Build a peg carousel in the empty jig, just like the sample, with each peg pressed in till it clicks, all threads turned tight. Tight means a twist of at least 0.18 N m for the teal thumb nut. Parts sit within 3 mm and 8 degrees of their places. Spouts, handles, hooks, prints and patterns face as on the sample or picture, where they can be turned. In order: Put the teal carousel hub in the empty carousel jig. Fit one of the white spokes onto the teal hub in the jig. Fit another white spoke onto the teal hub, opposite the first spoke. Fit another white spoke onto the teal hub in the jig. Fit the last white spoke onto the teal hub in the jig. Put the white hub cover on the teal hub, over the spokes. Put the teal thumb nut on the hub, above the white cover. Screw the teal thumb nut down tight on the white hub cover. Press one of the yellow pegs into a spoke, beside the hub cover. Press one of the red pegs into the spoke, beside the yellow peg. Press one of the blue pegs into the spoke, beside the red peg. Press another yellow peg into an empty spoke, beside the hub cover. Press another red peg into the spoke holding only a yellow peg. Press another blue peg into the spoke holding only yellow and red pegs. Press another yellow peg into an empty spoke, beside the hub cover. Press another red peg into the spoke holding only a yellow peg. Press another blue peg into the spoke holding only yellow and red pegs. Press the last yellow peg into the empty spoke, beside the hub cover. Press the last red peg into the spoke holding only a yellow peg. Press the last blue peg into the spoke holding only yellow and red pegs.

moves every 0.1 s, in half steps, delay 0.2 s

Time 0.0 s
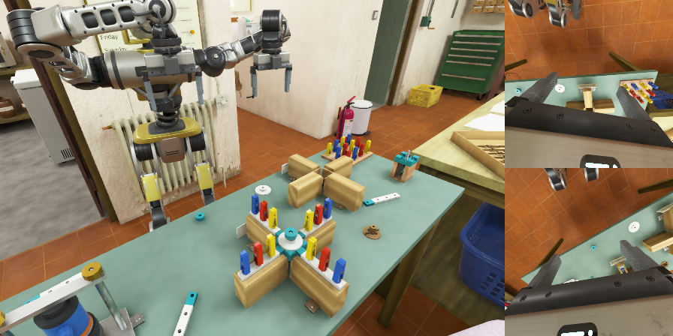C531 R446552418500600500594500534110e375508414 L512561475500600500594500534110e523518546

hold
B501500504
B505500513
B510500525
B515501538
R503500500 L501500501 B519501550
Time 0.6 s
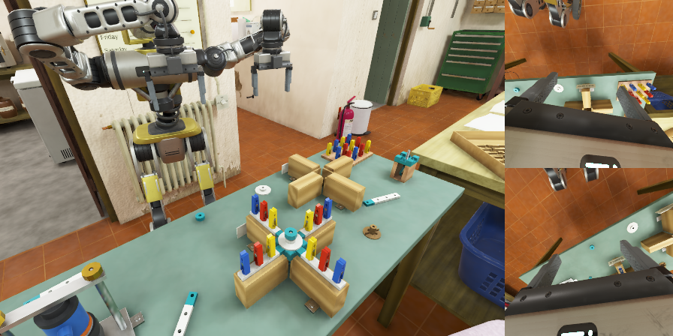C531 R450552418500600500593500538110e379508411 L513561478500600500593500538110e522518548

B523501560
B526501567
B528502572
B529502575
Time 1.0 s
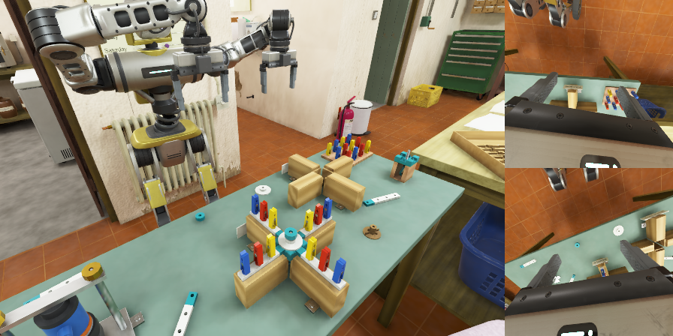C531 R469552419500600500585500553110e400508400 L521561489500600500585500553110e517518560

R501500502 L501502502 B530502577
B529502576
B528502572
B525502566
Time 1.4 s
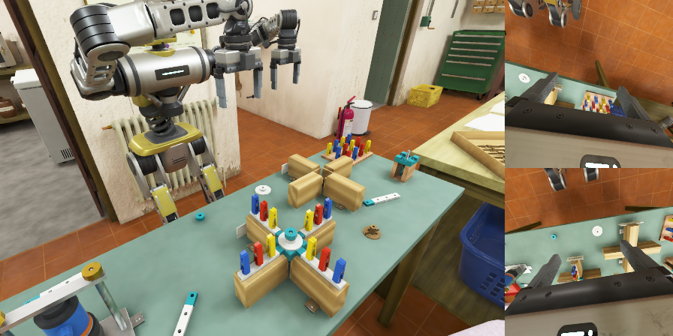C531 R494552425500600500571500571110e431508391 L528561505500600500571500571110e508518574

B522501558
B519501548
B515501537
R500500498 L500500498 B510500525
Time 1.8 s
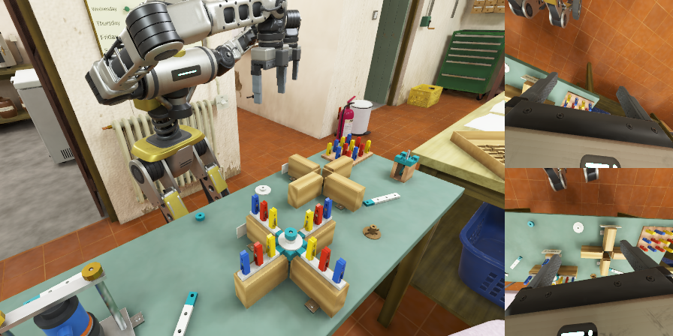C531 R511552434500600500557500582110e455508389 L531561519500600500557500582110e499518582

B504500512
L500498498 B506500501
R498500498 B518500493
B534499488
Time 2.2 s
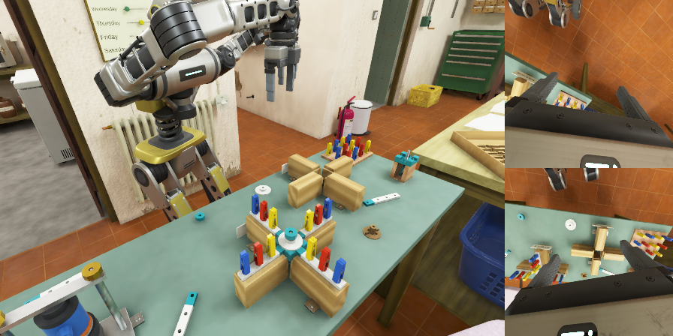C531 R516552436500600500553500585110e462508389 L532561522500600500553500585110e498518584

B547499484
B555499481
B556499481
B551499483
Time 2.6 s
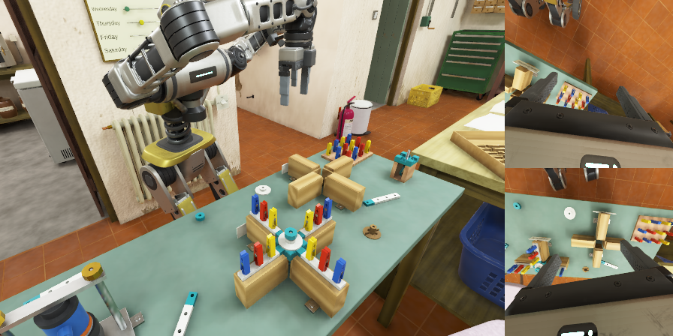C531 R529552422500600500557500582110e473508377 L549561507500600500557500582110e518518570

B540500486
B526500491
hold
hold
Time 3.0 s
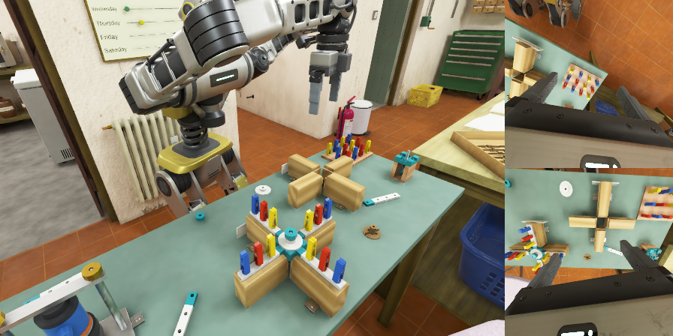C531 R542553407500600500560500580110e484508365 L565562491500600500560500580110e537518556

hold
hold
hold
hold
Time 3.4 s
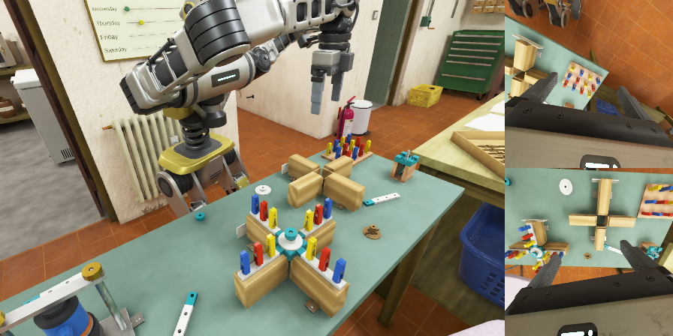C531 R541552408500600500560500580110e484508365 L565561491500600500560500580110e536518557

hold
E497501
E479505
E448512
E415520
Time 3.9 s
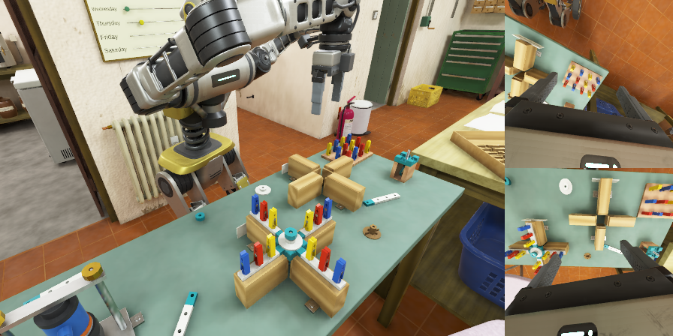C531 R542552407500600500560500580110e484508365 L565561491500600500560500580110e536518556

E392525
E388526
E405522
E438514
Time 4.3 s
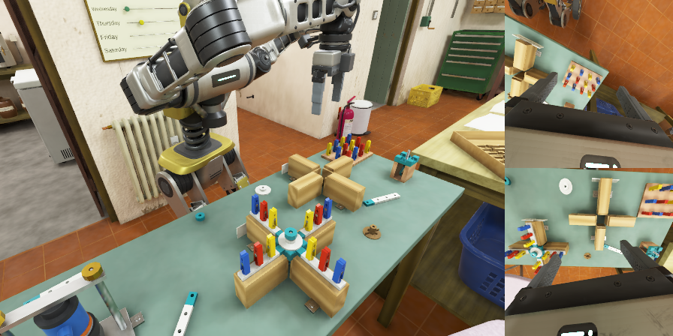C531 R542552407500600500560500580110e484508365 L565561491500600500560500580110e536518556

hold
hold
hold
hold
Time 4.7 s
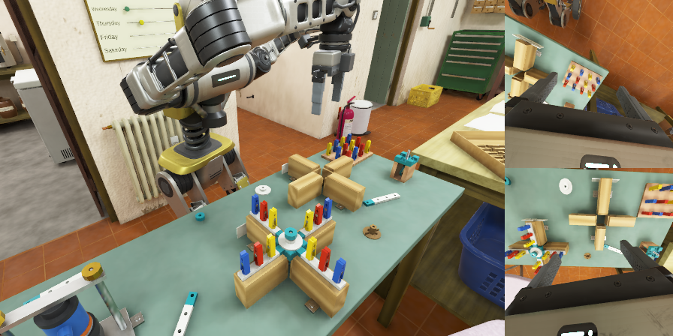C531 R542552407500600500560500580110e484508365 L565561491500600500560500580110e536518556

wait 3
L503500500
L507502498496498502500
L515506494490498505500e506518502
L523510491486496507500e513534503
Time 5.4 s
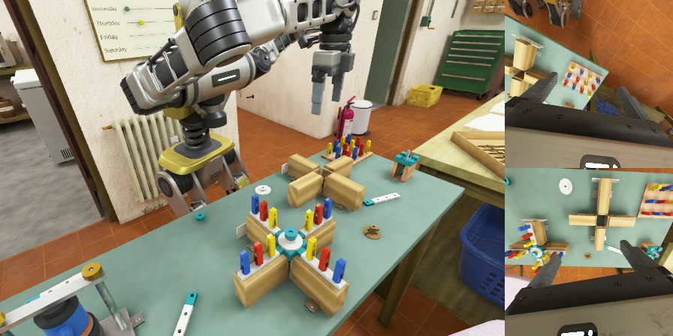C531 R542552407500600500560500580110e484508365 L566562491500600499560501580110e537519557

L532514487482496509500e518542500
L537520484481496510500e523550498
L544526479478496513500e528554492
L550532472477496515500e534558484
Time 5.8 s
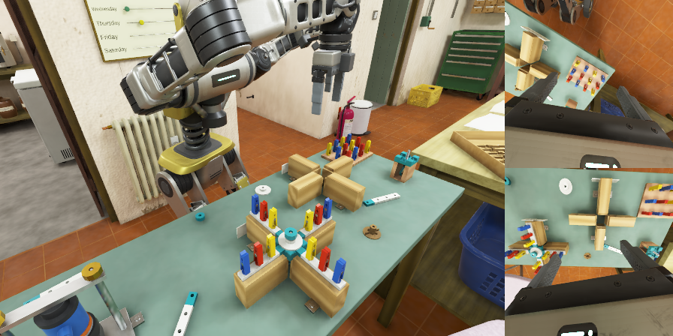C531 R541552407500600500560500580110e484508365 L572564489493599487557515581110e540527557

L554540464477498515500e539562475
Re500502500 L554546454480500514500e545562465
L555552444483502514500e550558453
L552554432484506513500e555546441
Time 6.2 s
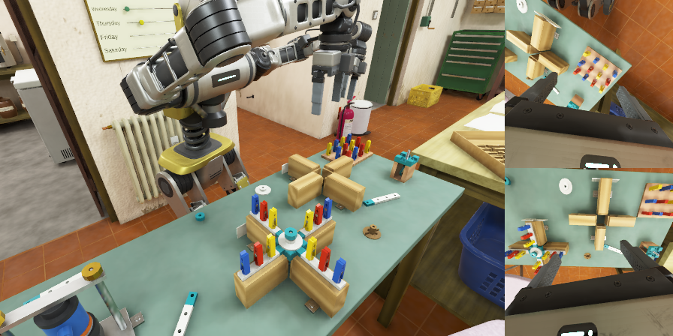C531 R542552407500600500560500580110e484508365 L583573481482594470553535577110e549541551

L548560425490510512500e554542430
L546554418496512507500e556530419
L541552414500514503500e552516413
L538544414504516498500e546500411
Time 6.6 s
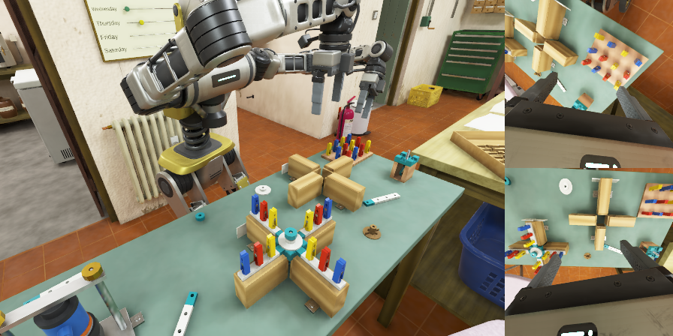C531 R542552408500600500560500580110e484508365 L594585465471589465554545571110e561549536

L537534419511516493500e543490403
L539522426515516489500e534480403
L540512434516516484500e526466410
L544500445517514480500e518460416
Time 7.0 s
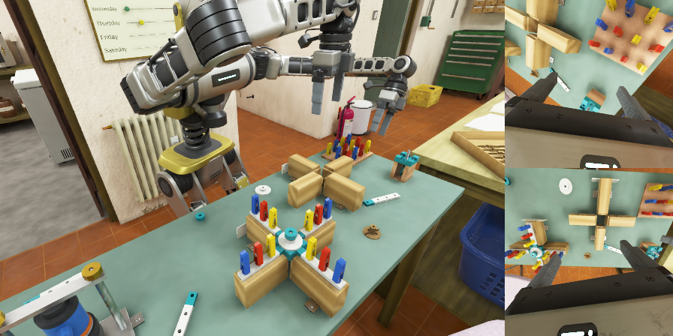C531 R542552407500600500560500580110e484508365 L602592448470592474564539566110e570548515

L546488455517512477500e512456424
L544480464518510476500e505456429
L543472471518508476500e500458435
L539470478514506478500e497462451
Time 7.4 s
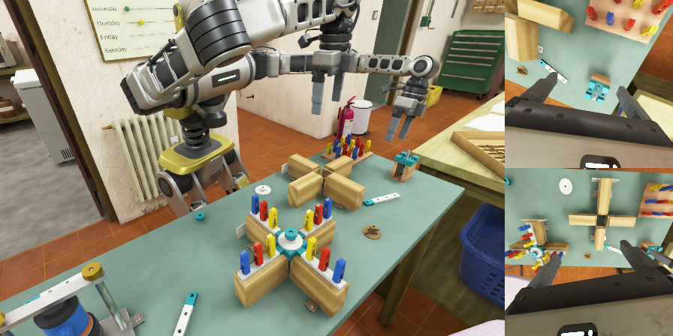C531 R542552407500600500560500580110e484508365 L612590437483598489575520563110e573539498

L534468484511504481500e494468464
L526472491509502484500e497472469
L518480494506502490500e496482481
L511488496502502494500e498490490
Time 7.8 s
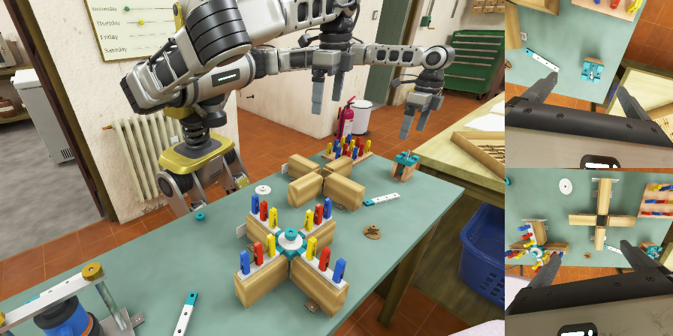C531 R541552407500600500560500580110e484508365 L619584434497600499579503562110e572532488

hold
hold
hold
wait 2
L499500502
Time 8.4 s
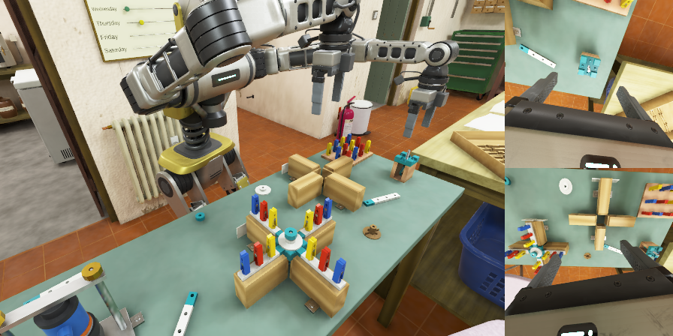C531 R542552407500600500560500580110e484508365 L620582433500600500579500561110e572530487

hold
hold
L498512499500500500460
L498524499500500500460
L500530500500500500460
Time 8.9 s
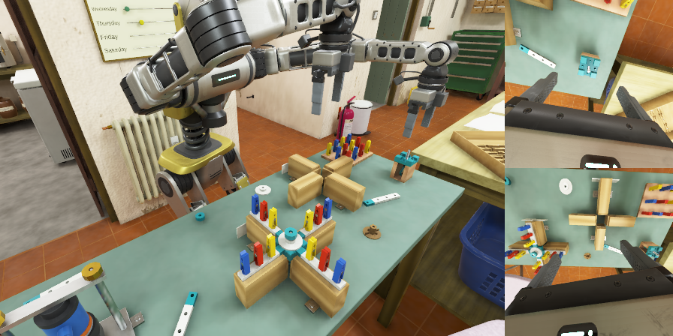C531 R541552407500600500560500580110e484508365 L620583433500600500579500561101e572531487

L500528500500500500460
L500530500500500500469
L500530500
L500530500
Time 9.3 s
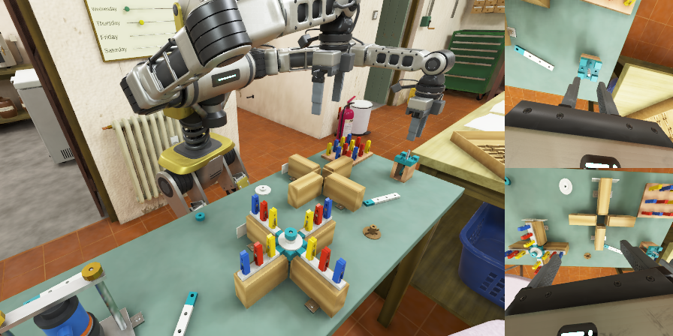C531 R542552407500600500560500580110e484508365 L620590433500600500579500561030e572534488

L500530500
L500534500
L500540500
L500538500
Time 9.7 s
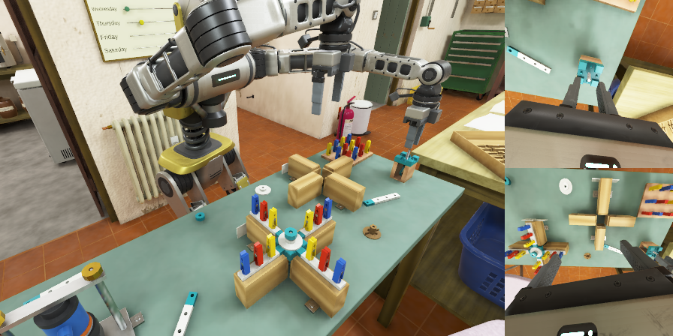C531 R542552407500600500560500580110e484508365 L620596433500600500579500561030e573537488

L500532500
L500518500
L500508500500500500470
hold
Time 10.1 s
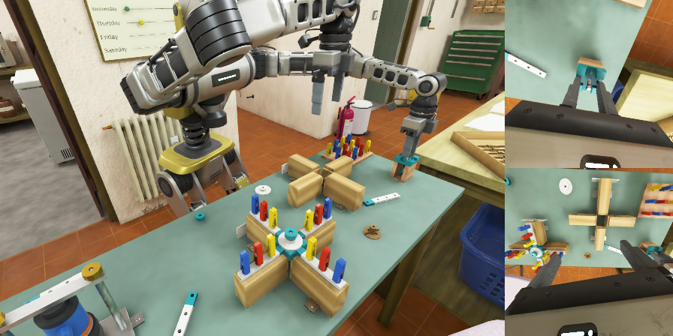C531 R542552407500600500560500580110e484508365 L620603433500600500579500561030e573540487

hold
hold
R497502497500498500500 L498498499
R488506487500492500500 L498482499
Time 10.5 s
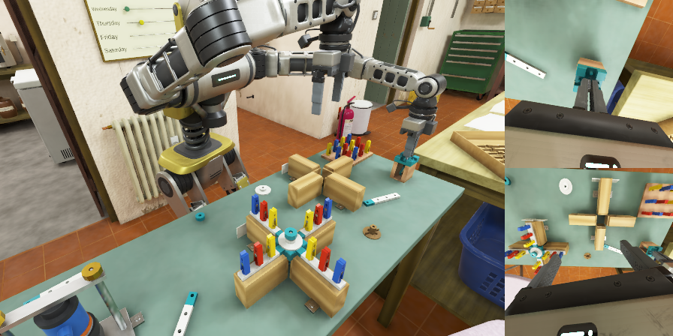C531 R542552407500600500560500580110e484508365 L620603433500600500579500561005e573541487

R475512471500482500500 L500460500e500472500
R459520452500470500500 L500434500
R445526438500460500460 L500414500
R436530427500454500460e435526432 L496404499
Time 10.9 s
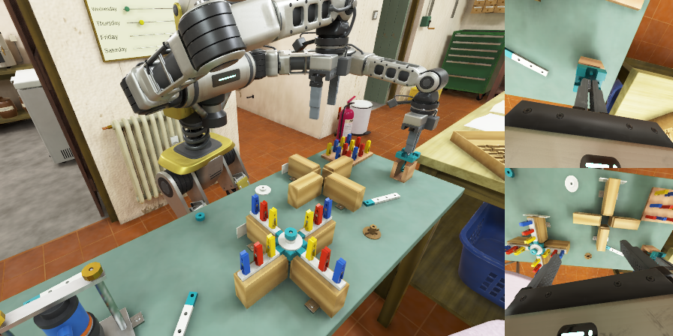C531 R536555402500600500549500587110e479510359 L620596433500600500579500561005e572536488

R434532423500452500460e426528435 L490406499
R433534425500450503464e424532441 L471428494
R433534425499450502500 L447454489
R434534423499450502500 L424480485
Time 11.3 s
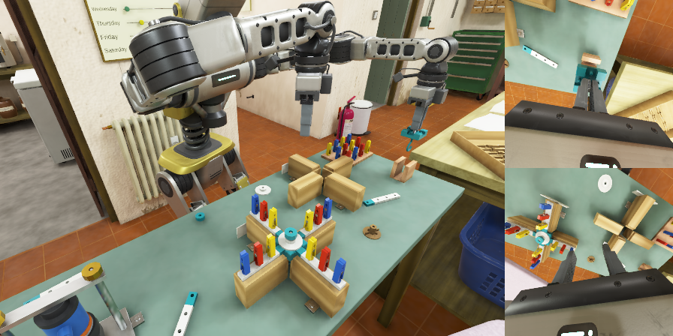C531 R522562386500600500516500599034e464517344 L617577433500600500579500561005e572527489

R432532422500450500500 L406496484
R434532423500450500500 L399504480
R433532425499450502500 L397506479
R433534425499450502500e408528485 L397506479e497490510
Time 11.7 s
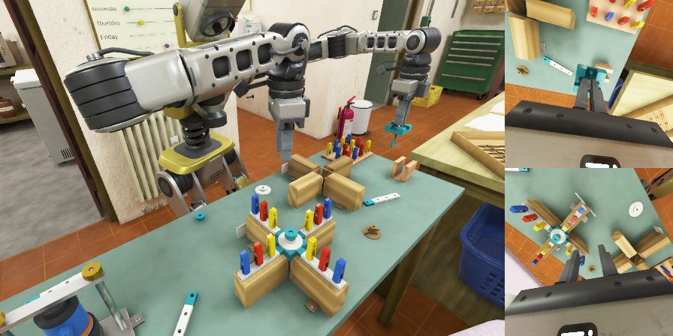C531 R508569369501600500479500598034e444525336 L598575429501600500579500561005e572526496

R434534423500450500500e406526494 L396506480
R434532423500450500500e411526500 L396506480
R434532423499450502500 L397508479
R433534425499450502500 L397512479
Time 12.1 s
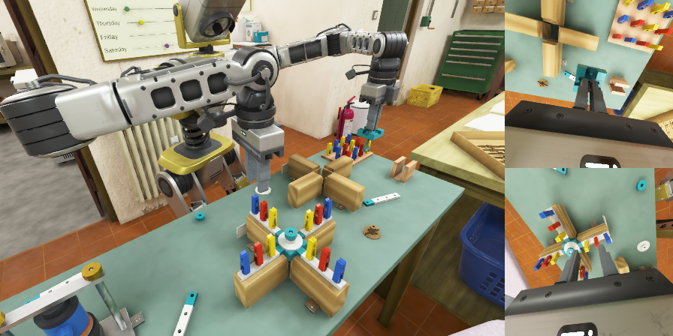C531 R494576352501600500445500584034e424532334 L576576425501600500579500561005e571524497

R433534425500450500500 L399518480
R435536425500450500500 L410524482
R437542426499452502500 L428530486
R437548429499454502500 L455530491
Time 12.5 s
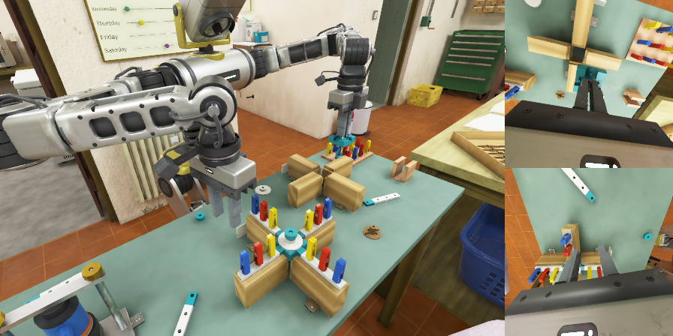C531 R479584336500600500419500558034e407537337 L555580421501600500579500561005e571524491

R440554431500454500500 L477524496
R445564438498458499500 L491514498
R451572446498464499500
R464576459500472500500
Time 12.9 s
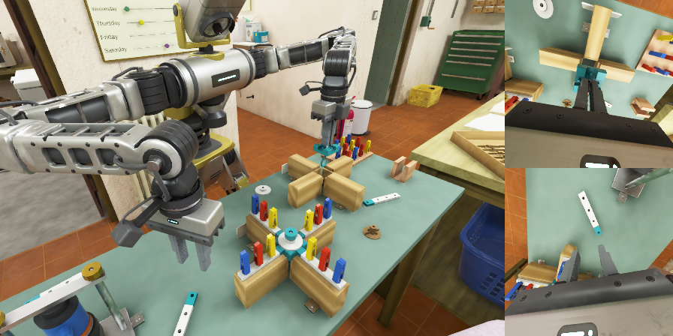C531 R466596321500600500404500529034e397540341 L548585419500600500579500561005e571526488

R476574472500480500500
R489556485
R495536496
R498516499
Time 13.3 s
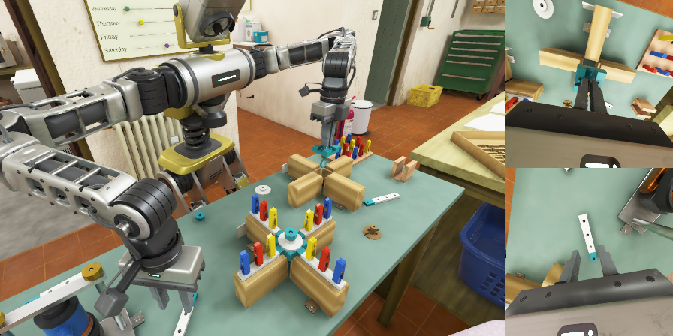C531 R461611315500600501401500514034e395542342 L548585419500600500579500561005e571526488

R500504500499498502500
hold
R502498501500500500500
R500500500 L500502500
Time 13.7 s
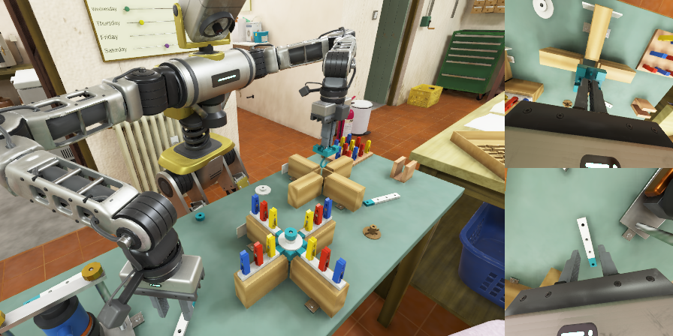C531 R460613315500600500401500513034e396542342 L548585419500600500579500561005e571526488

R500500500 L502520501
L502542501e501510496
L502560501e502520494
L500566500
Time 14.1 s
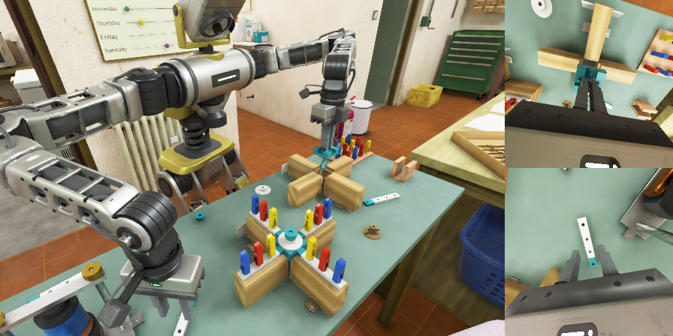C531 R460613315500600500401500514034e396542342 L549589420500600500579500561005e571527488

L500558500
L500540500
L500526500
L500518500
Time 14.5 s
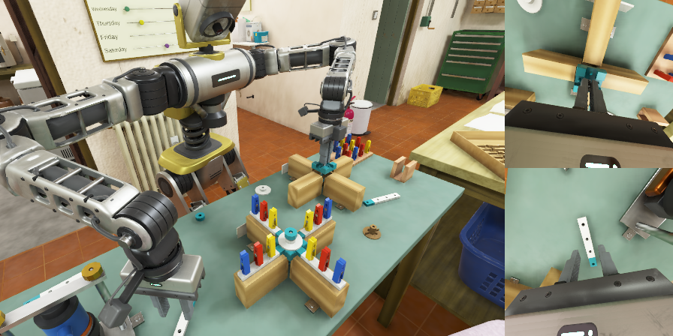C531 R460613315500600500401500514034e396542342 L549601420500600500579500561005e572533487

L500510500
hold
hold
R501526498 L500502500500500500522
R503548500
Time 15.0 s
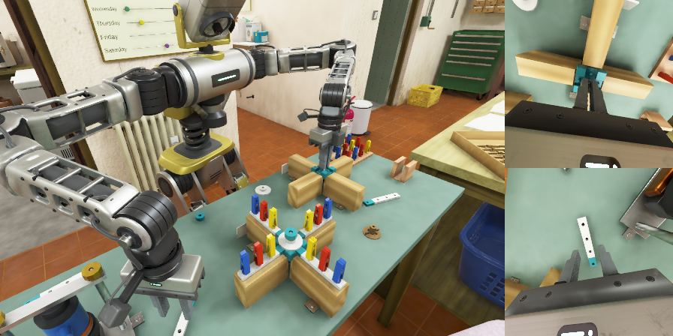C531 R460613315500600500401500514034e396542342 L549603420500600500579500561005e572534486

R501552498 L500502500
R501542498
R500526500
R500510500500500500480
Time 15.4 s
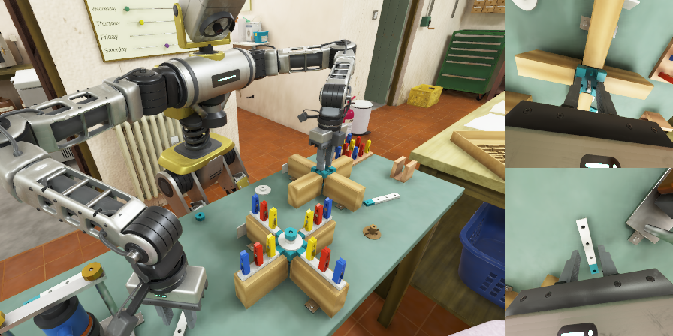C531 R461622314500600500401500514034e398544341 L549604420500600500579500561027e572534486

R500502500
hold
hold
R500496500 L500496500
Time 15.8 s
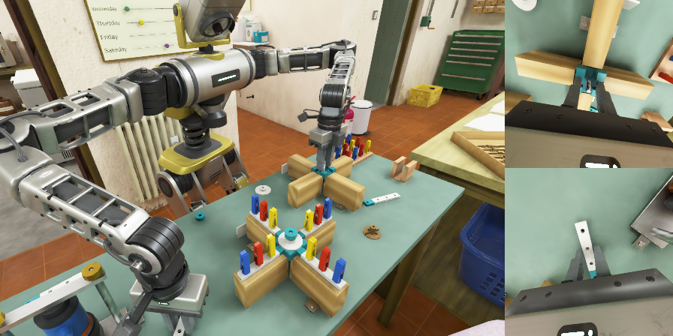C531 R461624314500600500401500514016e398544341 L549604420500600500579500561027e572534486

R502480501500500500497 L501482498500498500500
R503458503 L504466498500496500500
R505432507500502500500 L516452493500486500500
R511412515500504500500 L532452487500474500500
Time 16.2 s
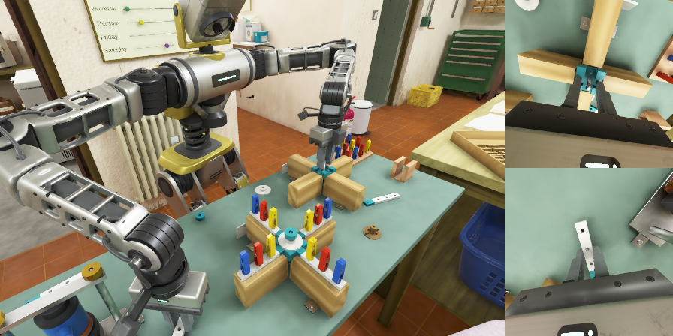C531 R461620315500600500401500514016e397543341 L549600419500600500578500562027e572532487

R519404527500506500500 L550476482500460500500
R532408540500508500500 L562504476500450500506e498496487
R543420555500512500500e520484488 L569528474502444501500e496496489
R552434565502516501500 L571536471500442500500e498516477
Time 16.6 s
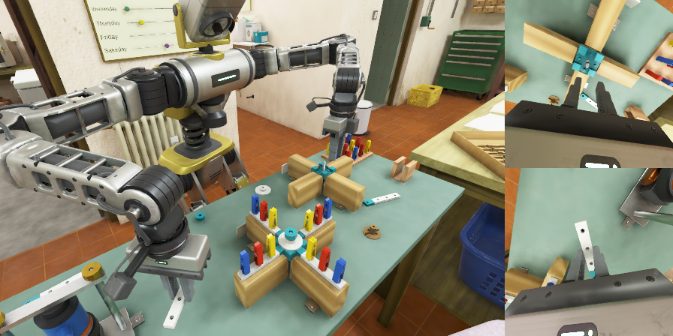C531 R465600320500600499402500518016e396541342 L559595416500600500558500581033e572530486

R559450573502518501500 L571540471500442500500
R565470581502520501500 L571542471500440500500
R567482585501520498500 L573542470500440497500
R567492585501520498500 L571542471500442497500
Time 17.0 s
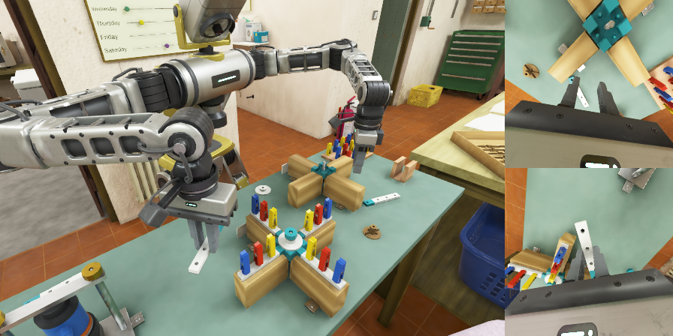C531 R478589336499600500405500531016e406538338 L574603410499600500518500598033e571535480

R568498586501522498500 L565538476498448499500
R568500586500522500500e591486485 L555532478498454499500
R568500586500522500500 L540522484498468499500
R568500586501520498500 L525512489500480500500
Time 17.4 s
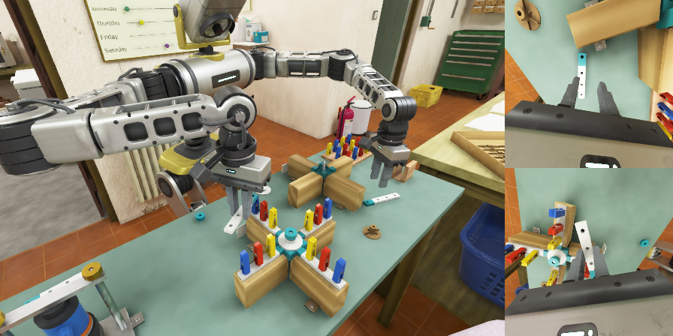C531 R492588354500600500411500545016e423536333 L588611404500600500478500598033e569541472

R568500586501520498500 L511506496
R567500585500522500500
R567500585500522500500e604486522
R568502586501520498500
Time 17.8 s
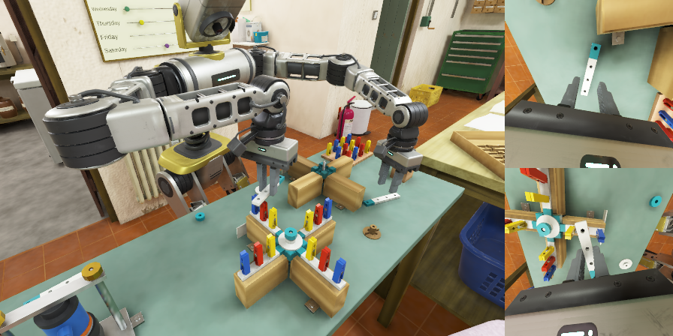C531 R507588373500600500419500558016e446535335 L591613403499600500470500595033e568542469

R568504586501520498500
R567510585500522500500
R565518584500522500500
R562530581501520498500
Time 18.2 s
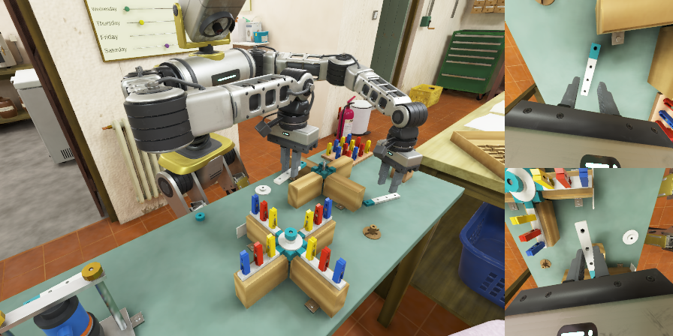C531 R521589392499600500429500570016e468533343 L591613403500600500470500595033e568542469

R553544568501516498500e565518550
R541552550501512498500e549522541
R525546529e528524526
R509536511e512520510
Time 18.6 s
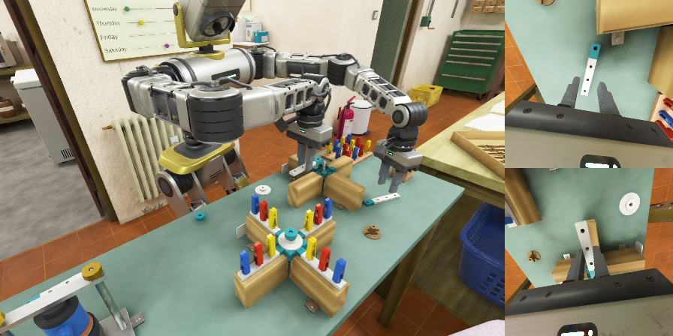C531 R533597407499600500438500578016e484537354 L591613403500600500470500595033e568542469

R502518501e503510503
hold
hold
hold
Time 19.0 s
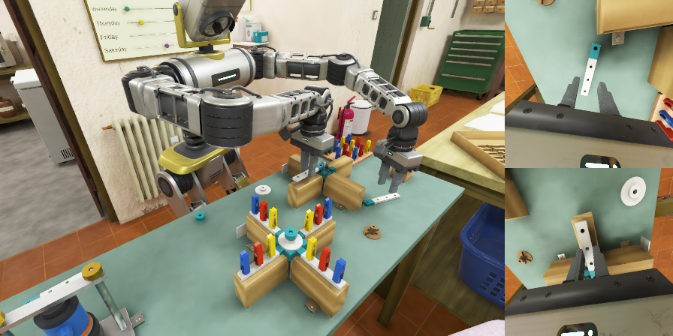C531 R534602408500600500438500579016e485540356 L591613403500600500470500595033e568542469

R498504499500502500500
R498508499
R498512499
R498514499
R500514500
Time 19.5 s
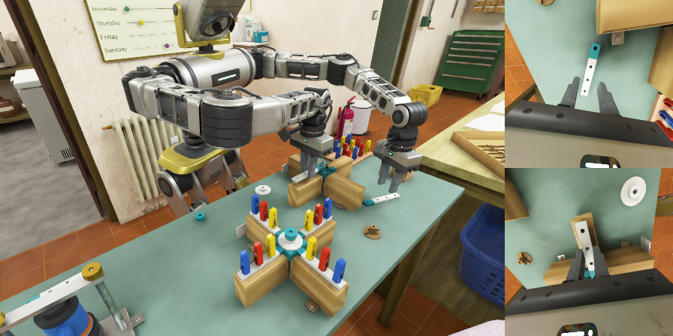C531 R534603408500600500439500579016e485541355 L591613403500600500470500595033e568542469

R500512500
hold
hold
hold
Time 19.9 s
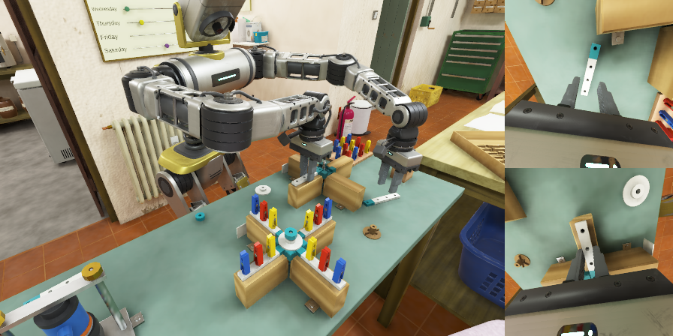C531 R534606408500600500439500579016e485542355 L591613403500600500470500595033e568542469

R500500500500500500515 L501526498
L500548497500498500500
L498554499
L500542500
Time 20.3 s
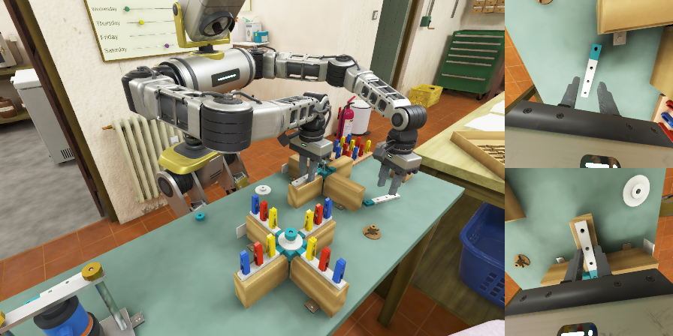C531 R534606408500600500439500579031e485542355 L591618403499600500469500595033e567545468

L502526501
L500510500
L500502500
L500500500498500499480
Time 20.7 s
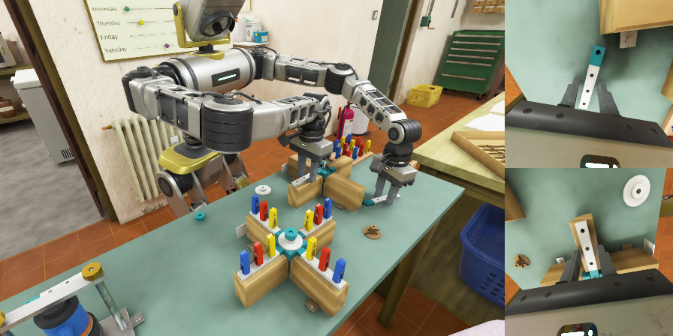C531 R534606408500600500439500579031e485542355 L591624403499600500469500595033e567549467

hold
hold
hold
R500498500 L500496500
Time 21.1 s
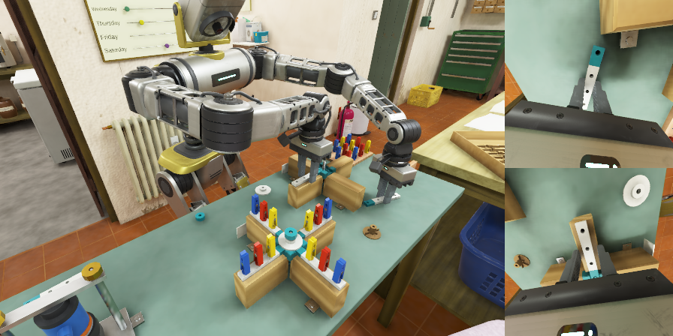C531 R534606408500600500439500579031e485542355 L591624403500600499469501595016e567549468

R500482497 L500482500
R495462490 L500462500
R481442473500502500500 L500436500e508462506
R468436452500504500503 L497418503
R456444434500504500500 L487408512502496501500
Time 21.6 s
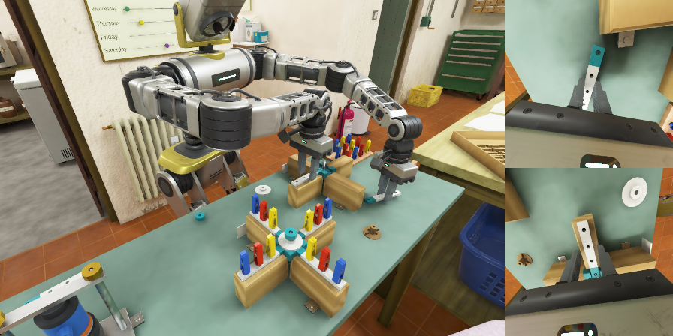C531 R533601406500600500439500579031e482538353 L591619403500600499469501595016e568544469

R446460421499504502500e423472448 L472412526502490501500
R442474414499506502500 L455432544500484500500e515452560
R441484411500506500500 L441454560500480500500e515458573
R440492410500506500500 L433470569502476501500e511468577
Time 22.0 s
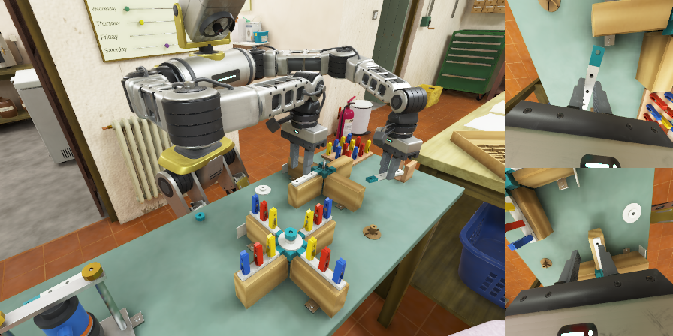C531 R523590391500600500442500581034e466533342 L587600407500600500464500593016e571534478

R440498410499506502500 L429482571502474501500e506480576
R440500410499506502500 L431490570502474501500e503488571
R440500410 L437500565500476500500e500492562
R437500410500506500500 L450524550500482500500
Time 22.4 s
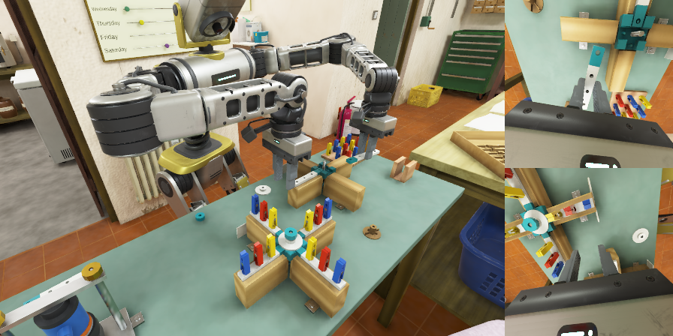C531 R510588372500600500446500584034e445533335 L573594421500600500449500586016e572528494

R440500410500506500500 L467542533500488503500
R440500410499506502500 L484544516
R440500410499506502500 L493532505
R440500410499506502500 L499516502
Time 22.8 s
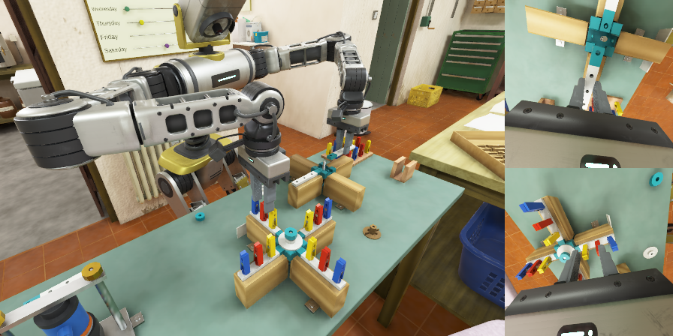C531 R497588353501600500449500586034e425535333 L564599431500600500439500579016e572531501

R440500410500506500500 L500506500
R440500410500506500500
R440500410499506502500 L500500500
R440500410499506502500
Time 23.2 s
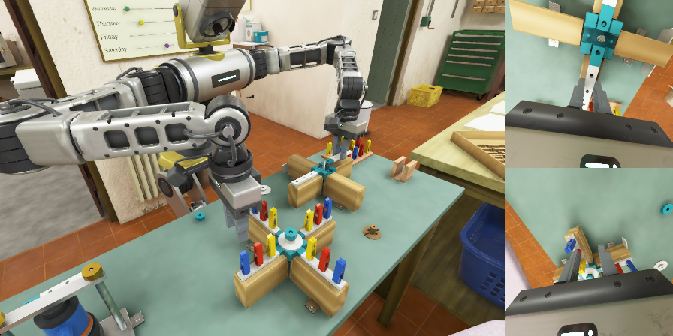C531 R484588333500600500453500588034e410538336 L563602431500600500439500579016e572532501

R440500410500506500500
R440502410500506500500
R440502410499506502500
R440504410497506500500e490496505
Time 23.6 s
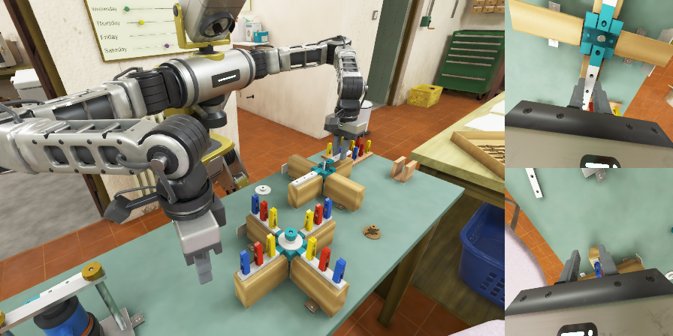C531 R471588314500600501457499590034e402539339 L563602431500600500439500579016e572532501

R440510410498506499500e497496503
R441520411500506500500e506498500
R446532415499504502500
R451550425497504500500
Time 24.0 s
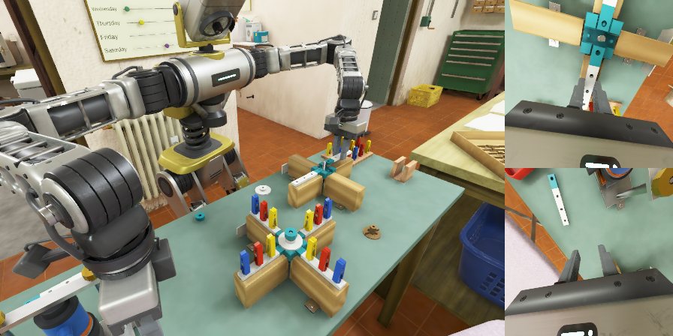C531 R457590294500600501461500592034e402538339 L563602431500600500439500579016e572532501

R456566434497504500500
R469576453
R483578470500502500500
R493560486
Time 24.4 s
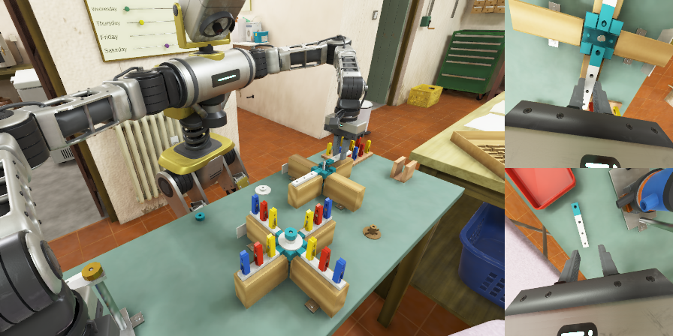C531 R447601279500600500464500593034e406541337 L563602431500600500439500579016e572532501

R500538494
R501518498
hold
hold
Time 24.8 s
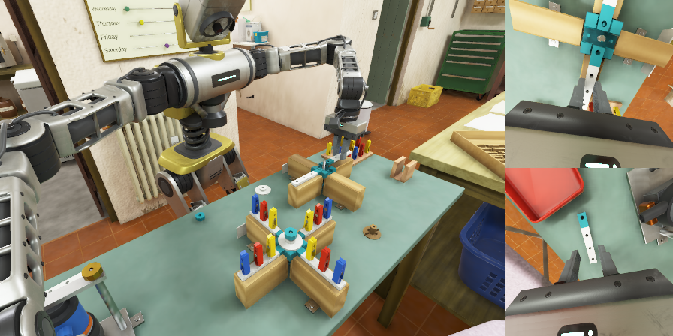C531 R445613276500600500464500593034e409543336 L563602431500600500439500579016e572532501

hold
L500504500
L500510500
L500514500
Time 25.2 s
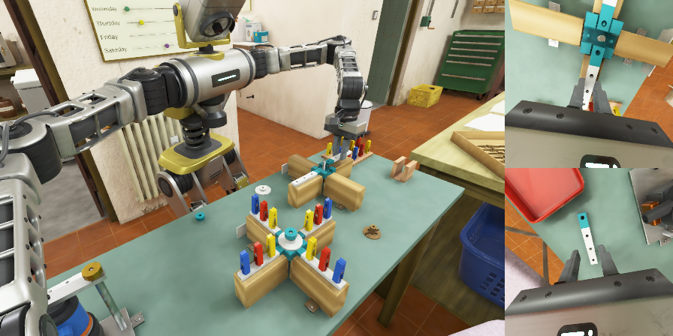C531 R446613276500600500464500593034e409543336 L563602431500600500439500579016e572532501

L500514500
L500514500
L500512500
hold
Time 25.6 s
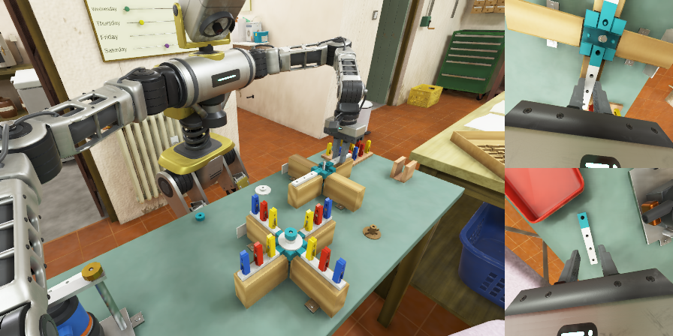C531 R446613276500600500464500593034e409543336 L563605431500600500439500579016e573533500

L500502500
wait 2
R502524501 L500502500500500500515
R500548503
R502554501
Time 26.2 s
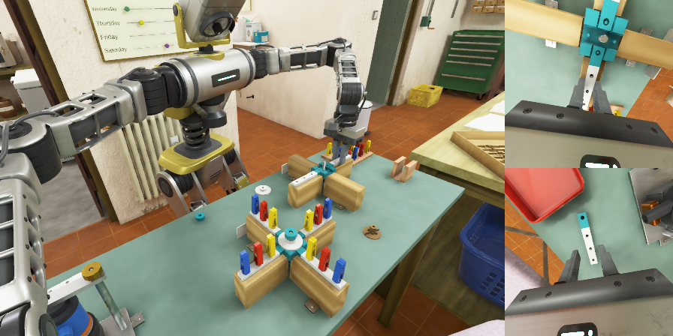C531 R446613276500600500464500593034e409544336 L563606431500600500439500579019e573534500

R500542500
R500524500
R500510500
hold
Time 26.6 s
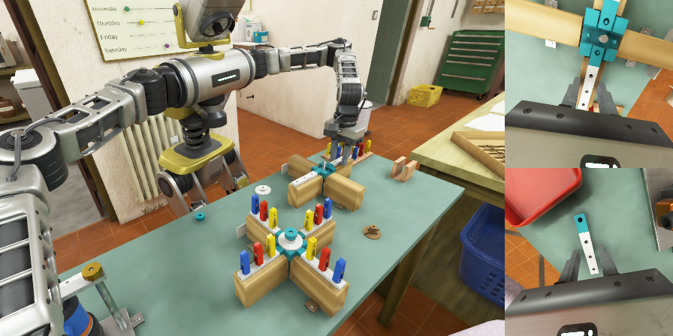C531 R446623276500600500464500593034e412547336 L563606431500600500439500579031e573534500

R500500500
R500500500500500500479
hold
hold
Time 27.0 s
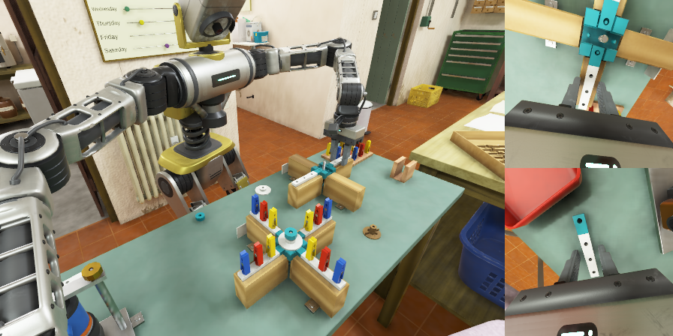C531 R446624276500600500464500593025e412547336 L563606431500600500439500579031e573534500

hold
R500496500 L500496500
R502478501 L502482501
R503456503 L506462505
R508428509500502500500 L519442518
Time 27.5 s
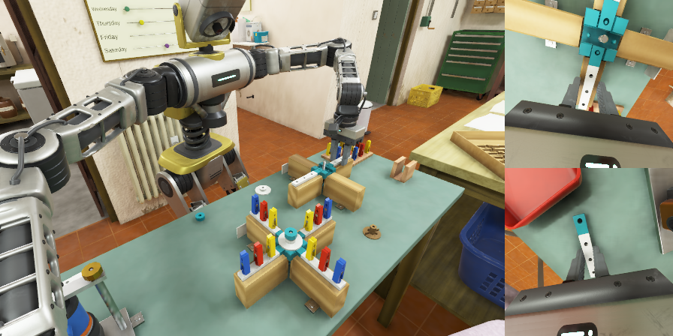C531 R446623276500600500464500593016e411547336 L563606431500600500439500579031e573533501

R516408519500506500500e475468505 L535432532
R530404533500510500500 L552438547
R541410548500514500500 L564450557
R553426561500516500500 L574464565
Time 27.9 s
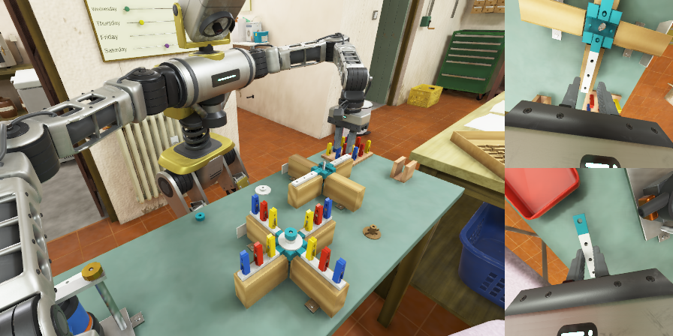C531 R448607279500600500467500594016e406541337 L569593436500600500439500579031e571528509

R564440570500520500500 L577472567
R569458577502522501500 L578478569e483496548
R572472582502524501500e514490496 L577480567e489494525
R575484584502524501500 L569482561
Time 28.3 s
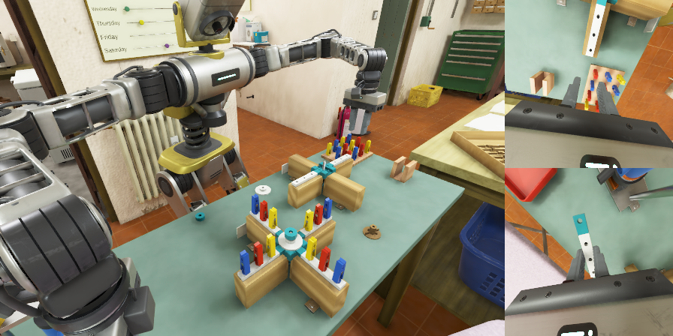C531 R460592293500600499480501598016e404539338 L585586450499600499439500579031e568528521

R578490584501524498500 L559486555
R577494586501524498500 L545490540
R575494584501526498500 L528494523
R575494584500526500500 L512498510
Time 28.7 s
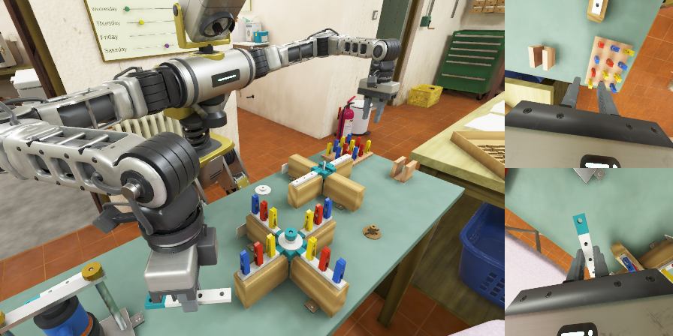C531 R477588311500600499497501600016e410537336 L599582462499600499439500579031e566529527

R575494584500524500500e560490488
R575494584501524498500e566488490 L500500500
R575494584503526500500e576486494
R575494584502526501500e581486497
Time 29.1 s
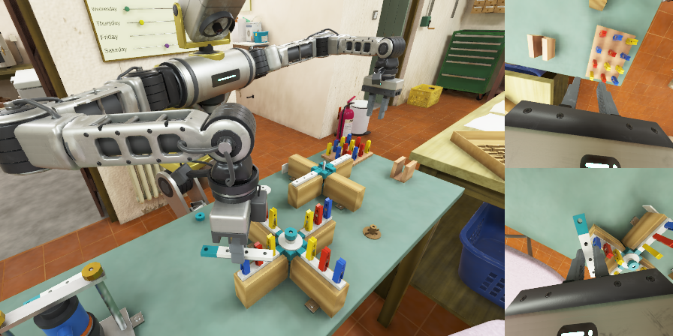C531 R493587329500600499515501599016e423535334 L601581464500600500439500579031e565529527

R578492584500524500500
R577494586501524498500
R575494584501524498500
R575494584501526498500
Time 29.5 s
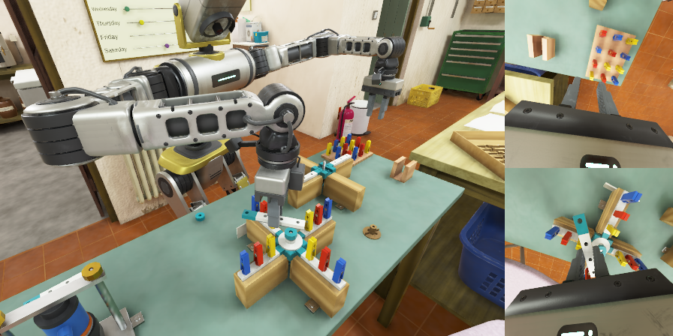C531 R509585347499600500533501594016e441533334 L601582464500600500439500579031e565529527

R575494584500526500500e592488528
R575494584500524500500e592484536
R577492583498524499500
R575494584500524497500
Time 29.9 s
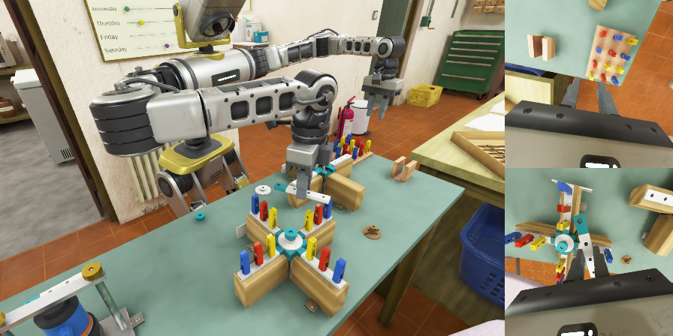C531 R526584366499600500550500586016e462531340 L601581464500600500439500579031e565529527

R575498584501524498500
R575504584500524500500
R575512584500524500500e580500573
R571528581501524498500
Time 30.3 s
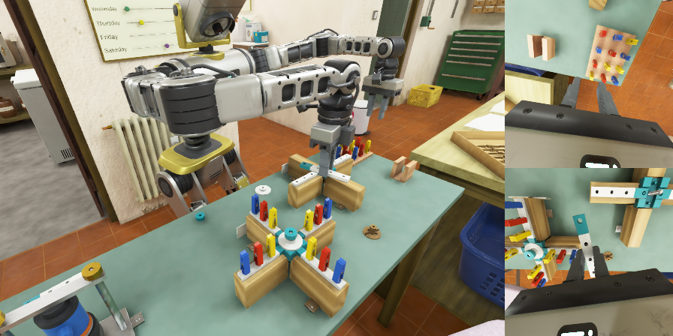C531 R542583384499600500565500576016e481530352 L601582464500600500439500579031e565529527

R566544574500522497500
R552562557498516499500
R536572538500510500500
R519562518501506498500
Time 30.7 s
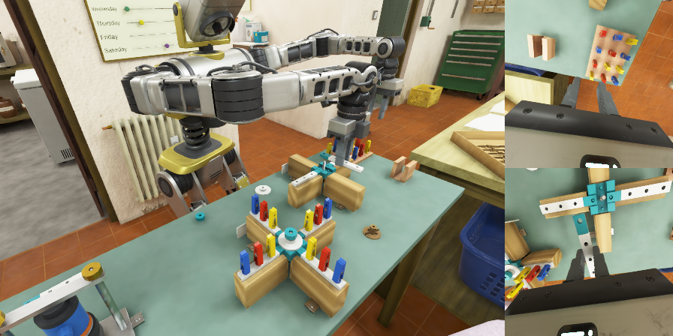C531 R557590401500600500577500564016e494535368 L601582464500600500439500579031e565529527

R508540506
R501520498
hold
hold
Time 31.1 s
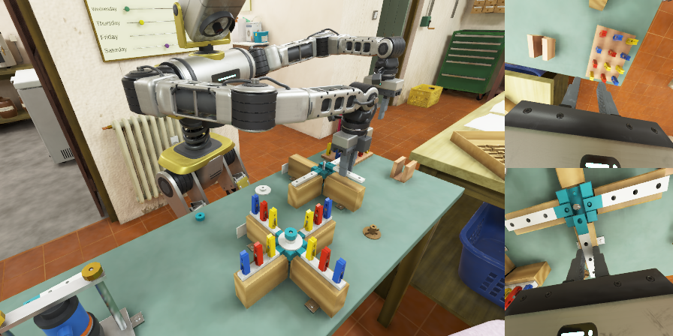C531 R560602405500600500579500561016e497540371 L601582464500600500439500579031e565529527

hold
R500502500
R500508500
R499512502
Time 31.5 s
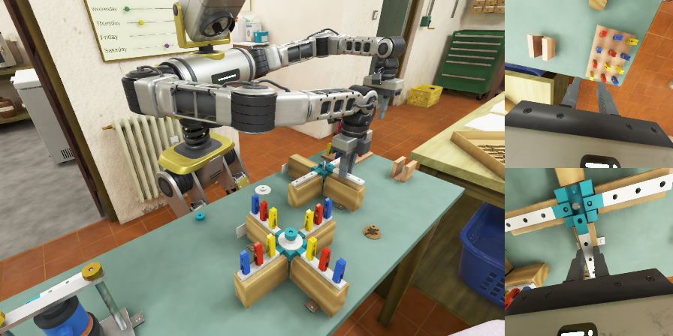C531 R560602405500600500579500561016e496541371 L601582464500600500439500579031e565529527

R499514502
R500514500
R500512500e505498504
R502508501
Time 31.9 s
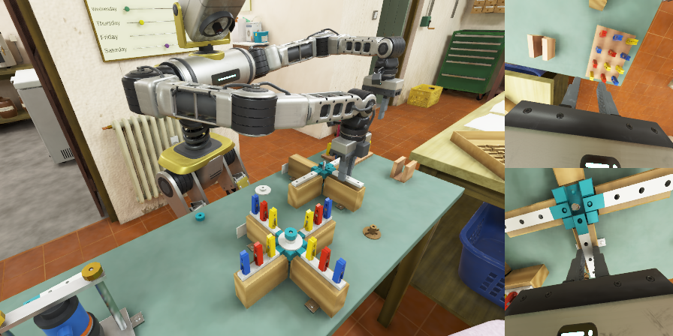C531 R560605405500600500579500561016e497542371 L601582464500600500439500579031e565529527

hold
hold
hold
R498500499500500500515
hold
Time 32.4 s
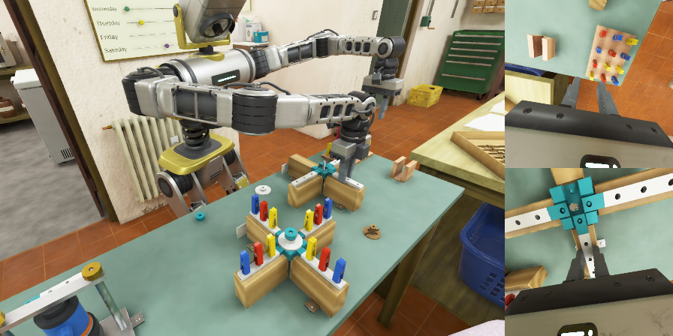C531 R560606405500600500579500561016e497542372 L601581464500600500439500579031e565529527

hold
hold
R500490500
R497472497500498500500
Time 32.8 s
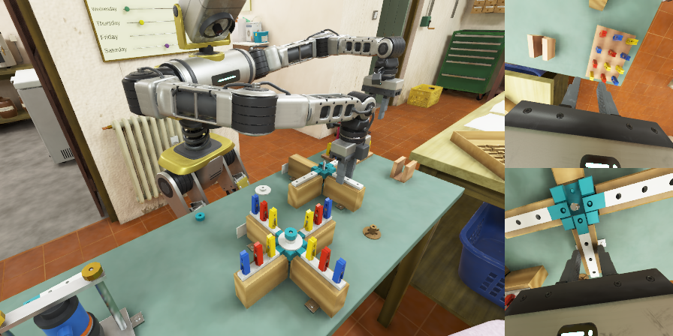C531 R560606405500600500579500561031e497542371 L601582464500600500439500579031e565529527

R483452489500494500500
R461436475500488500500
R440438460500482500503
R423452451500478500500
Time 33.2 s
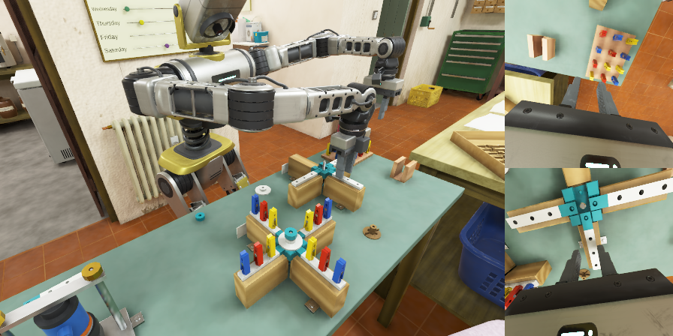C531 R556597402500600500576500565031e493537366 L601582464500600500439500579031e565529527

R415468446499474502500e431478426
R409478444499472502500e422482429
R406488441502472501500e413488432
R406496441502472501500
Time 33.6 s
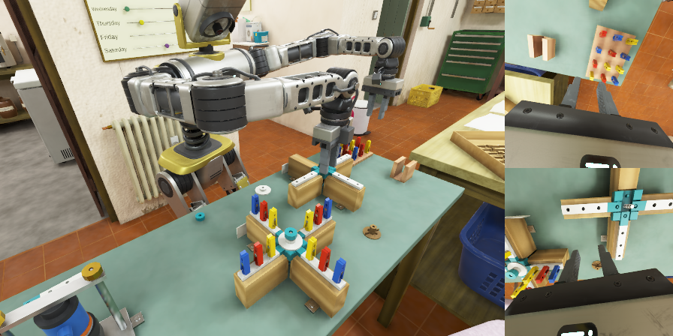C531 R539588391501600500563500577034e479531350 L601581464500600500439500579031e565529527

R404500443500472503500
R403502444499472502500
R402502446499472502500
R402502449500470503500
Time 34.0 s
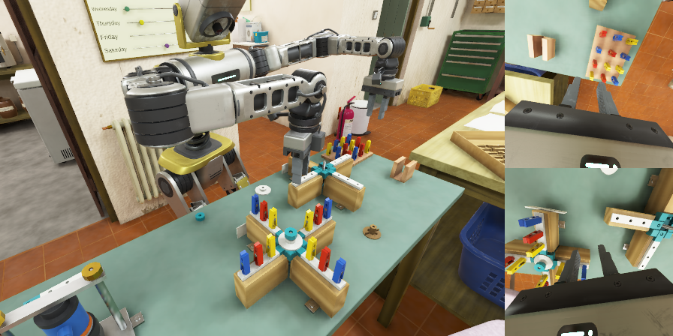C531 R518588379501600500546500589034e458532338 L601582464500600500439500579031e565529527

R402502449500470503500
R401500450502472501500
R401500453500472500500e376506498
R400500455499472502500e377506509
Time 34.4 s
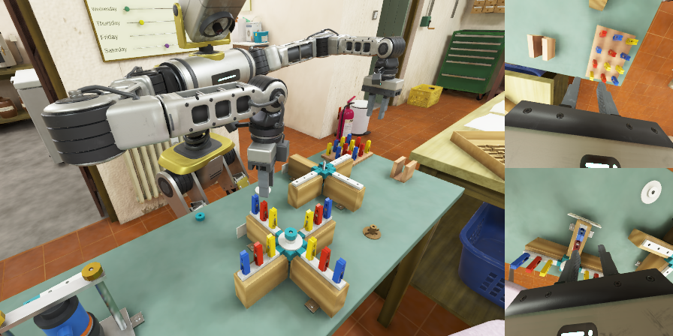C531 R497588368500600500526500597034e433534333 L601582464500600500439500579031e565529527

R400500457499472502500e375510520
R399500459500472503500
R397502460500472503500
R396500462500472500500
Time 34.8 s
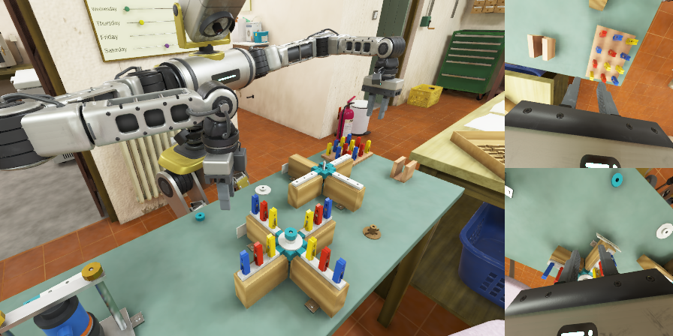C531 R475588358500600500505500600034e406536337 L601582464500600500439500579031e565529527

R396500465500472500500
R395500466499470502500
R395500466500470503500
R395500469502472501500e418528593
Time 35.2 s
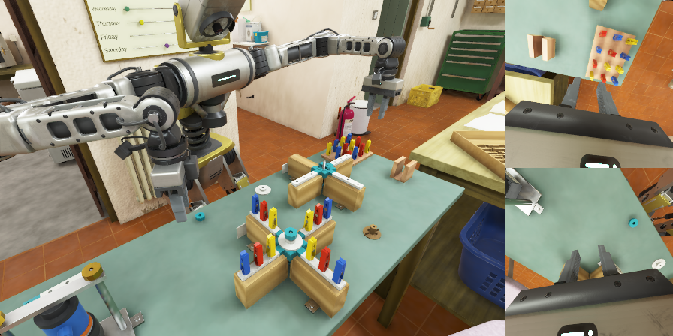C531 R453588350501600500484500599034e381541353 L601582464500600500439500579031e565529527

R394500471500472500500e430528598
R394502473499472502500e441512597
R393502475499470502500e454496595
R393506475499470502500
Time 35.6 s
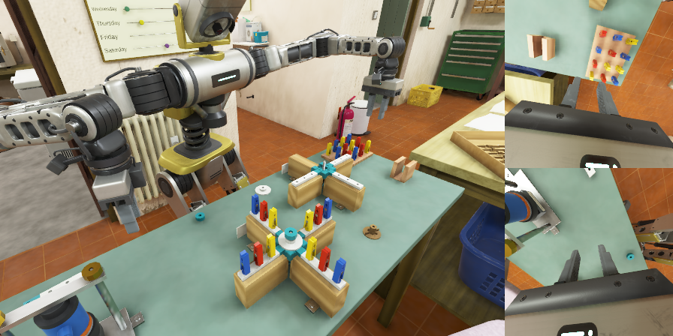C531 R430588344501600500464500593034e365546374 L601581464500600500439500579031e565529527

R394514476499472502500
R396524478500472500500
R403540478500474500500e487512562
R413558482499476502500e494512545
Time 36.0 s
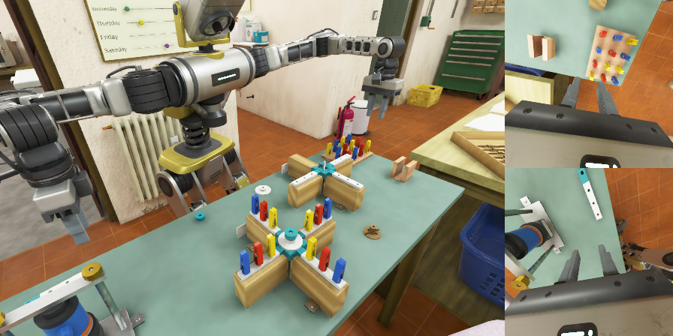C531 R407591339501600500445500584034e359545392 L601582464500600500439500579031e565529527

R431570486499480502500e497512531
R452578491499486502500e500514518
R475570495e501512508
R491548498500498500500e502512501
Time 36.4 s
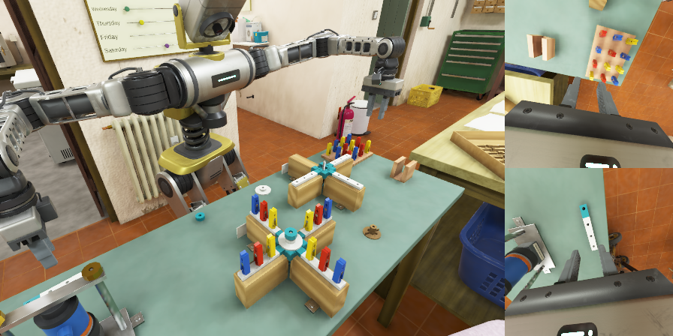C531 R392606336500600500434500575034e358549400 L601581464500600500439500579031e565529527

R498526499e501508498
hold
R500502500
hold
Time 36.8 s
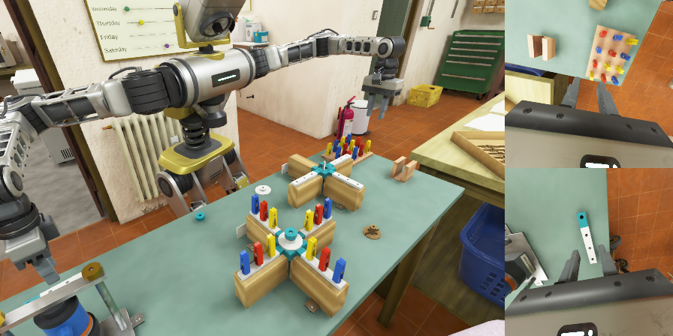C531 R391613336500600500433500575034e358550400 L601582464500600500439500579031e565529527

hold
R502524501
R503548500500498500500e500482484
R501552498e498468480
R500542500e501472477
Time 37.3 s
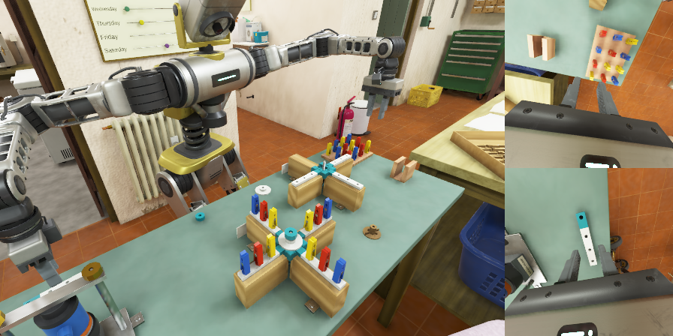C531 R391618336500600500433500574034e358549398 L601582464500600500439500579031e565529527

R500524500e500484487
R500510500
hold
hold
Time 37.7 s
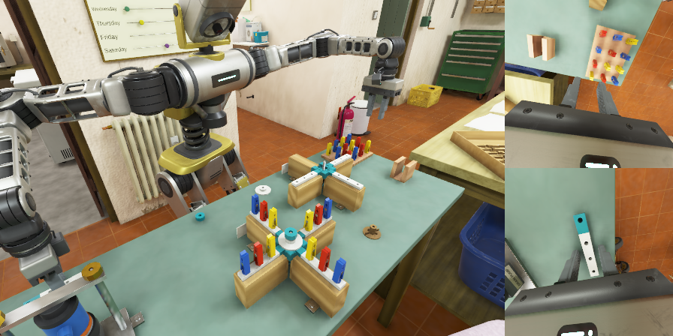C531 R391624336500600500433500574034e358545395 L601582464500600500439500579031e565529527

R500500500500500500479
hold
hold
hold
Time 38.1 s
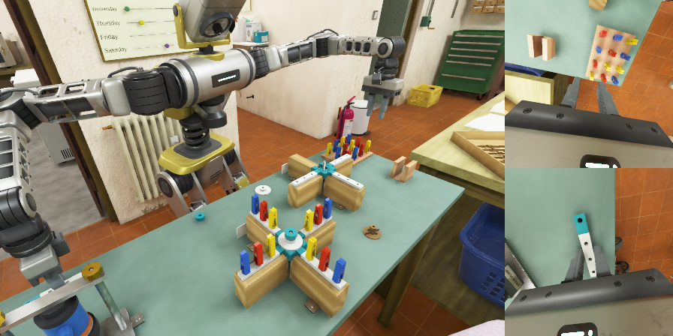C531 R391624336500600500433500574016e358545395 L601582464500600500439500579031e565529527

R500496500
R500478500
R504456501
R517430501500496500500e498486509
R530412505500494500500e499484504
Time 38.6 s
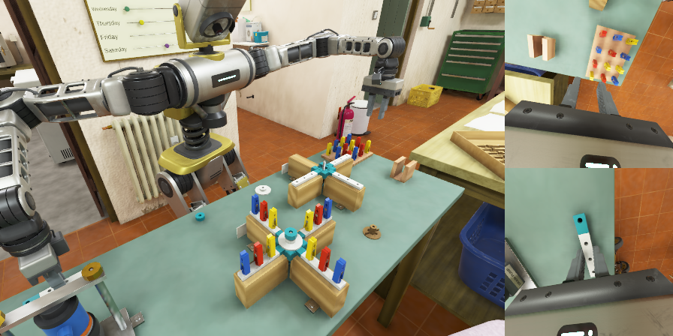C531 R391621336500600500433500574016e358543396 L601582464500600500439500579031e565529527

R553410508500490500500e501482490
R571420512500484500500e503488474
R588434514502480501500e506494455
R598450517501478498500
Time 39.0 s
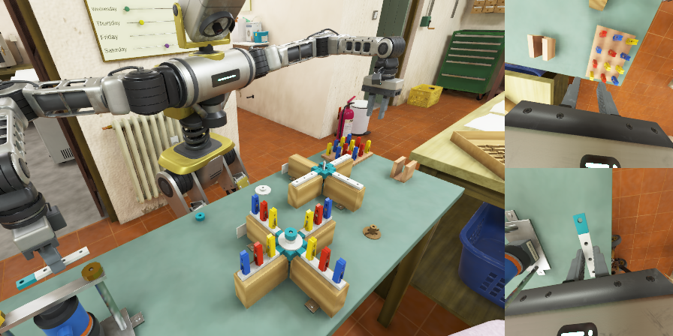C531 R400603337500600499428500570016e358540395 L601582464500600500439500579031e565529527

R607466519501476498500
R608476524500474500500
R610484525500474500500e539504407
R609490526501474498500
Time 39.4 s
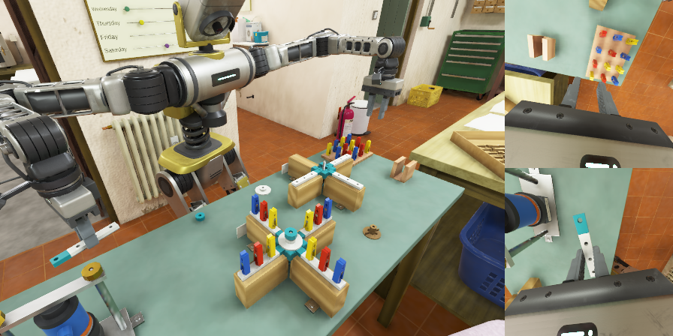C531 R421593341500600500418500557016e362539379 L601582464500600500439500579031e565529527

R609492529501474498500
R608492533500474500500
R607492538500474500500
R606492542501474498500
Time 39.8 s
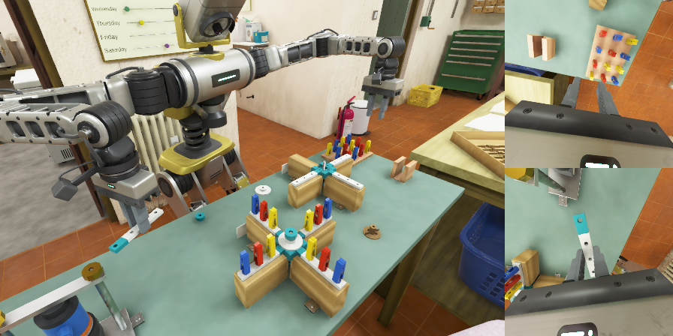C531 R444590347500600500408500540016e376539358 L601581464500600500439500579031e565529527

R603492545501474498500
R602492550501472498500
R600492555501472498500e627496442 Le500500500
R596492560498472499500
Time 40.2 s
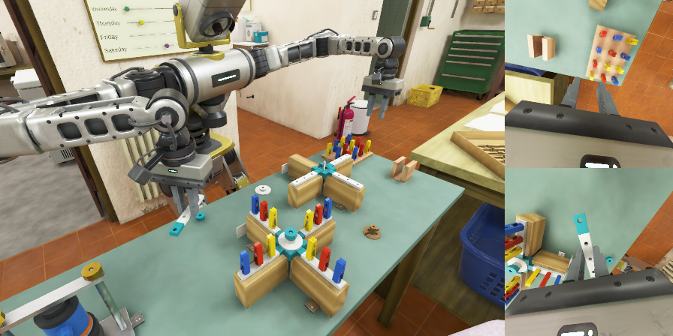C531 R467589356499600500402499521016e400540340 L601582464500600500439500579031e565529527

R593490563498474499500
R589492568501472498500
R587492574501472498500
R583492578501472498500e632490512
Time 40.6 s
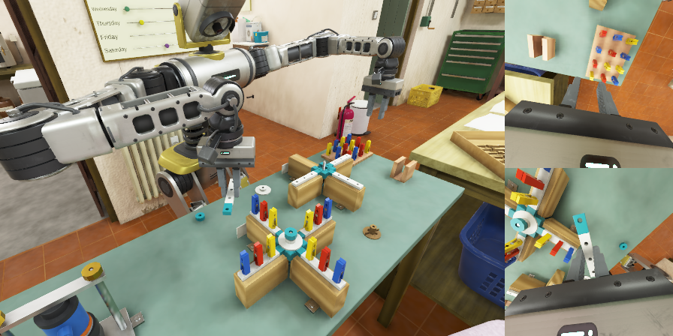C531 R487587369500600499400500501016e429539333 L601582464500600500439500579031e565529527

R578492581501474498500e624484524
R575492584501474498500
R571492586500474500500
R570490588500472500500
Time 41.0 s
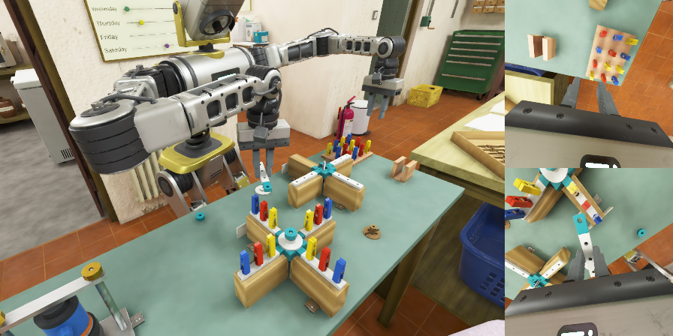C531 R505585386500600500402500480016e456537337 L601582464500600500439500579031e565530527

R567494591501472498500
R565496594501474498500
R562504594501476498500
R560512593500476497500e579500580
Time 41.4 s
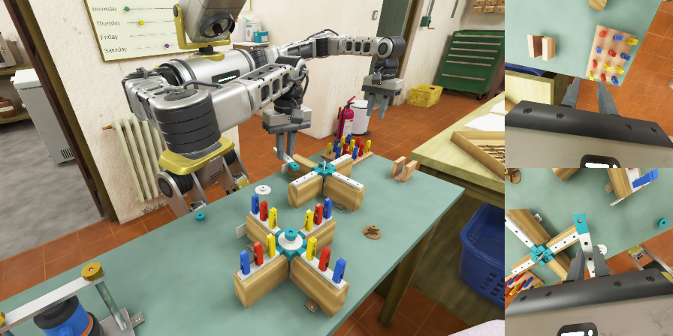C531 R520584406499600500408499461016e479536350 L601581464500600500439500579031e565529527

R556528592501476498500e568506578
R553542586501476498500
R541560566501482498500
R528572544500488500500
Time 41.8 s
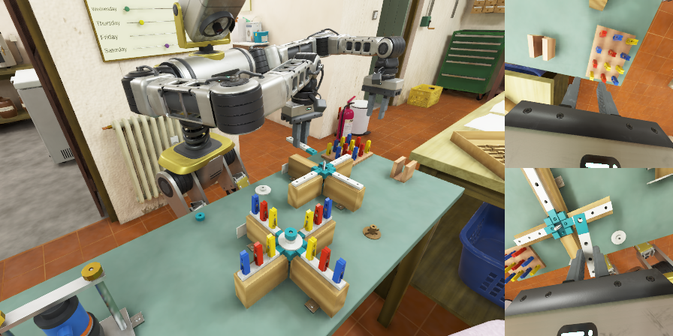C531 R532588426499600500416500445016e494537368 L601581464500600500439500579031e565529527

R515560523
R506540508500498497500
R500520500
hold
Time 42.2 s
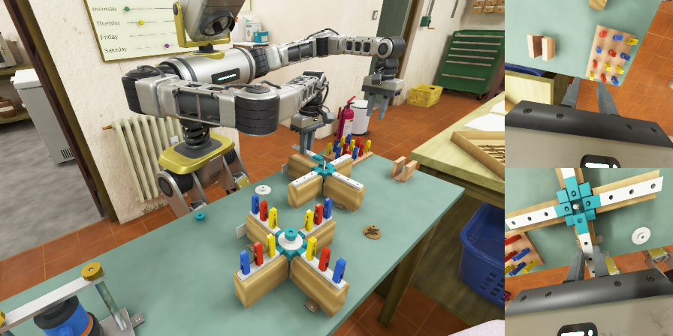C531 R537600435499600500421499439016e498544374 L601582464500600500439500579031e565529527

hold
hold
R501504498
R501508498
R501512498
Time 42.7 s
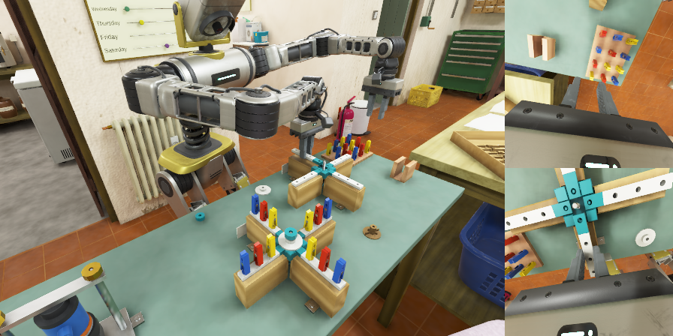C531 R537602435500600500421500439016e498544374 L601582464500600500439500579031e565529527

R500512500
R500514500
R500512500
R500508500
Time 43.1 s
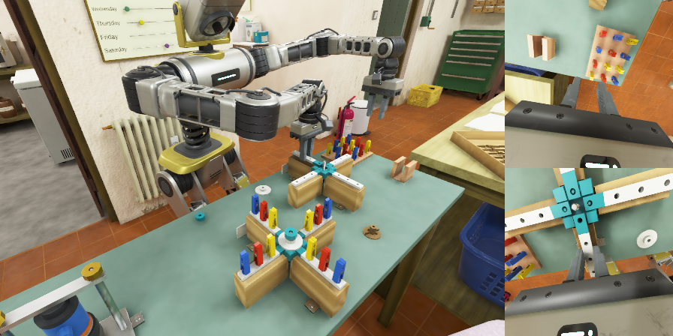C531 R537604434500600500421500439016e498546374 L601582464500600500439500579031e565529527

hold
hold
R500500500500498500515
hold
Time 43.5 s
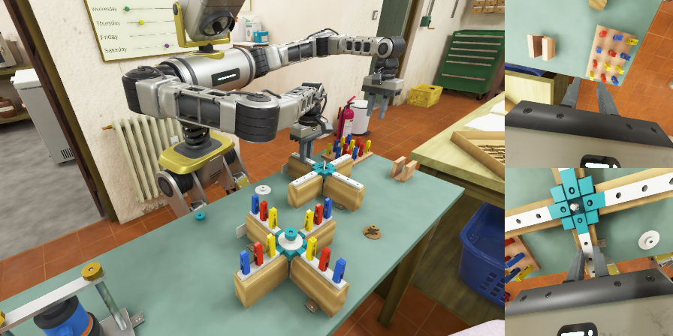C531 R537606434500600500421500439016e498546374 L601582464500600500439500579031e565529527

R500500500500500500500
hold
R500498500 L497500497
R500480494 L481504492500504500500
R497462482 L460508482500508500500
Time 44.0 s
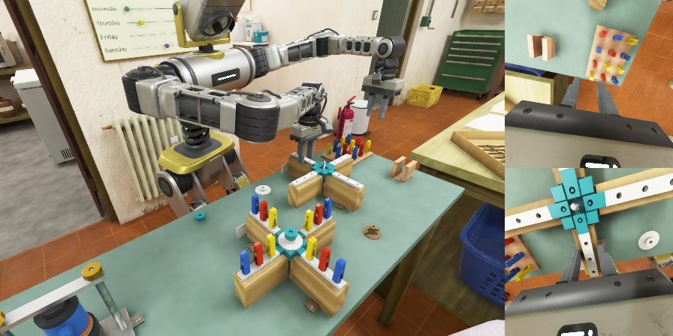C531 R537606434500600500421500438031e498546374 L601582464500600500439500579031e565529527

R492454451 L435512471500514500500
R486456423e464472438 L416516460500520500509
R483462402e451474427 L404520456500522500500
R480466394e443482425 L400520455500522500500
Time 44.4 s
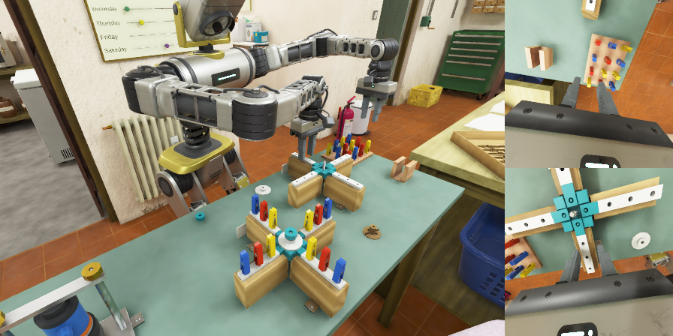C531 R536598427500600500421500438031e493542366 L591584460500600500445500584031e566529527

R479472391e437482431 L398520453500524500500
R479478391 L398522453500524500500
R481480390 L398522453500522503500e517494446
R481478390 L398520453500522503500e518490439
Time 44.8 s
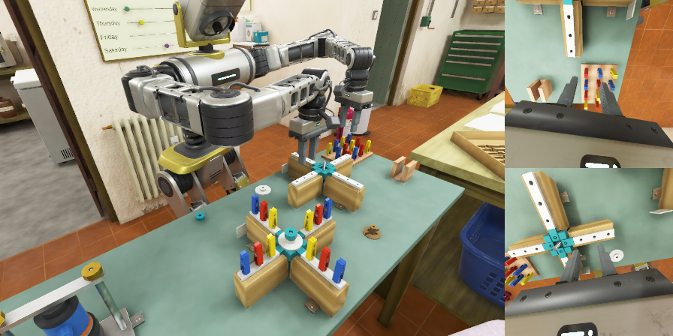C531 R532591404500600500421500438031e480538351 L569588450501600500461500592040e568529520

R481480390 L397520455499524502500e515490429
R481480390 L400520455500524500500e513492414
R481480390 L400520455500522500500e507492401
R479480391 L398522453499522502500
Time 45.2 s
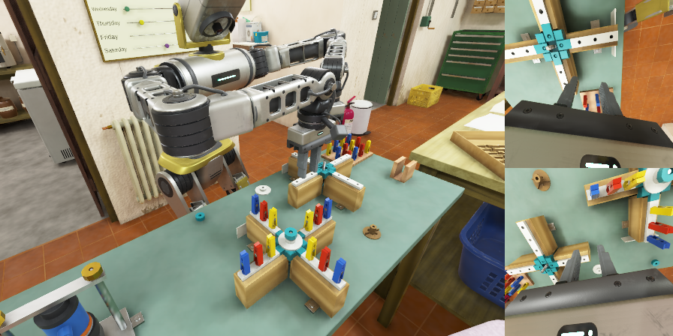C531 R528587381500600500421500438031e465536341 L547592440500600500477500597040e571527504

R481482398 L400524455499524502500
R484484411 L402526454500524500500
R490488434 L401530456500522500500
R492492459 L404536456499522502500
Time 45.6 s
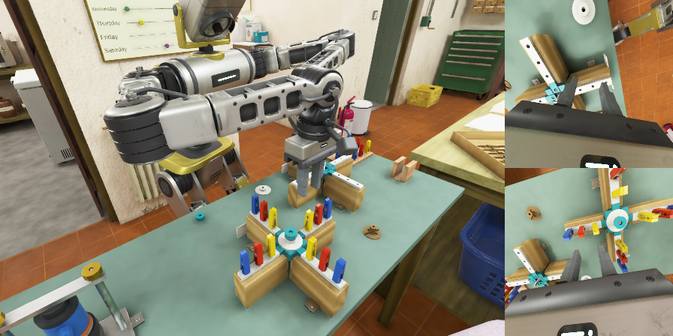C531 R524583358500600500421500438031e454536337 L525597430500600500494500600040e570527480

R497498482 L414544462499520502500
R500500494 L432550469499516502500e462528421
L459544481499510502500
L481532492
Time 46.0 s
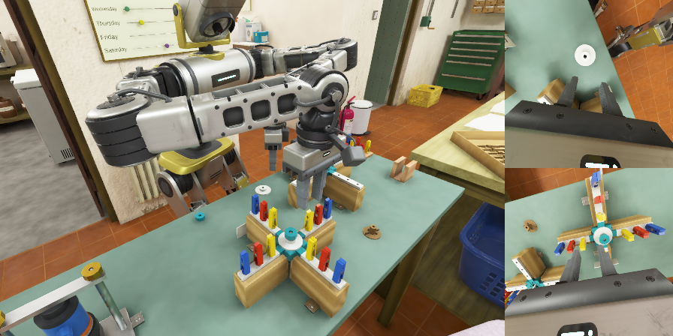C531 R522581350500600500421500438031e452536336 L506606421500600500510500600040e562533458

L494516498
L500506500500500500500
hold
hold
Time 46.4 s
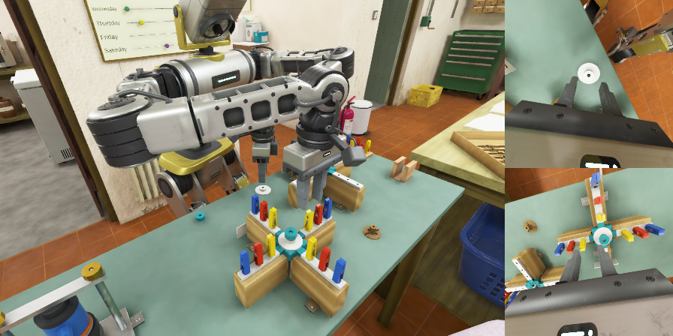C531 R523581350500600500421500438031e452536336 L502612419500600500513500599040e561536455

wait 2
L500524500500498500500
L498548499500496500500
L498552499
L500542500
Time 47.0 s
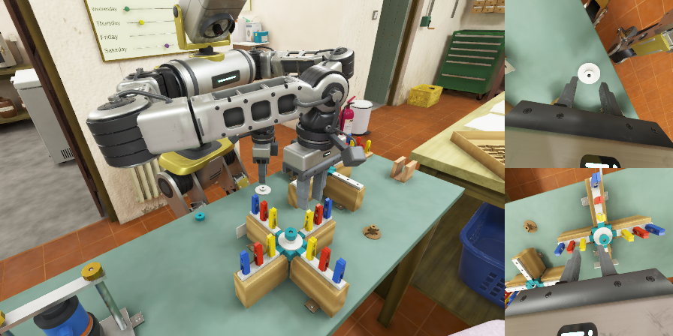C531 R522581350500600500421500438031e452536336 L502615419500600500512500599040e560539454

L500526500
hold
L500502500
L500500500500500500478
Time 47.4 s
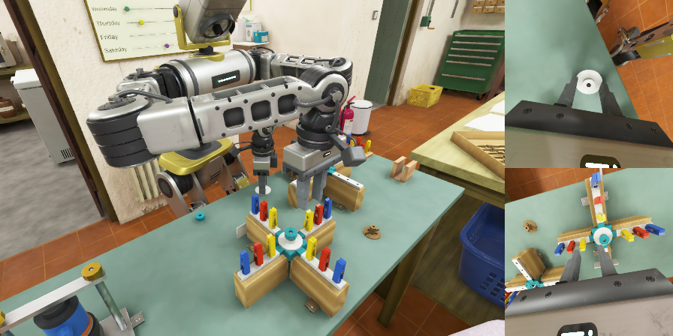C531 R523581350500600500421500438031e452536336 L502623419500600500511500599040e560543454

hold
hold
hold
L500496500
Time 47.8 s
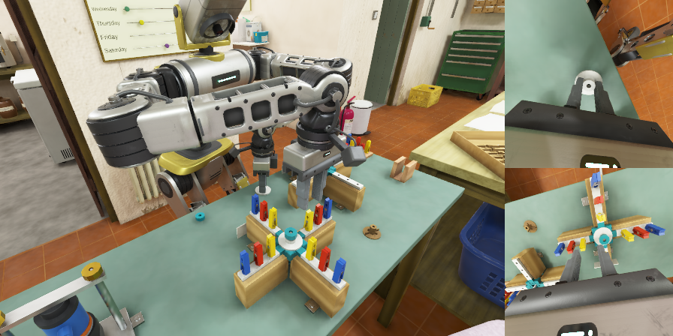C531 R523581350500600500421500438031e452536336 L502623419500600500511500599022e560543454

L503480500
L507460501
L523438501e516452524
L541422501e522444542
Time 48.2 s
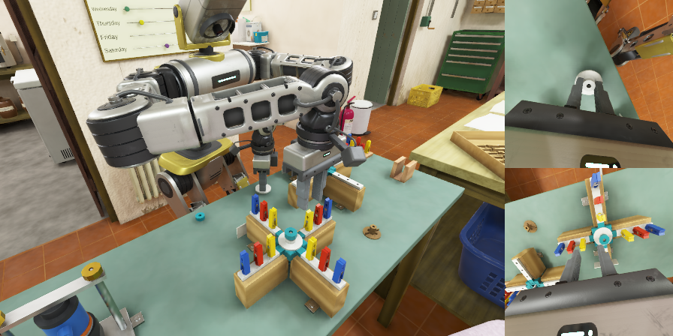C531 R522581350500600500421500438031e452536336 L502619419500600500511500599022e561541455

Re498498499 L562422500e529446561
L580430502
L592438499
L597452500
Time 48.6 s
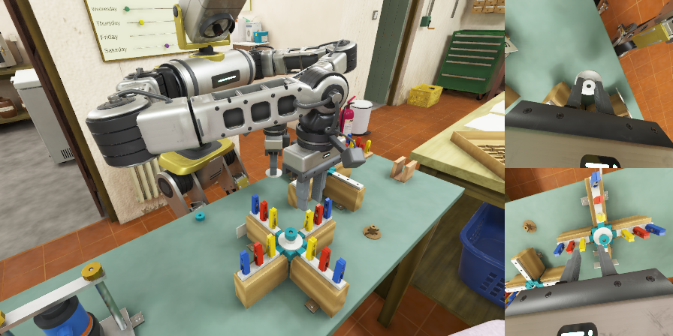C531 R523581350500600500421500438031e452535336 L515602419500600500511500599022e566529467

L601458499
L601466501
L595480502
L581496500
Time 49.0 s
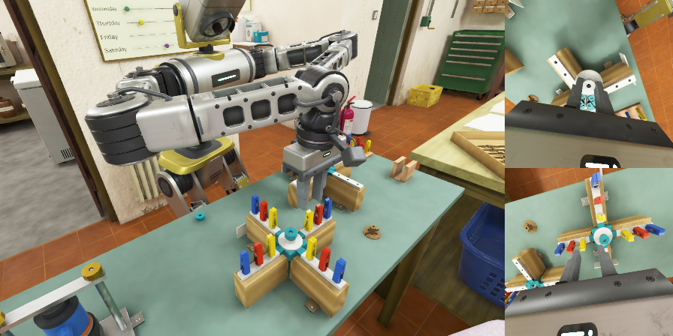C531 R522581350500600500421500438031e452535336 L536593419500600500511500599022e570526482

L552512500
L527520499
L508516499
hold
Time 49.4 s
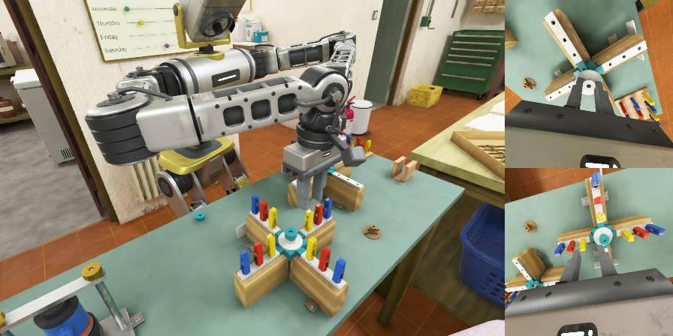C531 R523581350500600500421500438031e452535336 L548594419500600500511500599022e572528487

hold
hold
L500504500
L500510500
L500512500
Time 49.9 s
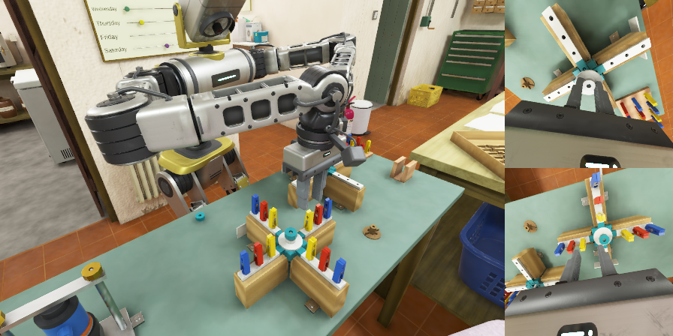C531 R522581350500600500421500438031e452535336 L549595419500600500511500599022e572529487

L500514500e500500497
L500520500
L500526500
L500526500
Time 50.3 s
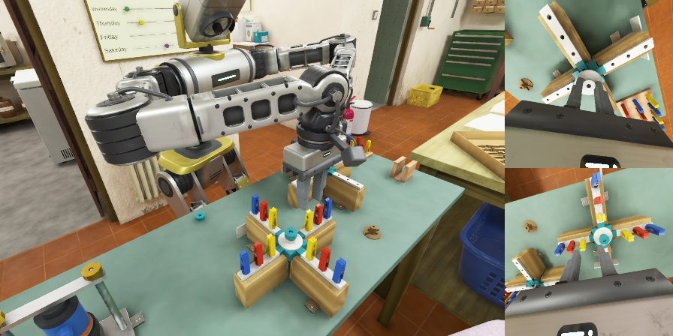C531 R523581350500600500421500438031e452535336 L549598420500600500511500599022e572530486

L500520500
hold
hold
hold
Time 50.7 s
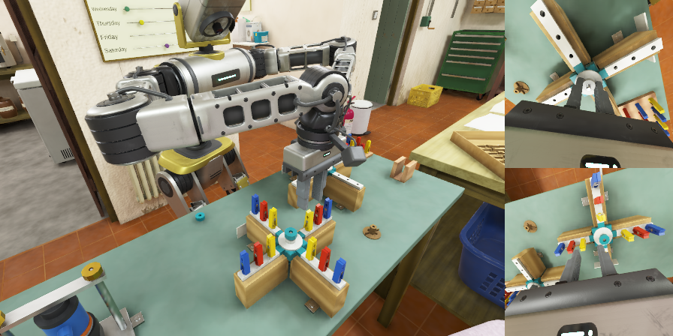C531 R522581350500600500421500438031e452535336 L549603420500600500511500599022e572532486

L500502500500500500517
hold
hold
hold
L500492500
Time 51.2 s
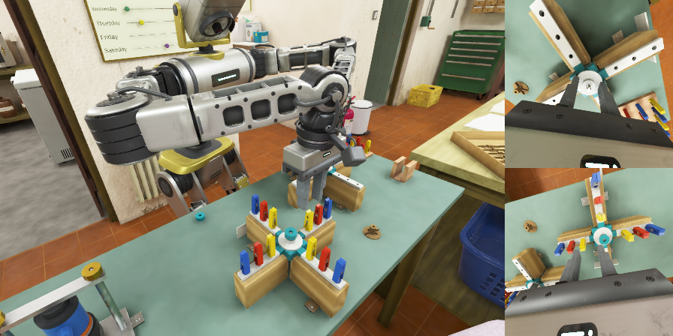C531 R523581350500600500421500438031e452535336 L549603420500600500511500599039e572532486

L500478500
L500462500
L500448500
L500452500
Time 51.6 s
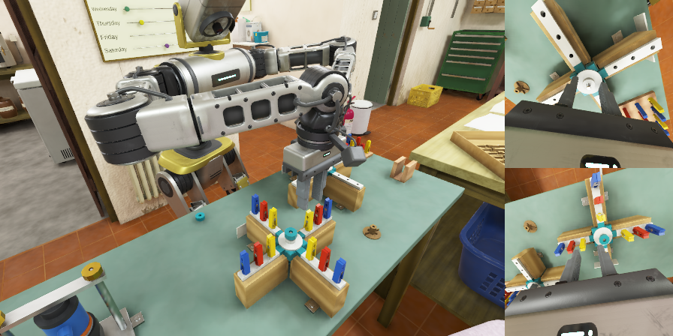C531 R523581350500600500421500438031e452535336 L549600419500600500511500599039e572530486

L500464500
L500480500
hold
hold
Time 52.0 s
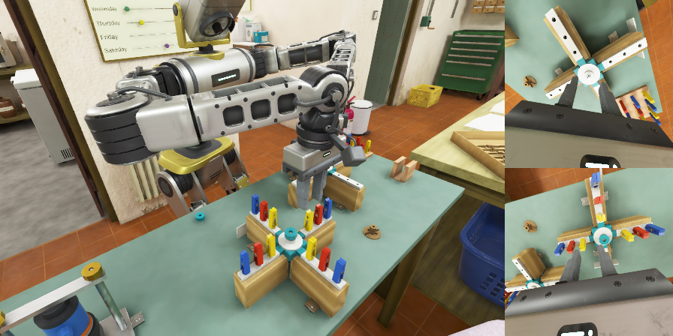C531 R522581350500600500421500438031e452535336 L549591420500600500511500599039e571527487

hold
B498500496
B494500483
B489500465
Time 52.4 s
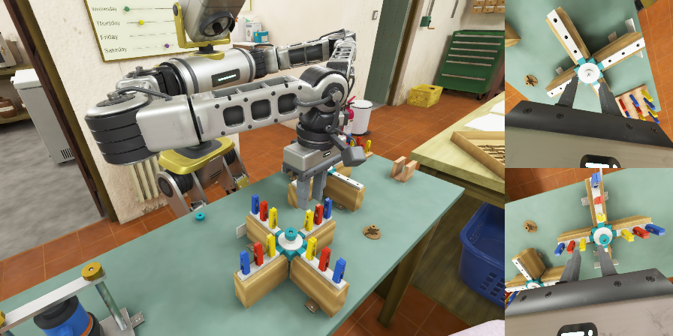C531 R522581350500600500421500439031e451535336 L548591419500600500511500599039e571527487

R496500499 B485501449
L497500498 B482501440
R498500499 B480501437
B481501440
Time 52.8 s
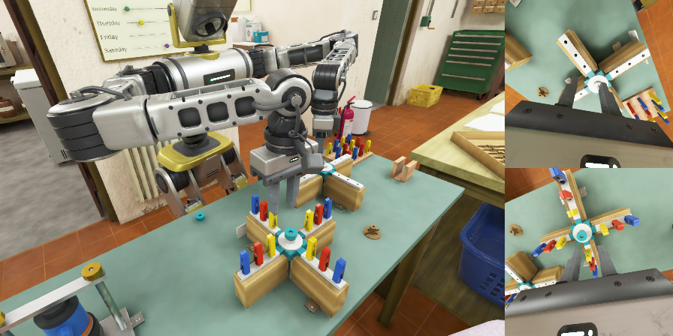C531 R502581346500600500413500450031e430535342 L538591411500600500525500597039e569527475

B484501449
B489501463
B495500481
R504500502 L502500501 B495500488
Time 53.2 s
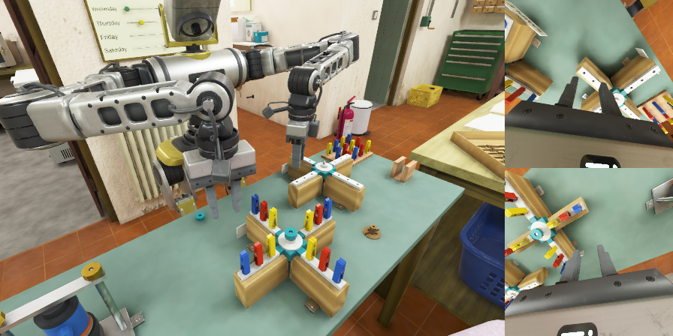C531 R478581345501600500407500464031e407535352 L523591403500600500539500592039e565527461

L504500502 B486500479
L499498502 B475501463
R493496502 B470501454
B474501459
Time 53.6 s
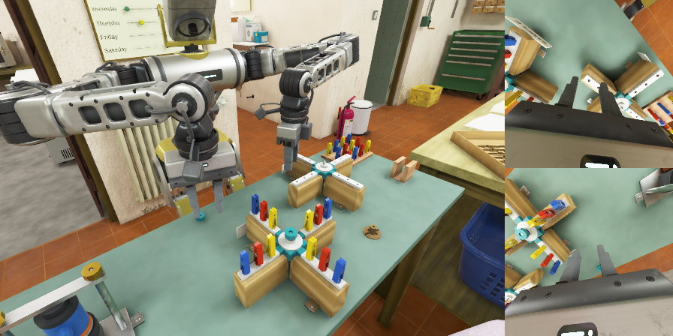C531 R467582347500600500405500470031e396535359 L516591403500600500546500589039e561527458

B484500475
R504502499
R506502500 L504502499
R504502499
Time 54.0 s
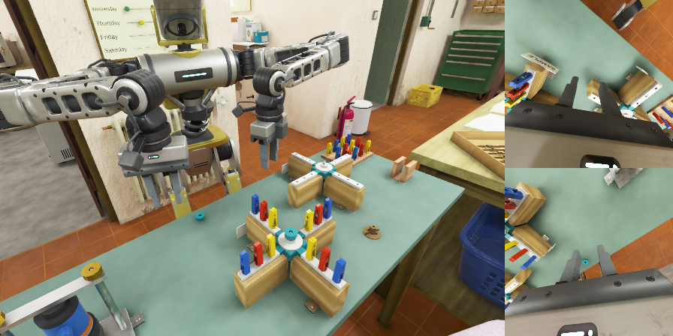C531 R452581353501600500402500478031e382535370 L506590404500600500553500585039e556527455

hold
hold
hold
hold
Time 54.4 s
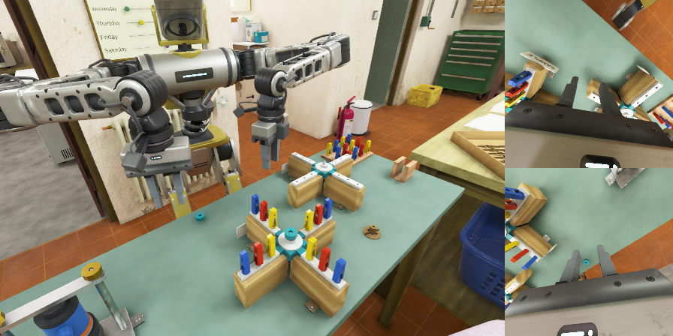C531 R453581352500600500402500478031e383535370 L507590404500600500553500585039e556527455

E508500
E532500
E565500
E596500
E614500
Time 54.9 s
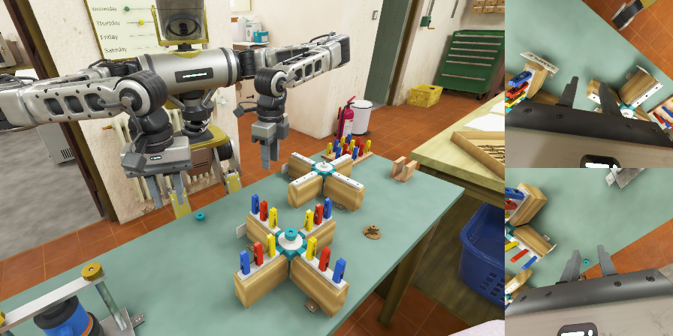C531 R453581352500600500402500478031e383535370 L507590404500600500553500585039e556527455

E614500
E595500
E561500
hold
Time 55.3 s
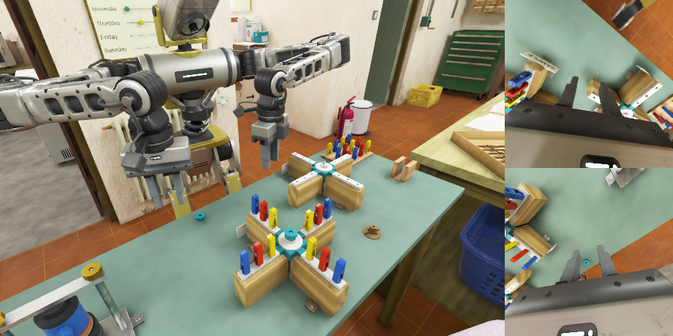C531 R453581352500600500402500478031e383535370 L507591404500600500553500585039e556527455

hold
hold
hold
hold
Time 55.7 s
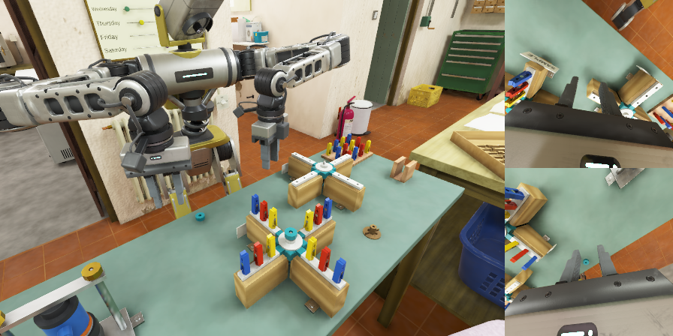C531 R453581352500600500402500478031e383535370 L507590404500600500553500585039e556527455

hold
R485500489 L485506496500502500500
R467500475500502500500 L467514489
R442500458500504500500 L446522480500504500500
R426500445500504500500 L431530476500506500500
R415500438500504500500 L418536473500508500500
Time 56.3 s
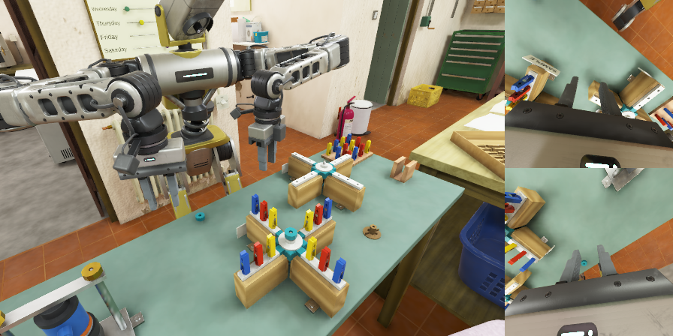C531 R448581349500600500402500479031e378535371 L502592402500600500554500584039e552528450

R414500436500504500500 L413538472500508500504
R421502441500504500500e462496513 L410538471500508500500e434518439
R431500449500504500500 L412536470498508501500e430514444
R449498463 L412536470498508501500
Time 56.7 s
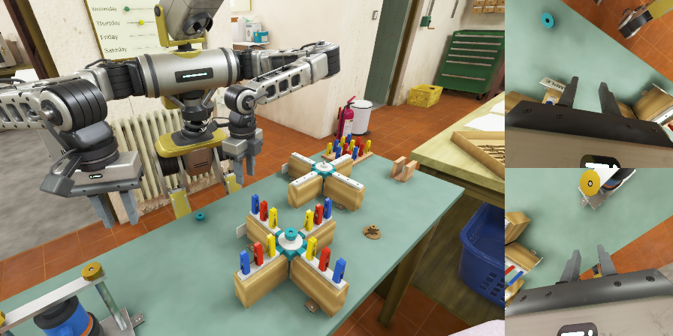C531 R431581336500600500402500482031e369536374 L484600396500600501558499581043e540532436

R468500476498502501500 L415538471500508500500
R486500488 L422534475500508500500
L435528478498506501500
R500500500 L454518484498504501500
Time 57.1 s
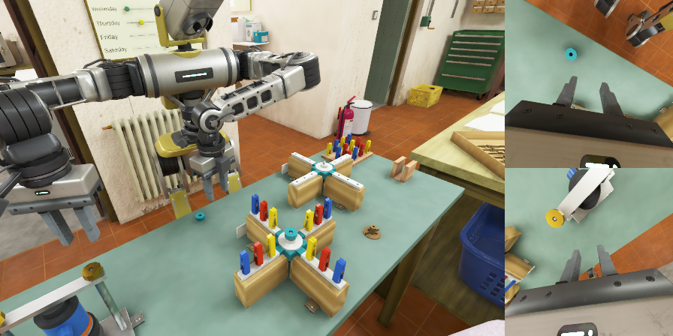C531 R421581328500600500401500484031e366536375 L465608390500600501563499578043e523538426

L471512491
L486506495
hold
hold
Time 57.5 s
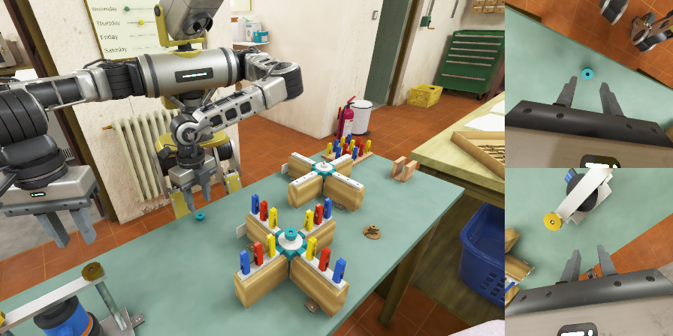C531 R421581328500600500401500484031e366536375 L456612387500600500565500576043e516541423

hold
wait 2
L502498499
L503498498
hold
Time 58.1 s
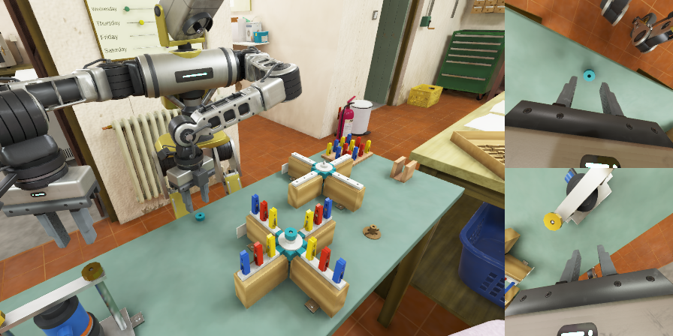C531 R421581328500600500401500484031e366536375 L456612387500600500565500576043e516541423

hold
hold
L498514501
L500528503
L498540504
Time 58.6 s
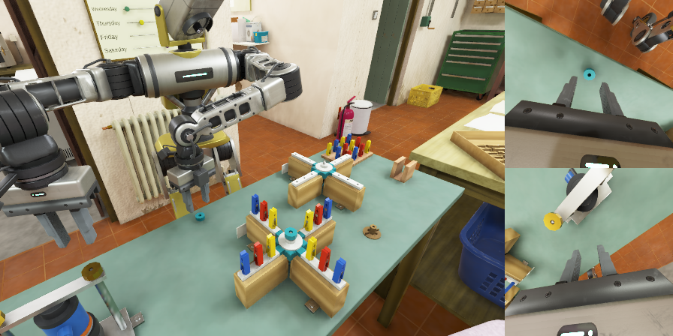C531 R421581328500600500401500484031e366536375 L457612387500600500565500576043e516541423

L498544501e492518499
L498538501
L498524501
L498514501
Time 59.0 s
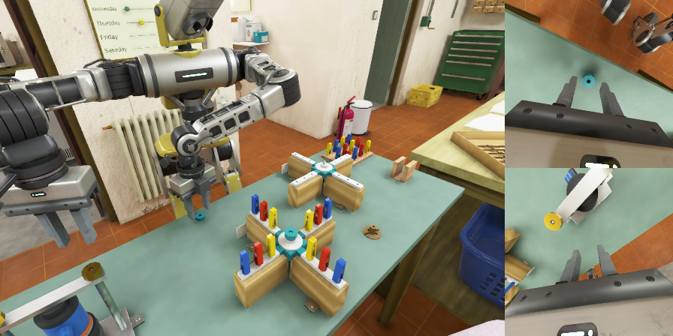C531 R421581328500600500401500484031e366535375 L457620387500600500565500576043e515545423

L500506500
hold
hold
L500500500500500500479
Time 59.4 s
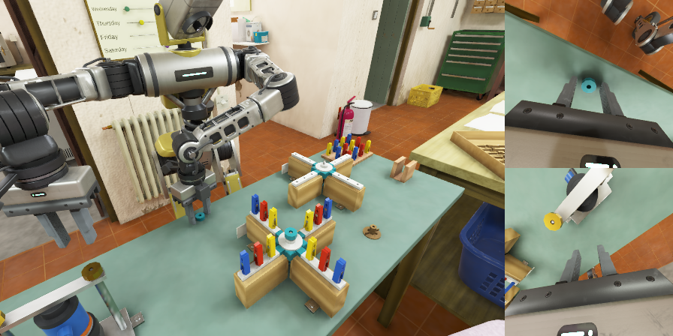C531 R421581328500600500401500484031e366535375 L456623387500600500565500576043e515546423

hold
hold
hold
L500496500
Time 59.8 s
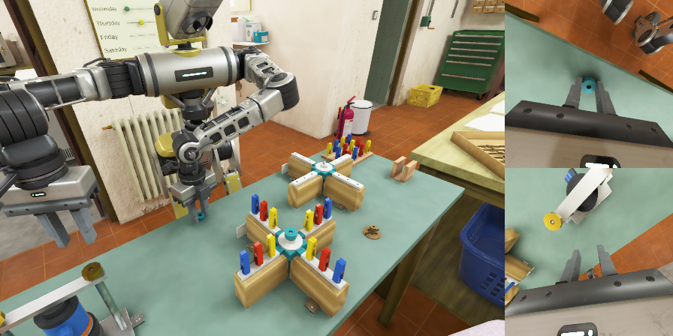C531 R421581328500600500401500484031e366535375 L456623387500600500565500576025e515546423

L503482500500500500496
L512464503
L537452513500498500500
L562450521500496500500
L582454527500494500500
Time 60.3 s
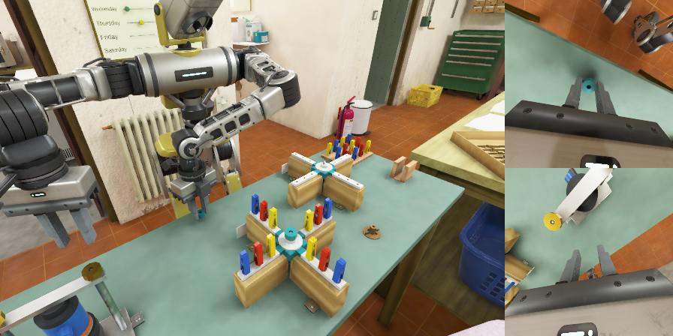C531 R421581328500600500401500484031e366535375 L458618388500600500565500576025e519542424

L592460532502492499500e582460545
L596464534502492499500
L596466534502494499500
L596468534500494500500
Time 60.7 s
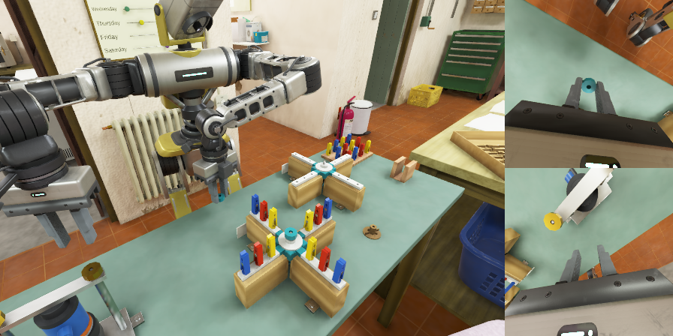C531 R421582328500600500401500484031e366536375 L476609394500600499561500579025e537535434

L596474534500492500500
L598474533502492499500
L599474535502492499500e556482578
L599472535500492500500e550480582
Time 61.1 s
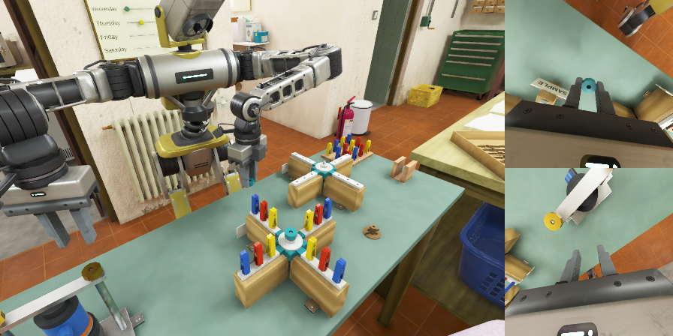C531 R421581328500600500401500484031e366536375 L497602401500600499557501582025e553532449

L597474536500494500500
L596474534502494499500
L598476533502492499500
L599480535502492499500
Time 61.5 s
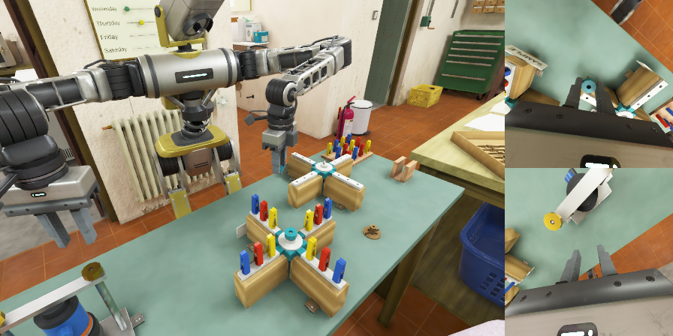C531 R421581328500600500401500484031e366536375 L518596409500600499553501585025e563529468

L598484533500492500500
L591494530500494500500e514504567
L579506527502494499500e509502553
L552514517
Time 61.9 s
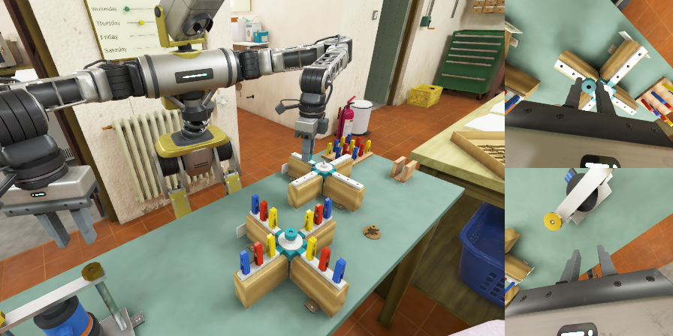C531 R421581328500600500401500484031e366536375 L539592416499600500547501588025e567530484

L526518508
L510514503
hold
hold
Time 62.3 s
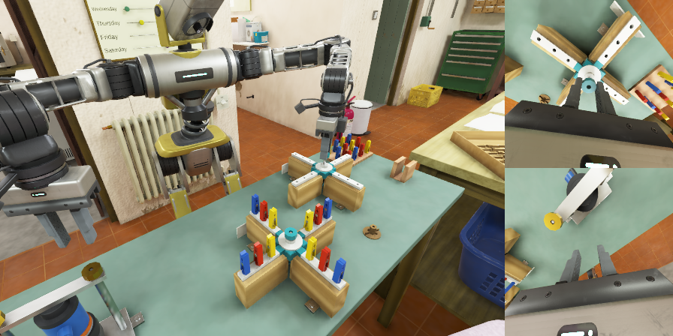C531 R421581328500600500401500484031e366536375 L549595420500600501546499589025e568532488

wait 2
L497504500
L497508500
L497512500
L500512500
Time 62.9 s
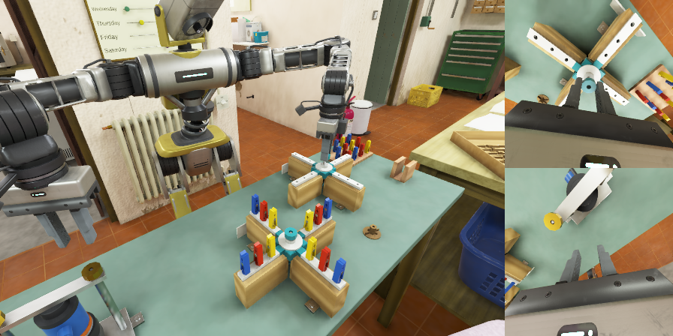C531 R421581328500600500401500484031e366536375 L549596420500600500546500589025e568532488

L500512500
L500514500500506500500
L500508500500542500500
L500504500500582500500
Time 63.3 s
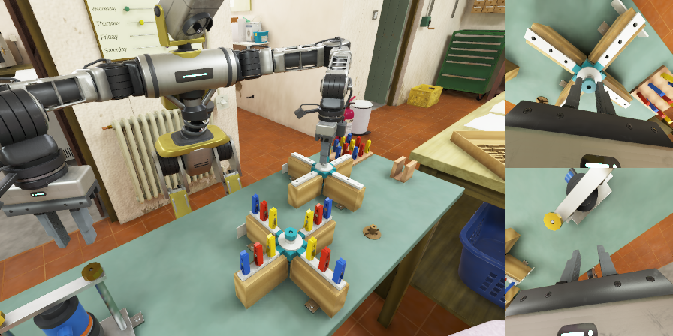C531 R421581328500600500401500484031e366536375 L549598419500600500546500589025e568533488

L501504502500602500500
L501504502500608500500e499496498
L500504500500608500500
L500504500500606500500
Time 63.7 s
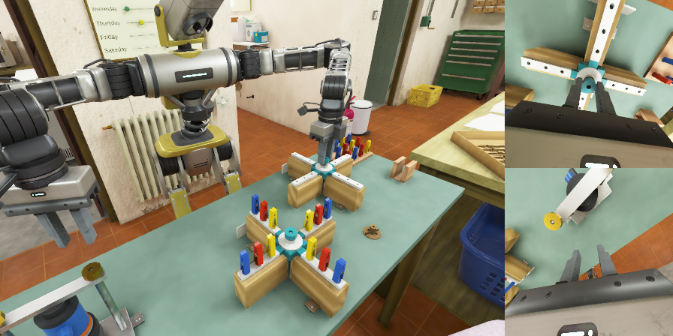C531 R421581328500600500401500484031e366536375 L549599419500600500588500548025e568533488

L500504500500606500500
L500504500500608500500
L500504500500608500500e500498500
L500504500500606500500
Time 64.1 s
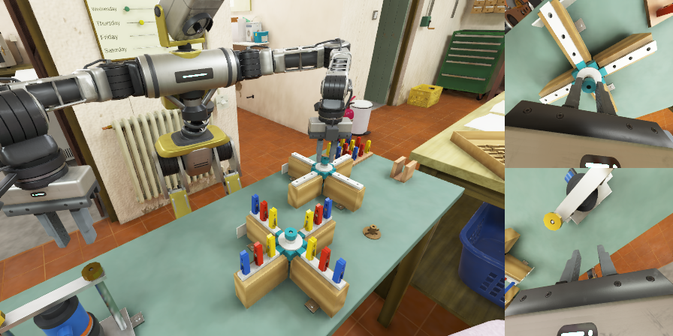C531 R421581328500600500401500484031e366536375 L549599419500600500596500473025e568534488

L500504500500606500500
L500504500500608500500
L498504501500608500500e500500500
L498504501500608500500
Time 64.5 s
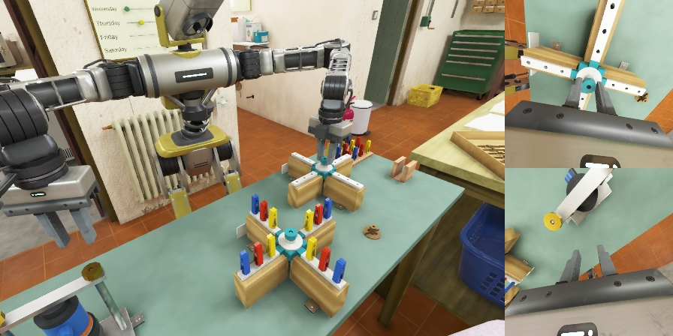C531 R421581328500600500401500484031e366536375 L549599419500600500549500413025e568534488

L498504501500608500500
L500504500500606500500
L500504500500606500500e500498500
L500504500500608500500
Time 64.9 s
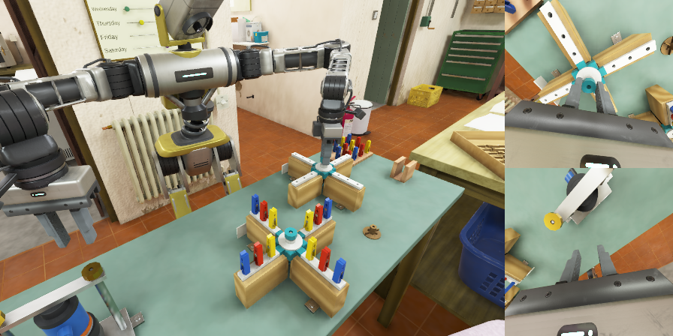C531 R421581328500600500401500484031e366536375 L549599419500600500473500404025e568534488

L500504500500608500500
L498504501500606500500
L498504501500606500500e499496498
L500504500500600500500
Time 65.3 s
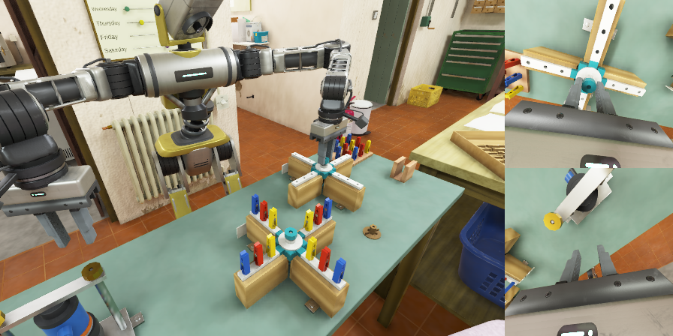C531 R421581328500600500401500484031e366536375 L549599419500600500413500451025e568534488

L500504500500564500500
L500504500500526500500
hold
hold
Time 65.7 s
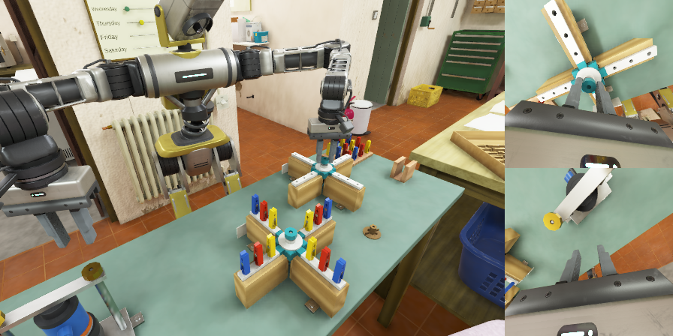C531 R421581328500600500401500484031e366536375 L549599419500600500400500505025e568534488

L500504500500500500510
hold
hold
hold
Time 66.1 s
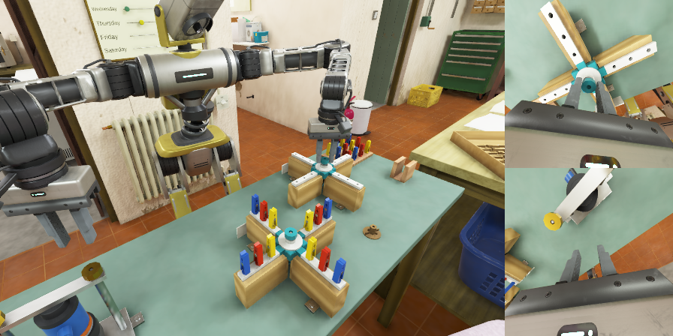C531 R421581328500600500401500484031e366536375 L549599419500600500400500506035e568534488

L500500500500492500500
L500500500500454500500
L500500500500414500500
L500500500500394500500
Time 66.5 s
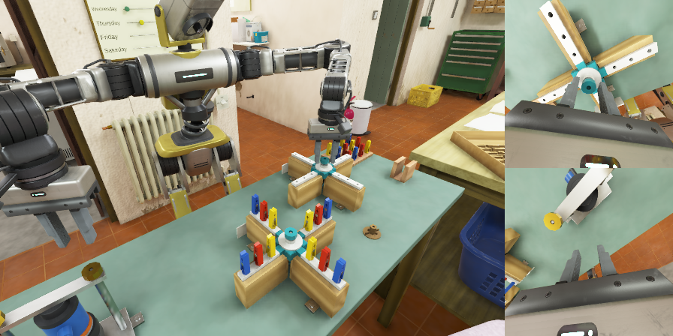C531 R421581328500600500401500484031e366536375 L549599419500600500400500500035e568534488

L500500500500390500500e500496500
L500500500500390500500
L500500500500390500500
L500500500500390500500e501496504
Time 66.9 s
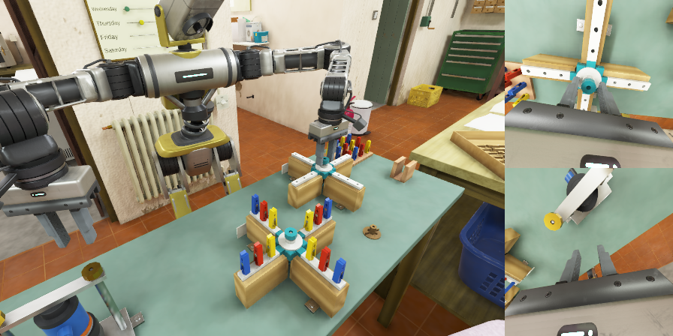C531 R421581328500600500401500484031e366536375 L549599419500600500428500430035e568534488

L500500500500388500500
L500500500500388500500
L500500500500390500500
L500500500500390500500e500498500
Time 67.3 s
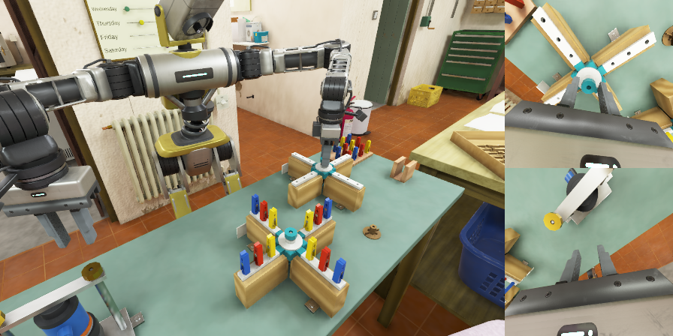C531 R421581328500600500401500484031e366536375 L549599419500600500502500400035e568534488

L500500500500390500500
L500500500500390500500e499492498
L500500500500390500500
L500500500500390500500
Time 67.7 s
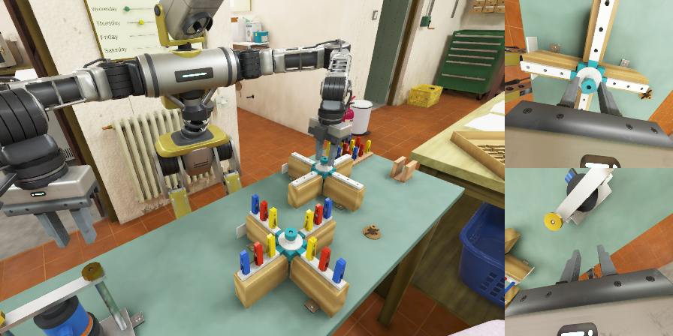C531 R421581328500600500401500484031e366536375 L549599419500600500574500433035e568533488

L500500500500390500500
L500500500500388500500
L500500500500388500500e500496500
L501500502500390500500
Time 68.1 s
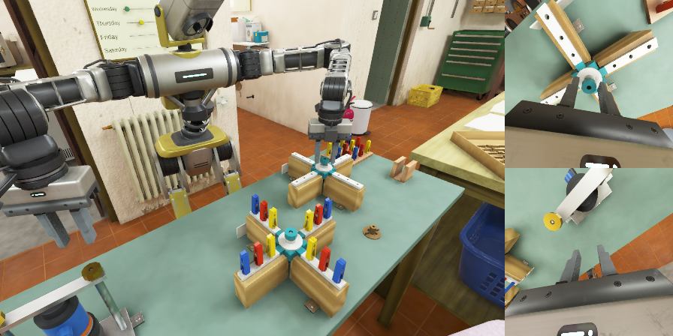C531 R421581328500600500401500484031e366536375 L549599419500600500600500508035e568534488

L500500500500390500500
L500502500500390500500e500498500
L500500500500390500500
L500498500500390500500
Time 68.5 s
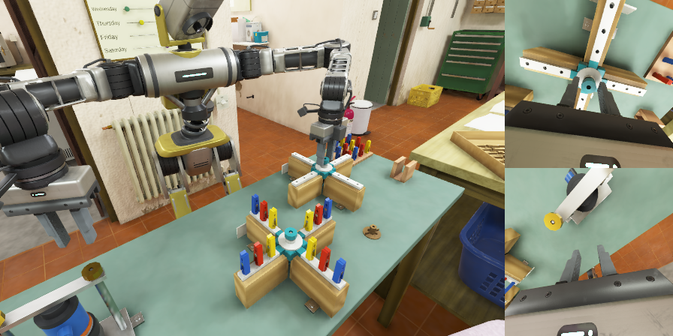C531 R421581328500600500401500484031e366536375 L549599419500600500562500579035e568533488

L500500500500388500500e499494498
L500500500500388500500
L500500500500390500500
L500500500500390500500
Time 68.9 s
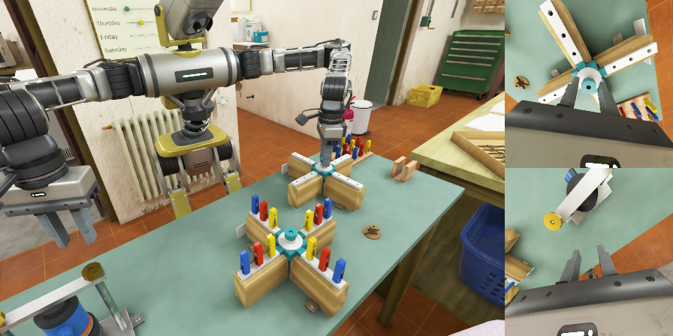C531 R421582328500600500401500484031e366536375 L549599419500600500484500599035e568532488

L500500500500398500500
L500500500500436500500
L500500500500476500500
hold
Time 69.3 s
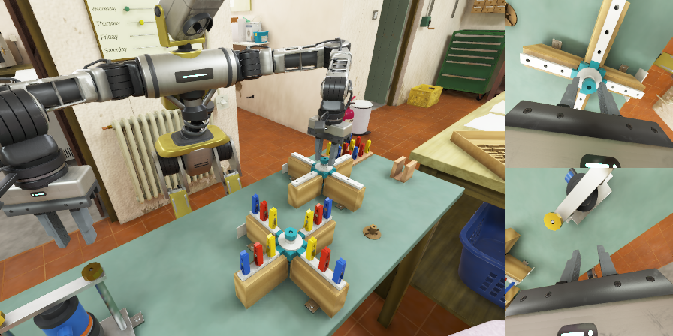C531 R421581328500600500401500484031e366536375 L549599419500600500421499561035e568533488

L500500500500500500487
Le499490498
hold
hold
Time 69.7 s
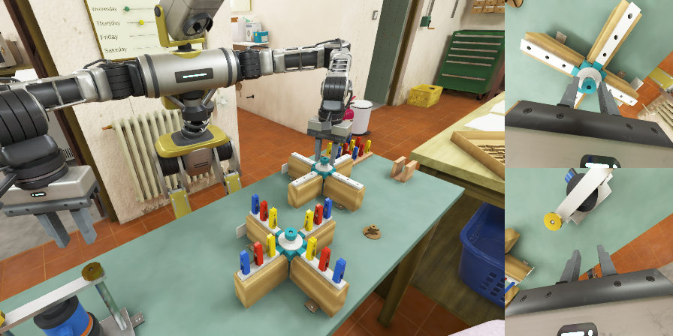C531 R421581328500600500401500484031e366536375 L549599419500600500418499558024e568533488

L500500500500508500500
L500500500500546500497
L500500500500586500500
L500500500500606500500
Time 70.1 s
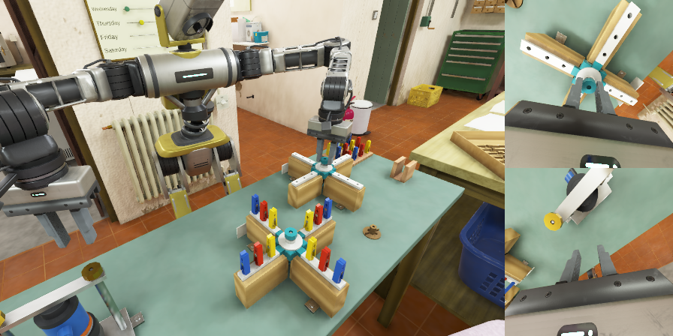C531 R421581328500600500401500484031e366536375 L549599419500600500422500563024e568532488

L500500500500610500500
L500500500500610500500e500498500
L500502500500610500500
L500502500500612500500
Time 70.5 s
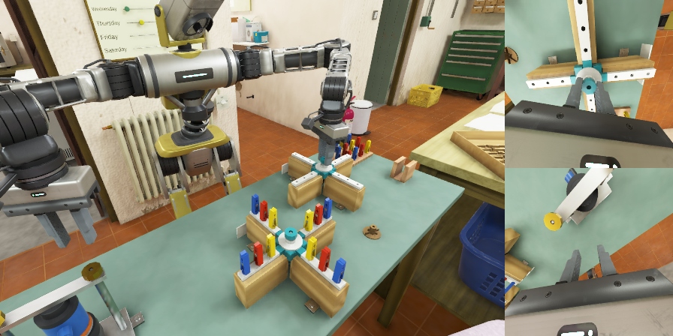C531 R421581328500600500401500484031e366536375 L549599419500600500488500599024e568533488

L500502500500612500500e500500500
L500502500500610500500
L500502500500610500500
L500502500500612500500
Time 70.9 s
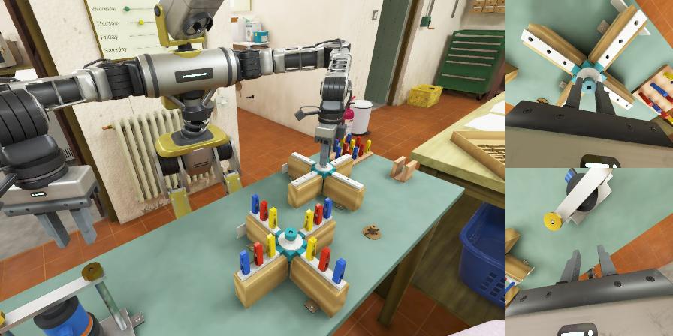C531 R421581328500600500401500484031e366536375 L549599419500600500564500576024e568533488

L500502500500612500500e499496498
L500502500500610500500
L499502498500610500500
L500502500500610500500
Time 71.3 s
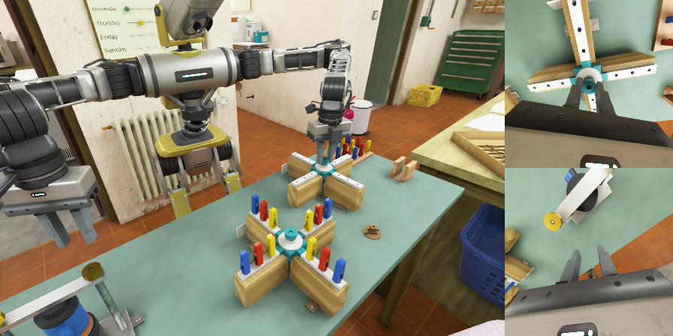C531 R421582328500600500401500484031e366536375 L549599419500600500600500505024e568533488

L500502500500612500500e500500500
R500500500 L500502500500612500500
L500502500500610500500
L500502500500610500500
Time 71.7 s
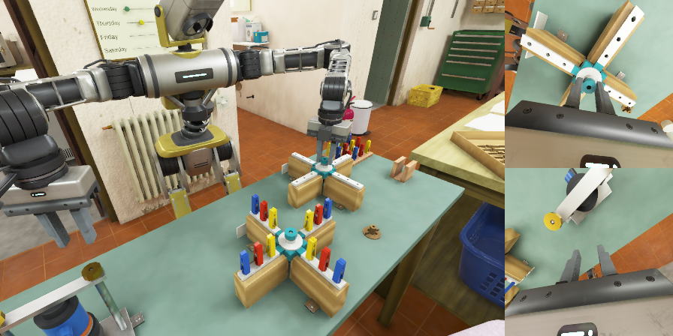C531 R421581328500600500401500484031e366536375 L549599419500600500572500430024e568534488

L500502500500610500500e500496500
L500502500500612500500
L499502498500612500500
L499502498500610500500
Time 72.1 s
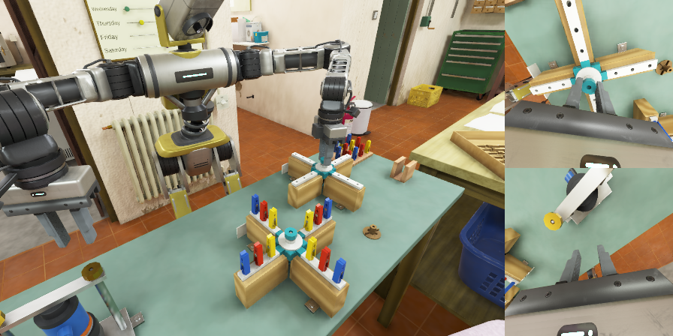C531 R421581328500600500401500484031e366536375 L549599419500600500498500400024e568534488

L499502498500610500500e500498500
L500502500500612500500
L500502500500612500500
L500502500500610500500
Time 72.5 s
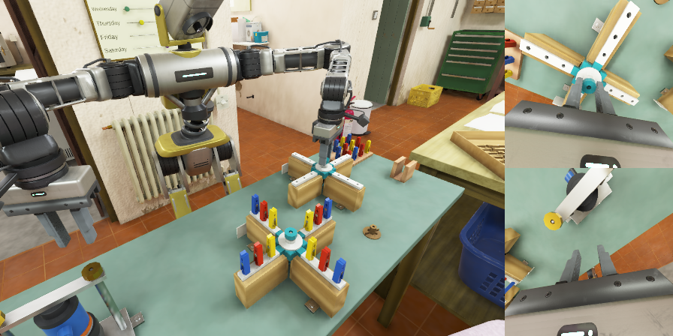C531 R421581328500600500401500484031e366536375 L549599419500600500426500433024e568534488

L499502498500602500500e499498496
L499502498500566500500
hold
hold
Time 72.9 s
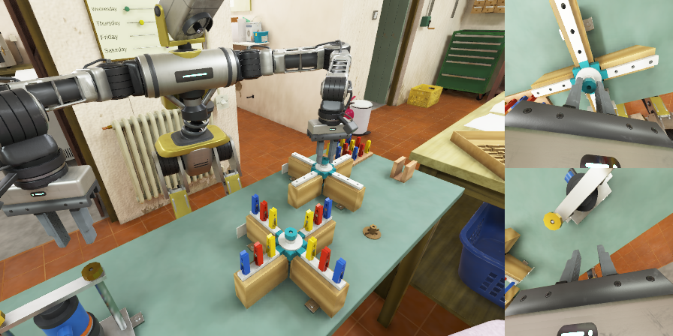C531 R421581328500600499401500484031e366536375 L549599419500600500400500503024e568534488

hold
L500502500500500500511
hold
hold
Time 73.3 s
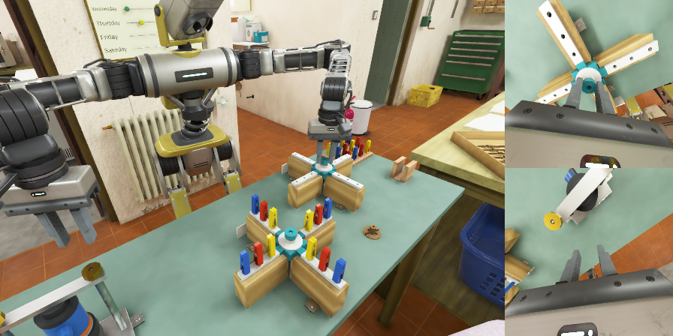C531 R421581328500600500401500484031e366536375 L549599419500600500400500508032e568534488

hold
L500498500500474500500
L500498500500432500500
L500500500500400500500
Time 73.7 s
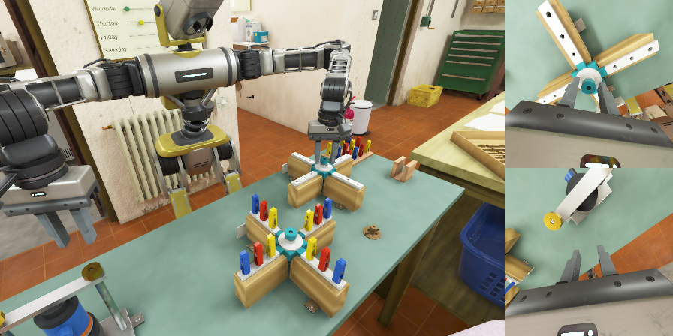C531 R421581328500600500401500484031e366536375 L549600419500600500400500501035e568534488

L500500500500390500500e499494498
L500500500500390500500
L499498498499390498500
L500500500499388498500
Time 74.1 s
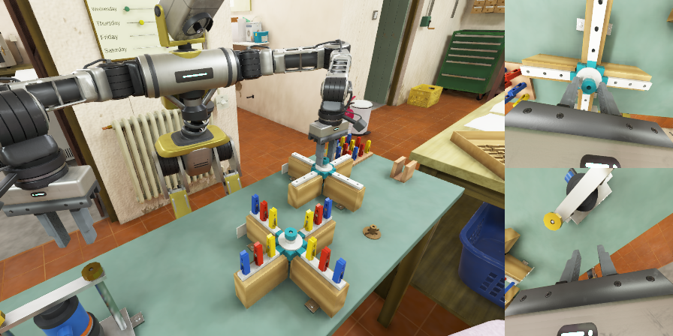C531 R421581328500600500401500484031e366536375 L549600419500600500428500431035e568534488

L500500500500388500500
L500500500500390500500e500494500
L500500500500390500500
L500500500500390500500
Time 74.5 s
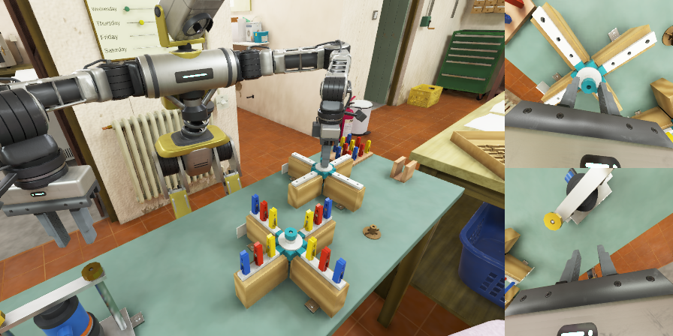C531 R421581328500600500401500484031e366536375 L549600419500600500501500400035e568534488

L500500500500388500500
L500500500500388500500e500496500
L500500500500390500500
L500500500500390500500
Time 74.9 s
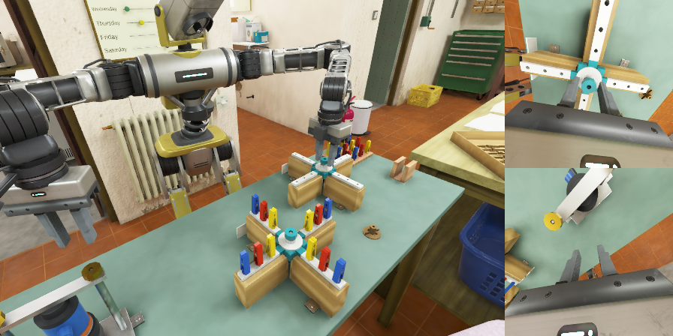C531 R421581328500600500401500484031e366536375 L549599419500600500574500433035e568534488

L500500500500390500500e500498500
L500500500500390500500
L500500500500388500500
L500500500500388500500e499494498
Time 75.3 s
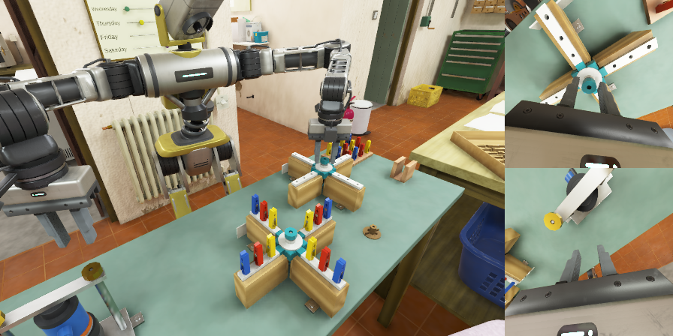C531 R421581328500600500401500484031e366536375 L549599419500600500600500508035e568534488

L500500500500390500500
L500498500498390501500
L500500500498390501500
L500500500500390500500e500496500
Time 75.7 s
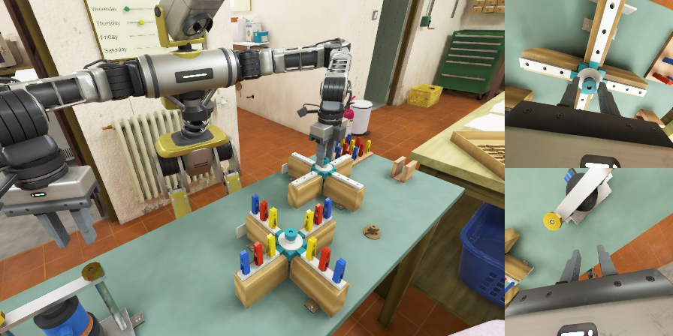C531 R421581328500600500401500484031e366536375 L548599419500600500562500579035e568533488

L500500500502388499500
L500500500500388500500
L500500500500390500500
L500500500500390500500e499494498
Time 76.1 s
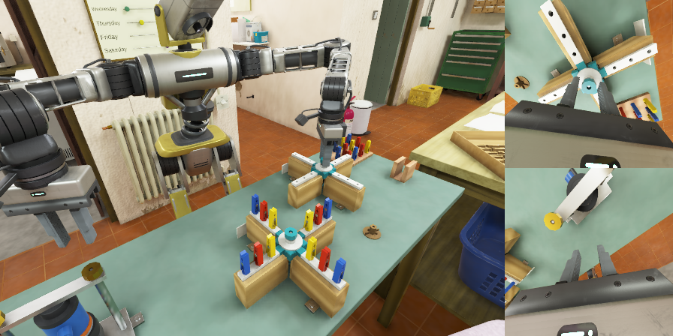C531 R421581328500600500401500484031e366536375 L548599419500600500484500599035e568533488

L500500500500390500500
L500498500500414500500
L500500500500456500500
hold
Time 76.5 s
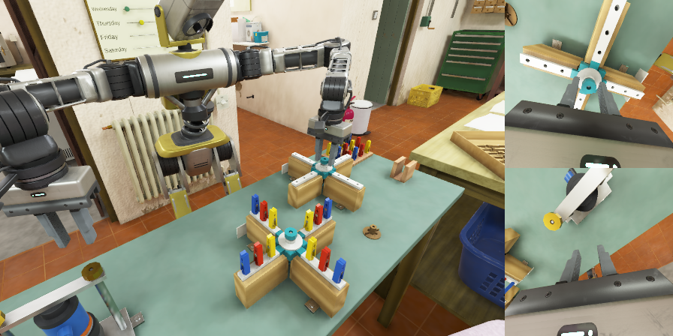C531 R421581328500600500401500484031e366536375 L549599419500600500421500562035e568533488

L500500500
L500500500500502500487
hold
L500500500500500500500
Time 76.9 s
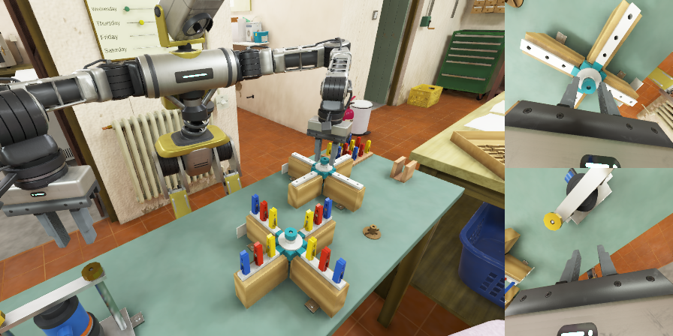C531 R421581328500600500401500484031e366536375 L549599419500600500418500558025e568533488

hold
L500500500500524500496
L500500500500568500500
L500500500500600500500e500498500
L500500500500610500500
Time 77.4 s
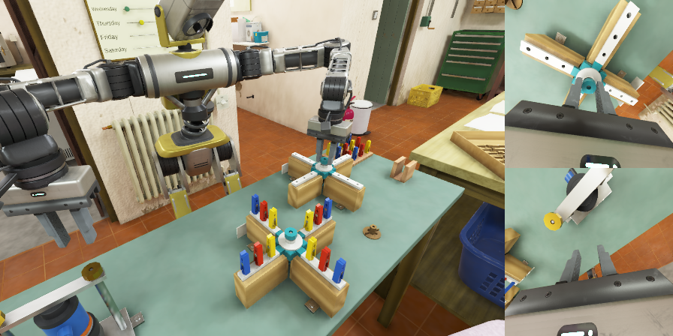C531 R421581328500600500401500484031e366536375 L549599419500600500427500568025e568533488

L500500500500610500500
L500500500500610500500
L500500500500610500500e500498500
L502500499500610500500
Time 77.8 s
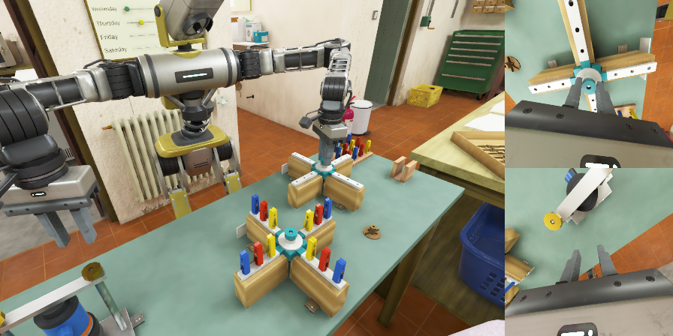C531 R421581328500600500401500484031e366536375 L549599419500600500498500600025e568534488

L502500499500612500500
L502500499500612500500e500498500
L500500500500610500500
L499500498500610500500
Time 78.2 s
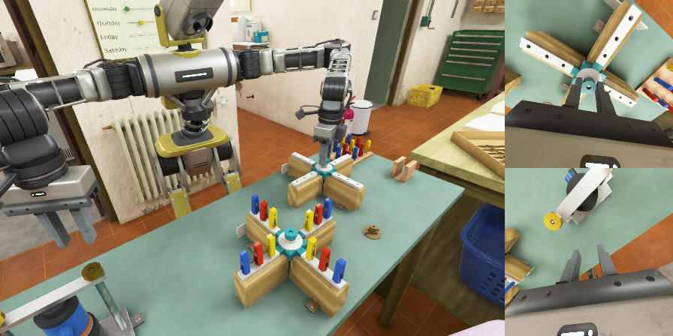C531 R421581328500600500401500484031e366536375 L549599419500600500572500570025e568533488

L500500500500612500500
L500500500498612501500e500496503
L499500498498610501500
L499500498500610500500
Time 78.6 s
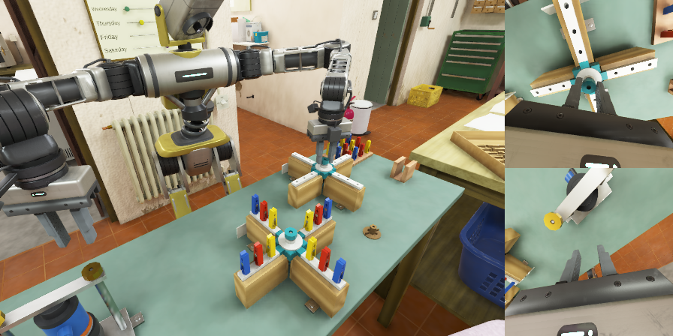C531 R421581328500600500401500484031e366536375 L549599419500600500600500495025e568533488

L499500498500612500500
L500500500500612500500
L500500500500610500500e500498500
L500500500500610500500
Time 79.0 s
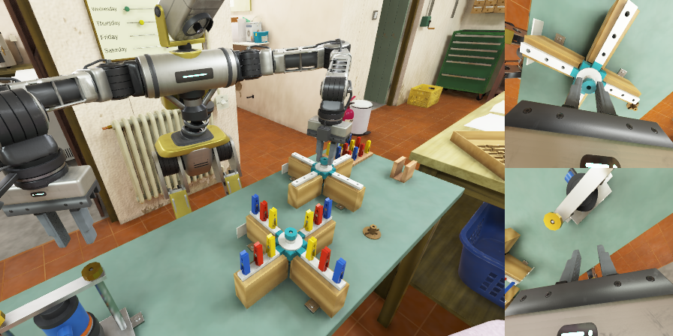C531 R421581328500600500401500484031e366536375 L549599419500600500564500423025e568534488

L500500500500610500500
L500500500500610500500
L498500501500612500500e499496498
L498500501500612500500
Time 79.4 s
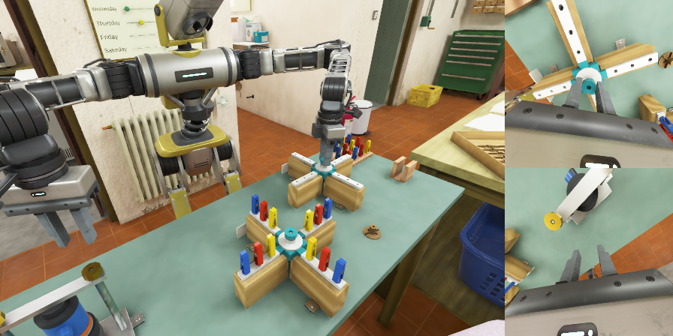C531 R421581328500600500401500484031e366536375 L549599419500600500488500401025e568535488

L500500500500610500500
L500502500501610502500
L500500500500610500500e500500500
L500500500500612500500
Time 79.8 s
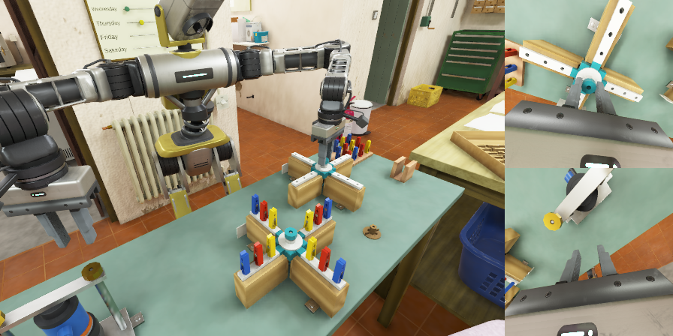C531 R421581328500600500401500484031e366536375 L549599419500600500419500441025e568535488

L500500500500586500500
L500500500500542500500
L500500500500512500500
hold
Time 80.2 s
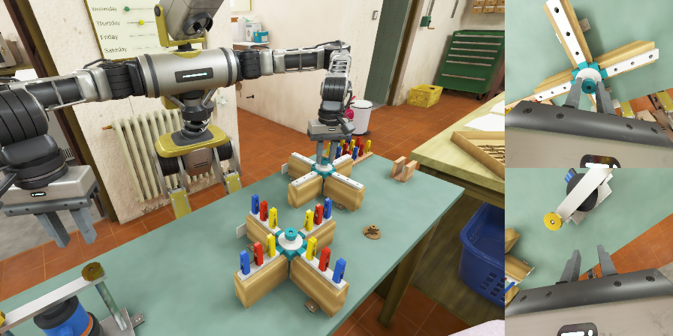C531 R421581328500600500401500484031e366536375 L549600419500600500400500505025e568535488

hold
L500500500500500500510
hold
hold
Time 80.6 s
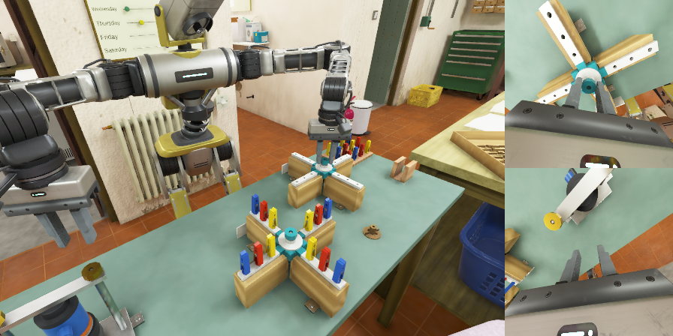C531 R421581328500600500401500484031e366536375 L549600419500600500400500507028e568535488

hold
L500500500500474500500
L500500500500432500500e499492498
L500500500500402500500
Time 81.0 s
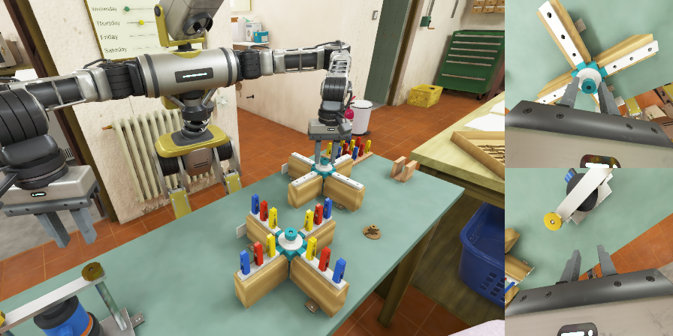C531 R421581328500600500401500484031e366536375 L549600419500600500400500500035e568535488

L500500500500390500500
L500500500500388500500
L500500500500390500500e500496500
L500500500500390500500
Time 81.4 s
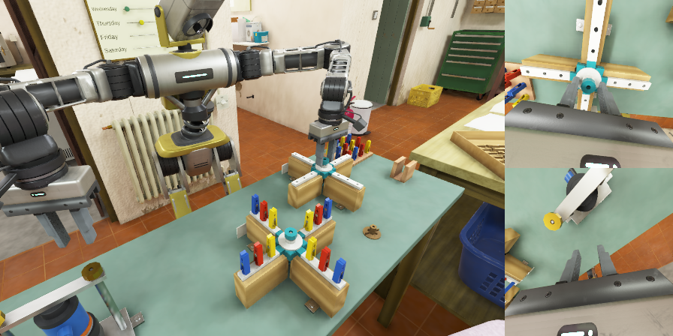C531 R421581328500600500401500484031e366536375 L549600419500600500428500430035e568535488

L500500500500390500500
L500500500500388500500
L500500500500388500500e500498500
L500500500500390500500
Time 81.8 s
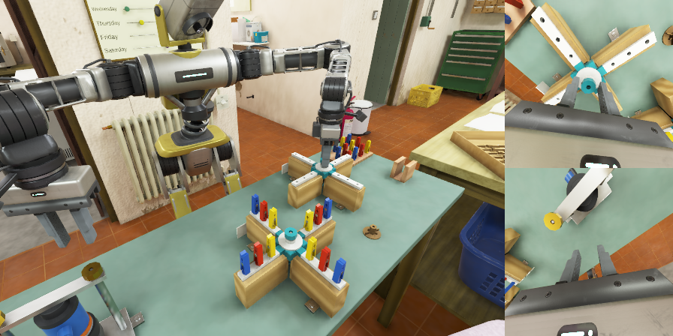C531 R421581328500600500401500484031e366536375 L549600419500600500502500400035e568534488

L500500500500390500500
L500500500500390500500e499492498
L500500500500390500500
L499498498500390500500
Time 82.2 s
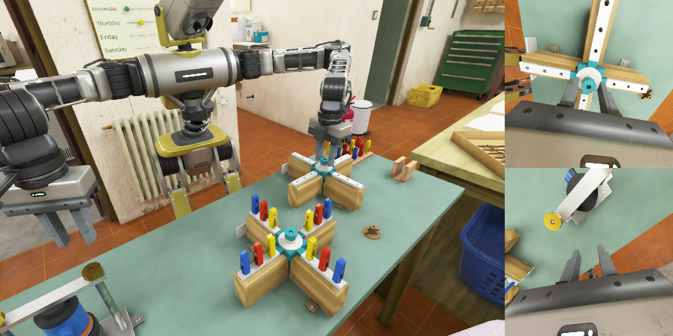C531 R421581328500600500401500484031e366536375 L549600419500600500574500433035e568534488

L500500500501388502500
L500500500500388500500
L500500500500390500500e500496500
L500500500500390500500
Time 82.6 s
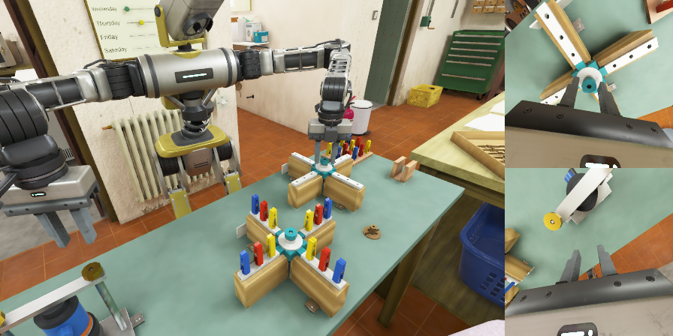C531 R421581328500600500401500484031e366536375 L549599419500600500600500509035e568534488

L500500500500388500500
L500500500500390500500e500498500
L500498500500390500500
L500498500500390500500
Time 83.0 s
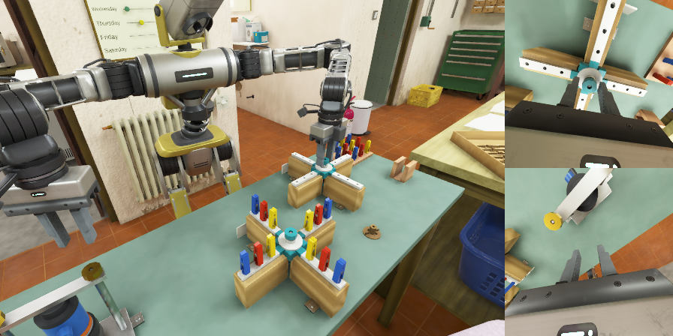C531 R421581328500600500401500484031e366536375 L549600419500600500562500579035e568533488

L500500500500388500500e501498504
L500500500499388498500
L500500500500390500500
L500500500500390500500e500498500
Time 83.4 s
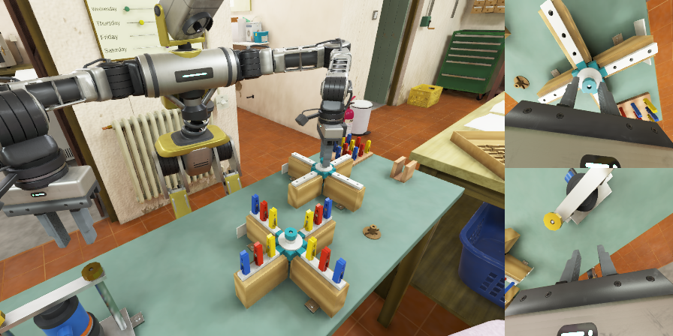C531 R421581328500600500401500484031e366536375 L549599419500600500484500599035e568533488

L500500500500390500500
L500500500500414500500
L501500502500456500500
L500500500
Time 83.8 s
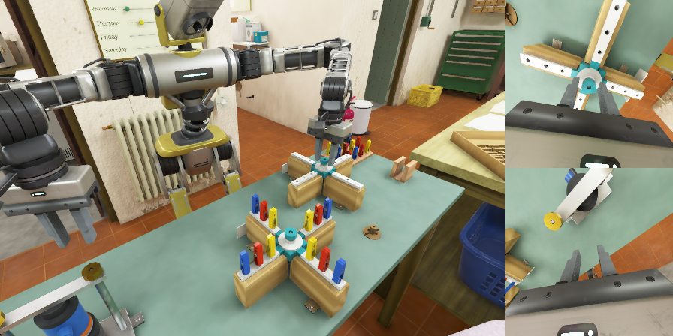C531 R421581328500600500401500484031e366536375 L549599419500600500421500562035e568533488

hold
L500500500500502500486
L500500500
hold
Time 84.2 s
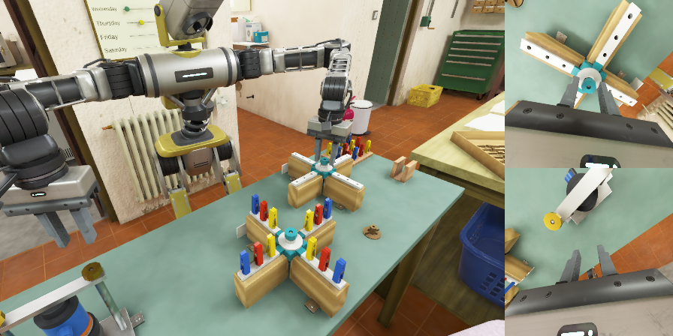C531 R421581328500600500401500484031e366536375 L549599419500600500418500557025e568533488

hold
L500500500500524500500e499492498
L500500500500568500500
L500500500500598500500
L500500500500608500500
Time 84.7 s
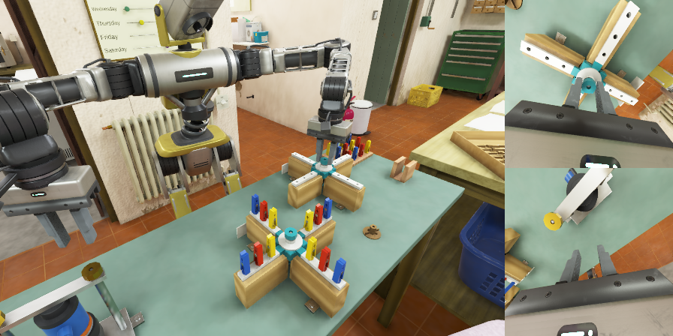C531 R421581328500600500401500484031e366536375 L549599419500600500427500568025e568532488

L500500500500610500500e500500500
L500500500500612500500
L502500499500612500500
L502500499500610500500e500498500
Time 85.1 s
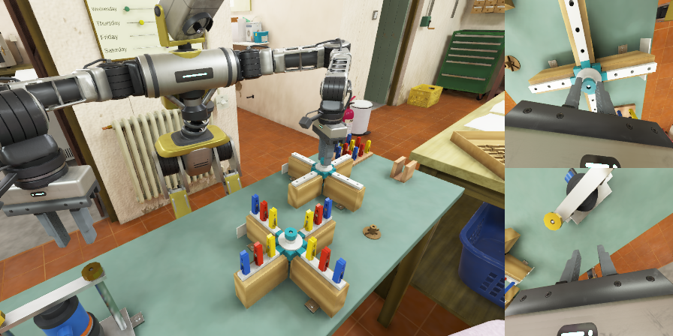C531 R421581328500600500401500484031e366536375 L549599419500600500498500600025e568533488

L502500499500610500500
L502500499500612500500
L500502500500612500500
L500502500500610500500e500500500
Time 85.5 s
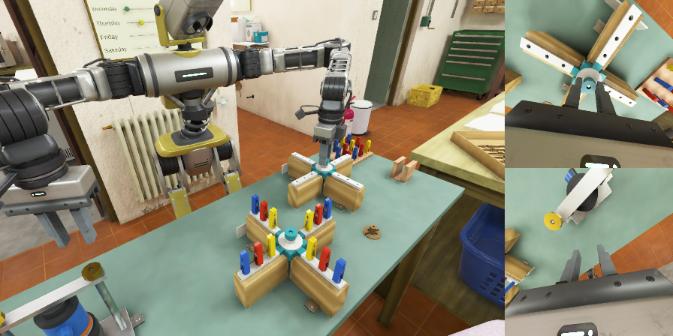C531 R421581328500600500401500484031e366536375 L549599419500600500572500570025e568533488

L500500500500610500500
L500500500500610500500
L500500500500612500500e499496498
L499500498500612500500
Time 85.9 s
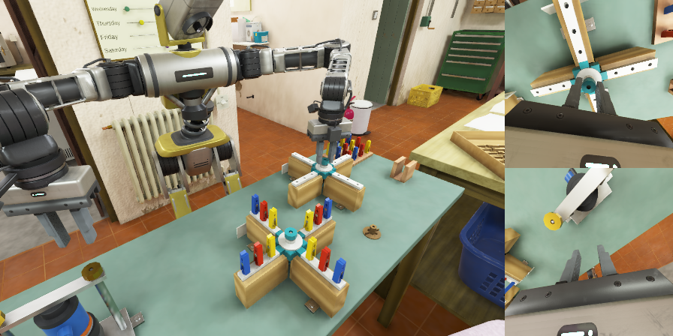C531 R421581328500600500401500484031e366536375 L549599419500600500600500495025e568534488

L499500498500610500500
L500502500500610500500
L500502500500612500500
L500502500500612500500e500498500
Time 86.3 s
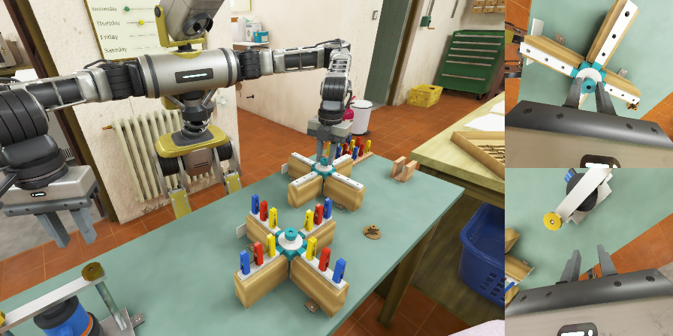C531 R421581328500600500401500484031e366536375 L549599419500600500565500424025e568534488

L500502500500610500500
L498502501500610500500
L498502501500610500500
L500502500500612500500e500498500
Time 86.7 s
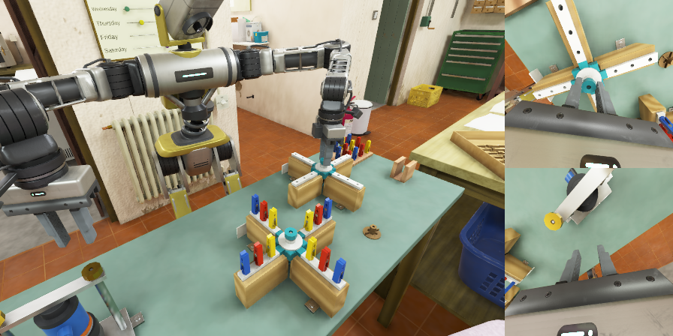C531 R421581328500600500401500484031e366536375 L549599419500600500488500401025e568534488

L500502500500612500500
L500502500500610500500
L500502500500610500500
L500502500500610500500e499494498
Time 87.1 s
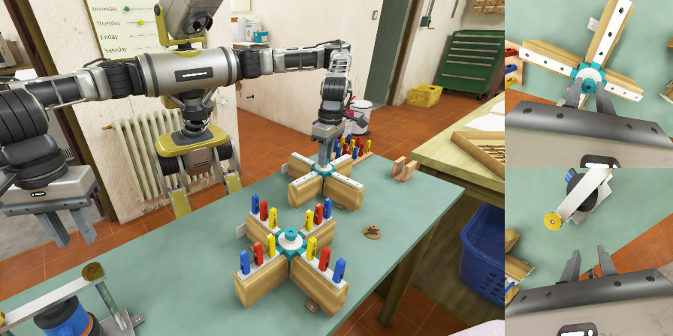C531 R421581328500600500401500484031e366535375 L549599419500600500419500441025e568535488

L500502500500586500500
L500502500500544500500
hold
hold
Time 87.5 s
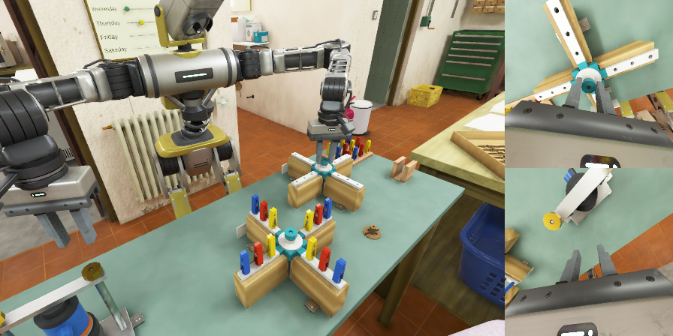C531 R421581328500600500401500484031e366536375 L548599419500600500400500505025e568534488

hold
L501500502500498500510
hold
hold
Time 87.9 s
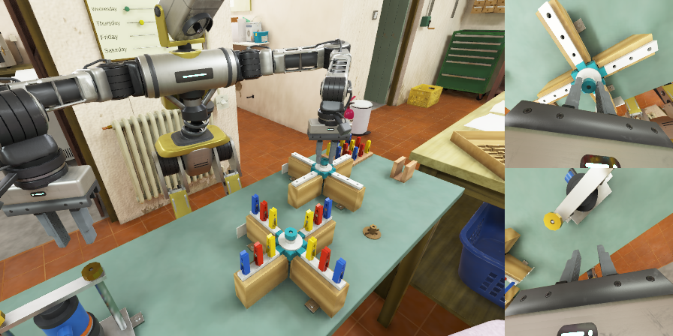C531 R421581328500600500401500484031e366536375 L548600419500600500400500507034e568534488

hold
L500500497500476500500
L500500497500432500500
L500500500500402500500
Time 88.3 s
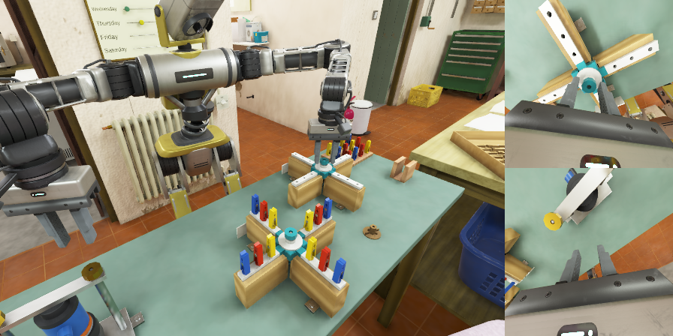C531 R421581328500600500401500484031e366536375 L549600419500600500400500500035e568534488

L501500502500392500500
L500500500500390500500e500496500
L500500500500388500500
L500500500500388500500
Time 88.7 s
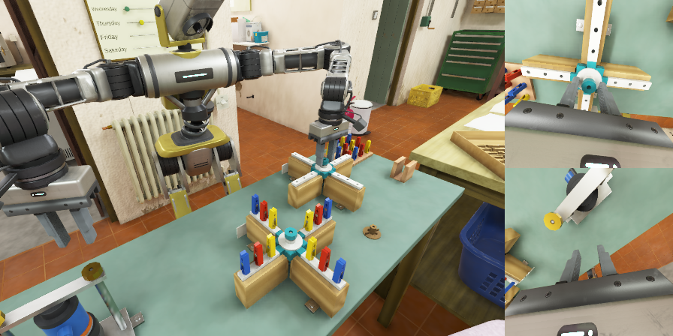C531 R421581328500600500401500484031e366536375 L549600419500600500428500431035e568534488

L498502501500390500500
L500500500500390500500e499492498
L500500500500390500500
L499498498500388500500
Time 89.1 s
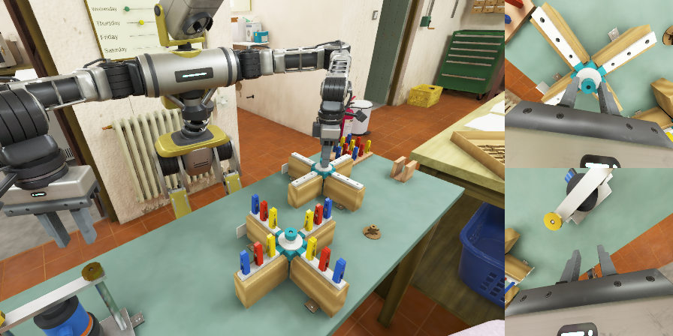C531 R421581328500600500401500484031e366536375 L549600419500600500501500400035e568534488

L500500500500388500500
L500500500500390500500
L500500500500390500500e500498500
L500500500500390500500
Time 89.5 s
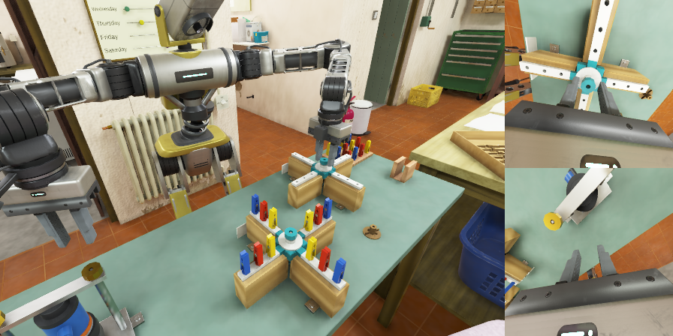C531 R421581328500600500401500484031e366536375 L549600419500600500574500433035e568534488

L500500500500390500500e500496500
L500500500500388500500
L500500500500388500500
L500500500500390500500e500498500
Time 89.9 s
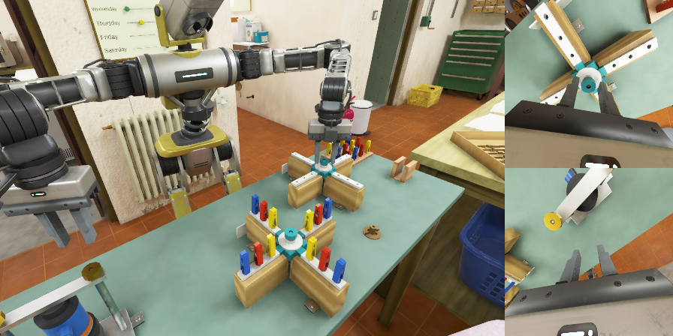C531 R421581328500600500401500484031e366536375 L549599419500600500600500508035e568534488

L500500500500390500500
L500500500500390500500e500496500
L500500500500390500500
L500500500498390501500
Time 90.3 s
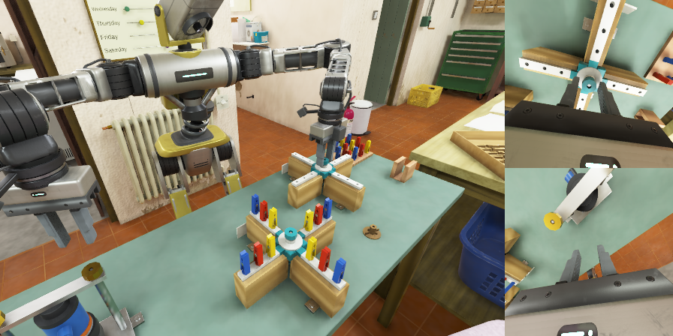C531 R421581328500600500401500484031e366536375 L549600419500600500562499578035e568533488

L500502500498388501500e500494503
L500500500500388500500
L500498500500390500500
L500500500500390500500
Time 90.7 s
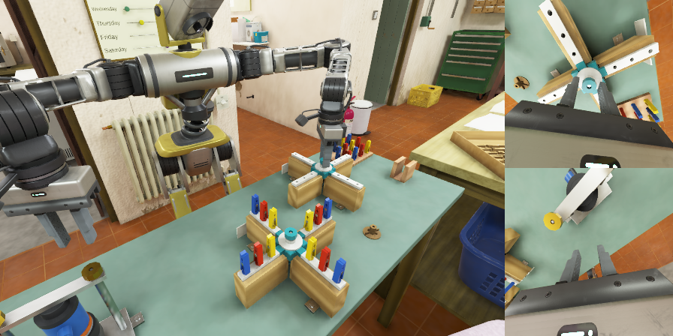C531 R421581328500600500401500484031e366536375 L549600419500600500485500599035e568533488

L500500500500390500500
L500500500500414500500e499494498
L500500500500456500500
L500500500
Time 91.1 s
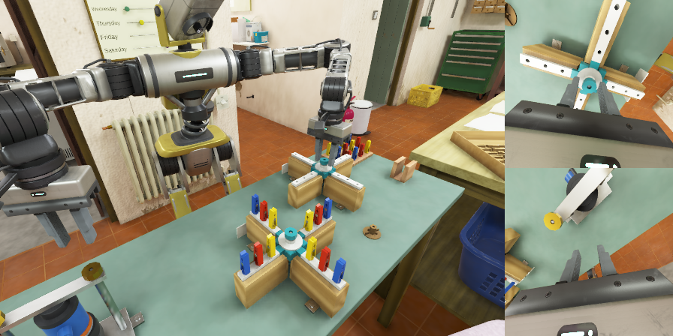C531 R421581328500600500401500484031e366536375 L549600419500600500421500562035e568533488

hold
L500500500500502500486
L500500500
hold
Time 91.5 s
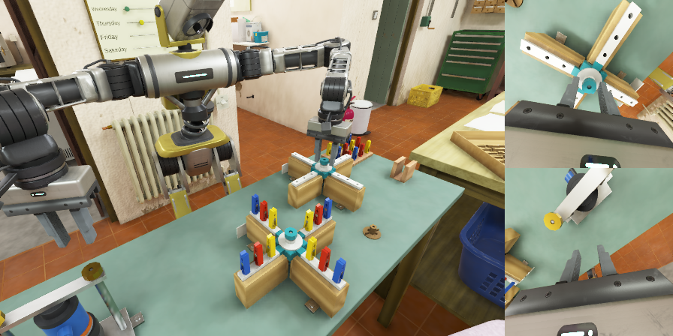C531 R421581328500600500401500484031e366536375 L549600419500600500418500558024e568532488

hold
L500500500500524500500
L500500500500568500500
L500500500500598500500
L500500500500608500500
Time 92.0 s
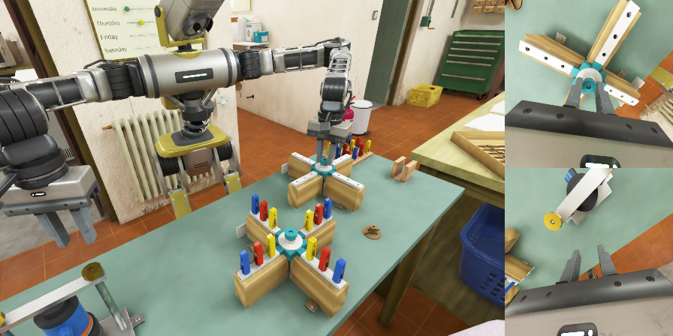C531 R421581328500600500401500484031e366536375 L549600419500600500427500568024e568533488

L500500500500612500500e500498500
L500500500500612500500
L500500500500610500500
L500500500500610500500e500500500
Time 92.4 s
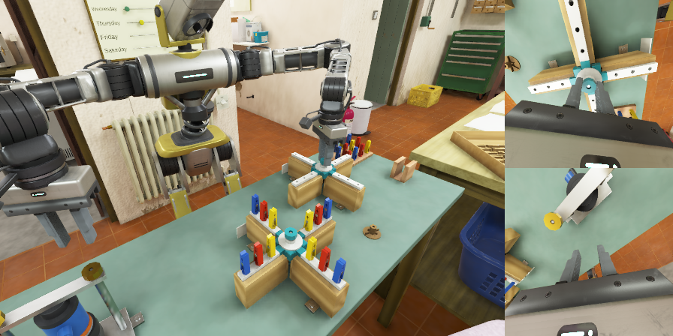C531 R421581328500600500401500484031e366536375 L549600419500600500498500600024e568533488

L500500500500612500500
L499500498500612500500
L499500498500610500500e500498500
L499500498500610500500
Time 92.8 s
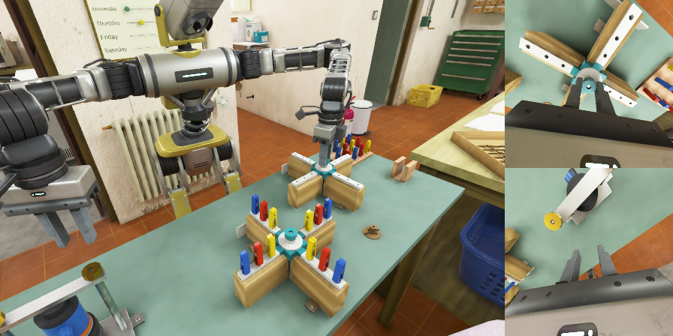C531 R421581328500600500401500484031e366536375 L549600420500600500572500569024e568534488

L499500498500612500500
L500500500500612500500
L500500500500610500500e500500500
L500500500500610500500
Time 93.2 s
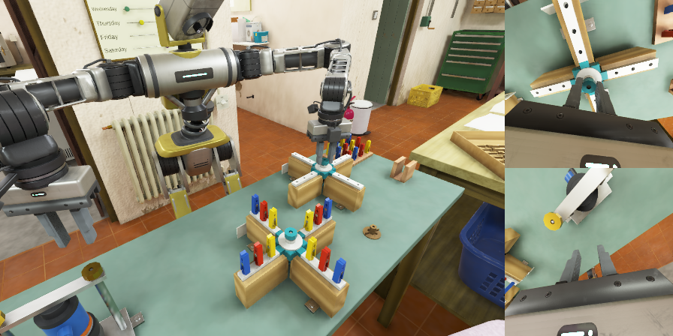C531 R421581328500600500401500484031e366536375 L549600419500600500600500495024e568534488

L500500500500610500500
L500500500500610500500e500500500
L500500500500612500500
L499500498500612500500
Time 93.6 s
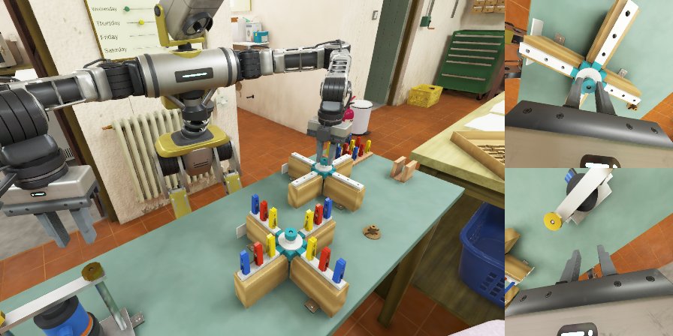C531 R421581328500600500401500484031e366536375 L549600419500600500565500424024e568534488

L499500498500610500500e500498500
L500500500500610500500
L500500500500612500500
L500502500498612501500e500498503
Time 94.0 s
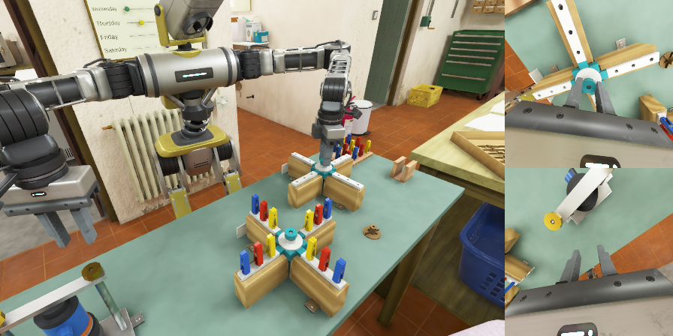C531 R421581328500600500401500484031e366536375 L549600419500600500488500401024e568534488

L500502500500610500500
L500500500500610500500
L500500500500610500500
L500502500500610500500
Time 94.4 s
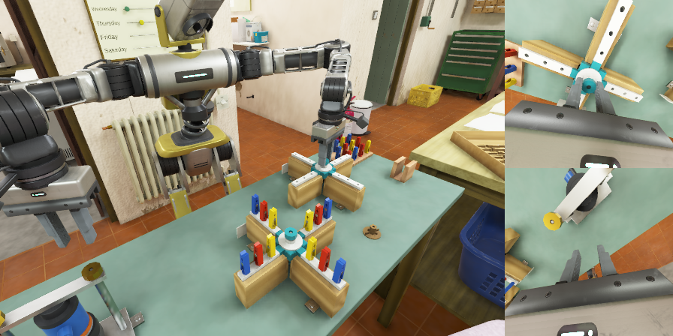C531 R421581328500600500401500484031e366536375 L549600419500600500419500441024e568534488

L500500500500586500500e500496500
L500500500500544500500
hold
hold
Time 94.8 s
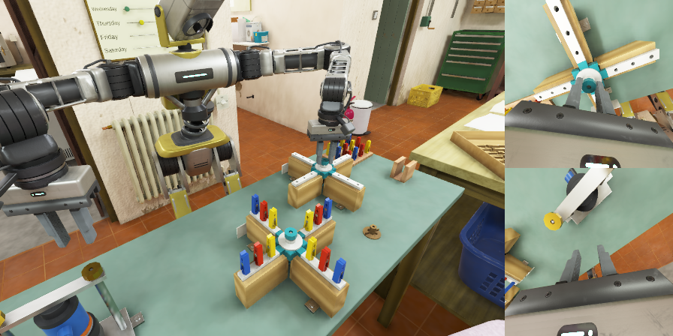C531 R421581328500600500401500484031e366536375 L549600419500600500400500505024e568534488

hold
L500500500500500500511
hold
hold
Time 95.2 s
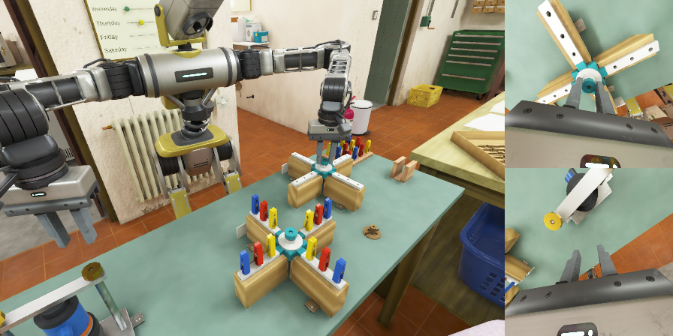C531 R421581328500600500401500484031e366536375 L549600419500600500400500507034e568534488

hold
L500500500500476500500
L500500500500432500500
L500500500500402500500
L500500500500392500500e500498500
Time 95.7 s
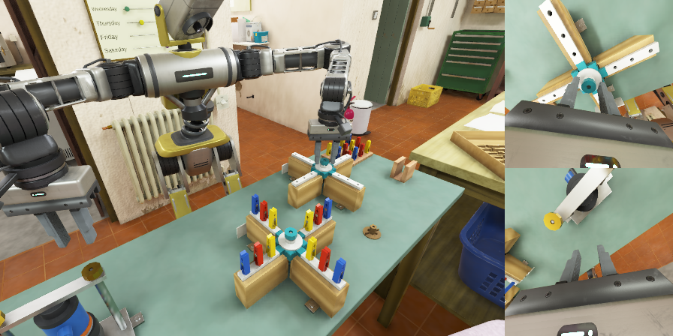C531 R421581328500600500401500484031e366536375 L549600419500600500400500494035e568535488

L500500500500392500500
L499500498500392500500
L500500500500392500500e500498500
L500500500500392500500
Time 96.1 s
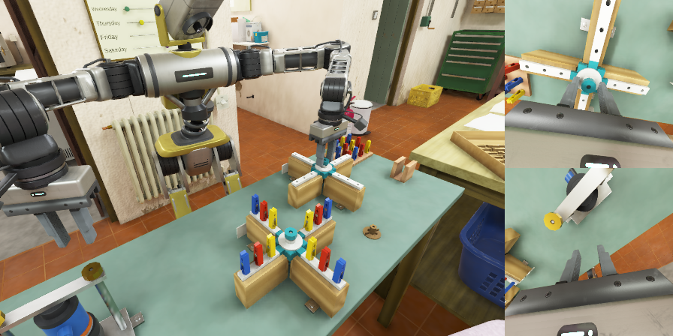C531 R421581328500600500401500484031e366536375 L549600419500600500434500425035e568535488

L500500500500416500500
L500500500500458500500
L500500500500488500500
hold
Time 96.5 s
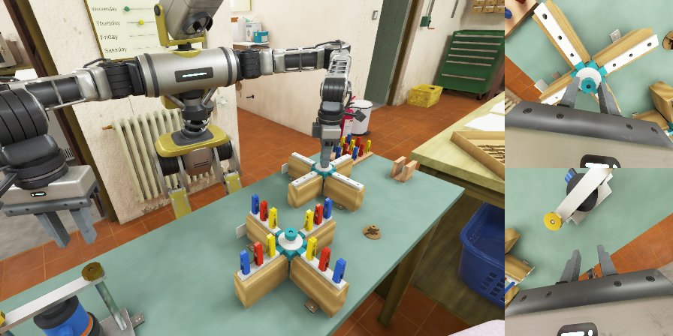C531 R421581328500600500401500484031e366536375 L549600419500600500495500400035e568535488

L500500500500500500484
hold
hold
hold
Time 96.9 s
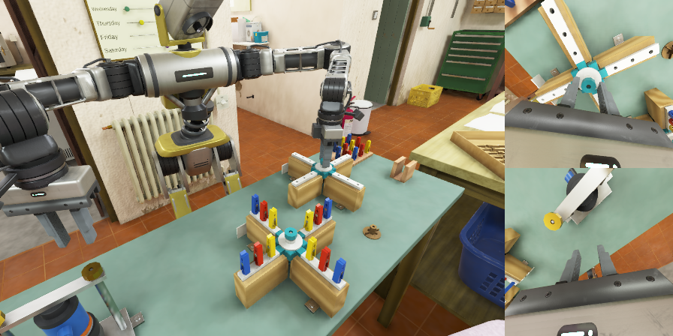C531 R421581328500600500401500484031e366536375 L549600419500600500497500400023e568535488

L500500500500520500495
L500500500500556500500e499492498
L500500500500580500500
L500500500500588500500
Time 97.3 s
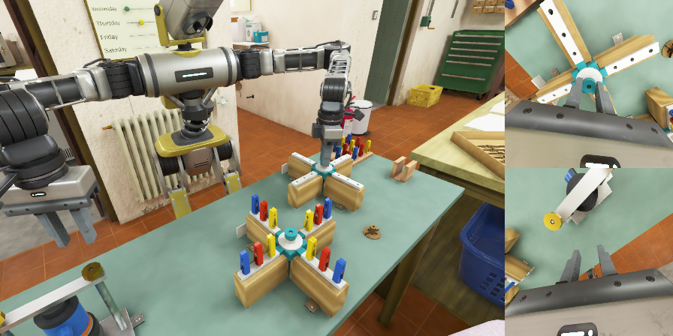C531 R421581328500600500401500484031e366536375 L549600419500600500486500401024e568534488

L500500500500588500500
L500500500500588500500
L500500500500570500500
L500500500500536500500
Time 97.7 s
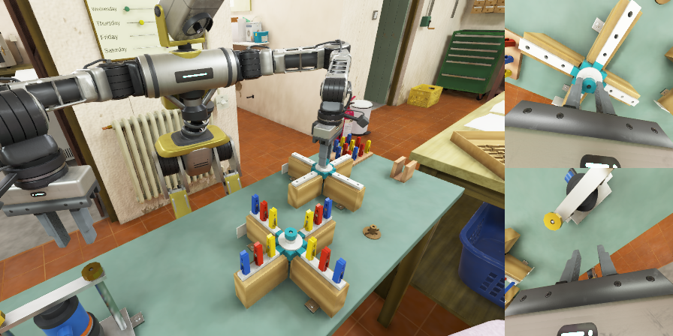C531 R421581328500600500401500484031e366536375 L549600419500600500429500429024e568535488

hold
hold
L500500497500536500500e500494500
L500500497500568500500
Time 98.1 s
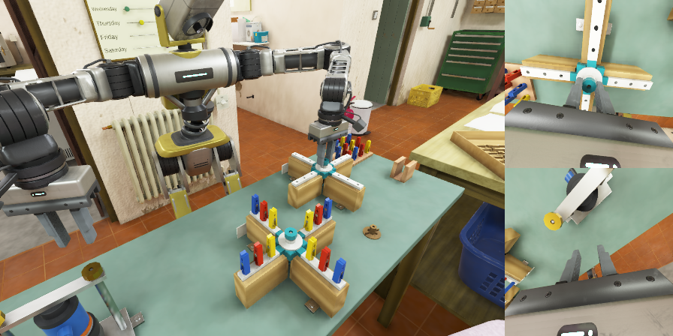C531 R421581328500600500401500484031e366536375 L549600420500600500415500448024e568535488

L499500498498552501500
L499502498498522501500
hold
hold
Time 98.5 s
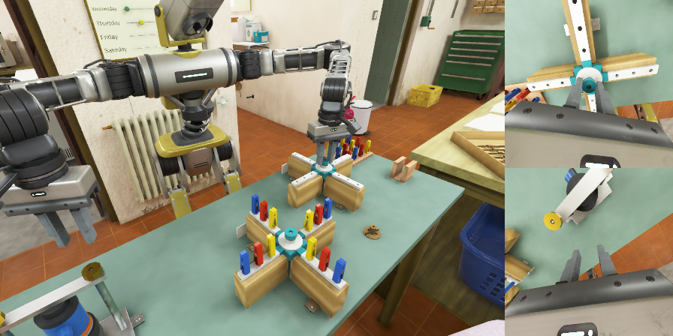C531 R421581328500600500401500484031e366536375 L549600420500600500403500477024e568535488

L499500498500496500500
L499500498500490500500
L499500498500490500500
L500502500500496500512
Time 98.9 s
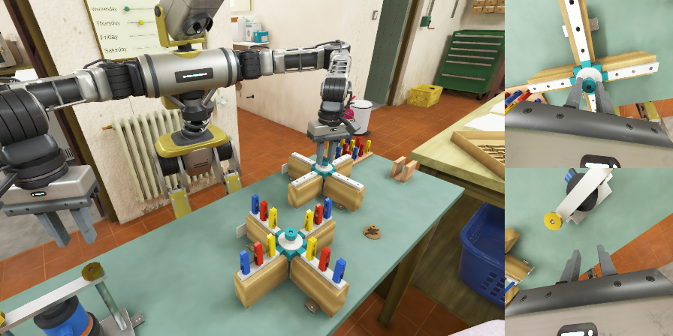C531 R421581328500600500401500484031e366536375 L549600419500600500403500476024e568535488

hold
hold
hold
L500496500
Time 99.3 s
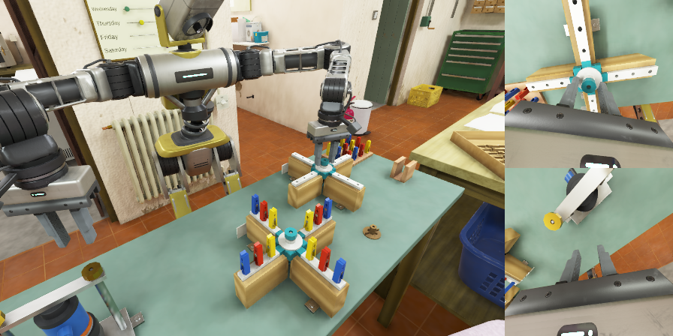C531 R421581328500600500401500484031e366536375 L549600419500600500404500473036e568535488

L500480500
L501464502500498500500
L504452512500488500500
L509452523500474500500
L514470537500460500500
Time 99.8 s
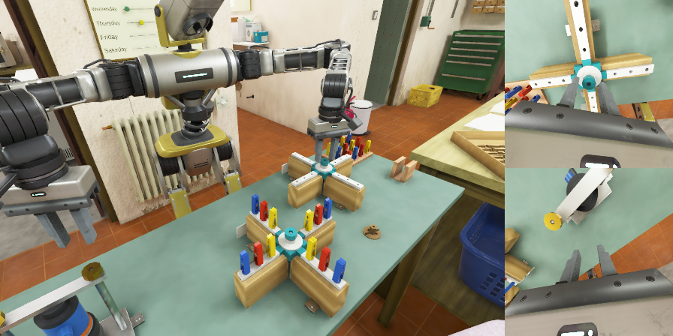C531 R421581328500600500401500484031e366536375 L549595420500600500404500471036e568533490

L518492549500448500492e500500554
L521508556500440500500e499508563
L521516556500438500500e496512562
L521520556500438500500
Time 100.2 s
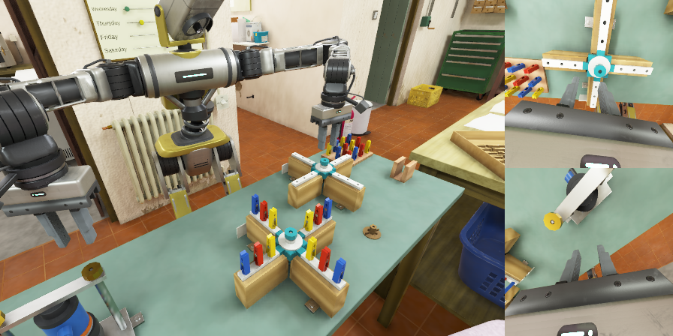C531 R421581328500600500401500484031e366536375 L552590428500600500419500442028e568533501

L520520555500440500500
L519520558500440500500
L521520556500438500500
L521520556503438500500
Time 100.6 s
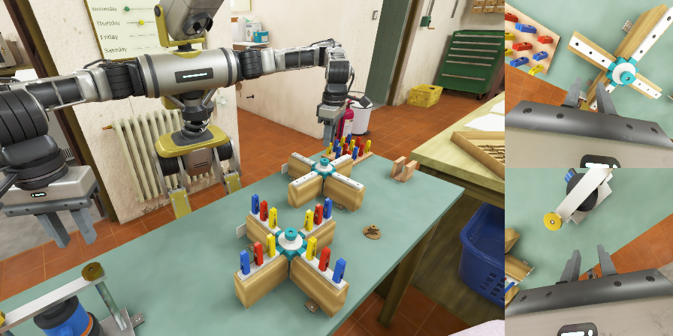C531 R421581328500600500401500484031e366536375 L556594440500600499453499412028e566537514

L521520556503440500500
L521518556500440500500
L521518556500438500500
L521520556500438500500
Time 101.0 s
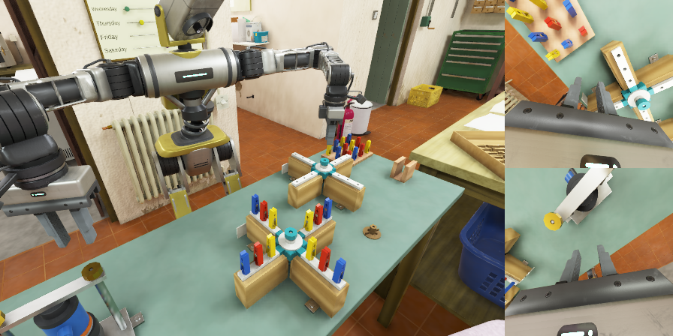C531 R421581328500600500401500484031e366536375 L561598453500600500497500400028e561541527

L520518555500440500500
L519516550500446500500e468518545
L517514544502452499500
L512512531502466499500
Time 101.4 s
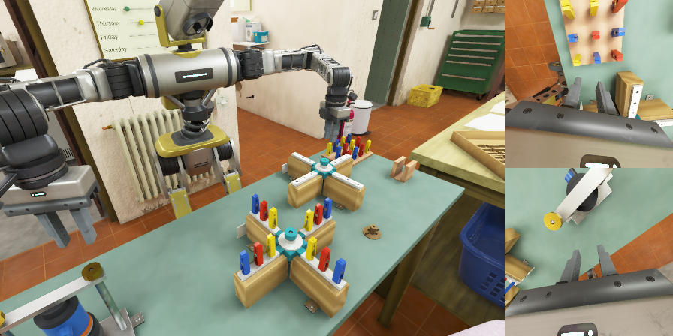C531 R421581328500600500401500484031e366536375 L565602465500600500541500409028e555544538

L507508520500480500500
L503502508500490500500
hold
L500500500
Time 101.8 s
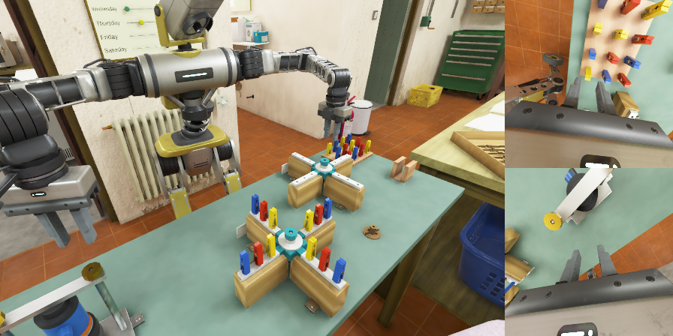C531 R421581328500600500401500484031e366536375 L568604471500600500561500420028e552545541

hold
L500502500
L500514500
L501528502500498500500
L500538503
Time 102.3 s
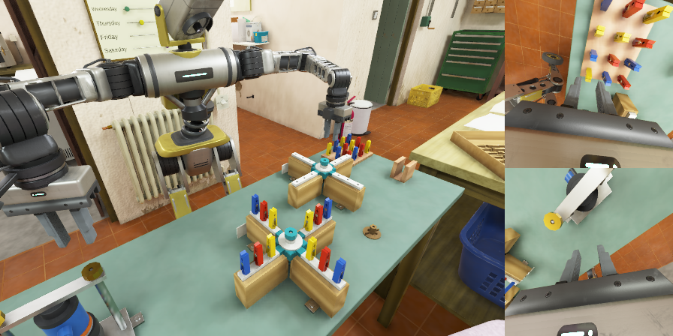C531 R421581328500600500401500484031e366536375 L568605471500600500561500421028e552545541

L498542501
L500536500
L502526499
L500514500
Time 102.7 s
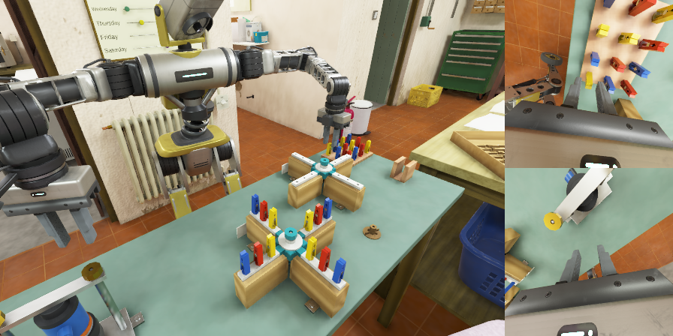C531 R421581328500600500401500484031e366536375 L568613471500600500562500421028e552544540

L500506500500500500472
hold
hold
hold
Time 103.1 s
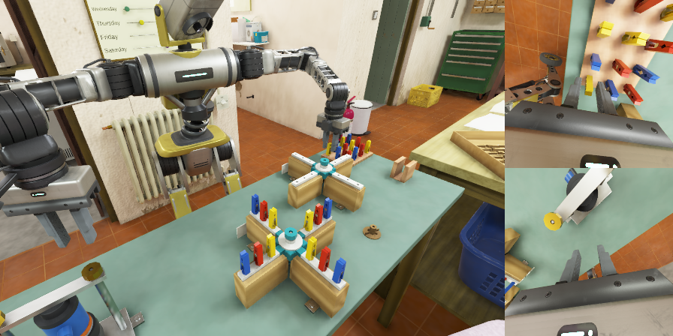C531 R421581328500600500401500484031e366536375 L568616471500600500562500421010e553544540

L500496500
L500480500
L496458495500496500500
L488438477500482500500
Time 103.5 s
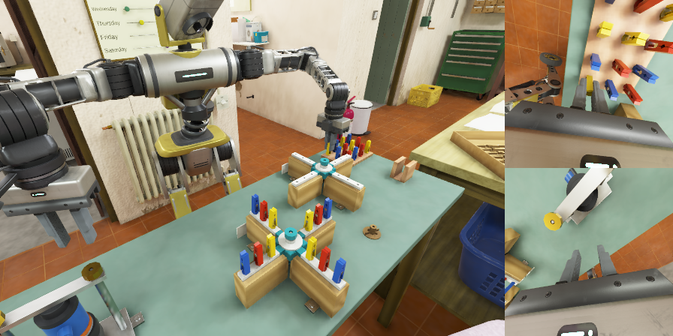C531 R421581328500600500401500484031e366536375 L568614471500600500562500421010e553544540

L477426455500468500500
L468430435500452500500
L461444422501440502500
L458456414500436500500
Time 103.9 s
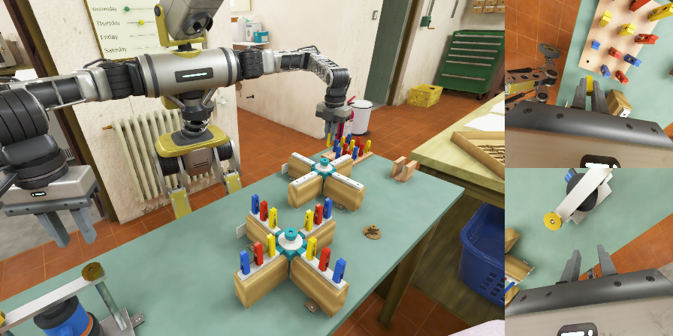C531 R421581328500600500401500484031e366536375 L563600463501600500578499437010e557542534

L458462412500434500500
L457466413498434501500
L457472413498434501500e524466404
L457476413498434501500e516464399
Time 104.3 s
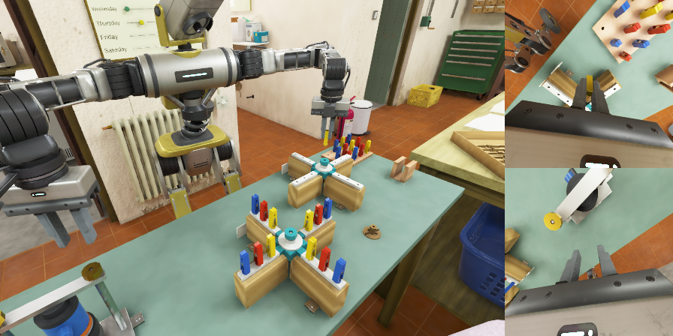C531 R421581328500600500401500484031e366536375 L554591444500600500598500480010e566537515

L457478413500434500500e509466400
L457486413500434500500e502472400
L459496416498434501500e494480403
L462514424498440501500e491488415
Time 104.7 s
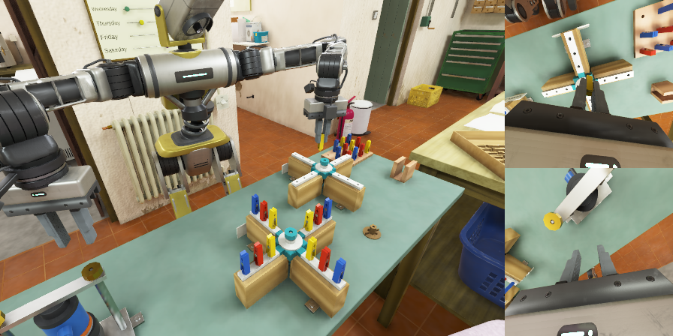C531 R421581328500600500401500484031e366536375 L545586425500600501596499528010e568530493

L469530436497450500500
L481536460499470498500
L493532483500488500500
L499518496
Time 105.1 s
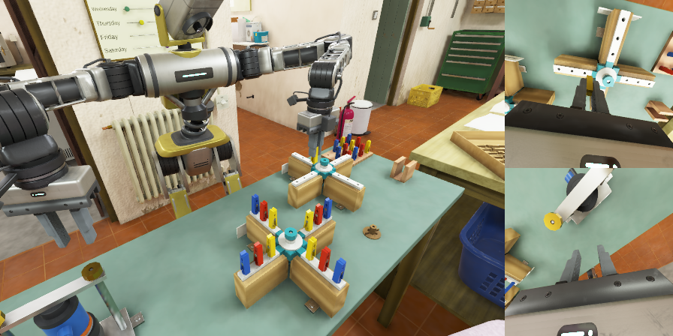C531 R421581328500600500401500484031e366536375 L538591412500600501580499560010e566529478

hold
hold
L498508501
L497516502500498500500
L498518501
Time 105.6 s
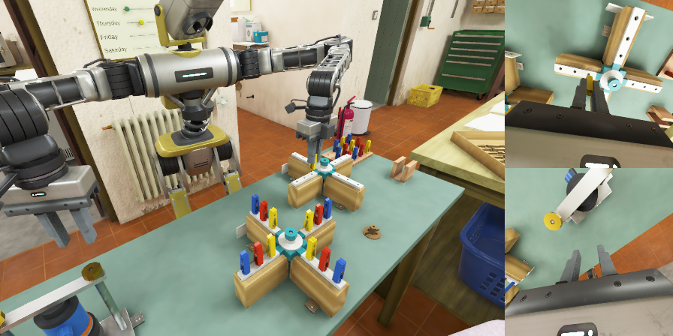C531 R421581328500600500401500484031e366536375 L538594411500600500579500561010e566530477

L500514500
L500518500
L501524502
L501530502
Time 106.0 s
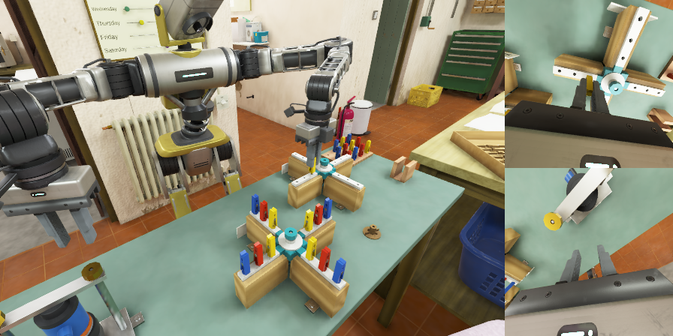C531 R421581328500600500401500484031e366536375 L538597411500600500579500562010e566531476

L501536502
hold
hold
L501536502
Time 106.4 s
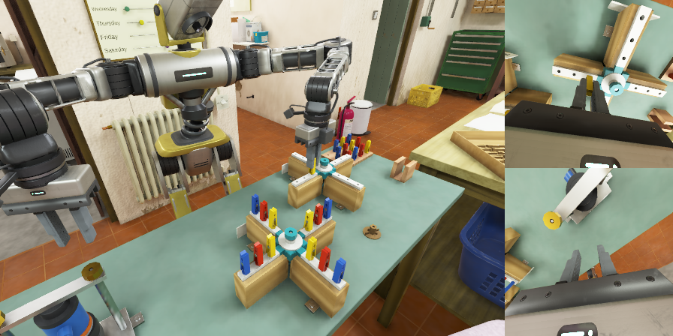C531 R421581329500600499401500484031e366536375 L538597411501600500579499562010e566532476

L501538502
hold
L501534502
hold
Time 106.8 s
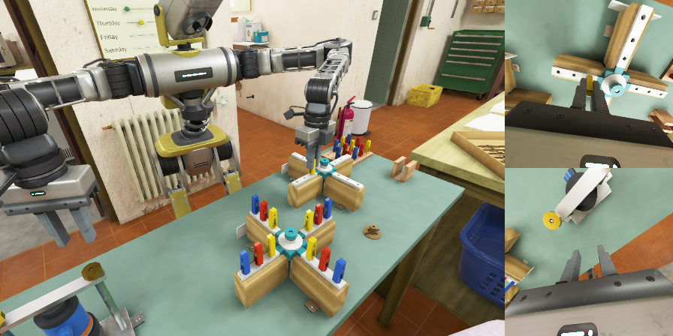C531 R420581329500600499401500484031e366536375 L538598411501600500579500562010e566532476

hold
L500540503
hold
L501524502
L501508502
L500498503
L500492503
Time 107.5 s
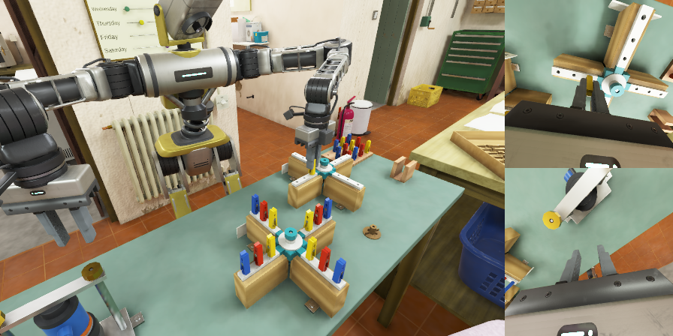C531 R421581328500600499401500484031e366536375 L538598411500600500579500562010e566532476

hold
hold
hold
L500502500
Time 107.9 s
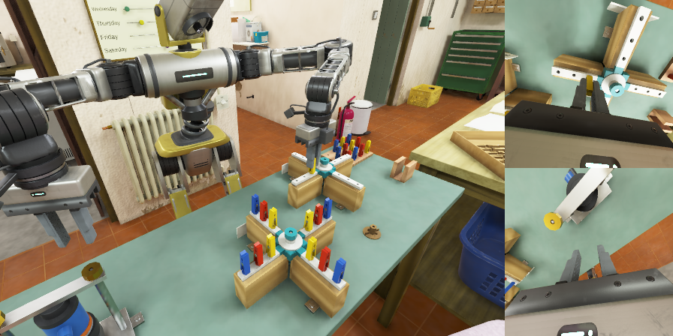C531 R421581328500600500401500484031e366536375 L538597411500600500579500562010e566532477

L500506500
hold
L500502500500500500510
hold
hold
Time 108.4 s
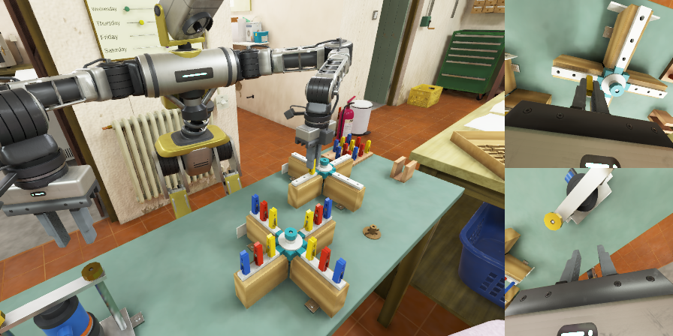C531 R421581328500600500401500484031e366536375 L538598411500600500579500561013e566532477

hold
L500498500
L500482500e498486501
L500460500
L500440500
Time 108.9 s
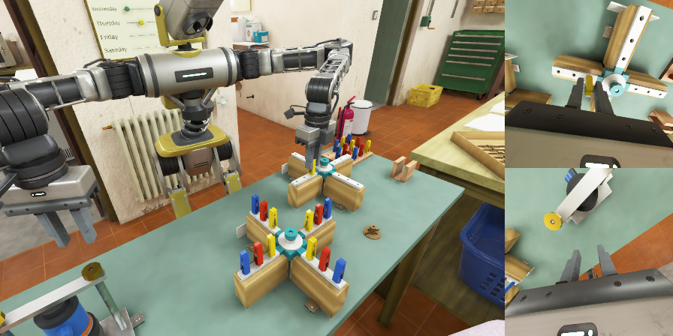C531 R421581328500600500401500484031e366536375 L538596411500600500579500562020e566531477

L502430503500498500500
L515446514500486500500
L530474528500472500508
L544504544500456500500
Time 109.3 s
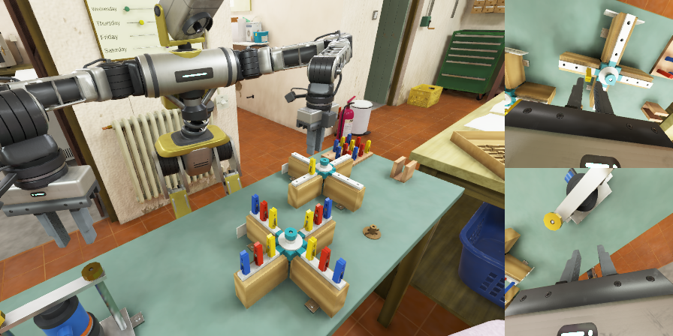C531 R421581328500600500401500484031e366536375 L539584412500600500576500565020e566527479

L554524555500444500500
L559534558500438500500
L561534560500438500500e503520572
L561534560500438500500e498516573
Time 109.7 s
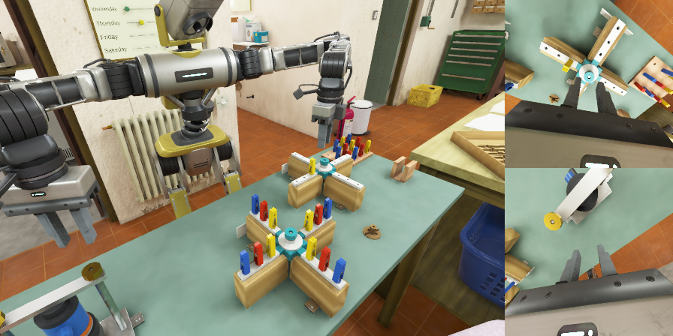C531 R421581328500600500401500484031e366536375 L550587423500600500546500589028e568530493

L561532560500438500500
L561532560502438499500
L562534561502440499500
L559534561500440500500
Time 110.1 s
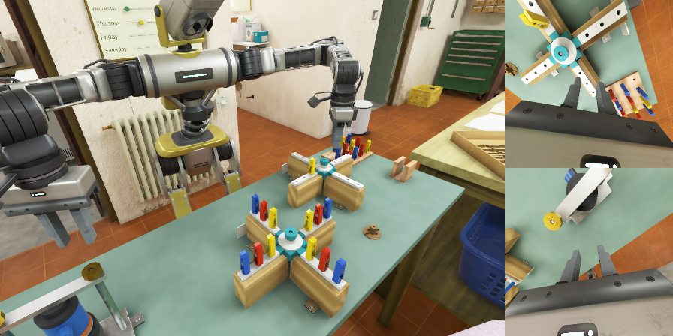C531 R421581328500600500401500484031e366536375 L563594436500600500501500600028e567535508

L558534559500440500500
L555532556500444500500
L550526548500450500500
L535518534502464499500
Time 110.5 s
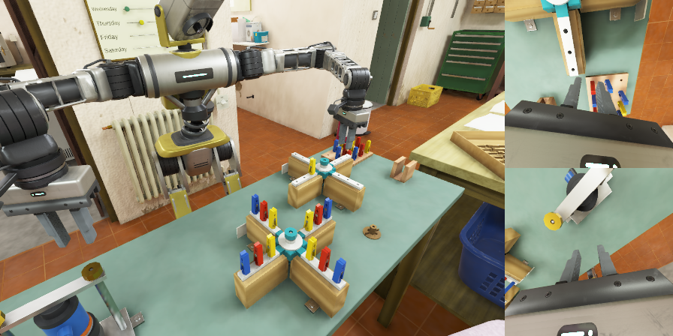C531 R421581328500600500401500484031e366536375 L575601449500600500458500591028e564539520

L520512520502478499500
L509506509
L504502502500498500500
hold
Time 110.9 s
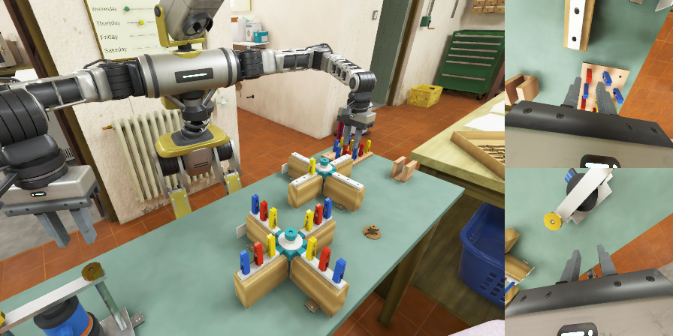C531 R421581328500600500401500484031e366536375 L581604454500600500442500581028e563540523

L500500500
L498502501500500500500
L498514501500496500500
L500528500500494500500
L500538500500496500500
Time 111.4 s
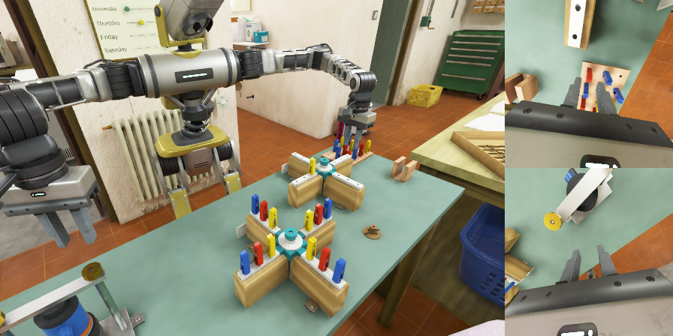C531 R421581328500600500401500484031e366536375 L581605454500600500442500581028e563540523

L500542500500498500500
L500536500500498500500
L500526500
L500514500
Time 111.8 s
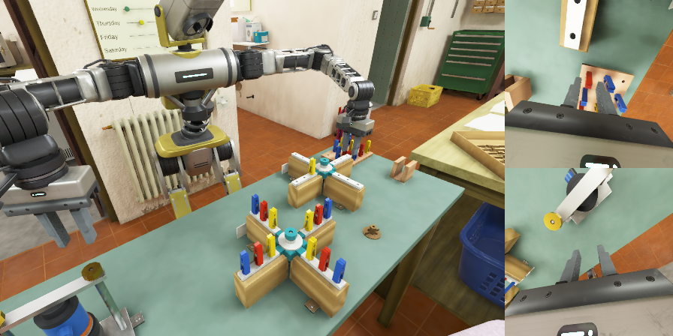C531 R421581328500600500401500484031e366536375 L581613455500600501439499579028e563541522

L500506500500500500472
hold
hold
hold
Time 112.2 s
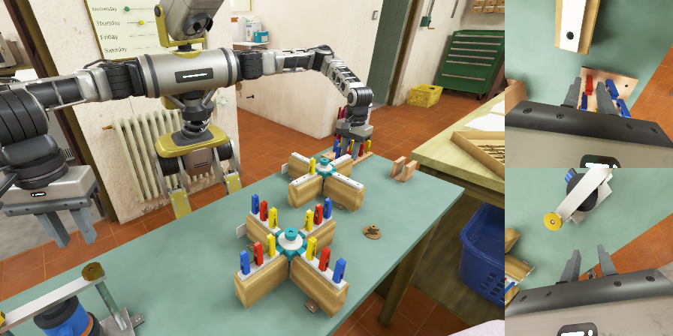C531 R421581328500600500401500484031e366536375 L581615454500600500439500579010e563541521

L500498500
L500482500
L499462498500502500500
L489438488500510500500
L476422478500520500500
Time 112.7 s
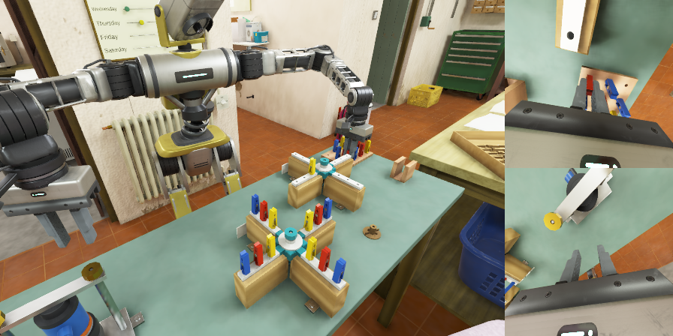C531 R421581328500600500401500484031e366536375 L581613454500600500439500579010e563541522

L460422462500536500500
L448432449500548500500
L439444440500556500500e514474448
L436452435500560500500e515468439
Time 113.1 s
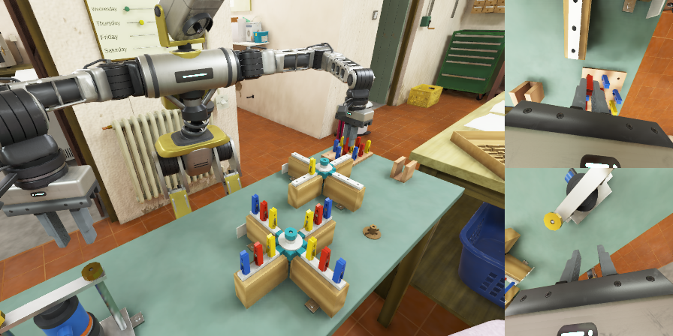C531 R421581328500600500401500484031e366536375 L574597448500600500456500590010e564539518

L434458436500560500500
L434464436501560502500
L433468435501560502500
L433470435500560500500
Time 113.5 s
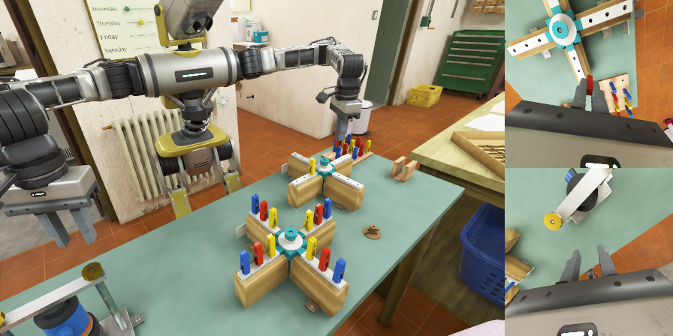C531 R421581328500600500401500484031e366536375 L561587435500600500499500600010e567532504

L433472435498562501500e497470424
L435474434498562501500e491468423
L436480435500560500500
L437490437500558500500
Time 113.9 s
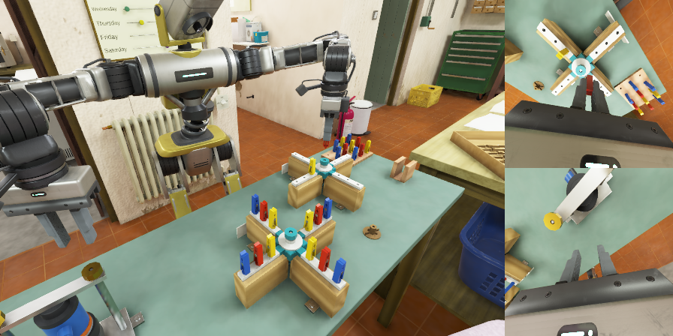C531 R421581328500600500401500484031e366536375 L546581421500600500544500590010e567526487

L446510445498550501500
L458530459498538501500
L476552478500522500500
L491566491
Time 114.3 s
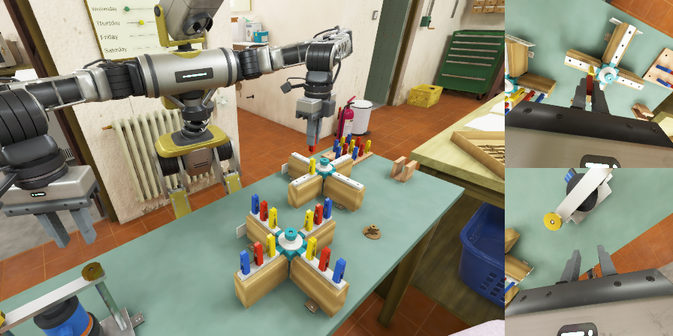C531 R421581328500600500401500484031e366536375 L534581408500600500575500566010e564525472

L500556500
L501536502
L501516502
hold
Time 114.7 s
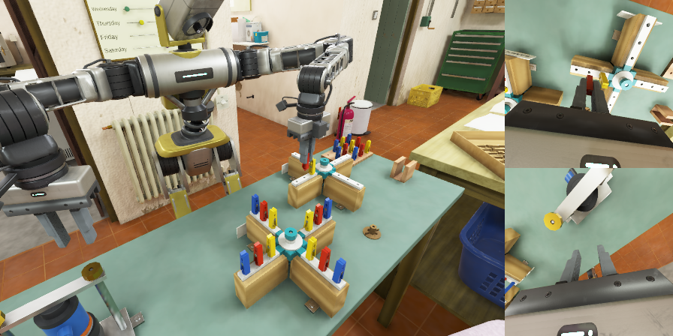C531 R421581328500600500401500484031e366536375 L532592406500600500579500561010e564530470

L500500500
hold
hold
L500508500e499496498
L498516501
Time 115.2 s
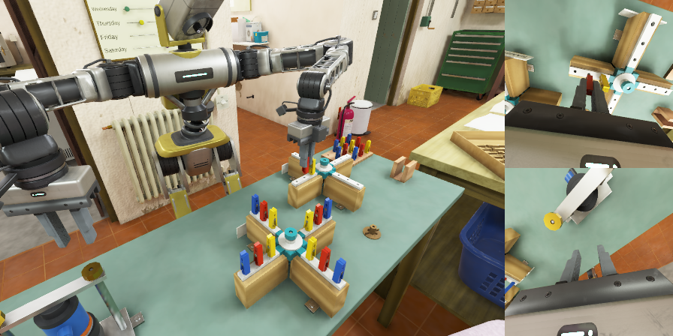C531 R421581328500600500401500484031e366536375 L532593406500600500579500561010e564530470

L498518501
L498516501
L500520500
L500528500
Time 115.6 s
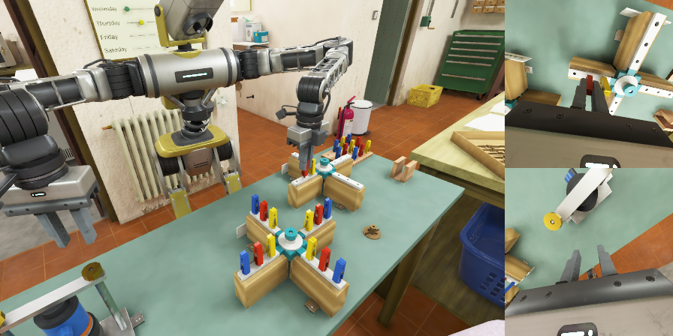C531 R421581328500600500401500484031e366536375 L531596406500600500579499561010e564531470

L500536500
L500542500
L501546502
hold
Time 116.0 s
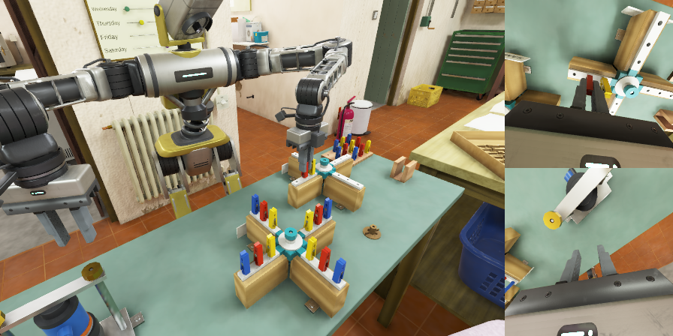C531 R421581329500600499401500484031e366536375 L531598406501600500579499561010e564532469

L501524502
L501508502
L500498500
L500494500
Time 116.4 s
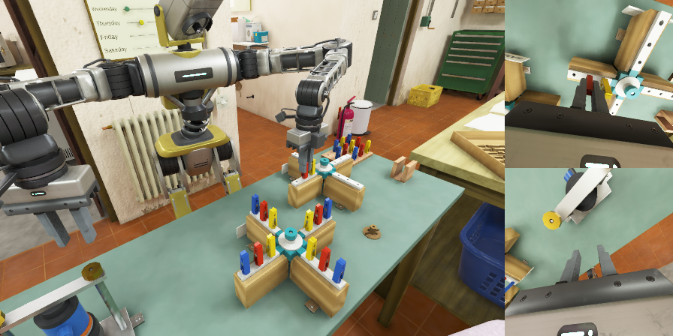C531 R421582328500600500401500484031e366536375 L531598406501600500579499561010e564532470

L500492500
hold
hold
hold
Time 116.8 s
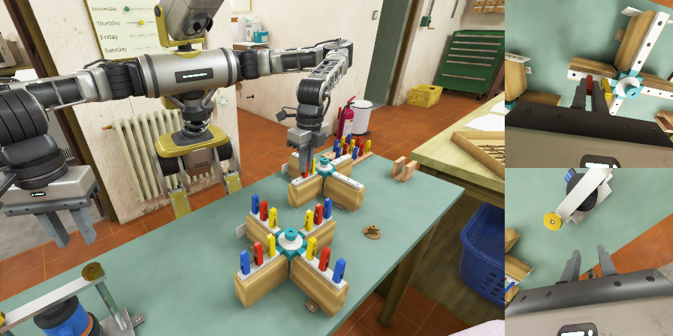C531 R421581328500600500401500484031e366536375 L531597406500600500579500561010e564532470

L500502500
L500506500
hold
L500502500500500500510
hold
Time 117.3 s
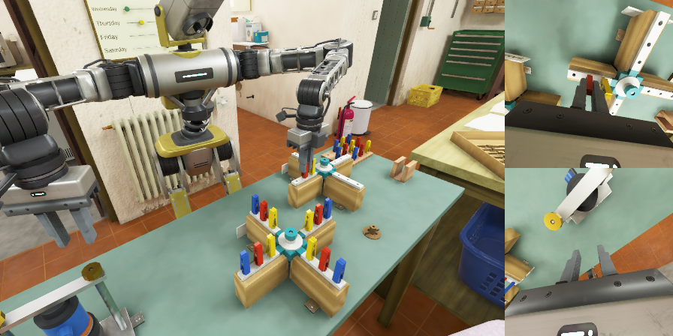C531 R421581328500600500401500484031e366536375 L531598406500600500579500561010e564532470

hold
hold
hold
hold
L500498500
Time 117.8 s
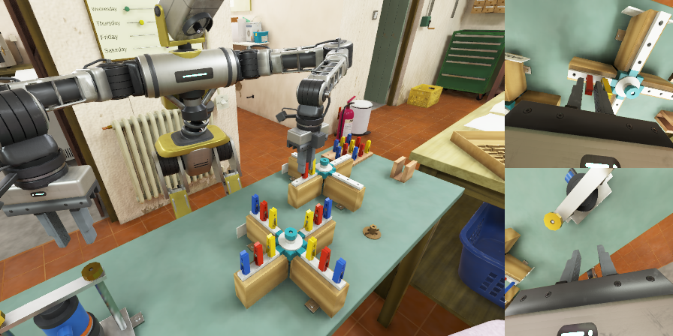C531 R421581328500600500401500484031e366536375 L531598406500600500579500561020e564532470

L500482500
L500462500
L501442502500502500500e499470508
L504432505500504500500
L516450523500516500500
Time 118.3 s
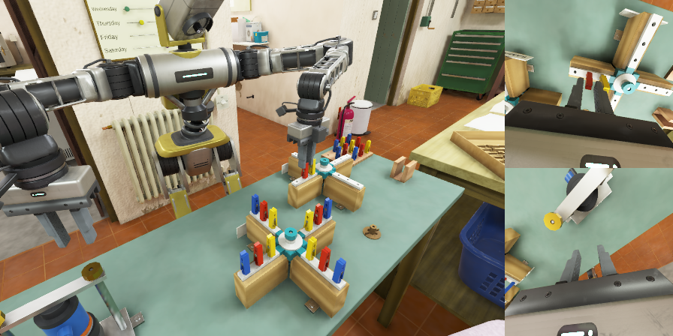C531 R421581328500600500401500484031e366536375 L532591406500600500579500561020e564528471

L530480542500532500508
L546508560500548500500
L554524572500558500500
L558532577502562499500
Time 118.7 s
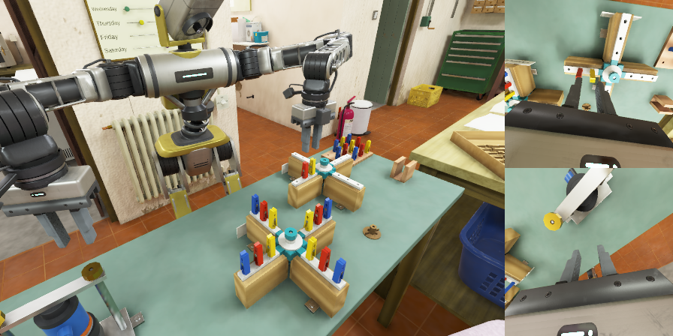C531 R421581328500600500401500484031e366536375 L538585415500600499591500542028e566528481

L558532577502562499500
L559532578500564500500
L561532577500564500500
L559532578502564499500
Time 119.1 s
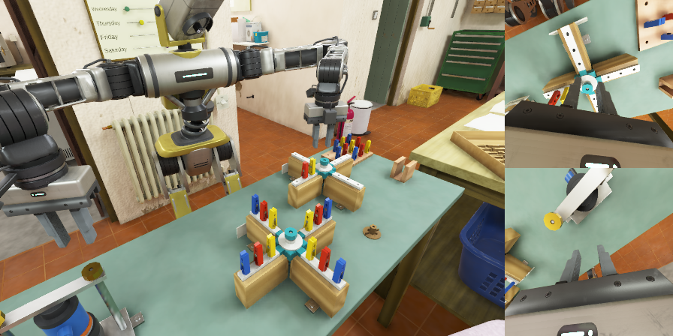C531 R421581328500600500401500484031e366536375 L550591431500600499600500497028e568534502

L559532578502564499500
L559530578502564499500
L558530577502562499500
L555528569500558500500
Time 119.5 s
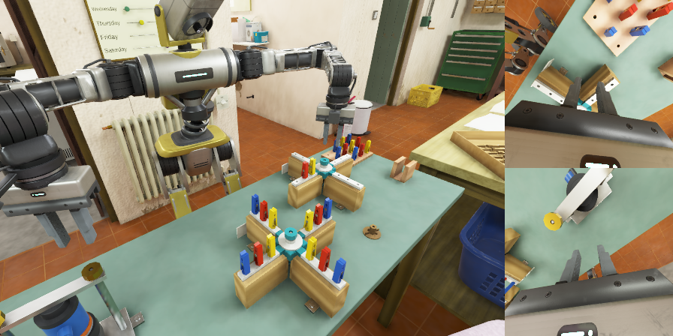C531 R421581328500600500401500484031e366536375 L563598448500600500588500452028e564539520

L546524560500550500500
L534518544502538499500
L522512526502524499500
L509504513
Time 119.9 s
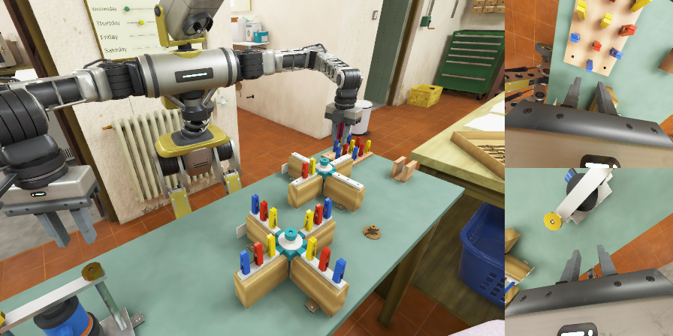C531 R421581328500600500401500484031e366536375 L573603461500600500565500424028e559541532

L502500503500502500500
hold
hold
hold
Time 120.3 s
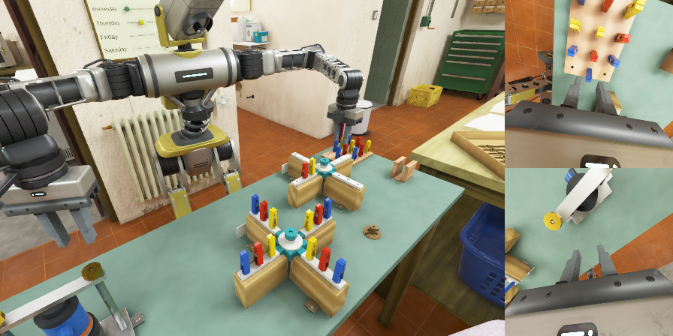C531 R421581328500600500401500484031e366536375 L574604463500600500561500421028e558541533

hold
L500514500
L498530501
L498542501
L500544500
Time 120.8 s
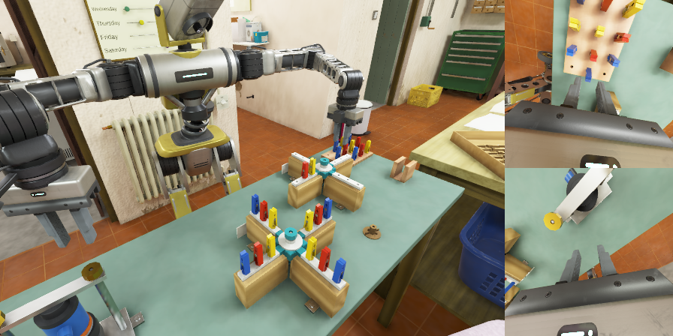C531 R421581328500600500401500484031e366536375 L574606463500600500561500421028e558541532

L500536500
L501524502
L500514500
L500506500500500500472
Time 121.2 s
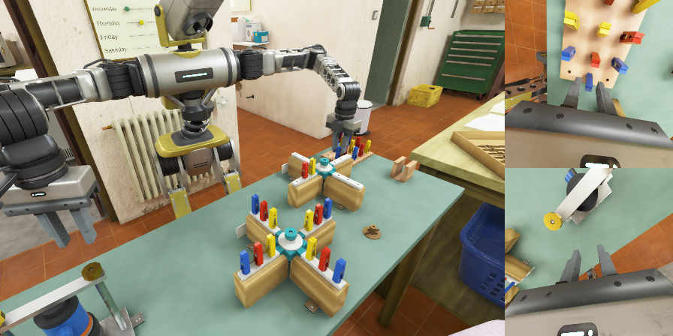C531 R421581328500600500401500484031e366536375 L574614463500600500561500421028e559541531

L500502500
hold
hold
L500496500
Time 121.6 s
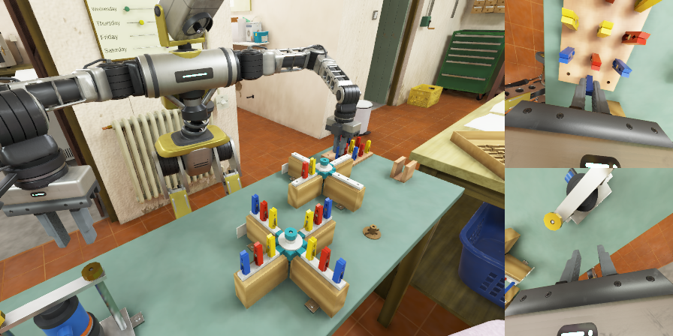C531 R421581328500600500401500484031e366536375 L574616463500600500561500421010e559541531

L500482500
L498462497500498500500e495506506
L485440483500488500500
L474428467500476500500
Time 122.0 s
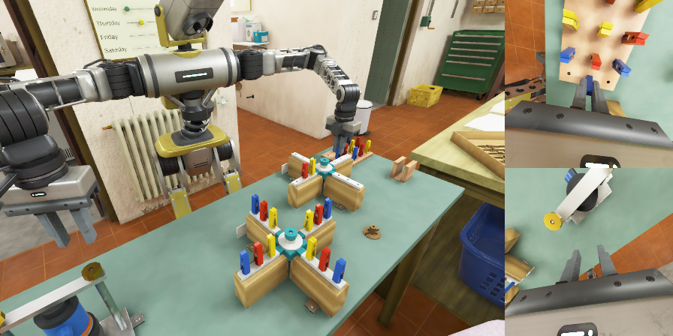C531 R421581328500600500401500484031e366536375 L574613463500600500562500421010e559542531

L460430448500462500500
L448440434500452500500
L442448426500446500500e528478430
Re501494502 L439456423500444500500e527468421
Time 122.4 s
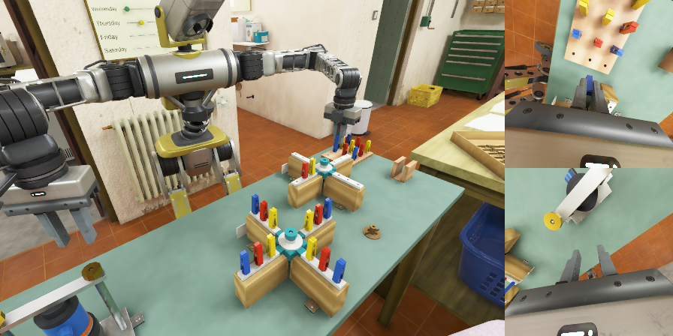C531 R421581328500600500401500484031e366536375 L567599454500600500577500436010e562541524

L438462421498442501500
L438466421498440501500
L437468420500440503500
L437470420500440500500
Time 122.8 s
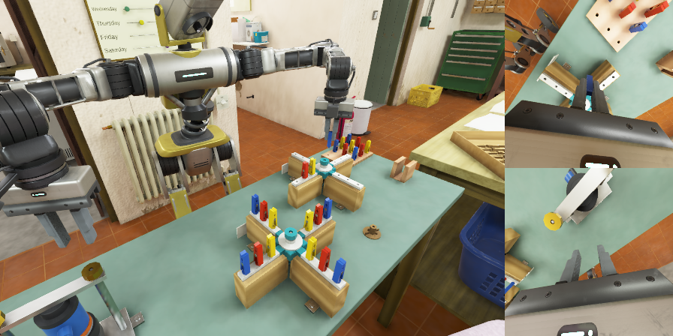C531 R421581328500600500401500484031e366536375 L554589438501600500596499473010e567534506

L437470420500440500500e496464402
L436472418498440501500e488462405
L436476418498438501500
L437486420500440500500
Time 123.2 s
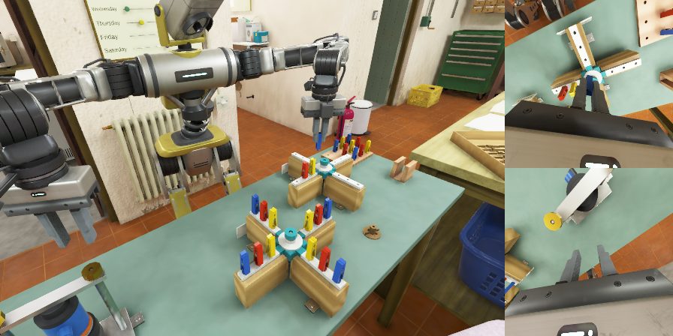C531 R421581328500600500401500484031e366536375 L541583420500600501599499517010e567527484

L444504429500448500500
L455524444497458500500
L475546469497474500500
L492562489
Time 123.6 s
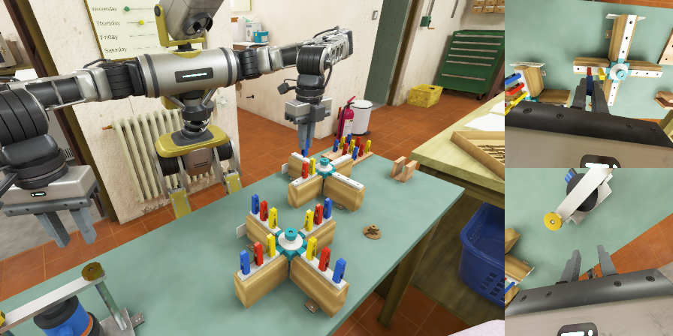C531 R421581328500600500401500484031e366536375 L528581404500600501584499554010e561524466

L499554498e501518494
L500536500e500510497
L500516500500500500500e501502502
L501506502
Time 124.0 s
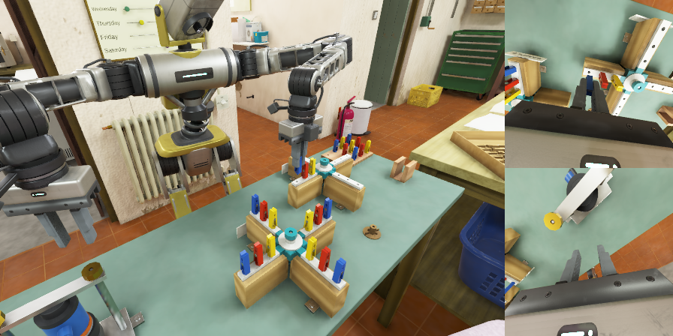C531 R421581328500600500401500484031e366536375 L525592402500600500579500561010e561528464

hold
hold
L498508501
L498516501
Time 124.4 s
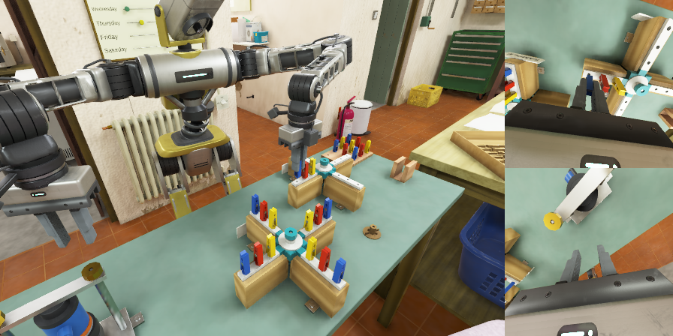C531 R421581328500600500401500484031e366536375 L526594402500600500579500561010e561528463

L498518501
L500516500
L500520500
L501528502
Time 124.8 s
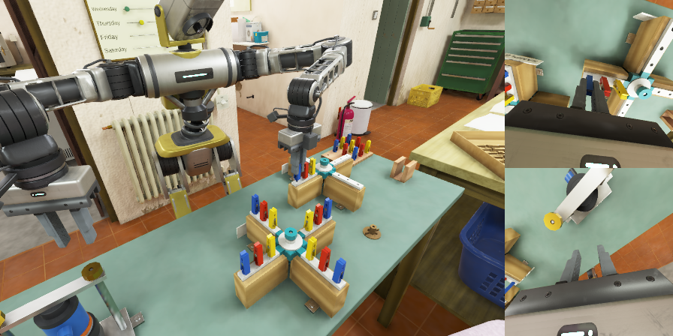C531 R421581328500600500401500484031e366536375 L525597402500600500579500561010e561530463

L501536502
L501544502501498502500
L501546502
hold
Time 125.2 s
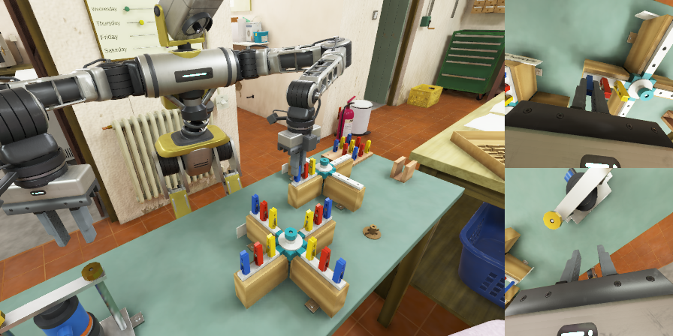C531 R421581329500600499401500484031e366536375 L525598402501600499579500561010e561531463

L501524502
L501508502
L501498502
L501492502
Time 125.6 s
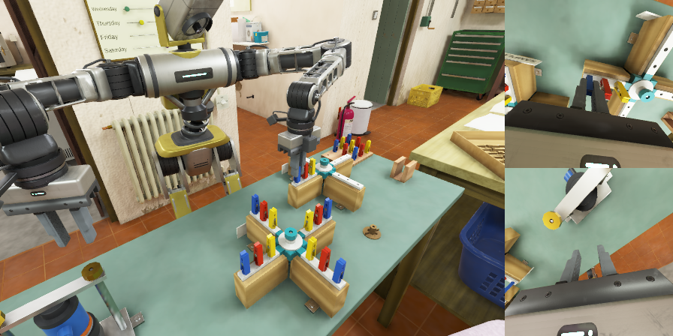C531 R421582328500600500401500484031e366536375 L525598402500600500579500561010e561531463

L500492500
hold
hold
L500502500
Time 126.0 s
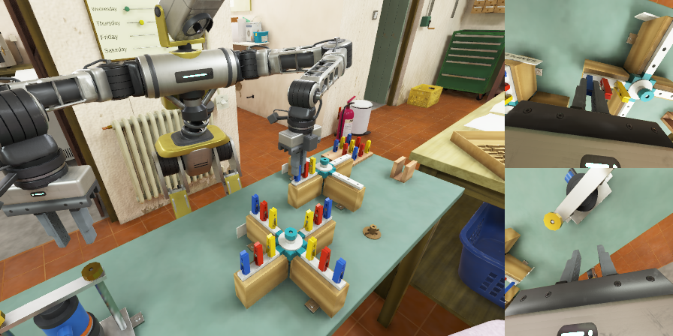C531 R421581328500600500401500484031e366536375 L525597402500600500579500561010e561531463

L500506500
hold
L500502500500498500510
hold
L500500500500500500500
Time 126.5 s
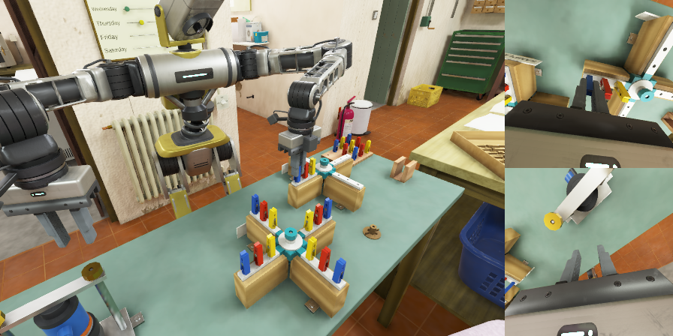C531 R421581328500600500401500484031e366536375 L525598402500600500579500562013e561531463

hold
L500498500
L501482502
L501462502
L501442502e499468508
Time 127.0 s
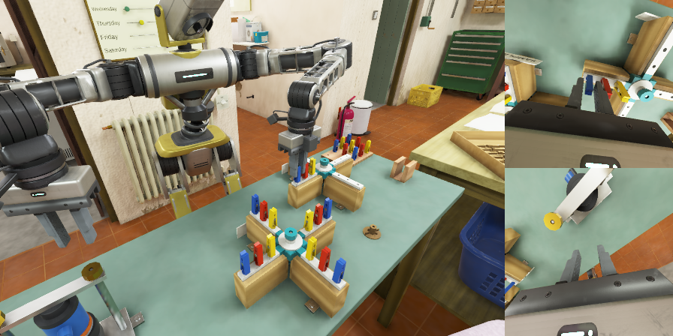C531 R421581328500600500401500484031e366536375 L525596402500600500579500562020e561530463

L504434505500496500500
L521450522500486500500
L539478543500474500508
L556502563500462500500
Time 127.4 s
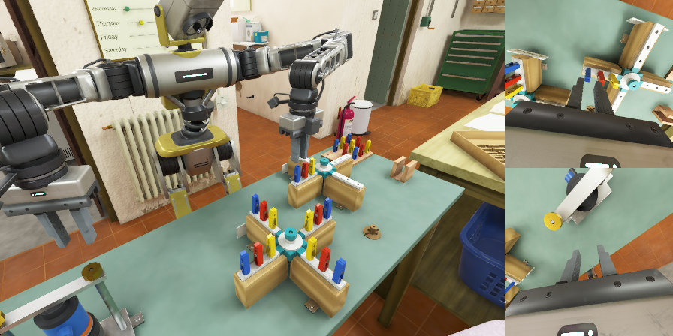C531 R421581328500600500401500484031e366536375 L527584404500600500576500565020e562525467

L566516574502456499500
L569524578502454499500
L569524578501452502500
L569524578501452502500
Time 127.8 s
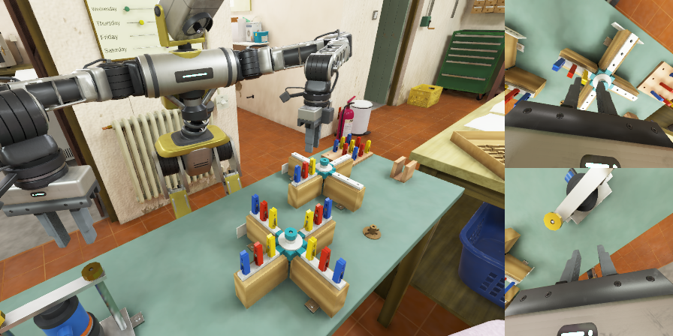C531 R421581328500600500401500484031e366536375 L540587419500600500552500585028e567528486

L569524578500452500500
L569526578502452499500
L571524577502454499500
L571524577500454500500
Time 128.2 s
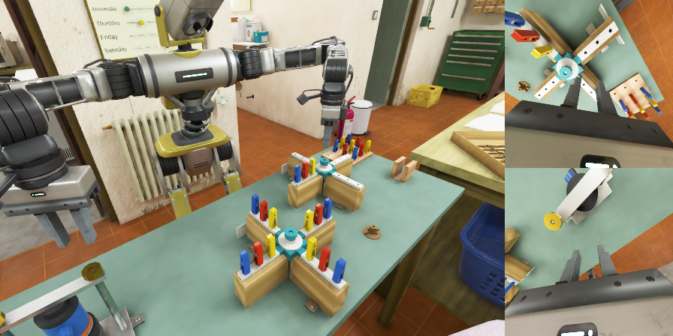C531 R421581328500600500401500484031e366536375 L555592436500600500518500598028e567535507

L571524577500452500500
L569524578500452500500
L569522578502454499500
L571524577502454499500
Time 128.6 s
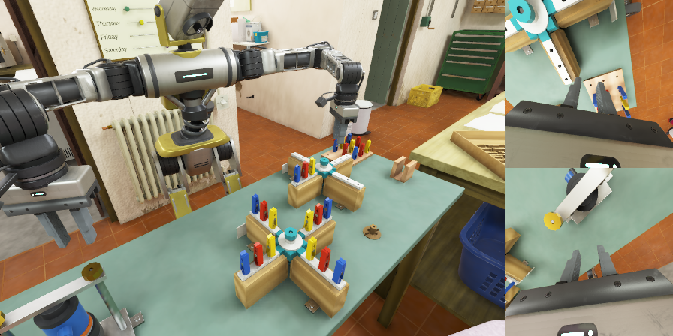C531 R421581328500600500401500484031e366536375 L571597453499600500483500599028e562540524

L569524576502454499500e471520548
L564522572500456500500e474524539
L556518563500462500500e479516530
L539514543500474500500
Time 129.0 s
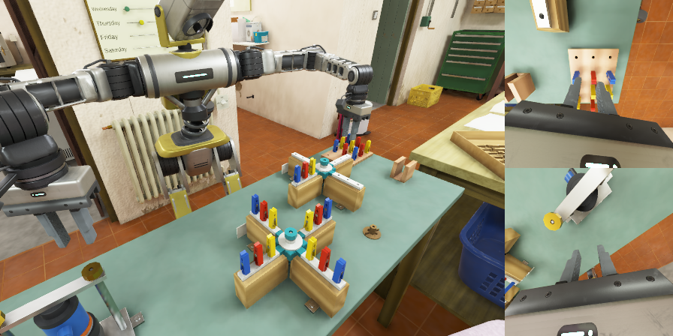C531 R421581328500600500401500484031e366536375 L585602469499600500451500587028e556544535

L523510528502484499500
L511504512500492497500
hold
L500498500500500500500
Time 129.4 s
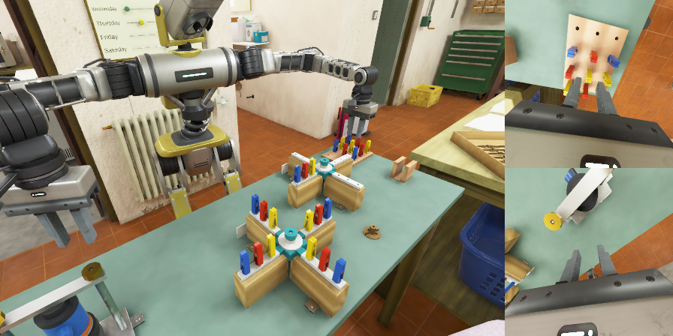C531 R421581328500600500401500484031e366535375 L591604476500600500439500579028e554545538

hold
L500502500
L499514498
L497528500
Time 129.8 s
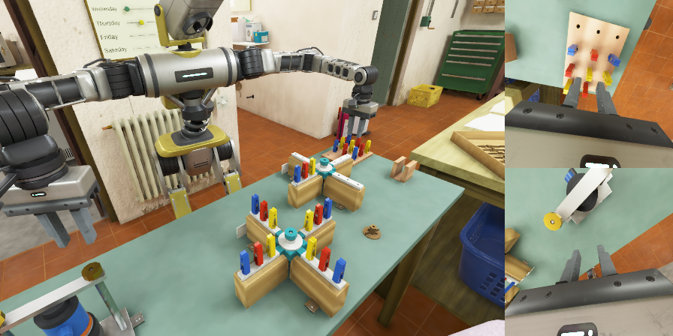C531 R421581328500600500401500484031e366535375 L591604476500600500439500579028e554545538

L500540500
L500544500
L500536500
L500524500
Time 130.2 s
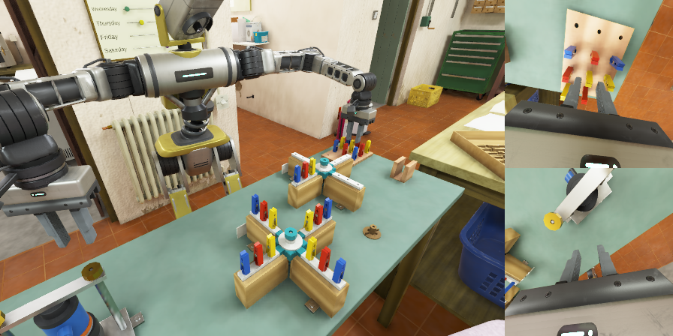C531 R421581328500600500401500484031e366535375 L591612476500600500439500579028e555544537

L500514500
hold
L499502498
L499500498500500500472
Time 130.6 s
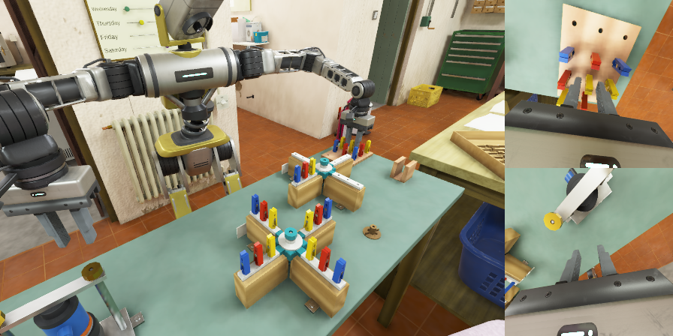C531 R421581328500600500401500484031e366535375 L591615476500600500439500579028e555544536

hold
hold
hold
hold
hold
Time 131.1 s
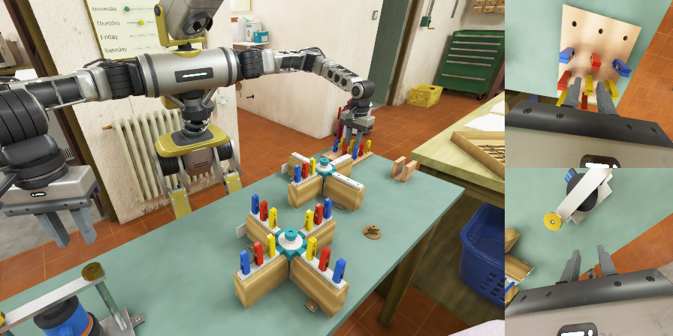C531 R421581328500600500401500484031e366535375 L591615476500600500439500579027e555544536

L500496500
L500480500
L499458498
L495430489
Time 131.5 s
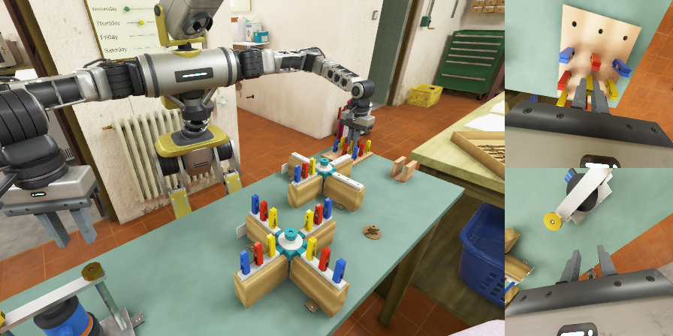C531 R421581328500600500401500484031e366535375 L591615476500600500439500579010e555544537

L487414475
L474420450
L463436425
L456458408
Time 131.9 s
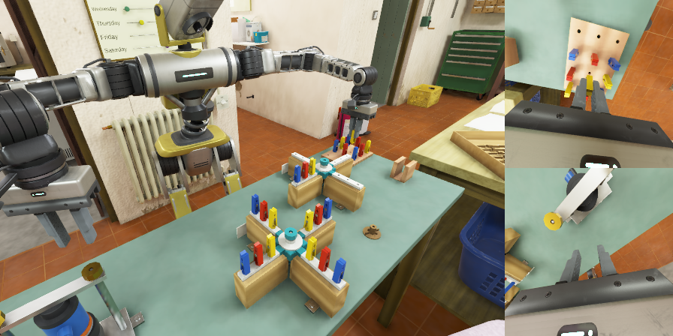C531 R421581328500600500401500484031e366535375 L589599472500600500439500579010e556543535

L451476402
L448490401
L447498400
L449502399e523472412
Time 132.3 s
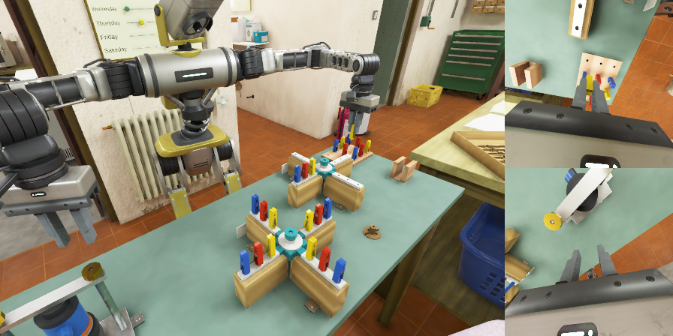C531 R421581328500600500401500484031e366535375 L579591452500600501439500579010e564538520

L450504400e518470408
L452504399
L450508400
L452506406
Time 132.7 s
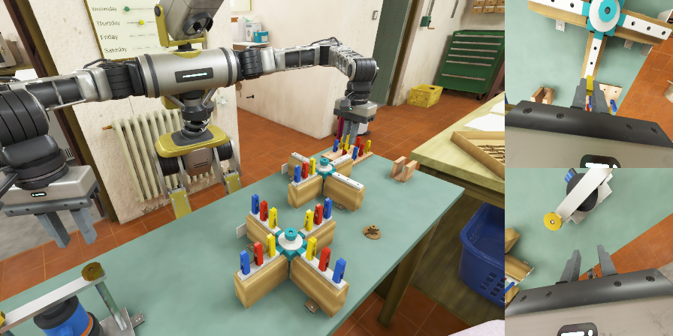C531 R421581328500600499401500484031e366535375 L568592431500600501439500579010e568532500

L457504417
L469504441
L483504466
L494502485
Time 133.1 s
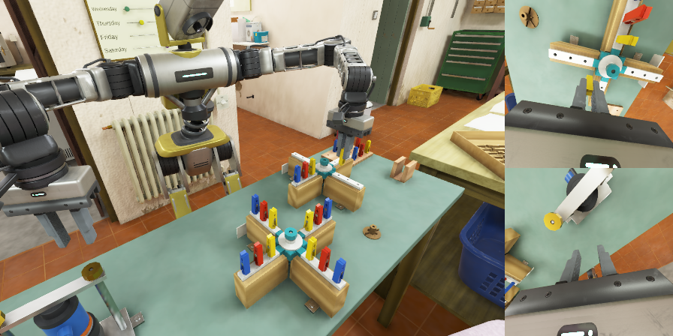C531 R421581328500600500401500484031e366535375 L558593412500600500439499579010e567531481

L499500496
hold
hold
hold
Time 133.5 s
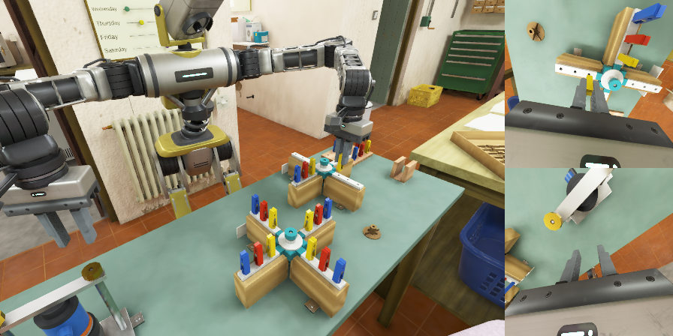C531 R421581328500600500401500484031e366535375 L557593409500600500439500579010e566531480

L500510500500498500500
L500518500
L500518500
L500516500e499496498
L500520500e499502496
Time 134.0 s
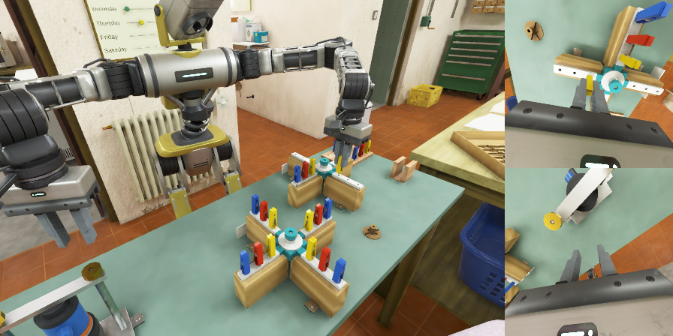C531 R421581328500600500401500484031e366536375 L557596408500600500438500579010e567532479

L500528500e500510497
L501536502e500510497
L500542500
L500542500
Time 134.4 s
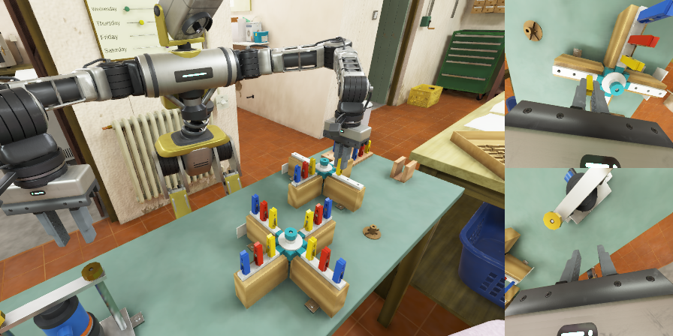C531 R421581329500600499401500484031e366536375 L557598408500600500438501579010e566532479

hold
L501526502
L501508502
L501500502
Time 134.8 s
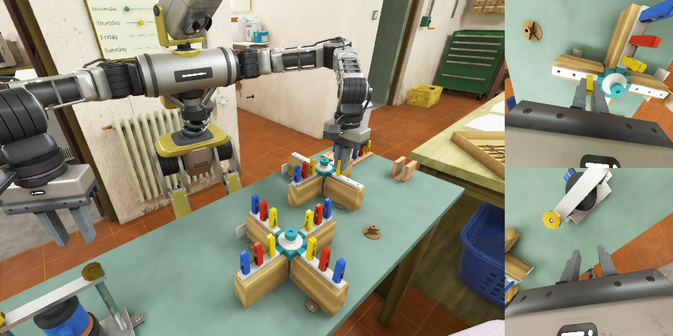C531 R420581329500600499401500484031e366536375 L557598408500600500438500579010e566532479

L498494501
hold
L500494500
hold
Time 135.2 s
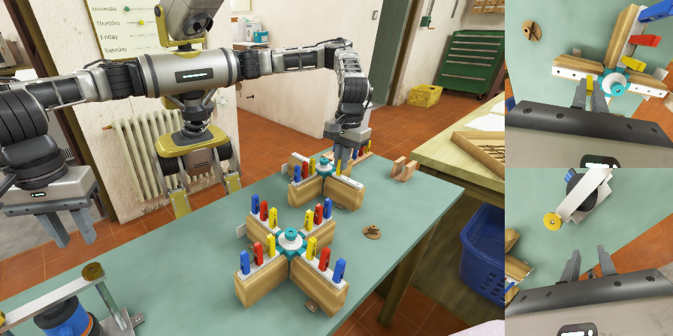C531 R421581328500600500401500484031e366536375 L557597409500600500438500579010e566532479

hold
L500500500
hold
L500504500
L500506500
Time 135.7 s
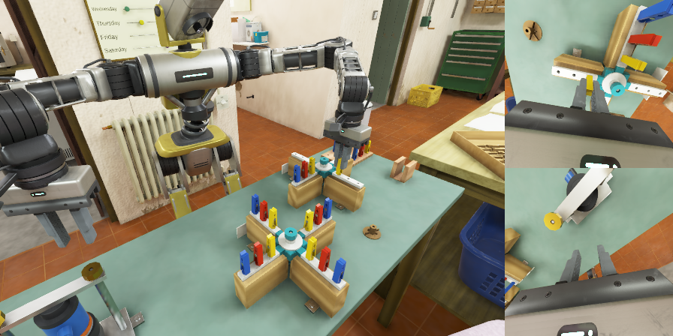C531 R421581328500600500401500484031e366536375 L557597409500600500438500579010e566532479

L500506500
L500502500500500500510
hold
hold
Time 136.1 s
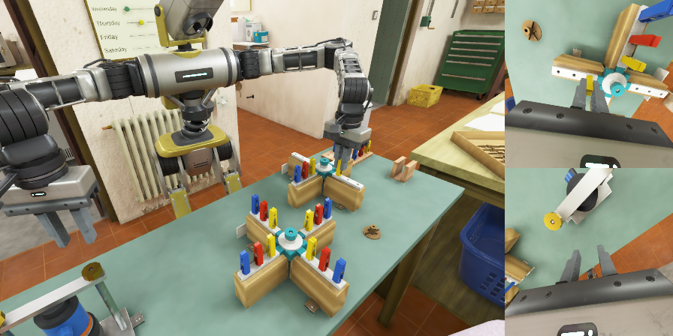C531 R421581328500600500401500484031e366536375 L557598408500600500438500579016e566532479

hold
L500498500
L500482500
L500460500
L501442504
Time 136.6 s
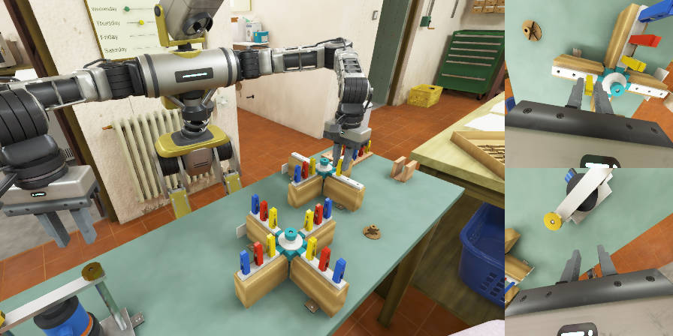C531 R421581328500600500401500484031e366536375 L557597408500600500438500579020e566532479

L503438510
L513462532
L525494556500502500508
L535518579
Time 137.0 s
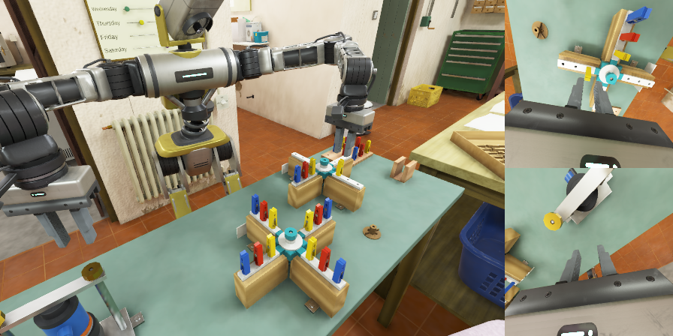C531 R421581328500600500401500484031e366536375 L558586412500600500438500579020e567529483

L538528591500504500500
L540534597
L540534597503502500500
L540532597503502500500
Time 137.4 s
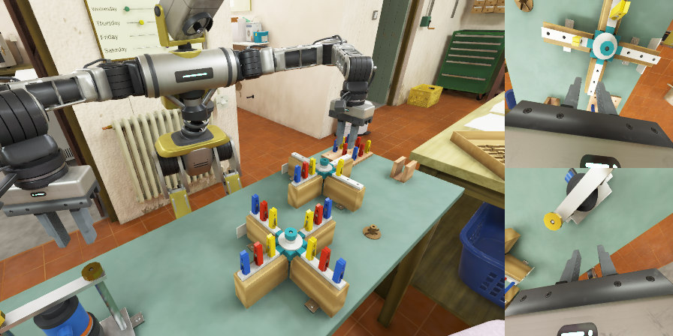C531 R421581328500600500401500484031e366536375 L566591430500600499440501580028e568534503

L540532597500504500500
L542534596500504500500
L541532594
L536530587502502499500
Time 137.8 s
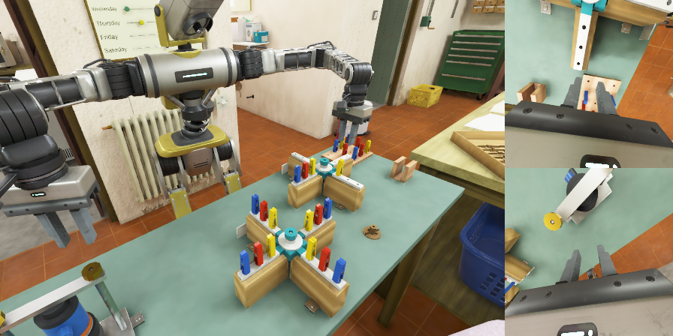C531 R421581328500600500401500484031e366536375 L575598451500600500442500581028e563539522

L533526577e465522557
L525520556500502500500
L515512534
L506506515
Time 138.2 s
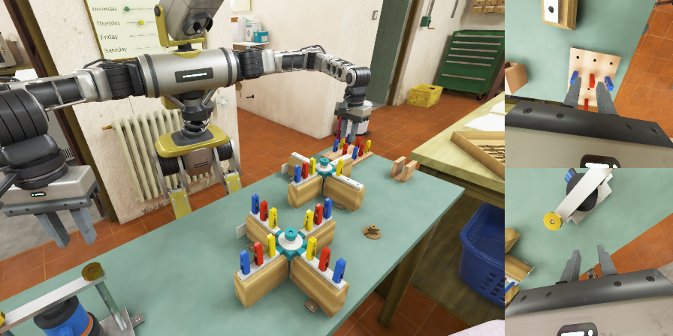C531 R421581328500600500401500484031e366536375 L582603467500600500443500582028e556544535

hold
hold
L500510500500496500500
L500524500500490500500
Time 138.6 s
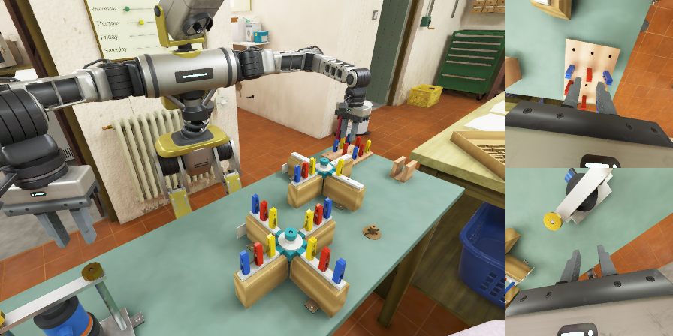C531 R421581328500600500401500484031e366536375 L583604469500600500443500582028e556544536

L500538500
L500546500500494500500
L498540501
L498528501
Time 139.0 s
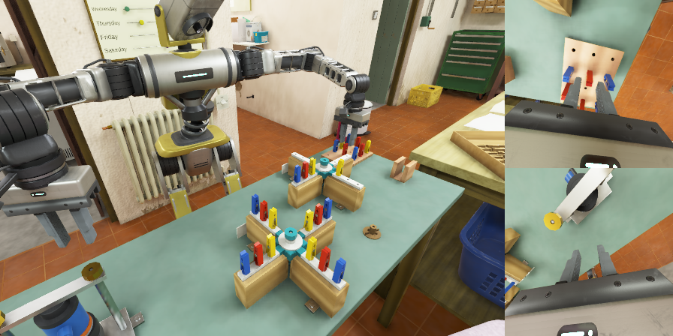C531 R421581328500600500401500484031e366536375 L583611469500600500439500579028e556544535

L500514500
L500506500
L500502500
hold
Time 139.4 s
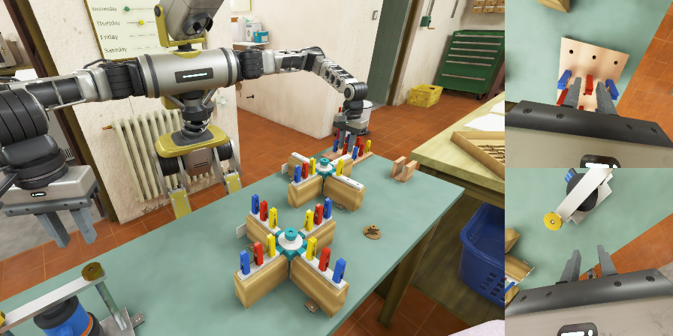C531 R421581328500600500401500484031e366536375 L583615469500600500438500579028e557543535

L500500500500500500472
hold
hold
hold
L500496500
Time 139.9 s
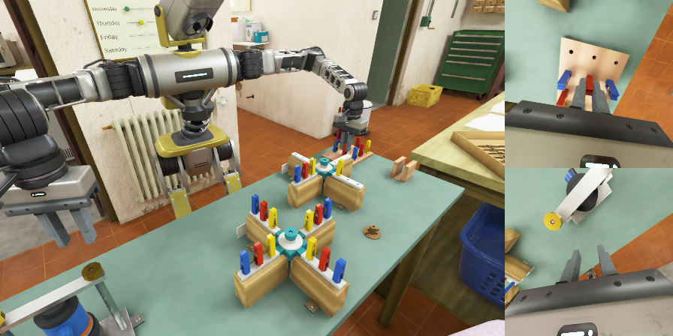C531 R421581328500600500401500484031e366536375 L583616469500600500438500579010e557543535

L500480500
L499462496
L495442479
L486428461
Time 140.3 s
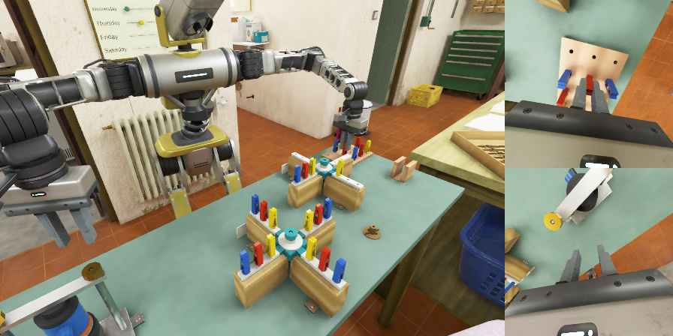C531 R421581328500600500401500484031e366536375 L583613469500600500438500579010e556543535

L481428440
L477438423
L474448413
L473454408
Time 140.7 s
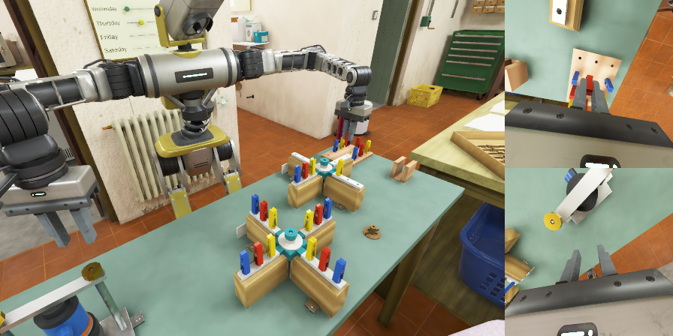C531 R421581328500600500401500484031e366536375 L580598459500600500438500579010e561541527

L471460405e525464415
L471462405
L471464405
L468468405
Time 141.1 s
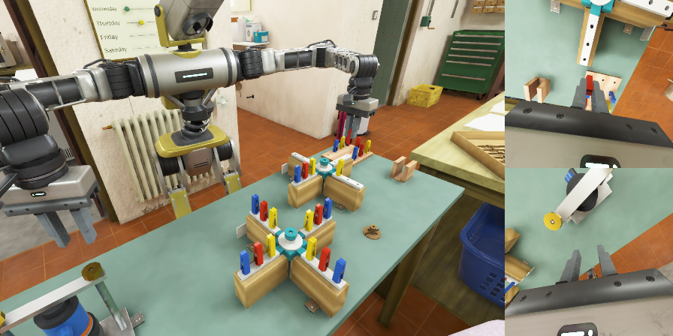C531 R421581328500600499401500484031e366535375 L574589440500600500438500579010e567534509

L470470403500502500500
L471474405
L472492409
L476516419
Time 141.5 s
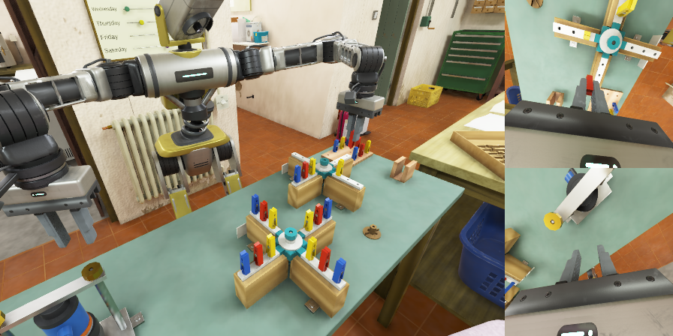C531 R421581328500600499401500484031e366536375 L567582419500600501439499579010e567528488

L482544441
L490560465e494514467
L497554485e497512482
L498534494
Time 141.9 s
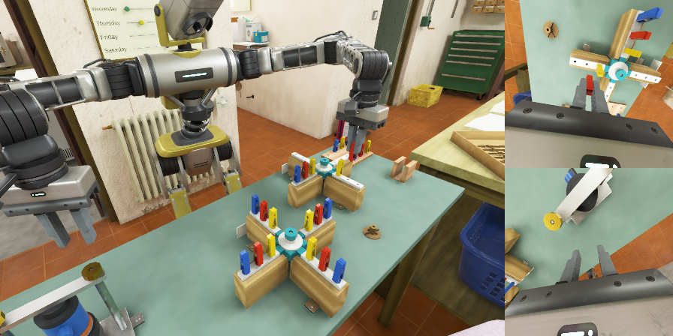C531 R421581328500600500401500484031e366536375 L562587404500600501439499579010e565529475

L500518500
hold
hold
hold
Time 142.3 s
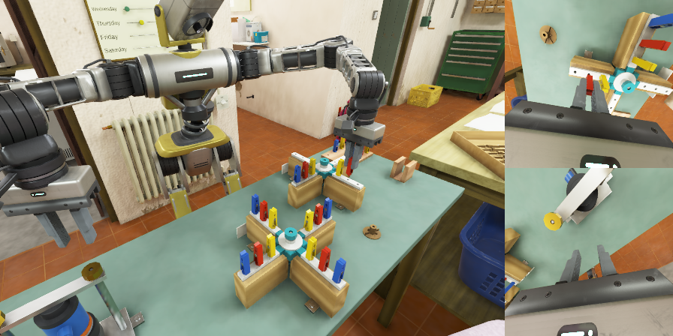C531 R421581328500600500401500484031e366536375 L562594402500600500439500579010e565531474

L500506500500498500500
L499514498
L499518498
L500518500
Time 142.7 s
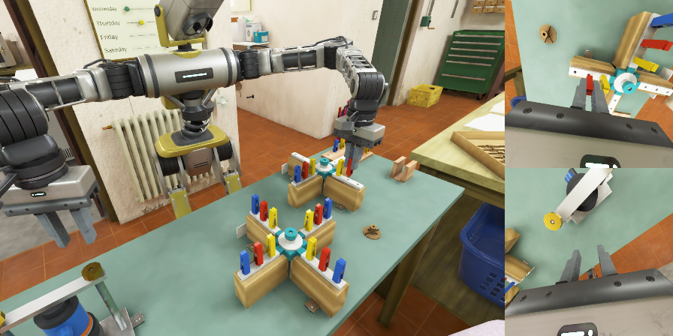C531 R421581328500600500401500484031e366536375 L562595402500600500438500579010e565531474

L501520502
L501526502
L501536502
L500542500
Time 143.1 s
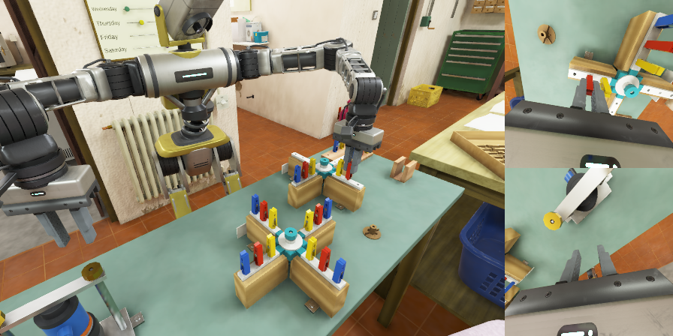C531 R421581329500600499401500484031e366536375 L562597402500600500438500579010e565532474

L500544500
hold
L500524500
L500506500
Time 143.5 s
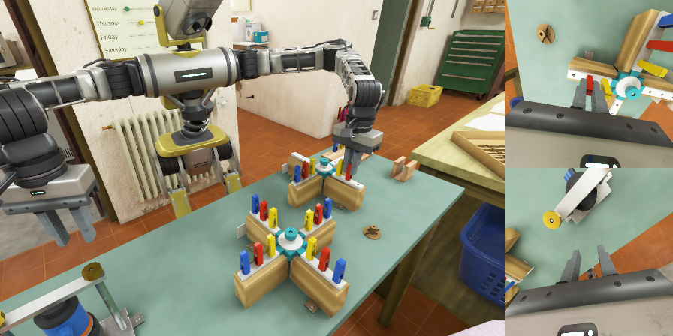C531 R420581329500600499401500484031e366536375 L562598402501600500438501579010e565533473

L500498500
L500492500
hold
L498494501
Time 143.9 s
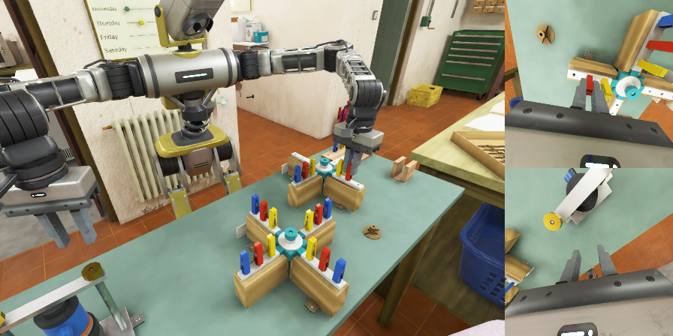C531 R421581328500600500401500484031e366536375 L562598402500600500438500579010e565533473

hold
hold
hold
hold
L500504500
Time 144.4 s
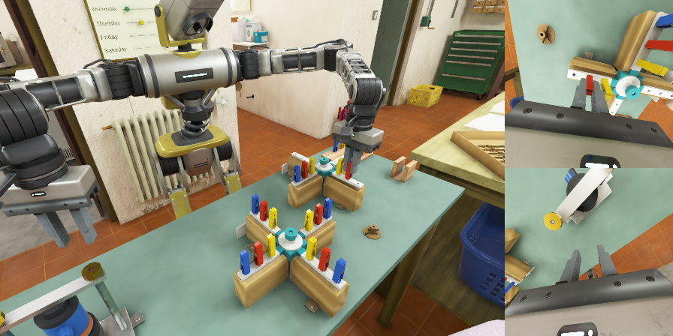C531 R421581328500600500401500484031e366536375 L562597402500600500438500579010e565533474

L500506500
L500506500
L500502500500500500510
hold
hold
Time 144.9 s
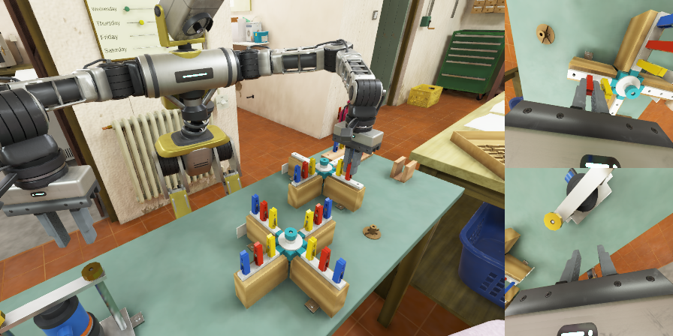C531 R421581328500600500401500484031e366536375 L562598402500600500438500579010e565533474

hold
L500498500
L500482500
L500462500e498480501
L500440500e497470507
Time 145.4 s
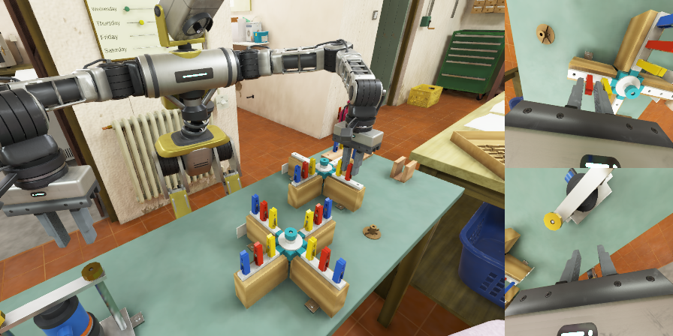C531 R421581328500600500401500484031e366536375 L562597402500600500438500579020e565532474

L501426502
L507434513
L512454526500500500508
L521486546
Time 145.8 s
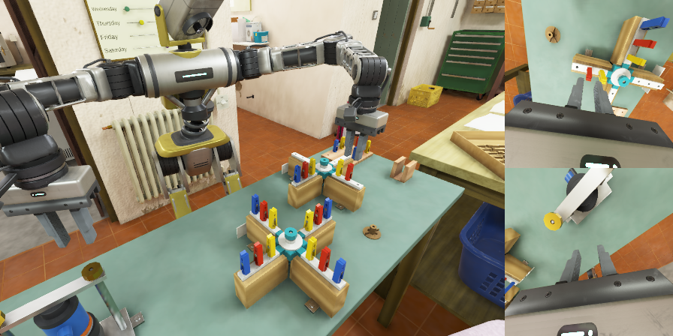C531 R421581328500600500401500484031e366536375 L562583403500600500438500579020e565527476

L531516567
L537534579
L539538585
L540540587
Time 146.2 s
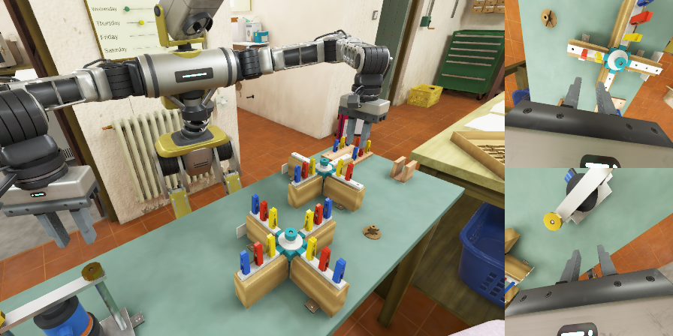C531 R421581328500600500401500484031e366536375 L568584416500600499438500579028e567529489

L542540588
L542540588
L540538587
L540538587
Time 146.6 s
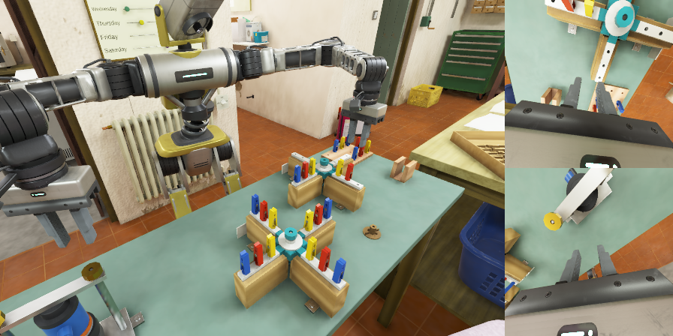C531 R421581328500600500401500484031e366536375 L577592435500600499438500579028e567535507

L539538585502502499500
L536536577
L532532568
L524522550
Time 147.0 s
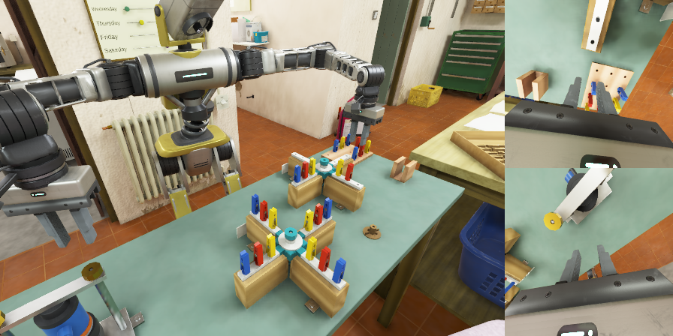C531 R421581328500600500401500484031e366536375 L586601453500600500439500579028e563540522

L514514529
L507506513
hold
hold
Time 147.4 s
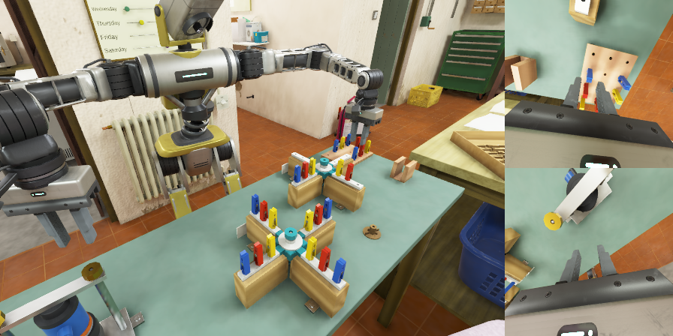C531 R421581328500600500401500484031e366536375 L589604461500600500439500579028e561541527

hold
L500512500
L500528500
L500542500
L500544500
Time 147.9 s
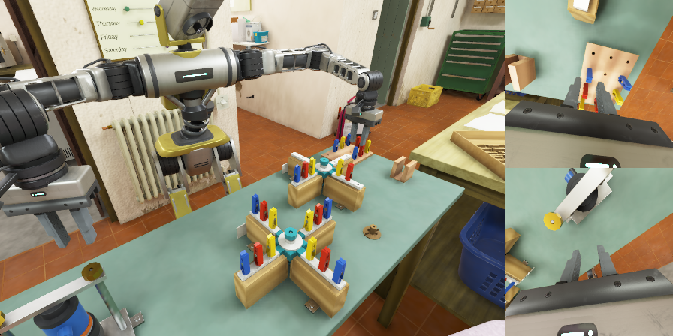C531 R421581328500600500401500484031e366536375 L589607461500600500439500579028e561541526

L498536501
L500524500
L500514500
L500506500
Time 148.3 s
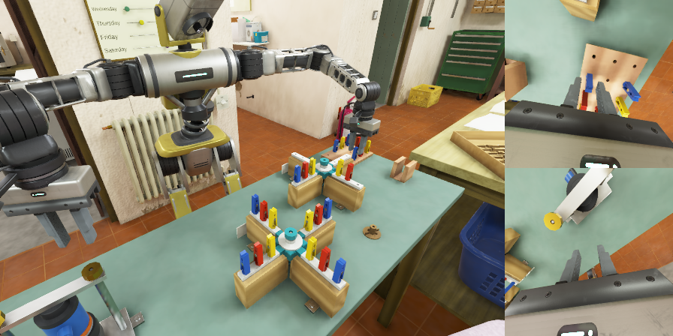C531 R421581328500600500401500484031e366536375 L589615461500600500439500579028e562541525

L500502500
L500500500500500500472
hold
hold
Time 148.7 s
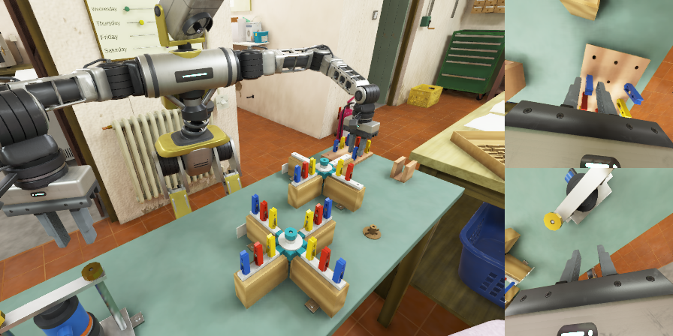C531 R421581328500600500401500484031e366536375 L589615461501600500439500579016e562541525

hold
L500498500
L500482500
L498462497
L493440480
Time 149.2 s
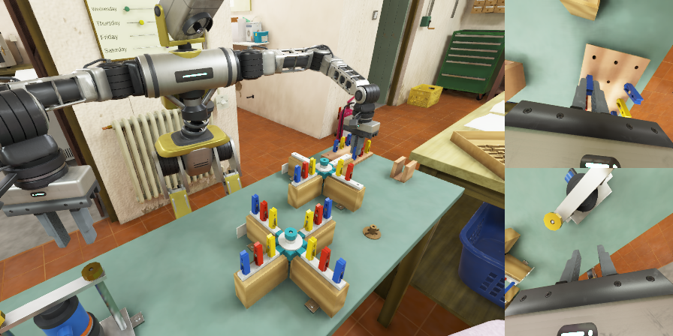C531 R421581328500600500401500484031e366536375 L589614461501600500439500579010e562541525

L487428462
L481430442
Re501500502 L473438426e521478443
L471446415e520472432
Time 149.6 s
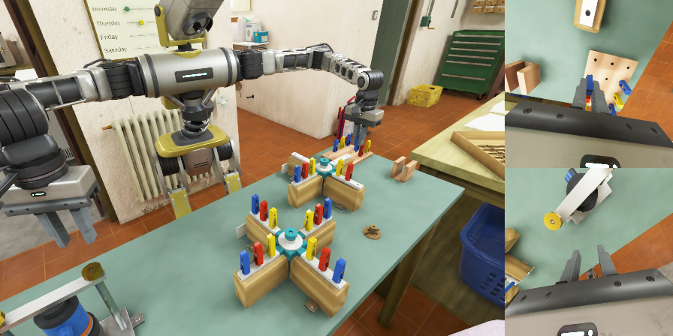C531 R421581328500600500401500484031e366536375 L586600453501600500439500579010e563540522

L470452411e519472424
L469460409e514474421
L468464407e509470414
L468466407
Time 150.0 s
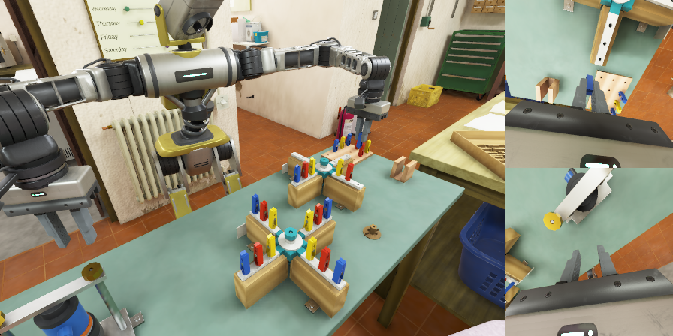C531 R421581328500600500401500484031e366536375 L580589435501600500439500579010e567534505

L466466406498500501500
L466470406
L469474406
L471492412
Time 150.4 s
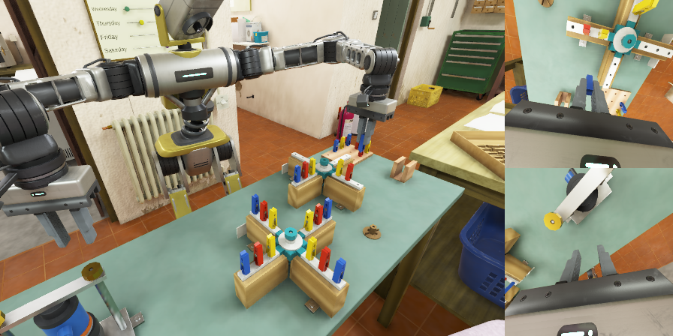C531 R421581328500600499401500484031e366536375 L573582414500600500439500579010e567528486

L472518424
L480544445e485506445
L490560465
L497552485
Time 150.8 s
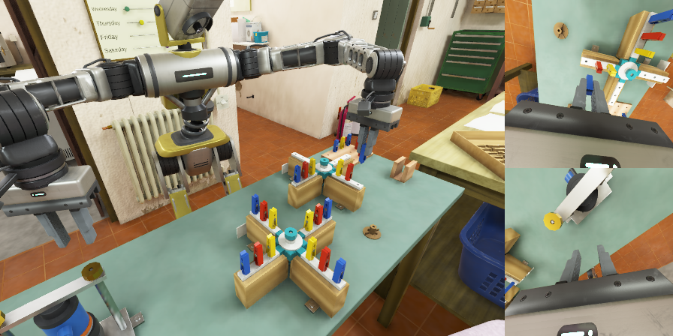C531 R421581328500600500401500484031e366536375 L567585398500600501439499579010e563528470

L499536496
L500516500
hold
hold
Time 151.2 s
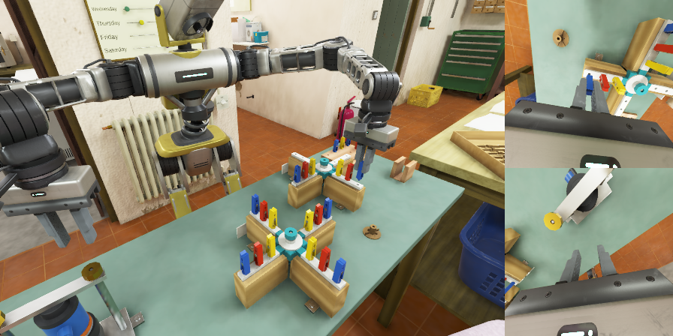C531 R421581328500600500401500484031e366536375 L567593396500600500439500579010e563531468

L501508502500498500500
L501518502
L500520500
L500516500
L500520500
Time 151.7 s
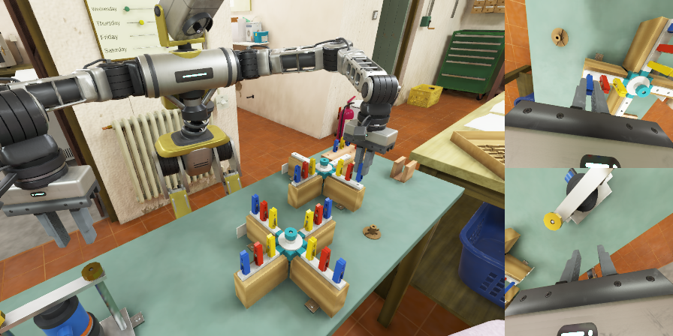C531 R421581328500600500401500484031e366536375 L567596396500600500438500579010e563532468

L498530501
L500538503
L501544502
L501548502
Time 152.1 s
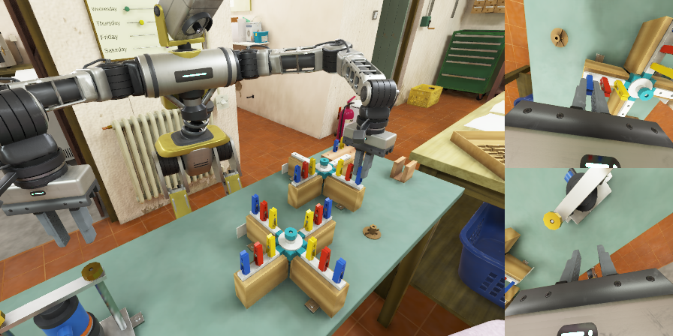C531 R421581329500600499401500484031e366536375 L567597396501600499438501579010e563533468

hold
L501526502
L501508502
L501500502
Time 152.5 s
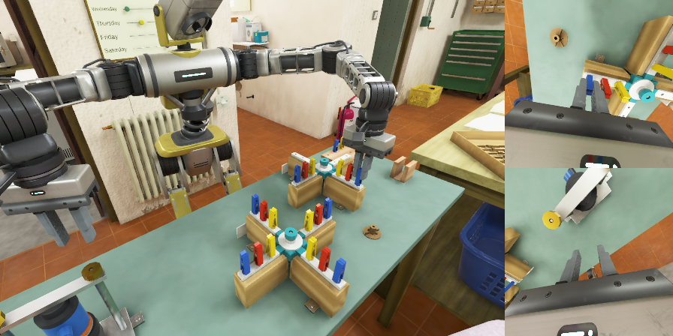C531 R420581329500600499401500484031e366536375 L567598396501600499438501579010e563533467

L501494502500498500500
hold
L500494500
hold
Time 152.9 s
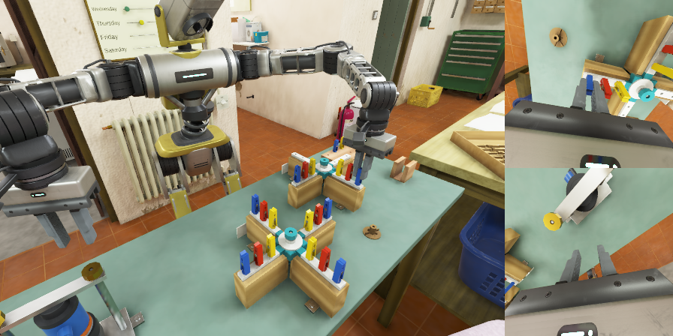C531 R421581328500600500401500484031e366536375 L567598396500600500438500578010e563533468

L500498500501500502500
hold
hold
L499504498
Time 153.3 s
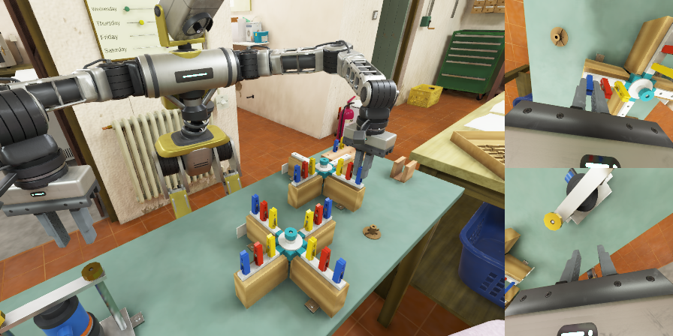C531 R421581328500600500401500484031e366536375 L567597396500600500438500578010e563533468

L497506500500502500500
hold
L500502500500500500510
hold
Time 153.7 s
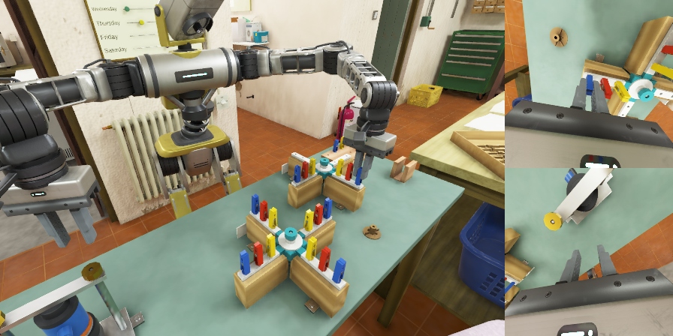C531 R421581328500600500401500484031e366536375 L566598396500600500438500579010e563533468

L500502500
hold
L500498500
L500480500
L500460500e498478501
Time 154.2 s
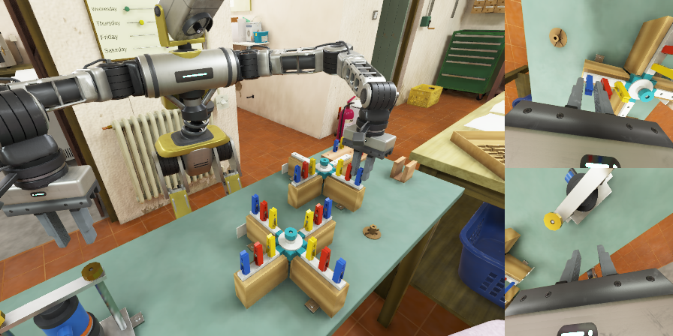C531 R421581328500600500401500484031e366536375 L566598396500600500438500579020e563533468

L502440503e498470501
L503434510e501474512
L507454534e509482533
L512484561500502500508
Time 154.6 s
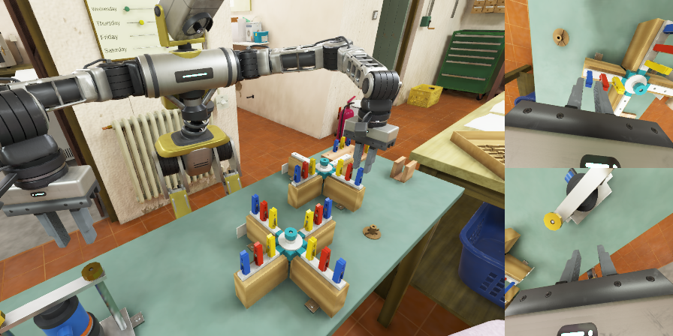C531 R421581328500600500401500484031e366536375 L567588397500600500438500579020e563528469

L518508586
L520520599
L521526604500502500500
L522526602
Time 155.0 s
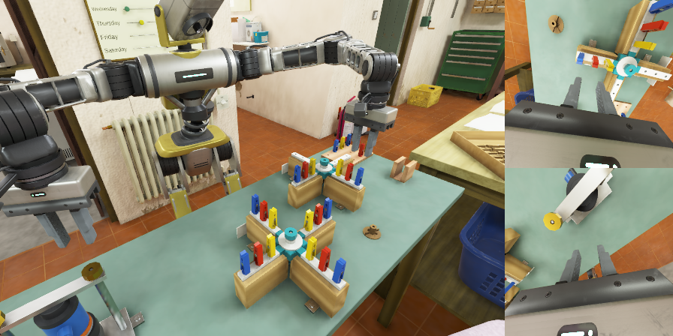C531 R421581328500600500401500484031e366536375 L570586411500600500439500579028e567529486

L522526605503502500500
L522526605503502500500
L522528605
L521526604500502500500
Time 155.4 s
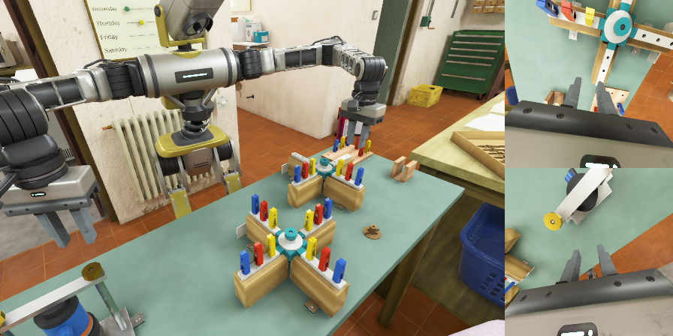C531 R421581328500600500401500484031e366536375 L574591434500600500440500580028e567535508

L522526602
L522526602501502502500
L521526604501502502500
L521526604e451532575
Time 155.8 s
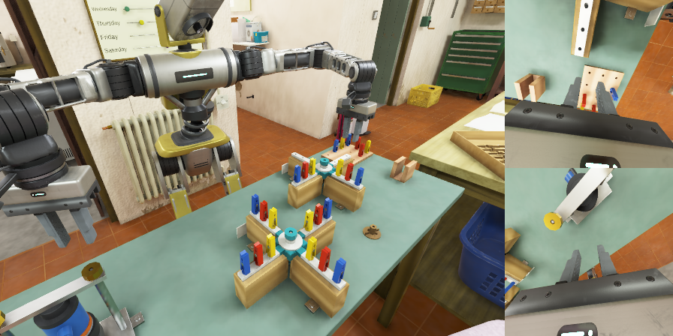C531 R421581328500600500401500484031e366536375 L579597456500600500441501581028e560541528

L520524596502502499500
L518522583
L513514559
L509508536500500500500
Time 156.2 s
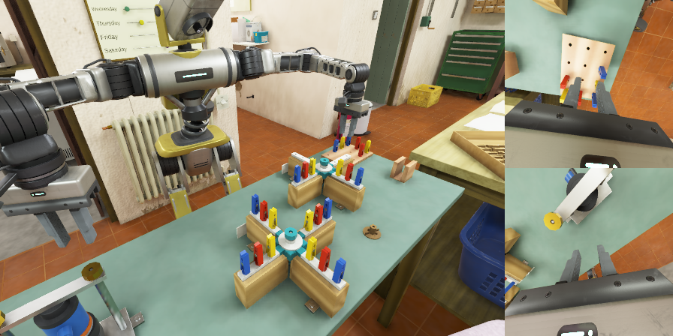C531 R421581328500600500401500484031e366536375 L583602477500600500442500582028e550547543

L505504516
hold
L500500500
hold
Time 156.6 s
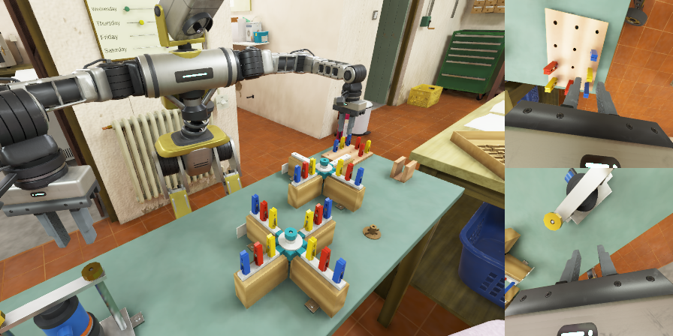C531 R421581328500600500401500484031e366536375 L585604484500600500442500582028e547548546

L500502500
L497514500500496500500
L497528500500494500500
L497540500500494500500
L497544500
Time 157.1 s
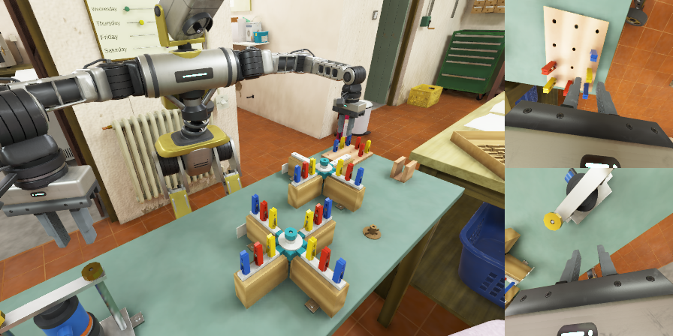C531 R421581328500600500401500484031e366536375 L585607484500600500441500580028e547547546

L500536500
L500524500
L500514500
hold
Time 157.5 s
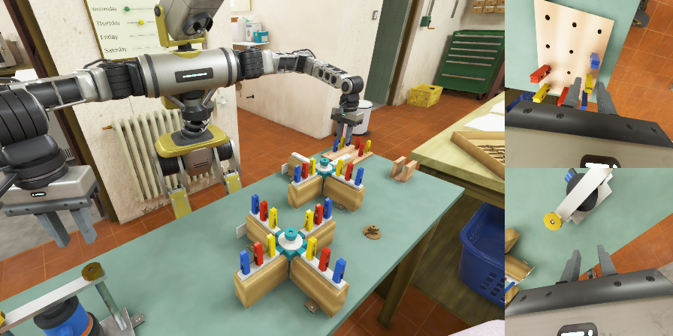C531 R421581328500600500401500484031e366536375 L584615484500600500439500580028e548547545

hold
L500500500500500500472
hold
hold
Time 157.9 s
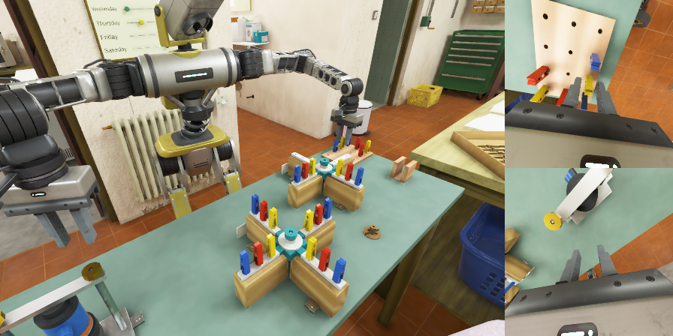C531 R421581328500600500401500484031e366536375 L584615484500600500439500580011e548547545

hold
L500498500
L500482500
L499460498e495510504
L494434492
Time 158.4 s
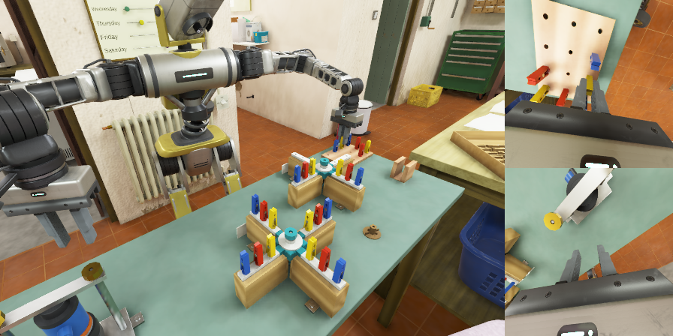C531 R421581328500600500401500484031e366536375 L584614484500600500439500580010e548547545

L487418482
L469420463
L453434442
L441456429
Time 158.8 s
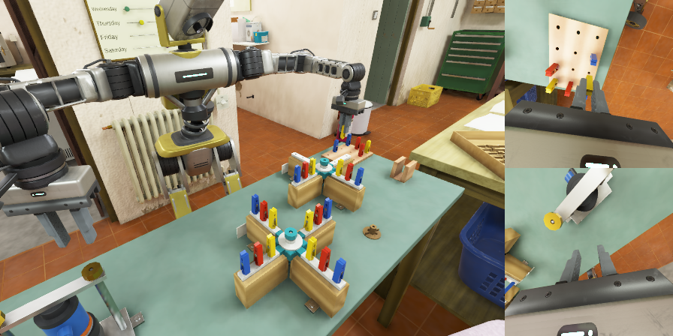C531 R421581328500600500401500484031e366536375 L581598480500600500439500579010e549547545

L435474421
L433488418
L432496416
L432502416
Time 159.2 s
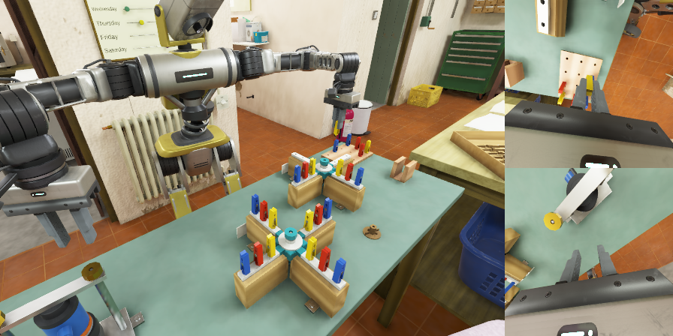C531 R421581328500600500401500484031e366536375 L568591464500600501439500580010e557543534

L433504418
L433506418498498501500e530472409
L433506418e527468404
L438504424
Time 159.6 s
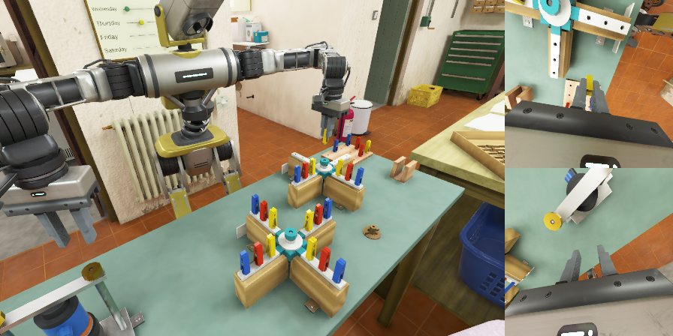C531 R421581328500600499401500484031e366536375 L553592446500600501439500579010e565537516

L446504435
L462504454
L477504472
L491502487
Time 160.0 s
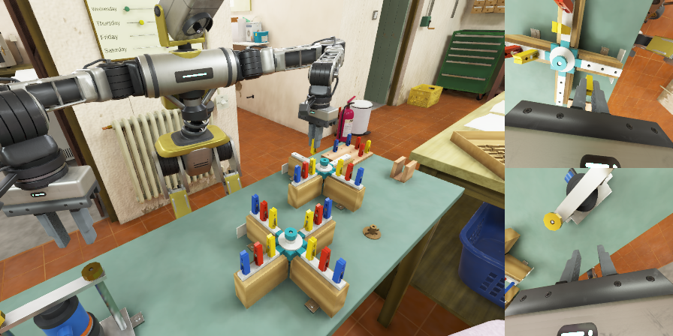C531 R421581328500600500401500484031e366536375 L541593432500600500439500579010e568533498

L498502497
hold
hold
L498508501500502500500
L498516501
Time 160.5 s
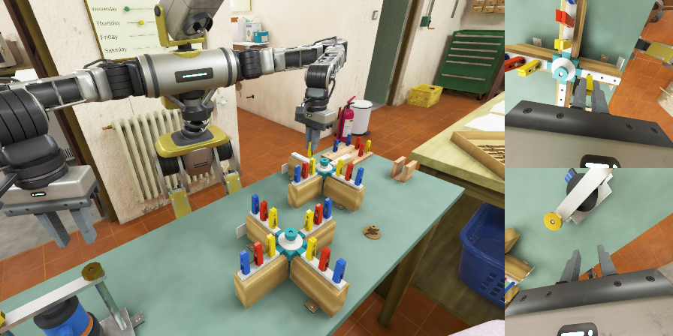C531 R421581328500600500401500484031e366536375 L540594430500600500439500579010e568533497

L500518500500502500500
L500516500
L500520500
L501528502
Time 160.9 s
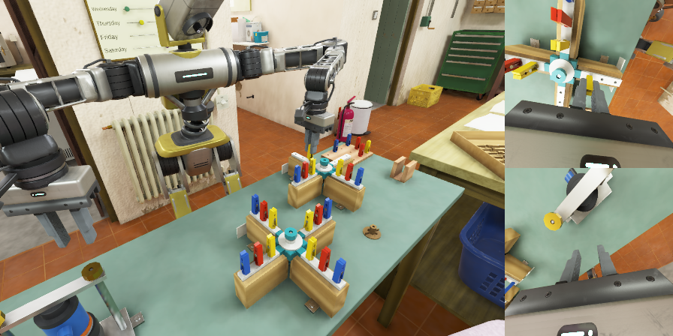C531 R421581328500600500401500484031e366536375 L540596430500600500440500580010e568533496

L501536502
L501544502
L500544500
hold
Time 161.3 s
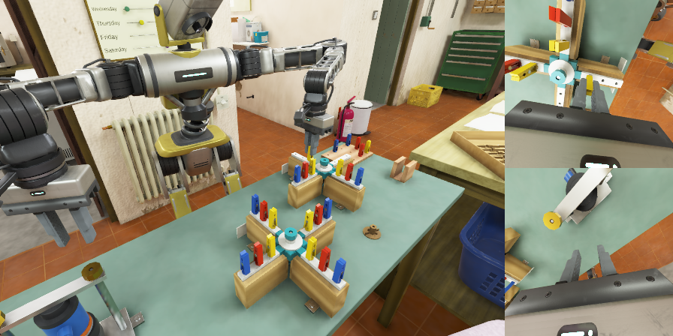C531 R420581329500600499401500484031e366536375 L540598430501600499440501580010e568534496

L501526502
L501508502
L500500503
L498494501
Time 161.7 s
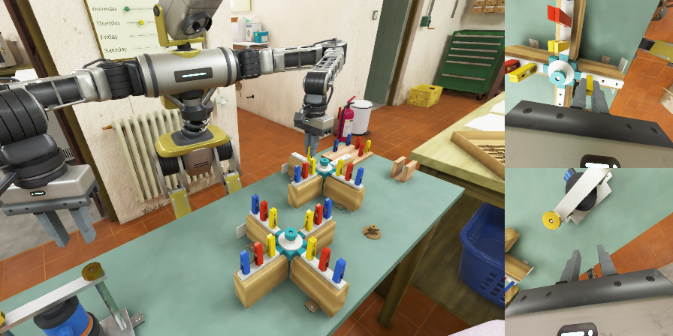C531 R421582329500600500401500484031e366536375 L540598430500600500440500580010e568534496

hold
L502496499
hold
L500498500
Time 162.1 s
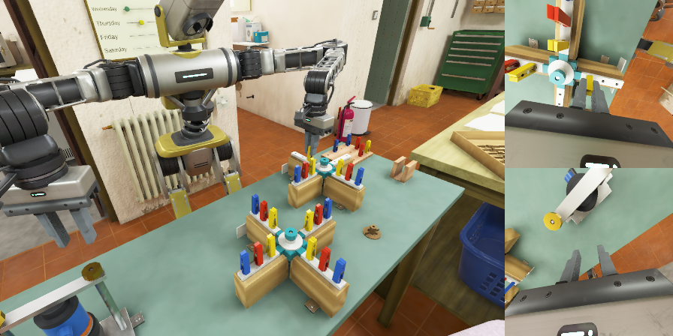C531 R421581328500600500401500484031e366536375 L540597430500600500440500580010e568534496

hold
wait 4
L500502500
L500506500
hold
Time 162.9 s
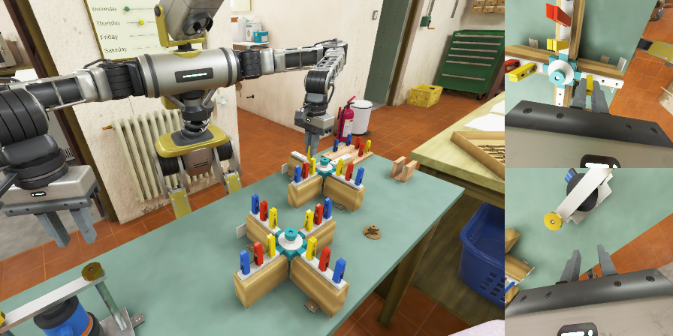C531 R421581328500600500401500484031e366536375 L540597430500600500440500580010e568534496

L500502500500500500510
hold
hold
hold
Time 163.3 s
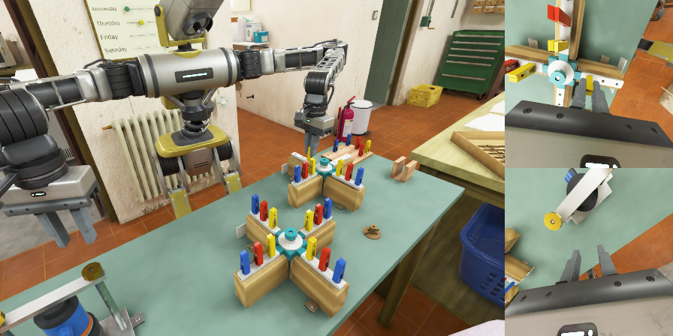C531 R421581328500600500401500484031e366536375 L540598430500600500440500580020e568534496

L500498500
L500480500
L500460500
L505444504e498478511
L515440511
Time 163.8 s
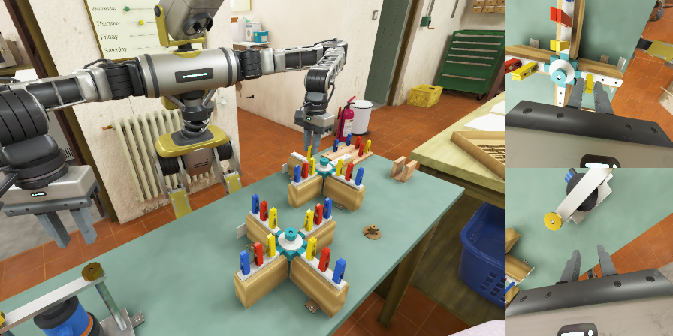C531 R421581328500600500401500484031e366536375 L540594430500600500440500580020e568533497

L542460527
L565486542500500500508
L582510552
L587524556
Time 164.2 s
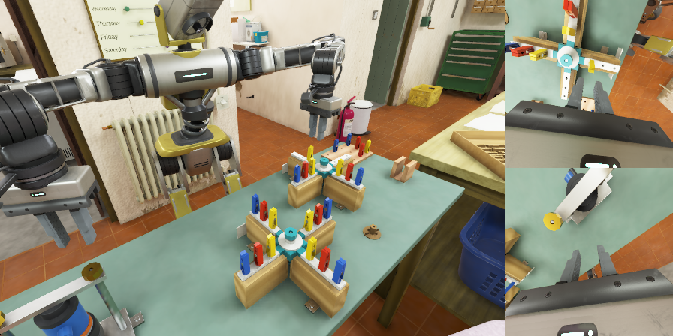C531 R421581328500600500401500484031e366536375 L548585436500600500440500580020e567533505

L587532556
L587536556
L587536556
L587536556502498499500
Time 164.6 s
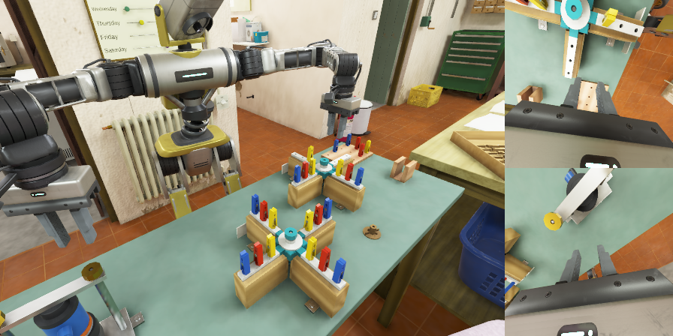C531 R421581328500600500401500484031e366536375 L567591448499600500440500580028e564538520

L587536556
L585536557
L580532553
L569528544
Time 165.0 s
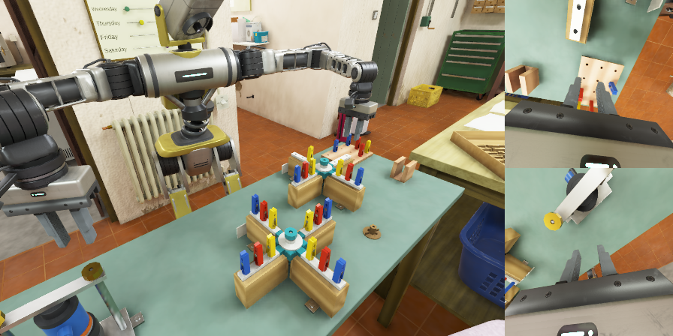C531 R421581328500600500401500484031e366536375 L586599460499600500439499579028e561541527

L549520531
L531512519
L514506509
L504502502
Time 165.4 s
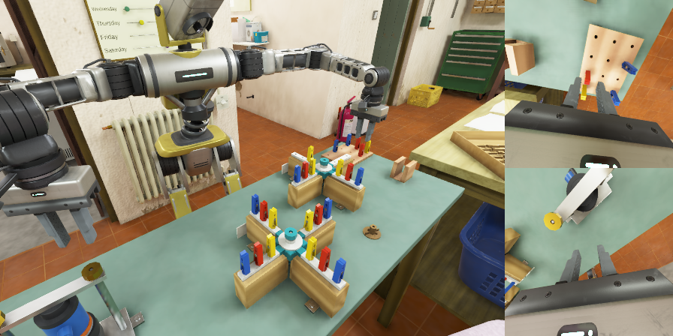C531 R421581328500600500401500484031e366536375 L597604467499600500439500579028e560541528

hold
hold
L499514498
L499528498
L500542500
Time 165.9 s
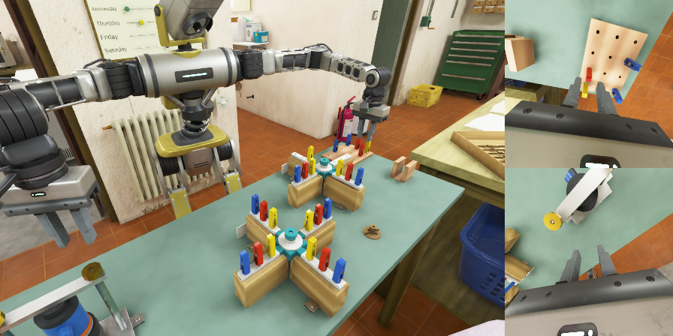C531 R421581328500600500401500484031e366536375 L598604467500600500439500579028e560541528

L500544500
L498536501
L500524500
L500514500
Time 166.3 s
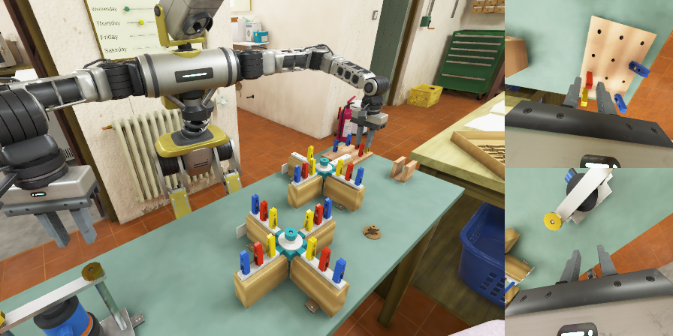C531 R421581328500600500401500484031e366536375 L597613467500600501439499579028e561541527

L499506498
L500502500
hold
L500500500500498500472
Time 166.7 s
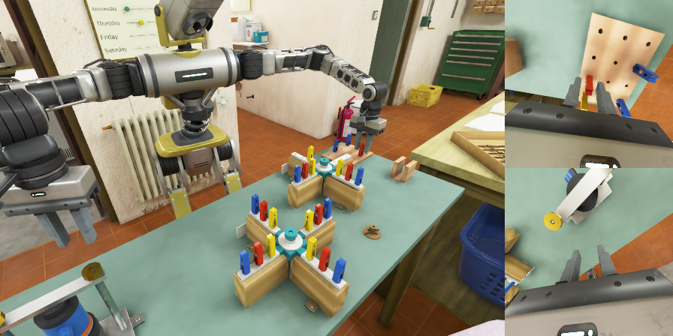C531 R421581328500600500401500484031e366536375 L597615467500600500439500579028e561541526

hold
hold
hold
L500498500
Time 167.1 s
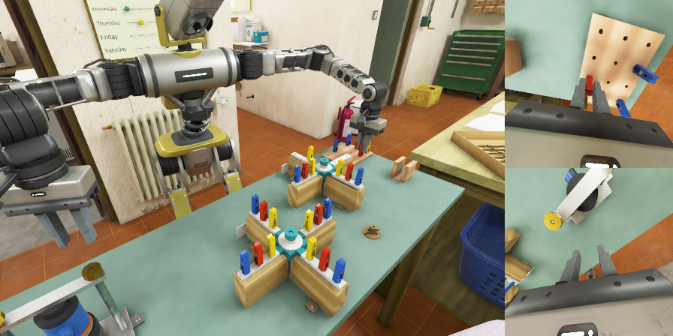C531 R421581328500600500401500484031e366536375 L597615467500600500438500579010e561541526

L500482500
L496462498
L480442490
L462430481
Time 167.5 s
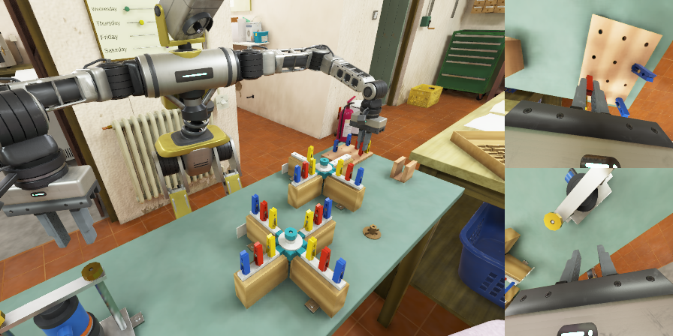C531 R421581328500600500401500484031e366536375 L597612467500600500438500579010e561541527

L439434470
L423446462
L415456458
L411464456
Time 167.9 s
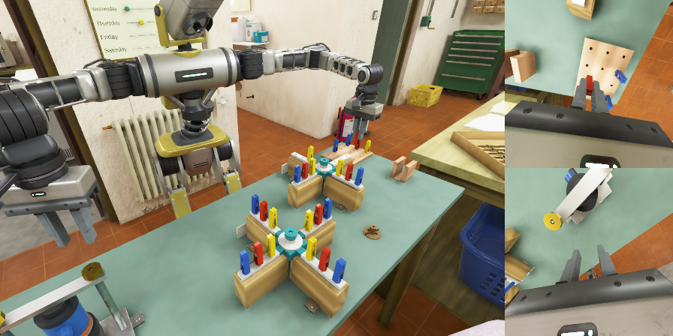C531 R421581328500600500401500484031e366536375 L585598461500600500438500579010e560540529

L410470454
L407474454
L407478454
L407482454
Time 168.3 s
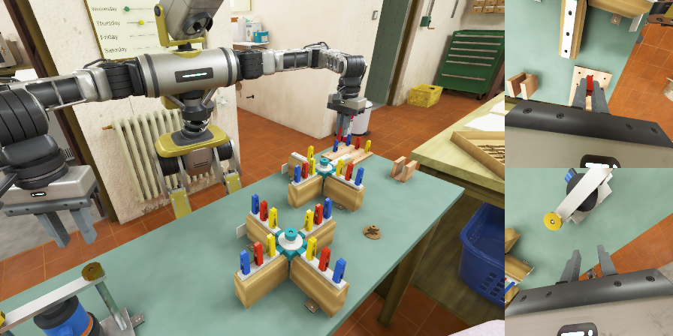C531 R421581328500600500401500484031e366536375 L566591451500600500438500579010e563539523

L407488454
Re501500502 L407494454e515464432
L416508459e511462430
L433518465
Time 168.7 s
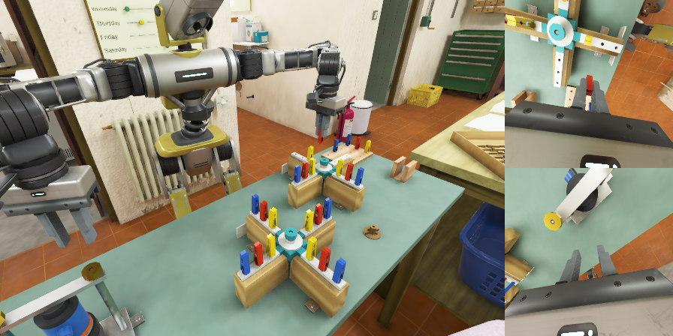C531 R421581328500600500401500484031e366536375 L545588441500600501439499579010e567536510

L458528479
L481524491
L496514498
hold
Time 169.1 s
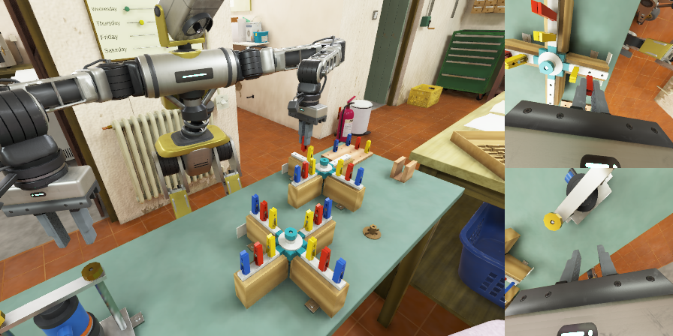C531 R421581328500600500401500484031e366536375 L535593437500600501438500579010e568533501

hold
L500500500
L500502500
L500510500500502500500
L498516501500504500500
L498518501
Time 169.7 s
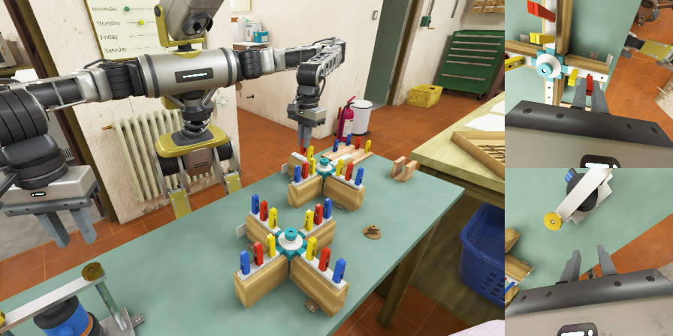C531 R421581328500600500401500484031e366536375 L535594436500600500439500579010e568533500

L500516500
L500520500
L500528500
L501538502
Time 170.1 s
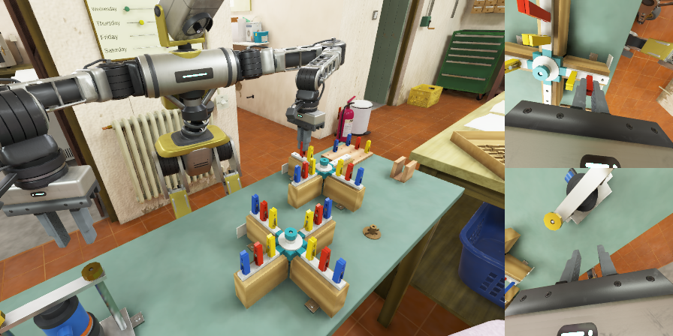C531 R421581328500600500401500484031e366536375 L535597436500600500440500580010e568534500

L500542500
L500540500
hold
L501526502
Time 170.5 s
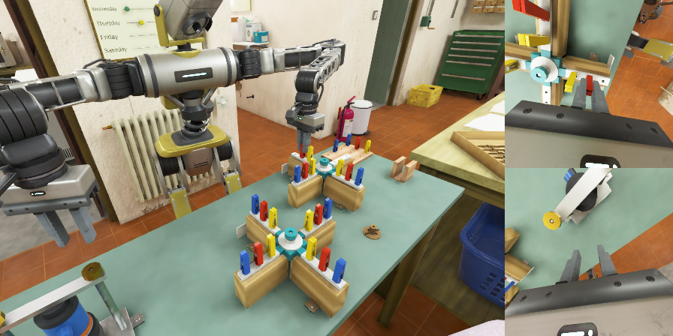C531 R420581329500600499401500484031e366536375 L535598436501600500440501580010e568535500

L501508502
L500500500
L500494500
L500492500
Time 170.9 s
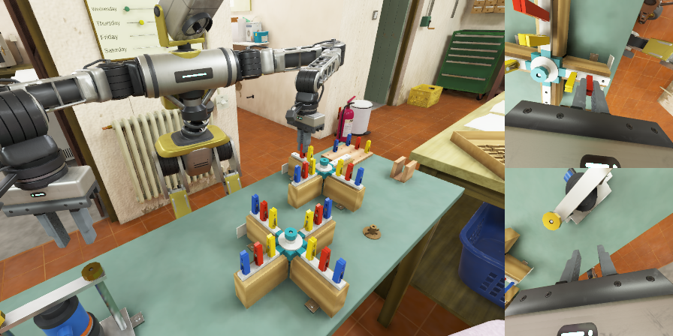C531 R421582328500600500401500484031e366537375 L535598436500600500440500580010e568535500

hold
hold
hold
L500504500
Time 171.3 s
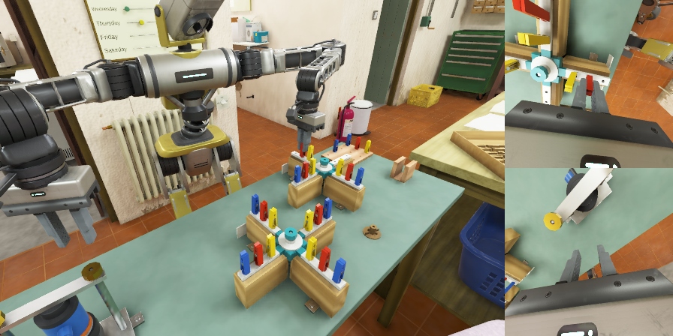C531 R421581328500600500401500484031e366536375 L535597436500600501440499580010e568535500

L500506500
L500506500
L500502500500500500510
hold
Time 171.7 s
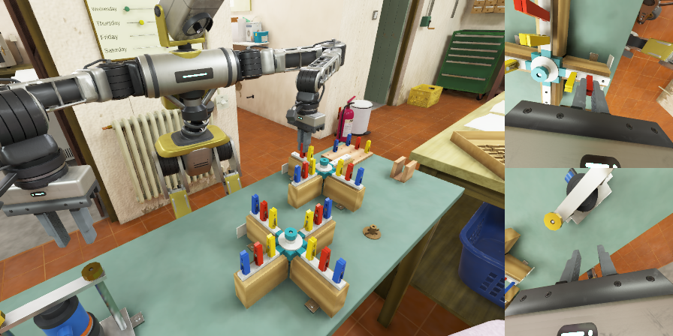C531 R421581328500600500401500484031e366536375 L535598436500600500440500580010e568535500

hold
hold
L500498500
L500484500
L500464500
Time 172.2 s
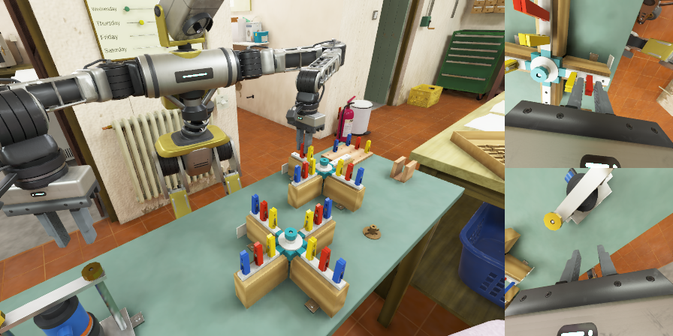C531 R421581328500600500401500484031e366536375 L535598436500600500440500580020e568535500

L501446502e499480508
L504440505e497478510
L517460517
L533488533500502500508
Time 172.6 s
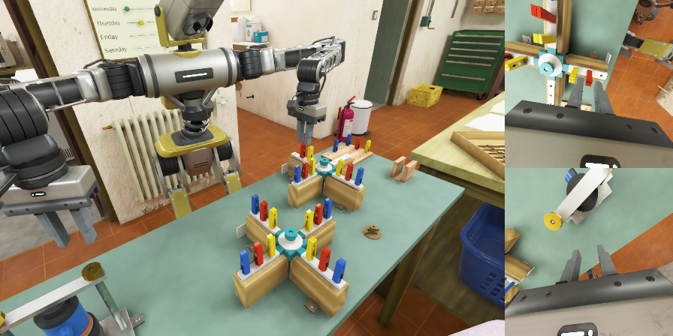C531 R421581328500600500401500484031e366536375 L536588437500600500440500580020e568532502

L549512551
L562526561
L566534568
L566536568
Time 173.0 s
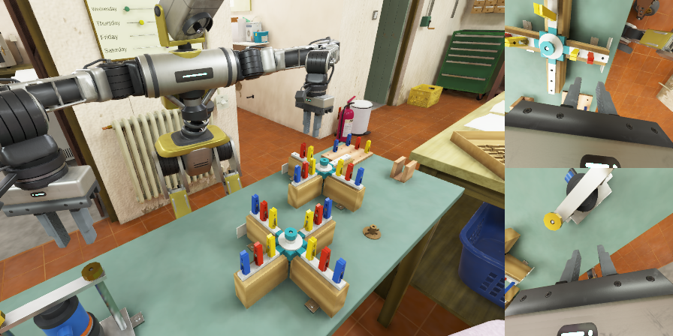C531 R421581328500600500401500484031e366536375 L545588447500600500441500580028e565536516

L566536568
L569534568500502500500
L569534568e459528562
L568534567502502499500
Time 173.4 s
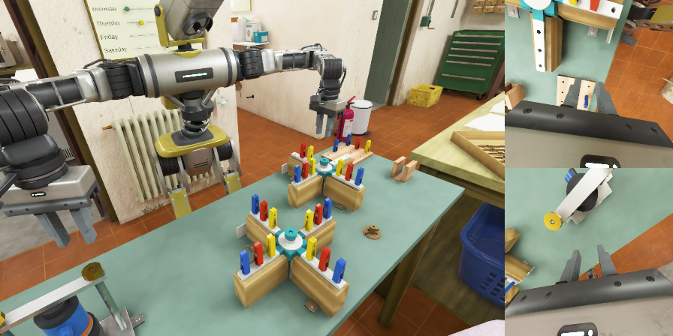C531 R421581328500600500401500484031e366536375 L560596461499600500441500581028e557543534

L561530560
L553526553
L537518537
L524510522
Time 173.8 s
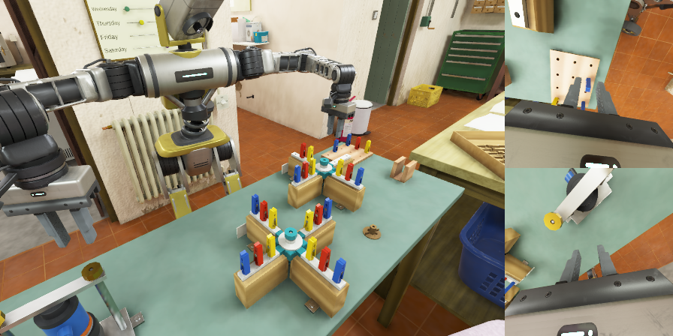C531 R421581328500600500401500484031e366536375 L573603475499600500442499581028e550546543

L511504509
hold
hold
L497514500500498500500
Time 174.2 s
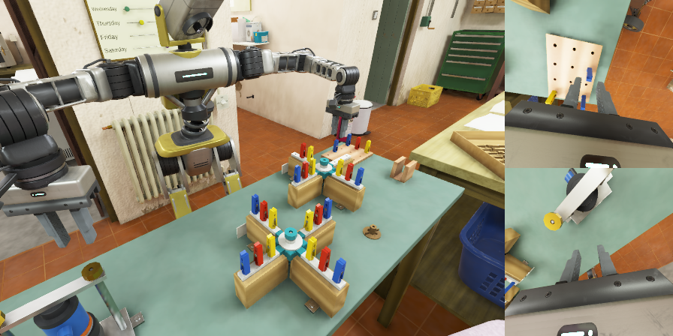C531 R421581328500600500401500484031e366536375 L576604478500600500442500581028e549546544

L497530500500494500500
L498540501
L500544500
L500536500499498498500
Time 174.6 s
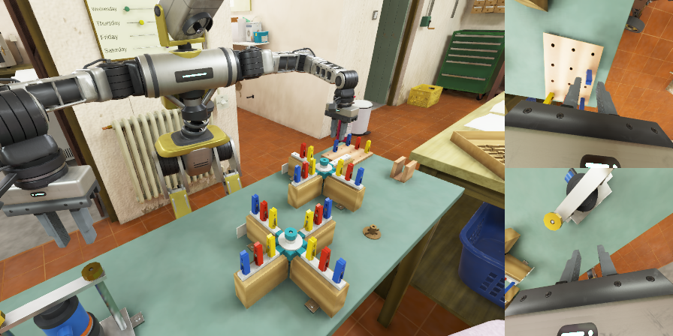C531 R421581328500600500401500484031e366536375 L576609478500600500440499580028e549546544

L500524500
L499514498500500500500
Le500508500
L500502500
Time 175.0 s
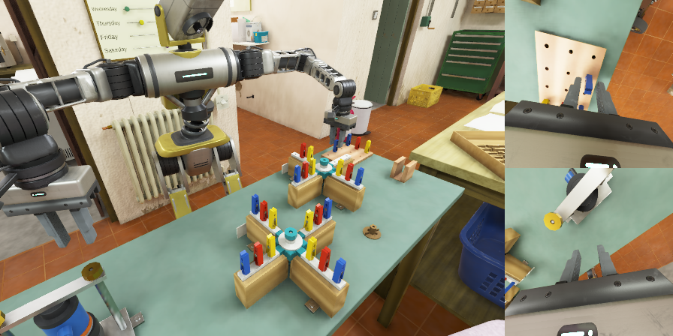C531 R421581328500600500401500484031e366536375 L576615478500600500439500579028e550545543

hold
hold
L500500500500500500472
hold
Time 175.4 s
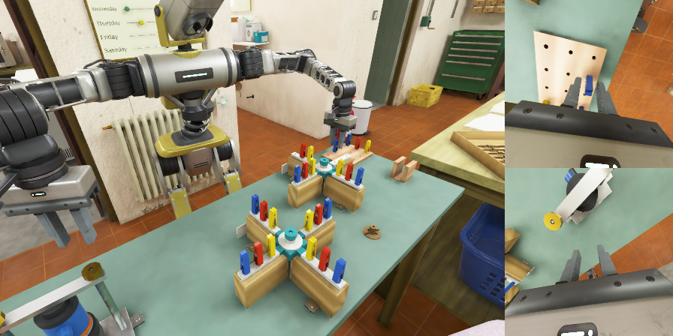C531 R421581328500600500401500484031e366536375 L576616478500600500439500579028e550546543

hold
hold
L500490500
L499472498
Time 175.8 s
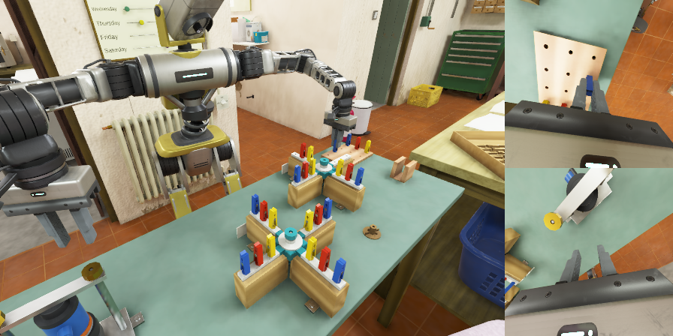C531 R421581328500600500401500484031e366536375 L576616478500600500439500579010e550546543

L494448495
L485428489
L469420478
L453424462
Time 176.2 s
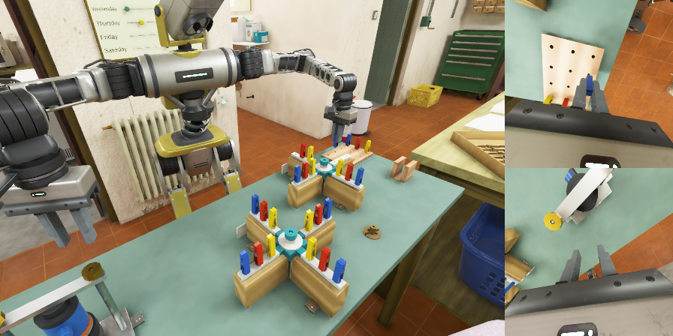C531 R421581328500600500401500484031e366536375 L574605476500600500439500579010e549546544

L436440450
L426462442
L421482439
L419496435
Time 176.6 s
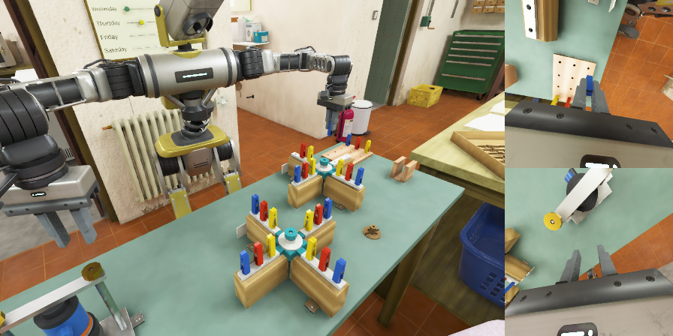C531 R421581328500600500401500484031e366536375 L562592467501600500439500579010e554544538

L416502435
L416506435
L421506439e532472411
L429506446e526470410
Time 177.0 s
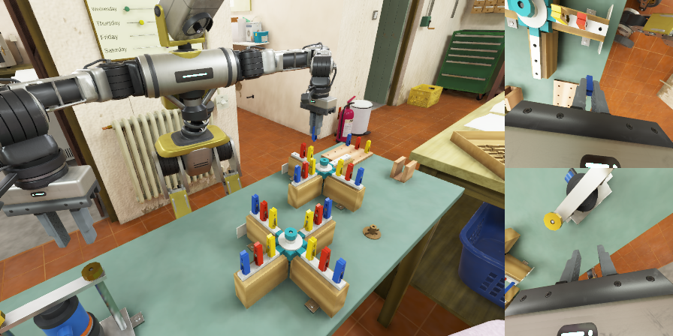C531 R421581328500600500401500484031e366536375 L544592453501600501439500579010e563539522

L444504457
L463506473
L481504484
L494502495
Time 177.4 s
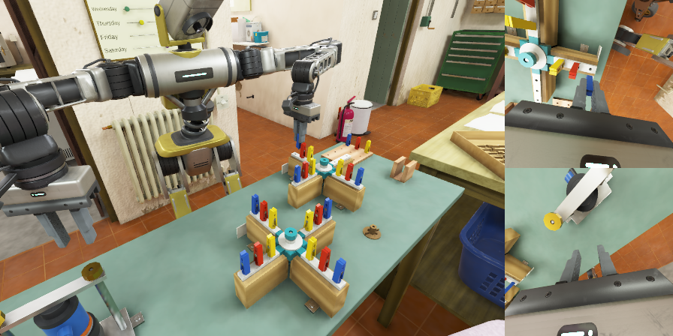C531 R421581328500600500401500484031e366536375 L532593443500600501439500579010e567534505

L499500498
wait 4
L503500500
hold
hold
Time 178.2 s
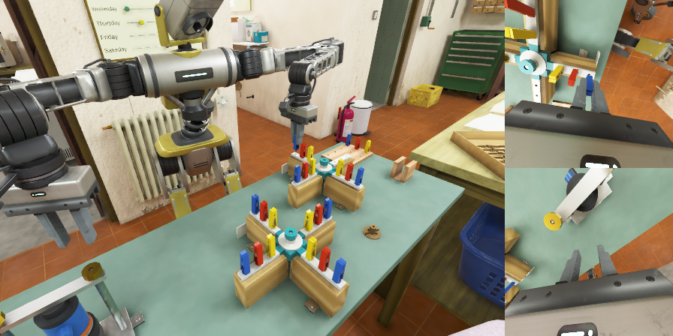C531 R421581328500600500401500484031e366536375 L531594443500600500439500579010e568534504

hold
L497508500
L497516500500502500500
L497518500
L498518501
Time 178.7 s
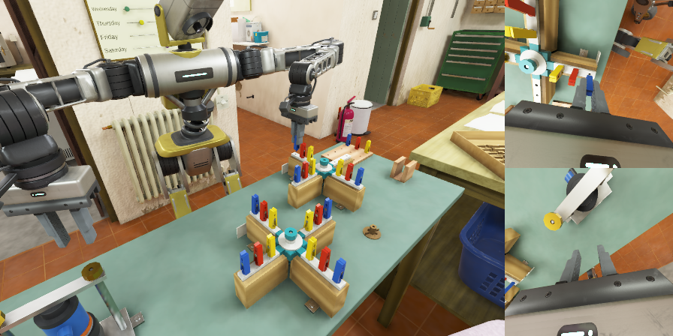C531 R421581328500600500401500484031e366536375 L531595443500600500439500579010e568534504

L500520500
L500528500
L500536500
L500542500
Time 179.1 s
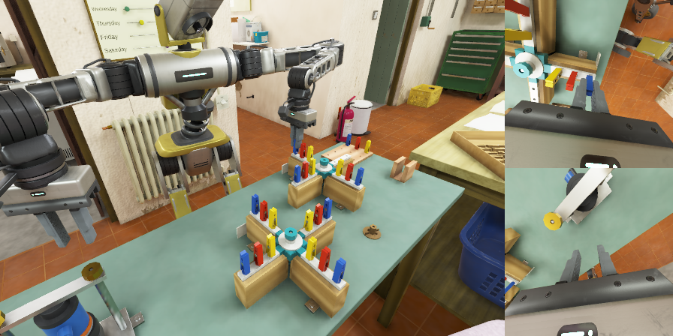C531 R421581329500600499401500484031e366536375 L530597443501600500440500580010e568535503

L500540500
hold
L500524500
L500508500
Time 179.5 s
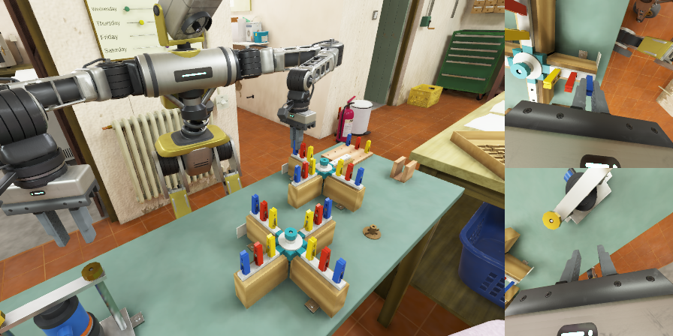C531 R420581329501600499401500484031e366536375 L530598443501600500440501580010e568535503

L500498500
L501494502
L501492502
hold
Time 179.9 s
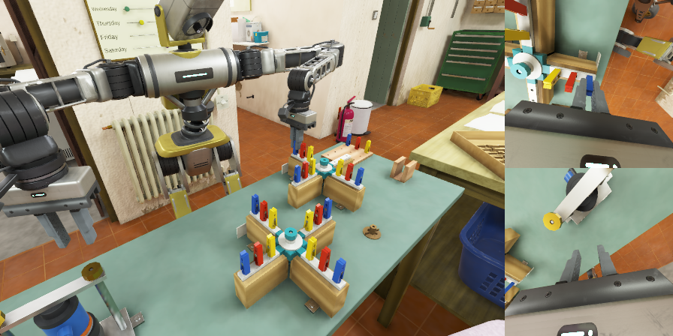C531 R421581328500600500401500484031e366536375 L530598443500600500440500580010e568536504

hold
hold
L499504498
L499506498
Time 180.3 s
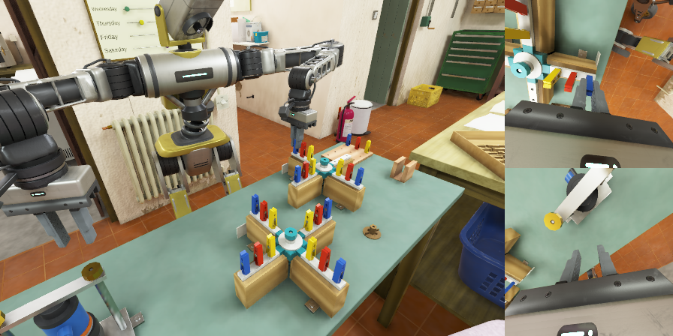C531 R421581328500600500401500484031e366536375 L531597443500600501440499580010e568535504

hold
L500502500500500500510
hold
hold
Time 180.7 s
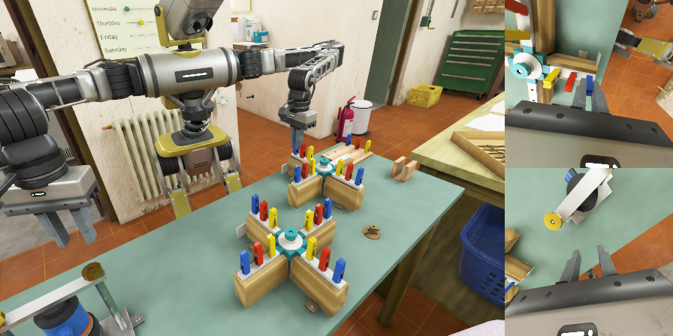C531 R421581328500600500401500484031e366536375 L530598443500600500440500580020e568536504

hold
L500498500
L500482500
L500460500
L500438500
L503424500
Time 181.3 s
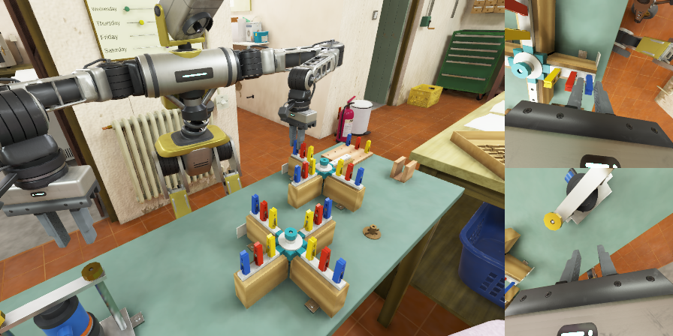C531 R421581328500600500401500484031e366536375 L531595443500600500440500580020e568535504

L517434507
L535458517500500500508
L559492527
L579516531
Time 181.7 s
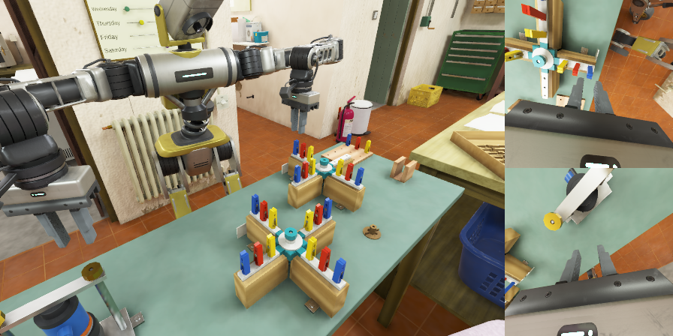C531 R421581328500600500401500484031e366536375 L533581444500600500440500580020e567533508

L590530536
L594534538
L595534540500502500500
L595534540
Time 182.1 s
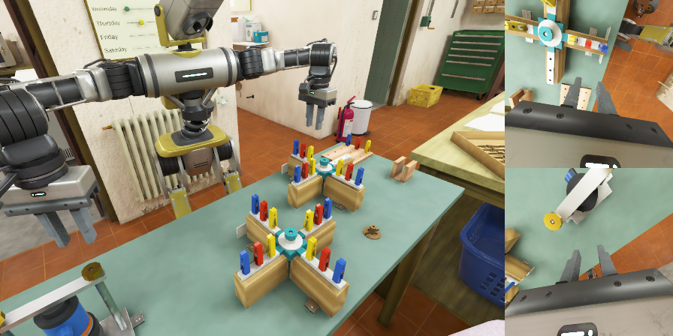C531 R421581328500600500401500484031e366536375 L550585451500600500440500580028e563538523

L594532538
Re499500498 L594532538e486516525
L594534538500502497500
L594532538
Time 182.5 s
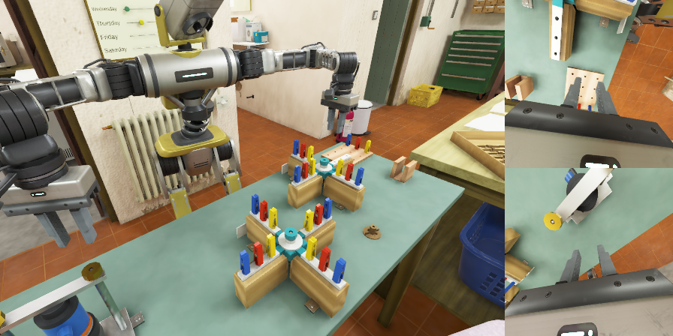C531 R421581328500600500401500484031e366536375 L570592459499600500440500580028e559542531

L593532539
L593532539
L586530534500502500500
L576526529
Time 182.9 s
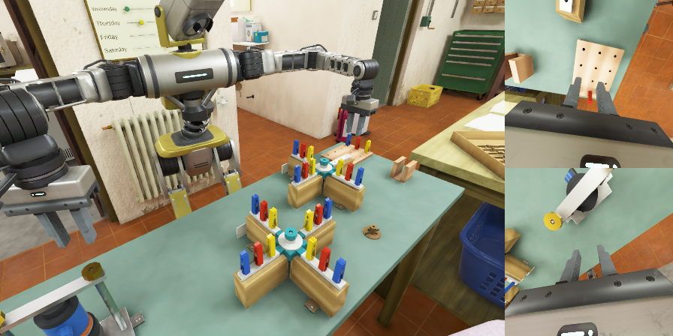C531 R421581328500600500401500484031e366536375 L591599468500600500441500581028e558542532

L554518520
L532510514
L514504505
hold
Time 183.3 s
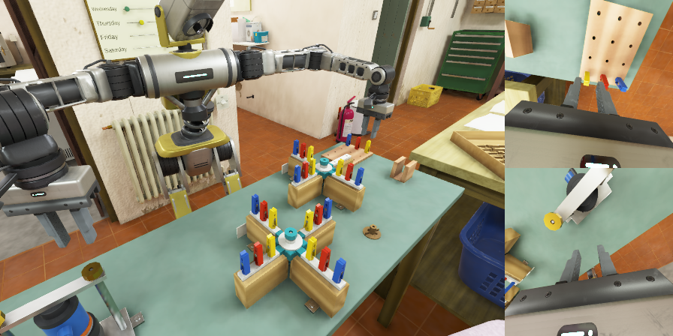C531 R421581328500600500401500484031e366536375 L605604473499600500442500581028e560542529

hold
L500500500
L500502500
L500514500500496500500
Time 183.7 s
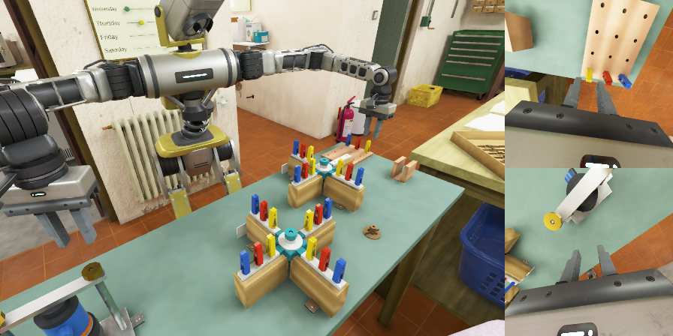C531 R421581328500600500401500484031e366536375 L606604474500600500442500581028e560542529

L499528498500494500500
L499540498
L498544501
L498536501
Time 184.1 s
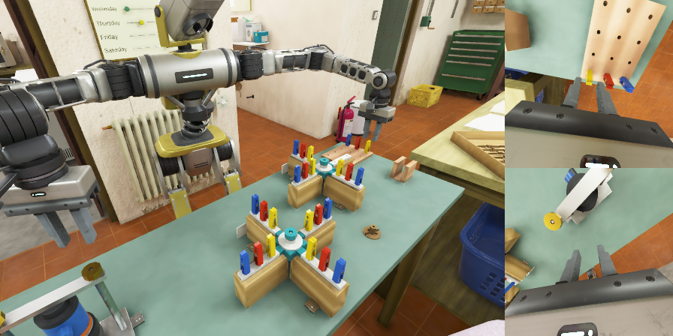C531 R421581328500600500401500484031e366536375 L606610474500600500440500580028e560542528

L500524500
L502512499
L500506500500500500472
hold
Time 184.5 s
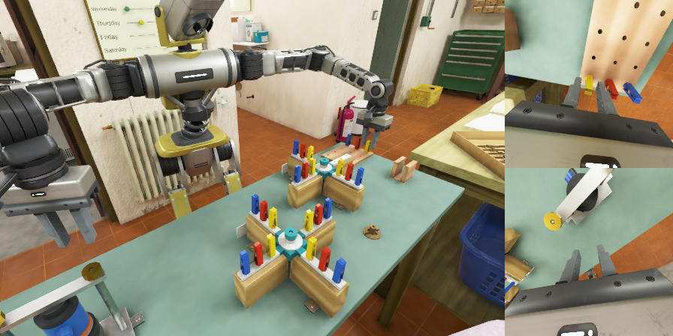C531 R421581328500600500401500484031e366536375 L606615474500600500440500580028e561542527

hold
hold
L500496500
L500480500
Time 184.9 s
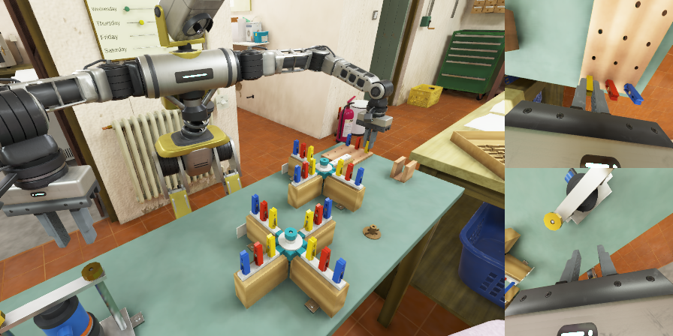C531 R421581328500600500401500484031e366536375 L606616474500600500440500580010e561542527

L499458498
L490434490500510500500
L479420478500522500500
L460428458500540500500
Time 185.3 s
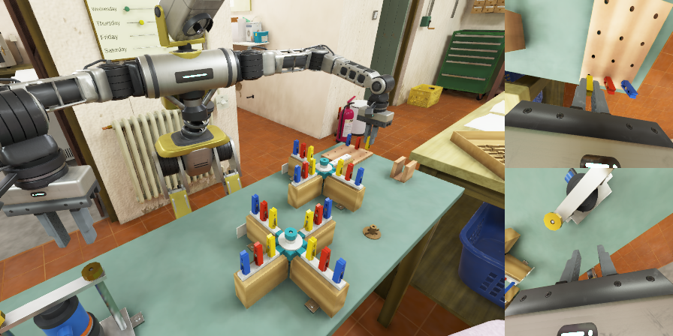C531 R421581328500600500401500484031e366536375 L605607473500600500442500581010e560541528

L443444442500556500500
L435464434500564500500
L432480433501564502500
L432492433501564502500
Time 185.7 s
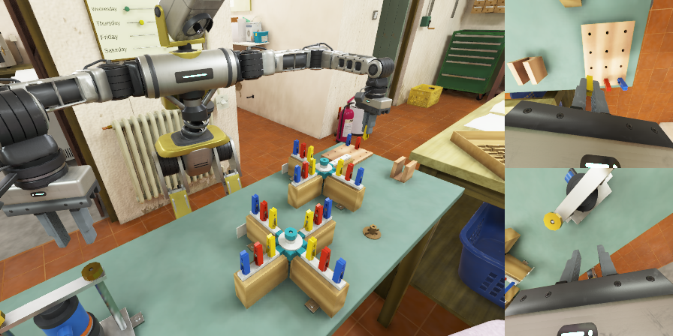C531 R421581328500600500401500484031e366536375 L594595462500600500476500597010e561540526

L433496435500564500500e515486462
L433498435500564500500
L433500435500566500500
L434502432498566501500
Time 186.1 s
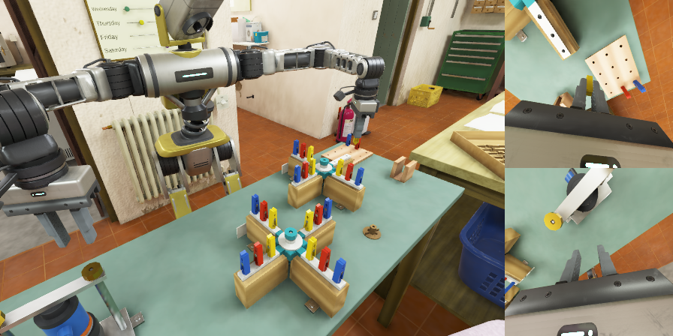C531 R421581328500600499401500484031e366535375 L579593448501600501524499597010e565538518

L435500434498564501500
L438500439501558502500e508474440
L446500445500552500500e507470441
L462498461498538501500e502478459
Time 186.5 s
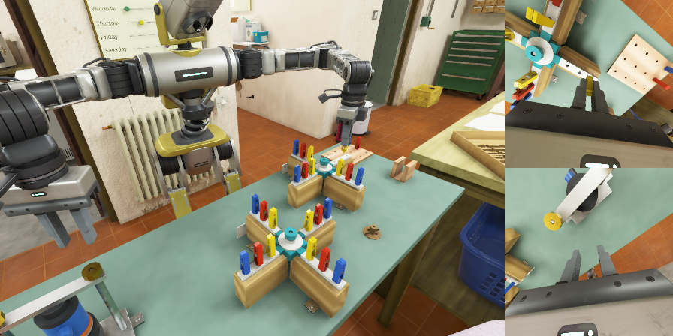C531 R421581328500600500401500484031e366536375 L565594434500600501566499575010e568536505

L476504478500522500500e501492474
L490502490500508500500
hold
hold
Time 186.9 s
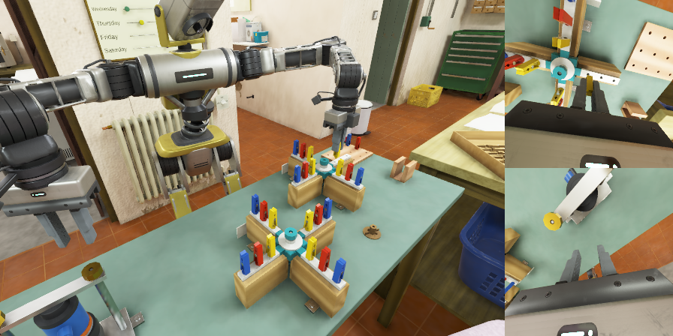C531 R421581328500600500401500484031e366536375 L560594428500600500579499561010e568533499

hold
L501508502500502500500
L500516503500504500500
L500518503
L501516502
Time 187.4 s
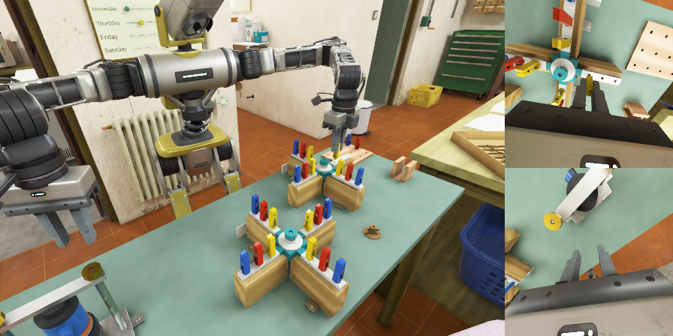C531 R421581328500600500401500484031e366536375 L559595428500600500580500560010e568533499

L501520502
L501528502
L501536502
L501544502
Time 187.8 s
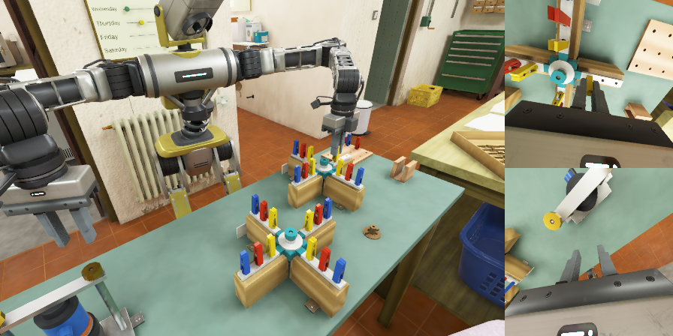C531 R421581329500600499401500484031e366536375 L559597428501600500580500560010e568534499

L501546502
hold
L501524502
L501508502
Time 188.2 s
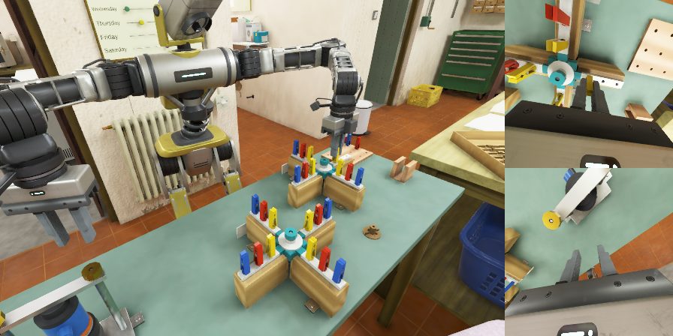C531 R420581329501600499401500484031e366536375 L559598428501600500580499560010e568534499

L501498502
L501494502
L500492500
hold
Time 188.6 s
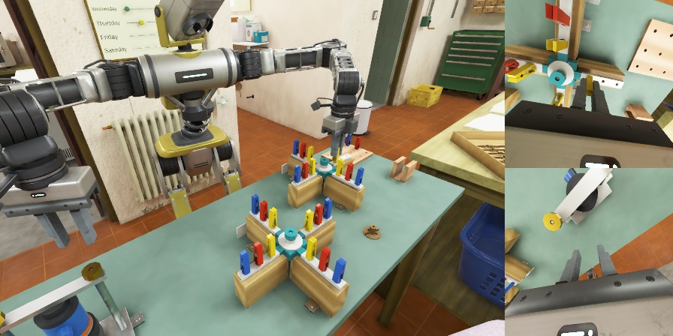C531 R421581328500600500401500484031e366536375 L560598428500600500580500560010e568535499

hold
hold
L500502500
L500506500
hold
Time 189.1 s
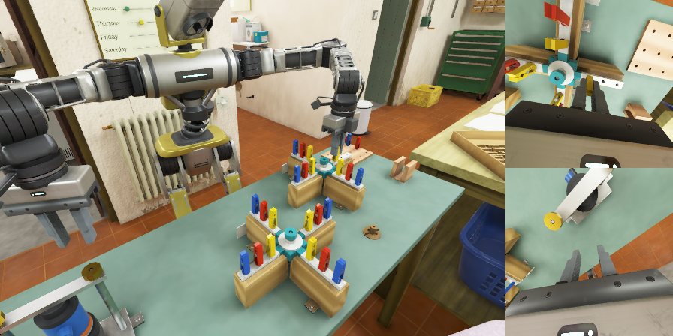C531 R421581328500600500401500484031e366536375 L560597428500600500580500560010e568534499

L500502500500500500510
hold
hold
hold
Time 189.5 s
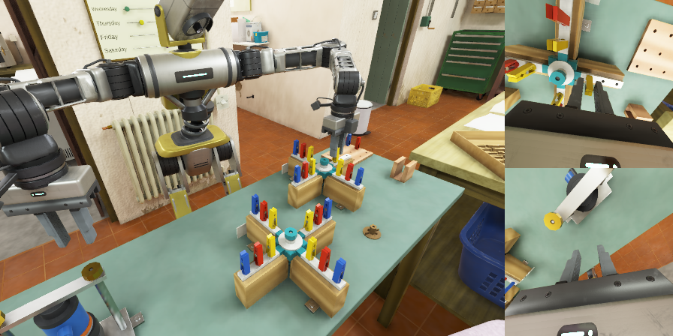C531 R421581328500600500401500484031e366536375 L560598428500600500580500560020e568534499

L500498500
L500482500
L500462500
L501442502500502500500
L504434505500504500500
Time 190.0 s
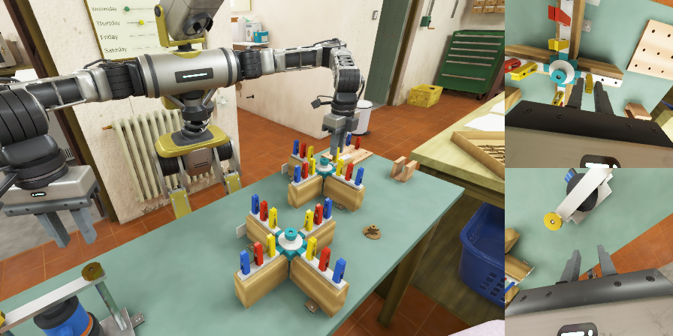C531 R421581328500600500401500484031e366536375 L560594428500600500580500560020e568534499

L516454523500518500500
L529482541500534500508
L542508558500548500500
L552524569500556500500
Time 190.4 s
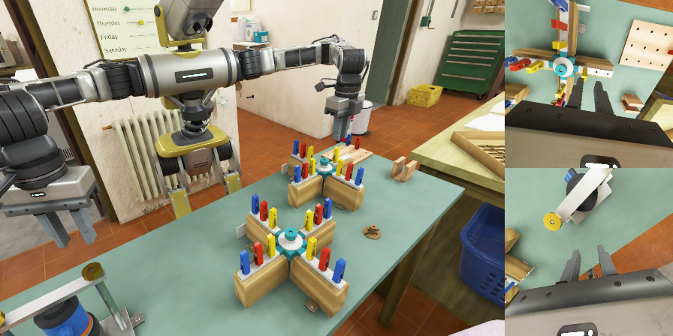C531 R421581328500600500401500484031e366536375 L563584433500600500587500549028e567533505

L556532573501560502500
L557532575500562500500
L555530576502564499500
L555530576502564499500
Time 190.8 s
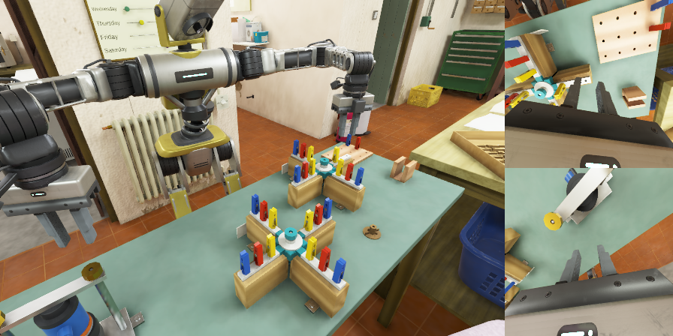C531 R421581328500600500401500484031e366536375 L574590448500600500600500508028e564538520

L556530573500562500500
L556530573500562500500
L555530576502564499500e475518540
L554530575502562499500e475516538
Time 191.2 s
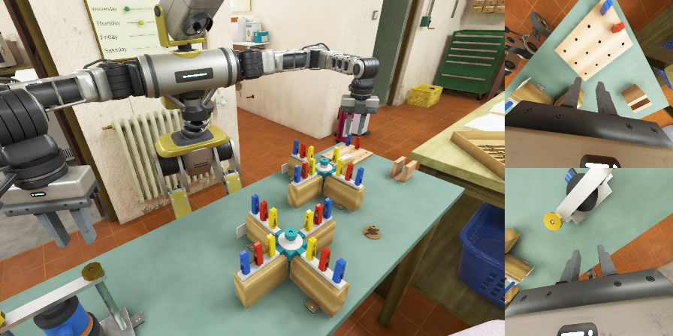C531 R421581328500600500401500484031e366536375 L586597464500600500593500462028e559542531

L551528567500558500500e479514530
L544524557500550500500
L530518542500536500500
L519510526499524498500
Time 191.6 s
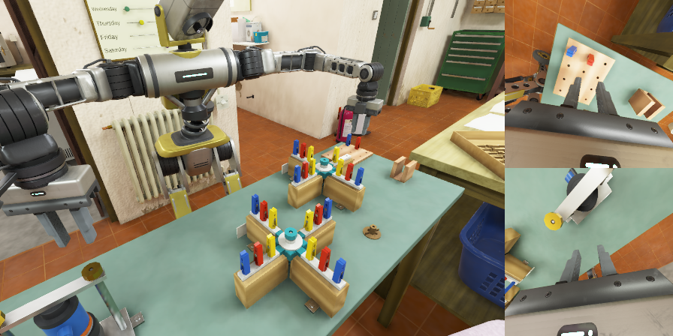C531 R421581328500600500401500484031e366536375 L597603479499600500569500428028e555545537

L508504511
hold
hold
L500500500
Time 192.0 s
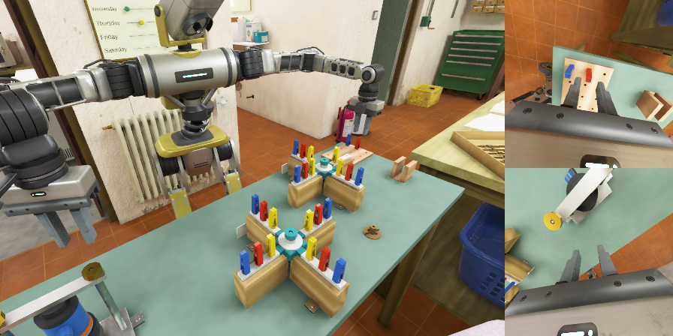C531 R421581328500600500401500484031e366536375 L600604482500600499561500421028e554545538

hold
L500508500
L499520498
L499534498
L498544501
L498542501
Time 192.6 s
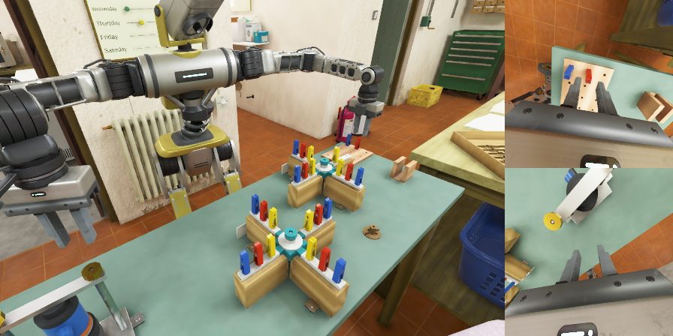C531 R421581328500600500401500484031e366536375 L600607482500600499561499421028e554545538

L500530500
L500518500
L500510500
L500504500500500500472
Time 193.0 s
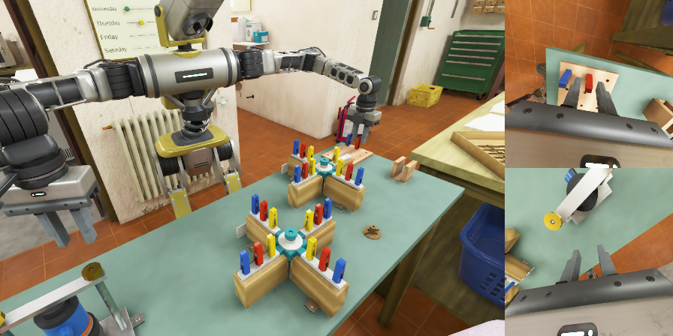C531 R421581328500600500401500484031e366536375 L599615482500600500561500421028e555544537

L500500500
hold
hold
L500488500
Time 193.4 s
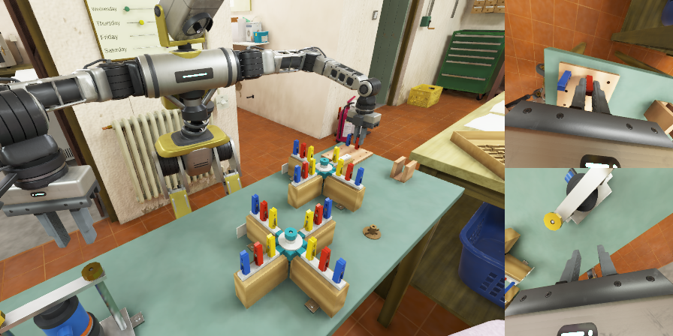C531 R421581328500600500401500484031e366536375 L599616482500600500561500421010e555544537

L500470500
L497446492500494500500
L488424484500484500500
L475420466500468500500
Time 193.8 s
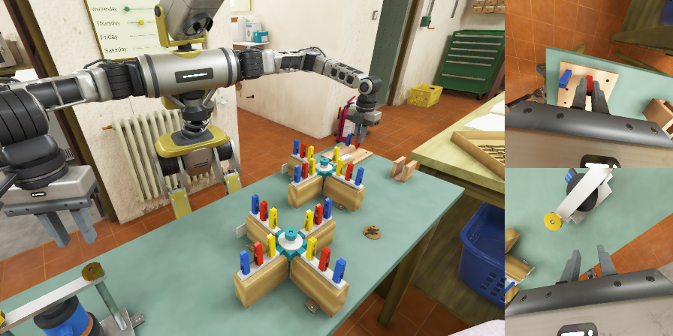C531 R421581328500600500401500484031e366536375 L599611482500600500562500421010e554544538

L463436445501452502500
L455456431501440502500
L453472428500436500500
L451486429500434500500
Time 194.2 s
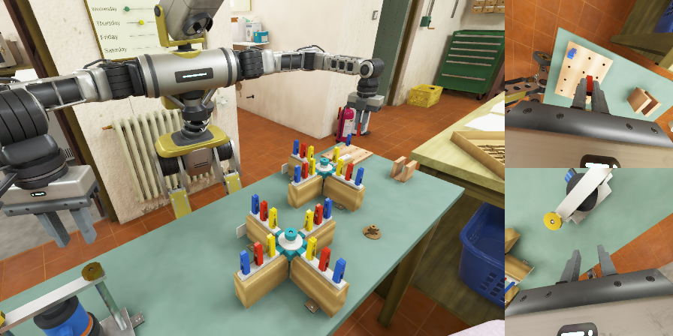C531 R421581328500600500401500484031e366536375 L593596473500600500581500441010e557543534

L451494429500434500500
L453498428498434501500
L453500428498434501500
L451500429500434500500
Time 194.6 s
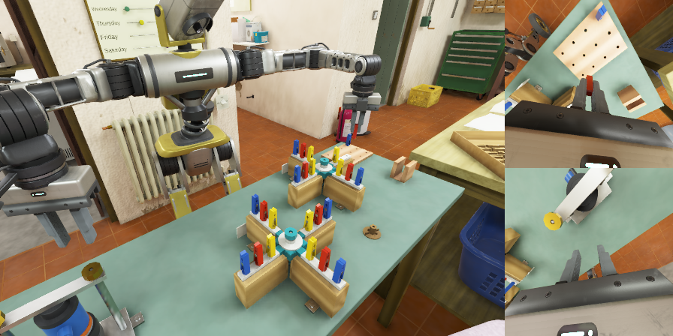C531 R421581328500600500401500484031e366536375 L583593458501600500599499485010e562540525

L451500429500434500500e518480440
L452500431498436501500e515478439
L459500436498440501500e513482443
L466500450500452500500e509486454
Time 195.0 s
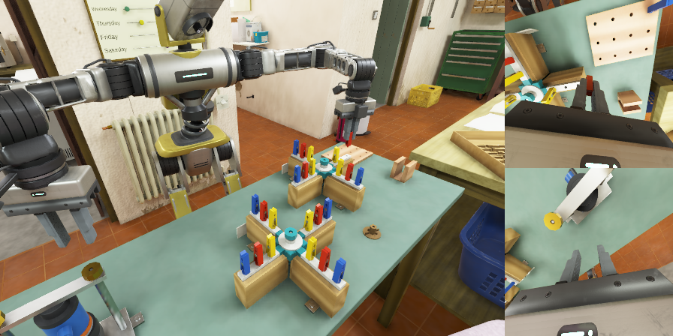C531 R421581328500600499401500484031e366536375 L572593442500600500594499533010e566536512

L478502466500468500500
L488502484498484501500
L496502495498494501500
hold
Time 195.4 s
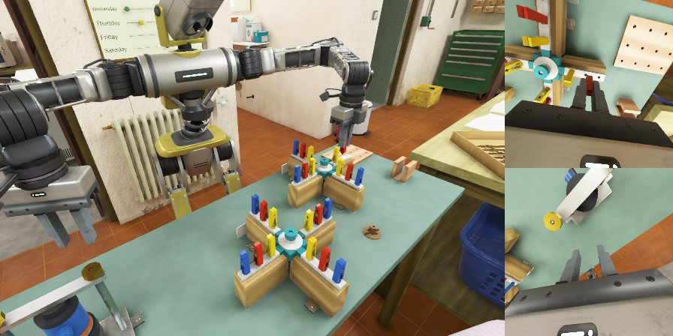C531 R421581328500600500401500484031e366536375 L566593433500600500580500560010e568534505

L500500500
hold
L500504500
L500514500500504500500
L500518500
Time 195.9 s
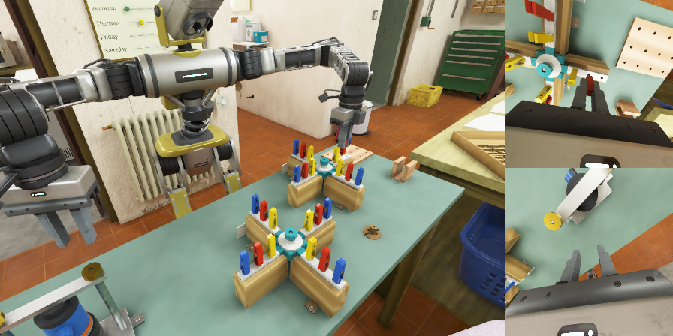C531 R421581328500600500401500484031e366536375 L566594433500600500579500561010e568534505

L500516500
L500518500
L498524501
L500532503
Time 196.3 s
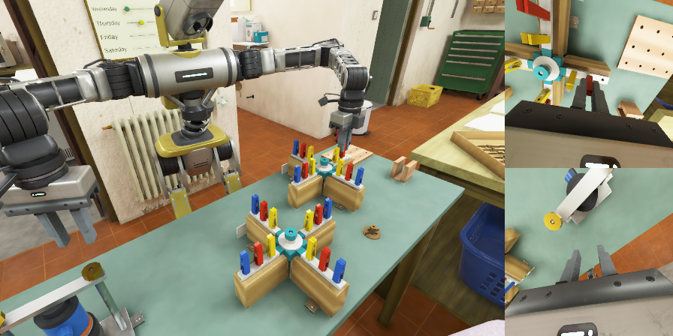C531 R421581328500600500401500484031e366536375 L566597432500600499580500560010e568535505

L500540503
L501544502
L501546502
L501532502
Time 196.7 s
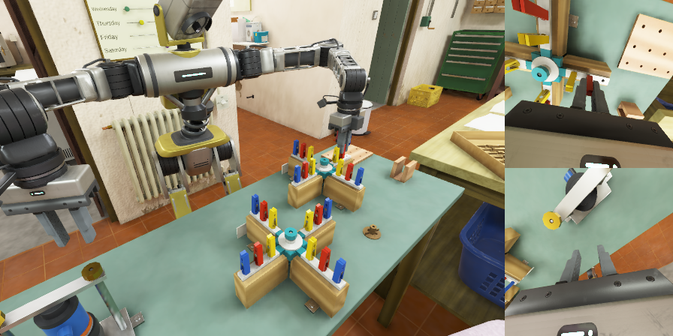C531 R420581329501600499401500484031e366536375 L566598433501600499580500560010e568535504

L500514503
L500502503
L500494503
L498492501
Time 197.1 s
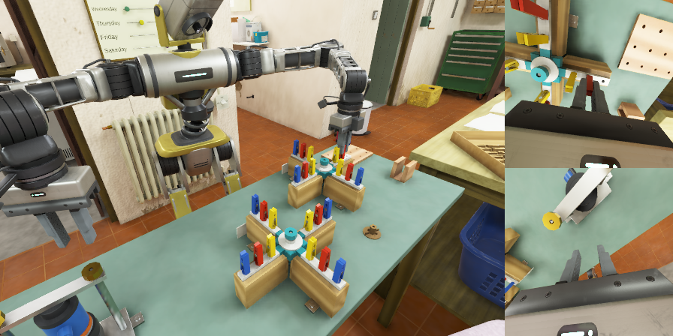C531 R421582328500600500401500484031e366536375 L566598433500600500580500560010e568536505

hold
hold
L502498499
hold
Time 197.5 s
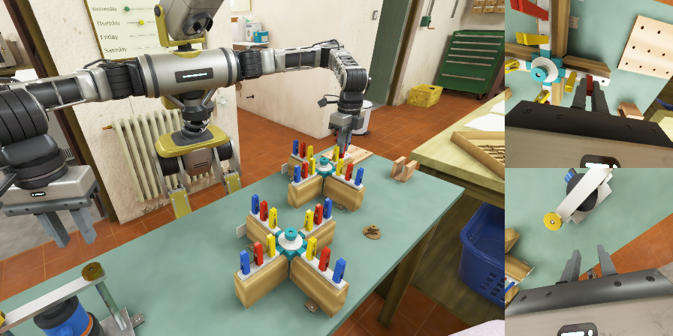C531 R421581328500600500401500484031e366536375 L566597433500600500580500560010e568535505

L500498500
hold
hold
L498498501
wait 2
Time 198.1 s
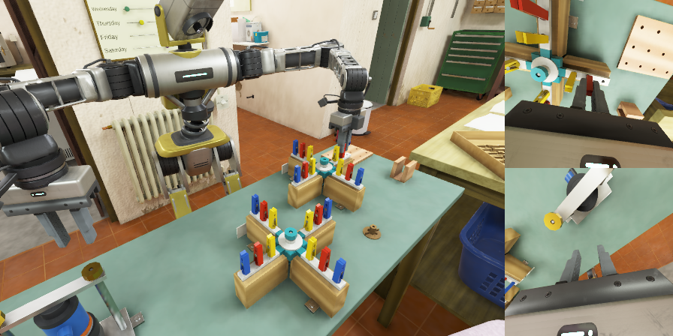C531 R421581328500600500401500484031e366536375 L566597433500600500580500560010e568535505

hold
L499504498
L499508498
L500506500
L500502500500500500510
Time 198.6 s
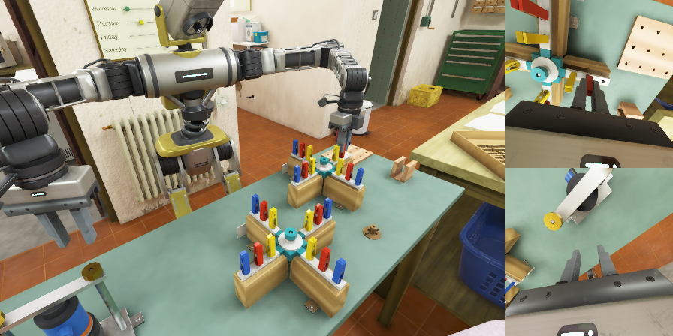C531 R421581328500600500401500484031e366536375 L566598433500600500580500560010e568536504

hold
hold
hold
L501498502
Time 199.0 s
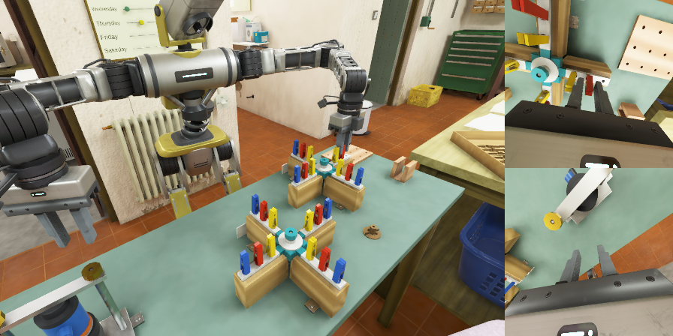C531 R421581328500600500401500484031e366536375 L566598433500600500580500560020e568536504

L501482502
L500462500
L498442501
L502434506500496500500
L511452522500482500500
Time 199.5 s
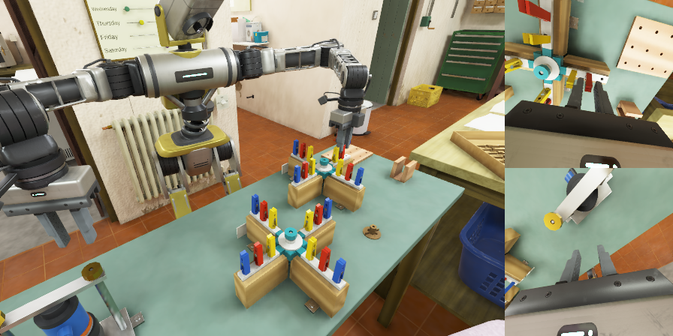C531 R421581328500600500401500484031e366536375 L566593433500600500580500560020e567534505

L520480542500466500508
L530508562501452502500
L536524573500444500500
L537532579502440499500
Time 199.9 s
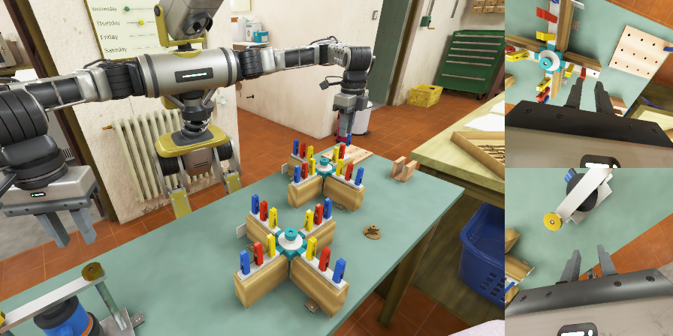C531 R421581328500600500401500484031e366536375 L569584439500600500569500573028e566536513

L536530580500438500500
L539530581500438500500
L539530581500438500500e465526560
L537530579501438502500e467528553
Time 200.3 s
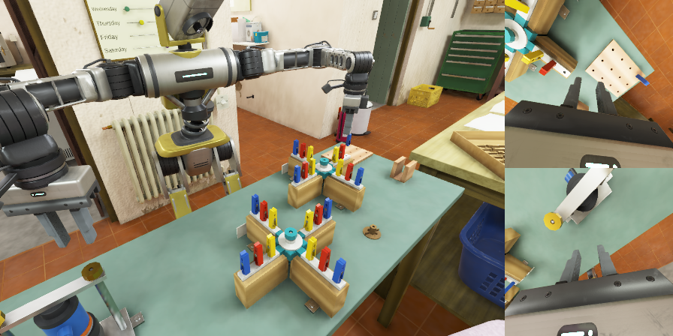C531 R421581328500600500401500484031e366536375 L576591456500600500530500595028e560541528

L537530579500440500500
L539532581502440499500
L537530579502440499500
L534526571500444500500
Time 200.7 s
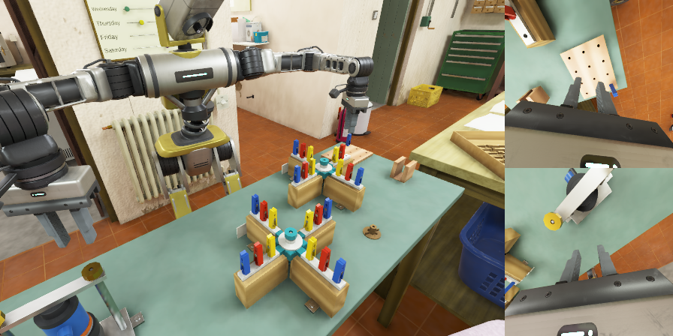C531 R421581328500600500401500484031e366536375 L585597474500600500484500599028e553546540

L529524563500452500500
L521518546500464500500e481512518
L513510528500478500500
L507504513
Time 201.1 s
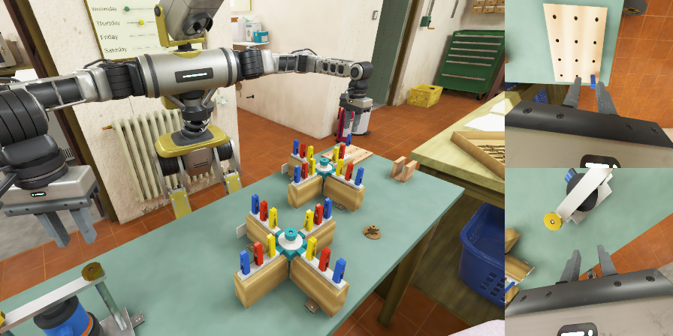C531 R421581328500600500401500484031e366536375 L592603488500600500447500585028e547548546

L502502503502498499500
hold
hold
hold
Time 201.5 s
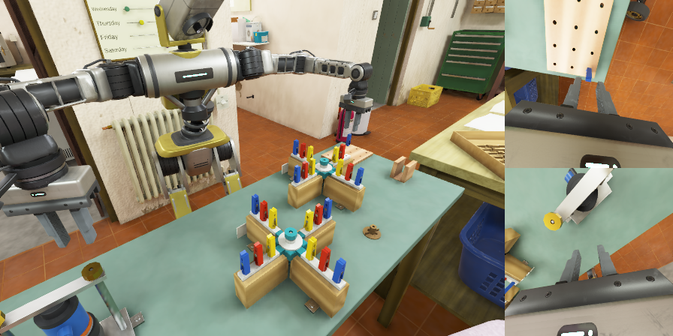C531 R421581328500600500401500484031e366536375 L593604491500600500442500581028e547549546

hold
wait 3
L502514499500498500500
L502530499500494500500
L500542500
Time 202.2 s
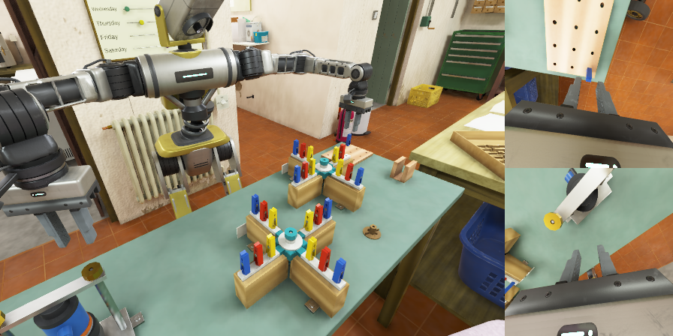C531 R421581328500600500401500484031e366536375 L593605491500600500441500581028e547548546

L498544501
L498536501
L500524500
L500514500
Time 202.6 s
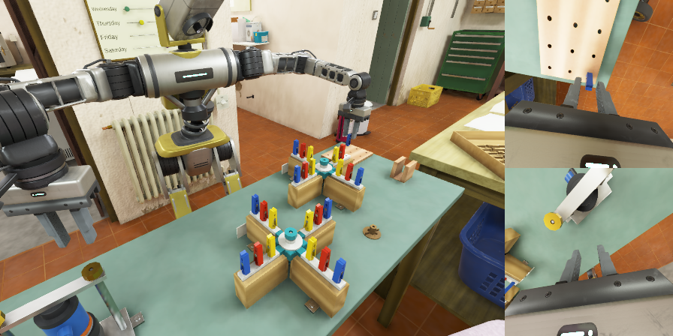C531 R421581328500600500401500484031e366536375 L593614491500600500440500580028e548548546

L500506500500498500472
L500502500
hold
hold
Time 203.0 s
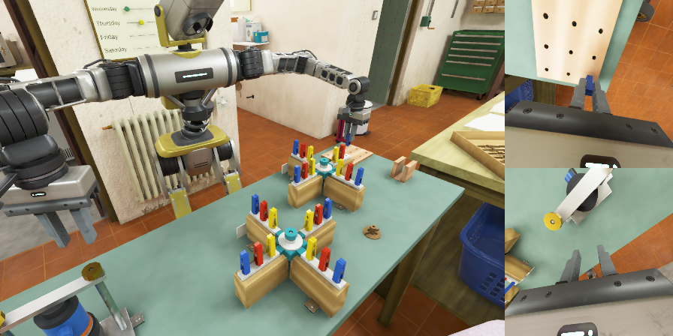C531 R421581328500600500401500484031e366536375 L593616491500600500439500579010e548548545

L500498500
L500480500
L499458498500502500500e495508504
L495434486500512500500e498504501
L490418473500524500500e509498491
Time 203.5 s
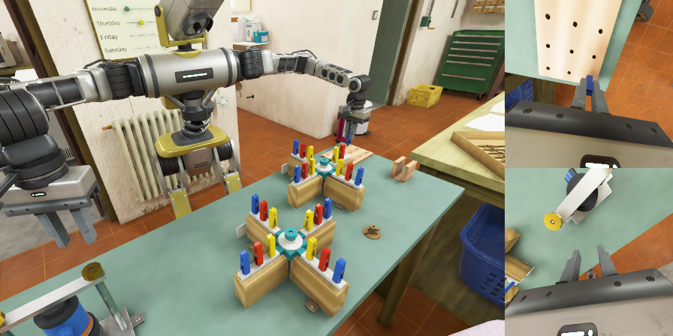C531 R421581328500600500401500484031e366536375 L593611490500600500439500580010e547548546

L482426451500540500500e522492476
L474446433500556500500
L469466423501564502500
L469480423501564502500
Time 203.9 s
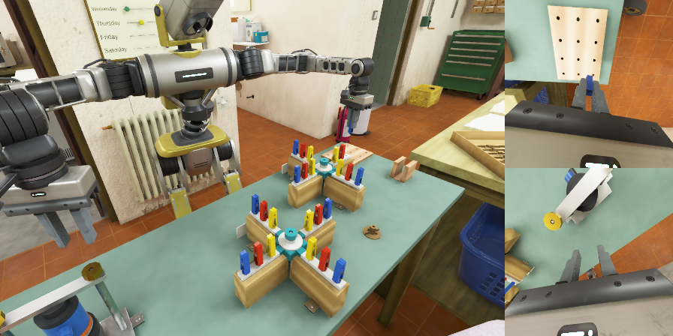C531 R421581328500600500401500484031e366536375 L589596481501600500464500593010e551547542

L469490423500564500500
L469496423498564501500
L469498423498564501500
L471500422500564500500
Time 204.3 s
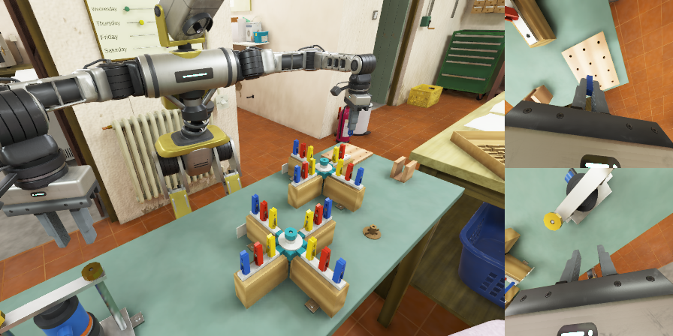C531 R421581328500600500401500484031e366536375 L582593464500600501512499599010e558542532

L469500423500566500500
L470500425498564501500
L472500431498560501500
L477500438500552500500e515482442
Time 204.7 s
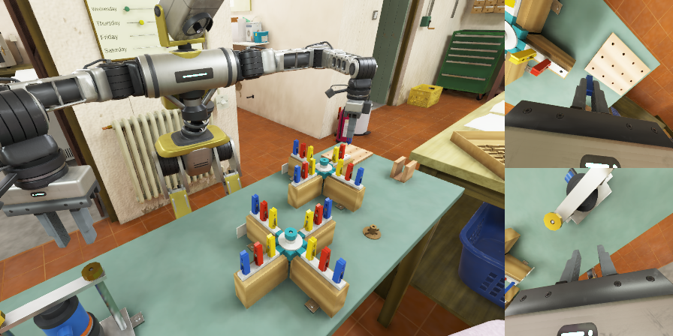C531 R421581328500600500401500484031e366536375 L576593448500600500557500582010e564538519

L482502454499536498500e510482459
L490502473499522498500
L496502491500510500500
hold
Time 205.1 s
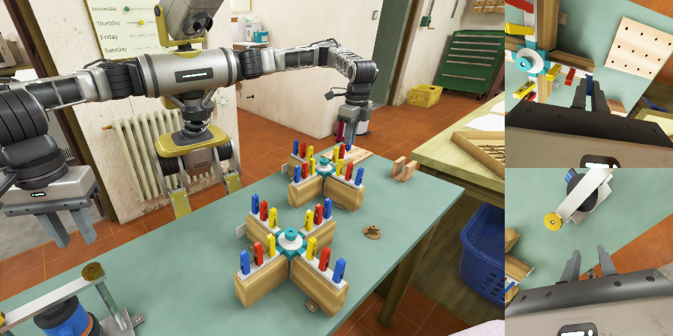C531 R421581328500600500401500484031e366536375 L572594438501600500578499562010e567535509

L500500500
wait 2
L500508500500502500500
L500516500500504500500
L500518500
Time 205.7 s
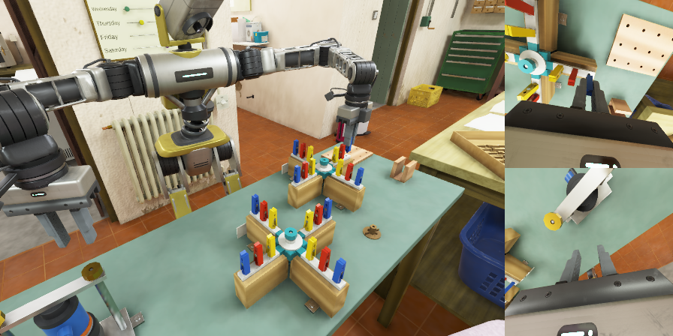C531 R421581328500600500401500484031e366536375 L572594437500600500579500561010e567535509

L500516500
L500520500
L501528502
L501536502
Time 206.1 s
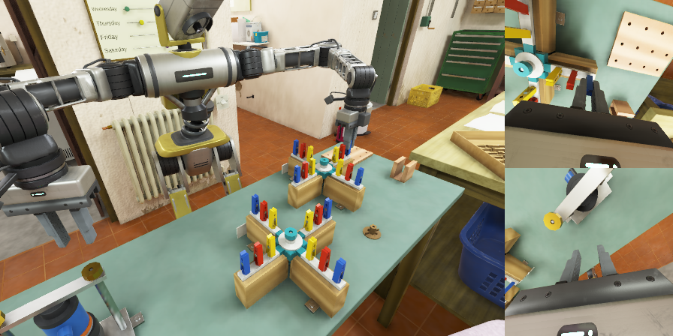C531 R421581328500600499401500484031e366536375 L572597437501600500580499560010e567536509

L501542502
L501544502
hold
L501524502
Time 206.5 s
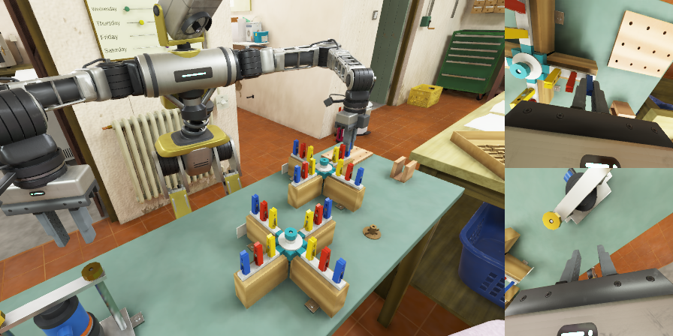C531 R420581329501600499401500484031e366536375 L572598437501600500580499560010e567536508

L501508502
L500498503
L500494503
L500492500
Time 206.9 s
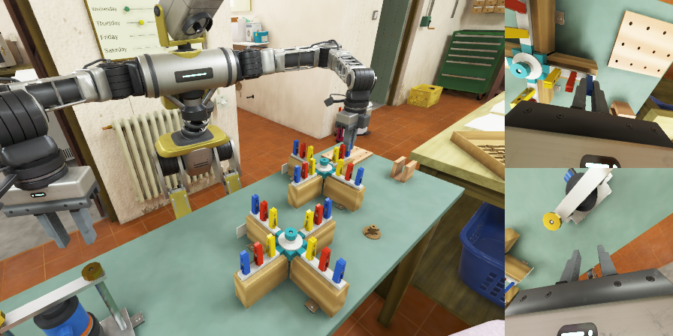C531 R421582328500600500401500484031e366536375 L572598437500600500580500560010e567536509

hold
hold
L500498500498500501500
hold
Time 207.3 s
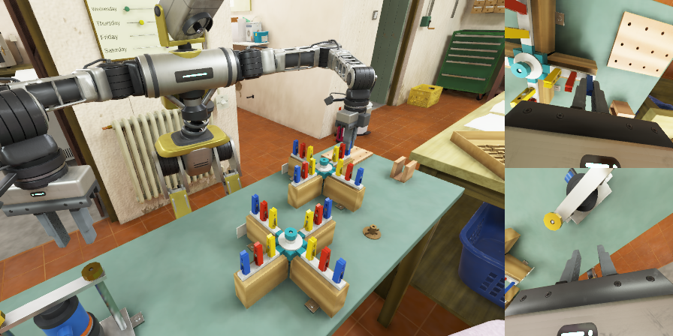C531 R421581328500600500401500484031e366536375 L572597437500600501580499560010e567536509

hold
L498504501
L498508501500498500500
hold
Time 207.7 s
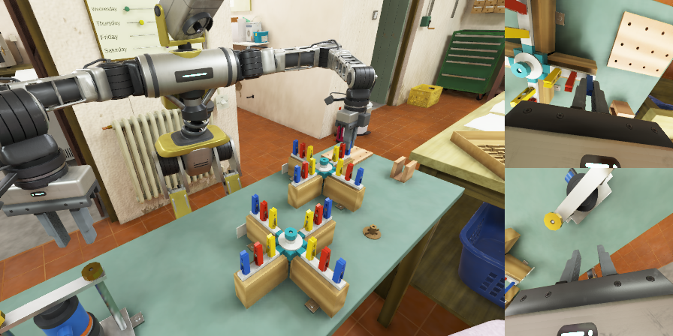C531 R421581328500600500401500484031e366536375 L572597437500600500580500560010e567536509

L500502500500500500510
L500502500500500500500
hold
hold
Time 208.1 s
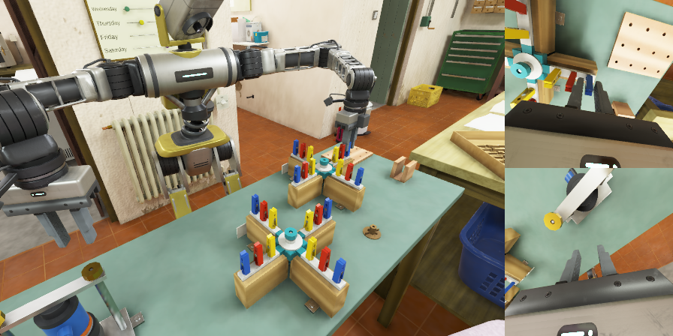C531 R421581328500600500401500484031e366536375 L572598437500600500580500561020e567536509

L500498500
L500484500
L500466500
L501444502
L505430504
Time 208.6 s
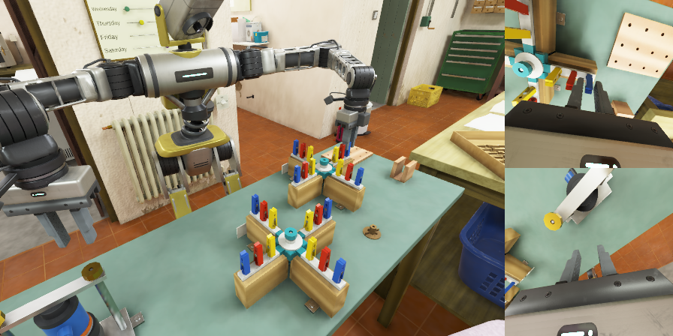C531 R421581328500600500401500484031e366536375 L572595438500600500580500561020e567536509

L521436515
L537452527
L557476541
L571494550
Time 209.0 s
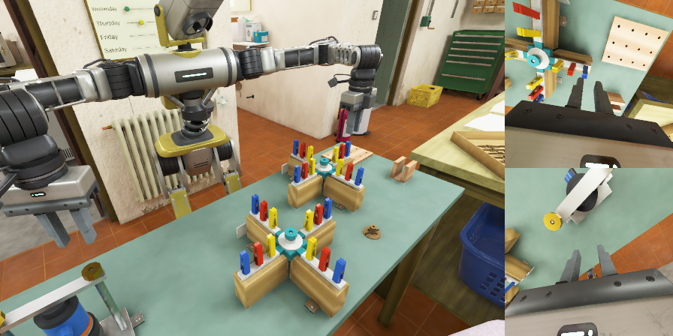C531 R421581328500600500401500484031e366536375 L576582441500600500580500561020e566535512

L571504550
L558506542
L541504530
L526502518
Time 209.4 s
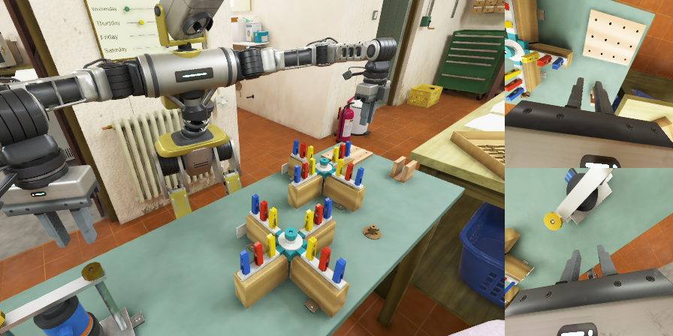C531 R421581328500600500401500484031e366536375 L590581451500600500580500560020e565537518

L511500509
hold
L500500500500502500500
hold
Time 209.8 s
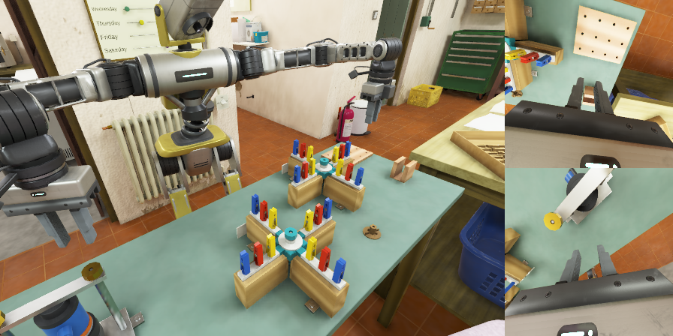C531 R421581328500600500401500484031e366536375 L593581453500600500580500561020e564537519

hold
hold
hold
hold
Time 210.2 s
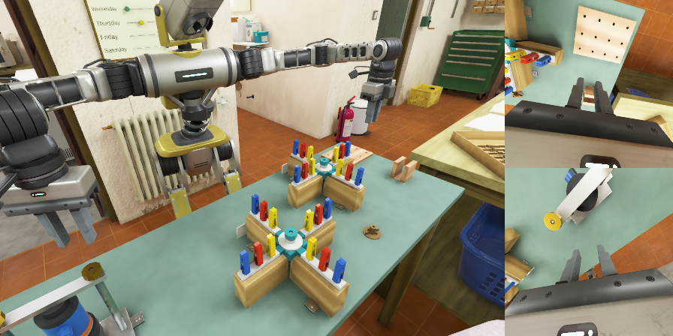C531 R421581328500600500401500484031e366536375 L593581453500600500580500560020e564537519

hold
hold
hold
hold
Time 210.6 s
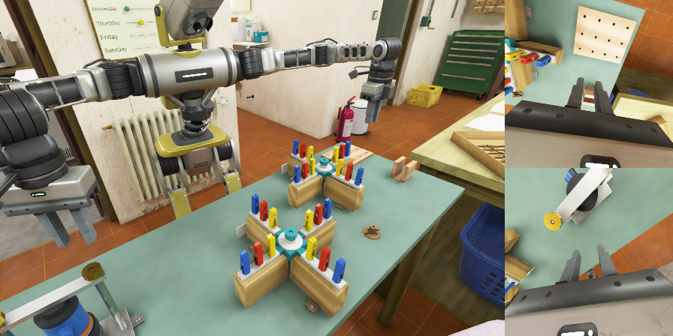C531 R421581328500600500401500484031e366536375 L593581453500600500580500560020e564537519

done
